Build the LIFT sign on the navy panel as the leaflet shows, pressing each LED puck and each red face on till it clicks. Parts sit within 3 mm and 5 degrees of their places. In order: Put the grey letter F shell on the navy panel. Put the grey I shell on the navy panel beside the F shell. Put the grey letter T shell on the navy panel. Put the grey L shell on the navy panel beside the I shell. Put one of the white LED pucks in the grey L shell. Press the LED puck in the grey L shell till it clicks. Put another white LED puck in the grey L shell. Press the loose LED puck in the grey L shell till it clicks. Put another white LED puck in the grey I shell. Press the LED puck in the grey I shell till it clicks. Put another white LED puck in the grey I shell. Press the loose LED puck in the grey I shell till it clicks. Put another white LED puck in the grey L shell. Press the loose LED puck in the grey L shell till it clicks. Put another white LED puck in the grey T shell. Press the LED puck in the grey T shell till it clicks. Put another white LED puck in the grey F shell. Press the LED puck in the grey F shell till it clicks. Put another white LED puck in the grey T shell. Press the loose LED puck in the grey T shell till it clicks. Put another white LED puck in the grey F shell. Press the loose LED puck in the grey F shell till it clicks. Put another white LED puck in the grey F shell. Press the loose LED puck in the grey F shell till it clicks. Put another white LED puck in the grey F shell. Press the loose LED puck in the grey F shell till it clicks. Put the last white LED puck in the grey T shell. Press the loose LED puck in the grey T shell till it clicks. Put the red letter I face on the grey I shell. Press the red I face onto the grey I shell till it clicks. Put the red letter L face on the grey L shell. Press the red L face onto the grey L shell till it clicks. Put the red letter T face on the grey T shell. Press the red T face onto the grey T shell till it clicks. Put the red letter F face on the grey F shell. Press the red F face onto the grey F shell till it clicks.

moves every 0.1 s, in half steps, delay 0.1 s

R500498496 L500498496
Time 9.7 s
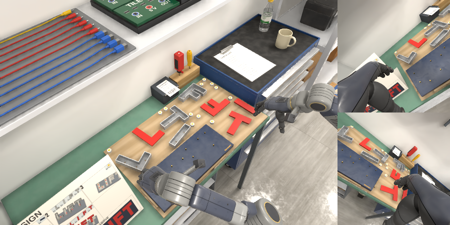C550 R587699403500600500434500575096t515488623i521606624m504606625r487607622l472604602e666695373 L484699339500600500566500425096t515512623i521394624m504394625r487393622l472396602e558695311

hold
L494492495504498502500
L486484493506496505500e485504499
R499498497 L478474491507494508500e474508498
L471464487510492512500e468510497
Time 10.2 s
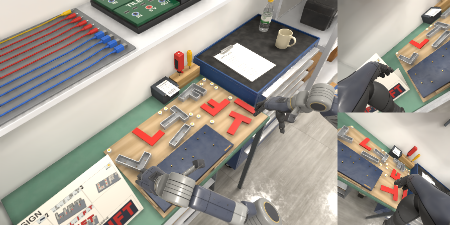C550 R587699403500600500434500575096t515488623i521606624m504606625r487607622l472604602e666695373 L482697338497600502567503426096t515512623i521394624m504394625r487393622l472396602e555696311

L464454486512490515500e460510495
L462446483514488516500e454514493
L461438480517488520500e447516489
L462432478518490522500e440518485
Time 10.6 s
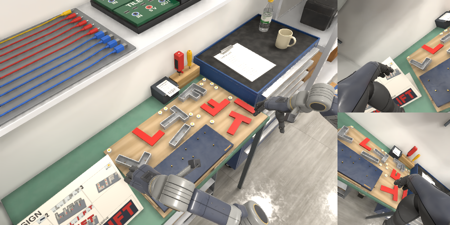C550 R587699403500600500434500575096t515488623i521606624m504606625r487607622l472604602e666695373 L475688337487599510571516431096t515512623i521394624m504394625r487393622l472396602e548698310

L465430480517492524500e436522481
L470428480516492526500e429522476
L476430481515494528500e425526467
L484436483515496528500e422524459
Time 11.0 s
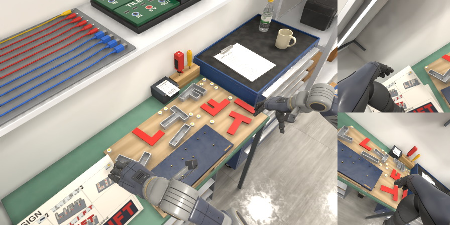C550 R587699403500600500434500575096t515488623i521606624m504606625r487607622l472604602e666695373 L466672333468593520571537440096t515512623i521394624m504394625r487393622l472396602e534702306

L491446487514500525500e423524452
L497460492509502522500e422522445
L504474497504504520500e423520439
L508494502501508516500e426520429
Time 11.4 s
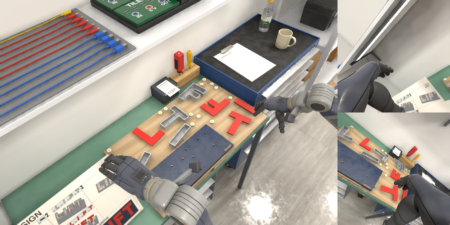C550 R587699403500600500434500575096t515488623i521606624m504606625r487607622l472604602e666695373 L464660332451583527562555445096t515512623i521394624m504394625r487393622l472396602e517706296

L511516505497510510500e431522420
L512538506494510504500e437520417
L513558505489512499500e446520412
L513576500486512493500e455518412
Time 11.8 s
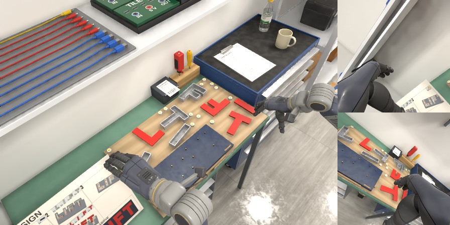C550 R587699403500600500434500575096t515488623i521606624m504606625r487607622l472604602e666695373 L466663333445579528554559440096t515512623i521394624m504394625r487393622l472396602e502711280

L514590494485510486500e462516411
L517602488483508480500e469514410
L519608480482508478500e479512413
L522612473481506475500e487512419
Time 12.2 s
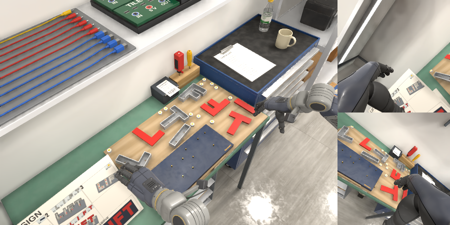C550 R587699403500600500434500575096t515488623i521606624m504606625r487607622l472604602e666695373 L469683333454586522553546429096t515512623i521394624m504394625r487393622l472396602e493714260

L525610468480504472500e492510427
L525604463483502471500e498508434
L529596461485500472500e500506437
L529586461485498472500e500504446
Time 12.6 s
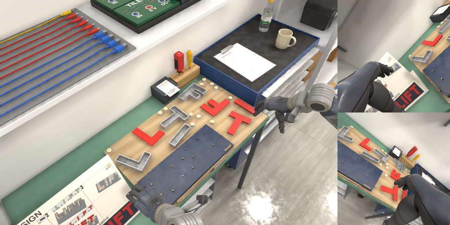C550 R587699403500600500434500575096t515488623i521606624m504606625r487607622l472604602e666695373 L476710325475596509559523422096t515512623i521394624m504394625r487393622l472396602e492717240

L528572463486496475500e501502453
L526560466488496478500e506504462
L523548471491498482500e506504470
L521536477494498486500e505502478
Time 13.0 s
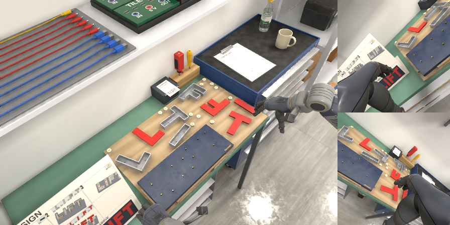C550 R587699403500600500434500575096t515488623i521606624m504606625r487607622l472604602e666695373 L482724318491600500563506423096t515512623i521394624m504394625r487393622l472396602e493718232

L514522485496498491500e500500487
L506510492498500495500
L502502496
hold
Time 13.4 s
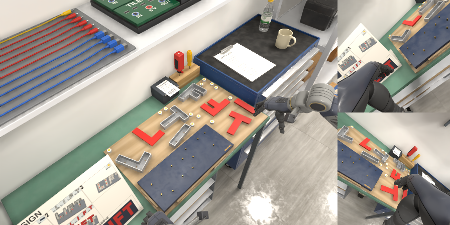C550 R587699403500600500434500575096t515488623i521606624m504606625r487607622l472604602e666695373 L485730315499600497564499423096t515512623i521394624m504394625r487393622l472396602e493718229

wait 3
L502498496
hold
L500498496
hold
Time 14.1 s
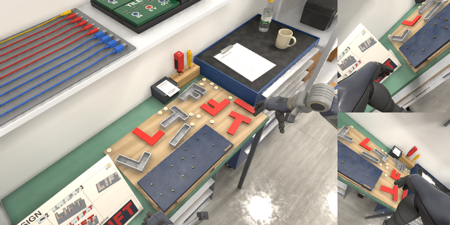C550 R587699403500600500434500575096t515488623i521606624m504606625r487607622l472604602e666695373 L485730314499600497564498423096t515512623i521394624m504394625r487393622l472396602e493719229

hold
hold
B501499500
B506495501
B515489501
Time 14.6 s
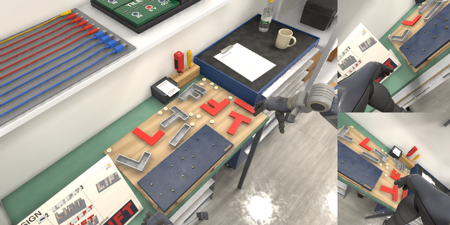C550 R587699403500600500434500575096t515488623i521606624m504606625r487607622l472604602e666695373 L485730314499600497564499423096t515512623i521394624m504394625r487393622l472396602e493719229

B524482502
B531476502
B538470503
B544466504
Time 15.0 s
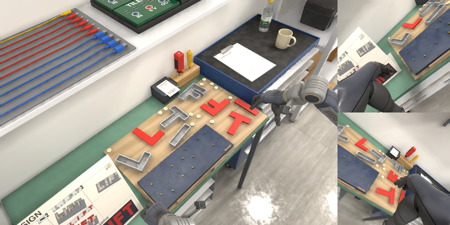C550 R585698414500600500434500575096t515488623i521606624m504606625r487607622l472604602e664695386 L484730325499600497564499423096t515512623i521394624m504394625r487393622l472396602e493719240

B548463504
B551461504
B553460504
B553460505
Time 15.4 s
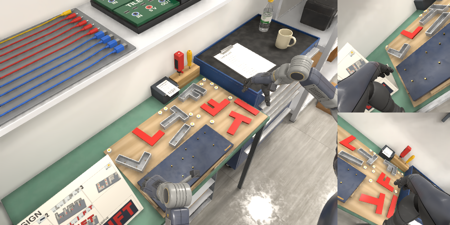C550 R581699444500600500433500574096t515488623i521606624m504606625r487607622l472604602e660695420 L481730353499600497565499424096t515512623i521394624m504394625r487393622l472396602e491719271

B551460505
B548462504
B545466503
L503498495 B539470503
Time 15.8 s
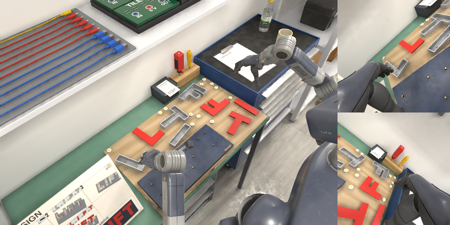C550 R578699469500600500432500573096t515488623i521606624m504606625r487607622l472604602e657695441 L479730377499600497566498425096t515512623i521394624m504394625r487393622l472396602e490719291

B532475503
B525481502
B517487501
B508494501
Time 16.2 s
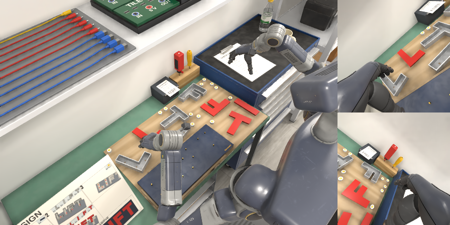C550 R575699487500600499431500573096t515488623i521606624m504606625r487607622l472604602e655695460 L477730394499600497567498426096t515512623i521394624m504394625r487393622l472396602e488719308

hold
hold
hold
hold
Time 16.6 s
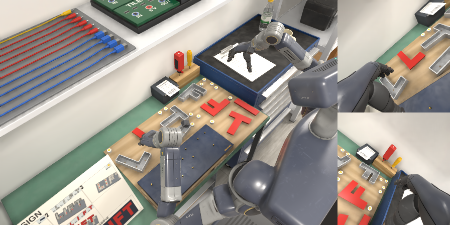C550 R574698489500600500431500573096t515488623i521606624m504606625r487607622l472604602e654695462 L476730396499600497567499426096t515512623i521394624m504394625r487393622l472396602e488719310

hold
hold
hold
hold
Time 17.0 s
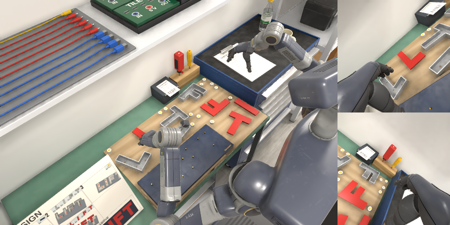C550 R574699489500600500431500573096t515488623i521606624m504606625r487607622l472604602e654695462 L476730396499600497567498426096t515512623i521394624m504394625r487393622l472396602e488719311

hold
hold
E511509
E532525
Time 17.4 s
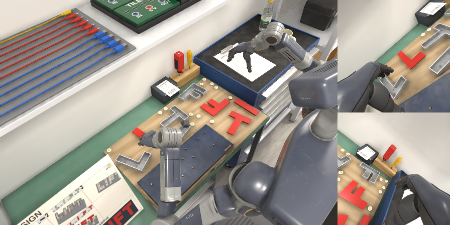C550 R574699489500600500431500573096t515488623i521606624m504606625r487607622l472604602e654695462 L476730396499600497567499426096t515512623i521394624m504394625r487393622l472396602e488719311

E553541
E557544
E541532
hold
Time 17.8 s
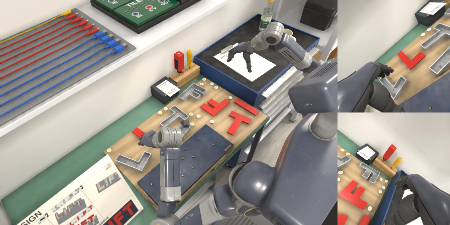C550 R574699489500600500431500573096t515488623i521606624m504606625r487607622l472604602e654695462 L476730396499600497567498426096t515512623i521394624m504394625r487393622l472396602e488719311

hold
hold
hold
hold
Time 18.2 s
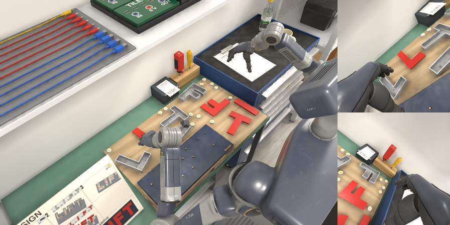C550 R574699489500600500431500573096t515488623i521606624m504606625r487607622l472604602e654695462 L476730396499600497567498426096t515512623i521394624m504394625r487393622l472396602e488719311

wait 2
Rr500499500
Ri501500500m501500500r500480501l501492504
Ri502500500m502500500r501448487l503463506
Ri502500500r502437457l507439486
Rr502458447l506446460
Rr502486461l505473456
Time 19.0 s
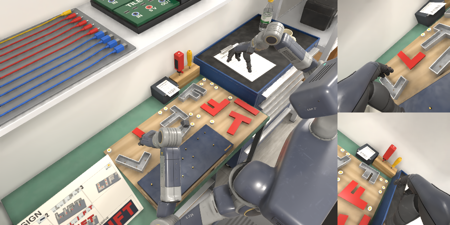C550 R574699489500600500431500573096t515488623i523605624m506606625r488554607l474565607e654695462 L476730396499600497567498426096t515512623i521394624m504394625r487393622l472396602e488719311

Rr501499487l501496474
Rr500500498l500500491
R499502499r500500498 L496496496
R483516503r500500498l500500498 L463482481503500500500
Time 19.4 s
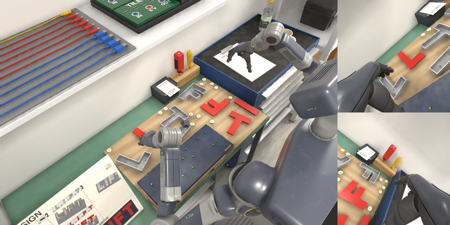C550 R574699489500600500431500573096t515488623i523606624m506606625r490540570l479539564e654695462 L476730396499600497567498426096t515512623i521394624m504394625r487393622l472396602e488719311

R465534508500498500500r500500498l501500498 L428468468
R447550513500496500500r500500498 L415464461504500498500
R437560517l500500498 L421466464504500498500e492476476
R433566519500496500500 L451478476
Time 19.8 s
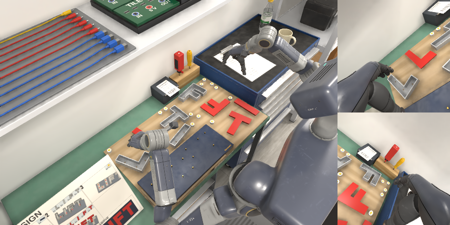C550 R567706491500600500430500572096t515488623i523606624m506606625r490540567l479538561e650698463 L464724391500600499567500426096t515512623i521394624m504394625r487393622l472396602e487716306

R433566519
R435566519501496501500l500501499e458520504 L501498499
R435566519e456518503
R433566519501496501500e452518501
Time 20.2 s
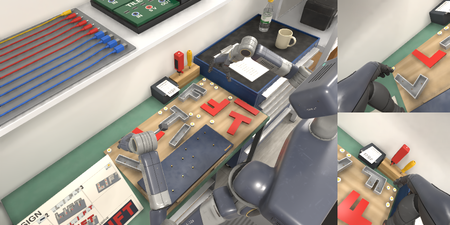C550 R552720496501600499428501570096t515488623i523606624m506606625r490540566l479539560e640703464 L457722388500600500567500426096t515512623i521394624m504394625r487393622l472396602e486714304

R433566519e449518499
R433566519501498501500e448516497
R433566519501496501500e445514497
R434568520501496501500e442514495
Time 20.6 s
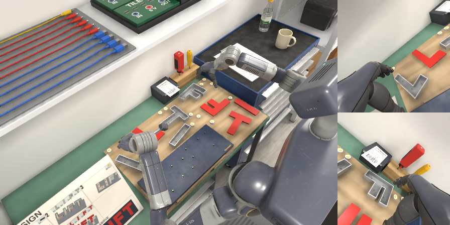C550 R537735500501600499427501568096t515488623i523606624m506606625r490540566l479539559e629706464 L457722388500600500567500426096t515512623i521394624m504394625r487393622l472396602e487714304

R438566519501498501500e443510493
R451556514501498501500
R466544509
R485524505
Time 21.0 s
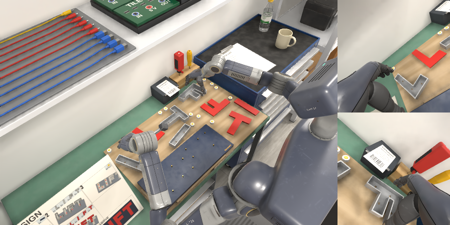C550 R523750505501600499425501566096t515488623i523606624m506606625r490540566l479539559e616709463 L457722388500600500567500426096t515512623i521394624m504394625r487393622l472396602e487714304

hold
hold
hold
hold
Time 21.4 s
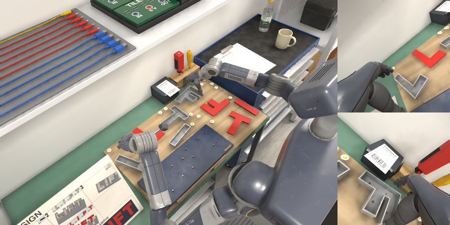C550 R521752505500600500425500566096t515488623i523606624m506606625r490540566l479539559e616709462 L457722388500600500567500426096t515512623i521394624m504394625r487393622l472396602e487714304

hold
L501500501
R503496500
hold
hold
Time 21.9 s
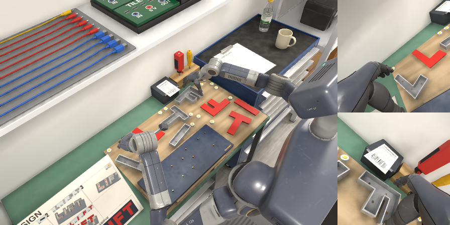C550 R521752505500600500425500566096t515488623i523606624m506606625r490540566l479539559e616709462 L457722388500600500567500426096t515512623i521394624m504394625r487393622l472396602e486714304

hold
R503492497500508500500
R501486496500518500500
R501488496500528500500
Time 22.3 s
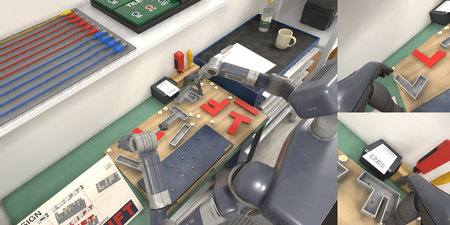C550 R522751505500600500428500569096t515488623i523606624m506606625r490540566l479539559e616709462 L457722388500600500567500426096t515512623i521394624m504394625r487393622l472396602e486714304

R501494496500534500500
R503498494500536500500
R503498494500538500500
R503498494500538500500
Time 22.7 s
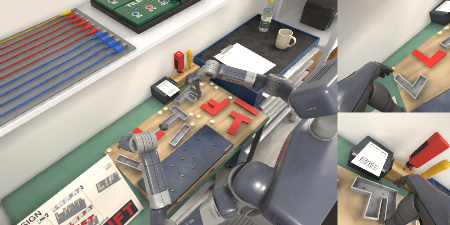C550 R522750504500600500447500585096t515488623i523606624m506606625r490540566l479539559e613709462 L457722388500600500567500426096t515512623i521394624m504394625r487393622l472396602e486714304

R504500496501536499500e474490498
R504500496501536499500
R503498497500538500500
R503498494500538500500
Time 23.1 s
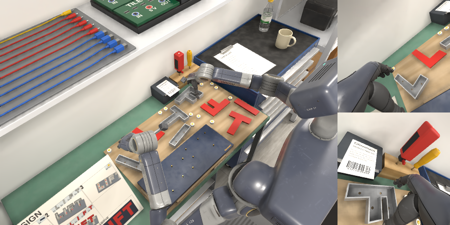C550 R522750503500600500473500596096t515488623i523606624m506606625r490540566l479539559e608708461 L457722388500600500567500426096t515512623i521394624m504394625r487393622l472396602e487714304

R503498494500536500500
R503498494500536500500
R504498496500538500500
R504500496501538499500
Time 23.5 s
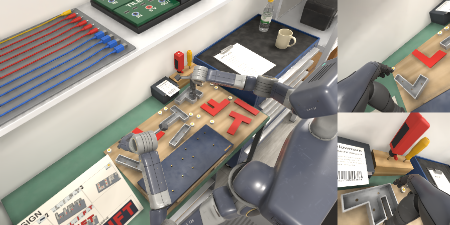C550 R522750503500600500501500600096t515488623i523606624m506606625r490540566l479539559e601707459 L457722388500600500567500426096t515512623i521394624m504394625r487393622l472396602e487714304

R503500497501536499500
R501498496500536500500
R503498494500538500500e460478487
R504498496500538500500
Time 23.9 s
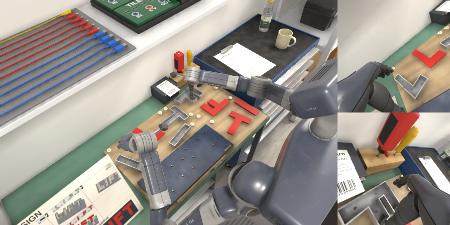C550 R522750502500600500529500596096t515488623i523606624m506606625r490540566l479539559e592705457 L457722388500600500567500426096t515512623i521394624m504394625r487393622l472396602e487714304

R504498496500536500500
R504500496500536500500
R504502496500536500500
R504506496500530500500
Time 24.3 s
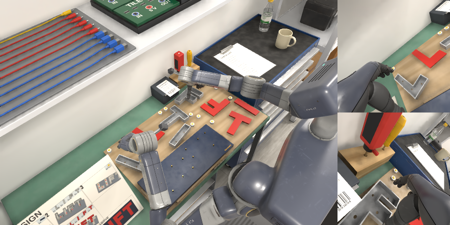C550 R522751501500600500558500582096t515488623i523606624m506606625r490540566l479539559e581700452 L457722388500600500567500426096t515512623i521394624m504394625r487393622l472396602e486714304

R504510496500520500500
R504508498500510500500
hold
hold
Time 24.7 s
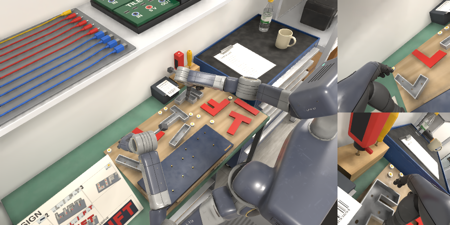C550 R522752501500600500566500576096t515488623i523606624m506606625r490540566l479539559e578699449 L457722388500600500567500426096t515512623i521394624m504394625r487393622l472396602e486714304

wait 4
R507500498
hold
R504498498
hold
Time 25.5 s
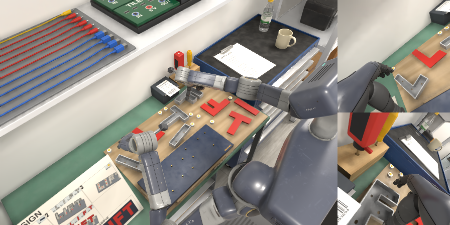C550 R523752501500600500565500576096t515488623i523606624m506606625r490540566l479539559e578699449 L457722388500600500567500426096t515512623i521394624m504394625r487393622l472396602e486714304

R503502500t500504501i500493501m500496500
R504518501i500492501m500495500
R504534501t500504501i501493501m500495500
R503534500t500507501i501495500m500495500
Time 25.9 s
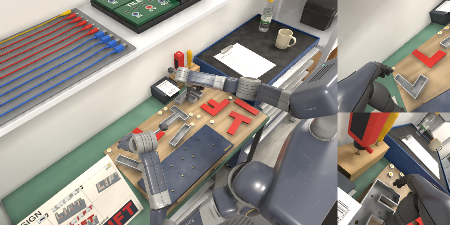C550 R523754501500600500565500576095t515491624i523599625m506603625r490540566l479539559e578699449 L457722388500600500567500426096t515512623i521394624m504394625r487393622l472396602e486714304

R503524500i500495500m500495500
Rt500505500m500495500
R504502498t500499500i500501500m500495500
Rm501495500
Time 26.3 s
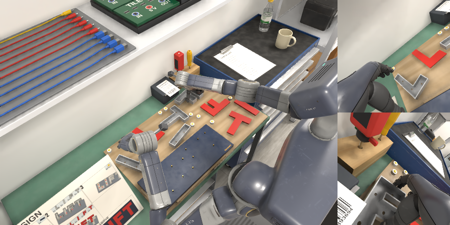C550 R523759501500600500565500576086t515495624i524596625m506597625r490540566l479539559e576701447 L457722388500600500567500426096t515512623i521394624m504394625r487393622l472396602e486714304

Rt500505501i500496501m500499500
Rt500517502i499491501m500496500r500501498l500500498
Rt501525501i499488501m500492500r500500497
R504498498t501526501i499487501m500489500r500500497l501500497
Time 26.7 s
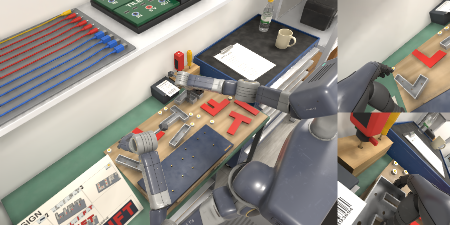C550 R523760501500600500565500576084t515496625i524595625m506596625r490540565l478539558e576701447 L457722388500600500567500426096t515512623i521394624m504394625r487393622l472396602e487714304

R504490498i499486501m500488500r500500497
R506476497t501523501r500500497l501501498
R512452490500496500500r500500497l501501498
R522436477500492500500r500500497l500500498
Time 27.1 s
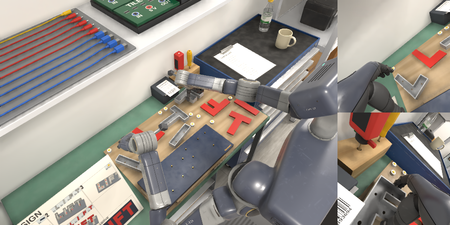C550 R523754500500600500564500577083t515498625i524595625m506595625r490540561l479540555e579701450 L457722388500600500567500426096t515512623i521394624m504394625r487393622l472396602e486714304

R534448461500486500500l500500498
R544470448500478500500r500501497l500500498e569532532
R548486438500474500500e573536525
R548494429500472500500l500501498e568540515
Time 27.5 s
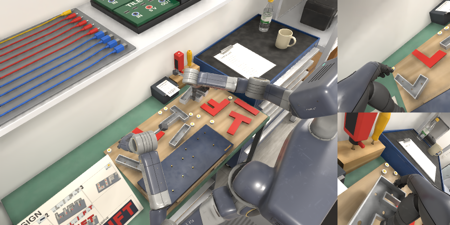C550 R530747492500600501555500584083t515498625i524595625m506595625r490541558l479540553e590705455 L457722388500600500567500426096t515512623i521394624m504394625r487393622l472396602e487714304

R546498422500468500500e562540507
R542500418499466499500r499501499e555536500
R535500420497466500500e545522502
R527500421499468501500e537502510
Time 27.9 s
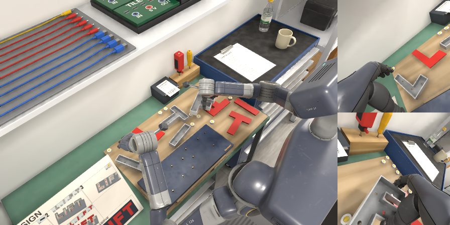C550 R539746473499600501530500595083t515498625i524595625m506595625r490542557l478541551e607715457 L457722388500600500567500426096t515512623i521394624m504394625r487393622l472396602e487714304

R522500422500468500500r500501499l500501499e529496511
R515500423499466499500e516498504 L503498500
R506500423499466499500e506502500
R499500425499466501500e497504497
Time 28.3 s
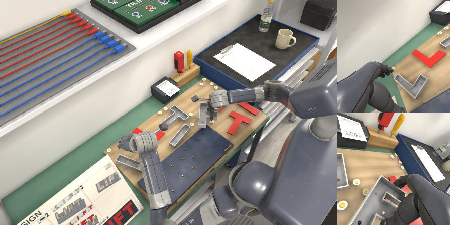C550 R542746459499600501509499600083t515498625i524595625m506595625r490542556l478542551e611715459 L457722388500600500567500426096t515512623i521394624m504394625r487393622l472396602e486714304

R494500425499468501500e490504496
R489498427499468499500
R482498428499466499500
R474500429499466501500
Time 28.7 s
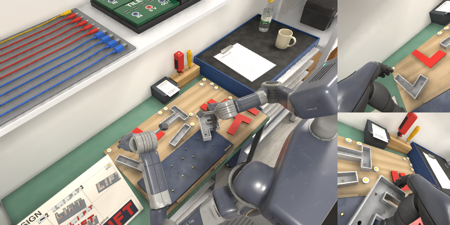C550 R540746441499600500481500598083t515498625i524595625m506595625r490542556l478542550e607715457 L457722388500600500567500426096t515512623i521394624m504394625r487393622l472396602e486714305

R468500429499468501500e460496490
R461498430499468501500e454490490
R454498432499468501500e452488487
R447498434499468501500
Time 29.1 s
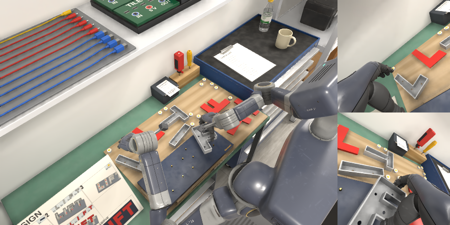C550 R532747427498600499460500592083t515498625i524595625m506595625r490542556l478542550e600715455 L457722388500600500567500426096t515512623i521394624m504394625r487393622l472396602e486714305

R443500432499466501500
R436502434499466501500
R437506441499470501500e451484476
R449512455500478503500e463488481
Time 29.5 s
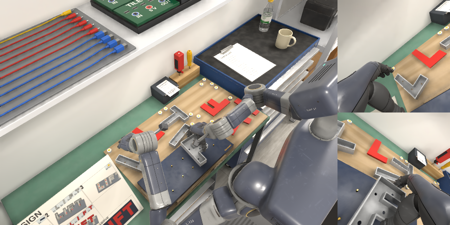C550 R517748411499600498437501577083t515498625i524595625m506595625r490542556l478542550e586711449 L457722388500600500567500426096t515512623i521394624m504394625r487393622l472396602e486714305

R467516471500486503500e480498486
R487508488499492501500
R500500497
hold
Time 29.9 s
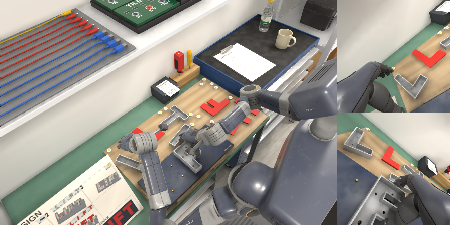C550 R512750407498600498431500573083t515498625i524595625m506595625r490542556l478542550e583711447 L457722388500600500567500426096t515512623i521394624m504394625r487393622l472396602e486714305

hold
R500504500503500500500
R497508500504500498500
R500512500
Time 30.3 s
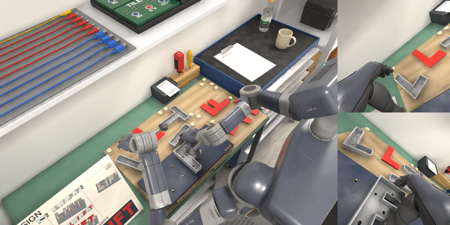C550 R512751407498600499431499573083t515498625i524595625m506595625r490542556l478542550e583711447 L457722388500600500567500426096t515512623i521394624m504394625r487393622l472396602e486714305

R503514500
R504516501
R504514501
hold
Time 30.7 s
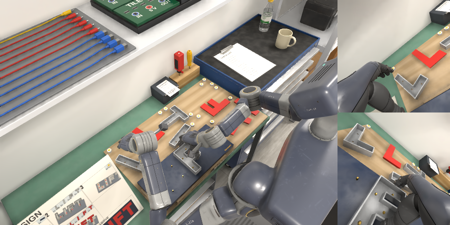C550 R512754407499600500431499573083t515498625i524595625m506595625r490542556l478542550e583712446 L457722388500600500567500426096t515512623i521394624m504394625r487393622l472396602e486714305

hold
R503500500
hold
Rt500517501i500489501m499491500
Rt500506501i500496501m500497500
R503498500t500499500i500501500m500501500
Rt500498500i500502500m500502500
R501496499t500498500i500503500m500503500
R501490499t500497500i500504500m500504500
R503484500t500497500i500504500m500505500r500500503l500498504
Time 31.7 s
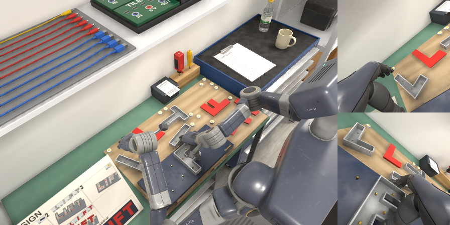C550 R511754407499600500431499573089t515494624i524599625m506598625r490542556l478542550e583713446 L457722388500600500567500426096t515512623i521394624m504394625r487393622l472396602e486714305

R503472500r500499503l501497504
R503464500r500498507l500499504e490480505
R503474500r500499504l500500502
Rl500500502
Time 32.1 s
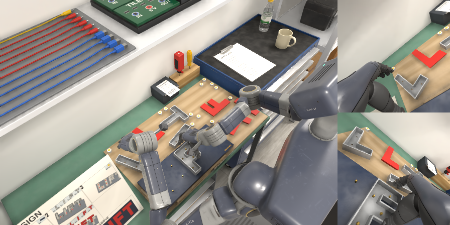C550 R511749407499600500431499573096t515492624i524602625m506602625r490541560l478540554e582710447 L457722388500600500567500426096t515512623i521394624m504394625r487393622l472396602e486714305

Rr500500502
Rl501500502
R503498500t500504500i500496500m500496500r500499504l501499504
R502492507500498500500t500512500i500488500m500488500
R498488517500496500500t500512500i500489500m500488500r500500502
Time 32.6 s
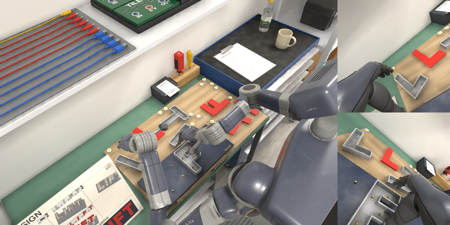C550 R511748408499600500431499573090t515494625i524599626m506600625r490540565l479539559e582709447 L457722388500600500567500426096t515512623i521394624m504394625r487393622l472396602e486714305

R495488528500496500500t500511500i500490500m500488500
R494490538500494500500t500512500i500489500m500488500
R491494541500492500500t500512500i500489500m500488500
R491496541500492500500t500510500i500490500m500490500
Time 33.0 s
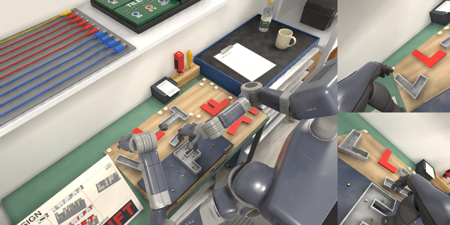C550 R510746413499600500429500570064t515507625i524586626m506586625r490540566l479539560e584708450 L457722388500600500567500426096t515512623i521394624m504394625r487393622l472396602e486714305

R491498541500492500500t500505500i500499500m500497500r500500499l500500499
R493498543500492500500t499500500i500497500m500497500e520490519
R493500543500494500500t500502499i500497499m500498499e519488518
R491500541500494500500t501510499i499491499m500493499r500500498l500501498
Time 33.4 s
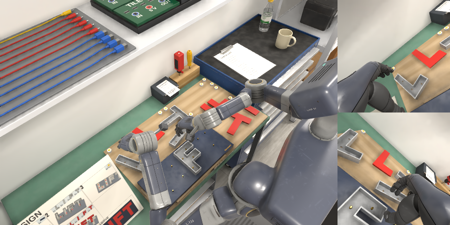C550 R507745422500600500424500566047t515516625i524579626m506577625r490540566l479539559e589707454 L457722388500600500567500426096t515512623i521394624m504394625r487393622l472396602e486714305

R491502541501492501500t500503500i500498500m500499500r500500501l500500501
R493506540501492501500t500499500i500501500r500500501
R494512538500494500500
R494516533500494500500i500502500m500502500
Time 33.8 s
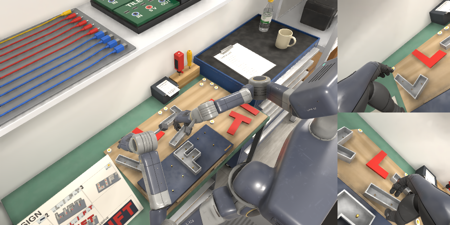C550 R505746431500600500421500561039t515521624i524574625m506574625r490540566l478539559e593706457 L457722388500600500567500426096t515512623i521394624m504394625r487393622l472396602e487714304

R496520524
R500520511
R502512504500498500500
hold
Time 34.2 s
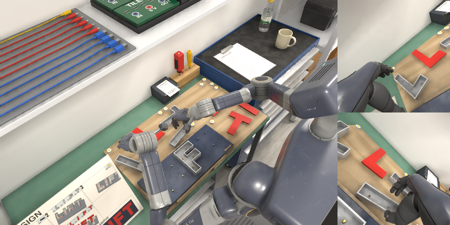C550 R504751437500600500419500559043t515518624i524576625m506576625r490540566l478539560e596708457 L457722388500600500567500426096t515512623i521394624m504394625r487393622l472396602e487714304

hold
hold
R503518500e503504500
R501534501e506512497
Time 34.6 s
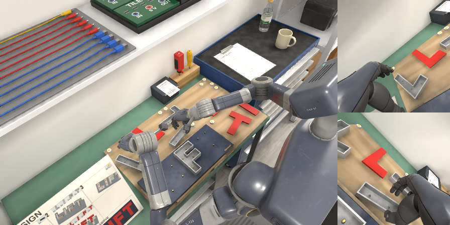C550 R504753437501600500419500558043t515518624i524576625m506576625r490540566l478539560e596708457 L457722388500600500567500426096t515512623i521394624m504394625r487393622l472396602e486714304

R501532501e504514496
R503520500e503508497
R504510498
hold
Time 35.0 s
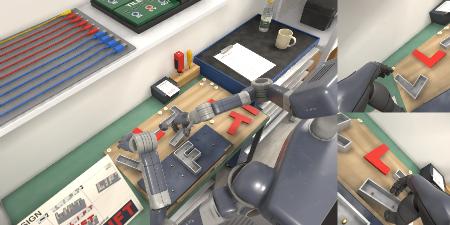C550 R504758437501600500419500558043t515518624i524576625m506576625r490540566l478539560e596710456 L457722388500600500567500426096t515512623i521394624m504394625r487393622l472396602e486714305

hold
hold
Rt500505500i500495500m500495500
R501500501
hold
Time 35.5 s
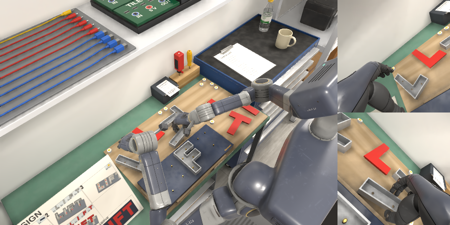C550 R504758437500600500419500558038t515520624i524573625m506574625r490540566l478539560e597710456 L457722388500600500567500426096t515512623i521394624m504394625r487393622l472396602e486714305

Rt500503500i500495500m500496500
Rt500498500i500500501m500496500
Rt500499500i500499500m501500500
R504498498t500507499i500498499m500499499r500500499l501501499
R504488498t501515497i499494498m500496498r500500497l501500497
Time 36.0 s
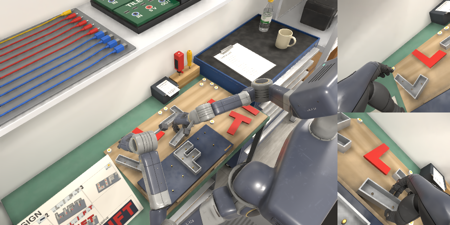C550 R504758437500600500419500558035t515520624i524570626m506570625r490540566l478539560e597710456 L457722388500600500567500426096t515512623i521394624m504394625r487393622l472396602e486714305

R501474499t501517496i499493498m500493497
R501450496500498503500i499492498r500500497l501500497
R501432490499494501500i499491498m500492498r500500497l501500497e490468510
R499432480500484500500t501514497r500500497e489464512
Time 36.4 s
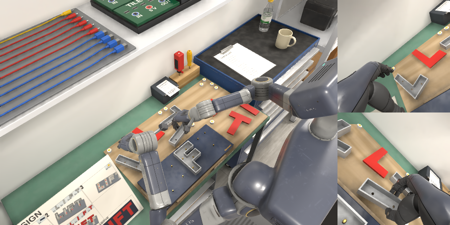C550 R503749436500600500418500557031t515524624i524570625m507570624r490540562l479539556e596706458 L457722388500600500567500426096t515512623i521394624m504394625r487393622l472396602e486714305

R496444469500474500500r500500497l500500498e487470507
R496468460500470500500r500500497l500500498
R495488456500466500500
R493496455499464501500t501515497r500501498l500501498
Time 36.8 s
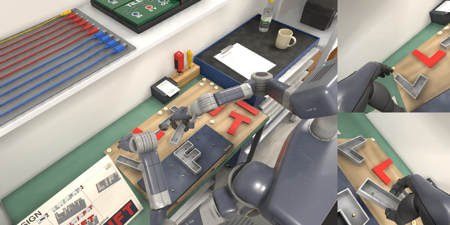C550 R502741428500600500407500537031t515523624i523570625m507570625r490540559l479539553e594702459 L457722388500600500567500426096t515512623i521394624m504394625r487393622l472396602e486714305

R495498456499464501500
R496498455497464500500
R494498453497466500500r499501499l500501499
R493498455499466501500e487492496
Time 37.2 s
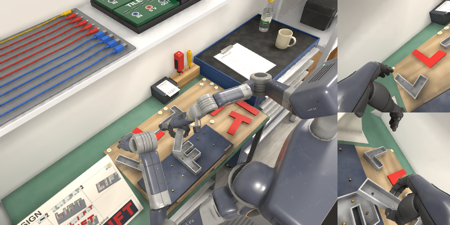C550 R500741420500600499401500514031t515523624i523569625m507570625r490541558l479540552e593703458 L457722388500600500567500426096t515512623i521394624m504394625r487393622l472396602e486714305

R495500456500464500500
R495500456500464500500r500501499l500501499
R496498455499466501500
R495498456499466501500
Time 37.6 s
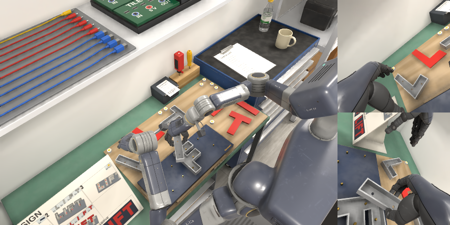C550 R498741410500600499401500488031t515523624i523569625m507570625r490542557l478541551e590701457 L457722388500600500567500426096t515512623i521394624m504394625r487393622l472396602e486714305

R495498456497464500500
R495498456499464499500
R496498455500464500500e476494485
R494498453499466501500e474494484
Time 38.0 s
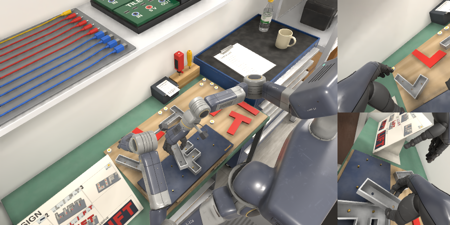C550 R497741400501600499408501462031t515523624i523569625m507570625r490542556l478542551e585702454 L457722388500600500567500426096t515512623i521394624m504394625r487393622l472396602e486714305

R495500456499466501500
R495508456500466500500
R496518458499468499500
R499530469499476499500
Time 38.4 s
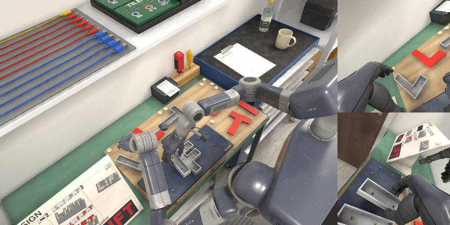C550 R494743389502600498422500437031t515523624i523569625m507570625r490542556l478542551e578702448 L457722388500600500567500426096t515512623i521394624m504394625r487393622l472396602e486714305

R500536483499486501500
R501524493499494501500
R504506498500498500500
hold
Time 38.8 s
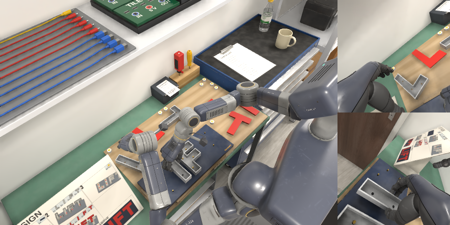C550 R494748387502600498427500432031t515523624i523569625m507570625r490542556l478542551e577705446 L457722388500600500567500426096t515512623i521394624m504394625r487393622l472396602e486714305

R503498500
hold
R503504500
R501510501
R501514501
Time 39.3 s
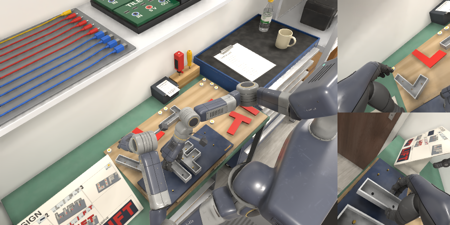C550 R494749387502600498427500432031t515523624i523569625m507570625r490542556l478542551e577705446 L457722388500600500567500426096t515512623i521394624m504394625r487393622l472396602e486714305

R503516500
R503516500501500499500e499500499
R503514500t502516496i500493499r500501499
R503506500
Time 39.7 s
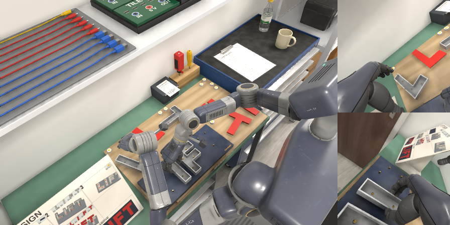C550 R494752387502600499427501432031t515523624i523569625m507569625r490542556l478542551e577706446 L457722388500600500567500426096t515512623i521394624m504394625r487393622l472396602e486714305

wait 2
Rt501512498i499494499m499495499
Rt500504500i500498500m500498500
R503498500t500499500i500501500m500501500
R503496500t500498500i500502500m500502500
R503494500t500497500i500503500m500503500
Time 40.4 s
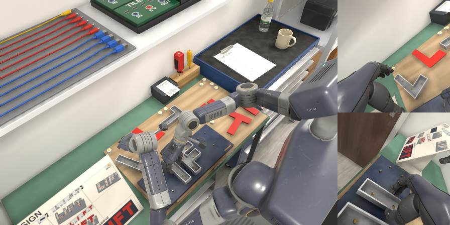C550 R494753387503600499427501432034t515522624i524571626m507571625r490543555l478542551e577706446 L457722388500600500567500426096t515512623i521394624m504394625r487393622l472396602e486714305

R503488500t500496500i500504500m500504500
R503476500t500496500i500505500m500504500r500498504l500499504
R503470500r500499503l500499503
R503478500t500499500r500498507l501498506
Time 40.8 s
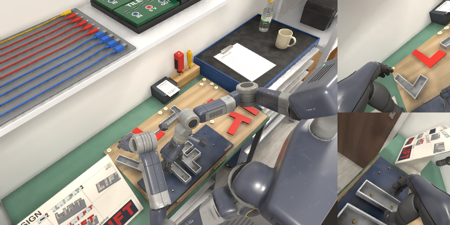C550 R494749387503600499427501432044t515517624i524576626m507576625r490541558l478541553e577704446 L457722388500600500567500426096t515512623i521394624m504394625r487393622l472396602e486714305

Rr500499504l500499502
Ri499500500l500500502
Rr500500502l500500502
R504498501t500496500i500503500m500504500r500500502
R505490513500508500500r500500502
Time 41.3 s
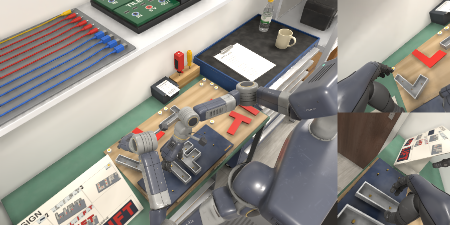C550 R494748387503600499427501432045t515517624i524577626m507577625r490540564l478540557e577704446 L457722388500600500567500426096t515512623i521394624m504394625r487393622l472396602e486714305

R502482527499516501500r500500502l500500502
R503484541499526501500r500500502
R504492554500532500500m500501500l501500501e526492525
R505498559501534501500l501499501e526492525
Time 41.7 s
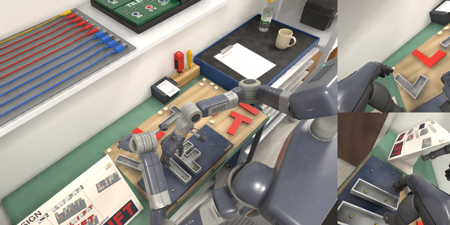C550 R494745396502600498416501446051t515513624i524580626m507580625r490540566l478540559e581703451 L457722388500600500567500426096t515512623i521394624m504394625r487393622l472396602e486714305

R503498558501536501500
R503498558500536500500
R503498558500534500500
R503500558501534501500
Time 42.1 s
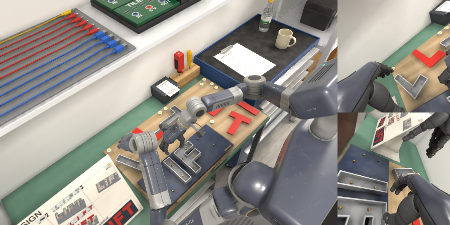C550 R494745407501600498406500467052t515513624i524580626m507580625r490540566l479539560e586702454 L457722388500600500567500426096t515512623i521394624m504394625r487393622l472396602e486714305

R503500558503536500500
R503498558501536499500
R503498558500536500500e514494511
R503498558501534501500e513494510
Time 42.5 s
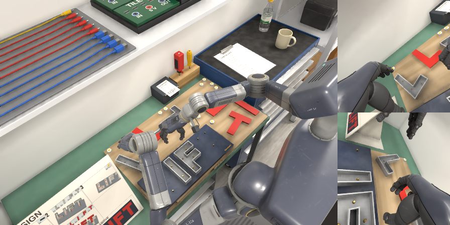C550 R494745420501600498400501494052t515513624i524580626m507581625r490540566l479539560e590703456 L457722388500600500567500426096t515512623i521394624m504394625r487393622l472396602e486714305

R503498558501534501500e512496508
R503498558501536501500
R503498558501536499500
R503498558501536499500
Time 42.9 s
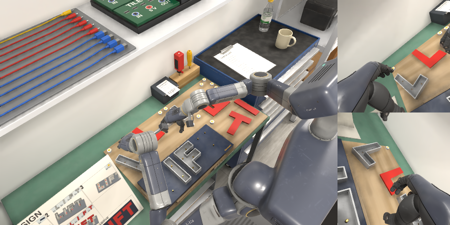C550 R494745433500600499402500520052t515513624i524580626m507581625r490540566l479539560e593702458 L457722388500600500567500426096t515512623i521394624m504394625r487393622l472396602e486714305

R503498558501534501500
R505500559501534501500
R503500558500536500500
R503500558501536499500e490488499
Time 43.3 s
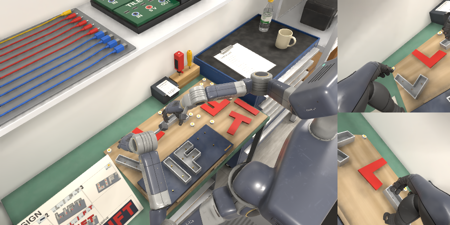C550 R494745447500600499413500549052t515513624i524580626m507581625r490540566l479539560e593702459 L457722388500600500567500426096t515512623i521394624m504394625r487393622l472396602e486714305

R502500557503534500500
R503506555501534501500
R504518554500534500500
R504530540501524499500
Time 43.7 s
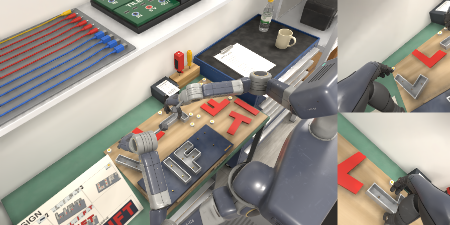C550 R494747458500600500426500567052t515513624i524580626m507581625r490540566l479539560e592701458 L457722388500600500567500426096t515512623i521394624m504394625r487393622l472396602e487714304

R503536523501514499500
R503524508501506501500
R503506503
hold
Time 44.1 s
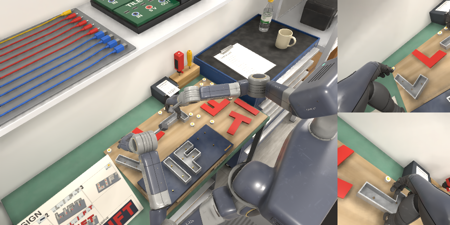C550 R494753463500600500433500574052t515513624i524580626m507581625r490540566l479539560e591703457 L457722388500600500567500426096t515512623i521394624m504394625r487393622l472396602e487714304

hold
R503518500t500504500i500495500m500496500
R503536500t500505500m500495500e497510494
R503536500t500505500i500494500m500495500
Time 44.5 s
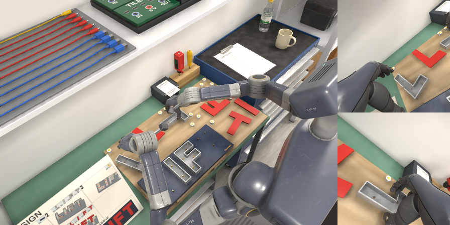C550 R494755463500600500433500574048t515515624i524577626m507579625r490540566l479539560e591704457 L457722388500600500567500426096t515512623i521394624m504394625r487393622l472396602e487714304

R503522500t500504500i500494500m500495500
Rt500504500i500494500m500495500
Rt500504500i500493500m500495500
R503498500t500504500i500493500m500495500
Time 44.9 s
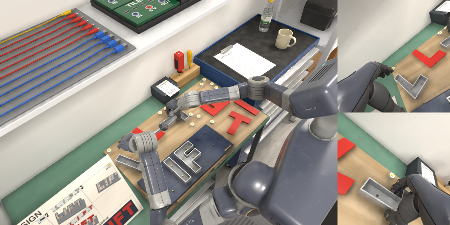C550 R494760463500600500433500574035t515520625i524570626m507571625r490540566l479539560e591706456 L457722388500600500567500426096t515512623i521394624m504394625r487393622l472396602e487714304

Rt500499500i500498500m500495500
Rm500495500
Rt500505499i499495498m500499499
Rt501512498i499492498m500498499r500500498l500501498
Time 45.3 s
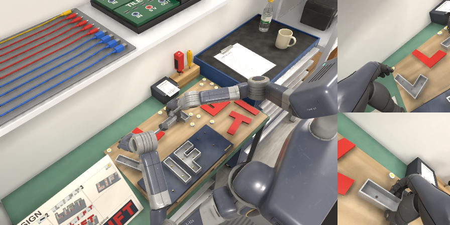C550 R494760463500600500433500574034t515519625i524567626m507568626r490540566l479539560e591706456 L457722388500600500567500426096t515512623i521394624m504394625r487393622l472396602e487714304

R503492500t501518497i499491498m500496498r500500497l501500497
R503480500i499491498m499494498l501500497
R506452497500498500500r500500497l501500497
R510430493500494500500t502516497r500500497
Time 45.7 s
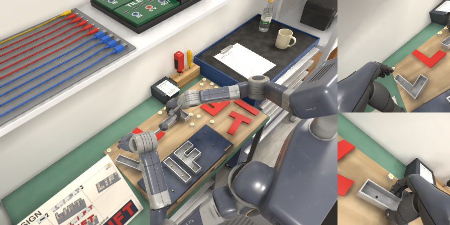C550 R494757463500600500433500574031t514521625i524567626m506568625r490540563l479539557e591705456 L457722388500600500567500426096t515512623i521394624m504394625r487393622l472396602e487714304

R517430485500484500500i498490498m500494498r500500497l500500498e516470521
R525444477500474500500r500500497l500500498
R532466472500468500500
R533486471500464500500i499490497r500501497l500501498
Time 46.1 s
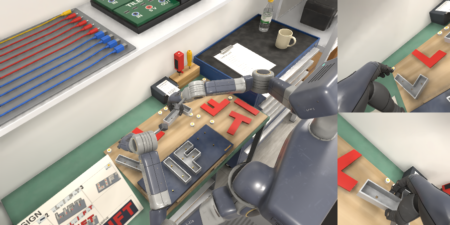C550 R498744459500600501423499563031t514521625i524567626m506568625r491540560l479539554e595700460 L457722388500600500567500426096t515512623i521394624m504394625r487393622l472396602e486714304

R533496468499462499500
R534498466499464499500
R534500466500464500500r499501499l500501499e537504510
R534500469500464500500
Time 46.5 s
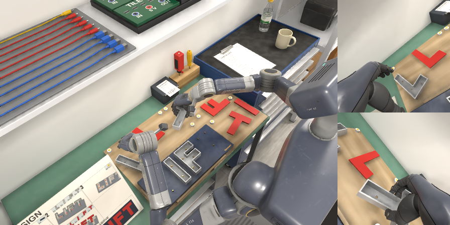C550 R506743451500600501407500537031t514521625i524567626m506568625r490541557l479540552e606702464 L457722388500600500567500426096t515512623i521394624m504394625r487393622l472396602e486714304

R534498469500464500500
R533498468500464500500r500501499l500501499
R533498468500464500500
R534500469499464499500
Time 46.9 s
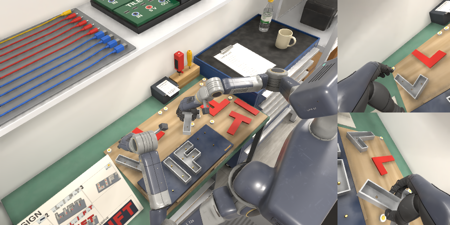C550 R513743445500600501400500510031t514521625i524567626m506568625r490542556l478542551e613703465 L457722388500600500567500426096t515512623i521394624m504394625r487393622l472396602e486714305

R533500468499464499500e527500503
R534498466500462500500e524498504
R534498469500462500500e523500502
R533498468500464500500e518504501
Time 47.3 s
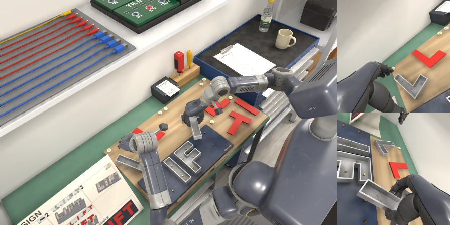C550 R520743438500600501402500482031t514521625i524567626m506568625r490542556l478542551e619703465 L457722388500600500567500426096t515512623i521394624m504394625r487393622l472396602e487714304

R533498468500464500500e518504501
R534498466499464499500e514504500
R533498468499464499500t503516496r500501499e511504500
R533500468500464500500e511504500
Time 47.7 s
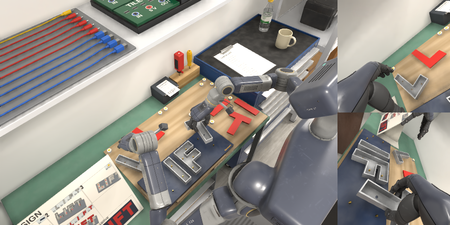C550 R526743432500600501409500459031t514521625i524567626m506568625r490542556l478542551e622704465 L457722388500600500567500426096t515512623i521394624m504394625r487393622l472396602e486714305

R534502469500464500500
R533504468500464500500
R528514474500472500500
R519520482500482500500
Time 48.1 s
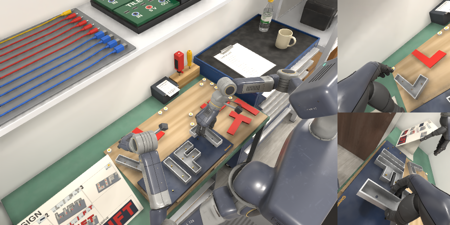C550 R532744425499600501423500436031t515521624i524567626m506568625r490543556l478542551e624705465 L457722388500600500567500426096t515512623i521394624m504394625r487393622l472396602e486714305

R511514491499490499500
hold
hold
hold
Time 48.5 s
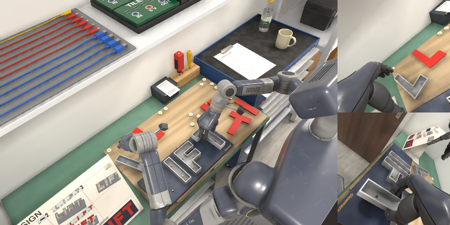C550 R534747423500600500427500431031t515521624i524567626m506568625r490543556l478542551e625707464 L457722388500600500567500426096t515512623i521394624m504394625r487393622l472396602e486714305

hold
R499516499499504501500
R497532500497508500500
R500530500
R501520499
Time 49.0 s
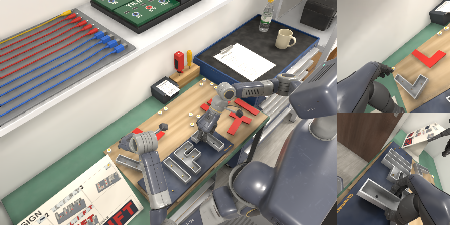C550 R534751423500600499425499434031t515521624i524567626m506568625r490543556l478542551e625710463 L457722388500600500567500426096t515512623i521394624m504394625r487393622l472396602e486714305

R501516499e501504499
R503514500e503502500
R503508500
hold
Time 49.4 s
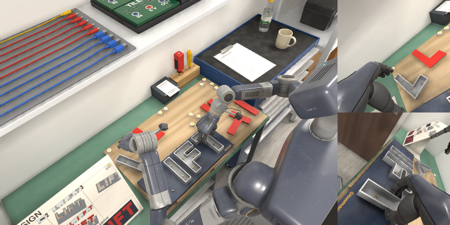C550 R534755424500600499425499434031t515521624i524567626m506568625r490543556l478542551e626711462 L457722388500600500567500426096t515512623i521394624m504394625r487393622l472396602e486714305

hold
Rt501508499i499495499m500497499
R501498499t500501500i500500501m500499500
R501496499t500499500i500502500m500502500
Rt500498500i500503500m500503500
R503492500t500497500i500504499m500504500
R503484500t500495500i500509499m500506500r500499502l500499501
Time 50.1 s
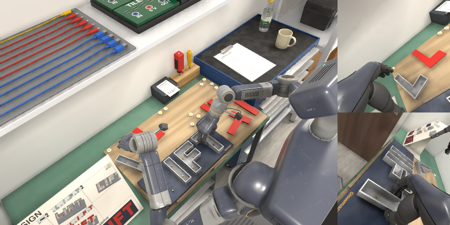C550 R533754423500600499425499434035t515519625i524569626m506570625r490543556l478542551e626711462 L457722388500600500567500426096t515512623i521394624m504394625r487393622l472396602e486714305

R501470499t500497500i500507500m500505500r500498506l500500503
R503462497t501500500i500504500r500499504l500499503
R503474500t500502500r500497504l501498506
Rm500501500r500499505
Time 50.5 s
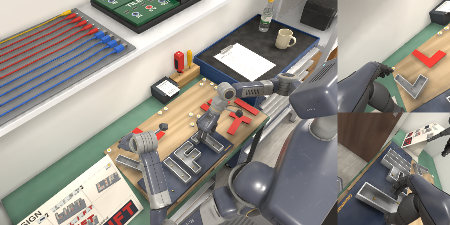C550 R534749423500600499425499434046t515516624i524577626m507576625r490541560l478541553e625709463 L457722388500600500567500426096t515512623i521394624m504394625r487393622l472396602e486714305

R501498499l500500503
Rr500501503l500500502
Rr500500502
Lr500502500
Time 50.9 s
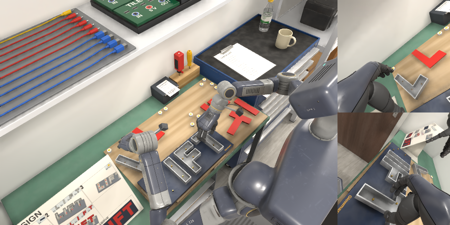C550 R533748423500600499425499434044t515517625i524576626m507576625r490540565l478540559e625708464 L457722388500600500567500426096t515512623i521394624m504394625r487393622l472396602e486714305

Li501500500m501500500r500520501l501508504
Li502500500r501551487l503537506
Li502500500m502500500r502562458l507561486
Lr502542447l506554460
Lr502516462l505527456
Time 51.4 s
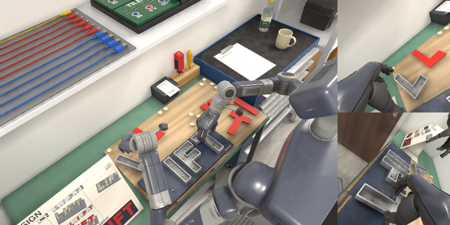C550 R533748423500600499425499434044t515517625i524576626m507576625r490540566l478539559e625708464 L457722388500600500567500426096t515512623i523395624m505394625r488445607l474435607e486714305

Lr501502486l501504474
Lr500500498l500500491
R503496503 L503500500t500496501i501507501m500504500r500499496l500499494
R512482517500504500500 L504508504500496500500t500488501i501515501m500512500
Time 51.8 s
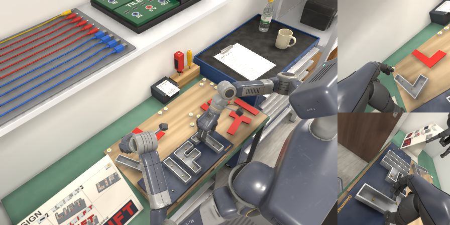C550 R533748423500600499425499434044t515517625i524576626m507576625r490540566l478539559e625708464 L457722388500600500567500426096t515512623i523394624m506394625r490461570l479461564e486714305

R524468536500508500500e530482506 L505518510500490500500i500514501m500512500
R537462557500512500500e545478507 L505528515500484500500t500487500i500511500m500512500
R543462571501516501500e552480503 L506536520500482500500t500488500i500511500m500512500
R539468567501514499500 L508540521500480500500t500487500i500509500m500512500
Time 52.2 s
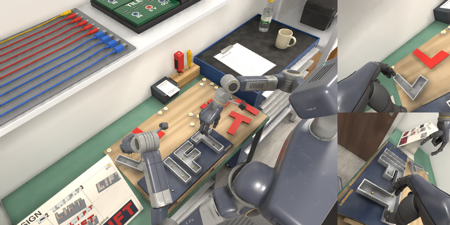C550 R538742431500600499421499438044t515517625i524576626m507576625r490540566l478539559e631705465 L457726390500600500572500431076t515499624i524410626m506407625r490460566l479461559e487716306

R530476550501512499500 L505538518501480501500t500494500i500504500m500505500
R516486526 L502538518501480501500t500495500i500502500m500505500
R506494505 L503540520500480500500t500492500i500505500m500504500r500500499
L505542518500480500500t500498500i500501500m500503500r499500500
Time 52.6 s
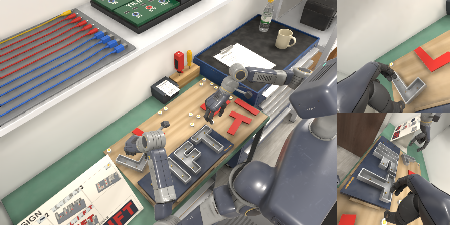C550 R544737442500600500416500445044t515517625i524576626m507576625r490540566l478539559e639703464 L458736396500600500583500444054t515488624i524419626m506418625r490460566l479461559e490721312

L505544518500482500500t500491499i500505499m500505499r500500499e506512520
L505546515500484500500t500503500i500498500m500499500r500500501e508512515
L505548513500486500500m500499500
L505544510500490500500
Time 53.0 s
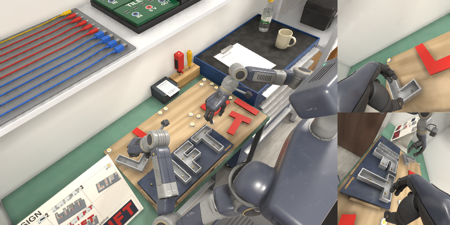C550 R544737442500600500416500445044t515517625i524576626m507576625r490540566l478539559e639703464 L459745399500600500589500454044t515482624i524423625m506422625r490460565l479461559e491724314

L503536506501494501500
L501520501
L501506499500498500500
hold
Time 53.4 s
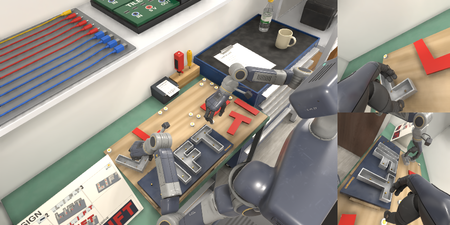C550 R544737442500600500416500445044t515517625i524576626m507576625r490540566l478539559e639703464 L459753401500600500591500459052t515487624i524420626m506420625r490460566l479461559e494727316

hold
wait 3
R499500499
hold
hold
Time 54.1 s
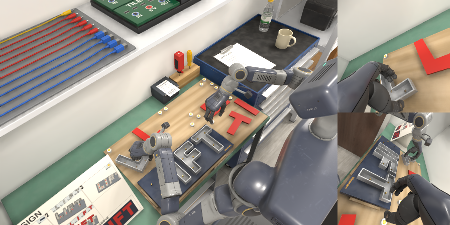C550 R544737442500600500416500445044t515517625i524576626m507576625r490540566l478539559e639703465 L459753401500600500591500459052t515487624i524420626m506420625r490460566l479461559e494727316

hold
L503518497t500495500i500505500m500505500
L503536497
L503534497t500495500i500505500m500505500
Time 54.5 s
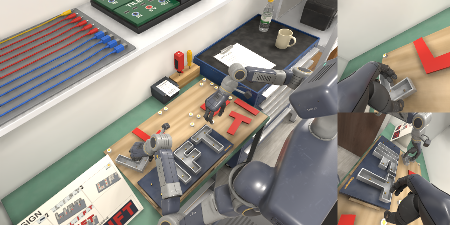C550 R544737442500600500416500445044t515517625i524576626m507576625r490540566l478539559e639703465 L459756401500600500591500459045t515483624i524423626m506424625r490460566l479461559e496729315

L501522499t500496500i500506500m500505500
L501510499t500496500i500506500m500505500
L501502499t500496500i500506500m500505500
Lt500496500i500506500m500505500
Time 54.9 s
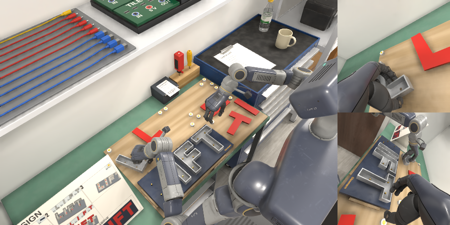C550 R544737442500600500416500445044t515517625i524576626m507576625r490540566l478539559e639703465 L459760401500600500591500459035t515479624i524430626m506429625r490460566l479461559e497730315

Lt500501500i500504500m500505500
Lt500492499i499504499m500503499r500500499
Lt501482496i499507498m500506498r500500497l500500497
Lt502474493i499510497m500508496l501500497
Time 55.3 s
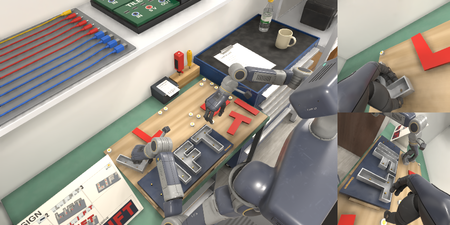C550 R544737442500600500416500445044t515517625i524576626m507576625r490540566l478539559e639703465 L459760401500600500591500459032t515478624i524432626m506431625r490460565l479461559e497730315

L501490499t502476493m500509496r500500497e490490502
L503476497t502476493i498513496m500511496r500500497l501499498
L507450493499502501500i498514496m499512496l500500498
L514430483499506501500r500500497l500500498
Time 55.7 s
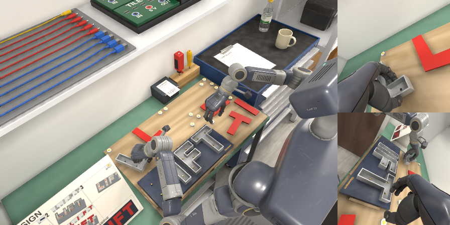C550 R543737442500600500416500445044t515517625i524576626m507576625r490540566l478539559e639703465 L459756400500600500591500459030t515477624i524432626m507431625r490460562l479460556e496729314

L533430459500512500500r500500497l500500498e491484475
L549444436500518500500e508498450
R503498497 L560468422499522501500r500499497l500499498e531512435
L567490415497524500500e550522426
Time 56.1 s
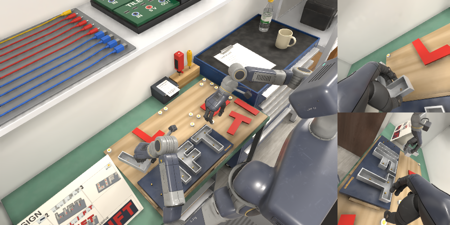C550 R544737442500600500416500445044t515517625i524576626m507576625r490540566l478539559e639703465 L467743391499600500586501450030t515477624i524432626m506431625r490460559l479460553e495727309

L568500413497524500500e567526423
L568502416497524500500r500499499l500499499e581524423
L567508417497524500500e594520424
L563514422497522500500e597502415
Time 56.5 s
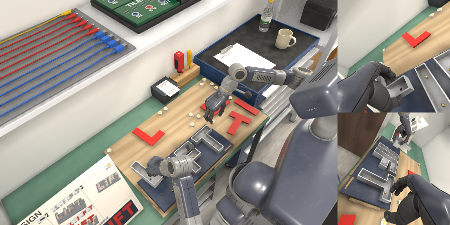C550 R544737442500600500416500445044t515517625i524576626m507576625r490540566l478539559e639703464 L483743370498600498575501434030t515477624i524432626m506431625r490459557l478459551e515733287

L548522443497516500500r499499499e571484424
L526528470499510501500e523450426
L515530481500506500500e478406419
L510518487500502497500e471420443
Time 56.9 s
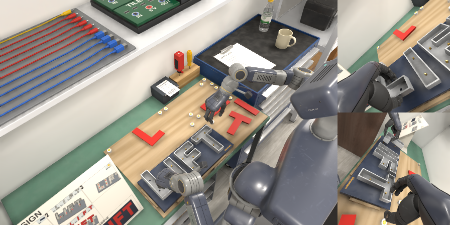C550 R544737442500600500416500445044t515517625i524576626m507576625r490540566l478539559e639703464 L490748362496600498569501427030t515477624i524432626m506431625r490458556l478458551e524728274

L505506494e487466482
hold
hold
L503504500503498500500e500498497
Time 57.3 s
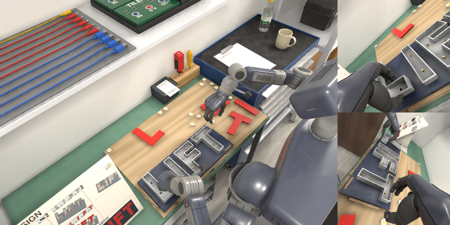C550 R544737442500600500416500445044t515517625i524576626m507576625r490540566l478539559e639703464 L491750361498600498569500427030t515477624i524432626m506431625r490458556l478458551e521718267

L500510500e500492494
L501514499e498488493
L501514499e496486493
L501516499e493488496
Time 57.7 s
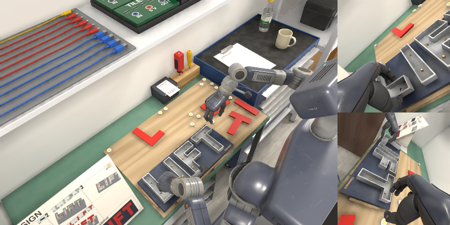C550 R544737442500600500416500445044t515517625i524576626m507576625r490540566l478539559e639703464 L491753361498600499569501428030t515477624i524432626m506431625r490458556l478458551e520715266

L501514499e494488495
Le496492496
L501502499
hold
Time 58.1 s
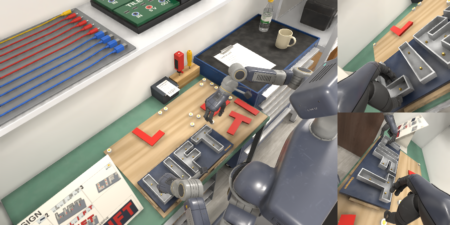C550 R544737442500600500416500445044t515517625i524576626m507576625r490540566l478539559e639703464 L490755361498600499569501428030t515477624i524432625m506431625r490458556l478458551e520714265

hold
Lt501488497i499507498m500506498e493492499
L501498499t500501500i500501500m500501500e487484496
L501496499t500501500i500498500m500498500e484480496
Lt500502500i500497500m500497500e484480496
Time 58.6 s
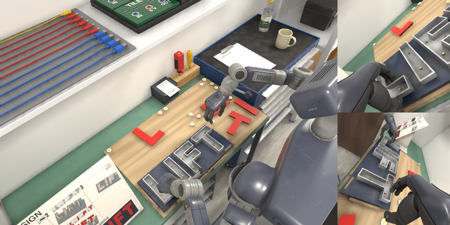C550 R544737442500600500416500445044t515517625i524576626m507576625r490540566l478539559e639703465 L490755361498600499569501428032t515478624i524432625m506431625r490458556l478458551e518712264

L503492500t500502500i500496500m500496500e480478498
L501484499t500505500i500493500m500495500r500501502l500501501e479476499
L501472499t500503500i500495500r501503503l500502504e473464497
L504464498m500497500r500501506l500501503e474466498
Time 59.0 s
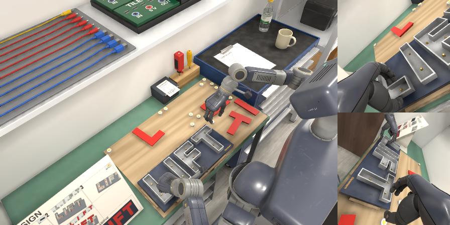C550 R544737442500600500416500445044t515517625i524576626m507576625r490540566l478539559e639703465 L490752361498600499569501428042t515482624i524425626m506426625r490459557l478459552e513705263

L504474498r500500504l501501505e486482500
Lr500501503l501501504e496496502
Lr500500502l501501504
Lr500500502
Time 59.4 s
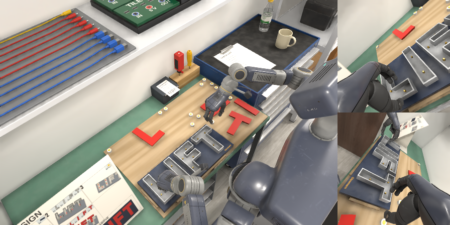C550 R544737442500600500416500445044t515517625i524576626m507576625r490540566l478539559e639703465 L491748361498600499569501428044t515483624i524424626m506424625r490460562l478461557e511702263

Lr500500502
Lt500503501i499495501m500504498r500500502
Lt500511502i497486502m499520487
Lt500521501i495477500m499528471r500499501
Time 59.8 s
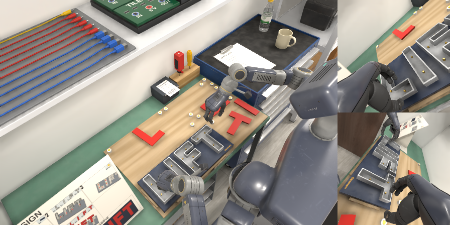C550 R544737442500600500416500445044t515517625i524576626m507576625r490540566l478539559e639703464 L491748361498600499569501428048t515487625i523418627m505431622r490460565l479461559e511702263

Lt500524498i494477497m500526458
Lt500518497i494485496m501513464r500500501
Li498493498m501504483
Li498498499m501501493
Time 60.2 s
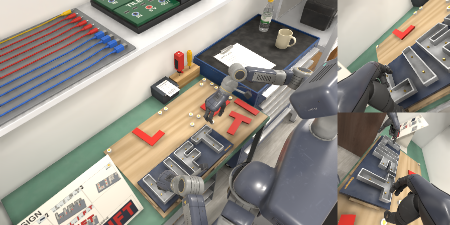C550 R544737442500600500416500445044t515517625i524576626m507576625r490540566l478539559e639703464 L491748361498600499569501428069t515510624i516395624m506456579r490460566l479461559e511702263

Lm500500497
L500498503t500496501i499503501
L498490523t501489501i500510501
L494482547t500487501i500512501
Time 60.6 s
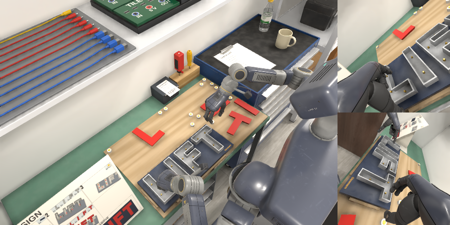C550 R544737442500600500416500445044t515517625i524576626m507576625r490540566l478539559e639703464 L490747363498600499569501428064t515507624i515400625m506456575r490460566l479461559e509703266

L491486577t500487500i500512500
L487494598t500488500i500510500e405520609
L489498605501500499500t500487500i500511500e419514621
L489498605t500486500i500511500e435510618
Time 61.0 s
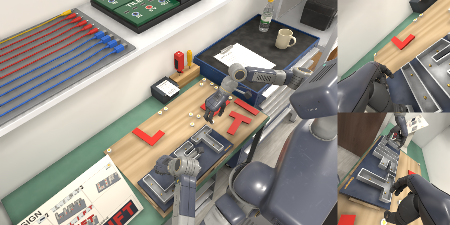C550 R543737442500600500416500445044t515517625i524576626m507576625r490540566l478539559e639703465 L488746380498600499569500428043t515493624i515414626m506456575r490460566l479461559e494706281

L490498604t500488500i500511500e450504617
L489498605t500498500i500503500m500500499e459498613
L489498605t501491499i501510499m500500497r500499498l500500499e471494610
L489498605t500498500i500503500m501500500r500499500l500500501e480490605
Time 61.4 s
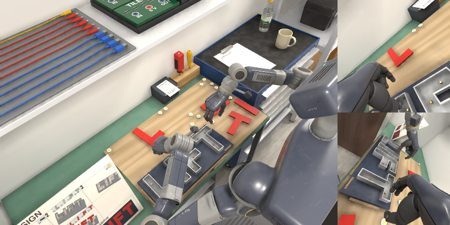C550 R544737442500600500416500445044t515517625i524576626m507576625r490540566l478539559e639703465 L485746403499600499569500428027t515482624i515424626m506456574r490460566l479461559e482707306

L487498606t500499500i500503500m500500501e487488601
L486498605t499501500i499499500r500500501l500500501e494486596
L487498604503502500500e503484596
L487496604e510482595
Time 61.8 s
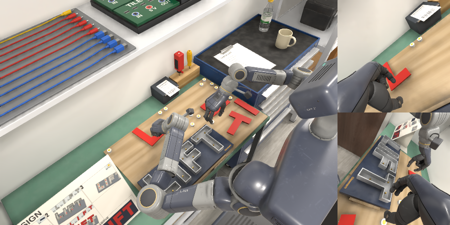C550 R544737442500600500416500445044t515517625i524576626m507576625r490540566l478539559e639703465 L482745427500600499569500428022t515479624i515428625m506456574r490459566l478461560e479705329

L485496604e517482596
L485498604e524480594
L485500604e531478592
L485500604e541478594
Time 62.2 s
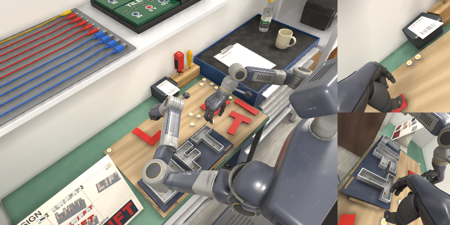C550 R544737442500600500416500445044t515517625i524576626m507576625r490540566l478539559e639703465 L479745450500600499569499427022t515479624i515428625m506456574r490459566l478461560e483700350

L484512598e551482592
L486524591
L488538563
L491544533
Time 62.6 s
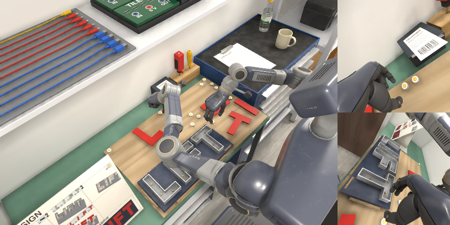C550 R544737442500600500416500445044t515517625i524576626m507576625r490540566l478539559e639703464 L477750471501600499569499427022t515479624i515428625m506456574r490459566l478461560e494696370

L493532510
hold
hold
hold
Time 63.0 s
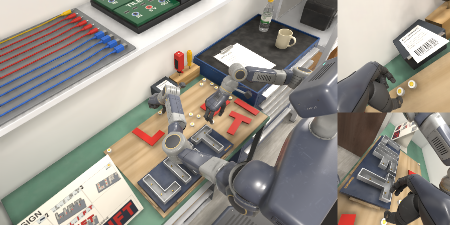C550 R544737442500600500416500445044t515517625i524576626m507576625r490540566l478539559e639703464 L476755474500600500569500427022t515479624i515428625m506456574r490459566l478461560e499698375

hold
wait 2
L500498494
hold
hold
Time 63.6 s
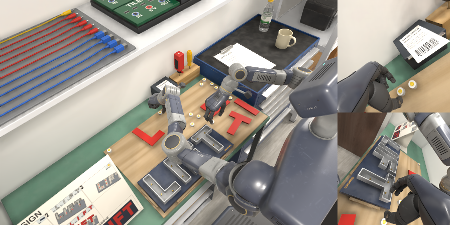C550 R544737442500600500416500445044t515517625i524576626m507576625r490540566l478539559e639703464 L476755474499600500569500427022t515479624i515428625m506456574r490459566l478461560e499698375

hold
L501516496t500496500i500505500
L501532496
L501530496t500496500i500505500
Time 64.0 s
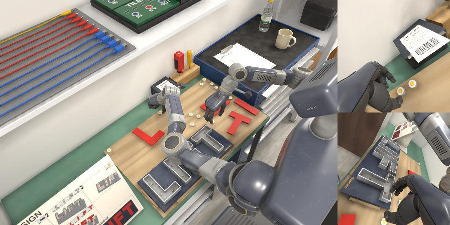C550 R544737442500600500416500445044t515517625i524576626m507576625r490540566l478539559e639703464 L476756474499600500569500427021t515478624i515428625m506456574r490459566l478461560e499699375

L501518496t500497500i500505500
L501508496501500499500t500497500i500505500
Lt500497500i500505500
Lt500497500i500505500
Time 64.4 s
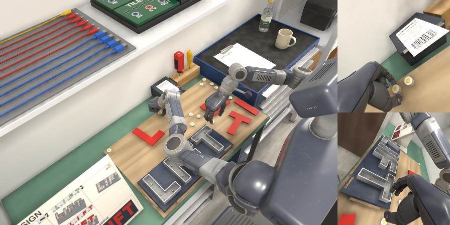C550 R544737442500600500416500445044t515517625i524576626m507576625r490540566l478539559e639703464 L476762473500600500568500427013t515474624i515435626m506456574r490459566l478461560e500701375

Lt500497500i500505500
Lt500496500
Lt500497499i500504498m500500499
L500498497t501493498i502508497m500500497r500500497l501500497
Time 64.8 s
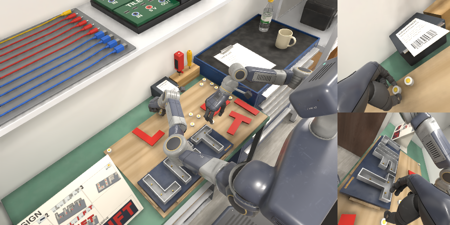C550 R544737442500600500416500445044t515517625i524576626m507576625r490540566l478539559e639703464 L476761473500600500569500427009t515472624i515439626m506456574r490459566l478461560e500701375

L500494497t501492498
L501482496t501491498i501508498m500500497r500500497
L500456489m500500497r500500497l501499497
L499434477m500500497r500500497e468474481
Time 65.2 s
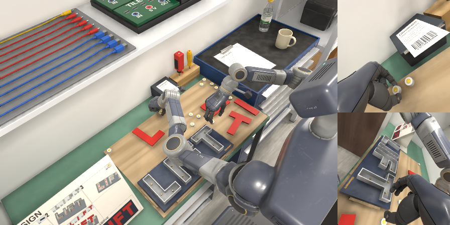C550 R544737442500600500416500445044t515517625i524576626m507576625r490540566l478539559e639703464 L476760473500600500568500427008t515471624i516440625m506456571r490459563l479461557e500700375

L497430453m500500497r500500497
L495444427m500500497r500500497l500500498
L493466408
L494486398m500500497r500499497l500500498
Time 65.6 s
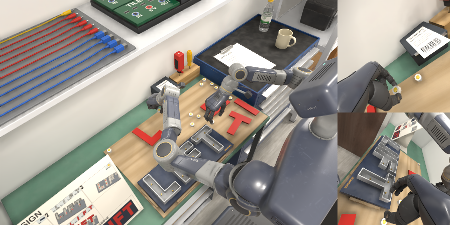C550 R544737442500600500416500445044t515517625i524576626m507576625r490540566l478539559e639703464 L475747464500600501569501427008t515471624i516440625m506456568r490459560l479460554e490697365

L494498395e462518406
L494502395m500500497l500499498
L494500395
L494500395m500499498r499499499
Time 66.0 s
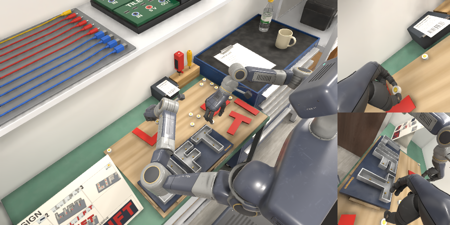C550 R544737442500600500416500445044t515517625i524576626m507576625r490540566l478539559e639703464 L474745440500600501569501427008t515471624i516440625m506456564r491459557l479460552e480702339

L496500397500500500500e493516405
L496502397e499512402
L494502395e507512402
L493502397e516512402
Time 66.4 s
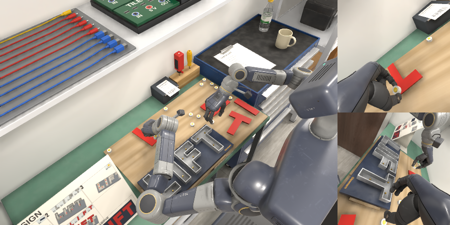C550 R544737442500600500416500445044t515517625i524576626m507576625r490540566l478539559e639703464 L472745421499600502569502427008t515471624i516440625m506455563r490458556l479459551e479705322

L494500398e523510403
L496500397499502501500e530506402
L496500397
L494500398
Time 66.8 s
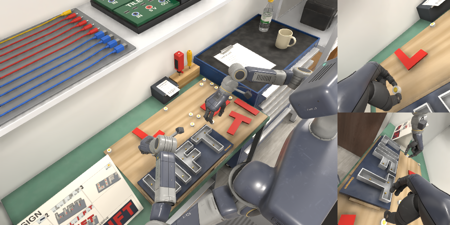C550 R544737442500600500416500445044t515517625i524576626m507576625r490540566l478539559e639703464 L471745398499600501568502427009t515471624i516440625m506455563r490458556l479459551e485708300

L496502400
L496504402e561496412
L496512422e555496433
L497516445e544500453
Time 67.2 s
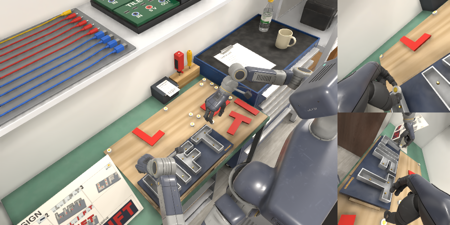C550 R544737442500600500416500445044t515517625i524576626m507576625r490540566l478539559e639703465 L470746377498600501568502427009t515471624i516440625m506455563r490458556l479459551e497708279

L499512472e523502478
Le505500494
hold
L503498500
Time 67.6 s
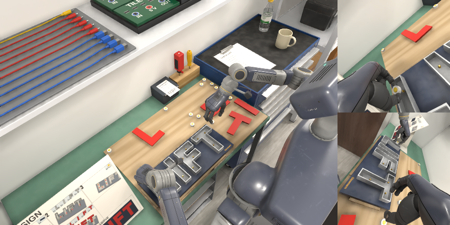C550 R544737442500600500416500445044t515517625i524576626m507576625r490540566l478539559e639703464 L469748369499600501568502427009t515471624i516440625m506455563r490458556l479459551e504708272

hold
hold
L503498500
hold
hold
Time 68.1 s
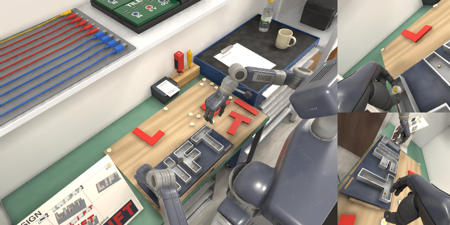C550 R544737442500600500416500445044t515517625i524576626m507576625r490540566l478539559e639703464 L469748369499600501568502427009t515471624i516440625m506455563r490458556l479459551e503708273

hold
L501514501
L502530504
L501528501
L501518499
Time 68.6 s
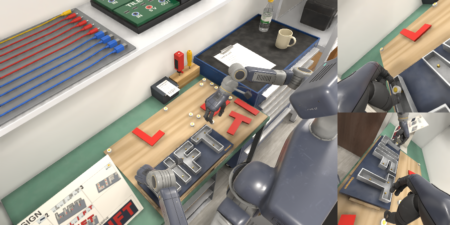C550 R544737442500600500416500445044t515517625i524576626m507576625r490540566l478539559e639703464 L469752370499600501568501427009t515471624i516440625m506455563r490458556l479459551e504710273

L501510499
L503508500
hold
L501500499
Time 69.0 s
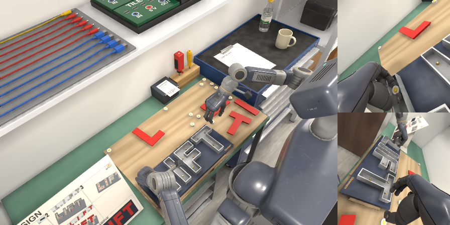C550 R544737442500600500416500445044t515517625i524576626m507576625r490540566l478539559e639703464 L469755370499600501568501427009t515471624i516440625m506455563r490458556l479459551e505712273

hold
hold
L501500499t500496499i500504499
Lt500499500i500501500
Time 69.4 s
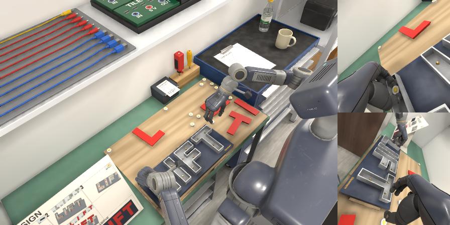C550 R544737442500600500416500445044t515517625i524576626m507576625r490540566l478539559e639703464 L469755370499600501568502427009t515471624i516440625m506455563r490458556l479459551e505712273

Lt500502500i500499500
Lt500503500i500497500
L503496500t500504500i500496500
L503492500
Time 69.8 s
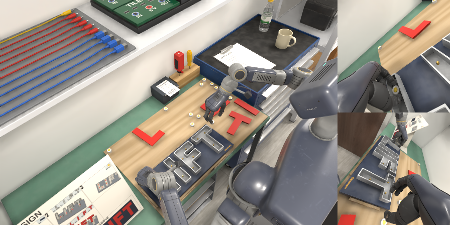C550 R544737442500600500416500445044t515517625i524576626m507576625r490540566l478539559e639703464 L469755370499600501568501427012t515474624i516437626m506455563r490458556l479459551e505712273

L501480499t501500500i499496500m500501503r500501502l500501502
L504468496t500499500r500503503l500501503
L515476484496500496500m500501507r500501506e491476492
L523492470490498490500i500499500m500500505l501501505
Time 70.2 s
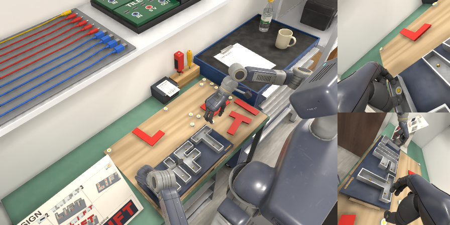C550 R544737442500600500416500445044t515517625i524576626m507576625r490540566l478539559e639703464 L470751369499600501568501427015t515475624i515433626m506456566r490460559l478460553e504710273

L519504477r500500503
L508510491498500496500m500500502r500500502l500500504
L503516497m500500502r500500502l500500502
L501520499m500500502r500500502l500500502
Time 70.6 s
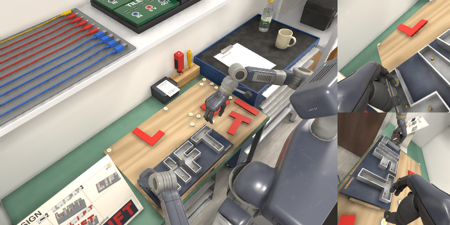C550 R544737442500600500416500445044t515517625i524576626m507576625r490540566l478539559e639703464 L473751366504600497568495427015t515474624i515433626m506456570r490460563l478461558e505708271

L503520497m500500502r500500502
Lm500500502
Lm500500502
Li500498501
R501498501 L503512497t500504500i500492501
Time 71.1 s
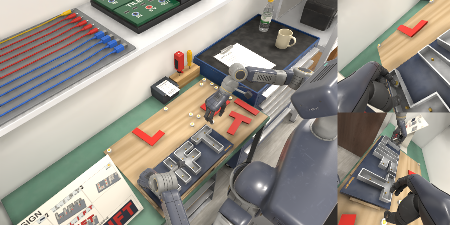C550 R544737442500600500416500445044t515517625i524576626m507576625r490540566l478539559e639703464 L472752366502600498568497427014t515474624i515434625m507456573r490460566l478461560e506709271

R508490521 L503494497t500505500i500490501m500500501
R515480545 L500472500i500489501
R525474567e520482502 L487462523497496500500i500495500
R532468583e521476504 L476466549499490501500i500501500
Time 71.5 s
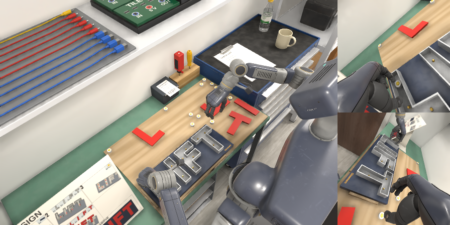C550 R546734449500600500416500445044t515517625i524576626m507576625r490540566l478539559e640702464 L472749366504600497569495428023t515479624i515424626m507456574r490460566l478461560e504708271

R535466588e516476504 L462480566501484501500i500503500e434490570
R534466590e509476505 L453492574501482501500e437492578
R532466588e502474507 L448496575501482501500e444494582
R531468584e497474509 L444498571501482501500e453494582
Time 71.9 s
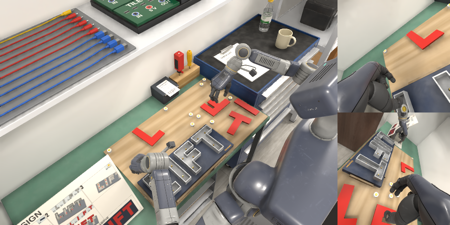C550 R553727468500600500416500445044t515517625i524576626m507576625r490540566l478539559e644697465 L463745381504600497577495436023t515479624i515426626m507457574r490460566l478461560e491705285

R526472569e495476509 L442498567502482504500e461492579
R521478550 L441498563502482504500e468492574
R511488527 L437498558503484503500e474490574
R504496507 L431498556503482503500e478486573
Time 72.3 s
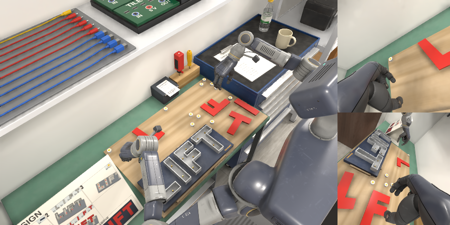C550 R558722482500600500416500445044t515517625i524576626m507576625r490540566l478539559e644693467 L450745396503600498585497447023t515479624i515427626m507457574r490460566l478461560e482703302

L428498553502482504500e481484576
L425498550502482504500e485484574
L422500545502482504500e489484575
L419504542502482504500e495484578
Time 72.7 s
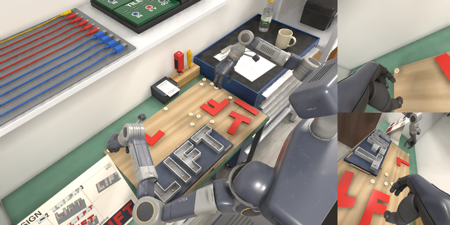C550 R558722483500600500416500445044t515517625i524576626m507576625r490540566l478539559e644692467 L431745409502600499592498460023t515479624i515427626m507457574r490460566l478461560e477699322

L420516538502484504500e501488581
L427530530503486503500e506496578
L448542517501490501500e510504559
L472544506500494503500e511508535
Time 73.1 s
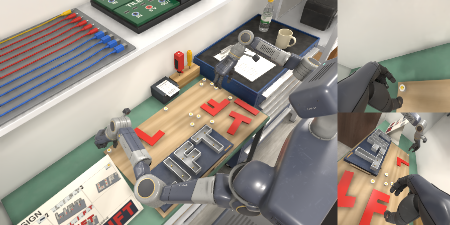C550 R558722483500600500416500445044t515517625i524576626m507576625r490540566l478539559e644692467 L417750416501600500595499469023t515479624i515427626m507457574r490460566l478461560e478697335

L489528497e506510517
hold
hold
hold
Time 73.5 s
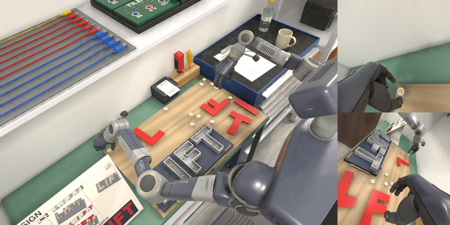C550 R558722482500600500416500445044t515517625i524576626m507576625r490540566l478539559e644692467 L415755417500600500596500471023t515479624i515427626m507457574r490460566l478461560e479699339

hold
L501500499
L503510497t500496500i500507499
L504526498
L504532498t500496500i500506500
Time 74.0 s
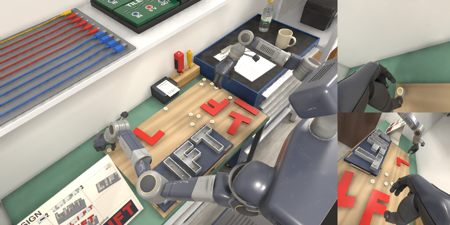C550 R558722483500600500416500445044t515517625i524576626m507576625r490540566l478539559e644692467 L415758417500600500596500471018t515477624i515432625m507457574r490460566l478461560e479700339

L504526498t500496500i500504500
L503516497t500496500i500504500
Lt500496500i500505500
Lt500496500i500504500
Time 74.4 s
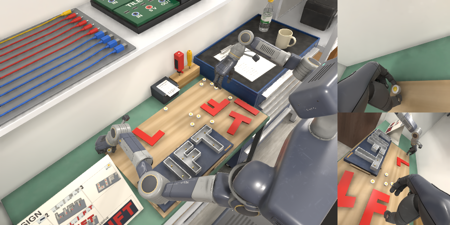C550 R558722483500600500416500445044t515517625i524576626m507576625r490540566l478539559e644692467 L415762417500600500596500471011t515473624i515436625m507457574r490460566l478461560e480702340

Lt500496500i500505500
Lt500496500i501506500
Lt500497499i501504499
Lt500493498i501508497m500500497r500500498l501500498
L503498497t500492497i501509496r500500497
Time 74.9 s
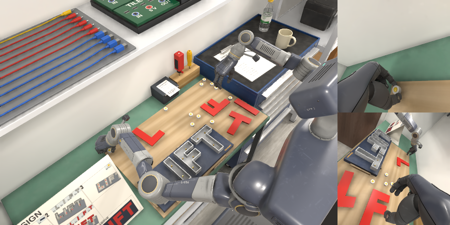C550 R558722482500600500416500445044t515517625i524576626m507576625r490540566l478539559e644692467 L415762417500600500596500471008t515471625i516438626m507456574r490460566l478461560e480702340

L503490497t501490497i501510497m500500497l501500497
L506470497t501490498i501509498m500500497r500500497
L510442495i501508498m500500497r500500497l501500497
L528428485500504500500m500500497e486476468
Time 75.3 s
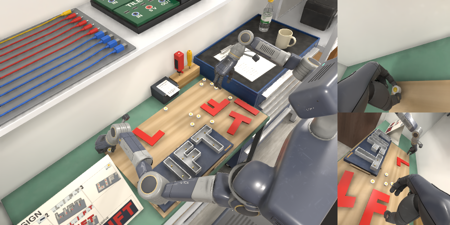C550 R558722483500600500416500445044t515517625i524576626m507576625r490540566l478539559e644692467 L416759417500600500596500471007t515470624i515439625m507456571r490460562l479461557e480701339

L552434472500510500500m500500497r500500497l500500498e486482442
L570454461500514497500m500500497l500500498e491496431
L581478455500516497500e499510428
L585494451500516497500m500500497r500499498l500499498
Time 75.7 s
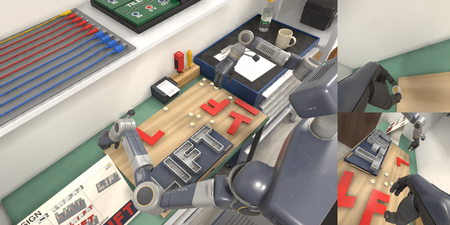C550 R558722482500600500416500445044t515517625i524576626m507576625r490540566l478539559e644692467 L428745411500600500593500464007t515470624i515439626m507456566r490460559l479461554e477699323

L583500447498516496500
L580500444497516497500e515518432
L578500441497516497500m500499498r500499499l500499499e518514432
L575500438498518496500e522514430
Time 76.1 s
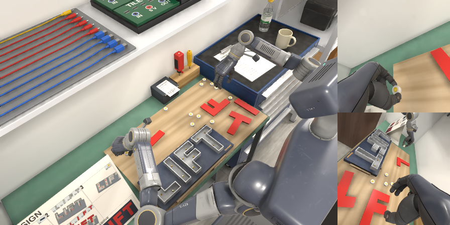C550 R558722482500600500416500445044t515517625i524576626m507576625r490540566l478539559e644692467 L443745401501600500589499454007t515470624i515439626m507456564r490459557l479460552e480702311

L573502434498518496500e529514428
L570502432500516497500t502491497r499499499l500499499e535512425
L569500430500516497500e539510427
L566500427497518497500e545508427
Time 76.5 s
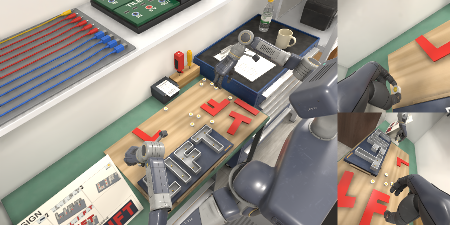C550 R558722482500600500416500445044t515517625i524576626m507576625r490540566l478539559e644692467 L459745387502600499582498443008t515470624i515439626m507455563r490458556l478459551e486705294

L562500426497518497500e552502422
L560502422497516497500e561500420
L557506419498516496500e574496419
L547510426500516497500
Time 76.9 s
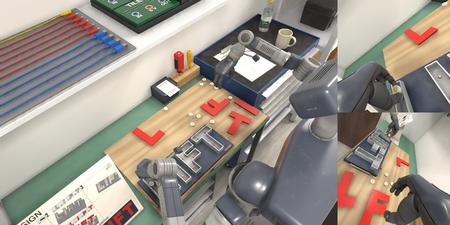C550 R558722482500600500416500445044t515517625i524576626m507576625r490540566l478539559e643692467 L472745371503600497575496434008t516470624i515439626m507455563r490458556l478458551e498706277

L535516442499512499500
L523514464499506499500
L509508484
hold
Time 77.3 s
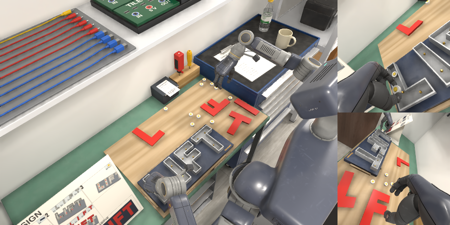C550 R558722482500600500416500445044t515517625i524576626m507576625r490540566l478539559e643692467 L480748358503600497569495427008t516470624i515439626m507455563r490458556l478458551e513706264

hold
hold
L500514500
L497528503
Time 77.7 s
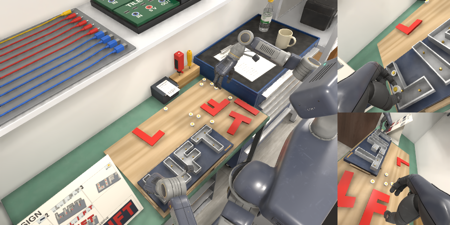C550 R558722482500600500416500445044t515517625i524576626m507576625r490540566l478539559e643692467 L480749358504600496569495427008t516470624i515439626m507455563r490458556l478458551e513707264

L499526501
L500518500
L501512499
L501508499
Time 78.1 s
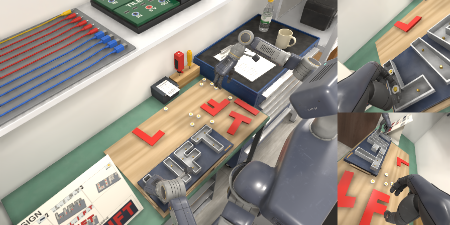C550 R558722482500600500416500445044t515517625i524576626m507576625r490540566l478539559e643692467 L479754359504600496569495427008t516470624i515439626m507455563r490458556l478458551e514709265

hold
hold
L501500499
hold
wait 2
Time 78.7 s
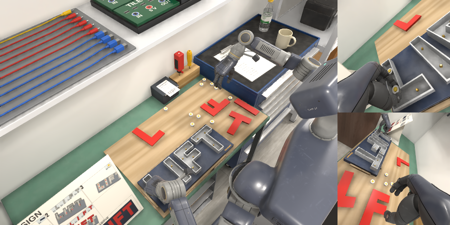C550 R558722482500600500416500445044t515517625i524576626m507576625r490540566l478539559e643692467 L479755359504600496569495427008t516470624i515439626m507455563r490458556l478458551e515709265

Lt500496499i501505499
L501500499t500499500i500501500
Lt500501500i500498500
L501498499t500503500i499497500
Lt500504500i499496500
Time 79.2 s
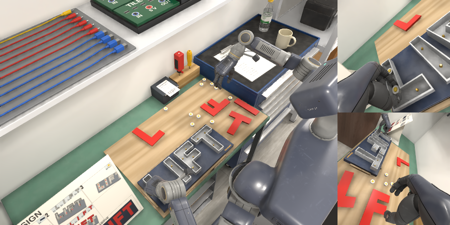C550 R558722482500600500416500445044t515517625i524576626m507576625r490540566l478539559e643692467 L479755359504600496569495427010t515472624i515437626m507455563r490458556l478458551e515709265

L501494499i500497500
L501480499500502500500t500501500i500497500m500501504r500500503l500501503
L500468500501502501500r500501504
L490478510512500511500m499501508r500502507l501502506
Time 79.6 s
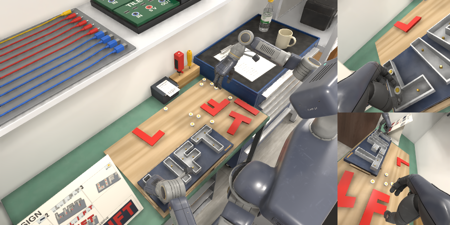C550 R558722482500600500416500445044t515517625i524576626m507576625r490540566l478539559e643692467 L479751359503600497568495427015t515474624i515433626m507456565r490458558l478459553e514708265

L484494517520500519500m499500505l501501503
L489504512515500514500r500500504l500500503
L497510503506500505500m500500502r500500502l500500502e510508498
L500516500m500500502r500500502e500498497
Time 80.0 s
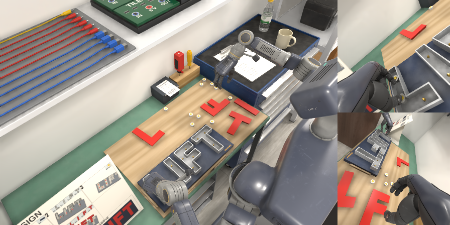C550 R558722482500600500416500445044t515517625i524576626m507576625r490540566l478539559e643692467 L477752362494600506568509427015t515474624i515432626m506456570r490460564l478460557e519712264

L499518499m500500502r500500502e497494497
L499520499m500500502l501500501e499498499
Lm500500502
L497518497m500500502
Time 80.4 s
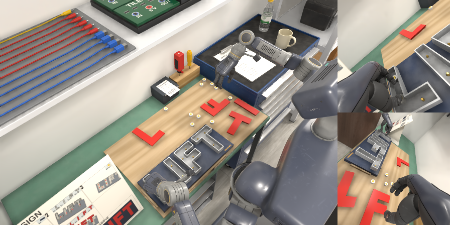C550 R558722482500600500416500445044t515517625i524576626m507576625r490540566l478539559e643692467 L477752362494600507568509427015t514474624i515432626m506457573r490460566l478460559e518710264

Lt501500501l500501501
L497514497t501505501i500496499
L497494497t501506501i500495499
L497472503t501507502
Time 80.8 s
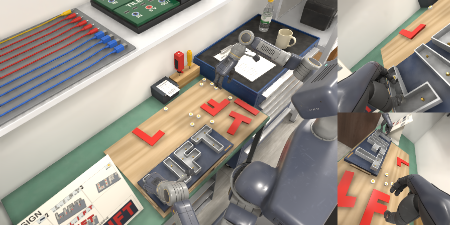C550 R558722482500600500416500445044t515517625i524576626m507576625r490540566l478539559e643692467 L477752362494600506568508427016t515475624i515430625m506457574r490460566l478461560e517710264

L501460531503500500500t500504500i500498500
L506464561503500497500t500501500
L508480587501500496500t500499499e412514579
L507492603501500496500e409516599
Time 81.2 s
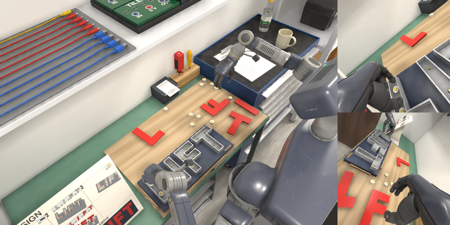C550 R558722482500600500416500445044t515517625i524576626m507576625r490540566l478539559e643692467 L477745374497600507568507427023t515480625i515427625m506457574r490460566l478461560e504711274

L506498610503500494500e418516607
L507498609504500496500e432510609
L509498607504500496500e445504611
L509498607504500496500e455500612
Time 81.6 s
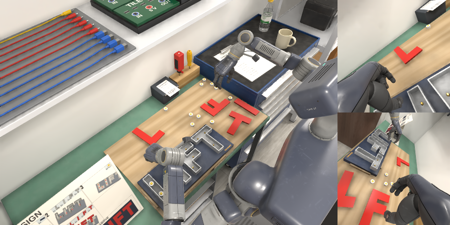C550 R558722483500600500416500445044t515517625i524576626m507576625r490540566l478539559e643692467 L478745395500600508568506427022t515480624i515427625m506457574r490460566l478461560e491713291

L507498609504500496500e465496610
L507498609504500496500e475492611
L506498607504500496500e483488608
L506498607504500496500e490484604
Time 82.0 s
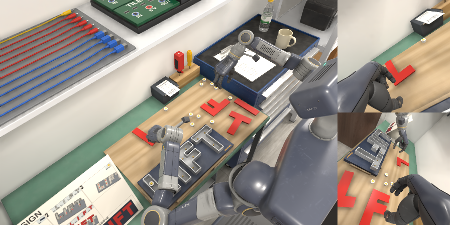C550 R558722483500600500416500445044t515517625i524576626m507576625r490540566l478539559e644692467 L480745420505599510569504427022t515480624i515427625m506457574r490460566l478461560e483712315

L506498607504500496500
L506498607504502496500
L506498607503502494500
L505496609504500496500
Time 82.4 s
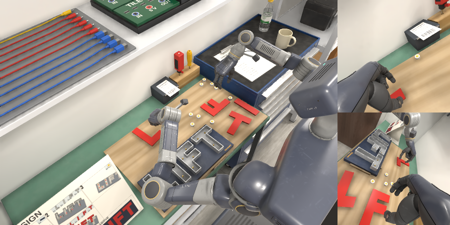C550 R558722483500600500416500445044t515517625i524576626m507576625r490540566l478539559e644692467 L481745447510599511568501427022t515480624i515427625m506457574r490460566l478461560e483707343

L503498607504500496500e527470597
L503500605504500496500e535468597
L503512602504500496500e548474595
L504528595
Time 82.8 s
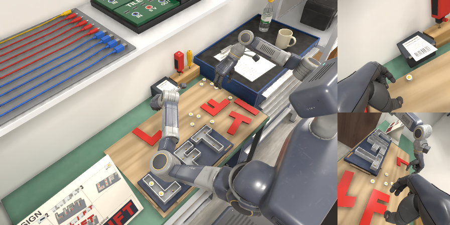C550 R558722483500600500416500445044t515517625i524576626m507576625r490540566l478539559e644692467 L483747471515598512568499427022t515480624i515427625m506457574r490460566l478461560e491701365

L500542564504500498500
L498544531
L493530507
hold
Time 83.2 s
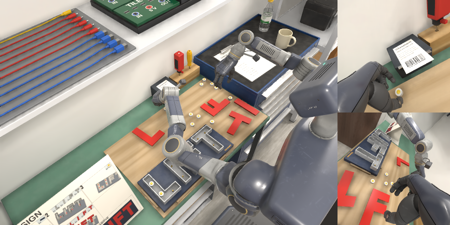C550 R558722483500600500416500445044t515517625i524576626m507576625r490540566l478539559e644692467 L484755481516598514568499427022t515480624i515427625m506457574r490460566l478461560e500701374

hold
hold
hold
hold
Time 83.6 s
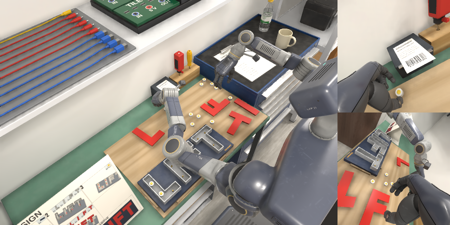C550 R558722483500600500416500445044t515517625i524576626m507576625r490540566l478539559e644692467 L483755480515598514568500427022t515480624i515427625m506457574r490460566l478461560e500701374

hold
L498498496
hold
hold
hold
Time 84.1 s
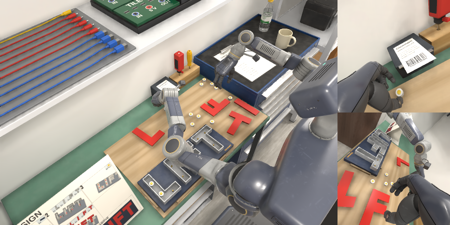C550 R558722483500600500416500445044t515517625i524576626m507576625r490540566l478539559e644692467 L483755480515598514568500427022t515480624i515427625m506457574r490460566l478461560e500701374

L503516494t500496500i500504500
L503532491
L501530493t500496500i500504500
L500518497t500496500i500504500
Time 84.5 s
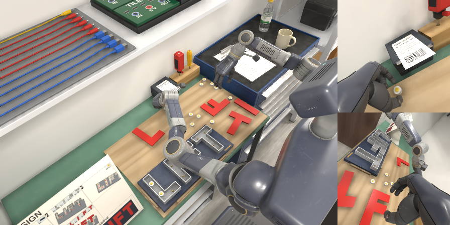C550 R558722483500600500416500445044t515517625i524576626m507576625r490540566l478539559e644692467 L483760480515598514568500427018t515476624i515430625m506457574r490460566l478461560e500703374

L501510496i500504500
L501502496t500496500i500504500
Lt500496500i500504500
Li500504500
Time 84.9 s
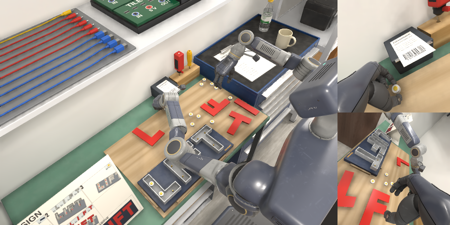C550 R558722483500600500416500445044t515517625i524576626m507576625r490540566l478539559e644692467 L483762480515598514568500427011t516472624i516435625m506457574r490460566l478461560e501704374

Lt500496500i500504500
Lt499496500i500505500
Lt500498499i500503499
L501494496t500494498i501506498m500500498r500500498l501499498
L500482494t501492497i501508497m500500497r500500497
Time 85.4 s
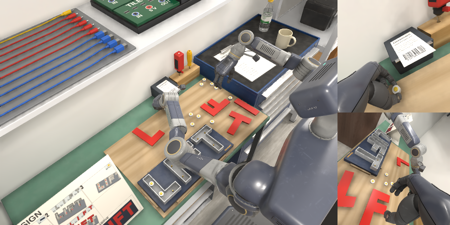C550 R558722483500600500416500445044t515517625i524576626m507576625r490540566l478539559e644692467 L483762480515598514568500427008t515471624i515438626m506457574r490460566l478461560e501704374

L500454489t501491498m500500497l501499497
L502430477m500500497r500500497e468478478
L506428447501500501500m500500497r500500497l501500498
L508442416m500500497l500500498
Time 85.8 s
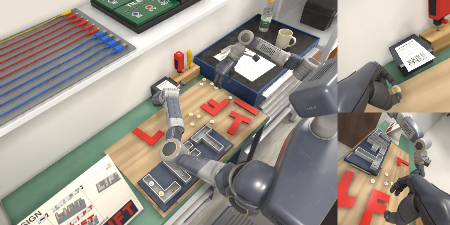C550 R558722483500600500416500445044t515517625i524576626m507576625r490540566l478539559e644692467 L483751477515598515568501427007t515470624i515439625m506456570r490460562l479460556e497702371

L508468395501500501500m500500497r500500497l500500498
L510490388e462530403
L511500387500500500500t500492498m500500497r500499497l500499498e472530402
L512502388500500500500e480530402
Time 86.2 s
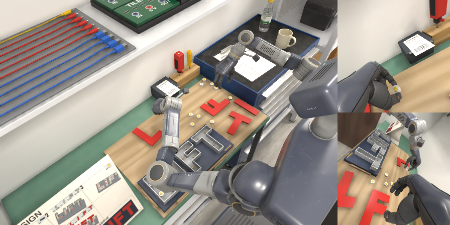C550 R558722482500600500416500445044t515517625i524576626m507576625r490540566l478539559e644692467 L485745455513598516568503427007t516470624i515438625m506456567r490460559l479460554e486706352

L512502388500500500500m500500497r500499498l500499498e489532401
L510502388500500500500e499530400
L510502388500502500500e508528398
L511502387500502500500m500499499r500499499l500499499e515526396
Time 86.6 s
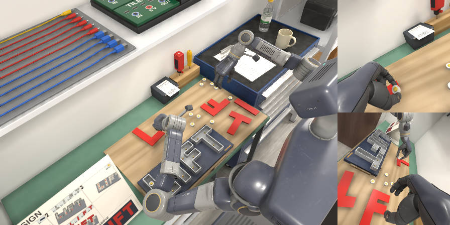C550 R558722483500600500416500445044t515517625i524576626m507576625r490540566l478539559e644692467 L487745428512598518569505427007t515470624i515438625m507456564r490459557l478459552e484714324

L512502388501500501500e522522395
L511502389
L510502388
L511506392500502500500
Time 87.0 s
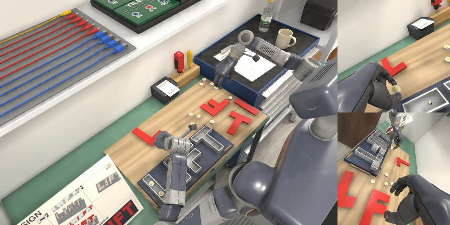C550 R558722482500600500416500445044t515517625i524576626m507576625r490540566l478539559e644692467 L489745407511598519569507428008t515470624i515438625m507455563r490458556l478458551e489718306

L509514412e554504408
L507518438e542498435
L505514469e523498467
L503506491500500500500
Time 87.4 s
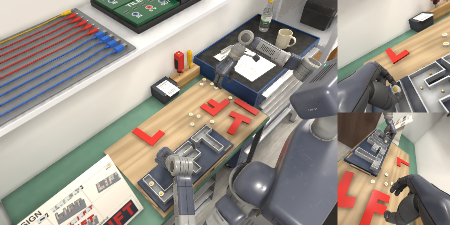C550 R558722482500600500416500445044t515517625i524576626m507576625r490540566l478539559e643692467 L491748391511597520568507427008t515470624i515438625m507455563r490458556l478458551e500720286

hold
hold
L503514497
L503530497499500501500
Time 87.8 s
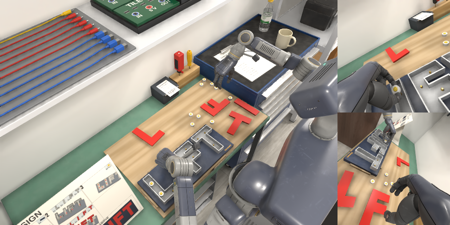C550 R558722483500600500416500445044t515517625i524576626m507576625r490540566l478539559e643692467 L491749391511597520568507427008t515470624i515438625m507455563r490458556l478458551e502720284

L501528499
L501518499
L501512499
L501508499
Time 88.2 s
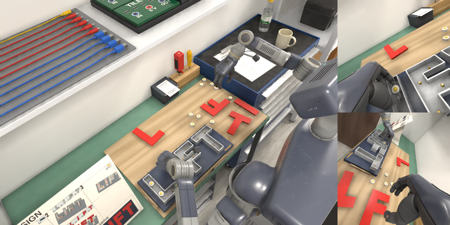C550 R558722482500600500416500445044t515517625i524576626m507576625r490540566l478539559e643692467 L491754391510598519568507427008t515470624i515438625m507455563r490458556l478458551e504722284

L501504499
hold
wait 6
L501500499t501496499i501504499
Lt501500500i500501500
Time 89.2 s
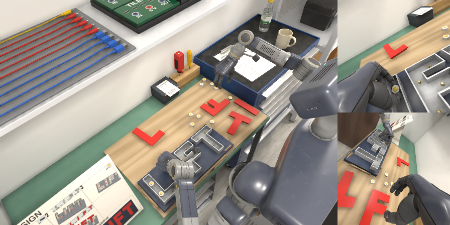C550 R558722482500600500416500445044t515517625i524576626m507576625r490540566l478539559e643692467 L491755391510598519568507427008t515470624i515438625m507455563r490458556l478458551e505723284

Lt500502500i500499500
Lt500503500i500498500
L501498499t500503500i500497500
L501494499
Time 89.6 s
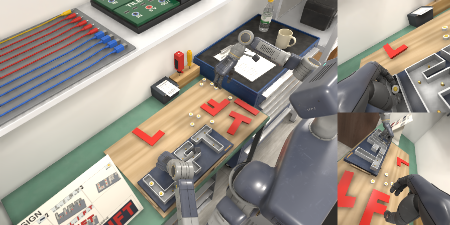C550 R558722482500600500416500445044t515517625i524576626m507576625r490540566l478539559e643692467 L491755391510598519568507427012t516472624i515435625m507455563r490458556l478458551e505723284

L501478499i500498500m500500501r500500501l500500501
L503466497i500498500m500501505r500501502l501502503
L508476491493500499500m500502507r500502506l501503504
L515492487483500498500m500502505r500500504l500501504
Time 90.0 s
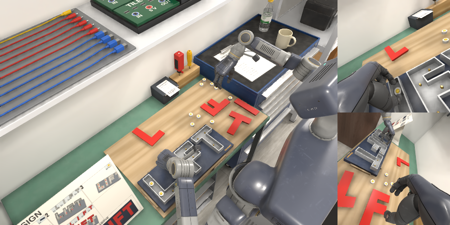C550 R558722482500600500416500445044t515517625i524576626m507576625r490540566l478539559e643692467 L491751390510598518568507427014t516473624i515433625m507456566r490459558l478459553e503722284

L517498485480500498500m500502504r500500503l500500502
L515500487483500498500t500501500m500500502r500500502l500500502e468482522
L510506490489500497500m500500502
L505512494m500499502r500500502l500500502
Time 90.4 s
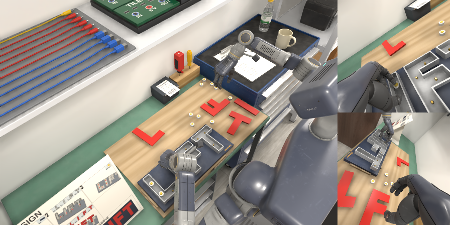C550 R558722483500600500416500445044t515517625i524576626m507576625r490540566l478539559e643692467 L495751387512599506568496427013t516474624i515432625m507458571r490459563l478460556e497719288

L503516497r500500502
L501518499m500499502r500500502l500500502
L503520497i499499500r500500502
Li499498501l501500501
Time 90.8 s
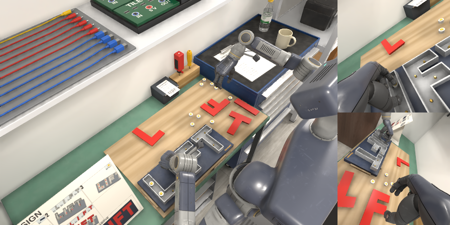C550 R558722482500600500416500445044t515517625i524576626m507576625r490540566l478539559e643692467 L495752387511599506568496427014t515474624i516434625m507457573r490459565l478460559e497719288

Li499498501l501501501
Li500497501
L503512494t500505500i500491501
L503494494i500490501
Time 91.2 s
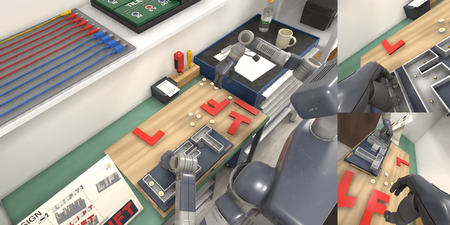C550 R558722483500600500416500445044t515517625i524576626m507576625r490540566l478539559e643692467 L495752388511599506568497427014t515474624i515434624m507457574r490459566l479461560e498719288

L504472501i499489501
L511462529499500501500i500495501
L521466559497500503500i500501500e447488588
L532480583497500506500i500504500e448488616
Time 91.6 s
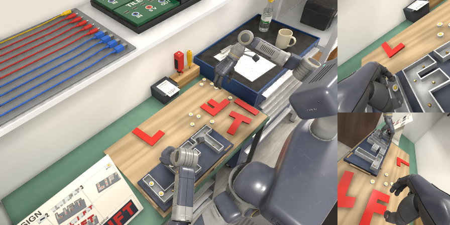C550 R558722482500600500416500445044t515517625i524576626m507576625r490540566l478539559e643692467 L496747391511599504568495427024t515479624i515423626m507457574r490459566l479461560e494718293

L538492597e461490628
R501500499 L540498601499500504500e475492631
L540498601499500507500e487488631
L540498601499500507500e499484626
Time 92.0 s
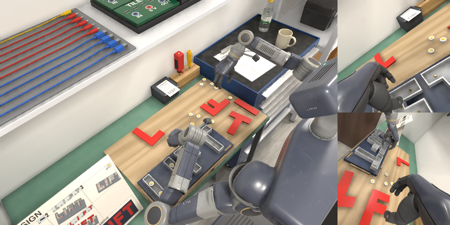C550 R558722483500600500416500445044t515517625i524576626m507576625r490540566l478539559e643692467 L504745412508600502569496427022t515479624i515427626m507457574r490459566l479461560e485716320

L540500601500500506500e510480620
L540500601500500506500e519478614
L538502599500502506500e528478607
L538514597500502506500e538482597
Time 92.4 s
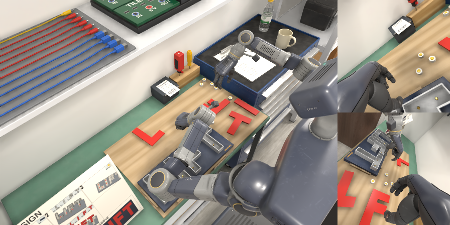C550 R558722483500600500416500445044t515517625i524576626m507576625r490540566l478539559e643692467 L512745435503600501569498427022t515479624i515427626m507457574r490459566l479461560e486711347

L532528588500500506500e543490582
L521544559e535504550
L511546529
L503532508501502501500
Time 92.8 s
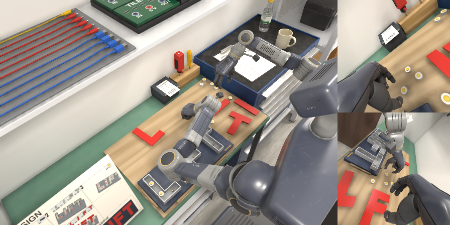C550 R558722483500600500416500445044t515517625i524576626m507576625r490540566l478539559e644692467 L518754452501600499569499427022t515479624i515427626m507457574r490459566l479461560e496710364

hold
hold
hold
hold
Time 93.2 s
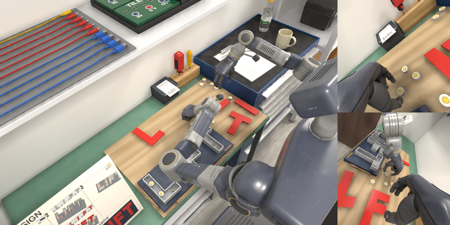C550 R558722483500600500416500445044t515517625i524576626m507576625r490540566l478539559e644692467 L518755452500600500568500427022t515479624i515427626m507457574r490459566l479461560e496710364

hold
hold
L498498496
hold
hold
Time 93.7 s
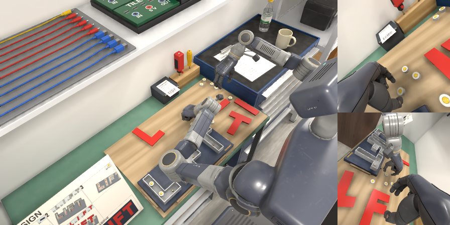C550 R558722483500600500416500445044t515517625i524576626m507576625r490540566l478539559e644692467 L518755452500600500568500427022t515479624i515427626m507457574r490459566l479461560e496710364

hold
L501516496t500496500i500506500
L501532496
L500532494i500506500
L498520496t499496500i500506500
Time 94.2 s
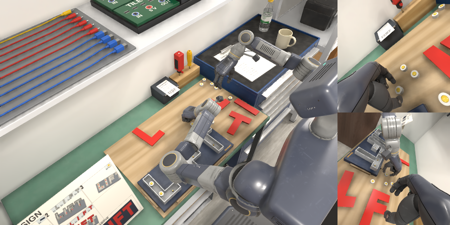C550 R558722483500600500416500445044t515517625i524576626m507576625r490540566l478539559e644692467 L518759452500600500568500427018t515477624i515431626m507457574r490459566l479461560e497712364

L500510497i500506500
Lt500496500i501506500
Lt500496500i501507499
Lt500496500i501507499
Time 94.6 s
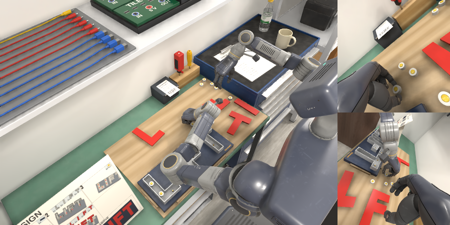C550 R558722483500600500416500445044t515517625i524576626m507576625r490540566l478539559e644692467 L518762452500600500568500427010t515472624i515437626m507457574r490459566l479461560e497713363

Lt500499500i500503499
Lt501495498i501506498m500500499r500500499l500500499
L501500496t501491498i502510497m500500497r500500497l501500497
L501494496t501491498
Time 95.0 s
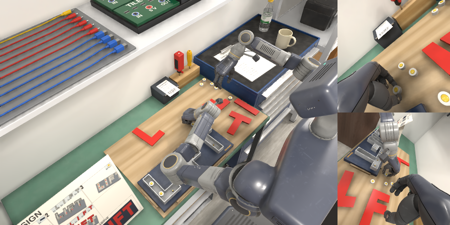C550 R558722483500600500416500445044t515517625i524576626m507576625r490540566l478539559e644692467 L518762452500600500568500427009t515472624i515439626m507457574r490459566l479461560e497714363

L501484496m500500497r500500497l501500497
L498456490i501508498m500500497r500500497l501500497e487480502
L495432479m500500497e479472496
L489428451m500500497r500500497l500500498e470480474
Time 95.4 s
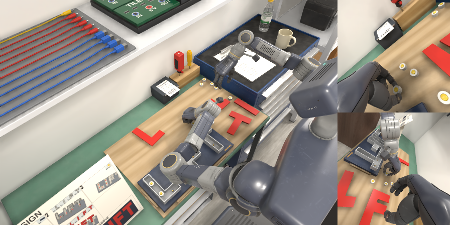C550 R558722483500600500416500445044t515517625i524576626m507576625r490540566l478539559e644692467 L518757451500600500568500427008t515472624i516441626m507457570r490460562l480461556e496712363

L485442423499500499500m500500497r500500497l500500498e465492453
L480468404e466504434
L480488396497500497500m500500497r499499498l500499498e469516419
L480498393e475520410
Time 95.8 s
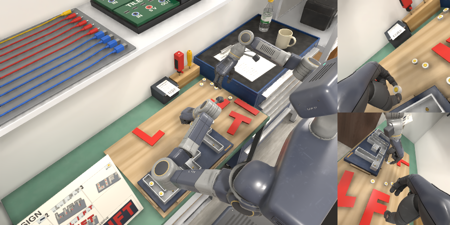C550 R558722483500600500416500445044t515517625i524576626m507576625r490540566l478539559e644692467 L515745437500600500568500427008t515471624i516441626m507456566r491460559l479461553e489710353

L479500392e480518402
L479502392496500499500m500499498r500499498l500499499e489516398
L480502393e494512395
L480502393497500497500e501508388
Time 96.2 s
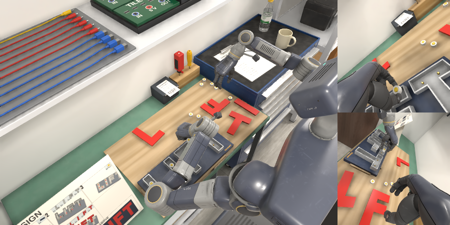C550 R558722483500600500416500445044t515517625i524576626m507576625r490540566l478539559e644692467 L510745414501600499568498427008t515471624i516441626m507456564r490459557l479460552e484714332

L480500393497500497500r500498499l500499499e511504381
L480502393e522500375
L479506397497500497500e535494370
L483514416e539488391
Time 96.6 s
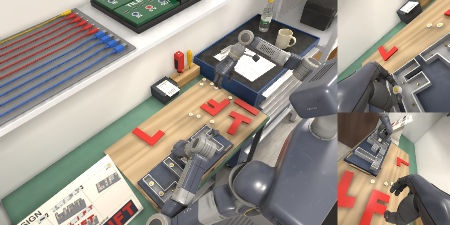C550 R558722483500600500416500445044t515517625i524576626m507576625r490540566l478539559e643692467 L506745391502600498568497427008t515471624i516441626m507455563r490457556l478458551e487715306

L490518441e536490421
L495512470e520496461
Le505500491
L501500499
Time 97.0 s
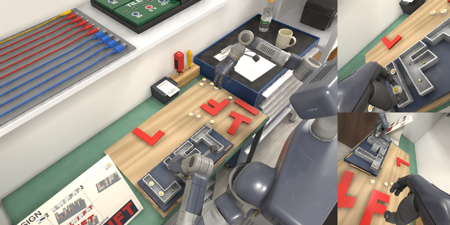C550 R558722482500600500416500445044t515517625i524576626m507576625r490540566l478539559e643692467 L503748378504600497568495427008t515471624i516441626m507455563r490457556l478458550e494713287

L501500499
L500502497
L499516499
L496528502t502491498
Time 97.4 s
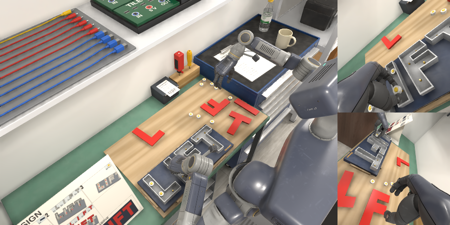C550 R558722483500600500416500445044t515517625i524576626m507576625r490540566l478539559e643692467 L503749378504600496568495427008t515471624i516441626m507455563r490457556l478458550e494713287

L496526502
L500518500
L501512499
L501508499
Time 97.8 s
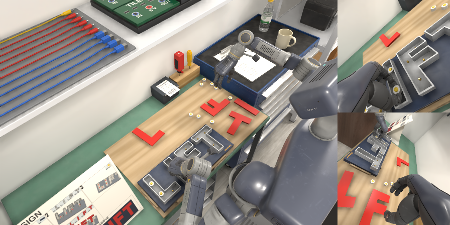C550 R558722483500600500416500445044t515517625i524576626m507576625r490540566l478539559e643692467 L502754378504600496568495427008t516471624i516440626m507455563r490457556l478458550e496715286

hold
hold
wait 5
L501502499t500495499i500504499
Lt500499500i500501500
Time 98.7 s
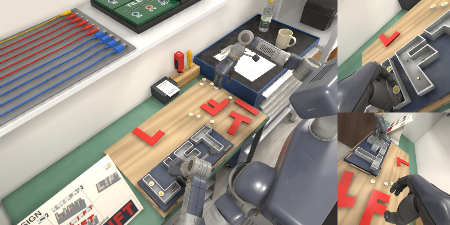C550 R558722482500600500416500445044t515517625i524576626m507576625r490540566l478539559e643692467 L502755379504600496568495427008t516471624i516440626m507455563r490457556l478458550e497715286

L501500499t500502500i500499500
L501498499t500503500i500497500
L503496497t500504500i500496500
L503494497t500504500i500493500m500500502r500501502l500501501
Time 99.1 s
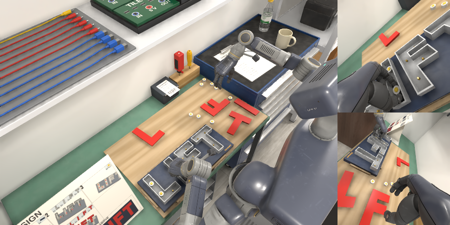C550 R558722482500600500416500445044t515517625i524576626m507576625r490540566l478539559e643692467 L502755379504600496568495427011t516474625i516439626m507455563r490457556l478458550e497715286

L501480499t500501500m500503504r500504504l500501503
L499468501501500501500t499499500i499497500m499501509r500501505l501502506
L490478510510500512500m499500508r500501503l501501504
L482494516519500518500m500499506r500500506
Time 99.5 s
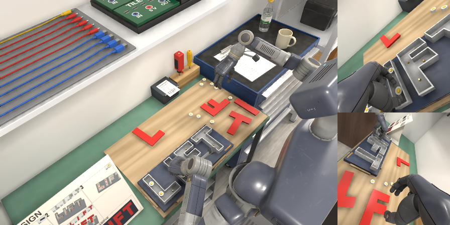C550 R558722482500600500416500445044t515517625i524576626m507576625r490540566l478539559e643692467 L502751379503600497568496427016t516476625i516432626m507458567r490459559l478460553e495715287

L489504512515500514500t500499500i500500499l500500502
L499510501m500500502r500501504
L501516499r500500502
L500520497l500500502
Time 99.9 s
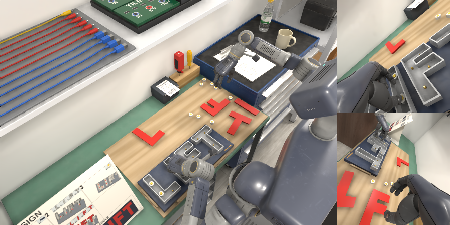C550 R558722482500600500416500445044t515517625i524576626m507576625r490540566l478539559e643692467 L500752382494600506568509427015t515474624i515432625m506457573r490460565l478460557e499716284

L499522499
hold
Ll501500501
hold
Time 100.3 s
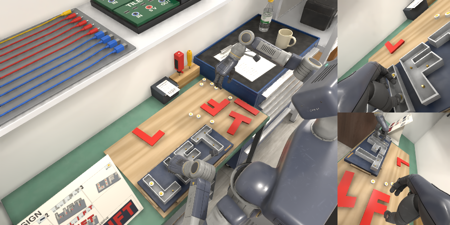C550 R558722482500600500416500445044t515517625i524576626m507576625r490540566l478539559e643692467 L500752382494600506568508427013t513473624i515432625m506457574r490460566l478460559e499717284

Ri499500500 Lt503502501
Rt500497501i499504501m499496498
Rt500488501i497514501m498480487 Lt504502501
Rt500478500i495523500m499472471
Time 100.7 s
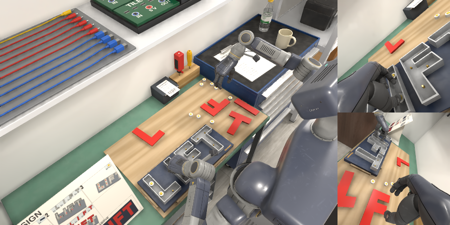C550 R558722482500600500416500445046t515515625i523579626m506574624r490540566l478539559e643692467 L500752382494600506568508427014t513473624i515432625m506457574r490460566l479461559e499717284

Rt500475498i494524497m501474458
Rt500482497i494515496m502487465
Rm501495483 Lt504502501
Rm500498493 Lt505503502
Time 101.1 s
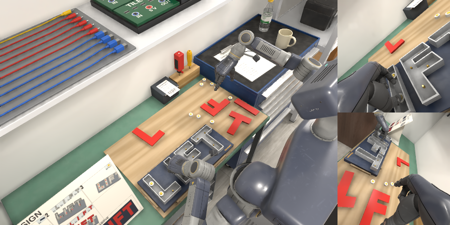C550 R558722482500600500416500445068t515491624i517602625m506544583r490540566l478539559e643692467 L500752382494600506568508427014t514474624i515432625m506457574r490460566l479461559e498717284

Rm500500496
hold
hold
hold
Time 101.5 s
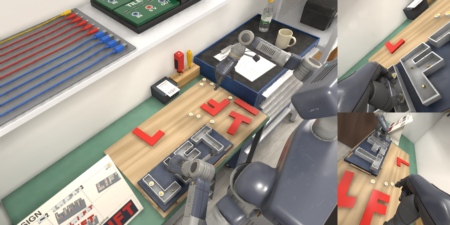C550 R558722482500600500416500445070t515488623i515602625m506544574r490540566l478539559e643692467 L500752382494600506568508427014t514474624i515432625m506457574r490460566l479461559e498717284

Lt505503501
hold
hold
hold
hold
hold
Lt506503501
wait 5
Lt506504501
hold
Rt501504501i500499500
R496506507500506500500t500516501i499491500 L499502499e497494497
R489514517500514500500t500517501i500490500 L499480499
R484522529500522500500t500514500i500492499 L492454503501504501500t500501500
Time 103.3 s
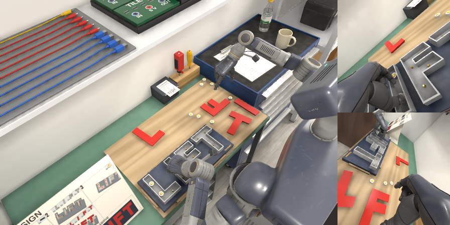C550 R557723485500600500414500450052t515501624i515592626m506544574r490540566l478539559e643693467 L499751382494600505568508427018t520477625i515432625m506457574r490460566l479461559e497715285

R483526536500530500500t500514500i500491499 L483438506500512500500t496498499
R483530539500532500500t500515500i500488500 L473436511500520500500t495497499
R481530540501532501500t500513500i500487500 L465438514499526499500
R479532540501534501500t500503500i500489500e492506500 L459440517499528499500e470440499
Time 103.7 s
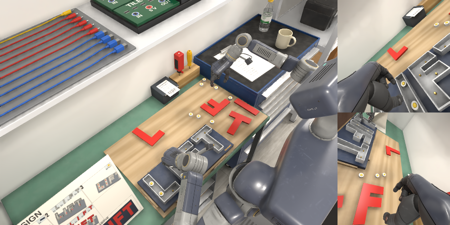C550 R553729492500600500405500468032t515516624i515582625m506544574r490540566l478539559e642695467 L495739384495600505560507420016t516475624i515432625m506457574r490460566l479461559e493710286

R477532542500534500500t500501500i500495500 L460440520499528499500e472440501
R480530542500532500500t500501500i500497500 L460440520499530499500
R480530542501532501500i500498500 L460442520499530499500
R479532540503534500500i500497500 L461442518497528497500
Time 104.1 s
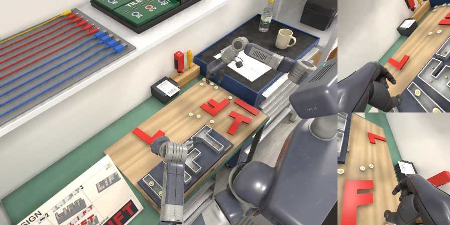C550 R547737503500600499400500495024t515519624i515574625m506544574r490540566l478539559e638696467 L484724389498600504538504408015t515475624i515432625m506457574r490460566l479461559e486695287

R479532540503534500500t500499500i500499500 L459442517497528497500
R480532542501532501500t500503500i500497500 L458442518499530499500
R480530542501532501500t500501500i500501500 L460442520497530500500
R480530542500534500500i500501500e472496504 L461442518497528500500
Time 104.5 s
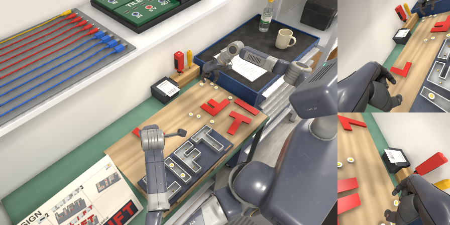C550 R543743511500600500401500517022t515520624i515572625m506544574r490540566l478539559e635698467 L476713392500600502520502402015t515475624i515432625m506457574r490460566l479461559e482690291

R480530542500534500500i500501500 L461442518497528500500
R481530540503532500500 L466448515497526500500e481468543
R480532539503532500500 L475460512497520500500e487472532
R483530533501528501500 L486476506500512500500
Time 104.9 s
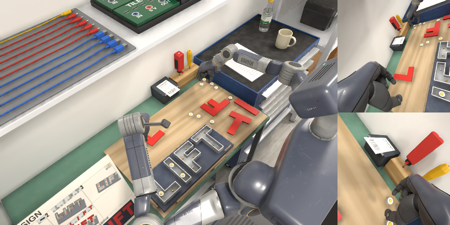C550 R538750520500600500409500541023t515521624i515573625m506544574r490540566l478539559e628697468 L468701396500600500500500400015t515475624i515432625m506457574r490460566l479461559e478683300

R488526524501520501500
R495516514503512500500
hold
R501500499
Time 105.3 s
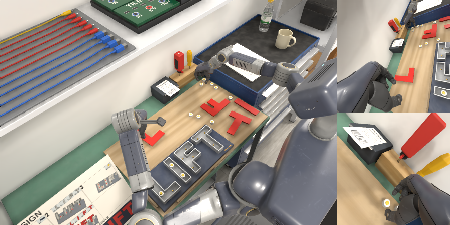C550 R536755525500600500415500553023t515521624i515573625m506544574r490540566l478539559e622698467 L467699397500600500496500400015t515475624i515432625m506457574r490460566l479461559e477681302

R503500497500500500500
Rt500501500i500499500
R500512497t500504500i500495500
R500528497
R500532497t500504500i500495500
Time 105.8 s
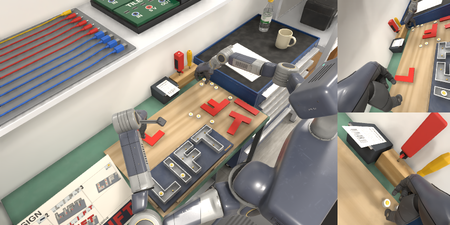C550 R535756525500600500415500553021t515522624i515571625m506544574r490540566l478539559e622699467 L467700397500600500496500400015t515475624i515432625m506457574r490460566l479461559e477681302

R501524499t500504500i500495500
R501512499i500495500
Rt500503500i500495500
Rt500504500i500495500
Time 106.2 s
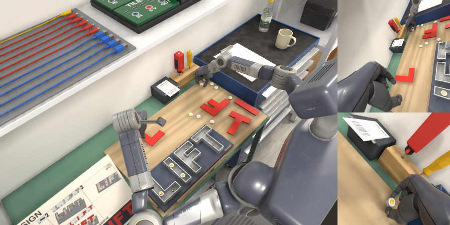C550 R535761525500600500415500553013t515527624i515566626m506544574r490540566l478539559e620702466 L467700397500600500497500400015t515475624i515432625m506457574r490460566l479461559e477681302

Ri501494500
Rt500504500i501493500
Rt500501500i501496499
Rt500505498i501492497m500500498r500501498l500500499
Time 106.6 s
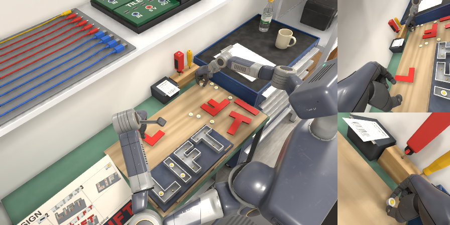C550 R535761525500600501415499553009t515529624i516563627m506544574r490540566l478539559e620702466 L467700397500600500497500400015t515475624i515432625m506457574r490460566l479461559e477681302

R506500497t500508497i501490496m500500497r500500497l501500497
R504492496i501492497m500500497
R503466491t501510498i501492498m500500497r500500497
R498434484500496500500m500500497r500500497l500500498e510468510
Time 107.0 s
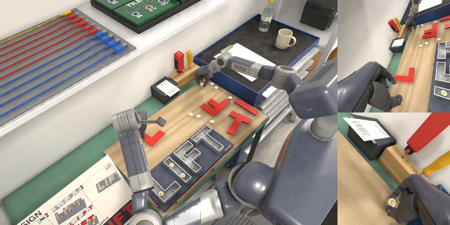C550 R535761525500600500415500553008t515529624i516560625m506544572r490540563l479539557e621702466 L467700397500600500497500400015t515475624i515432625m506457574r490460566l479461559e477681302

R490426461500490500500t501508499i501494499m500500497l500500498e514464511
R484436433499486499500t501504499i501496499m500500497r500500497l500500498e517472508
R479458411499480499500t501505499i501495499m500500497r499501498l500501499e516488504
R476480400499478499500i501494498e514498500
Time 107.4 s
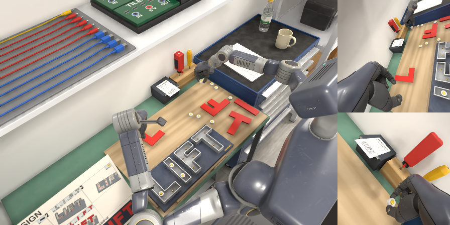C550 R533746515501600500411500546008t515530624i516561626m507544568r491540560l479540554e626695468 L467700397500600500497500400015t515475624i515432625m506457574r490460566l479461559e477681302

R474496396499476499500t500507498i500493498r500502500e504504498
R474500396499476499500t501508498i501492498r500502499l500500499e496506499
R473498395499476499500t501509498i501492498m500500499l500501499e490506499
R473498395497476497500t501509498m500501498r500501498l500501498e484504499
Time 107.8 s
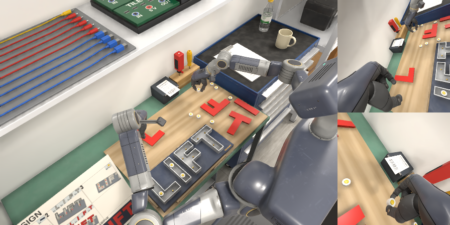C550 R527745492502600500404501529008t516530624i516561626m507544566r490542559l478541553e627696468 L467700397500600500497500400015t515475624i515432625m506457574r490460566l479461559e477681302

R474500396499476499500i501491497m500501498r500501498e477500501
R474500396499476499500t500508498i501492497m500501498
R473498395499476499500t500505499i500495499m500500499
R474498396499476499500t500504499i500496499m500499501r500499501l501499501
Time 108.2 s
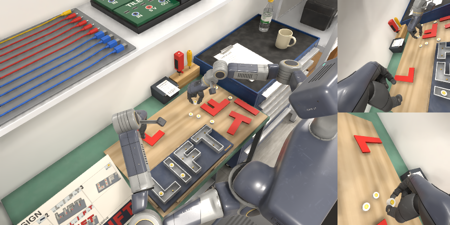C550 R521745470503600500401503511008t516530624i515560625m507545564r490543557l478542552e622696468 L467700397500600500497500400015t515475624i515432625m506457574r490460566l479461559e477681302

R474500396499476499500t500505499m500499503r500499502l501499502e459500497
R474500396499476499500r500499503e455498496
R474498396500476500500m500500503l500500502e450496494
R474498396500476500500
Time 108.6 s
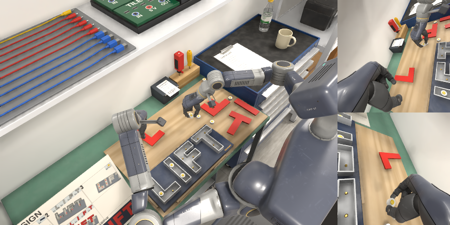C550 R515745450504600500400504495008t515530624i515561626m507544566r490542559l479541553e616696467 L467700397500600500497500400015t515475624i515432625m506457574r490460566l479461559e477681302

R474498396500476497500
R474498396500476497500
R474498396500476500500e434494479
R476500397500476500500
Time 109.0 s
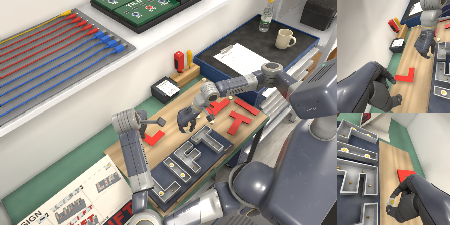C550 R509745427506600502403506477008t515530624i515561626m507544568r490542560l478541555e603696465 L467700397500600500497500400015t515475624i515432625m506457574r490460566l479461559e477681302

R476500397499478499500
R476498397499478499500
R476498397500476500500e432496461
R476500397500476500500e429488455
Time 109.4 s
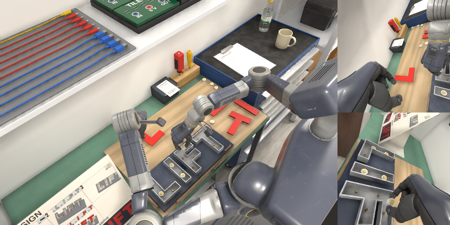C550 R502745402506600503409507458008t515530624i515561626m507544568r490542560l478541555e585695456 L467700397500600500497500400015t515475624i515432625m506457574r490460566l479461559e477681302

R476498397500476500500
R476498397500476500500
R476500397500476500500
R476502397500476500500
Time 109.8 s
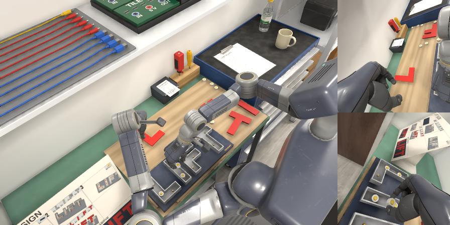C550 R497745382507600504417508444008t515530624i515561626m507544568r490542560l478541555e573694447 L467700397500600500497500400015t515475624i515432625m506457574r490460566l479461559e477681302

R481508413500480500500t501506498i501494498e451500435
R487516435501486501500t501507498i501493498m500500499l501500499e466502449
R495514465m500500498r500500499e481500471
R501506487499498501500t500505499i501496499m500500499e493504487
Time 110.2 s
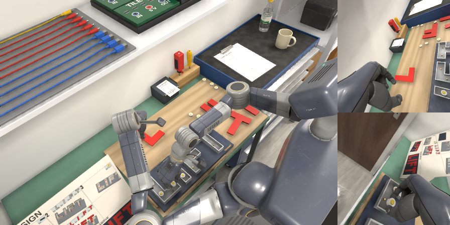C550 R492747363507600506427509433008t516530624i515561626m507544568r490542560l478541554e563694433 L467700397500600500497500400015t515475624i515432625m506457574r490460566l479461559e477680302

R503498500
Rm500500501r500500501l500500501
hold
hold
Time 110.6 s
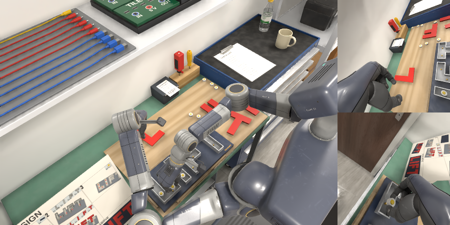C550 R492748362506600505427508432008t516530624i516561626m507544567r490542559l479541554e562694432 L467700397500600500497500400015t515475624i515432625m506457574r490460566l479461559e477680302

R503498500
hold
R504498501
hold
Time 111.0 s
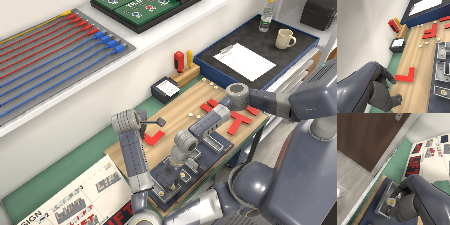C550 R492748362506600505427508432008t515530624i516561626m507544567r490542560l479541555e562694432 L467700397500600500497500400015t515475624i515432625m506457574r490460566l479461559e477680302

hold
R503498500
R503502500
R501516499
R501528499
R503524497
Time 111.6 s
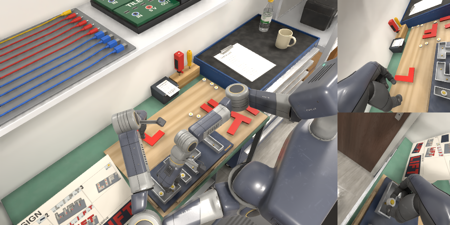C550 R492751362506600506427508432008t515530624i516561626m507544567r490542560l479541555e563696432 L467700397500600500497500400015t515475624i515432625m506457574r490460566l479461559e477680302

R503516500
R503510500
R503508500
hold
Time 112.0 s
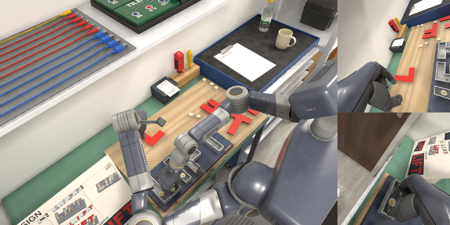C550 R492754362506600505427508432008t515530624i516561626m507544567r490542560l479541555e563698431 L467700397500600500497500400015t515475624i515432625m506457574r490460566l479461559e477680302

hold
hold
Rt500503499i500497499
R503500500t500501500i500499500
Rt500499500i500501500
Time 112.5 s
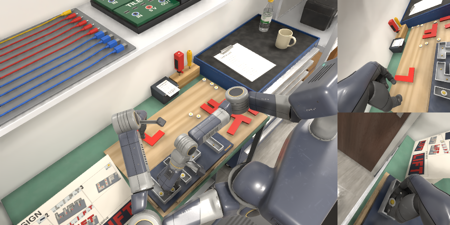C550 R492755362506600505427508432009t515529624i516562626m507544567r490542560l479541555e563698431 L467700397500600500497500400015t515475624i515432625m506457574r490460566l479461559e477680302

R503498500t500498500i500502500
R503496500t500496500i500504500
R503492500t500496500i500504500
R503480500
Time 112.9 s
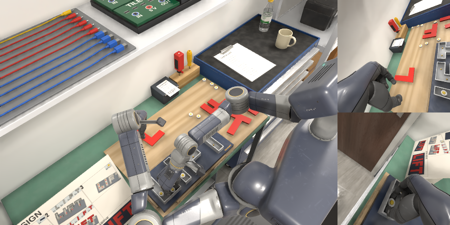C550 R492754362506600505427508432014t515526624i516565626m507544567r490542560l479541555e563698431 L467700397500600500497500400015t515475624i515432625m506457574r490460566l479461559e477680302

R503470500
R498476496496500507500t500501500i499502500m500500502r500499502l500500501
R493490490489500514500r500498503l500499503e509508511
R490500488485500516500r500498503l500498503e513518512
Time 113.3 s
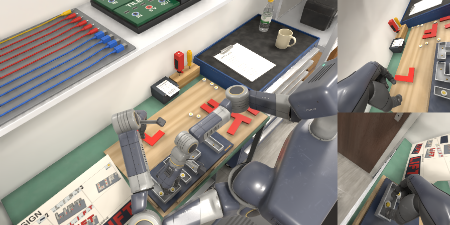C550 R491750361503600503427504432016t515525624i515567626m507544568r490541561l478540555e563697432 L467700397500600500497500400015t515475624i515432625m506457574r490460566l479461559e477680302

R493502487485500516500m499500502r500499503l501499503 L503498500
R496506493490500510500l500500502
R500510497m500500502
R501516499m500500502r500501501l500500501
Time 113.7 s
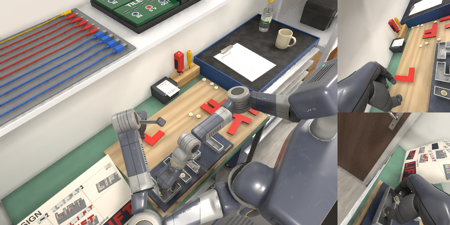C550 R488751359494600495427492432015t515526624i515568626m506544570r490540565l479539559e565701434 L467700397500600500497500400015t515475624i515432625m506457574r490460566l479461559e477681302

R504520498m500500502
R506522500m500500502
R503522500m500500502
hold
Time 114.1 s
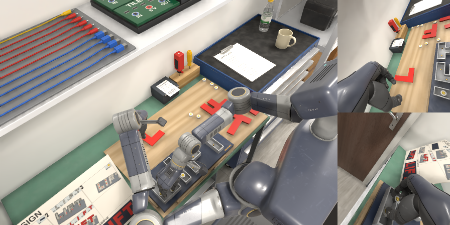C550 R488752358493600494427491432015t514526624i515568626m506544573r490541566l479539559e566701434 L467699397500600500497500400015t515475624i515432625m506457574r490460566l479461559e477681302

hold
R503496500t501500501
R506474505
R518462525499510501500e516482532
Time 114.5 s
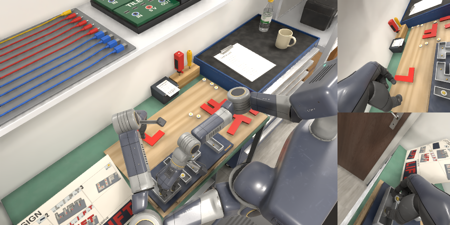C550 R488751358494600495427493432016t515526624i515568626m506544574r490541566l479539559e565701434 L466700397500600500497500400015t515475624i515432625m506457574r490460566l479461559e477681302

R535464550500522503500e531480551
R550478569501532501500e547488564
R555492579503536500500
R553498583503536500500
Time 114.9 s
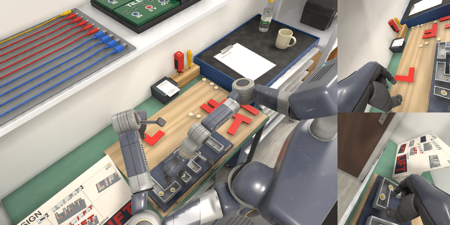C550 R496745370492600497416492446016t515525625i515568626m506544574r490541566l479539559e572698444 L467700397500600500496500400015t515475624i515432625m506457574r490460566l479461559e477681302

R553500583504536498500
R555500582504538498500e561506544
R555500582504538498500e562504539
R555500585504538498500e563504535
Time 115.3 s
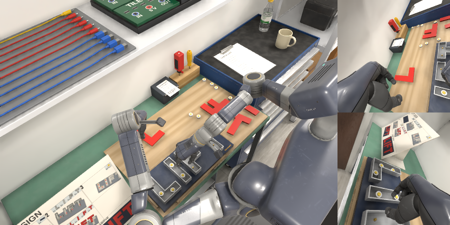C550 R507745389492600501405492471016t515525625i515568626m506544574r490541566l479539559e585700455 L466700397500600500497500400015t515475624i515432625m506457574r490460566l479461559e477681302

R556500586506538497500
R555500585506538497500
R553500583506538497500
R555502585504536496500e564502519
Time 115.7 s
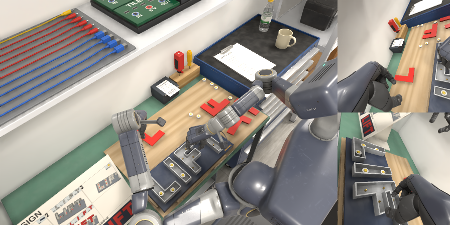C550 R518745407494600506400494499016t515525625i515568626m506544574r490541566l479539559e600702462 L467700397500600500497500400015t515475624i515432625m506457574r490460566l479461559e477681302

R555502585503536497500e568498518
R553500586503538497500e565500512
R555500585504538496500e561500508
R553500583504538496500e560500507
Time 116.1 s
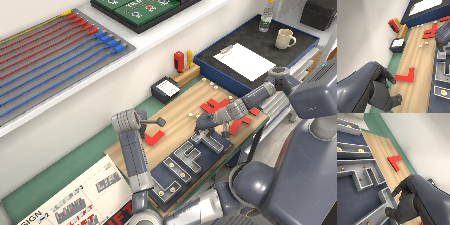C550 R530745426498600509404495527016t515525625i515568626m506544574r490541566l479539559e615703465 L467700397500600500497500400015t515475624i515432625m506457574r490460566l479461559e477681302

R553500583504538496500e557496504
R553498583503538497500e557496501
R552498585503536497500e557498498
R552500585503536497500e548494496
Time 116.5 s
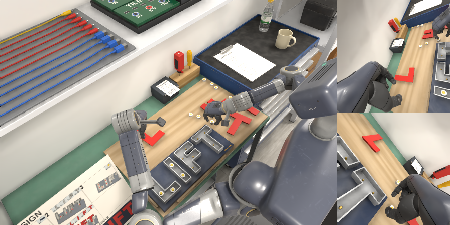C550 R541745444502599511415496553016t515525625i515568626m506544574r490541566l479539559e629702466 L467700397500600500497500400015t515475624i515432625m506457574r490460566l479461559e477681302

R553500583501538496500
R553498583501538496500
R553498583501538496500
R552500585501538496500e532492495
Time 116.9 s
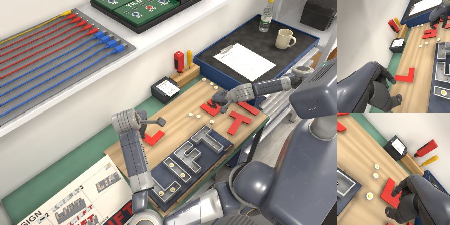C550 R553745463508599510433498575016t515525625i515568626m506544574r490541566l479539559e640702465 L467700397500600500497500400015t515475624i515432625m506457574r490460566l479461559e477681302

R552500585501536496500e528488496
R552500585501536496500e523490497
R553502583501538496500e517494497
R550516581501536496500e513502495
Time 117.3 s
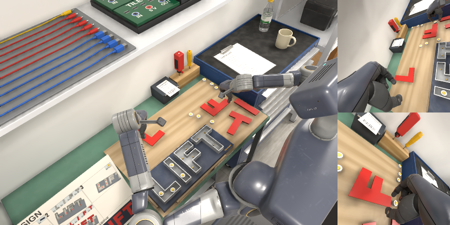C550 R564745482514599507457500590016t515525625i515568626m506544574r490541566l479539559e647700463 L467700397500600500497500400015t515475624i515432625m506457574r490460566l479461559e477681302

R546530574503532497500e510510493
R533542550501522499500e505518491
R518546525501512499500e501520493
R507530507
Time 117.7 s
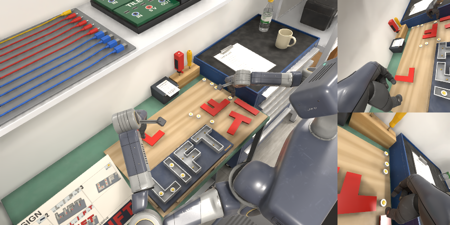C550 R573752495517599504476500597016t515525625i515568626m506544574r490541566l479539559e650702462 L467700397500600500497500400015t515475624i515432625m506457574r490460566l479461559e477681302

R503508500
hold
hold
hold
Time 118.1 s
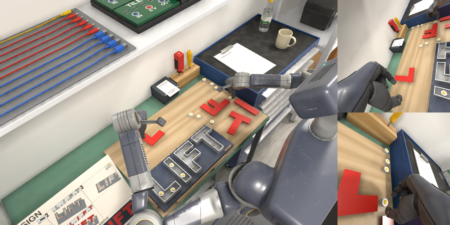C550 R573755496517598504477500597016t515525625i515568626m506544574r490541566l479539559e650704461 L467700397500600500497500400015t515475624i515432625m506457574r490460566l479461559e477681302

hold
R499500499
hold
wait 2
R500516497
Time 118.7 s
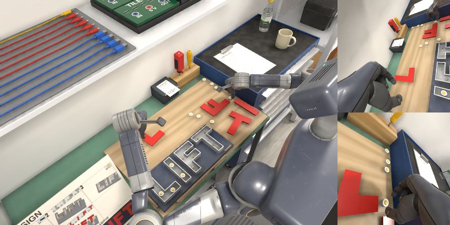C550 R573755496517598504477500597016t515525625i515568626m506544574r490541566l479539559e649704461 L467700397500600500497500400015t515475624i515432625m506457574r490460566l479461559e477681302

R500532497
R500530497
R501518499
R501508499
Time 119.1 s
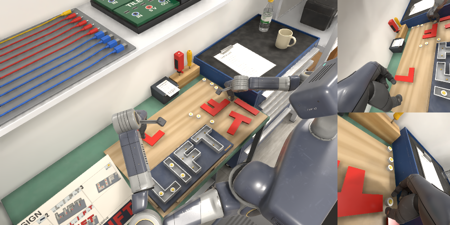C550 R572760496517598504477500597016t515525625i515568626m506544574r490541566l479539559e649706460 L467700397500600500497500400015t515475624i515432625m506457574r490460566l479461559e477681302

hold
Ri500500499
Rt499500499
Rt499506500i500494500
R501500499i500496500
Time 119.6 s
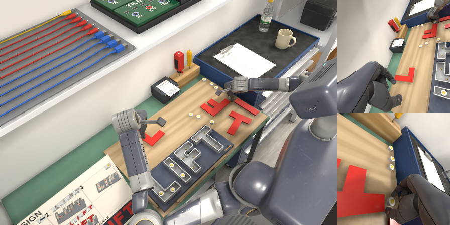C550 R572761496517598504477500597015t515526624i515568625m506544574r490541566l479539559e649707460 L467700397500600500497500400015t515475624i515432625m506457574r490460566l479461559e477681302

R501502499t500505500i500495500
Rt501506500i501494500
Rt501504500i500497500
Rt501505499i500496499
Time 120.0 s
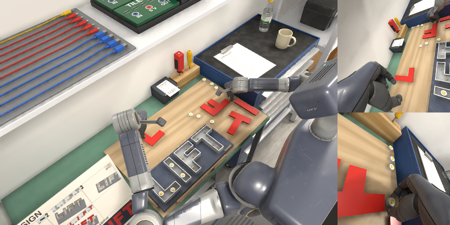C550 R572761496517598504477500597009t514530625i515563626m506544574r490541566l479539559e649707460 L467700397500600500497500400015t515475624i515432625m506457574r490460566l479461559e477681302

Rt501509497i501492497m500500497r500500497l500500497
R503500500t502510497l501500497
R503484500t502512497i502491498m500500497
R501464499m500500497r499500497l501501498e500480508
R498442490499498501500t501508498i501493498m500500497l500500498e499470513
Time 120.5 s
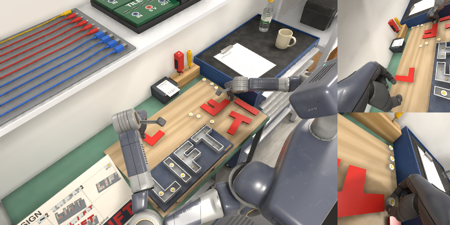C550 R573759496517598504477500597007t515532625i516563626m507544571r491540563l479539557e649705461 L467700397500600500497500400015t515475624i515432625m506457574r490460566l479461559e477681302

R492432476499496501500t500505499i500494498m500500497r500500497l500500498e495470514
R482442450499490499500m500500497r500501498l500501498e485480513
R471460423499486499500i501493498m500500499r500501499l500501499e472490512
R465478409499484499500t500508498i501493498e465498511
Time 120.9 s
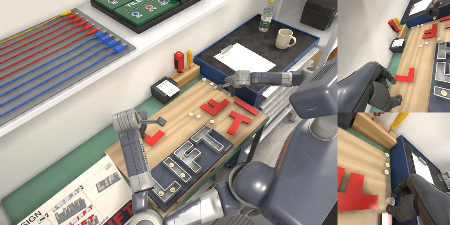C550 R570748490517599504473500596007t515531625i515563626m507544567r490541560l479540554e648701463 L467700397500600500497500400015t515475624i515432625m506457574r490460566l479461559e477681302

R463492405499482499500i501492498m500500499e458506510
R462500403499482499500i501493498r500501499l500500499e452510510
R462500403497482500500t501507498i501494498e444512507
R463500405497482500500i501494499m500500501r500501500l501500500e438512505
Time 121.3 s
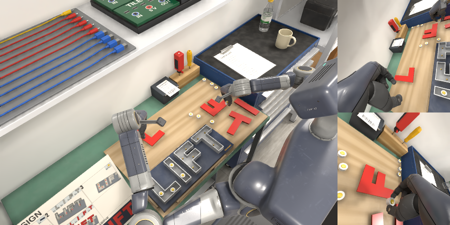C550 R561745468517598506460501591007t514531625i515563625m507544566r490542559l478540553e636702465 L467700397500600500497500400015t515475624i515432625m506457574r490460566l479461559e477681302

R465500403499482499500r500500501e428510503
R463500405499482499500t501506499l501500501e421510499
R462500403497482497500e415510494
R462498403496482499500e411494493
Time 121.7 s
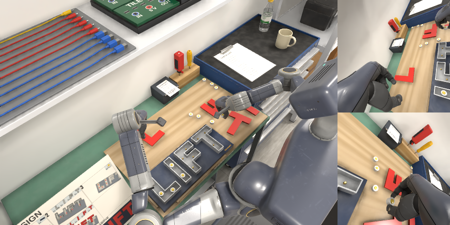C550 R553745447516598507447503585007t515532625i515563626m507544567r490542560l479540554e619705465 L467700397500600500497500400015t515475624i515432625m506457574r490460566l479461559e477681302

R465500403497482500500e404460497
R466502405499482499500e398442494
R465504409499482499500t500508498i501492498e398440483
R471510426497486500500t500509497i501491497m500500499r500500499l500500499e419454478
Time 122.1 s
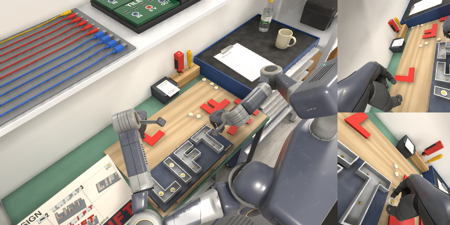C550 R544746426517598508436504577007t515531625i515563626m507544567r490542560l479540554e597694463 L467700397500600500497500400015t515475624i515432625m506457574r490460566l479461559e477681302

R483516448497492500500t500510497i501490497m500500498r500500498e448484479
R492512473i501489497m500500497l500501498e476498488
R500504494500498500500t500508498i501493498e496500499
Rt500506499i501494499m500500501l500501500
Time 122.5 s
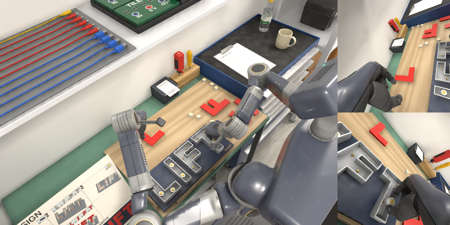C550 R540748416516598508432505573007t514532625i515563626m507544565r490542558l479541553e590692460 L466700397500600500497500400015t515475624i515432625m506457574r490460566l479461559e477681302

Rr500500501l500499501
Rm500500503r500500502l500499502
hold
R501506499
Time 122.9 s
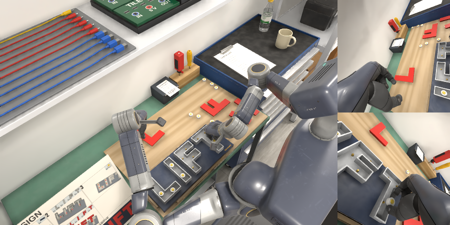C550 R540748417516598508432505573007t514531625i515563626m507544566r490542559l478540553e590692460 L467700397500600500497500400015t515475624i515432625m506457574r490460566l479461559e477681302

R501520499
R501526499
R503520500
R503514500
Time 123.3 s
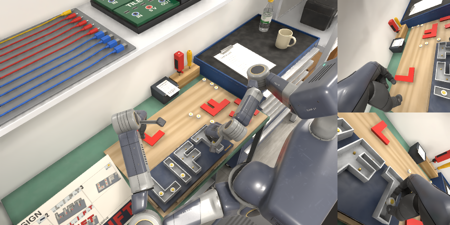C550 R540752416517598508432505573007t514531625i515563626m507544567r490542560l478540554e590694460 L467700397500600500497500400015t515475624i515432625m506457574r490460566l479461559e477681302

R503510500
R503506500
hold
R503500500
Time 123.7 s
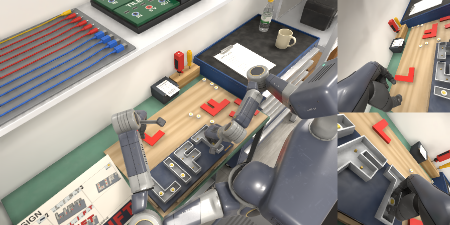C550 R540754416517598508432505573007t514531625i515563626m507544567r490542560l478540554e590695459 L467700397500600500497500400015t515475624i515432625m506457574r490460566l479461559e477681302

hold
hold
hold
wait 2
R504500501
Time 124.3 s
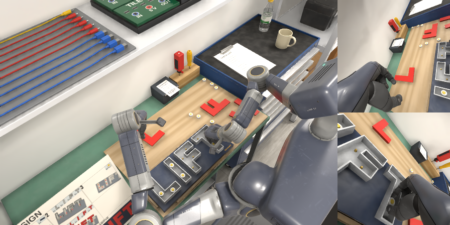C550 R540754417517598508432505573007t514531625i515563626m507544567r490542560l478540554e590695459 L467700397500600500497500400015t515475624i515432625m506457574r490460566l479461559e477681302

hold
hold
hold
Rt500503499i500497499
R503500500t500499500i500499500
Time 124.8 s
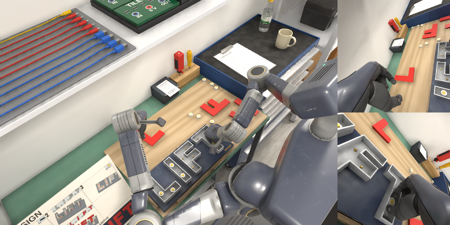C550 R540755417516598508432505573007t514531625i515563626m507544567r490542560l478540554e591695459 L467700397500600500497500400015t515475624i515432625m506457574r490460566l479461559e477681302

Rt500498500i500502500
R503498500t500497500i500503500
Rt500496500i500504500
R501494499t501495500i500505500m500500502r500499502l500500501
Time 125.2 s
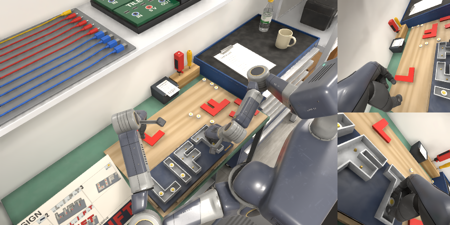C550 R540755417517598508432505573012t514528625i515566626m507544567r490542560l478540554e591695459 L467700397500600500497500400015t515475624i515432625m506457574r490460566l479461559e477681302

R503480500i500503499m500499503r500498503l500500502
R503470500500498503500t501499499i500501499m500499504r500499504
R497478506503500508500m499499504r500499503l500500502e503486506
R492492512506500514500i499499500m499500502e503490503
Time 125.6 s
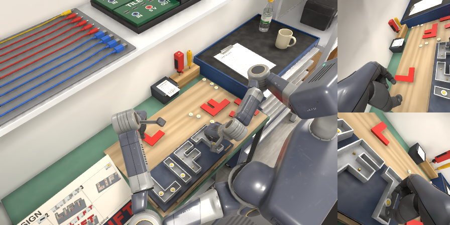C550 R540750417515599509431504573016t515525625i515569625m507543571r490540563l478540556e591694460 L467700397500600500497500400015t515475624i515432625m506457574r490460566l479461559e477681302

R488500516508500518500i500499500m500500502r500500502l500500502e506494503
R489502514508500518500i500499500l501499503
R496506510506500511500
R502510504m500501501l500499501
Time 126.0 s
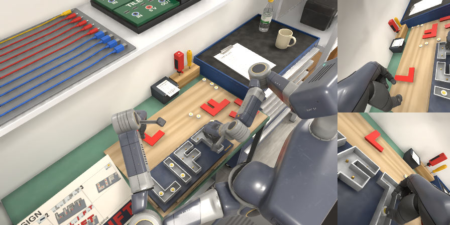C550 R537751420503599514432492573015t515525624i515568625m507543573r490540566l479540559e592692461 L467700397500600500497500400015t515475624i515432625m506457574r490460566l479461559e477681302

R503516500
R501520499
R503520500t501500501l501500500
hold
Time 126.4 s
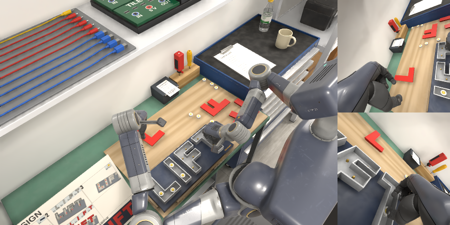C550 R536752420502599515432491573014t513527623i515568625m507544574r490540566l478539559e592694461 L467699396500600500497500400015t515475624i515432625m506457574r490460566l479461559e477681302

Rt503499502
Rt504498502
R503514506t505492501i500504500
R504496504t505491501
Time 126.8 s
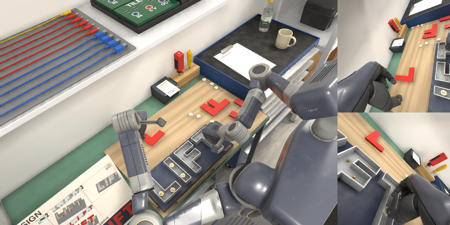C550 R536752420503599514432492573015t513527624i515569625m507544574r490540566l479539559e592694461 L467700397500600500497500400015t515475624i515432625m506457574r490460566l479461559e477681302

R504474507501502501500t505490501
R506460528500510503500t501496500e516478512
R514464552499520501500t498501500e535474522
R519480573497528500500
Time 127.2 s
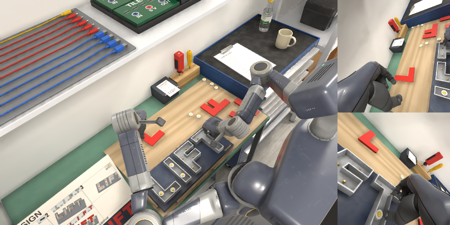C550 R537746426504599513438492578025t517519625i515572625m507544574r490540566l479539559e596690463 L466700397500600500497500400015t515475624i515432625m506457574r490460566l479461559e477681302

R521492586496534502500
R521498591497534503500
R520500593497534503500e553494514
R518500591497536503500t500501499
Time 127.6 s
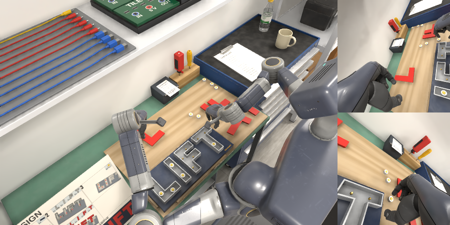C550 R541745443505599510456493590023t515520625i515572625m507544574r490540566l479539559e606690467 L467700397500600500497500400015t515475624i515432625m506457574r490460566l479461559e477681302

R520498590497536503500
R522498590499534501500
R521500591499534501500e531496505
R520500590497536503500e528494505
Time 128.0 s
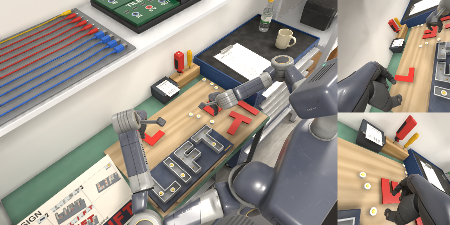C550 R545745463506600506482495598022t516521624i515572625m507544574r490540566l479539559e616690469 L467700397500600500497500400015t515475624i515432625m506457574r490460566l479461559e477681302

R520498590497536503500e523500502
R520498590499536504500e516502501
R520500590499534504500e513500501
R520498590499534504500e503500500
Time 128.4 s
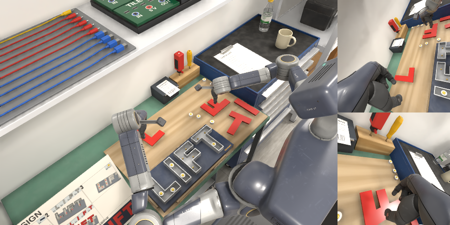C550 R549745483504600502509497600022t516521624i515572625m507544574r490540566l479539559e621690469 L467700397500600500497500400015t515475624i515432625m506457574r490460566l479461559e477681302

R522498590500536503500e497498500
R521500589500536503500
R518504589502534504500
R518518586502532504500
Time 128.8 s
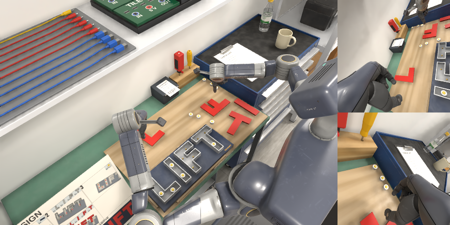C550 R553745503502600500535499594022t516521624i515572625m507544574r490540566l479539559e621690469 L467700397500600500497500400015t515475624i515432625m506457574r490460566l479461559e477681302

R518532577500530503500
R514542552500520503500e474514495
R508544524501510501500
R504528507
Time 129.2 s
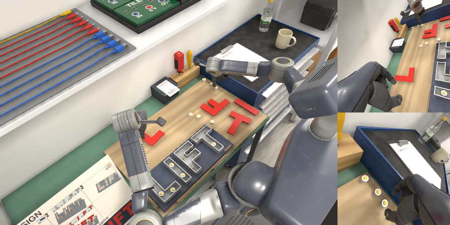C550 R556754517500600499552501585022t516521624i515572625m507544574r490540566l479539559e616693468 L467700397500600500497500400015t515475624i515432625m506457574r490460566l479461559e477681302

R503510500
hold
hold
hold
hold
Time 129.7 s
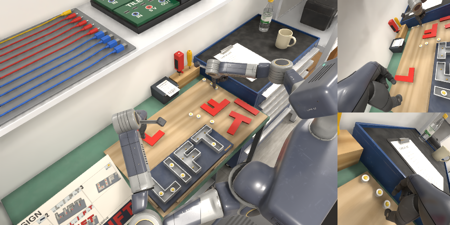C550 R556755518500600500552500585022t516521624i515572625m507544574r490540566l479539559e616694468 L467700397500600500497500400015t515475624i515432625m506457574r490460566l479461559e477681302

R500498497
hold
R500498497
hold
hold
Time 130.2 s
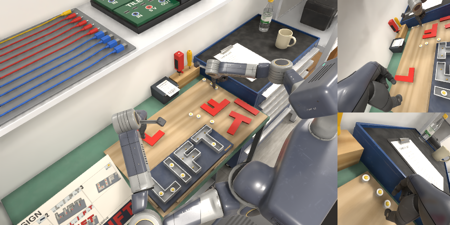C550 R555755517500600500552500585022t516521624i515572625m507544574r490540566l479539559e615694468 L467700397500600500497500400015t515475624i515432625m506457574r490460566l479461559e477681302

hold
R504516498t500504500i500495500
R506532497
R503532497i500495500
R501520499t500503500i500495500
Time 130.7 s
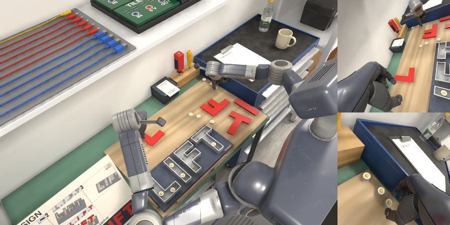C550 R556759517500600500552500585018t516524624i515569625m507544574r490540566l479539559e615696468 L467700397500600500497500400015t515475624i515432625m506457574r490460566l479461559e477681302

R501510499t500503500i500495500
Rt499503500i500495500
Rt499503500i500494500
Rt499503501i500494500
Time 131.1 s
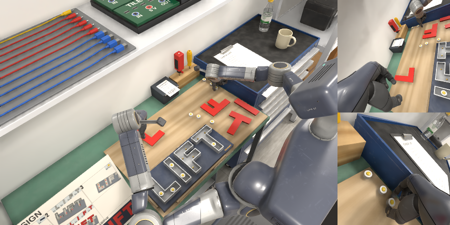C550 R556761518500600500552500585012t516527624i515565626m507544574r490540566l479539559e615697467 L467700397500600500497500400015t515475624i515432625m506457574r490460566l479461559e477681302

Rt500504500i501493499
R501502496499500501500t500501500i500496499
Rt501505499i501492498m500500499r500500499l500500499
Rt501509498i502489497m500500497r500500497l500500497
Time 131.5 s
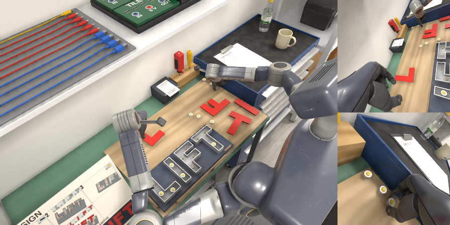C550 R556761518500600500552500585009t515529625i515561626m507544574r490540566l479539559e615697467 L467700397500600500497500400015t515475624i515432625m506457574r490460566l479461559e477681302

Ri502490497
R501496496t501511497i502489497m500500497r500500497l501500497
R501486496m500500497r500500497l501501498
R500456492500498500500t501510497i501490497m500500497l501501498e502474507
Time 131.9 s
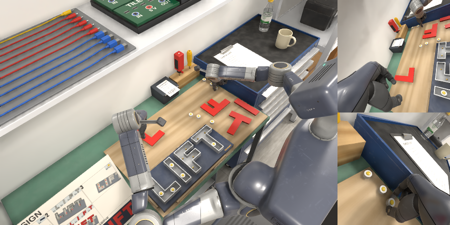C550 R556761517500600500552500585008t515529625i516560626m507544571r491540562l479539556e615697467 L467700397500600500497500400015t515475624i515432625m506457574r490460566l479461559e477681302

R497430480500496500500m500500497r500500497l500500498
R487428452499488501500
R478444424499478501500m500500497r499500497l500500498
R473466409499472501500e509492503
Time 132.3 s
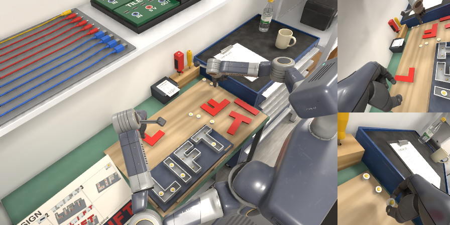C550 R554749512499600500548501587008t515529624i516560626m507544568r491540559l479540554e618692469 L467700397500600500497500400015t515475624i515432625m506457574r490460566l479461559e477681302

R470488400497470500500e499494501
R467498398497470500500m500500497r500501499l500501499
R469500396497470500500
R469500396497470500500
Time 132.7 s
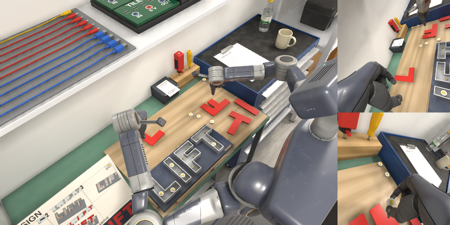C550 R547745488499600499526502597008t515529624i516560626m507544564r490540557l479541552e618691469 L467700397500600500497500400015t515475624i515432625m506457574r490460566l479461559e477681302

R469500396497470500500m500501499r500501499l500501499e469502495
R467498398497470500500e462498494
R467498398497470500500e459506491
R469500396497470500500r500502499e453508489
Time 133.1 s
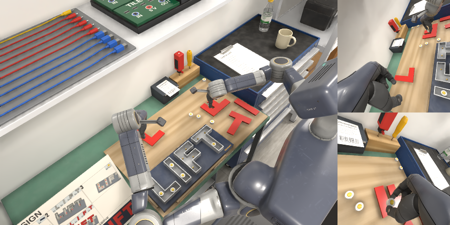C550 R540745469500600497506503600008t515529624i516560626m507545563r490541557l478542551e613692468 L467700397500600500497500400015t515475624i515432625m506457574r490460566l479461559e477681302

R469500396497470500500e447504486
R470500398497470500500e443502482
R470500398497470500500e443504479
R469498396497470500500e437504473
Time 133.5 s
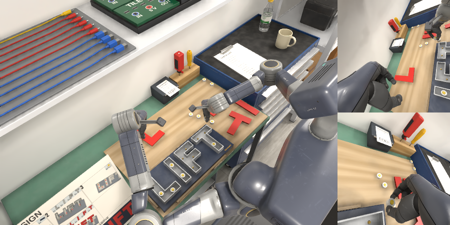C550 R532745443501600496480504598008t515529624i516560626m507545563r490543556l478542551e599693464 L467700397500600500497500400015t515475624i515432625m506457574r490460566l479461559e477681302

R467498398496470499500e437504471
R469498399496470499500e437504465
R470500398497470500500e438500464
R470500398497470500500
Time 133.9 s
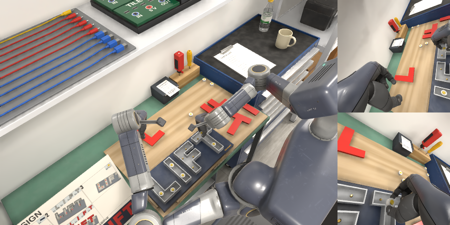C550 R526745424503600494461506592008t515529624i516560626m507545563r490543556l478542551e588694459 L467700397500600500497500400015t515475624i515432625m506457574r490460566l479461559e477681302

R469500399497470500500
R469500399497470500500e442498451
R472502402497472500500e445494448
R477510420500478500500
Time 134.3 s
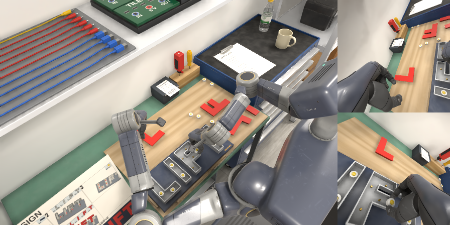C550 R518745401505600494442508581008t515529624i516560626m507545563r490543556l478542551e574693448 L467700397500600500497500400015t515475624i515432625m506457574r490460566l479461559e477681302

R484516444500484500500
R494512472
R501504493499496501500
hold
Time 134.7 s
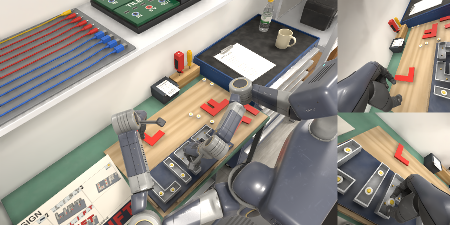C550 R514748388506600494432508573008t515529624i516560626m507545563r490543556l478542551e568694440 L466700397500600500497500400015t515475624i515432625m506457574r490460566l479461559e477681302

hold
hold
hold
R501514501
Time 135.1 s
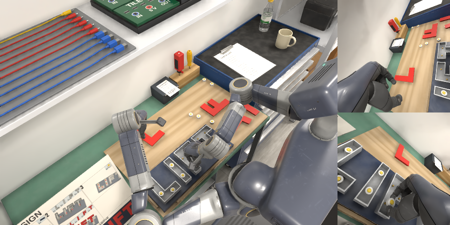C550 R514748388506600494432508572008t515529624i516560626m507545563r490543556l478542551e568694440 L467700397500600500497500400015t515475624i515432625m506457574r490460566l479461559e477681302

R500528503
R500526503
R501518501
R503512500
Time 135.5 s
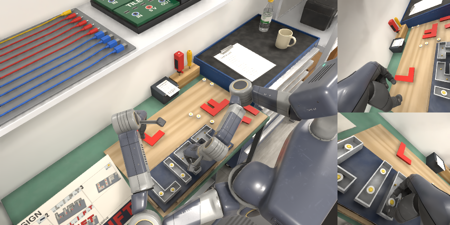C550 R514753389506600494432509572008t515529624i516560626m507545563r490543556l478542551e568697440 L467700397500600500497500400015t515475624i515432625m506457574r490460566l479461559e477681302

R503508500
R503504500
hold
hold
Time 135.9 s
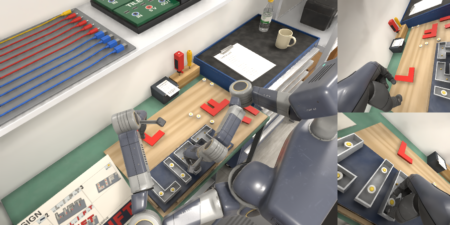C550 R514755389506600494432508572008t515529624i516560626m507545563r490543556l478542551e569698440 L467700397500600500497500400015t515475624i515432625m506457574r490460566l479461559e477681302

hold
hold
hold
R504498501
hold
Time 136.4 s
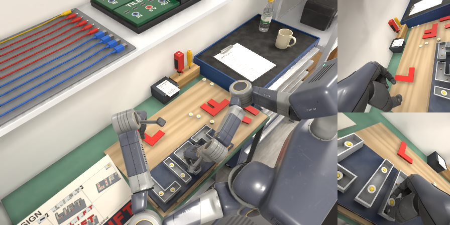C550 R514755389506600494432508572008t515529624i516560626m507545563r490543556l478542551e569698440 L467700397500600500497500400015t515475624i515432625m506457574r490460566l479461559e477681302

hold
hold
R503500500t501505499i501495499
Rt500501500i500499500
Rt500498500i500501500
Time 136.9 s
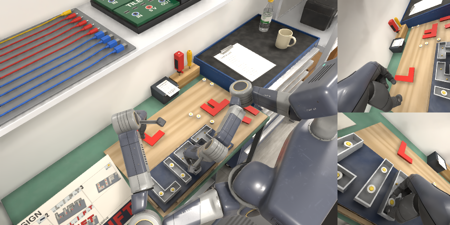C550 R514755389506600494432508572009t515529624i516560626m507545563r490543556l478542551e569698440 L467700397500600500497500400015t515475624i515432625m506457574r490460566l479461559e477681302

R503498500t500497500i500502500
R503496500t500496500i499504500
R503492500t500495500i499508499m500500502r500499502l500499501
R503482500t500498500i499506499m500498506r500497503l501497503e496486502
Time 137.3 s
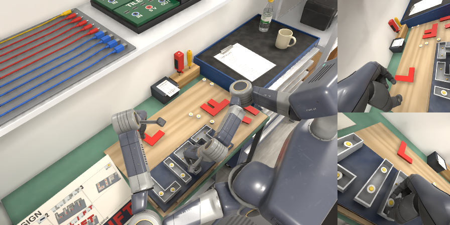C550 R514754389506600494432508572014t515525624i515564626m507545563r490543556l478542551e569698440 L467700397500600500497500400015t515475624i515432625m506457574r490460566l479461559e477681302

R503472500t500501500i500503499m500499504r500498506l501498505e494482500
R499478504507500507500m499499507r500499504l500499503e494486497
R493490510513502512500l500500502e493492493
R492498512516500515500m499500505r500500502l500500502e493492493
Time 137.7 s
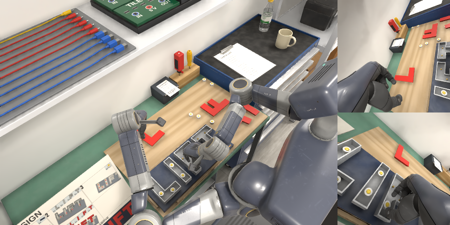C550 R513750390503600497431504573016t515525624i515568625m506543570r490541561l478539555e568695441 L467700397500600500497500400015t515475624i515432625m506457574r490460566l479461559e477680302

R490502510516500515500m500500502
R496506507509500511500m500500502r500500502
R500512503m500500502r500500502l500500502
R503516500
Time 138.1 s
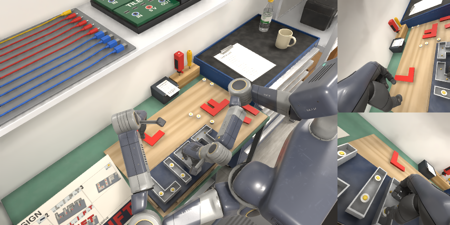C550 R511751392494600506432491573016t515525624i515568625m506543573r490541564l478539557e567694439 L467700397500600500497500400015t515475624i515432625m506457574r490460566l479461559e477680302

R504522501r500500502
R503522503t501500500l501500501
hold
hold
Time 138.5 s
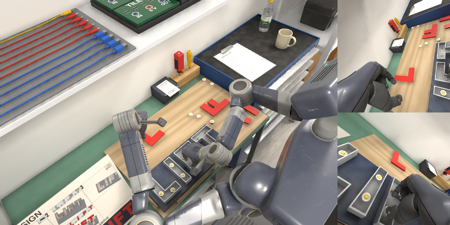C550 R511752391493600505432492572014t514527624i515568625m506543574r490540565l479539559e567695439 L467699397500600500497500400015t515475624i515432625m506457574r490460566l479461559e477680302

R502494504t502492501i500504500
R505472510t503491501e497482503
R508460532503500500500t501494501i500504500e511472524
R517464558t500499500e532474547
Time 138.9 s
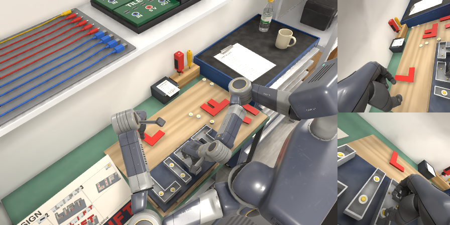C550 R511749393494600506432492573023t516520624i515572625m506543574r490541566l479539559e567694440 L466700397500600500497500400015t515475624i515432625m506457574r490460566l479461559e477681302

R522480581501500499500e551482559
R524492597501500496500t499502500e564488563
R524498603501500496500t499501500e571488562
R521500603501500496500e574486556
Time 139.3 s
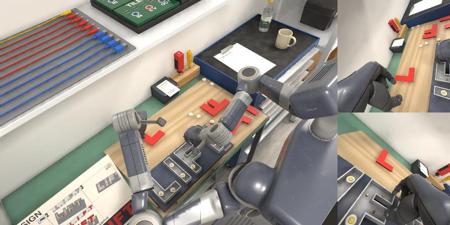C550 R515745412497600507432493573023t515520624i515573625m506543574r490541566l479539559e577689452 L467700397500600500497500400015t515475624i515432625m506457574r490460566l479461559e477680302

R521498603e576488547
R523498601503500497500e578488543
R524498600503500497500e572484535
R524500603501502496500e573486530
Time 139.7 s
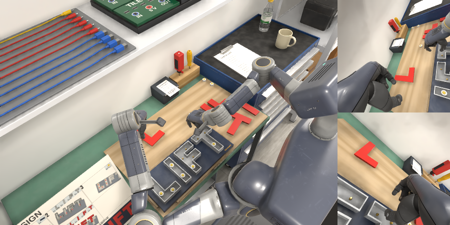C550 R520745437500600508431494572023t515521624i515573625m506543574r490541566l479539559e598686465 L467700397500600500497500400015t515475624i515432625m506457574r490460566l479461559e477681302

R523500604e573488525
R523498601500500497500e566490518
R523498601501500496500e558488514
R523498601503500497500e551486510
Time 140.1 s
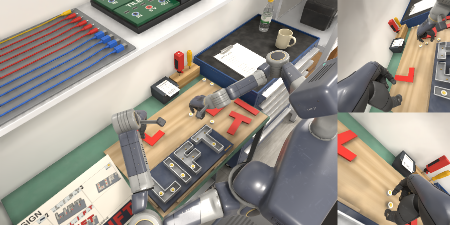C550 R525745460503600508432496573023t515521624i515573625m506543574r490541566l479539559e613683469 L467700397500600500497500400015t515475624i515432625m506457574r490460566l479461559e477681302

R523500601503500497500
R523498601501500496500
R523498601e531496502
R523498601501500499500e528492502
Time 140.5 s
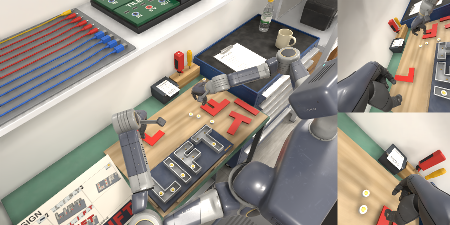C550 R529745479506599509431497573023t515521624i515573625m506543574r490541566l479539559e620681470 L467700397500600500497500400015t515475624i515432625m506457574r490460566l479461559e477681302

R523500601503500497500e518494501
R521498600501500496500e511500500
R523498601503502497500e503502500
R524500600503502497500e494506500
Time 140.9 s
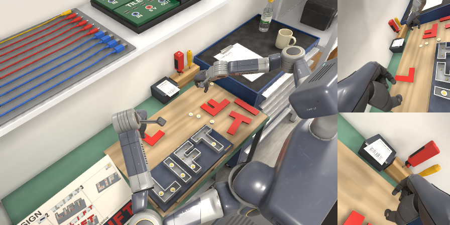C550 R533745502508599510431499573023t515521624i515573625m506543574r490541566l479539559e625680471 L467699397500600500497500400015t515475624i515432625m506457574r490460566l479461559e477681302

R523500598503500497500e493508499
R520502598503500497500e479512499
R521518597501500496500e470522497
R519532587e463530495
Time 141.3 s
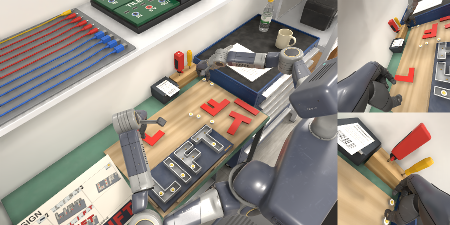C550 R538746524511599511432500573023t515521624i515573625m506543574r490541566l479539559e623682470 L467700397500600500497500400015t515475624i515432625m506457574r490460566l479461559e477681302

R514544558
R508546527503500500500
R503528508
R503508500
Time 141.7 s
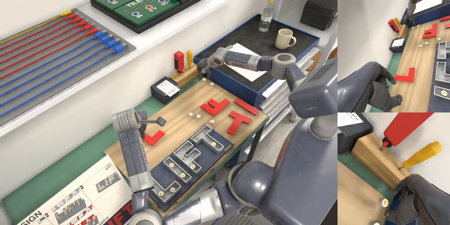C550 R540755535512599511432500573023t515521624i515573625m506543574r490541566l479539559e618688469 L467700397500600500497500400015t515475624i515432625m506457574r490460566l479461559e477681302

hold
hold
R501498499
hold
R500508497t500505500i500496500
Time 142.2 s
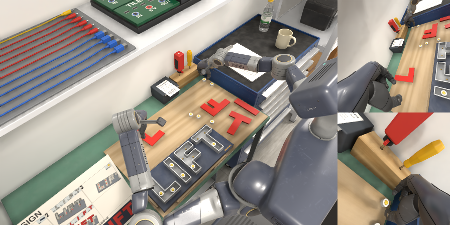C550 R540756536512599512432500573023t515521624i515573625m506543574r490541566l479539559e617689469 L467700397500600500497500400015t515475624i515432625m506457574r490460566l479461559e477681302

R501522496
R501530496t500505500i500496500
R501524496t500505500i500496500
R500514497t500504500i500496500
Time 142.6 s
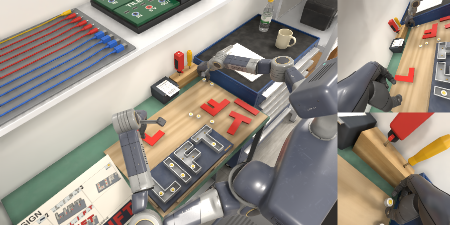C550 R540761535512599512432500573016t515526624i515569625m506543574r490541566l479539559e617691469 L467700397500600500497500400015t515475624i515432625m506457574r490460566l479461559e477681302

R501504499t500504500i500496500
Rt500505500i500495500
Rt500505500i500495500
Rt500506500i500495500
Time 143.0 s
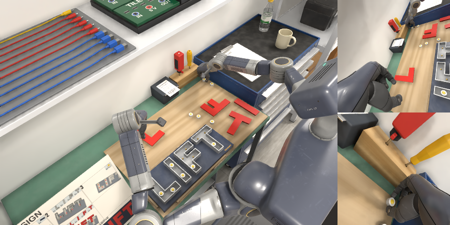C550 R540761535512599512432500573010t515529625i516564626m506543574r490541566l479539559e616692468 L467700397500600500497500400015t515475624i515432625m506457574r490460566l479461559e477681302

Rt501502499i500499499
Rt501506498i500495498m500500499
R503500500t501510497i501491497m500500497r500500497l500500497
R503494497
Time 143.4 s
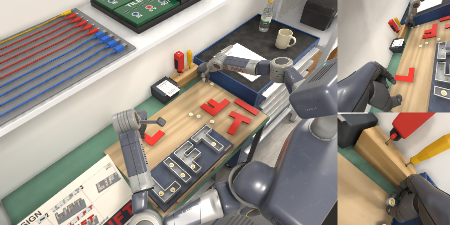C550 R540761535512599512432500573008t514530625i515563625m506543574r490541565l479539559e616692468 L467700397500600500497500400015t515475624i515432625m506457574r490460566l479461559e477681302

R503472494500498500500m500500497l501500497
R501442490500496500500t501508498i501494499m500500497r500500497l501501498e512466508
R499428475500490500500t501505499i501497500m500500497l500501498
R499432452499480499500t501504499m500500497r499500497
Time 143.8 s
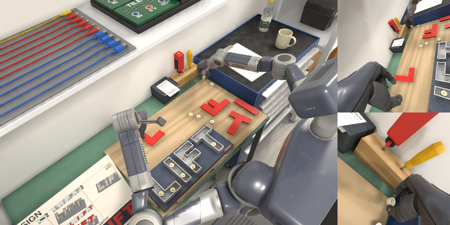C550 R540752533512598512429500570007t515531624i516563626m506544569r491541561l479540555e620686470 L467700397500600500497500400015t515475624i515432625m506457574r490460566l479461559e477681302

R498452432499470499500i500496499r499501498
R498476424499466499500t500505499i500494498
R496494419499464499500m500500499l500500499e534498499
R495500418499464499500t500507498i501493498m500500498r500501499e525500499
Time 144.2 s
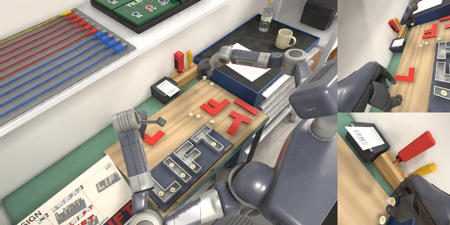C550 R539745520510598514416501554007t515531625i515563625m506544568r490541559l479540554e628684470 L467700397500600500497500400015t515475624i515432625m506457574r490460566l479461559e477681302

R495500418497464497500t500507498i501495498l500501499e524500498
R495500418497464497500t501508498i501494498m500501498
R495498418499464499500i501493498r500501499l500501499
R496498417499464499500t501507498
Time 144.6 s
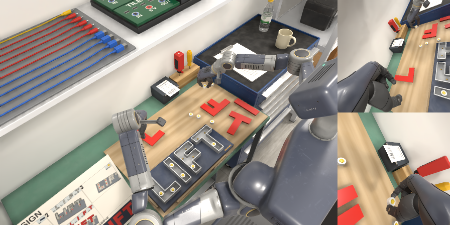C550 R537745502508598516404503529007t515531624i516563625m506544565r490542559l478541553e634683470 L467700397500600500497500400015t515475624i515432625m506457574r490460566l479461559e477681302

R498500418499464499500t500504499i500496499
R496500419499464499500m500499501r500499501l501499501e504506498
R495498421499464499500m500499502
R496498419500464497500r500499502l501499502
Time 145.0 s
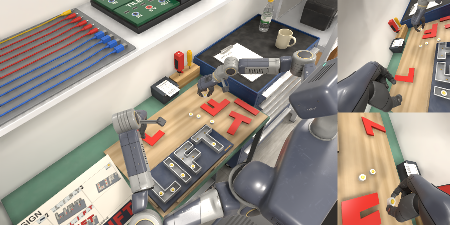C550 R536745482504598518400504499007t515531624i515563625m506544566r490542559l479541553e637685469 L467700397500600500497500400015t515475624i515432625m506457574r490460566l479461559e477681302

R496500419500464497500e493500502
R495500418499464499500
R495498418499464499500
R496498419500464497500
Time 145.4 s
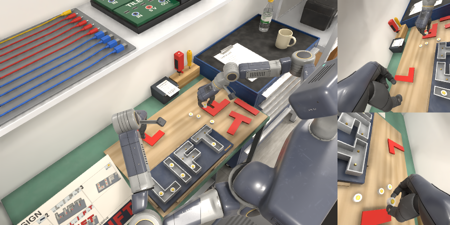C550 R534745467501598519403506475007t515531624i515563625m506544567r490541560l479540555e636685469 L467700397500600500497500400015t515475624i515432625m506457574r490460566l479461559e477681302

R496500419500464497500
R495500418500464497500e473504502
R496500419501464499500e470498502
R496502419501464499500e470502502
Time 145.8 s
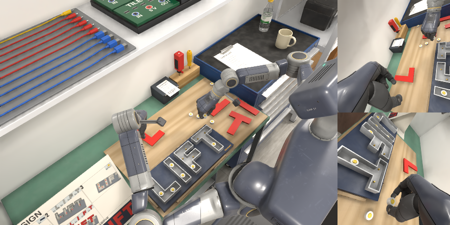C550 R533745449498598519414508450007t515531624i515563625m506544567r490541560l479540555e632687470 L467699397500600500497500400015t515475624i515432625m506457574r490460566l479461559e477681302

R498508429500468500500e467508500
R498514446499476499500e476514499
R500514467499486499500
R502508486500494500500
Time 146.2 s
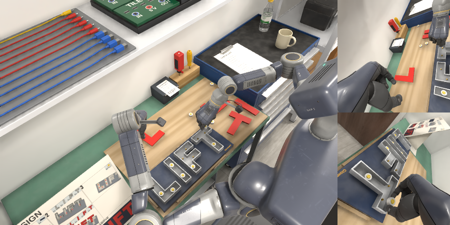C550 R532748435495598518427509432007t515531624i515563625m506544567r490541560l479540555e625688470 L467700397500600500497500400015t515475624i515432625m506457574r490460566l479461559e477681302

hold
hold
hold
R501514499
R501528499
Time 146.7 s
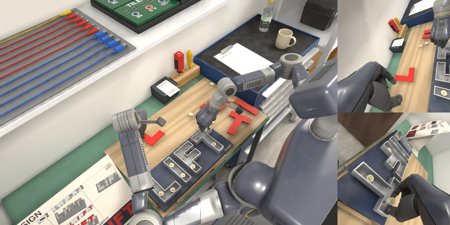C550 R532749435494598519427509432007t515531624i515563625m506544567r490541560l479540555e625689470 L467700397500600500497500400015t515475624i515432625m506457574r490460566l479461559e477681302

R503528500
R503518500
R503510500
R501508499
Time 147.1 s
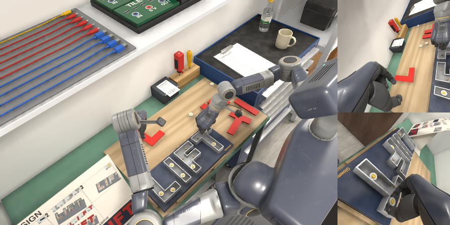C550 R532754435494598518427509432007t515531624i515563625m506544567r490541560l479540555e625692469 L467700397500600500497500400015t515475624i515432625m506457574r490460566l479461559e477681302

hold
hold
hold
R503500500t500502500i501498500
Rt501500500i500499500
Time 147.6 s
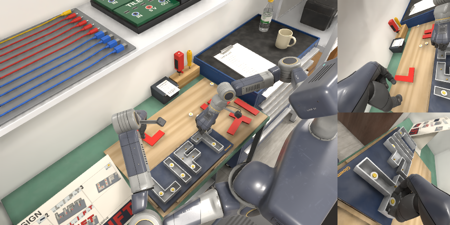C550 R532755435494598519427509432007t515531624i515563625m506544567r490541560l479540555e625693469 L467700397500600500497500400015t515475624i515432625m506457574r490460566l479461559e477681302

Rt500498500i500501500
Rt500497500i500503500
R501498499t500496500i500504500
R501494499
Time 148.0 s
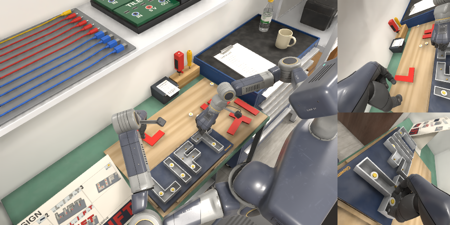C550 R532755435494598519427509432010t515530624i516565625m506544567r490541560l479540555e625693469 L467700397500600500497500400015t515475624i515432625m506457574r490460566l479461559e477681302

R503480500i499500500
R503470500499500501500t500497500i500499500e500482503
R497478494492500506500t500498500m500500502r500500501l500500501
R490490488483500509500i500501500r500499503l500500502
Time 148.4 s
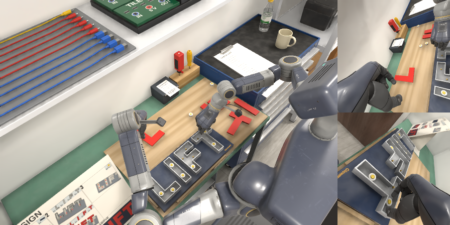C550 R532751435494598518427508432014t515527624i515567625m506544567r490541560l479540555e625691469 L467700397500600500497500400015t515475624i515432625m506457574r490460566l479461559e477681302

R487498488479500511500m500500502r500499504l500500503
R487500488481500512500m500500502r500499503l500500502
R493506493487500507500m500500502r500500502l500500502
R498512496m500500502r500500502
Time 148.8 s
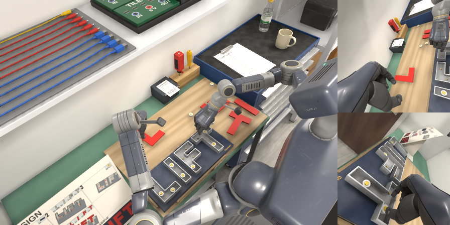C550 R529750432487599505427494432015t515526624i515568626m506544569r490540564l478540557e628697468 L467700397500600500497500400015t515475624i515432625m506457574r490460566l479461559e477681302

R503516497m500500502
R503522497m500500502l500499501
R501522499500500500500t501501500m500500502
Rm500500502l501499501
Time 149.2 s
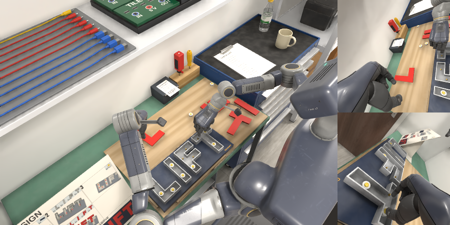C550 R529752432485599503427491432016t514525624i515568626m507543571r490540566l478540559e628699467 L467699397500600500497500400015t515475624i515432625m506457574r490460566l479461559e477680302

R500520500m500500502
Rt503502501
hold
R501516499t503496501i500504500
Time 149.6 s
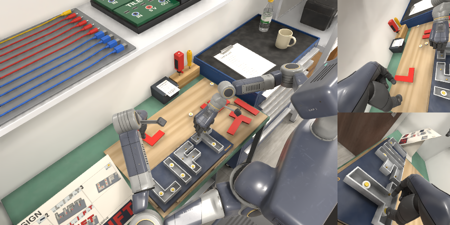C550 R528752432486599504427492432016t514525624i515568626m507543574r490540566l479539560e628699467 L467700397500600500497500400015t515475624i515432625m506457574r490460566l479461559e477681302

R501496499t503495501e501498501
R502476504t503494501i500504500e502486504
R498462531497500497500t501496500
R500464561498500493500t499499500
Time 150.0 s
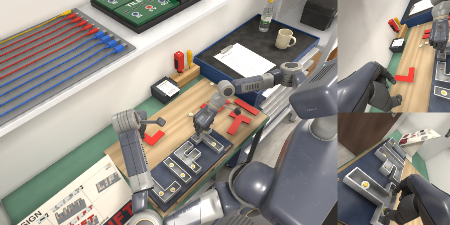C550 R528750432486599503427492432021t517521625i515572626m507543574r490540566l479539560e628698468 L466700397500600500497500400015t515475624i515432625m506457574r490460566l479461559e477681302

R498478586498500490500
R496494601497500489500e473492502
R494516605495498487500e463494501
R494532596498498487500
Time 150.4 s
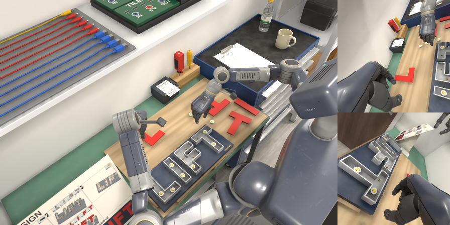C550 R527746452494600501427496432023t516520625i515573626m507543574r490540566l479539560e623694468 L467699397500600500497500400015t515475624i515432625m506457574r490460566l479461559e477681302

R496542565500500492500
R501546531
R502532510501500499500
hold
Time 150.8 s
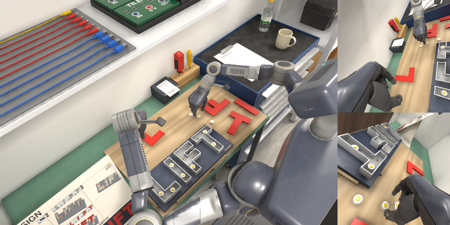C550 R527755465500600499427499432023t516520625i515573626m507543574r490540566l479539560e618698467 L467700397500600500497500400015t515475624i515432625m506457574r490460566l479461559e477681302

hold
hold
R503516500t499506500i500495500
R504532498t499507500
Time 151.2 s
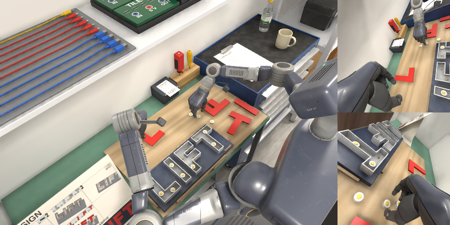C550 R526755465500600500427500431023t516520625i515573626m507543574r490540566l479539560e618698467 L467700397500600500497500400015t515475624i515432625m506457574r490460566l479461559e477681302

R504532498t500507500i500494500e496510496
R503520500t500507500i500494500
Rt500506500i500494500
Rt500506500i500494500
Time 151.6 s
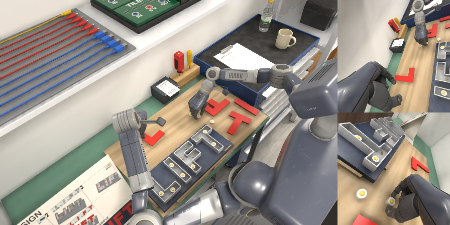C550 R527761465500600500427500431012t515528625i515567626m507543574r490540566l479539560e617700466 L467700397500600500497500400015t515475624i515432625m506457574r490460566l479461559e477681302

Rt500507499i501494500
Rt500506498i500496499
Rt500510497i501492497m500500498r500500498l500501498
R501502499t501511497i501491497m500500497r500500497l501500497
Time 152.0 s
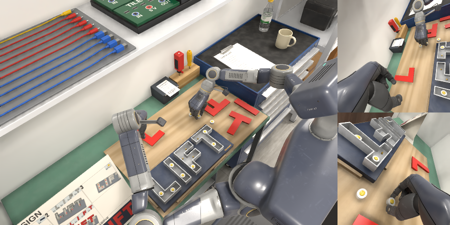C550 R527761465500600500427500431007t515531625i515563626m507543574r490540566l479539560e617700466 L467700397500600500497500400015t515475624i515432625m506457574r490460566l479461559e477681302

Rt501510497m500500497
R501496499m500500497r500500497l501500497
R501486499m500500497r500500497
R500460494
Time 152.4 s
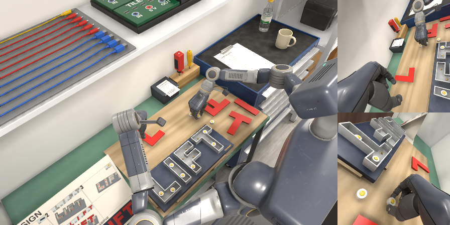C550 R527761465500600500427500431006t515532625i515563626m507543571r490540563l479539556e617700466 L467700397500600500497500400015t515475624i515432625m506457574r490460566l479461559e477681302

R497436483m500500497r500500497l500500498
R489432462501502499500
R481440441503502497500m500500497r500501497l500500498e485462508
R474462423503500497500e475470504
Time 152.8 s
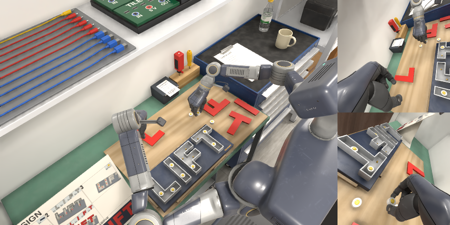C550 R525750461500600500427500432006t515532624i515563626m507544567r490540559l479539554e618695468 L467700397500600500497500400015t515475624i515432625m506457574r490460566l479461559e477681302

R469484413m500500497l500501498e467480500
R468496409503500497500r499501498e460488495
R471498409503500497500e455490493
R471498409503500497500m500501499r500501499l500501499e452488490
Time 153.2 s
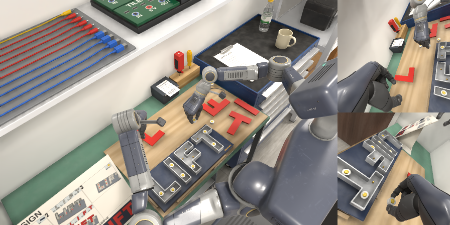C550 R519745443503600503427504432006t515532624i515563626m507544564r490541557l479540552e611690468 L467700397500600500497500400015t515475624i515432625m506457574r490460566l479461559e477681302

R469500410503500497500e444488486
R469502410503500497500r500502499e440490482
R472504413e439494478
R477510431501500499500e453498480
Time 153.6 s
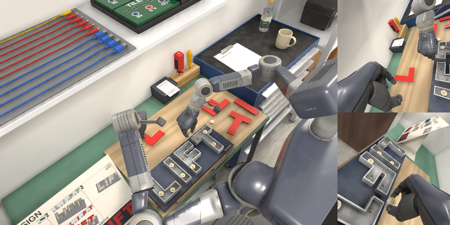C550 R511746421506600505427508432007t515532624i515563626m507545563r490543556l478541551e596686464 L467700397500600500497500400015t515475624i515432625m506457574r490460566l479461559e477681302

R486516451e464504483
R494512475
hold
R504498501
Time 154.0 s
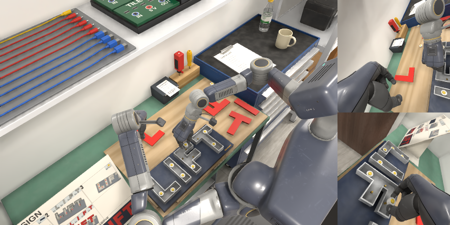C550 R507748412507600506427509432007t515532624i515563626m507545563r490543556l478541551e591687462 L466700397500600500497500400015t515475624i515432625m506457574r490460566l479461559e477681302

hold
R503500500501500501500
R501514499
R503526497
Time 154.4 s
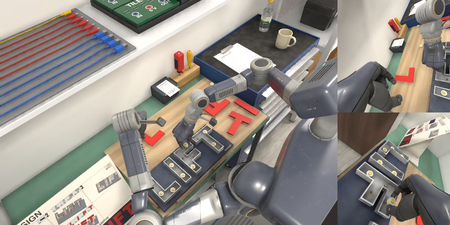C550 R508749413506600506427509432007t515532624i515563626m507545563r490543556l478541551e591687462 L467700397500600500497500400015t515475624i515432625m506457574r490460566l479461559e477681302

R504524498
R506518500
R504512501
R503508500
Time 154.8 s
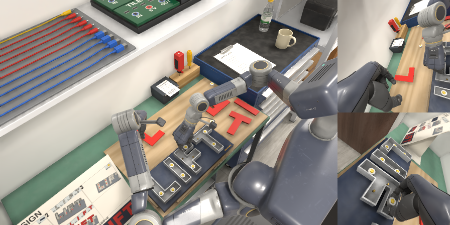C550 R508753412506600506427509432007t515532624i515563626m507545563r490543556l478541551e592690461 L467700397500600500497500400015t515475624i515432625m506457574r490460566l479461559e477681302

hold
hold
R503500500
hold
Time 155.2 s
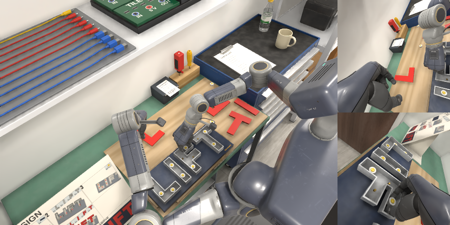C550 R508755412506600506427509432007t515532624i515563626m507545563r490543556l478541551e591690461 L467700397500600500497500400015t515475624i515432625m506457574r490460566l479461559e477681302

Rt501506499i501493498
Rt500502499i500497499
R503500500t500499500i500501500
Rt500498500i500502500
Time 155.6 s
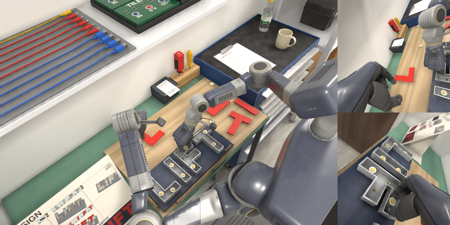C550 R508755412506600506427509432008t515531625i515563626m507545563r490543556l478541551e592691461 L467700397500600500497500400015t515475624i515432625m506457574r490460566l479461559e477681302

R503498500t500497500i500503500
R503496500t500496500i500504500
R503492500t500496500m500500502r500498504l500500503
R504480498m500498507l500499503e494486500
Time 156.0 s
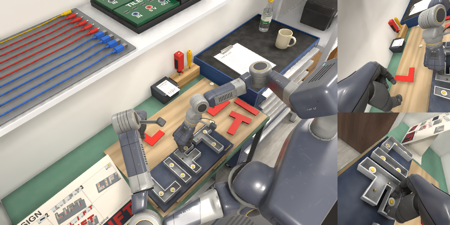C550 R508754412506600506427509432014t515528624i515568626m507545564r490543556l478541551e592690461 L467700397500600500497500400015t515475624i515432625m506457574r490460566l479461559e477681302

R503470500m499499509r500498507l501498506e496482502
R497478494493500507500m499499507r500500504l500499504e506502503
R491492489486500515500i500499500m499501504r500500502l500500503
R490500488485500516500m500500502r500500502l500500502
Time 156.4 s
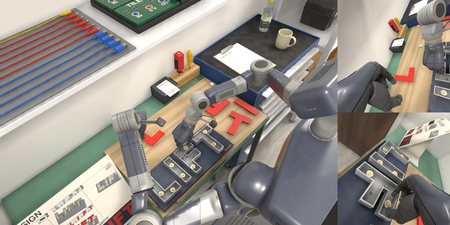C550 R506750411501600501427502432015t515526625i515569626m506543572r490541562l478540557e593690462 L467700397500600500497500400015t515475624i515432625m506457574r490460566l479461559e477681302

R490500488485500516500m500501502
R494506492490500510500r500500502
R500510497r500500502l501500501
R503516500
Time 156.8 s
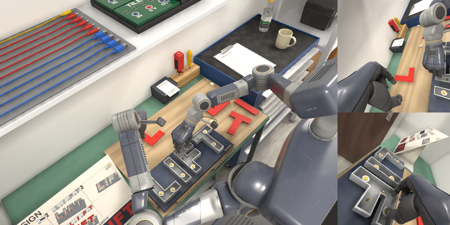C550 R504751409494600494427491432016t515525625i515568626m506544574r490541564l478539558e596696462 L467700397500600500497500400015t515475624i515432625m506457574r490460566l479461559e477681302

R503522500r500499501l500500501
R503522500t501501500
hold
hold
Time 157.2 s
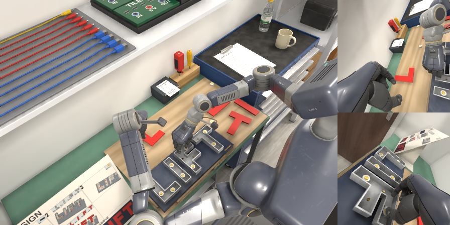C550 R504752409493600495427492432015t514526624i515568626m506544574r490540566l478539559e595697461 L467699397500600500497500400015t515475624i515432625m506457574r490460566l479461559e477681302

R501520499
R503516497t501496500i500504499
R503496497t501494500i500505499e503496503
R506474503t501493501i500504500e504484507
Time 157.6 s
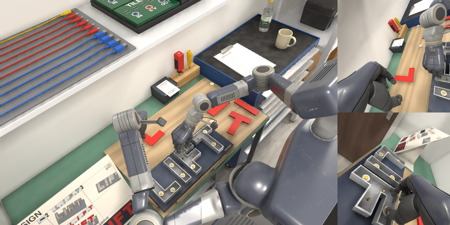C550 R504752409494600495427493432019t515523624i515571625m506544574r490540566l478539559e595696462 L467700397500600500497500400015t515475624i515432625m506457574r490460566l479461559e477681302

R519460521499510501500t500496500e527476518
R541464541500520500500t499500500e552470527
R558480558501528499500e572474529
R563492568503534497500
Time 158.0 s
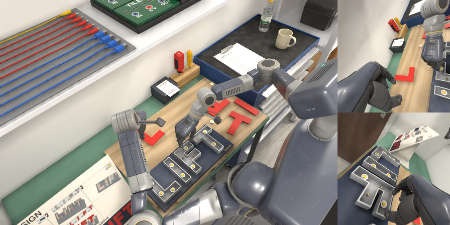C550 R509745415494600496421492440023t515520624i515573626m506544574r490540566l478539559e601691465 L466700397500600500497500400015t515475624i515432625m506457574r490460566l479461559e477681302

R563498570501536496500
R561500572501536496500e580478515
R563500573501536496500e579478509
R564500572501536496500e576480503
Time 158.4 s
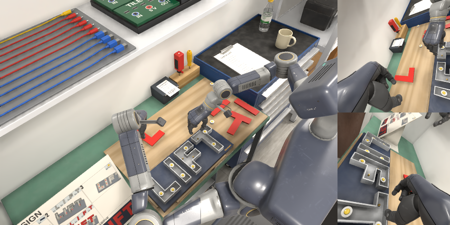C550 R523745431496600498407495463023t515521624i515573626m506544574r490540566l478539559e619686470 L467700397500600500497500400015t515475624i515432625m506457574r490460566l479461559e477681302

R564500569501534496500e575482499
R563504570501534496500
R561514569501534496500
R556530564501532496500
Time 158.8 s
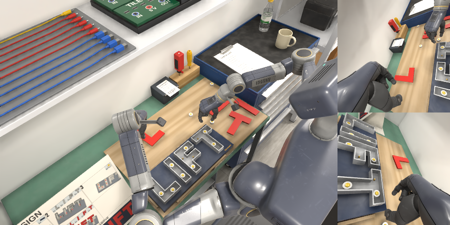C550 R536746447498600500401498489023t515521624i515573626m506544574r490540566l478539559e636683470 L467700397500600500497500400015t515475624i515432625m506457574r490460566l479461559e477681302

R538542541500522497500e531514491
R519544521500510497500e510518495
R509528508501504499500e501510499
Re500502500
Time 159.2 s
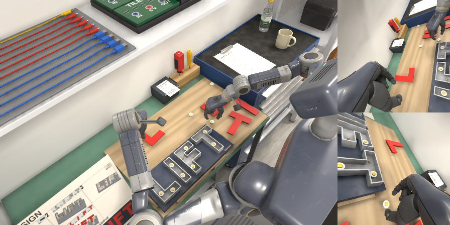C550 R543754455500600500400500503023t515521624i515573626m506544574r490540566l478539559e645686467 L467700397500600500497500400015t515475624i515432625m506457574r490460566l479461559e477681302

hold
hold
R500518497t500505500i500494500
R500536497
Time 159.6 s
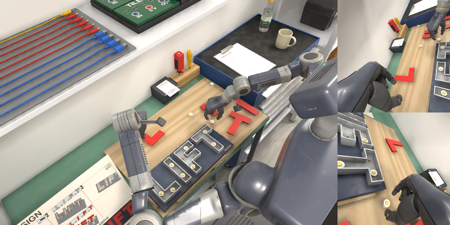C550 R543755455500600500400500504023t515521624i515573626m506544574r490540566l478539559e645686467 L467700397500600500497500400015t515475624i515432625m506457574r490460566l479461559e477681302

R501534499i500494500
R501522499t500504500i500494500
Ri500494500
R503502497t500504500i500494500
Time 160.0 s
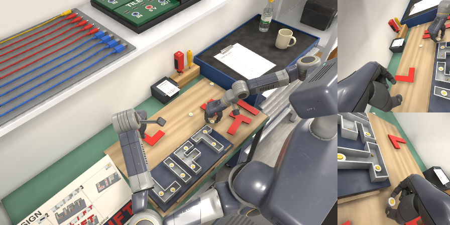C550 R543761455500600500400500503012t515527624i515565626m506544574r490540566l478539559e644691467 L467700397500600500497500400015t515475624i515432625m506457574r490460566l479461559e477681302

Rt500504500i501493499
Rt500504500i501492499
R503502500t500501500i500496499
Rt501506499i501493498m500500499r500500499l501500499
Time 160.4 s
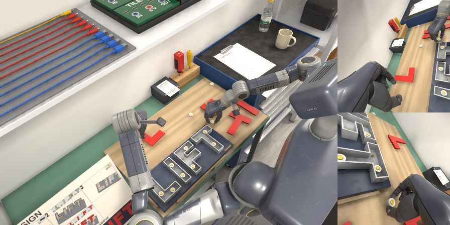C550 R543761455499600500400499503009t515529625i516561626m506544574r490540566l478539559e644691467 L467700397500600500497500400015t515475624i515432625m506457574r490460566l479461559e477681302

R503500500t501509497i502490496m500500497r500500497l501500497
R503480500
R503456497t501510497i501491497m500500497r500500497
R497438489500496500500t500508498i500493498m500500497r500500497l500500498e496460507
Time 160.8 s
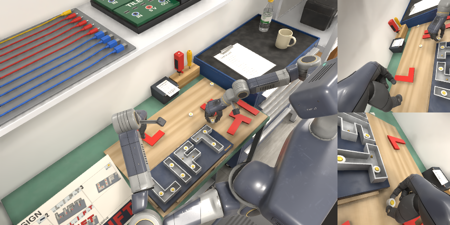C550 R543759455500600500400500503008t515529624i516559625m506544572r490540563l479539557e645690467 L467700397500600500497500400015t515475624i515432625m506457574r490460566l479461559e477681302

R489432476500490500500i500493499m500500497l500500498e483456509
R476444450500478497500t501509498m500500497r500500497l500501498e461464512
R464466427501470496500i501492498m500500497l500501498
R457484418501466496500
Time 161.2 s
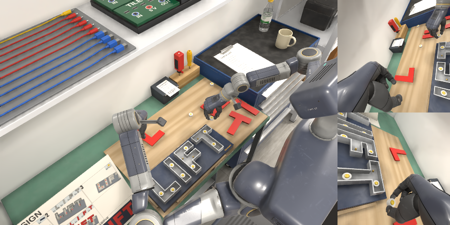C550 R539746447501600500400501492008t515529624i515560626m506544568r490540560l479540554e641682469 L467700397500600500497500400015t515475624i515432625m506457574r490460566l479461559e477681302

R455494414498464496500m500500497r500501499l500501498e418500508
R456500412498464496500
R458498413503464497500
R458498413503464497500m500500499r499501499e408508490
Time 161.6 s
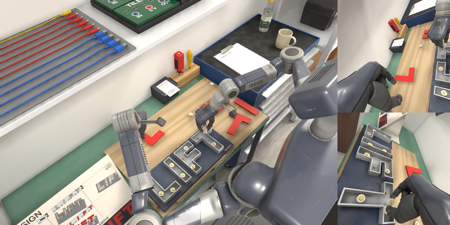C550 R529745429504600502406505466008t515529624i516560626m506545565r490541558l478541552e624681470 L467700397500600500497500400015t515475624i515432625m506457574r490460566l479461559e477681302

R458500413500464497500e408504484
R458502413500464497500
R459504418501466499500
R468512434501472499500i502491497m500500499r500501499
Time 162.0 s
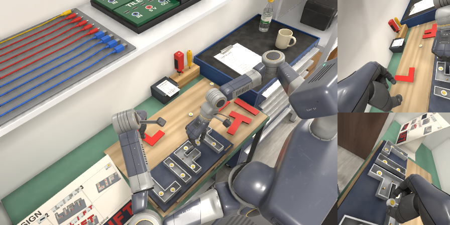C550 R519746408506600505421508439008t515529624i516560626m506545565r490541558l478541552e599683466 L467700397500600500497500400015t515475624i515432625m506457574r490460566l479461559e477681302

R479516452501480499500t501510498l500500499
R492510476501490501500
R500502494m500500499r500501499
hold
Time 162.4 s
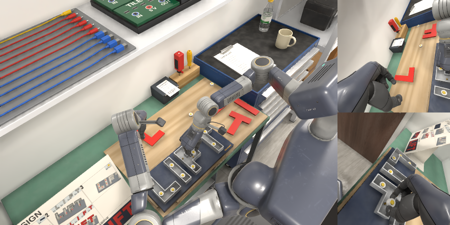C550 R515748402506600506427509432008t515529624i516560626m506545564r490542557l478541551e593685462 L466700397500600500497500400015t515475624i515432625m506457574r490460566l479461559e477681302

hold
R503500500500500500500
hold
R501508499e494496497
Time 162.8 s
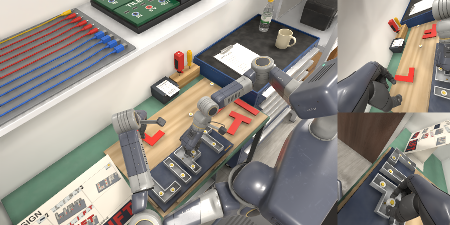C550 R515748402506600506427509432008t515529624i516560626m506545563r490543556l478541551e593686463 L467700397500600500497500400015t515475624i515432625m506457574r490460566l479461559e477681302

R501522496
R501528496
R501522499
R503514500
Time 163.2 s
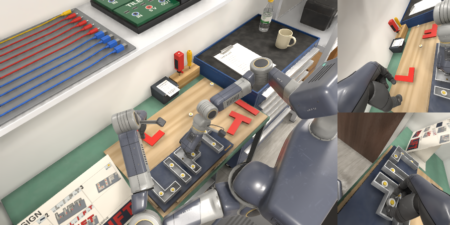C550 R515753401506600506427509432008t515529624i516560626m506545563r490543556l478541551e592687462 L467700397500600500497500400015t515475624i515432625m506457574r490460566l479461559e477681302

R503510500
R503506500
hold
hold
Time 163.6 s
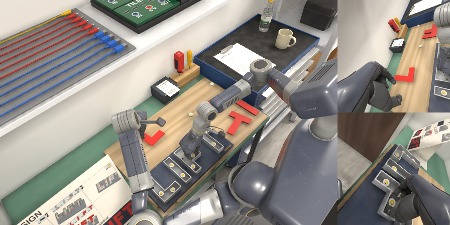C550 R515755401506600506427509432008t515529624i516560626m506545563r490543556l478541551e592688462 L467700397500600500497500400015t515475624i515432625m506457574r490460566l479461559e477681302

hold
R501500499t501505499i500496499
Rt500501500i500499500
Rt500499500i500502500
R503498500t500497500i500503500
R503496500t500496500i500504500
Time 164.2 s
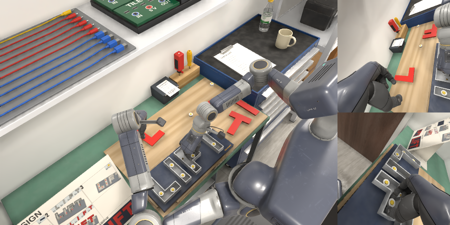C550 R515755401506600506427509432011t515527625i516561626m506545563r490543556l478541551e592688462 L467700397500600500497500400015t515475624i515432625m506457574r490460566l479461559e477681302

R503494500t500495500i500507500m500500502r500499502l500499501
R503480500t500499500i499505500m500497504r500498504l501497503
R504468498m500499507r500499503l501498505
R500476494493500507500t500502500m500499507r500497504
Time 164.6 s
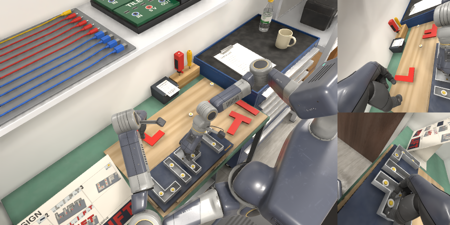C550 R515752401506600506427509432016t515524625i516568626m506543566r490541559l478539553e592687462 L467700397500600500497500400015t515475624i515432625m506457574r490460566l479461559e477681302

R493492490488500513500m500500503r500499505
R490500490485500516500m500500502l500500502e523532505
R490502490485500516500m500500502r500501504e521530504
R496506493490500510500m500501503r500500502l500500502
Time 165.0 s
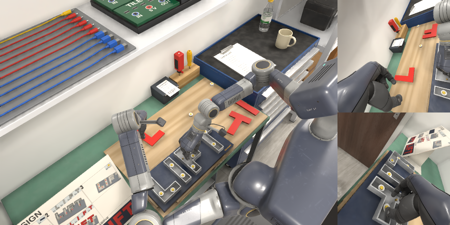C550 R513750399498600499427498432015t516526625i515568626m506543571r490540564l479539557e595691463 L467700397500600500497500400015t515475624i515432625m506457574r490460566l479461559e477681302

R501510496m500500502
R504516498m500501502l501500502
R504524498i500500499
R503524500
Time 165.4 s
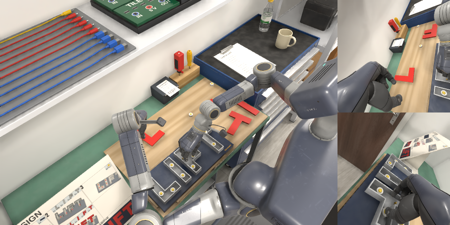C550 R512751398493600494427491432015t515525625i515568626m507543573r490540566l478539559e597694463 L467699397500600500497500400015t515475624i515432625m506457574r490460566l479461559e477681302

Rt500501500
R501522501
hold
R503518500t500495500i499505500
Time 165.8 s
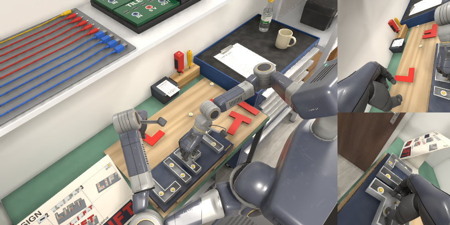C550 R512752398494600495427492432015t515526624i515568625m507544574r490540566l479539559e596694463 L467700397500600500497500400015t515475624i515432625m506457574r490460566l479461559e477681302

R503498500
R504476504499500501500t500493500i500504500
R509460528497510503500t500496500e529478516
R523464555501520501500t500499500
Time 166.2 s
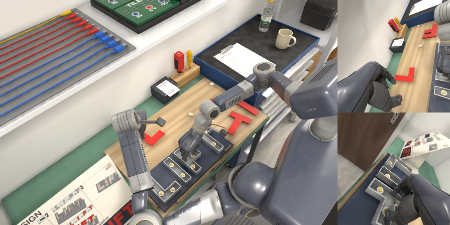C550 R512749399494600495427492433023t515520624i515573625m507544574r490540566l479539559e599691464 L466700397500600500497500400015t515475624i515432625m506457574r490460566l479461559e477681302

R530478578504528501500
R534492592504534501500
R531498598504536501500t500501500e571484518
R531500598503536500500e565482512
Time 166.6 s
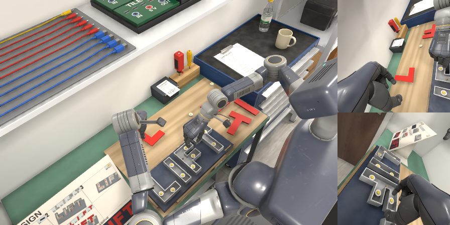C550 R517745415492600498415493448023t515520624i515573625m507544574r490540566l479539559e610688468 L467699397500600500497500400015t515475624i515432625m506457574r490460566l479461559e477681302

R532500597504534498500e565482509
R532498597506534500500
R534500595506536500500
R532500597504536498500e550490500
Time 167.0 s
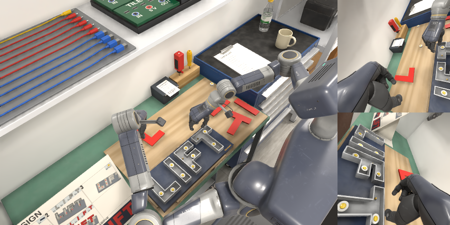C550 R523745437492600503404494472023t515521624i515573625m507544574r490540566l479539559e625685470 L467700397500600500497500400015t515475624i515432625m506457574r490460566l479461559e477681302

R531500595504534498500e542486499
R530498597506534497500
R530498597506536497500
R531498598504536498500
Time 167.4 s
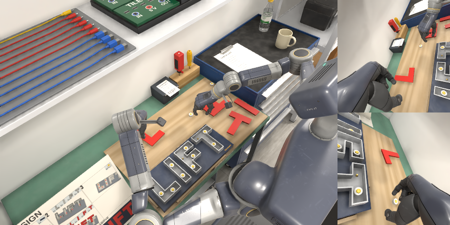C550 R530745458495600508400495498023t515521624i515573625m507544574r490540566l479539559e635683470 L467700397500600500497500400015t515475624i515432625m506457574r490460566l479461559e477681302

R532500597504536498500e520494497
R531500595504534496500e513490498
R530498597504534496500e506490500
R530498597504536498500e503496500
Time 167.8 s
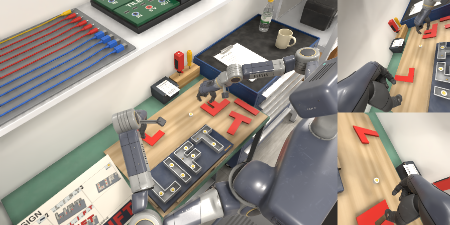C550 R537745480500599511403497524023t515521624i515573625m507544574r490540566l479539559e640681469 L467699397500600500497500400015t515475624i515432625m506457574r490460566l479461559e477680302

R530498597506536497500e496494502
R530498597504536496500e493496502
R531500595503534497500e483500503
R531504595503534497500e480500503
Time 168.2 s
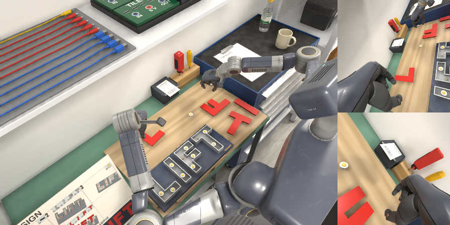C550 R543745501506599513413499550023t515521624i515573625m507544574r490540566l479539559e640680469 L467700397500600500497500400015t515475624i515432625m506457574r490460566l479461559e477681302

R529518591504534496500e472510504
R525532584503530497500e466520504
R517542558501520499500e470526502
R509546528501512499500e477522501
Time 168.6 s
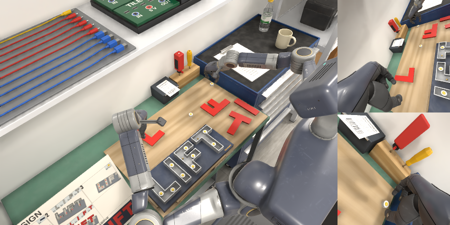C550 R549749522511599512428500569023t515521624i515573625m507544574r490540566l479539559e635682470 L467699397500600500497500400015t515475624i515432625m506457574r490460566l479461559e477680302

R504530507e486516500
R503508500
hold
hold
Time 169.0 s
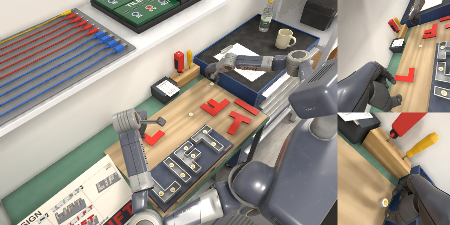C550 R551755526513599512432500573023t515521624i515573625m507544574r490540566l479539559e633685470 L467700397500600500497500400015t515475624i515432625m506457574r490460566l479461559e477681302

hold
hold
R500498497
R500498497
R500498497
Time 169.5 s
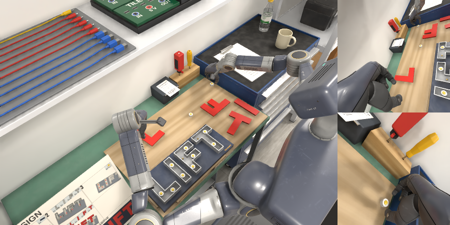C550 R550755526513599512432500573023t515521624i515573625m507544574r490540566l479539559e633685470 L467700397500600500497500400015t515475624i515432625m506457574r490460566l479461559e477681302

hold
hold
R500516497t500504500i500496500
R500532494
R501532496
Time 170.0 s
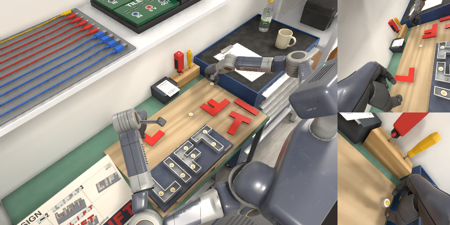C550 R550758525513599512432500573020t515523624i515571625m507544574r490540566l479539559e632686470 L467700397500600500497500400015t515475624i515432625m506457574r490460566l479461559e477681302

R503520497t500503500i500496500
Rt500503500
Ri500497500
R504502498t500503500i500496500
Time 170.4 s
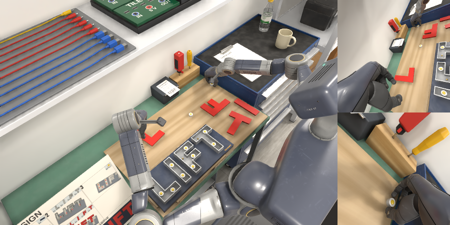C550 R550761525512599512432500573015t515526624i515568625m507544574r490540566l479539559e632689469 L467700397500600500497500400015t515475624i515432625m506457574r490460566l479461559e477681302

Rt500503500i500496500
Rt500503500i500495500
Rt500503500i501494500
Rt500503501i501494500
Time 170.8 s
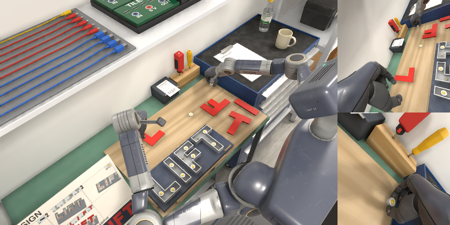C550 R550761525512599512432499573010t515530624i515565626m507544574r490540566l479539559e632689469 L467700397500600500497500400015t515475624i515432625m506457574r490460566l479461559e477681302

R504502498t500503500i501493499
R504498498t499500500i500496499
R503488497t500504498i501492498m500500499r500501499l500500499
R500458492t501507498i501492498m500500497r500500497l500500497
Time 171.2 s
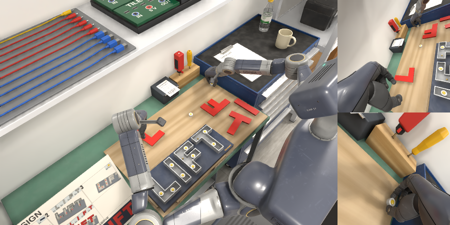C550 R550761525513599512432500573009t515529625i515562626m507544574r490540566l479539559e632689469 L467700397500600500497500400015t515475624i515432625m506457574r490460566l479461559e477681302

R494430480t501506499i501496499e504460504
R484428452t501505499i500497499m500500497r500500497e502454504
R474442426m500500497r500501498l500501498e497462503
R468468409499500499500m500500497r500501498e486474503
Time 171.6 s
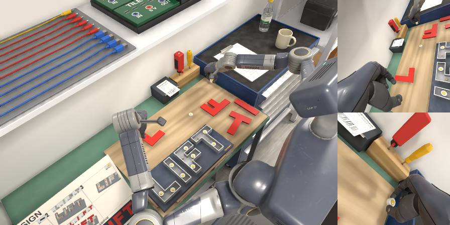C550 R548748518512599512432500573008t515530624i515562626m507544571r490540563l479539557e634682470 L467699397500600500497500400015t515475624i515432625m506457574r490460566l479461559e477680302

R463488402i501495499r500501498
R463498399t501506498i501494498m500500498l500501499
R463498399t501507498i501493498m500500497r500501498l500501498
R465500401499500499500t501508498i501493498r500501498e455498501
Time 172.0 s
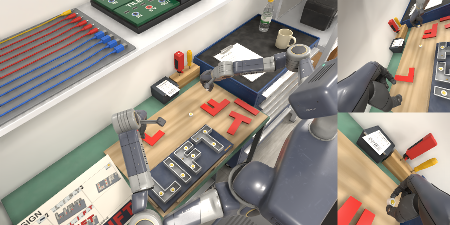C550 R540745497513598512432500573007t515530624i516562625m507544568r490541560l478540555e630678470 L467700397500600500497500400015t515475624i515432625m506457574r490460566l479461559e477681302

R466500399i501492498m500500497r500501497l500501498e448496500
R465498398l500501498e442500497
R463498399m500501498r499501498e436502495
R463500399499500499500t501508498m500501498r499501498e429504491
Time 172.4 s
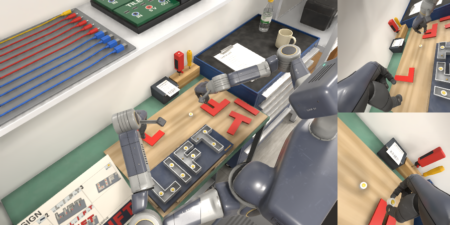C550 R530745472513598511432501573007t515531624i515561626m507544564r490542557l478542552e616678470 L467700397500600500497500400015t515475624i515432625m506457574r490460566l479461559e477681302

R466502399t501507498i501494498e427510486
R465498401t501508498i501493498e426510482
R465498401t501507498i501494498e423510477
R465500401499500499500t500504499i500496499m500499501r500500501l501499501e418508470
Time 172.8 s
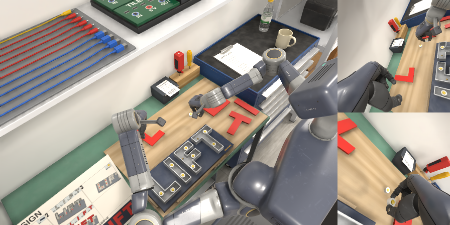C550 R522745450514598511432502573008t516531624i515562625m507545563r489543556l478542552e600680466 L467700397500600500497500400015t515475624i515432625m506457574r490460566l479461559e477681302

R465500401m500499503r500499502l501499502e417508463
R463498399r500499503e420512457
R465498398m499500503l501499502e422512451
R467500400e422510443
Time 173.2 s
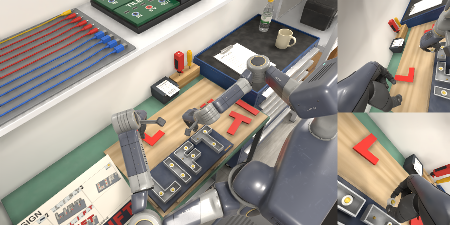C550 R515745431514598510432503573008t515531624i515562626m507544566r490542559l478541553e587681460 L467699397500600500497500400015t515475624i515432625m506457574r490460566l479461559e477680302

R467500400e426508438
R465502401499498499500e430506434
R466504405e437508430
R474510423e453514439
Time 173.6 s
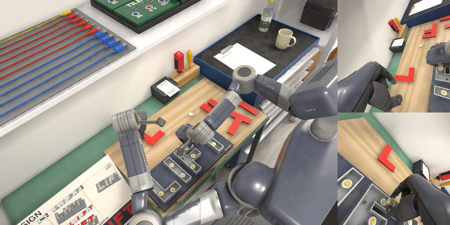C550 R507746409515598510431503573008t515531624i515562626m506544567r490542559l479540554e570683446 L467700397500600500497500400015t515475624i515432625m506457574r490460566l479461559e477681302

R484516447e468512453
R495512473
Rm500500501r500500501
hold
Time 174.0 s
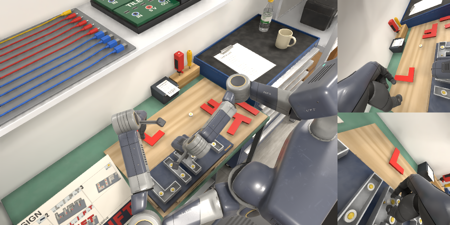C550 R503749399515598510431503573008t515531624i515562626m506544567r490542559l479540554e563685436 L467700397500600500497500400015t515475624i515432625m506457574r490460566l479461559e477681302

hold
hold
R501500499
R501508499
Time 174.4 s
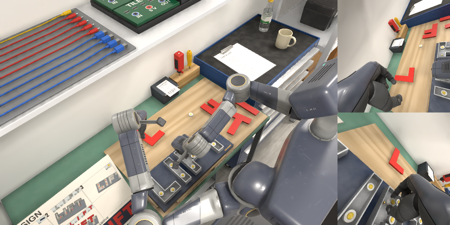C550 R503749400515598510431503573008t515531624i515562626m506544568r490542560l479540554e563685436 L467700397500600500497500400015t515475624i515432625m506457574r490460566l479461559e477681302

R500522500
R500526500
R500520500
R503512500
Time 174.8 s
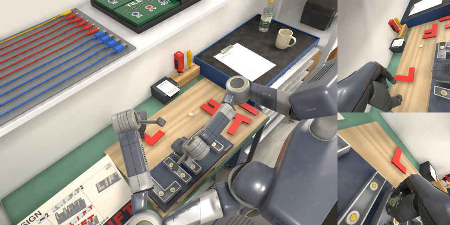C550 R503753400515598510431504573008t515531624i515562626m506544568r490542560l479540554e563687435 L467700397500600500497500400015t515475624i515432625m506457574r490460566l479461559e477681302

R504510498
R503506500
hold
hold
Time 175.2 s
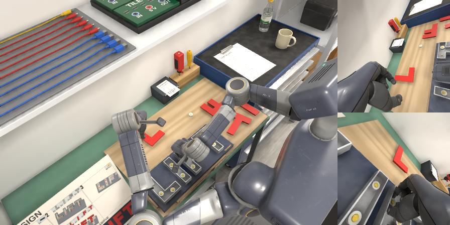C550 R503755400515598510431503573008t515531624i515562626m506544568r490542560l479540554e563689435 L467700397500600500497500400015t515475624i515432625m506457574r490460566l479461559e477681302

hold
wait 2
R506498500
hold
R504498501500502500500
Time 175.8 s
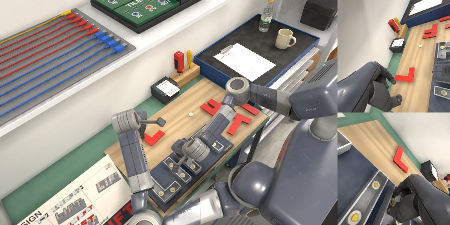C550 R503755400515598510431503573008t515531624i515562626m506544568r490542560l479540554e563689435 L467700397500600500497500400015t515475624i515432625m506457574r490460566l479461559e477681302

hold
hold
R503500500t500503499i500497499
Rt500501500i500499500
Rt500499500i500501500
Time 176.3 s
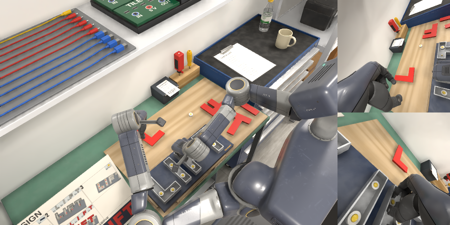C550 R503755400515598509432504573008t515530624i515562626m506544568r490542560l479540554e563689435 L467700397500600500497500400015t515475624i515432625m506457574r490460566l479461559e477681302

R503498500t500498500i500502500
R503496500t500497500i500503500
R503492500t500496500i500504500
R503480500t500498500i500504500m500500501r500500501l500500501
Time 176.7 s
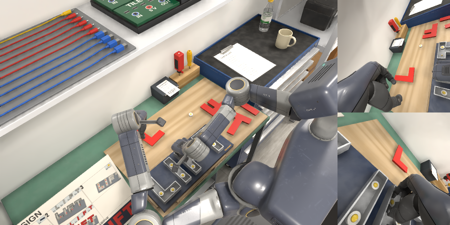C550 R503755400515598510432504573012t515528624i515565626m506544568r490542560l479540554e563689435 L467700397500600500497500400015t515475624i515432625m506457574r490460566l479461559e477681302

R506470497499500501500m500499503r500500502l500500502
R518478487494500503500m500499504e505488510
R530492476490500505500m500499504r500500502l500500502
R524504484493500504500m500500502r500500502
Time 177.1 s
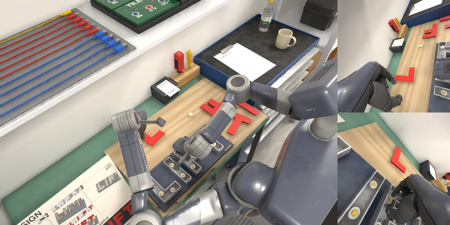C550 R505750398514599507432505573015t515526624i515568626m506543571r490542562l478540556e563687436 L467700397500600500497500400015t515475624i515432625m506457574r490460566l479461559e477680302

R511512494m500500502r500500502l500500502
R504516498m500501502r500500502
R503522497i500499500
Rr500499501l501499501
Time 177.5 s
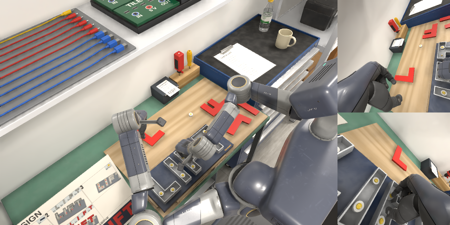C550 R507752396511599505432504573014t515526624i515568625m506543574r490542564l478540558e564688438 L467700397500600500497500400015t515475624i515432625m506457574r490460566l479461559e477680302

Rr500499501
R507518498i500501500
hold
R507514498i500501501 Lt500504500i500495500
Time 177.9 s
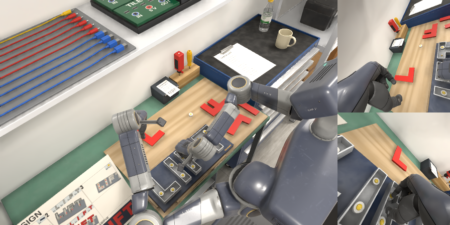C550 R506752396511599506432503573014t515526624i515567624m506544574r490541566l479539559e564689437 L467700397500600500497500400015t515475624i515432625m506457574r490460566l479461559e477681302

R507494496
R510472501i500502501 Lt500504500
R519454524e516472529
R534446546499500501500i500499500e534464551 L507498504
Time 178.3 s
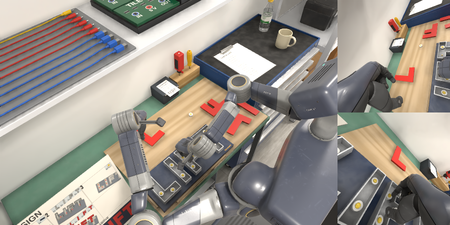C550 R507748397512599505432505573015t515526624i515569626m506544574r490541566l479539559e564688438 L466700397500600500497500400022t515479624i515427625m506457574r490460566l479461559e477681302

R547450567i500499500 L520510519499502501500
R557456579499500501500 L532526539499504501500
R560460585497500503500e580480570 L543540557500506500500
R559462586e588476567 L550548569500506500500
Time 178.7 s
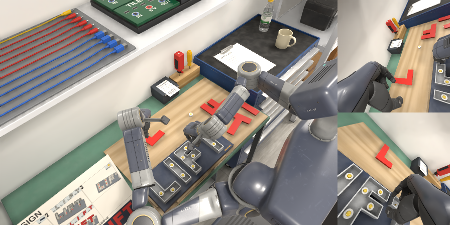C550 R518738412510599504432504573015t515526624i515568626m506544574r490541566l479539559e575682451 L471704403500600500495500400022t515479624i515427625m506457574r490460566l479461559e476682305

R559464583500500503500e592476560 L554550573500508500500
R559462583500500503500e600480551 L554550573501508501500e495520561
R559460583499500501500e607482544 L554548573501508501500e498514564
R559462583499500501500e610484535 L556550572501508501500e500512566
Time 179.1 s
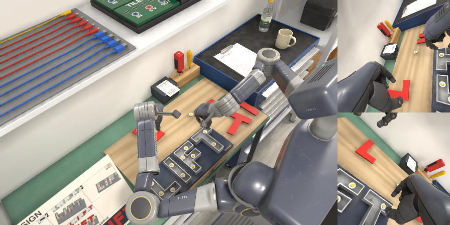C550 R530730430508600503431503573015t515526624i515568626m506544574r490541566l479539559e596677465 L482715419500600499489499401022t515479624i515427625m506457574r490460566l479461559e475685317

R559464583500500503500t500499500e614490525 L554552573500508500500
R559462583499500504500e616488514 L554550573501508499500
R559462583 L554550573503506500500
R559462583499502501500 L553550572501506501500
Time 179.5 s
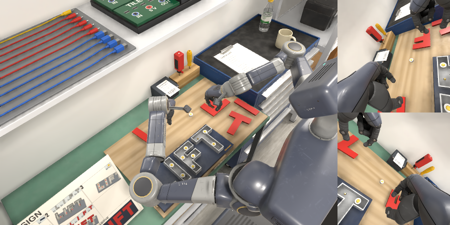C550 R542722449506600502431502573015t515526624i515568626m506544574r490541566l479539559e621674470 L493726435501600499483499402022t515479624i515427625m506457574r490460566l479461559e475688333

R558462582500502503500e604496489 L553550572501508501500
R558462582500500503500 L553550572501508501500
R558460582500500503500 L552552571501508501500e532514574
R558462582499500504500 L552552571501508501500
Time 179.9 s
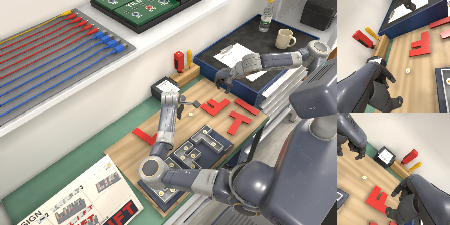C550 R556713470504600502432501573016t515525624i515568626m506544574r490541566l479539559e649673467 L506739454500600499476499403022t515479624i515427625m506457574r490460566l479461559e482694353

R558462582 L550556569501506499500
R558462582499500501500e556504476 L546560562501506499500
R556462580499500501500e542502479 L532556544
R553462578500500503500e533504482 L519546524501502501500
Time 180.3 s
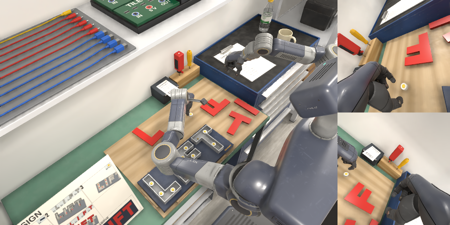C550 R569705488501600500432501573016t515525624i515568626m506544574r490541566l479539559e662675461 L516752467500600499472499404022t515479624i515427625m506457574r490460566l479461559e492698367

R544468564500500503500e519500488 L506528508503502500500
R534474546
R518486522
hold
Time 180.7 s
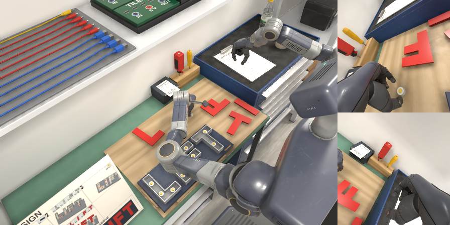C550 R576699499500600500432500573016t515525624i515568626m506544574r490541566l479539559e665675459 L517756469500600500471500404022t515479624i515427625m506457574r490460566l479461559e493700368

R500498497
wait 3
R498498496
R497498494 L501496496
hold
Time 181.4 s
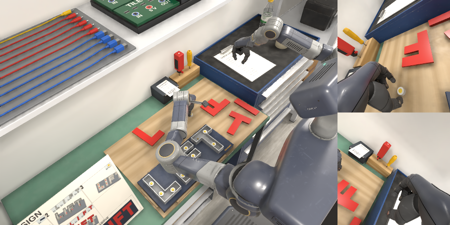C550 R576699499500600500432500573016t515525624i515568626m506544574r490541566l479539559e665675459 L517756469500600500471500404022t515479624i515427625m506457574r490460566l479461559e493700368

hold
hold
L500516497t500494500i500504500
L500532497
L500532497t500494500
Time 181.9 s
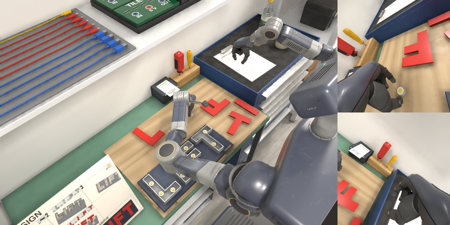C550 R576699499500600500432500573016t515525624i515568626m506544574r490541566l479539559e665675459 L517758469500600500471500404019t515477624i515429625m506457574r490460566l479461559e494702368

L500518497t500495500i500504500
L500508497t500496500
Lt500496500i500504500
Lt500496500i500504500
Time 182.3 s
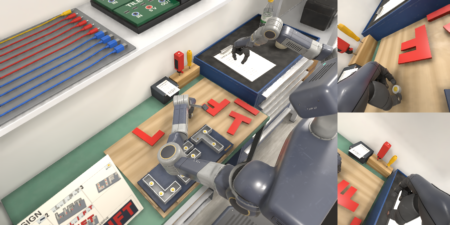C550 R576699499500600500432500573016t515525624i515568626m506544574r490541566l479539559e665675459 L517762469500600500471500404012t515472625i516432625m506457574r490460566l479461559e495704368

Lt500496500i500504500
Lt500495500i500504500
Lt500498499i500501499
Lt500494498i500505498m500500499r500500499l500500499
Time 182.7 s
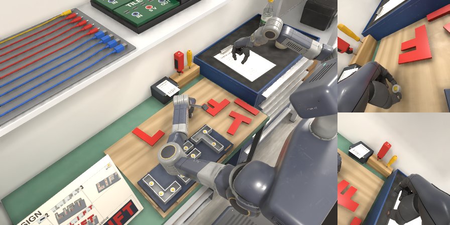C550 R576699499500600500432500573016t515525624i515568626m506544574r490541566l479539559e665675459 L517762469500600500471500404008t515469625i516435626m506457574r490460566l479461559e495704368

L500494497t500491497i501508498m500500497r500500497l500500497
L500484494
L500460492500502500500m500500497r500500497e489476500
R500498494 L502438483499504501500m500500497r500500497l501499498
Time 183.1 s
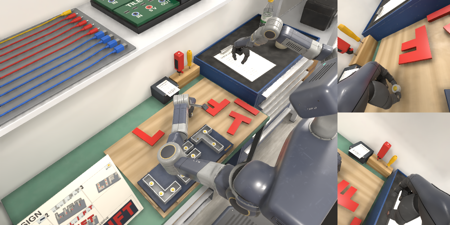C550 R576700499500600500432500573016t515525624i515568626m506544574r490541566l479539559e665675459 L517760469500600500471500404006t515468624i516436625m506457572r490460564l479460557e494703367

L507432463499512501500m500500497l501499498
L508440442497520500500m500500497r500500497l500499498
L512462423496526502500
L513482413496530502500m500500497r500500497l500500498e470498450
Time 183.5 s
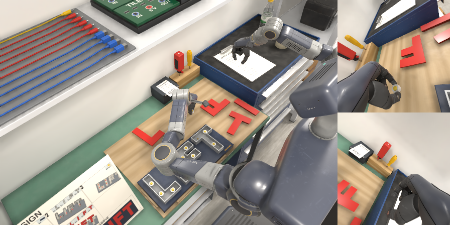C550 R576699499500600500432500573016t515525624i515568626m506544574r490541566l479539559e665675459 L518746460499600499461498408006t515468624i516436625m506456568r491460560l479459554e487698360

L514494409493534502500
L513498408493534502500m500500497r499499498l500499498
L516502408494532503500
L514506412494530503500
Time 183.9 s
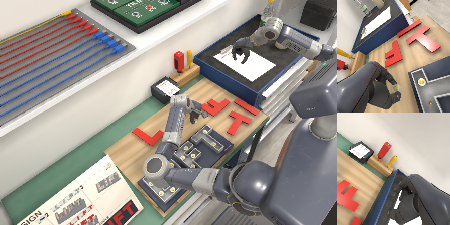C550 R576699499500600500432500573016t515525624i515568626m506544574r490541566l479539559e665675459 L520745443496600496442495418006t515468624i516436625m507456565r490460558l479459552e483698351

L512512429496526502500m500499499r500499499l500500499e490508461
L508518447497520500500e495508473
L505514472
Lt501493498m500499499r500499499
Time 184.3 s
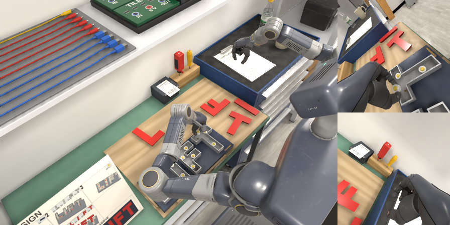C550 R576699499500600500432500573016t515525624i515568626m506544574r490541566l479539559e665675459 L523747428493600495428492431006t515468624i516436625m507456563r490458557l478458551e480701342

hold
hold
L500516497
L500530497
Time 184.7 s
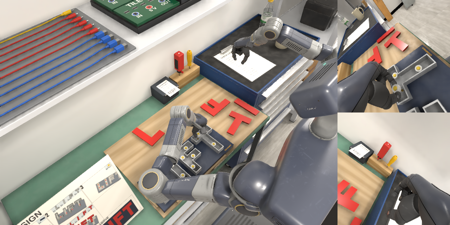C550 R576700499500600500432500573016t515525624i515568626m506544574r490541566l479539559e665675459 L523748427494600494428491432007t515468624i516436625m507455562r490458556l478458551e480701341

L500528497
L500518497500500500500
L500512497
L501508499
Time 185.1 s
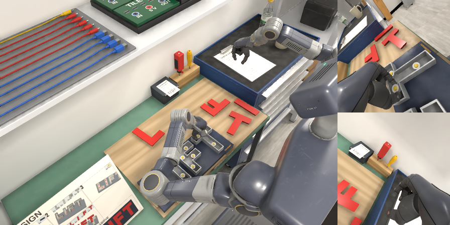C550 R576699499500600500432500573016t515525624i515568626m506544574r490541566l479539559e665675459 L523754427494600494428491432007t515468624i516436625m507455562r490458556l478458551e481704341

L501504499
hold
hold
L500500497t501494498i501506498
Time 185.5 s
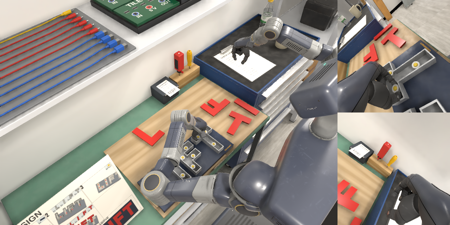C550 R576699499500600500432500573016t515525624i515568626m506544574r490541566l479539559e665675459 L523755427494600494428491432007t515468624i516436625m507455562r490458556l478458551e482705341

Lt500498500i500502500
Lt500501500i500499500
L500498497t500502500i500497500
L500496497t500503500i500497500
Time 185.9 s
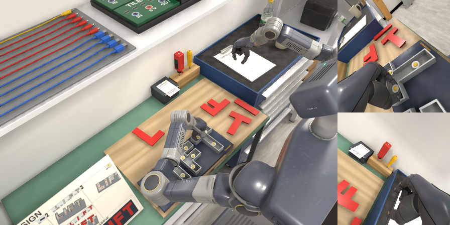C550 R576699499500600500432500573016t515525624i515568626m506544574r490541566l479539559e665675459 L523755427494600494427491432008t515469624i516436626m507455562r490458556l478458551e482705341

L500492497t500503500i500497500
L500480497i500499500
L503470497501500499500t500503500
L506478503507500493500m500501503r500501502l500501501e498498496
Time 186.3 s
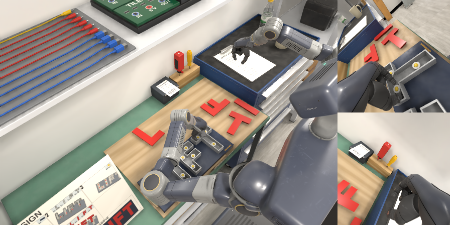C550 R576700499500600500432500573016t515525624i515568626m506544574r490541566l479539559e665675459 L523753427494600494427491432013t515471624i516432625m507455562r490458556l478458551e481704341

L512490508512500487500t500502500m500502507r500501504l500501503
L514498511515500484500m500501508r500503505
L514502511515500484500m500501507r500501506l501501505
L509506505510500490500i499500500m500500502
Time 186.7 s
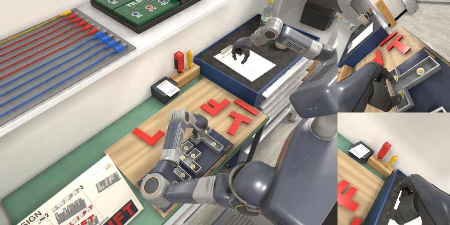C550 R576699499500600500432500573016t515525624i515568626m506544574r490541566l479539559e665675459 L525750429502600502427502432014t515474624i516433625m507457569r490459560l478460553e482707339

L503510500m500500502r500499503l500500503
L501516499m500500502r500500502l500500502
L500522497r500500502l500500502
L500522497m500500502
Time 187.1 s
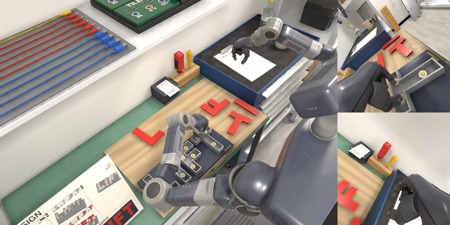C550 R576699499500600500432500573016t515525624i515568626m506544574r490541566l479539559e665675459 L527752430506600506428509432014t515474624i515432625m507457572r490459564l478460558e483710337

hold
L501520499t500501501l501501501
hold
L501518499
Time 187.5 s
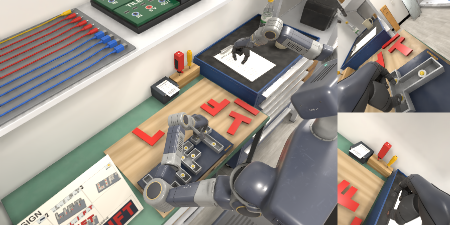C550 R576699499500600500432500573016t515525624i515568626m506544574r490541566l479539559e665675459 L526752430506600506428508431014t515473624i515432625m507457574r490460566l478461559e483710337

L501504499t500502501
L501488499
L501470499t500502501e493486502
L501462496e490478502
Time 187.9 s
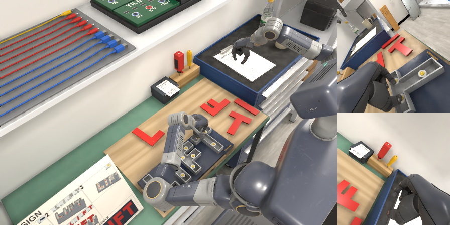C550 R576700499500600500432500573016t515525624i515568626m506544574r490541566l479539559e665675459 L526751430506600505427508432015t515475624i515432625m507457574r490460566l479461560e483710338

L503474494t500499500
hold
L500498497
hold
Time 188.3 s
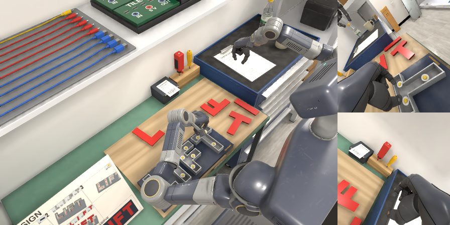C550 R576699499500600500432500573016t515525624i515568626m506544574r490541566l479539559e665675459 L527746430506600506427508432015t515475625i515432625m507457574r490460566l479461560e482707338

hold
hold
Lt500501500i500498500m499500501
Lt500509501i500489502m499499512
Lt500522502i504475502m498486534
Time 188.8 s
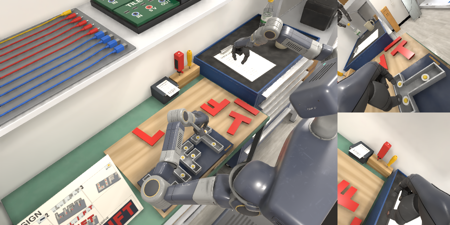C550 R576699499500600500432500573016t515525624i515568626m506544574r490541566l479539559e665675459 L527746430506600506427508432016t515475625i515431626m506457575r490460566l479461560e482707338

Lt500532499i504469499m498456547
Lt500529497i507475497m498442537
Li506486497m502456518
Lm502474502
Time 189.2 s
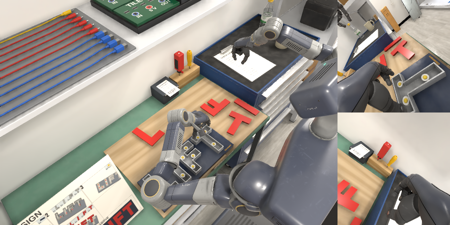C550 R576699499500600500432500573016t515525624i515568626m506544574r490541566l479539559e665675459 L527746430506600506427508432089t515508624i521397625m504409626r490460566l479461560e482707338

Lm502490499
hold
L511496505t500488501i500508501m500508499
L529490519t500484502i500512501m500512500
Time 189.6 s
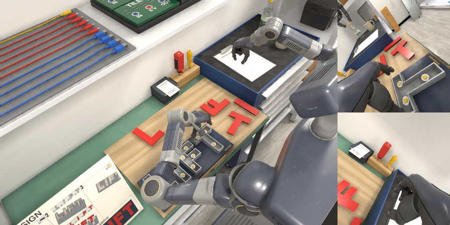C550 R576699499500600500432500573016t515525624i515568626m506544574r490541566l479539559e665675459 L527746430506600506427508432096t515512623i524395624m506394625r490460566l479461560e482707338

L549488535499500501500t500485501i500513500m500512500
L568494548t500489500i500511500m500512500
L578498554499500504500t500489500i500511500m500512500e523480580
L579498556t500495500i500505500m500511500e529476583
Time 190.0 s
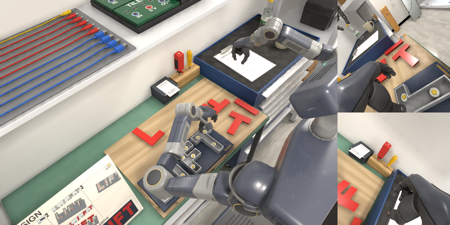C550 R576699499500600500432500573016t515525624i515568626m506544574r490541566l479539559e665675459 L536744438506600505427507432071t515495625i523410625m506408625r490460566l479461560e484705348

L579498556499500501500t500495500i500504500m500505500e538482580
L579498556499500501500t500500499i500501500m501500500e546484579
L578498557500500503500t500495500i500503500m500501500r500500499l500500499e553484578
L579498556500500503500t500501500i500501500m500501500r500500501l500499500e560484573
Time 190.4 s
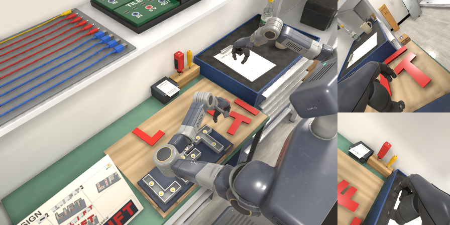C550 R576700499500600500432500573016t515525624i515568626m506544574r490541566l479539559e665675459 L554744451504600503427504432056t515488624i523417626m506418625r490460566l479461560e492700367

L579498556t500495500i500503500m500504500r500500499l500500499e566482570
L579498556499500501500t499500500m500501500r500500501l500500501
L578500554t500496500m500502500r500500499l500500499
L578502554500500503500t500501500m500499500r500500501l500500501
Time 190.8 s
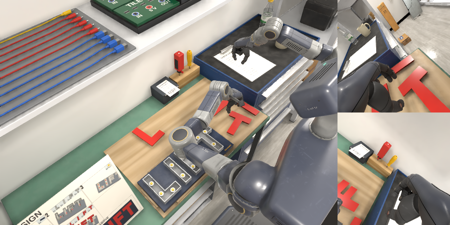C550 R576700499500600500432500573016t515525624i515568626m506544574r490541566l479539559e665675459 L573744465502600500427502432050t515485624i523420626m506420625r490460566l479461559e512696385

L574514553
L571532550500500503500t500502500
L553546537
L529550519
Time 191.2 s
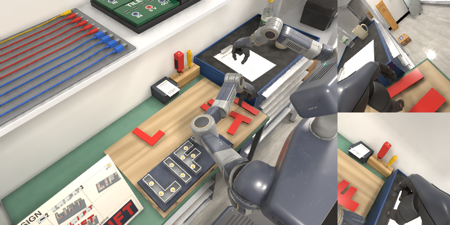C550 R576699499500600500432500573016t515525624i515568626m506544574r490541566l479539559e665675459 L588748476500600499427500432051t515486624i523420626m506419625r490460566l479461560e528695393

L507540507m500501500
L504528498m500495500
Lm499495500
Lm499496500
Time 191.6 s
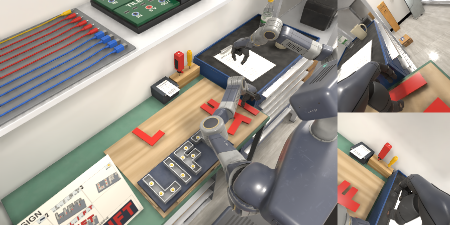C550 R575699498501600501431500573016t515525624i515568626m506544574r490541566l479539559e665675459 L591754478502600503427503432050t515486624i523420626m507422625r490460566l479461560e534699393

L507512501m499495500
L508510500496500504500t500495500i500505500m500504500e518492504
L510526498m500505500e526496505
L510532498t500495500i500505500
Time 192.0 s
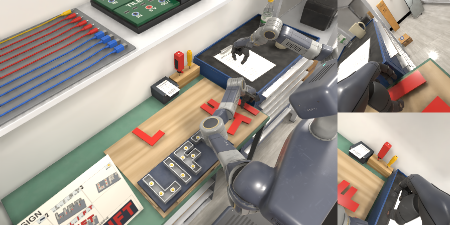C550 R575699499500600500432500573016t515525624i515568626m506544574r490541566l479539559e665675459 L591757479501600502427502431044t515484624i523422626m506428625r490460566l479461560e536699394

L506526497496500504500t500495500i500506500m500504500
L503518494t500496500m500503501
Lt500496500i500506500m500503501
Lt500500499i500506500m500498501
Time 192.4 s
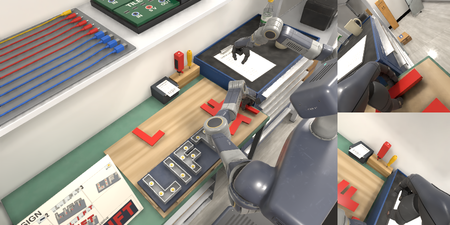C550 R576700499500600500432500573016t515525624i515568626m506544574r490541566l479539559e665675459 L592762479500600501428500431034t515481625i523428626m506435625r490460566l479461560e537700394

Li500506500m500498500
Lt500499500i500506500
Li500507499
L497504494i500507499
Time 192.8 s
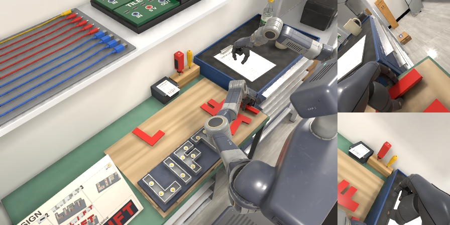C550 R576699499500600500432500573016t515525624i515568626m506544574r490541566l479539559e665675459 L592762479500600500427500431033t515482624i524433626m506436625r490460566l479461560e538700394

L497504494499500501500t500496500i500503500m500501500
Lt501490499i499504499m500504499r500500499l500500499
Lt502485497i499506498m500506498r500500497l501500497
Lt502482496i499508497m500507497
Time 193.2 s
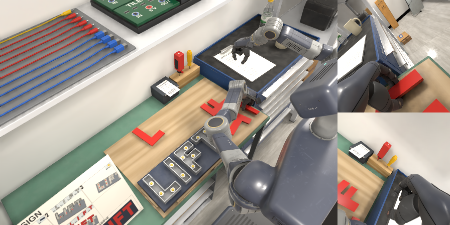C550 R576699499500600500432500573016t515525624i515568626m506544574r490541566l479539559e665675459 L592762479500600500428500431031t514482625i524436626m506436625r490460566l479461560e538700394

Lr500500497l501500497
Li499509498m500508497r500500497l501500497
Lr500500497
L497498494r500500497l500500498
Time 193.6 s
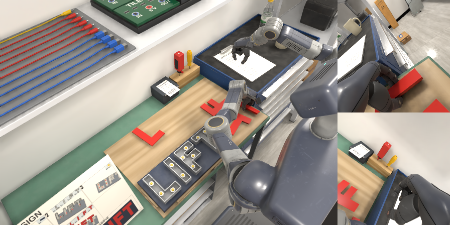C550 R576699499500600500432500573016t515525624i515568626m506544574r490541566l479539559e665675459 L592762479500600500428500431028t515480624i524436626m507437625r490460562l479461556e538700394

L497492494t501484497m499508497r500500497l500500498
L494470492500500500500
L490438488r500499497l500499498
L474426472
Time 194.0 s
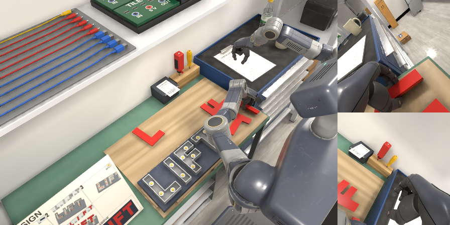C550 R576700499500600500432500573016t515525624i515568626m506544574r490541566l479539559e665675459 L592759479499600499428499431028t515480624i524436626m506437625r491460559l479461553e536699394

L453434453e416478481
L437456435t502484497r499499499l500499499e401486467
L429478424
L423492422
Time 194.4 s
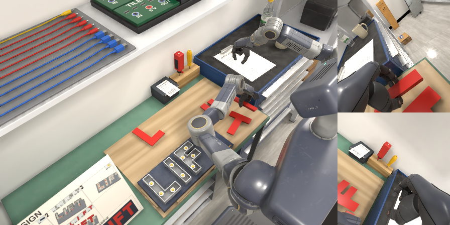C550 R576699499500600500432500573016t515525624i515568626m506544574r490541566l479539559e665675459 L581746468499600500428500431028t515480624i524436626m506437625r490459557l479459552e513695387

L424498420r500498499l500499499e416514437
L426500421e423510433
L426500421e430512428
L424500420e436512423
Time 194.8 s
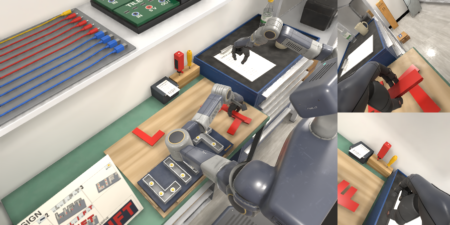C550 R576699499500600500432500573016t515525624i515568626m506544574r490541566l479539559e665675459 L567745454499600500428500431028t515480624i524436626m506437625r490457556l478458551e499697376

R500498497 L423498422e442512418
L424498423e451512415
L426500421e458512411
L424500420e463510408
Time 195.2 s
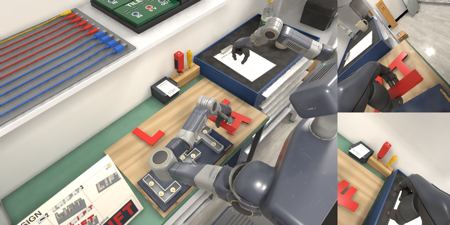C550 R576699499500600500432500573016t515525624i515568626m506544574r490541566l479539559e665675459 L550745438499600500428500431028t515480624i524436626m506437625r490457556l478458551e486700357

L426500421e472512407
L426498421e479510403
L424498423e486506404
L423500422e493506403
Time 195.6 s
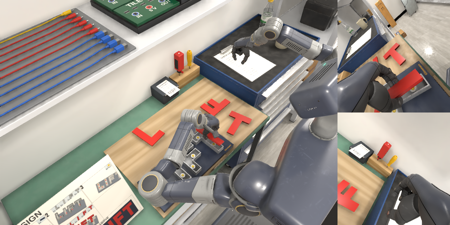C550 R576699499500600500432500573016t515525624i515568626m506544574r490541566l479539559e665675459 L534745421499600500428500431028t515480624i524436626m506437625r490457556l478458551e479702336

L424500423e500506407
L424498423e507504411
L424498423e513502413
L424498423e517502417
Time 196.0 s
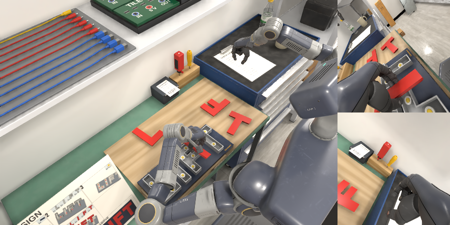C550 R576699499500600500432500573016t515525624i515568626m506544574r490541566l479539559e665675459 L517745405500600500428500431028t515480624i524436626m506437625r490457556l478458551e479703314

L424500423e521500426
L434504433e519500439
L449510446e517502458
L469510466e511502477
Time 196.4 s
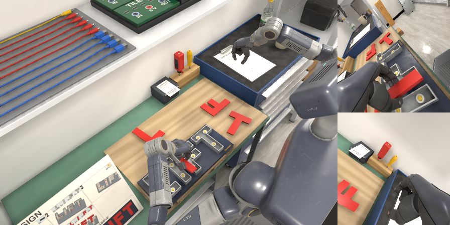C550 R576699499500600500432500573016t515525624i515568626m506544574r490541566l479539559e665675459 L502745389500600500428500431028t515480624i524436626m506437625r490457556l478458551e484704297

L487504485
hold
hold
hold
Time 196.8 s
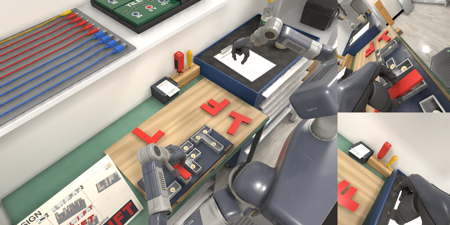C550 R576699499500600500432500573016t515525624i515568626m506544574r490541566l479539559e665675459 L497746385500600500428500431028t515480624i524436626m506437625r490457556l478458551e486704294

hold
hold
L503500500
hold
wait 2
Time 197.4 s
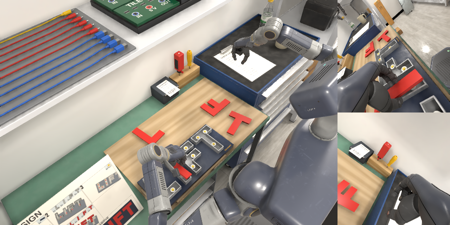C550 R576699499500600500432500573016t515525624i515568626m506544574r490541566l479539559e665675459 L497747385500600499428499431028t515480624i524436626m506437625r490457556l478458551e486704294

L501490523
L500484552
L502488579
L501494598e470486596
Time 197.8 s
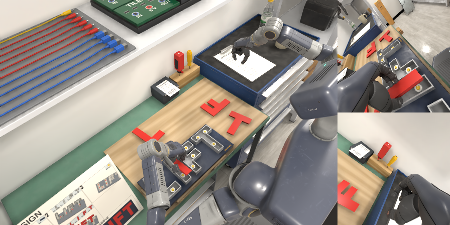C550 R576699499500600500432500573016t515525624i515568626m506544574r490541566l479539559e665675459 L497745390500600499428499431028t515480624i524436626m506437625r490457556l478458551e483703299

L502498606e475482605
L502498606e485484607
L502498603e494488605
L502500603e503488605
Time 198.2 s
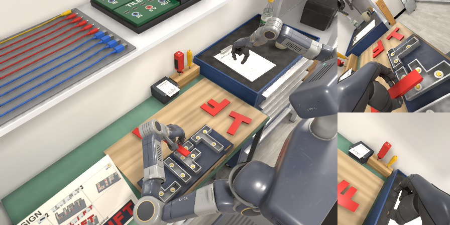C550 R576700499500600500432500573016t515525624i515568626m506544574r490541566l479539559e665675459 L497744413500600499428499431028t515480624i524436626m506437625r490457556l478458551e478700321

L502500603e510484606
L500500605
L499510603
L500522596
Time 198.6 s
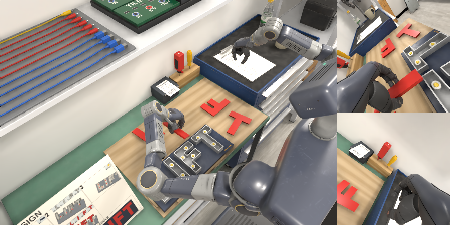C550 R576700499500600500432500573016t515525624i515568626m506544574r490541566l479539559e665675459 L497745436500600499427499431028t515480624i524436626m506437625r490457556l478458551e480697344

L500536566
L501546534
L497546509
L497540500
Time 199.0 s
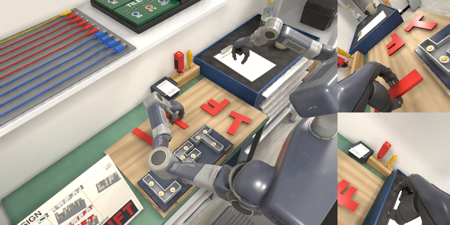C550 R576700499500600500432500573016t515525624i515568626m506544574r490541566l479539559e665675459 L498754452500600499427499431028t515480624i524436626m506437625r490457556l478458551e488699361

L498534496e507510507
L498526496
L500516497
L501508496
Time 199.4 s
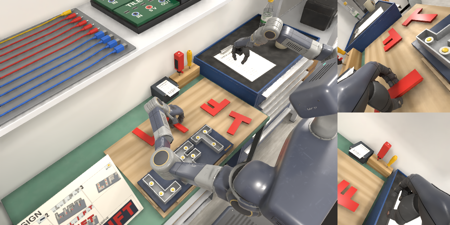C550 R576700499500600500432500573016t515525624i515568626m506544574r490541566l479539559e665675459 L497761452500600499428499431028t515480624i524436626m506437625r490457556l478458551e489701362

L500502497
hold
hold
hold
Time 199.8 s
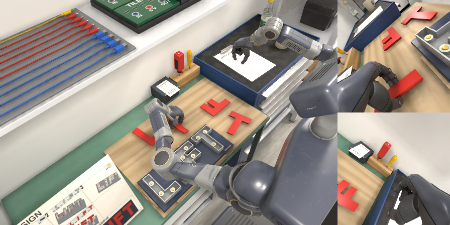C550 R576700499500600500432500573016t515525624i515568626m506544574r490541566l479539559e665675459 L497762452500600499428499431028t515480624i524436626m506437625r490457556l478458551e490702362

hold
L500498494
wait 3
Lt501492499i499505499m500504499
Lt500499500i500501500m500501500
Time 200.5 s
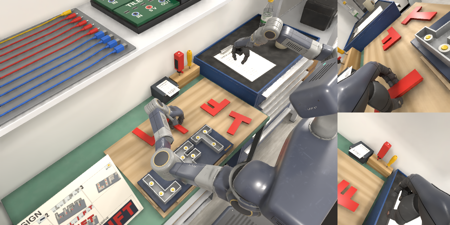C550 R576700499500600500432500573016t515525624i515568626m506544574r490541566l479539559e665675459 L497762452500600499428499431028t515480624i524436626m506437625r490457556l478458551e489702361

Lt500501500i500498500m500499500
Lt500502500i500497500m500497500
Lt500503500i500496500m500496500
Lt500507500i500488500m500488500r500501502l500501501
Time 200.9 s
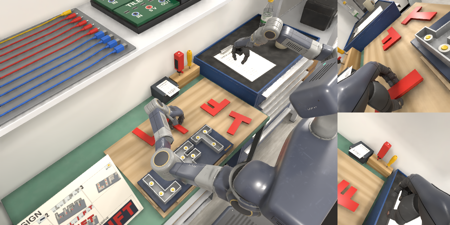C550 R576700499500600500432500573016t515525624i515568626m506544574r490541566l479539559e665675459 L497762452500600499428499431035t515483624i524433626m506434625r490457556l478458551e489702361

Lt500515500i500477499m500481500r500503503l501502505
Lt500514500i500473498m500481500r500501505l500501504
Lt500507500i499485499r500501503l501502504
Lt501500500i500498500r500499504l500501504
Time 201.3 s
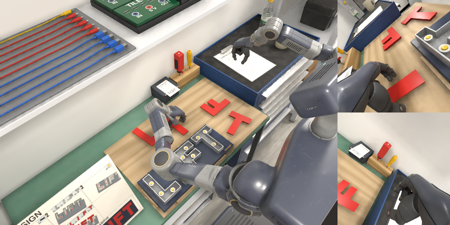C550 R576700499500600500432500573016t515525624i515568626m506544574r490541566l479539559e665675459 L497762452500600499428499431070t514497625i524408625m506415626r490459560l478460555e489702361

Li500505501r500501505l501501504
Lr500501505
Lt500499500i500502500
L498498496l500500501
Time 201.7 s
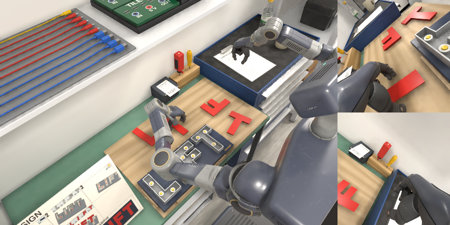C550 R576700499500600500432500573016t515525624i515568626m506544574r490541566l479539559e665675459 L497762452500600499428499431068t515495625i524411626m506412626r490460566l479461559e489702361

hold
L498496496
L500496494
L498496493
L497498494
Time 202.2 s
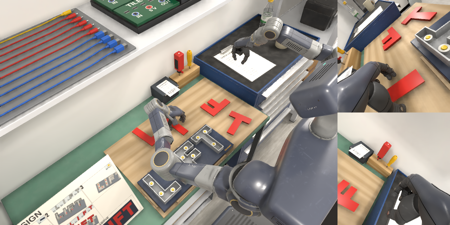C550 R576700499500600500432500573016t515525624i515568626m506544574r490541566l479539559e665675459 L497761452500600499428499431068t515495625i524412625m506412626r490460566l479461560e489702361

L497498494
hold
L500498494
hold
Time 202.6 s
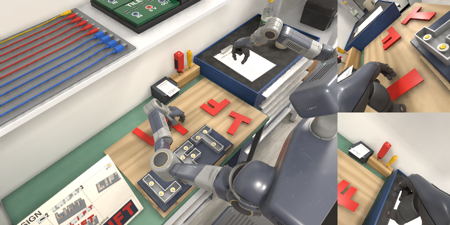C550 R576700499500600500432500573016t515525624i515568626m506544574r490541566l479539559e665675459 L496761451500600499428499431068t515495625i524412625m506412626r490460566l479461560e489702360

hold
L500498497
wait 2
L501500499500498500500t500496500i500505500m500505500
L503500497500494500500
Lt500496500i500505500m500505500
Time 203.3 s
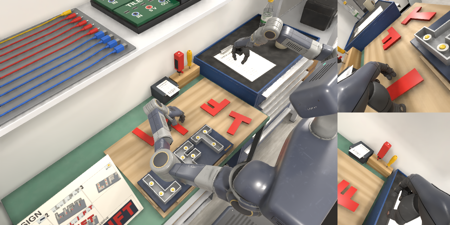C550 R576700499500600500432500573016t515525624i515568626m506544574r490541566l479539559e665675459 L496761451500600499428499431066t515494625i524413625m506413626r490460566l479461560e489702360

Lt500496500i500505500m500505500
Li500505500m500505500
Lt500496500i500505500m500505500
Lt500496500i500505500m500506500
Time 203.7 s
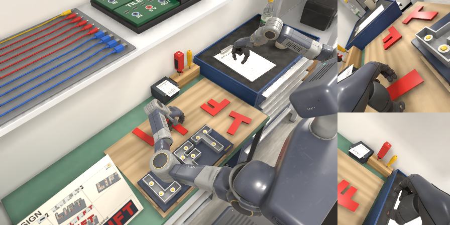C550 R576700499500600500432500573016t515525624i515568626m506544574r490541566l479539559e665675459 L497761451500600499429499429054t515489625i524420625m506420626r490460566l479461560e488702360

Lt500496500i500505500m500506500
Lt500496500i500505500m500506500
Lt499496500i500505500m500506500
Lt499495500i500505500m500506500
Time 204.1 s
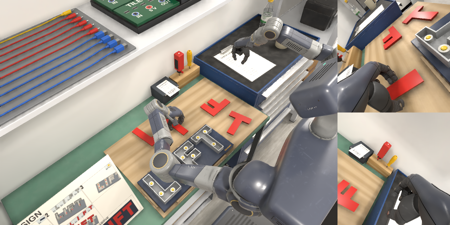C550 R576700499500600500432500573016t515525624i515568626m506544574r490541566l479539559e665675459 L497761451500600499429499429043t516485625i524426625m506427626r490460566l479461560e488702360

Lt500495500i500505500m500506500
Lt500495500i500505500m500506500
Lt500499500i500505500m500501500
L500498497i500506500m500500499
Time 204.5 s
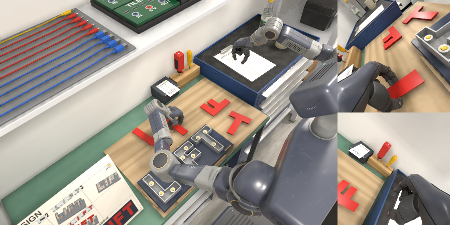C550 R576700499500600500432500573016t515525624i515568626m506544574r490541566l479539559e665675459 L497761451500600499429499429034t515481625i524432626m506433626r490460566l479461560e488702360

L500494497t500494499i500502499m500504498
L500484494t501487498i499503499m500507498r500500498l500499498
L500454489t502482496i499505498m500509497r500500497l501500497
L501428476i499506498l501500497e475470477
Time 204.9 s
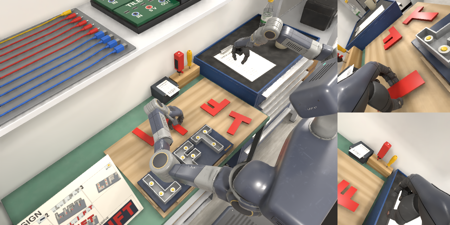C550 R576700499500600500432500573016t515525624i515568626m506544574r490541566l479539559e665675459 L497760451500600499429499429032t515481625i524433625m506434625r490460566l479461559e488702359

L501428446t501483497i499507498m499509497r500500497l501499497e465474447
L502446416i499508498r500500497l501500498e462488420
L500470398501502499500r500500497l500500498e469506405
L500488390r500500497l500500498e477514399
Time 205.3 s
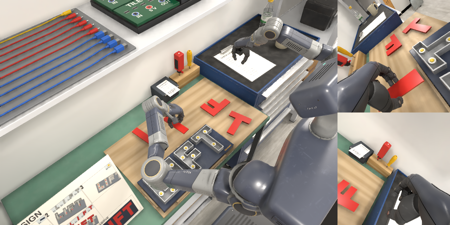C550 R576700499500600500432500573016t515525624i515568626m506544574r490541566l479539559e665675459 L497746441499600500430499429031t515480625i524433625m506434626r490460562l479460555e481697348

L501498388499502499500e487516397
L502500387i499507498r500499497l500499498e496516400
L502500387499502499500e504514399
L502500387e513514399
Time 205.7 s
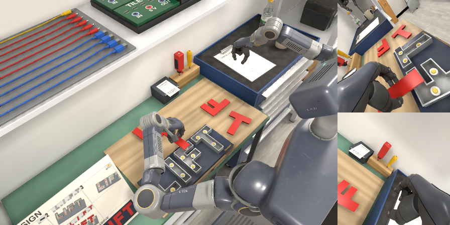C550 R576699499500600500432500573016t515525624i515568626m506544574r490541566l479539559e665675459 L497745417499600500429499430031t515480625i524433625m506434626r491460559l479460553e478700324

L501502388499502499500r499499499l500499499e521514399
L501502391499504499500e527512404
L502506411
L502512436t500483496r500499499l500499499
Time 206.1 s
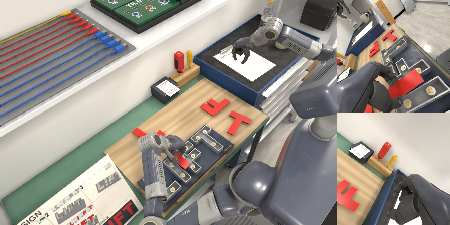C550 R576699499500600500432500573016t515525624i515568626m506544574r490541566l479539559e665675459 L497745391499600500427500431031t515480625i523433625m506434626r490459557l478459552e484704298

L502508466
hold
L501500499
hold
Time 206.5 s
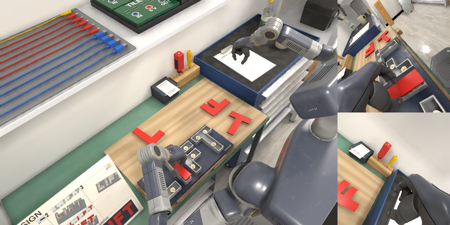C550 R576699499500600500432500573016t515525624i515568626m506544574r490541566l479539559e665675459 L497746385500600500427500431031t515480625i523433625m506434626r490458556l478458551e486705294

hold
hold
L503508500504502504500
L504516501509504508500
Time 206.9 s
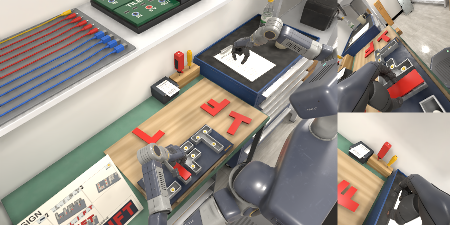C550 R576699499500600500432500573016t515525624i515568626m506544574r490541566l479539559e665675459 L497747385500600500427500432031t515480625i523433625m506434626r490458556l478458551e486705294

L503514500
L501510499503502503500
L500508497
L500508497
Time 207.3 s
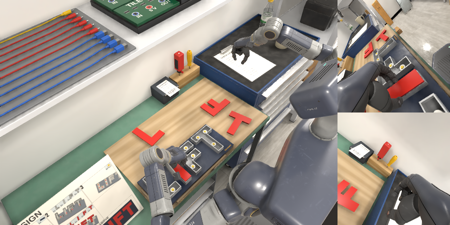C550 R576699499500600500432500573016t515525624i515568626m506544574r490541566l479539559e665675459 L497750385496600504426499433031t515480625i523433625m506434626r490458556l478458551e487707293

L501504499
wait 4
Lt500492499i500503500m500505499
L501502499t501500500i500501500m500501500
Lt500501500i500499500m500499500
L500500497t500502500i500497500m500497500
L500498497t500503500i500496500m500496500
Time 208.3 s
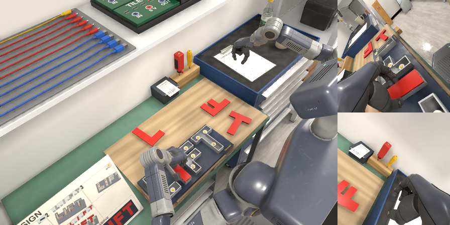C550 R576699499500600500432500573016t515525624i515568626m506544574r490541566l479539559e665675459 L497751385496600504426500433034t515482625i524432625m506433626r490458556l478458551e488708293

L501494499t500505500i500492500m500490500r500501502l500501501
L503484500t500502500m500492500r500503503l501502505
L506474503501500496500t500499500m500495499r500501506l500502503e492486506
L517480514501500487500r500501504l501502505
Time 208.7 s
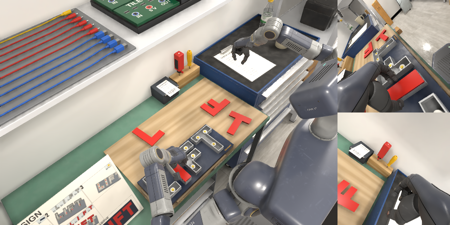C550 R576700499500600500432500573016t515525624i515568626m506544574r490541566l479539559e665675459 L497749385496600504426499433045t515485625i524425625m506424626r490459558l478459552e487707293

L528492523504500482500r500500503l500501504
L522504518504500487500r500500502l501501504
L507512507t500499500r500500502
L501520499r500500502
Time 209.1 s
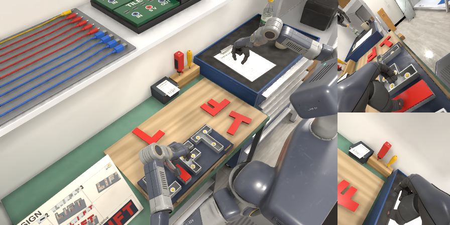C550 R576700499500600500432500573016t515525624i515568626m506544574r490541566l479539559e665675459 L502747389506600505426508433045t515483625i524424625m506423625r490460563l478461558e487708296

L501526496r500500502l500500501
L500526497t500499500r500500502
hold
hold
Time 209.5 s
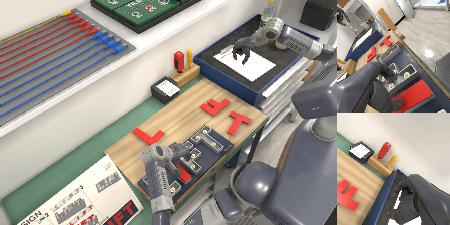C550 R576699499500600500432500573016t515525624i515568626m506544574r490541566l479539559e665675459 L502748389505600505426507433044t514483624i524424625m506423625r490460565l479461559e487709296

Lt501499501
L500520497t501504501i500496500m500496500
L500504497t501505501
L497486500e497494500
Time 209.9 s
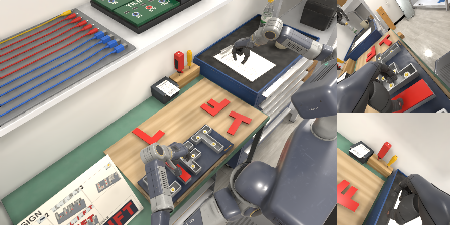C550 R576700499500600500432500573016t515525624i515568626m506544574r490541566l479539559e665675459 L502748389504600504426506433045t515483624i524423625m506423625r490460566l479461559e486709297

L481472518503498497500t501506501e485484516
L464468538501496499500t500502500e476478540
L449480554500494500500t499500500e472478559
L438492565497494503500e472476570
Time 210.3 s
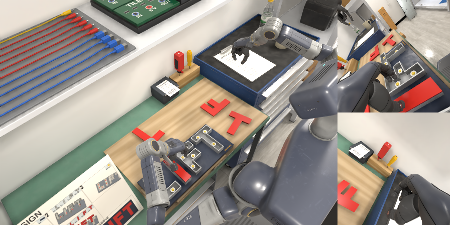C550 R576699499500600500432500573016t515525624i515568626m506544574r490541566l479539559e665675459 L498744394505600505427507432053t516488625i524420625m506420625r490460566l479461559e483706301

L434498570497494503500e475476576
L431498570499494504500t500499500
L433498568499492504500
L435498568499492504500
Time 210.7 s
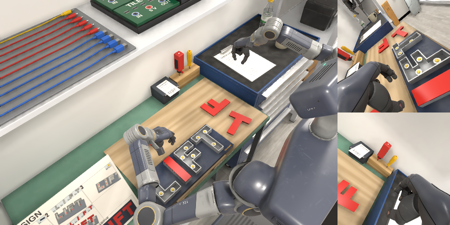C550 R576700499500600500432500573016t515525624i515568626m506544574r490541566l479539559e665675459 L481743411504600503430504428052t515487625i524420625m506419625r490460566l479461559e477700321

L434502567497494506500e497472588
L434508567497494506500e503470593
L438526563499494504500e514486596
L448546552499494504500e522496593
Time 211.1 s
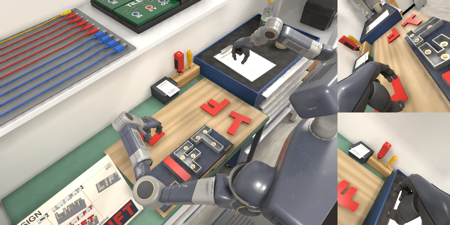C550 R576699499500600500432500573016t515525624i515568626m506544574r490541566l479539559e665675459 L468744424501600501434501425052t515487625i524420625m506419625r490460566l479461559e477695336

L467554532
L485550513500498503500
L494532500
hold
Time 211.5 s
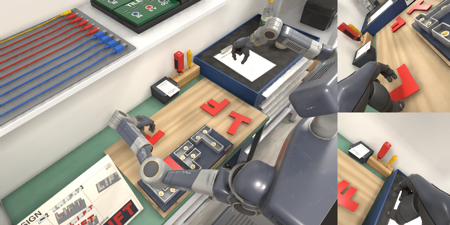C550 R576700499500600500432500573016t515525624i515568626m506544574r490541566l479539559e665675459 L461754432501600499436500423052t515487625i524420625m506419625r490460566l479461559e482696350

L501500496
hold
L501502499t500496500i500504500m500504500
L499514501t500495500i500505500m500505500
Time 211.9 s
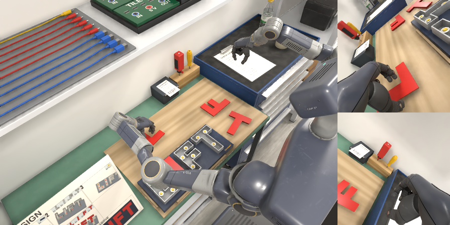C550 R576699499500600500432500573016t515525624i515568626m506544574r490541566l479539559e665675459 L460756432500600500436500423052t515487625i524420625m506419625r490460566l479461559e482697351

L496524504t500495500i500505500m500505500
L497524503t500495500i500505500m500505500
L499516499t500495500i500505500m500505500
Lt500495499i500505500m500505500
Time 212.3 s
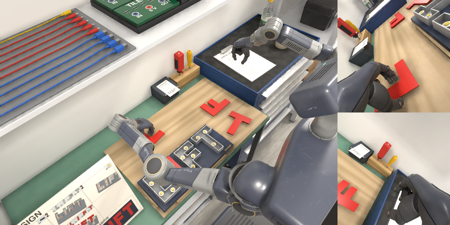C550 R576700499500600500432500573016t515525624i515568626m506544574r490541566l479539559e665675459 L460760433500600500436500423041t515482625i524426625m506425625r490460566l479461559e484698354

L501500496t500495499i500505500m500505500
Lt499500500i500505500m500505500
Lt500497500i500502500m500501500
Lt500491498i499503499m500502499r500499498l500500499
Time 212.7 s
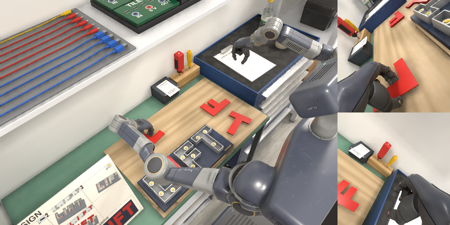C550 R576699499500600500432500573016t515525624i515568626m506544574r490541566l479539559e665675459 L459761433500600500436500423033t515479624i524431626m506430625r490460566l479461559e484698355

Lt501484496i499504498m500504498r500500497l501500497
L503498497t501484496i499506498m500505498
L503492497i499508498m500507498r500500497l501499497
L504480496r500500497l501499497
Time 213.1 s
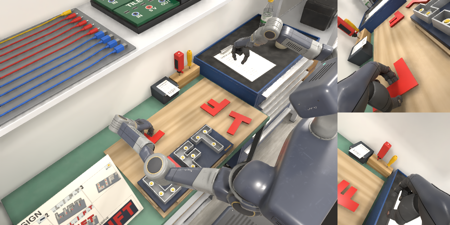C550 R576700499500600500432500573016t515525624i515568626m506544574r490541566l479539559e665675459 L459761433500600500436500423031t515476624i523430625m506430625r490460563l479461557e484698355

L505454491
L509432484r500500497l500500498
L522426465500502500500e473480441
L537436444500504500500t501486497r500499497l500500498e471484417
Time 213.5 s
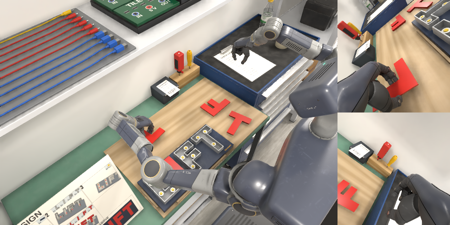C550 R576700499500600500432500573016t515525624i515568626m506544574r490541566l479539559e665675459 L460753432500600500436500423031t515476624i523430625m506430625r490460560l479460554e481696349

L543460425
L546482417500504497500
L541494413500504497500r499499499l500499499
L537498411499504499500e503514412
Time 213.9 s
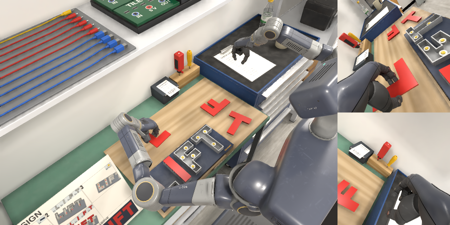C550 R576699499500600500432500573016t515525624i515568626m506544574r490541566l479539559e665675459 L469743418499600500434499425031t515476624i523430625m506430625r491459557l479460552e477696329

L533500410499506499500e509510415
L529500411r500499499l500499499e515512420
L523500409501504499500e520514420
L517498406500506497500e525514424
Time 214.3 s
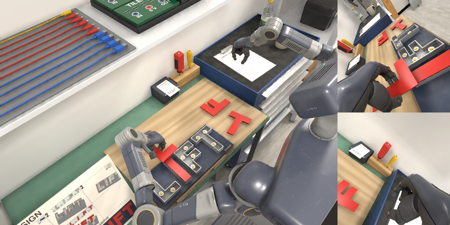C550 R576699499500600500432500573016t515525624i515568626m506544574r490541566l479539559e665675459 L476743399499600500432499427031t515476624i523430625m506430625r490458557l478459551e479699310

L511498406499506499500e529510426
L509500406499504499500e532506428
L503502404499504499500e536508432
L497506407499504499500e538508440
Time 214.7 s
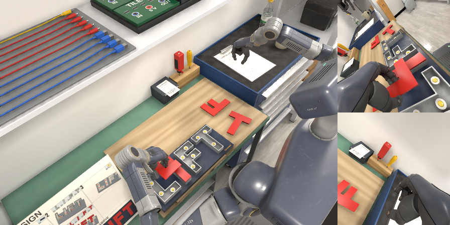C550 R576699499500600500432500573016t515525624i515568626m506544574r490541566l479539559e665675459 L478743379499600500429500429031t515476624i523430625m506430625r490458556l478458551e485701292

L496512425500504500500e533506454
L497518448e523506470
L498512473
hold
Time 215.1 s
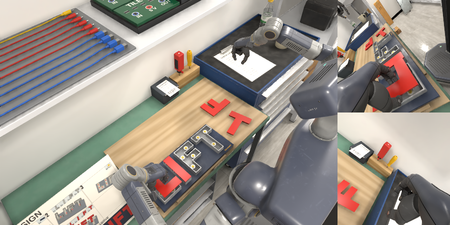C550 R576699499500600500432500573016t515525624i515568626m506544574r490541566l479539559e665675459 L478746362499600500427500431031t515476624i523430625m506430625r490458556l478458551e493703281

hold
hold
hold
hold
L501500499
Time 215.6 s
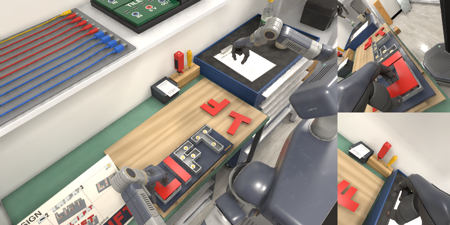C550 R576699499500600500432500573016t515525624i515568626m506544574r490541566l479539559e665675459 L478746362500600500427500431031t515476624i523430625m506430625r490458556l478458551e493703280

hold
Lt502486497m499508497r500499500
hold
hold
L501506499
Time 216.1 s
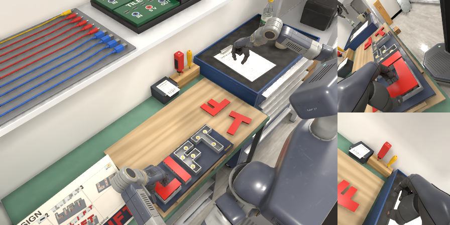C550 R576699499500600500432500573016t515525624i515568626m506544574r490541566l479539559e665675459 L477747362500600500427500431031t516477624i523430625m506431625r490457556l478458551e493704280

L499516499500500497500
L499516499
L501510499
L501508499
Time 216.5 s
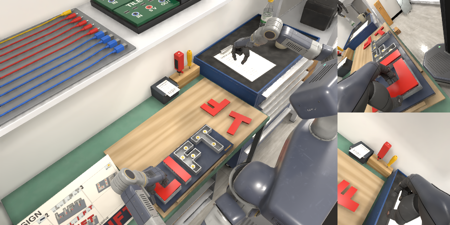C550 R576699499500600500432500573016t515525624i515568626m506544574r490541566l479539559e665675459 L477750362501600500427500431031t516477624i523430625m506431625r490457556l478458551e494705281

L501506499
L501504499
hold
Lt500485497i500507499m500506499
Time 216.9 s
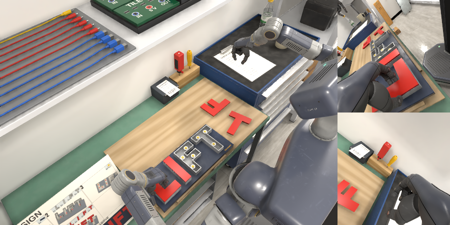C550 R576699499500600500432500573016t515525624i515568626m506544574r490541566l479539559e665675459 L477751361501600500427500431031t516477624i523431625m505431624r490457556l478458551e494706281

hold
L503500500t500489498i500506499m500505499
Lt500497499i500502499m500502499
Lt500501500i499499500m500500499
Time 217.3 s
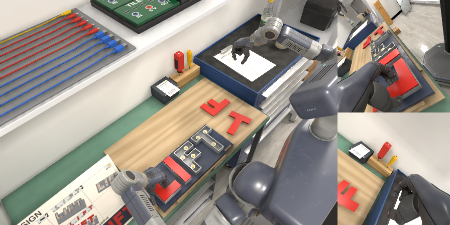C550 R576699499500600500432500573016t515525624i515568626m506544574r490541566l479539559e665675459 L477751362501600500427500431032t515478624i524431625m506431625r490457556l478458551e494706281

L501500499t501502500i499498500m500498500
Lt501503500i499496500m500496500
L501498499t500504500i500495500m500495500
L501494499t500503500
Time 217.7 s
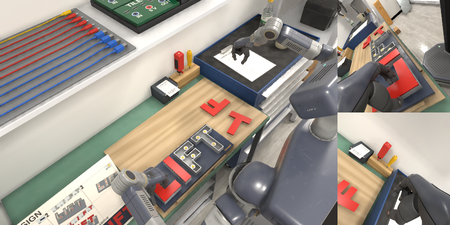C550 R576699499500600500432500573016t515525624i515568626m506544574r490541566l479539559e665675459 L477751362501600500427500431039t516481624i523427625m506427625r490457556l478458551e494706281

L504482498r500502503l500501504
L509474503503500500500t499500500m500499500r500502507l500501503
L529480516508500494500i501499500r500500505l501502506e503502500
L547492526511500488500m501499501r500500502l500501503e507514501
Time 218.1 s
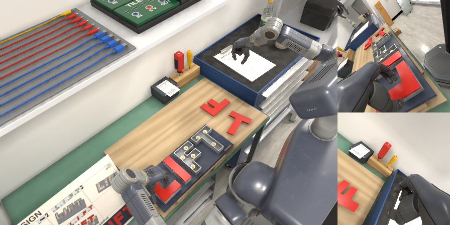C550 R576699499500600500432500573016t515525624i515568626m506544574r490541566l479539559e665675459 L479747363501600501428502431043t515483624i523425625m506425625r490459561l478459554e494705281

L534504519r500500502l500500503e507516501
L513512507503500497500l500500502
L503518500
L500524497r500500502
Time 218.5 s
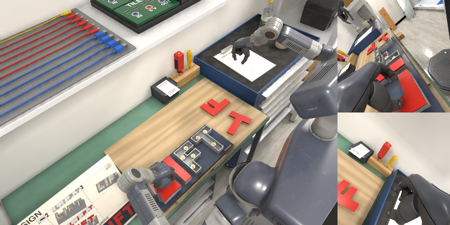C550 R576699499500600500432500573016t515525624i515568626m506544574r490541566l479539559e665675459 L485748366506600506428508431044t515483624i524424625m507424626r490459563l478460558e495708281

L500526497l501500501
hold
Lr500501501
hold
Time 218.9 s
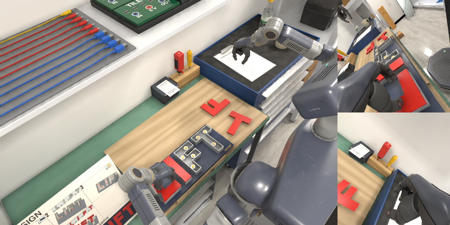C550 R576700499500600500432500573016t515525624i515568626m506544574r490541566l479539559e665675459 L485748366505600505428507431043t514482624i524424625m507424626r490459565l479461559e495708281

Lt501501501r500501501
L500526497
L500528497t501501502
L500530497
hold
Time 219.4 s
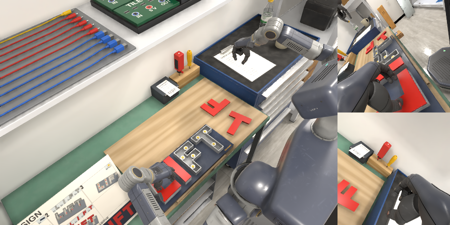C550 R576699499500600500432500573016t515525624i515568626m506544574r490541566l479539559e665675459 L485748366504600504428506431043t515482624i524424625m507424626r490460566l479461559e495708281

hold
L500508497t501505501i500496500m500496499
L494488495504500496500t502506501m500496500
L471484481499500501500t502507501
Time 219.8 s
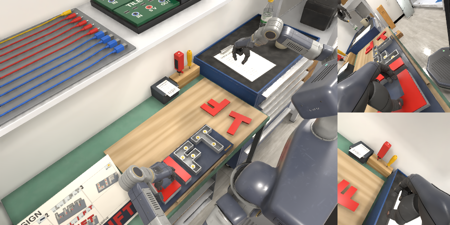C550 R576700499500600500432500573016t515525624i515568626m506544574r490541566l479539559e665675459 L485748366504600504427506431046t515483625i524422625m507422625r490460566l479461559e495707282

L455486466492500509500t500503500e489468495
L470492474493500507500t499500499
L491496489t499498499
hold
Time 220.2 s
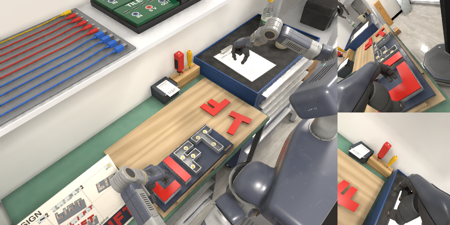C550 R576699499500600500432500573016t515525624i515568626m506544574r490541566l479539559e665675459 L478746361500600500427500431053t516488625i524420625m507420626r490460566l479461559e493703280

L500500500
L500502500501500501500t500496500i500504500m500505500
L500510497503498503500t500495500i500505500
L500518492503498506500t500495500i500505500m500506500
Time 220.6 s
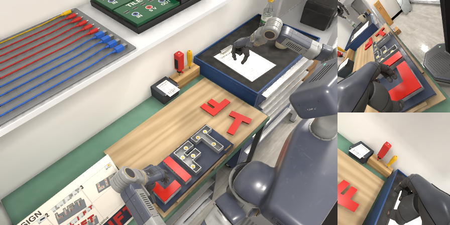C550 R576699499500600500432500573016t515525624i515568626m506544574r490541566l479539559e665675459 L477747362500600501428500431046t515484625i524423625m507424626r490460566l479461559e494704280

L500518492502498504500t500495500i500505500m500506500
L501514496t500496500i500505500m500506500
Lt500496500i500505500m500506500
L500502500t500495500i500505500m500501500
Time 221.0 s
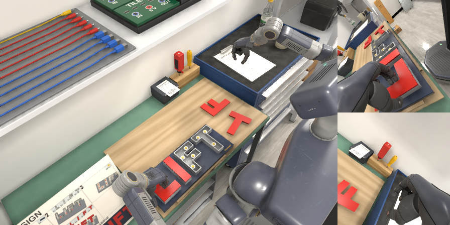C550 R576699499500600500432500573016t515525624i515568626m506544574r490541566l479539559e665675459 L477750361498600502428500430036t515480625i524428625m507429626r490460566l479461559e495706279

Lt500495500i500499500
Lt500495500
Lt500497499i499503499m499504499
Lt500494498i499506499m499506498r500499498l500500499
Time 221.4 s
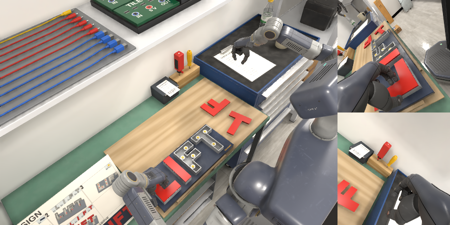C550 R576699499500600500432500573016t515525624i515568626m506544574r490541566l479539559e665675459 L477750361498600501428499430031t515475625i524429625m507429626r490460566l479461559e495706279

L501500499m500507498r500500497l500500498
L501494499
L500486497m500505499r500500497l500500498
L501486501499502499500t500497500m500502500l500499498
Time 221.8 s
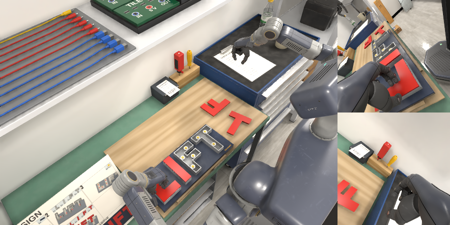C550 R576700499500600500432500573016t515525624i515568626m506544574r490541566l479539559e665675459 L477749361498600501428499430023t515471623i523433625m507433625r490460563l479460557e495706279

L503488506497504494500t500497500i500502500m500502500l500499498
L504494504t499504501i501498501m500499501r500500501l501500500
Lt499500501i501502501m500503501r500500505l500501504
L503498500t500499501i500503501m500504501
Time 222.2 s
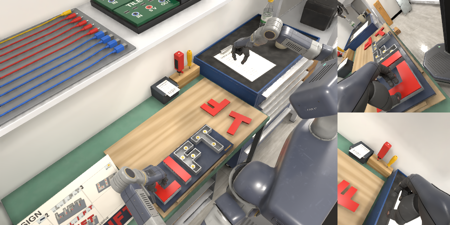C550 R576699499500600500432500573016t515525624i515568626m506544574r490541566l479539559e665675459 L477747362500600500427500431021t515471624i524434625m506435625r490460562l479460556e493704281

Li500505500m500505500
Lt500496500i500506500m500506500
L501500499t500496500i500506500m500506500
Lt500496500i500506500m500505500
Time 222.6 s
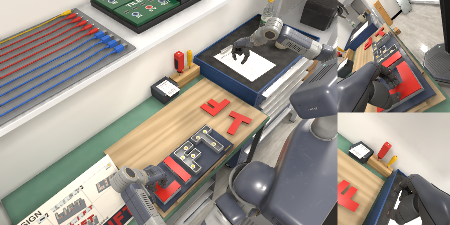C550 R576699499500600500432500573016t515525624i515568626m506544574r490541566l479539559e665675459 L477747362500600500427500431012t515468624i524440626m507441626r490460566l478461559e493704281

Lt500496500i500506499m500506499
Lt500496500i500506500m500506500
Lt499500500i500502500m500499500
L503498506501500499500t500510500i500487500m500485500
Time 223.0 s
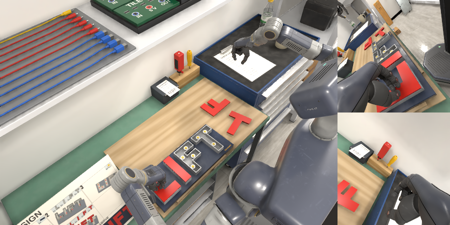C550 R576699499500600500432500573016t515525624i515568626m506544574r490541566l479539559e665675459 L477747362500600500427500431000t515463624i524447626m507448625r490460566l478461559e493704281

L508498515504500496500t500516500i501481500m500479500
L509498522505500494500i500483500
L509500525505500494500
L509500525505500494500
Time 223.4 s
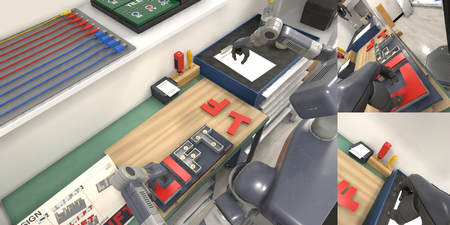C550 R576699499500600500432500573016t515525624i515568626m506544574r490541566l479539559e665675459 L479746366503600503427504431033t515477624i524429626m507428625r490460566l478461559e493705283

L511498524507500496500
L508502515
L503512506
L501520499
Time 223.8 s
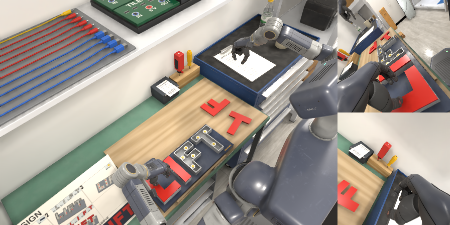C550 R576699499500600500432500573016t515525624i515568626m506544574r490541566l479539559e665675459 L480748370506600506427508432036t515479624i524428626m507427625r490460566l478461559e492708286

L501524499
L501526499e501506501
L501526499500500497500
Lt500500501
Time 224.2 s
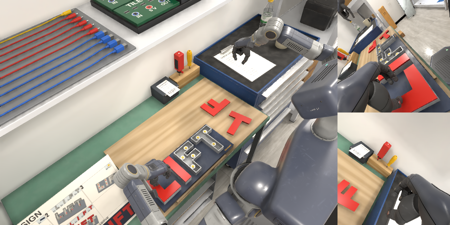C550 R576699499500600500432500573016t515525624i515568626m506544574r490541566l479539559e665675459 L480748370505600506428507431036t515478623i524428626m507427625r490460566l478461559e492708286

hold
hold
Rt500498501i500503501m500500502 Lt500501502
Rt500489502i500514502m499501515
Rt500476502i504526501m498518538
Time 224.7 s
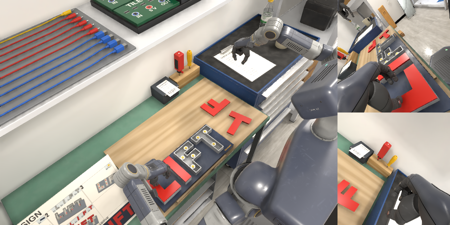C550 R576700499500600500432500573016t515525624i515569626m506544575r490541566l479539559e665675459 L480748370505600505428507431035t515478624i524428626m507427625r490460566l478461559e491707286

Rt500468499i504528499m497549547
Rt500473497i507523497m501560533
Ri506513497m502539512
Rm502521500
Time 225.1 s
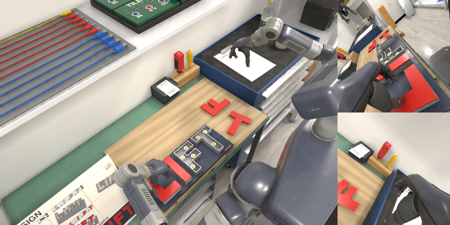C550 R576699499500600500432500573092t515491624i521602625m505595626r490541566l479539559e665675459 L480748370504600505428506431035t515478625i524428626m507427625r490460566l478461559e491707286

Lt500502501
Rm500505500
hold
hold
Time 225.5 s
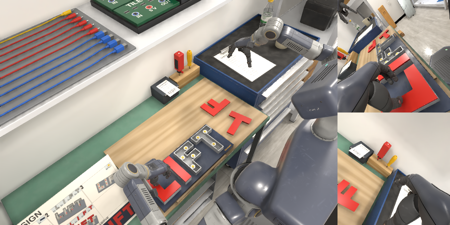C550 R576699499500600500432500573096t515488623i524604625m506606625r490541566l479539559e665675459 L480748370504600505428506431036t515478625i524428626m507427625r490460566l478461559e491707286

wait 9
R497520480500498500500t500510502i500495501m500495500 L500506497
R496544460500494500500t500517502i500488501m500488500 L503486494t500503501
R497562442500492500500t500515501m500488500 L508462480500490500500t500503500
R502574431500492500500t500510500m500488500e525540479 L516444463495480506500t500500499e520474456
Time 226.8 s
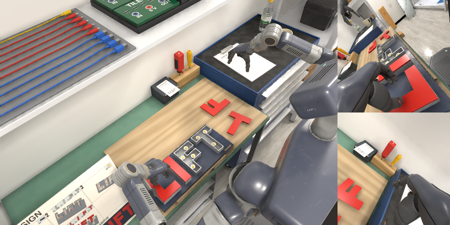C550 R575708492500600500429500570077t515502625i524593627m506596625r490541566l479539559e668681457 L480745369505600504429507429038t515481625i524428626m507427625r490460566l478461559e492707284

R505580425500490500500t500509499i500494499m500488500e523542478 L519450457493478507500t500498499e523472453
R504582426500490500500t500505499i500491499m500488500e521546478 L516466463495480506500e522480463
R501582429500490500500t500505500i500490500m500495500e512550478 L508484480494488503500
R497584431500490500500t500504500i500496500m500495500e513550477 L500496494497496500500
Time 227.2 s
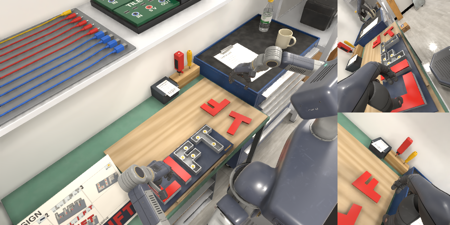C550 R576726476500600501424500565058t515510624i524584625m506583625r490541566l479539559e672690452 L483737361500600500440500420036t515479624i524428626m507427625r490460566l478461559e497702276

R497584431500490500500t500501500m500499500 L500502500
R501584429500490500500t500505500i500498500m500496500r500500499l500500499
R502582428500492500500t500501500i500499500m500499500r500500501l500500501
R502580431500492500500t500505500i500497500m500497500r500500499l500500499
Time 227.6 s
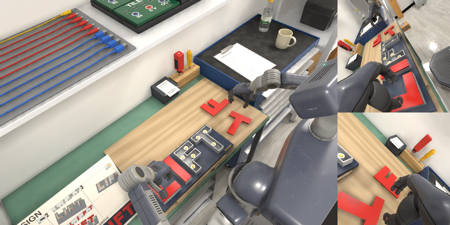C550 R575744461500600501420500560052t515514624i524581626m506580625r490541565l479539559e675703446 L483737362500600500440500420036t515479624i524428626m507427625r490460566l478461559e497702276

R501568446500492500500t500499500i500499500m501500500r500500501l500500501e505538472 L501500499
R499552463500494500500e504524482
R499530480m500501500e501514490
Re501508496
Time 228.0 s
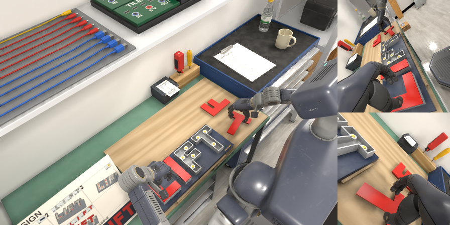C550 R575756453500600501417500556051t515514624i524580626m507580625r490541566l478539560e675709441 L483737362500600500440500420036t515479624i524428626m507427625r490460566l478461559e497702276

hold
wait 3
R503500500
R504502501
hold
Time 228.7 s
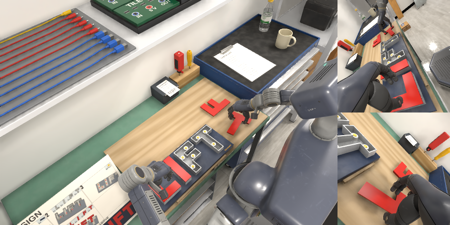C550 R575756453500600501417500556052t515513624i524580626m506580625r490541566l478539560e676709441 L483737362500600500440500420036t515479624i524428626m507427625r490460566l478461559e497702276

hold
hold
R501512501t500505500i500495500m500495500
R500526500
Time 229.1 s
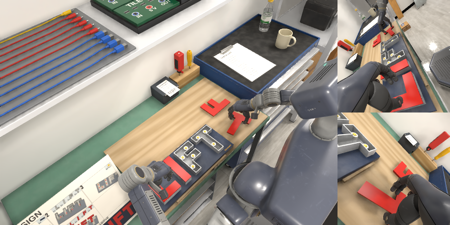C550 R575756453500600501417500556052t515513624i524580626m506580625r490541566l478539560e676709441 L483737362500600500440500420036t515479624i524428626m507427625r490460566l478461559e497702276

R501526499t500505500i500495500m500495500
R501516499t500504500i500494500m500495500
R501508499t500504500i500494500m500495500
Rt500504500i500494500m500495500
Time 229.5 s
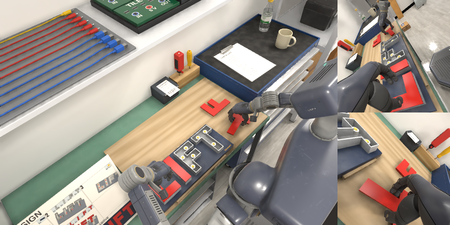C550 R575761453500600501417500556037t515520624i524572626m506572625r490541566l478539560e676711439 L483737362500600500440500420036t515479624i524428626m507427625r490460566l478461559e497702276

Rt500504500i500494500m500495500
Rt500499500i500499500m500495500
Rt500504499i500497499m500499499l501500499
Rt501510498i499495498m500497498r500500498l501500498
R501498499t501516497i499493498m500495498r500500497l501500497
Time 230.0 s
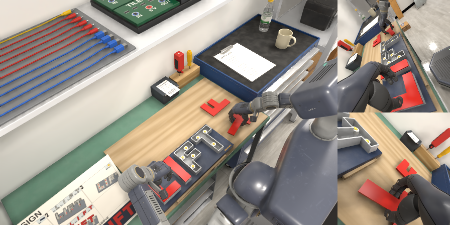C550 R575761453500600501417500556033t515520624i524568626m506569625r490541566l479539560e676711439 L483737362500600500440500420036t515479624i524428626m507427625r490460566l478461559e497702276

R501492499
R501480499499498501500t501515497i499493498m500494498r500500497l501500497
R499452499500496500500r500500497
R494430495500494500500m500493498l501500498
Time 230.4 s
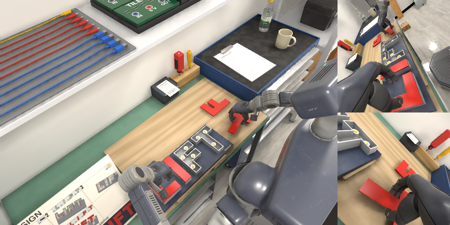C550 R575758453500600500417500556031t515522624i523568625m506569625r490541562l479539556e676710439 L483737362500600500440500420036t515479624i524428626m507427625r490460566l478461559e497702276

R484430485500484500500r500500497l500500498
R474442478500472500500
R467466474500466500500r500501497l500500498e470466543
R462488473500464500500e466476539
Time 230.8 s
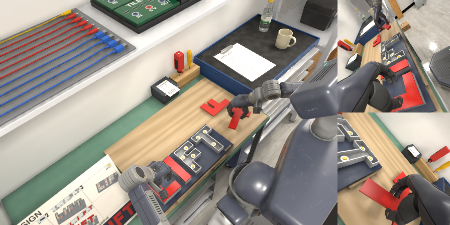C550 R569744449500600500408500539031t515522624i523568625m506569625r490541559l479539553e671701450 L483737362500600500440500420036t515479624i524428626m507427625r490460566l478461559e497702276

R461498471500464500500e464484535
R461498471501462501500r500501498l500501499
R464498471501462501500
R462498470500464500500
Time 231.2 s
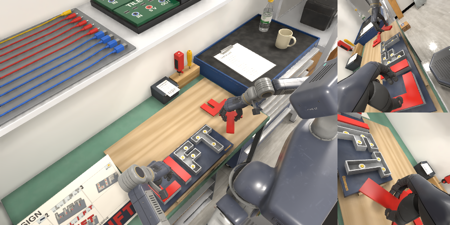C550 R561744444500600501401500515031t515522624i523568625m506569625r490542557l479540552e665699455 L483737362500600500440500420036t515479624i524428626m507427625r490460566l478461559e497702276

R462500470500464500500i500493499r499501499l500501499
R464500471500462500500
R464498471499462501500
R461498471500464503500
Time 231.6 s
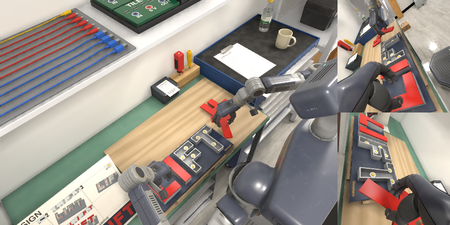C550 R553744437501600501401501487031t515522624i524568625m507569625r490543556l478541551e655697462 L483737362500600500440500420036t515479624i524428626m507427625r490460566l478461559e497702276

R461500471501464501500e444492521
R464500471500464500500
R464498471500462500500
R464498471500462500500
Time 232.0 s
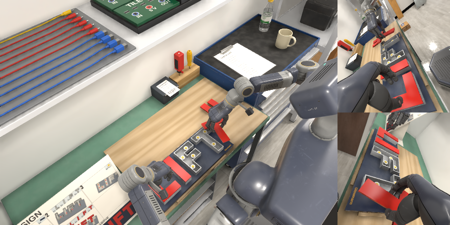C550 R544744431500600501408501460031t515522624i524568625m507569625r490543556l478541551e643696466 L483737362500600500440500420036t515479624i524428626m507427625r490460566l478461559e497702276

R464500471500464503500
R464504471500466503500
R472510477500472500500
R480514484500480500500t503515497l500501500
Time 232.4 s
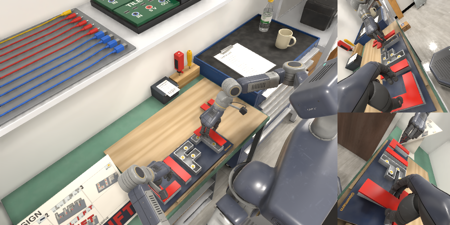C550 R536745425499600502422500437031t515522624i524568625m507569625r490543556l478541551e630697468 L483737362500600500440500420036t515479624i524428626m507427625r490460566l478461559e497702276

R491510492501488501500
hold
hold
hold
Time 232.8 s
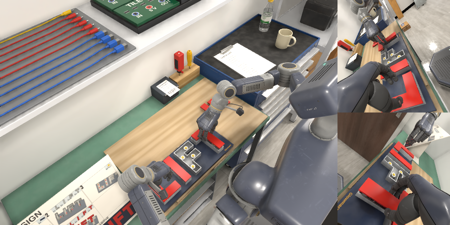C550 R534747424499600502427501431031t516522624i524569626m507569625r490543556l478542551e625699467 L483737362500600500440500420036t515479624i524428626m507427625r490460566l478461559e497702276

hold
hold
R500506500501500501500e499498501
R499514499503498503500e497502500
R500514500t500514497e499506499
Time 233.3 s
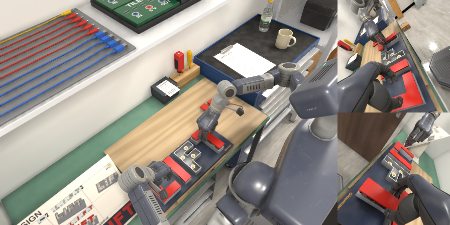C550 R534748424498600502427500431031t516522624i524569626m507569625r490543556l478542551e625698467 L483737362500600500440500420036t515479624i524428626m507427625r490460566l478461559e497702276

R501510499e501506499
R503508500e501506499
R503506500e501506499
R503504500e500502500
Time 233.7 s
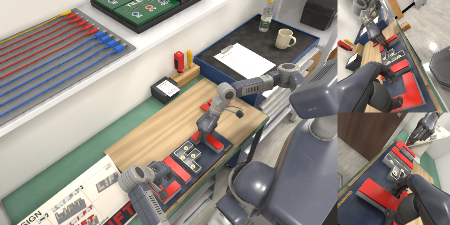C550 R533751424498600503428500431031t516522624i524569626m507569625r490543556l478542551e625700467 L483737362500600500440500420036t515479624i524428626m507427625r490460566l478461559e497702276

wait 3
R503502500t500507499i499496499m500497499
Rt499500500i500499500m500499500
Rt500498500i500502500m500502500
R503500500t500497500i500503500m500503500
Rt500497500i500504500m500504500
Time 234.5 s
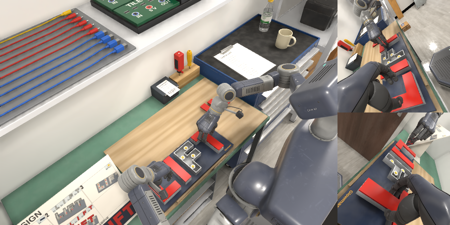C550 R533751424498600503428500431035t516520624i524570626m507570625r490543556l478542551e625700467 L483737361500600500440500420036t515479624i524428626m507427625r490460566l478461559e497702276

R501494499t500496500i500506500m500506500r500499502l500499501
R500482497499500501500t500498500r501497503l500500503
R498474493497500503500r500498506l500499504
R488480481490500505500r500499504l502497504
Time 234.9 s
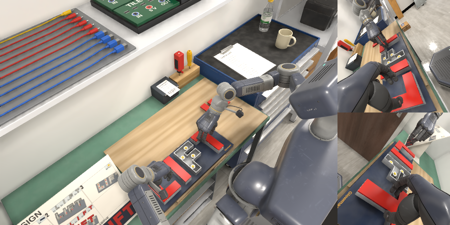C550 R533749424497600502428500431044t516517624i524576626m507576625r490541558l478541553e624699467 L483737362500600500440500420036t515479624i524428626m507427625r490460566l478461559e497702276

R478492468483498506500r500500503l501498505
R482502475487500505500r500500502
R494510492r500500502
R503520497499500501500t499500500r500500502l500500502e503506497
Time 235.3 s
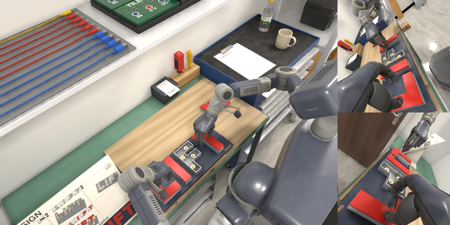C550 R529748419494600494428492431046t516516624i524576626m507577625r490540563l478539558e622703466 L483737361500600500440500420036t515479624i524428626m507427625r490460566l478461559e497702276

R504528498t499501500r500500502
R504530501t500502500r500500502
hold
Rt500502501r500500501
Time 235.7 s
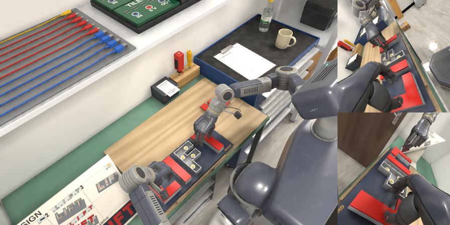C550 R529748419494600495428492431045t515517624i524576626m507577625r490540565l478539560e622702466 L483737361500600500440500420036t515479624i524428626m507427625r490460566l478461559e497702276

hold
R503524500t500497502i500504500m500504500
R503508500
R504490501497498503500t499495501
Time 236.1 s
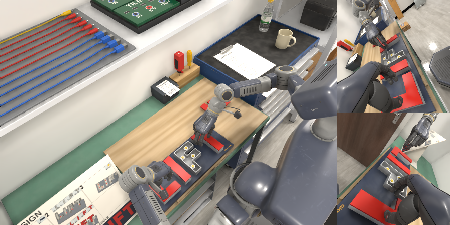C550 R529748419495600495428493431046t515517624i524578626m507579625r490540566l478539560e621702466 L483737361500600500440500420036t515479624i524428626m507427625r490460566l478461559e497702276

R510478515497488503500t499494501
R519470532499478501500t500497500
R528478546500468500500
R530490553500462500500t500501499
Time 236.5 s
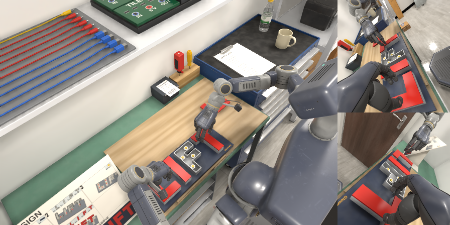C550 R531744423496600494436493423053t515512625i524580626m507580625r490540566l478539560e623701466 L483737362500600500440500420036t515479624i524428626m507427625r490460566l478461559e497702276

R530498556500462500500t500501499e494490503
R527500556501462499500
R529500557503462500500
R530500556503460500500
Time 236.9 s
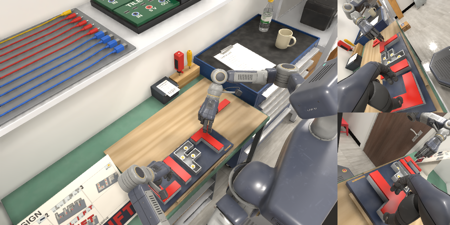C550 R538743437497600494464493407052t515513624i524580626m507580625r490540566l478539560e622699467 L483737362500600500440500420036t515479624i524428626m507427625r490460566l478461559e497702276

R531500554504460498500
R528500554503462497500e476474505
R528500554501462499500
R528498554503462500500
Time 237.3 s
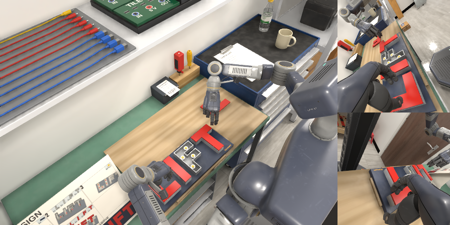C550 R544743448499600495489495401052t515513624i524580626m507580625r490540566l478539560e619696468 L483737362500600500440500420036t515479624i524428626m507427625r490460566l478461559e497702276

R530498556503462500500
R530500556503460500500
R528500554503460500500e472472501
R528500554504462498500e473456502
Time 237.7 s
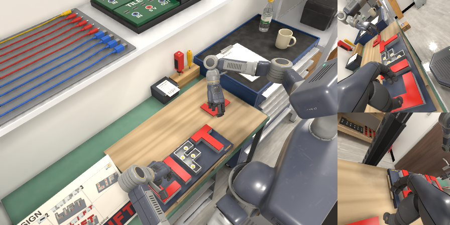C550 R550743460500600496519496402052t515513624i524580626m507580625r490540566l478539560e614693468 L483737362500600500440500420036t515479624i524428626m507427625r490460566l478461559e497702276

R530500556504462501500e479456502
R531500554504462501500e477462501
R531500554503462500500e474470498
R528504554501462501500e477478495
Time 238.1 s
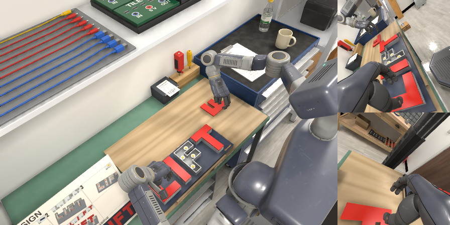C550 R557743474501600499549498413052t515513624i524580626m507580625r490540566l478539560e608682468 L483737362500600500440500420036t515479624i524428626m507427625r490460566l478461559e497702276

R527524550501464501500e479496494
R524544545503468500500e474510492
R518558528503478500500
R510554512501490501500
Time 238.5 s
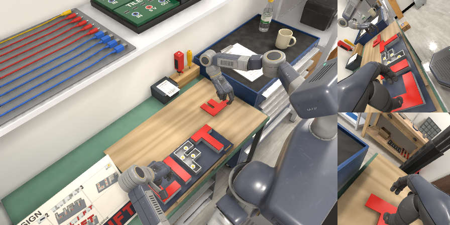C550 R561752484501600500567499426052t515513624i524580626m507580625r490540566l478539560e604684467 L483737362500600500440500420036t515479624i524428626m507427625r490460566l478461559e497702276

R503534503501496501500
R503510500
hold
hold
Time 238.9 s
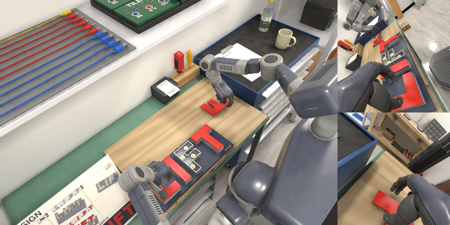C550 R562756484500600500569500427052t515513624i524580626m507580625r490540566l478539560e604686467 L483737362500600500440500420036t515479624i524428626m507427625r490460566l478461559e497702275

hold
hold
R501512499t500505500i499495500m500495500
R500526497
R500526497i500495500m500495500
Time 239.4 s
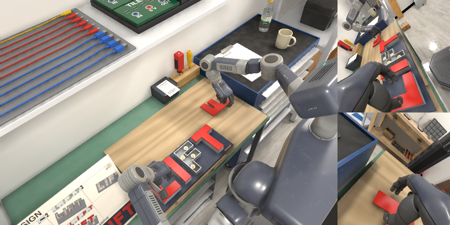C550 R561757485500600500569500427051t515514624i524579626m507580625r490540566l478539560e604687467 L483737362500600500440500420036t515479624i524428626m507427625r490460566l478461559e497702276

R501516499t500504500i500494500m500495500
Rt500504500i500494500m500495500
R504502498t500504500i500494500m500495500
Rt500504500i500494500m500495500
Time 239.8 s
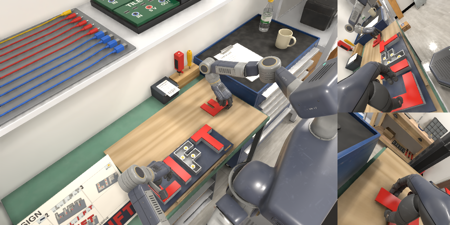C550 R561761484500600500569500427036t515520624i524571626m507572625r490540566l478539560e602689466 L483737362500600500440500420036t515479624i524428626m507427625r490460566l478461559e497702276

Rt500501500i500498500m500495500
R501498499i500498500m500499500
Rt501514497i499492498m499494498r500500499l501500499
Rt502528492i498486496m499489495r500500497l501500497
Rt503536487i498482494m499484493
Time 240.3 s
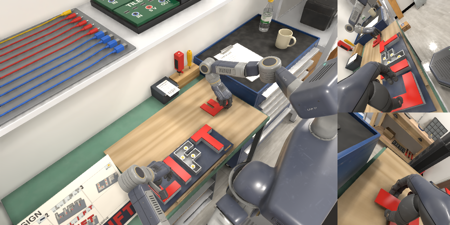C550 R561761484500600500569500427033t515521624i524568626m506569626r490540566l478539560e602689466 L483737362500600500440500420036t515479624i524428626m507427625r490460566l478461559e497702276

R501490499t504534488r500500497l501500497
R503474500t504535488i498481494m499483494r500500497l501501497
R501452496500502500500e506472505
R498432490500504500500m500483493r500500497l500500498e506462508
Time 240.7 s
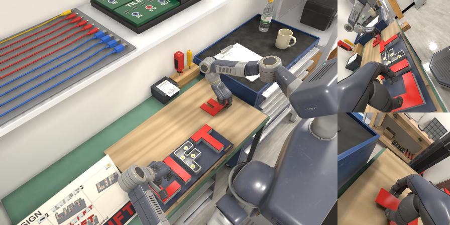C550 R561759484500600500569500427030t515523624i524567626m506568625r490540562l479539556e603688466 L483737362500600500440500420036t515479624i524428626m507427625r490460566l478461559e497702276

R492426476499510501500t504535487r500501497l500500498e512464508
R483432457499520501500
R474450440499528501500
R467474430499534501500r500501498l500501498
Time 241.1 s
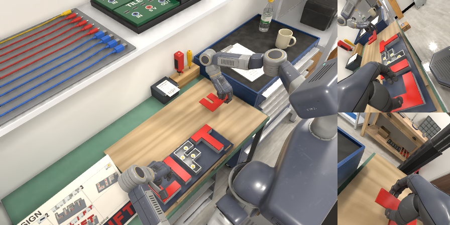C550 R558743478500600500560500420030t515523624i524567626m507568626r490541558l479540553e608680468 L483737362500600500440500420036t515479624i524428626m507427625r490460566l478461559e497702275

R464492425499536501500e513510501
R464498422497536503500e509510503
R464498422497538503500r499501499l500501499e513514501
R464498422499538504500e510518501
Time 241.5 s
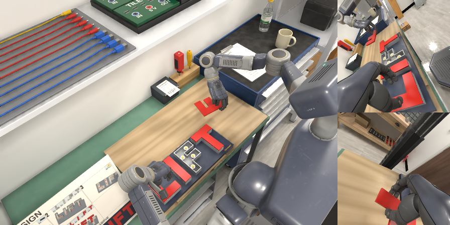C550 R551741463499600500540500408030t515523624i524567626m508568626r490541557l479541551e609682469 L483737362500600500440500420036t515479624i524428626m507427625r490460566l478461559e497702276

R465500423499536504500e510510501
R465500423499536504500
R462500423499538504500
R462500423500538503500e501512499
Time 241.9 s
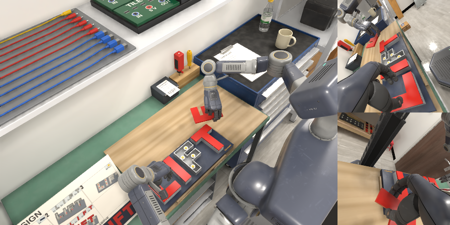C550 R541741445497600500510500400030t515523624i524567626m508568626r490542556l478542551e612685469 L483737362500600500440500420036t515479624i524428626m507427625r490460566l478461559e497702276

R462498423500536503500e496504499
R464498422499536504500e493502499
R464500422499538504500e489502497
R464500425502538504500e482496496
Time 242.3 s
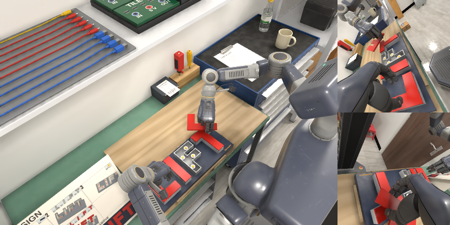C550 R534741430496600501486500401030t515523624i524567626m508568626r490542556l478542551e611685469 L483737362500600500440500420036t515479624i524428626m507427625r490460566l478461559e497702276

R464500425502536504500e474490495
R462500423502536504500e467482494
R462500423502538504500e462476491
R462500423502538504500t505535487r500501500e450466486
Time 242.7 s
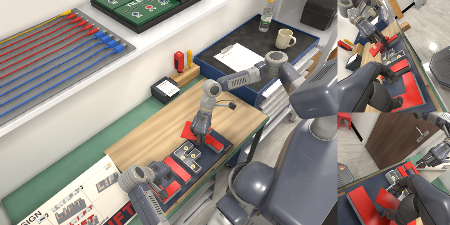C550 R524741411495600503456501410030t515523624i524567626m508568626r490542556l478542551e604681467 L483737362500600500440500420036t515479624i524428626m507427625r490460566l478461559e497702276

R462502423502536504500e443460482
R464506425502536504500e430456469
R470512433502532504500e437460468
R479522450502522504500e450476472
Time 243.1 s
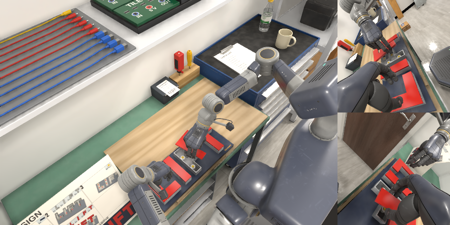C550 R516742395495600505433500426030t516523624i524567626m508568626r490543556l478542551e590672462 L483737361500600500440500420036t515479624i524428626m507427625r490460566l478461559e497702276

R488522472500512503500
hold
R503504500501502501500
hold
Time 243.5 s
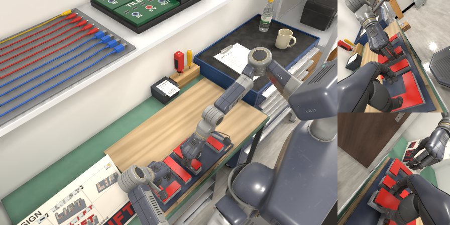C550 R513746389494600506427500431030t516523624i524567626m508568626r490543556l478542551e586672459 L483737361500600500440500420036t515479624i524428626m507427625r490460566l478461559e496702276

hold
hold
R501508499503502503500
R501518499504504504500
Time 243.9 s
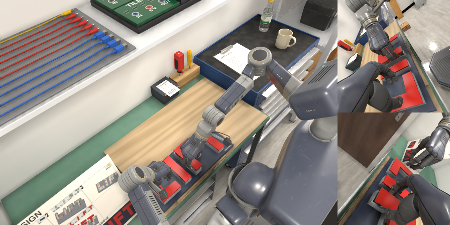C550 R513746390494600506427500432030t516523624i524567626m508568626r490543556l478542551e586671459 L483737361500600500440500420036t515479624i524428626m507427625r490460566l478461559e497702276

R501518499
R503512500
R503508500
R503506500
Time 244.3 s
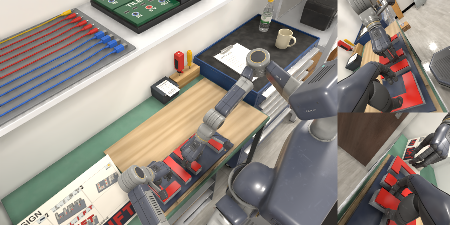C550 R513750389493599508426500433030t516523624i524567626m508568626r490543556l478542551e585673458 L483737361500600500440500420036t515479624i524428626m507427625r490460566l478461559e497702276

R503504500
hold
hold
R503500500t503527492i498486496m498487495
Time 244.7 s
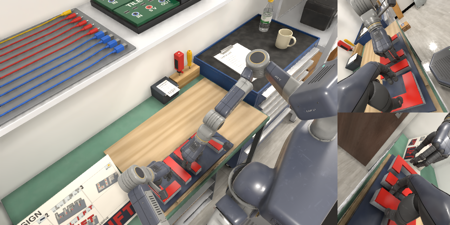C550 R513751389493599508426500433030t516522624i524567626m507568626r490543556l478542551e584673458 L483737361500600500440500420036t515479624i524428626m507427625r490460566l478461559e497702276

Rt501509498i499495499m499495498
Rt500499500i500501500m500501500
Rt500498500i500502500m501502500
R503498500t500497500i500503500m501503500
R503494500t500497500i500504500m501504500
R501484501499500499500t500495500i500507500m500507500r500499502l500499504
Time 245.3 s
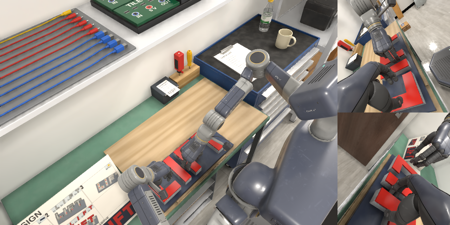C550 R513751389493599508426500433036t516519624i524570626m508571626r490543556l478542551e584673458 L483737361500600500440500420036t515479624i524428626m507427625r490460566l478461559e496702276

R495476506496500499500t500498500m499505500r500498506l500499503e504488501
R471480519484500499500r500499504l501498506
R451490531474500498500l500500503
R465502525480500501500r500498503l500500503
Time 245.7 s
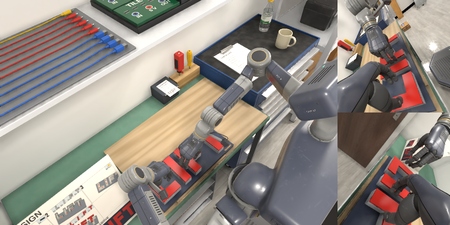C550 R510747391493600503426497433045t516516624i524576626m507576626r490541561l478540555e586674459 L483737361500600500440500420036t515479624i524428626m507427625r490460566l478461559e496703276

R490512510t499501500r500498504l500500502
R501518499
R504528498r500500502
R504530498l501500501
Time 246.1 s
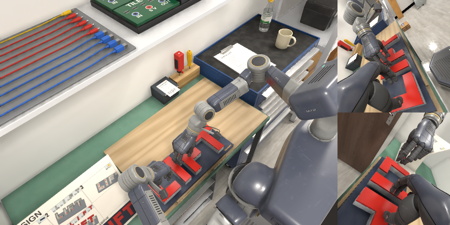C550 R505748394493600494426491434046t516516624i524577626m507576626r490539564l478540558e587682460 L483737362500600500440500420036t515479624i524428626m507427625r490460566l478461559e496702276

Rt499503500r500501501e501512499
Rr500501501
R504526501499498501500l500499501
Rt498504501
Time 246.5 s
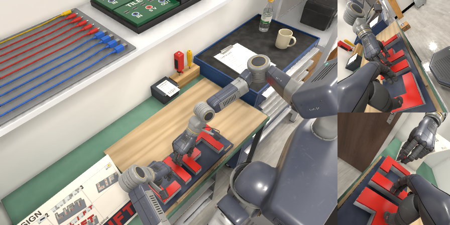C550 R505748394494600495426492434046t516515624i524577626m507576626r490540566l479540559e587681460 L483737361500600500440500420036t515479624i524428626m507427625r490460566l478461559e497701276

R503526500t498504501
hold
R503524500t498499501i499504499m499505499
R504508501t498489501i499513499m499513499
R507488501t498478500i500520500m500521500
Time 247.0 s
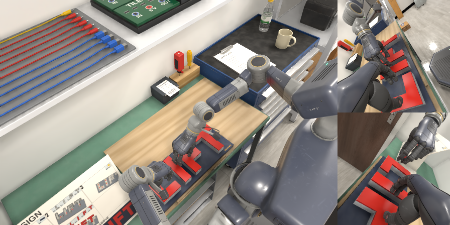C550 R505748394495600495426493433047t516516624i524577626m507577626r490540566l478539560e586681459 L483737361500600500440500420036t515479624i524428626m507427625r490460566l478461559e497702276

R521466506499500501500t498470497i500520500m500520500e520474514
R541448509t500481498i500512500
R563444512503500500500t501495500
R571446515503500497500
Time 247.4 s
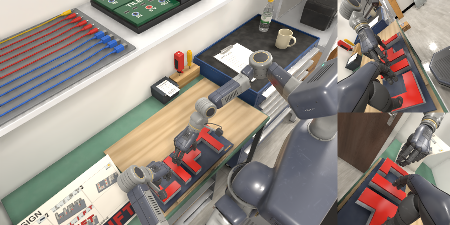C550 R508742395495600495426493433096t514489623i524600625m506600625r490540566l478539560e590676462 L482737362500600500440500420036t515479624i524428626m507427625r490460566l478461559e497702276

R573450516503500497500t501504501
R574454518504500496500e563456518
R576454519503500494500e563458512
R573454516503500494500e563468510
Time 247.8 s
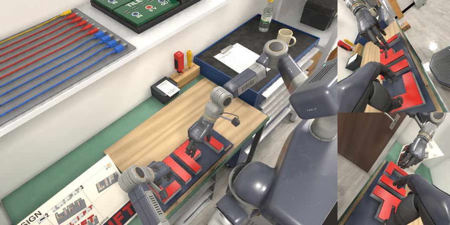C550 R524731399497600498426496433094t515492624i524601625m506601625r490540566l478539560e604667467 L483737361500600500440500420036t515479624i524428626m507427625r490460566l478461559e497702276

R561462514504500496500e557472507
R547472511
R526484505
hold
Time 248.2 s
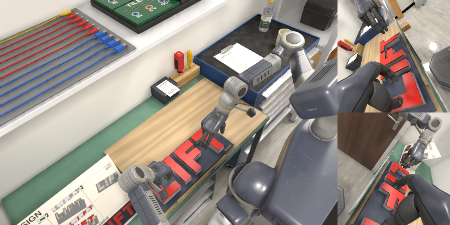C550 R537723402499600500426499433094t515492624i524601625m506601625r490540566l478539560e616661468 L483737361500600500440500420036t515479624i524428626m507427625r490460566l478461559e497702276

hold
hold
L512476490t500504500i500496500m500496500
L522452480t500512500i500487500m500488500
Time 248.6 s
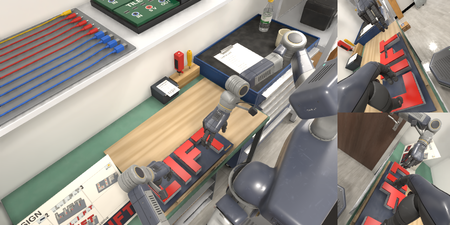C550 R538722402500600500426500433094t515492624i524601625m506601625r490540566l478539560e617660468 L483737362500600500440500420036t515479624i524428626m507427625r490460566l478461559e497702276

L525444477t500516500i500484500m500484500
L525446477e507474481
R503500500 L523446475500500500500e508470480
L521450478
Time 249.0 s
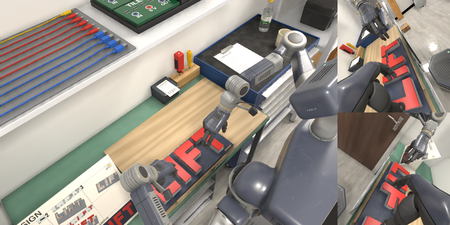C550 R538722402500600500426500433094t515492624i524601625m506601625r490540566l478539560e617660468 L488725356500600500440500420067t515494625i524412626m507412626r490460566l478461559e499696270

L515470487
hold
L503498500
hold
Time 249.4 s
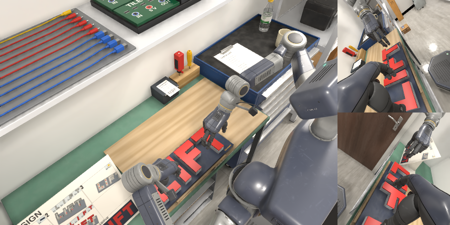C550 R538722402500600500426500433094t515492624i524601625m506601625r490540566l478539560e617660468 L490719354500600500440500420069t515495624i524411626m507411625r490460566l478461559e500694269

hold
hold
L504500501
hold
hold
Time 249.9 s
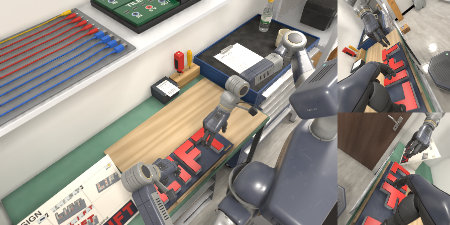C550 R538722402500600500426500433094t515492624i524601625m506601625r490540566l478539560e617660468 L490720354500600500440500420069t515495624i524411626m507411625r490460566l478461559e500695270

hold
hold
hold
hold
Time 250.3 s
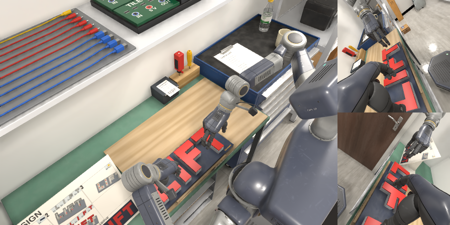C550 R538722402500600500426500433094t515492624i524601625m506601625r490540566l478539560e617660468 L490720354500600500440500420069t515495624i524411626m507411625r490460566l478461559e500695270

hold
hold
hold
hold
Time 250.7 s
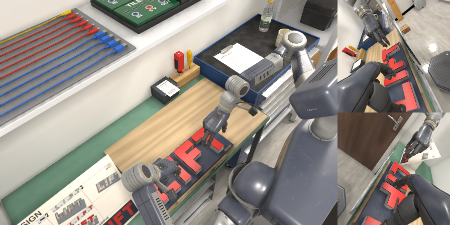C550 R538722402500600500426500433094t515492624i524601625m506601625r490540566l478539560e617660468 L490720354500600500440500420069t515495624i524411626m507411625r490460566l478461559e500695270

done
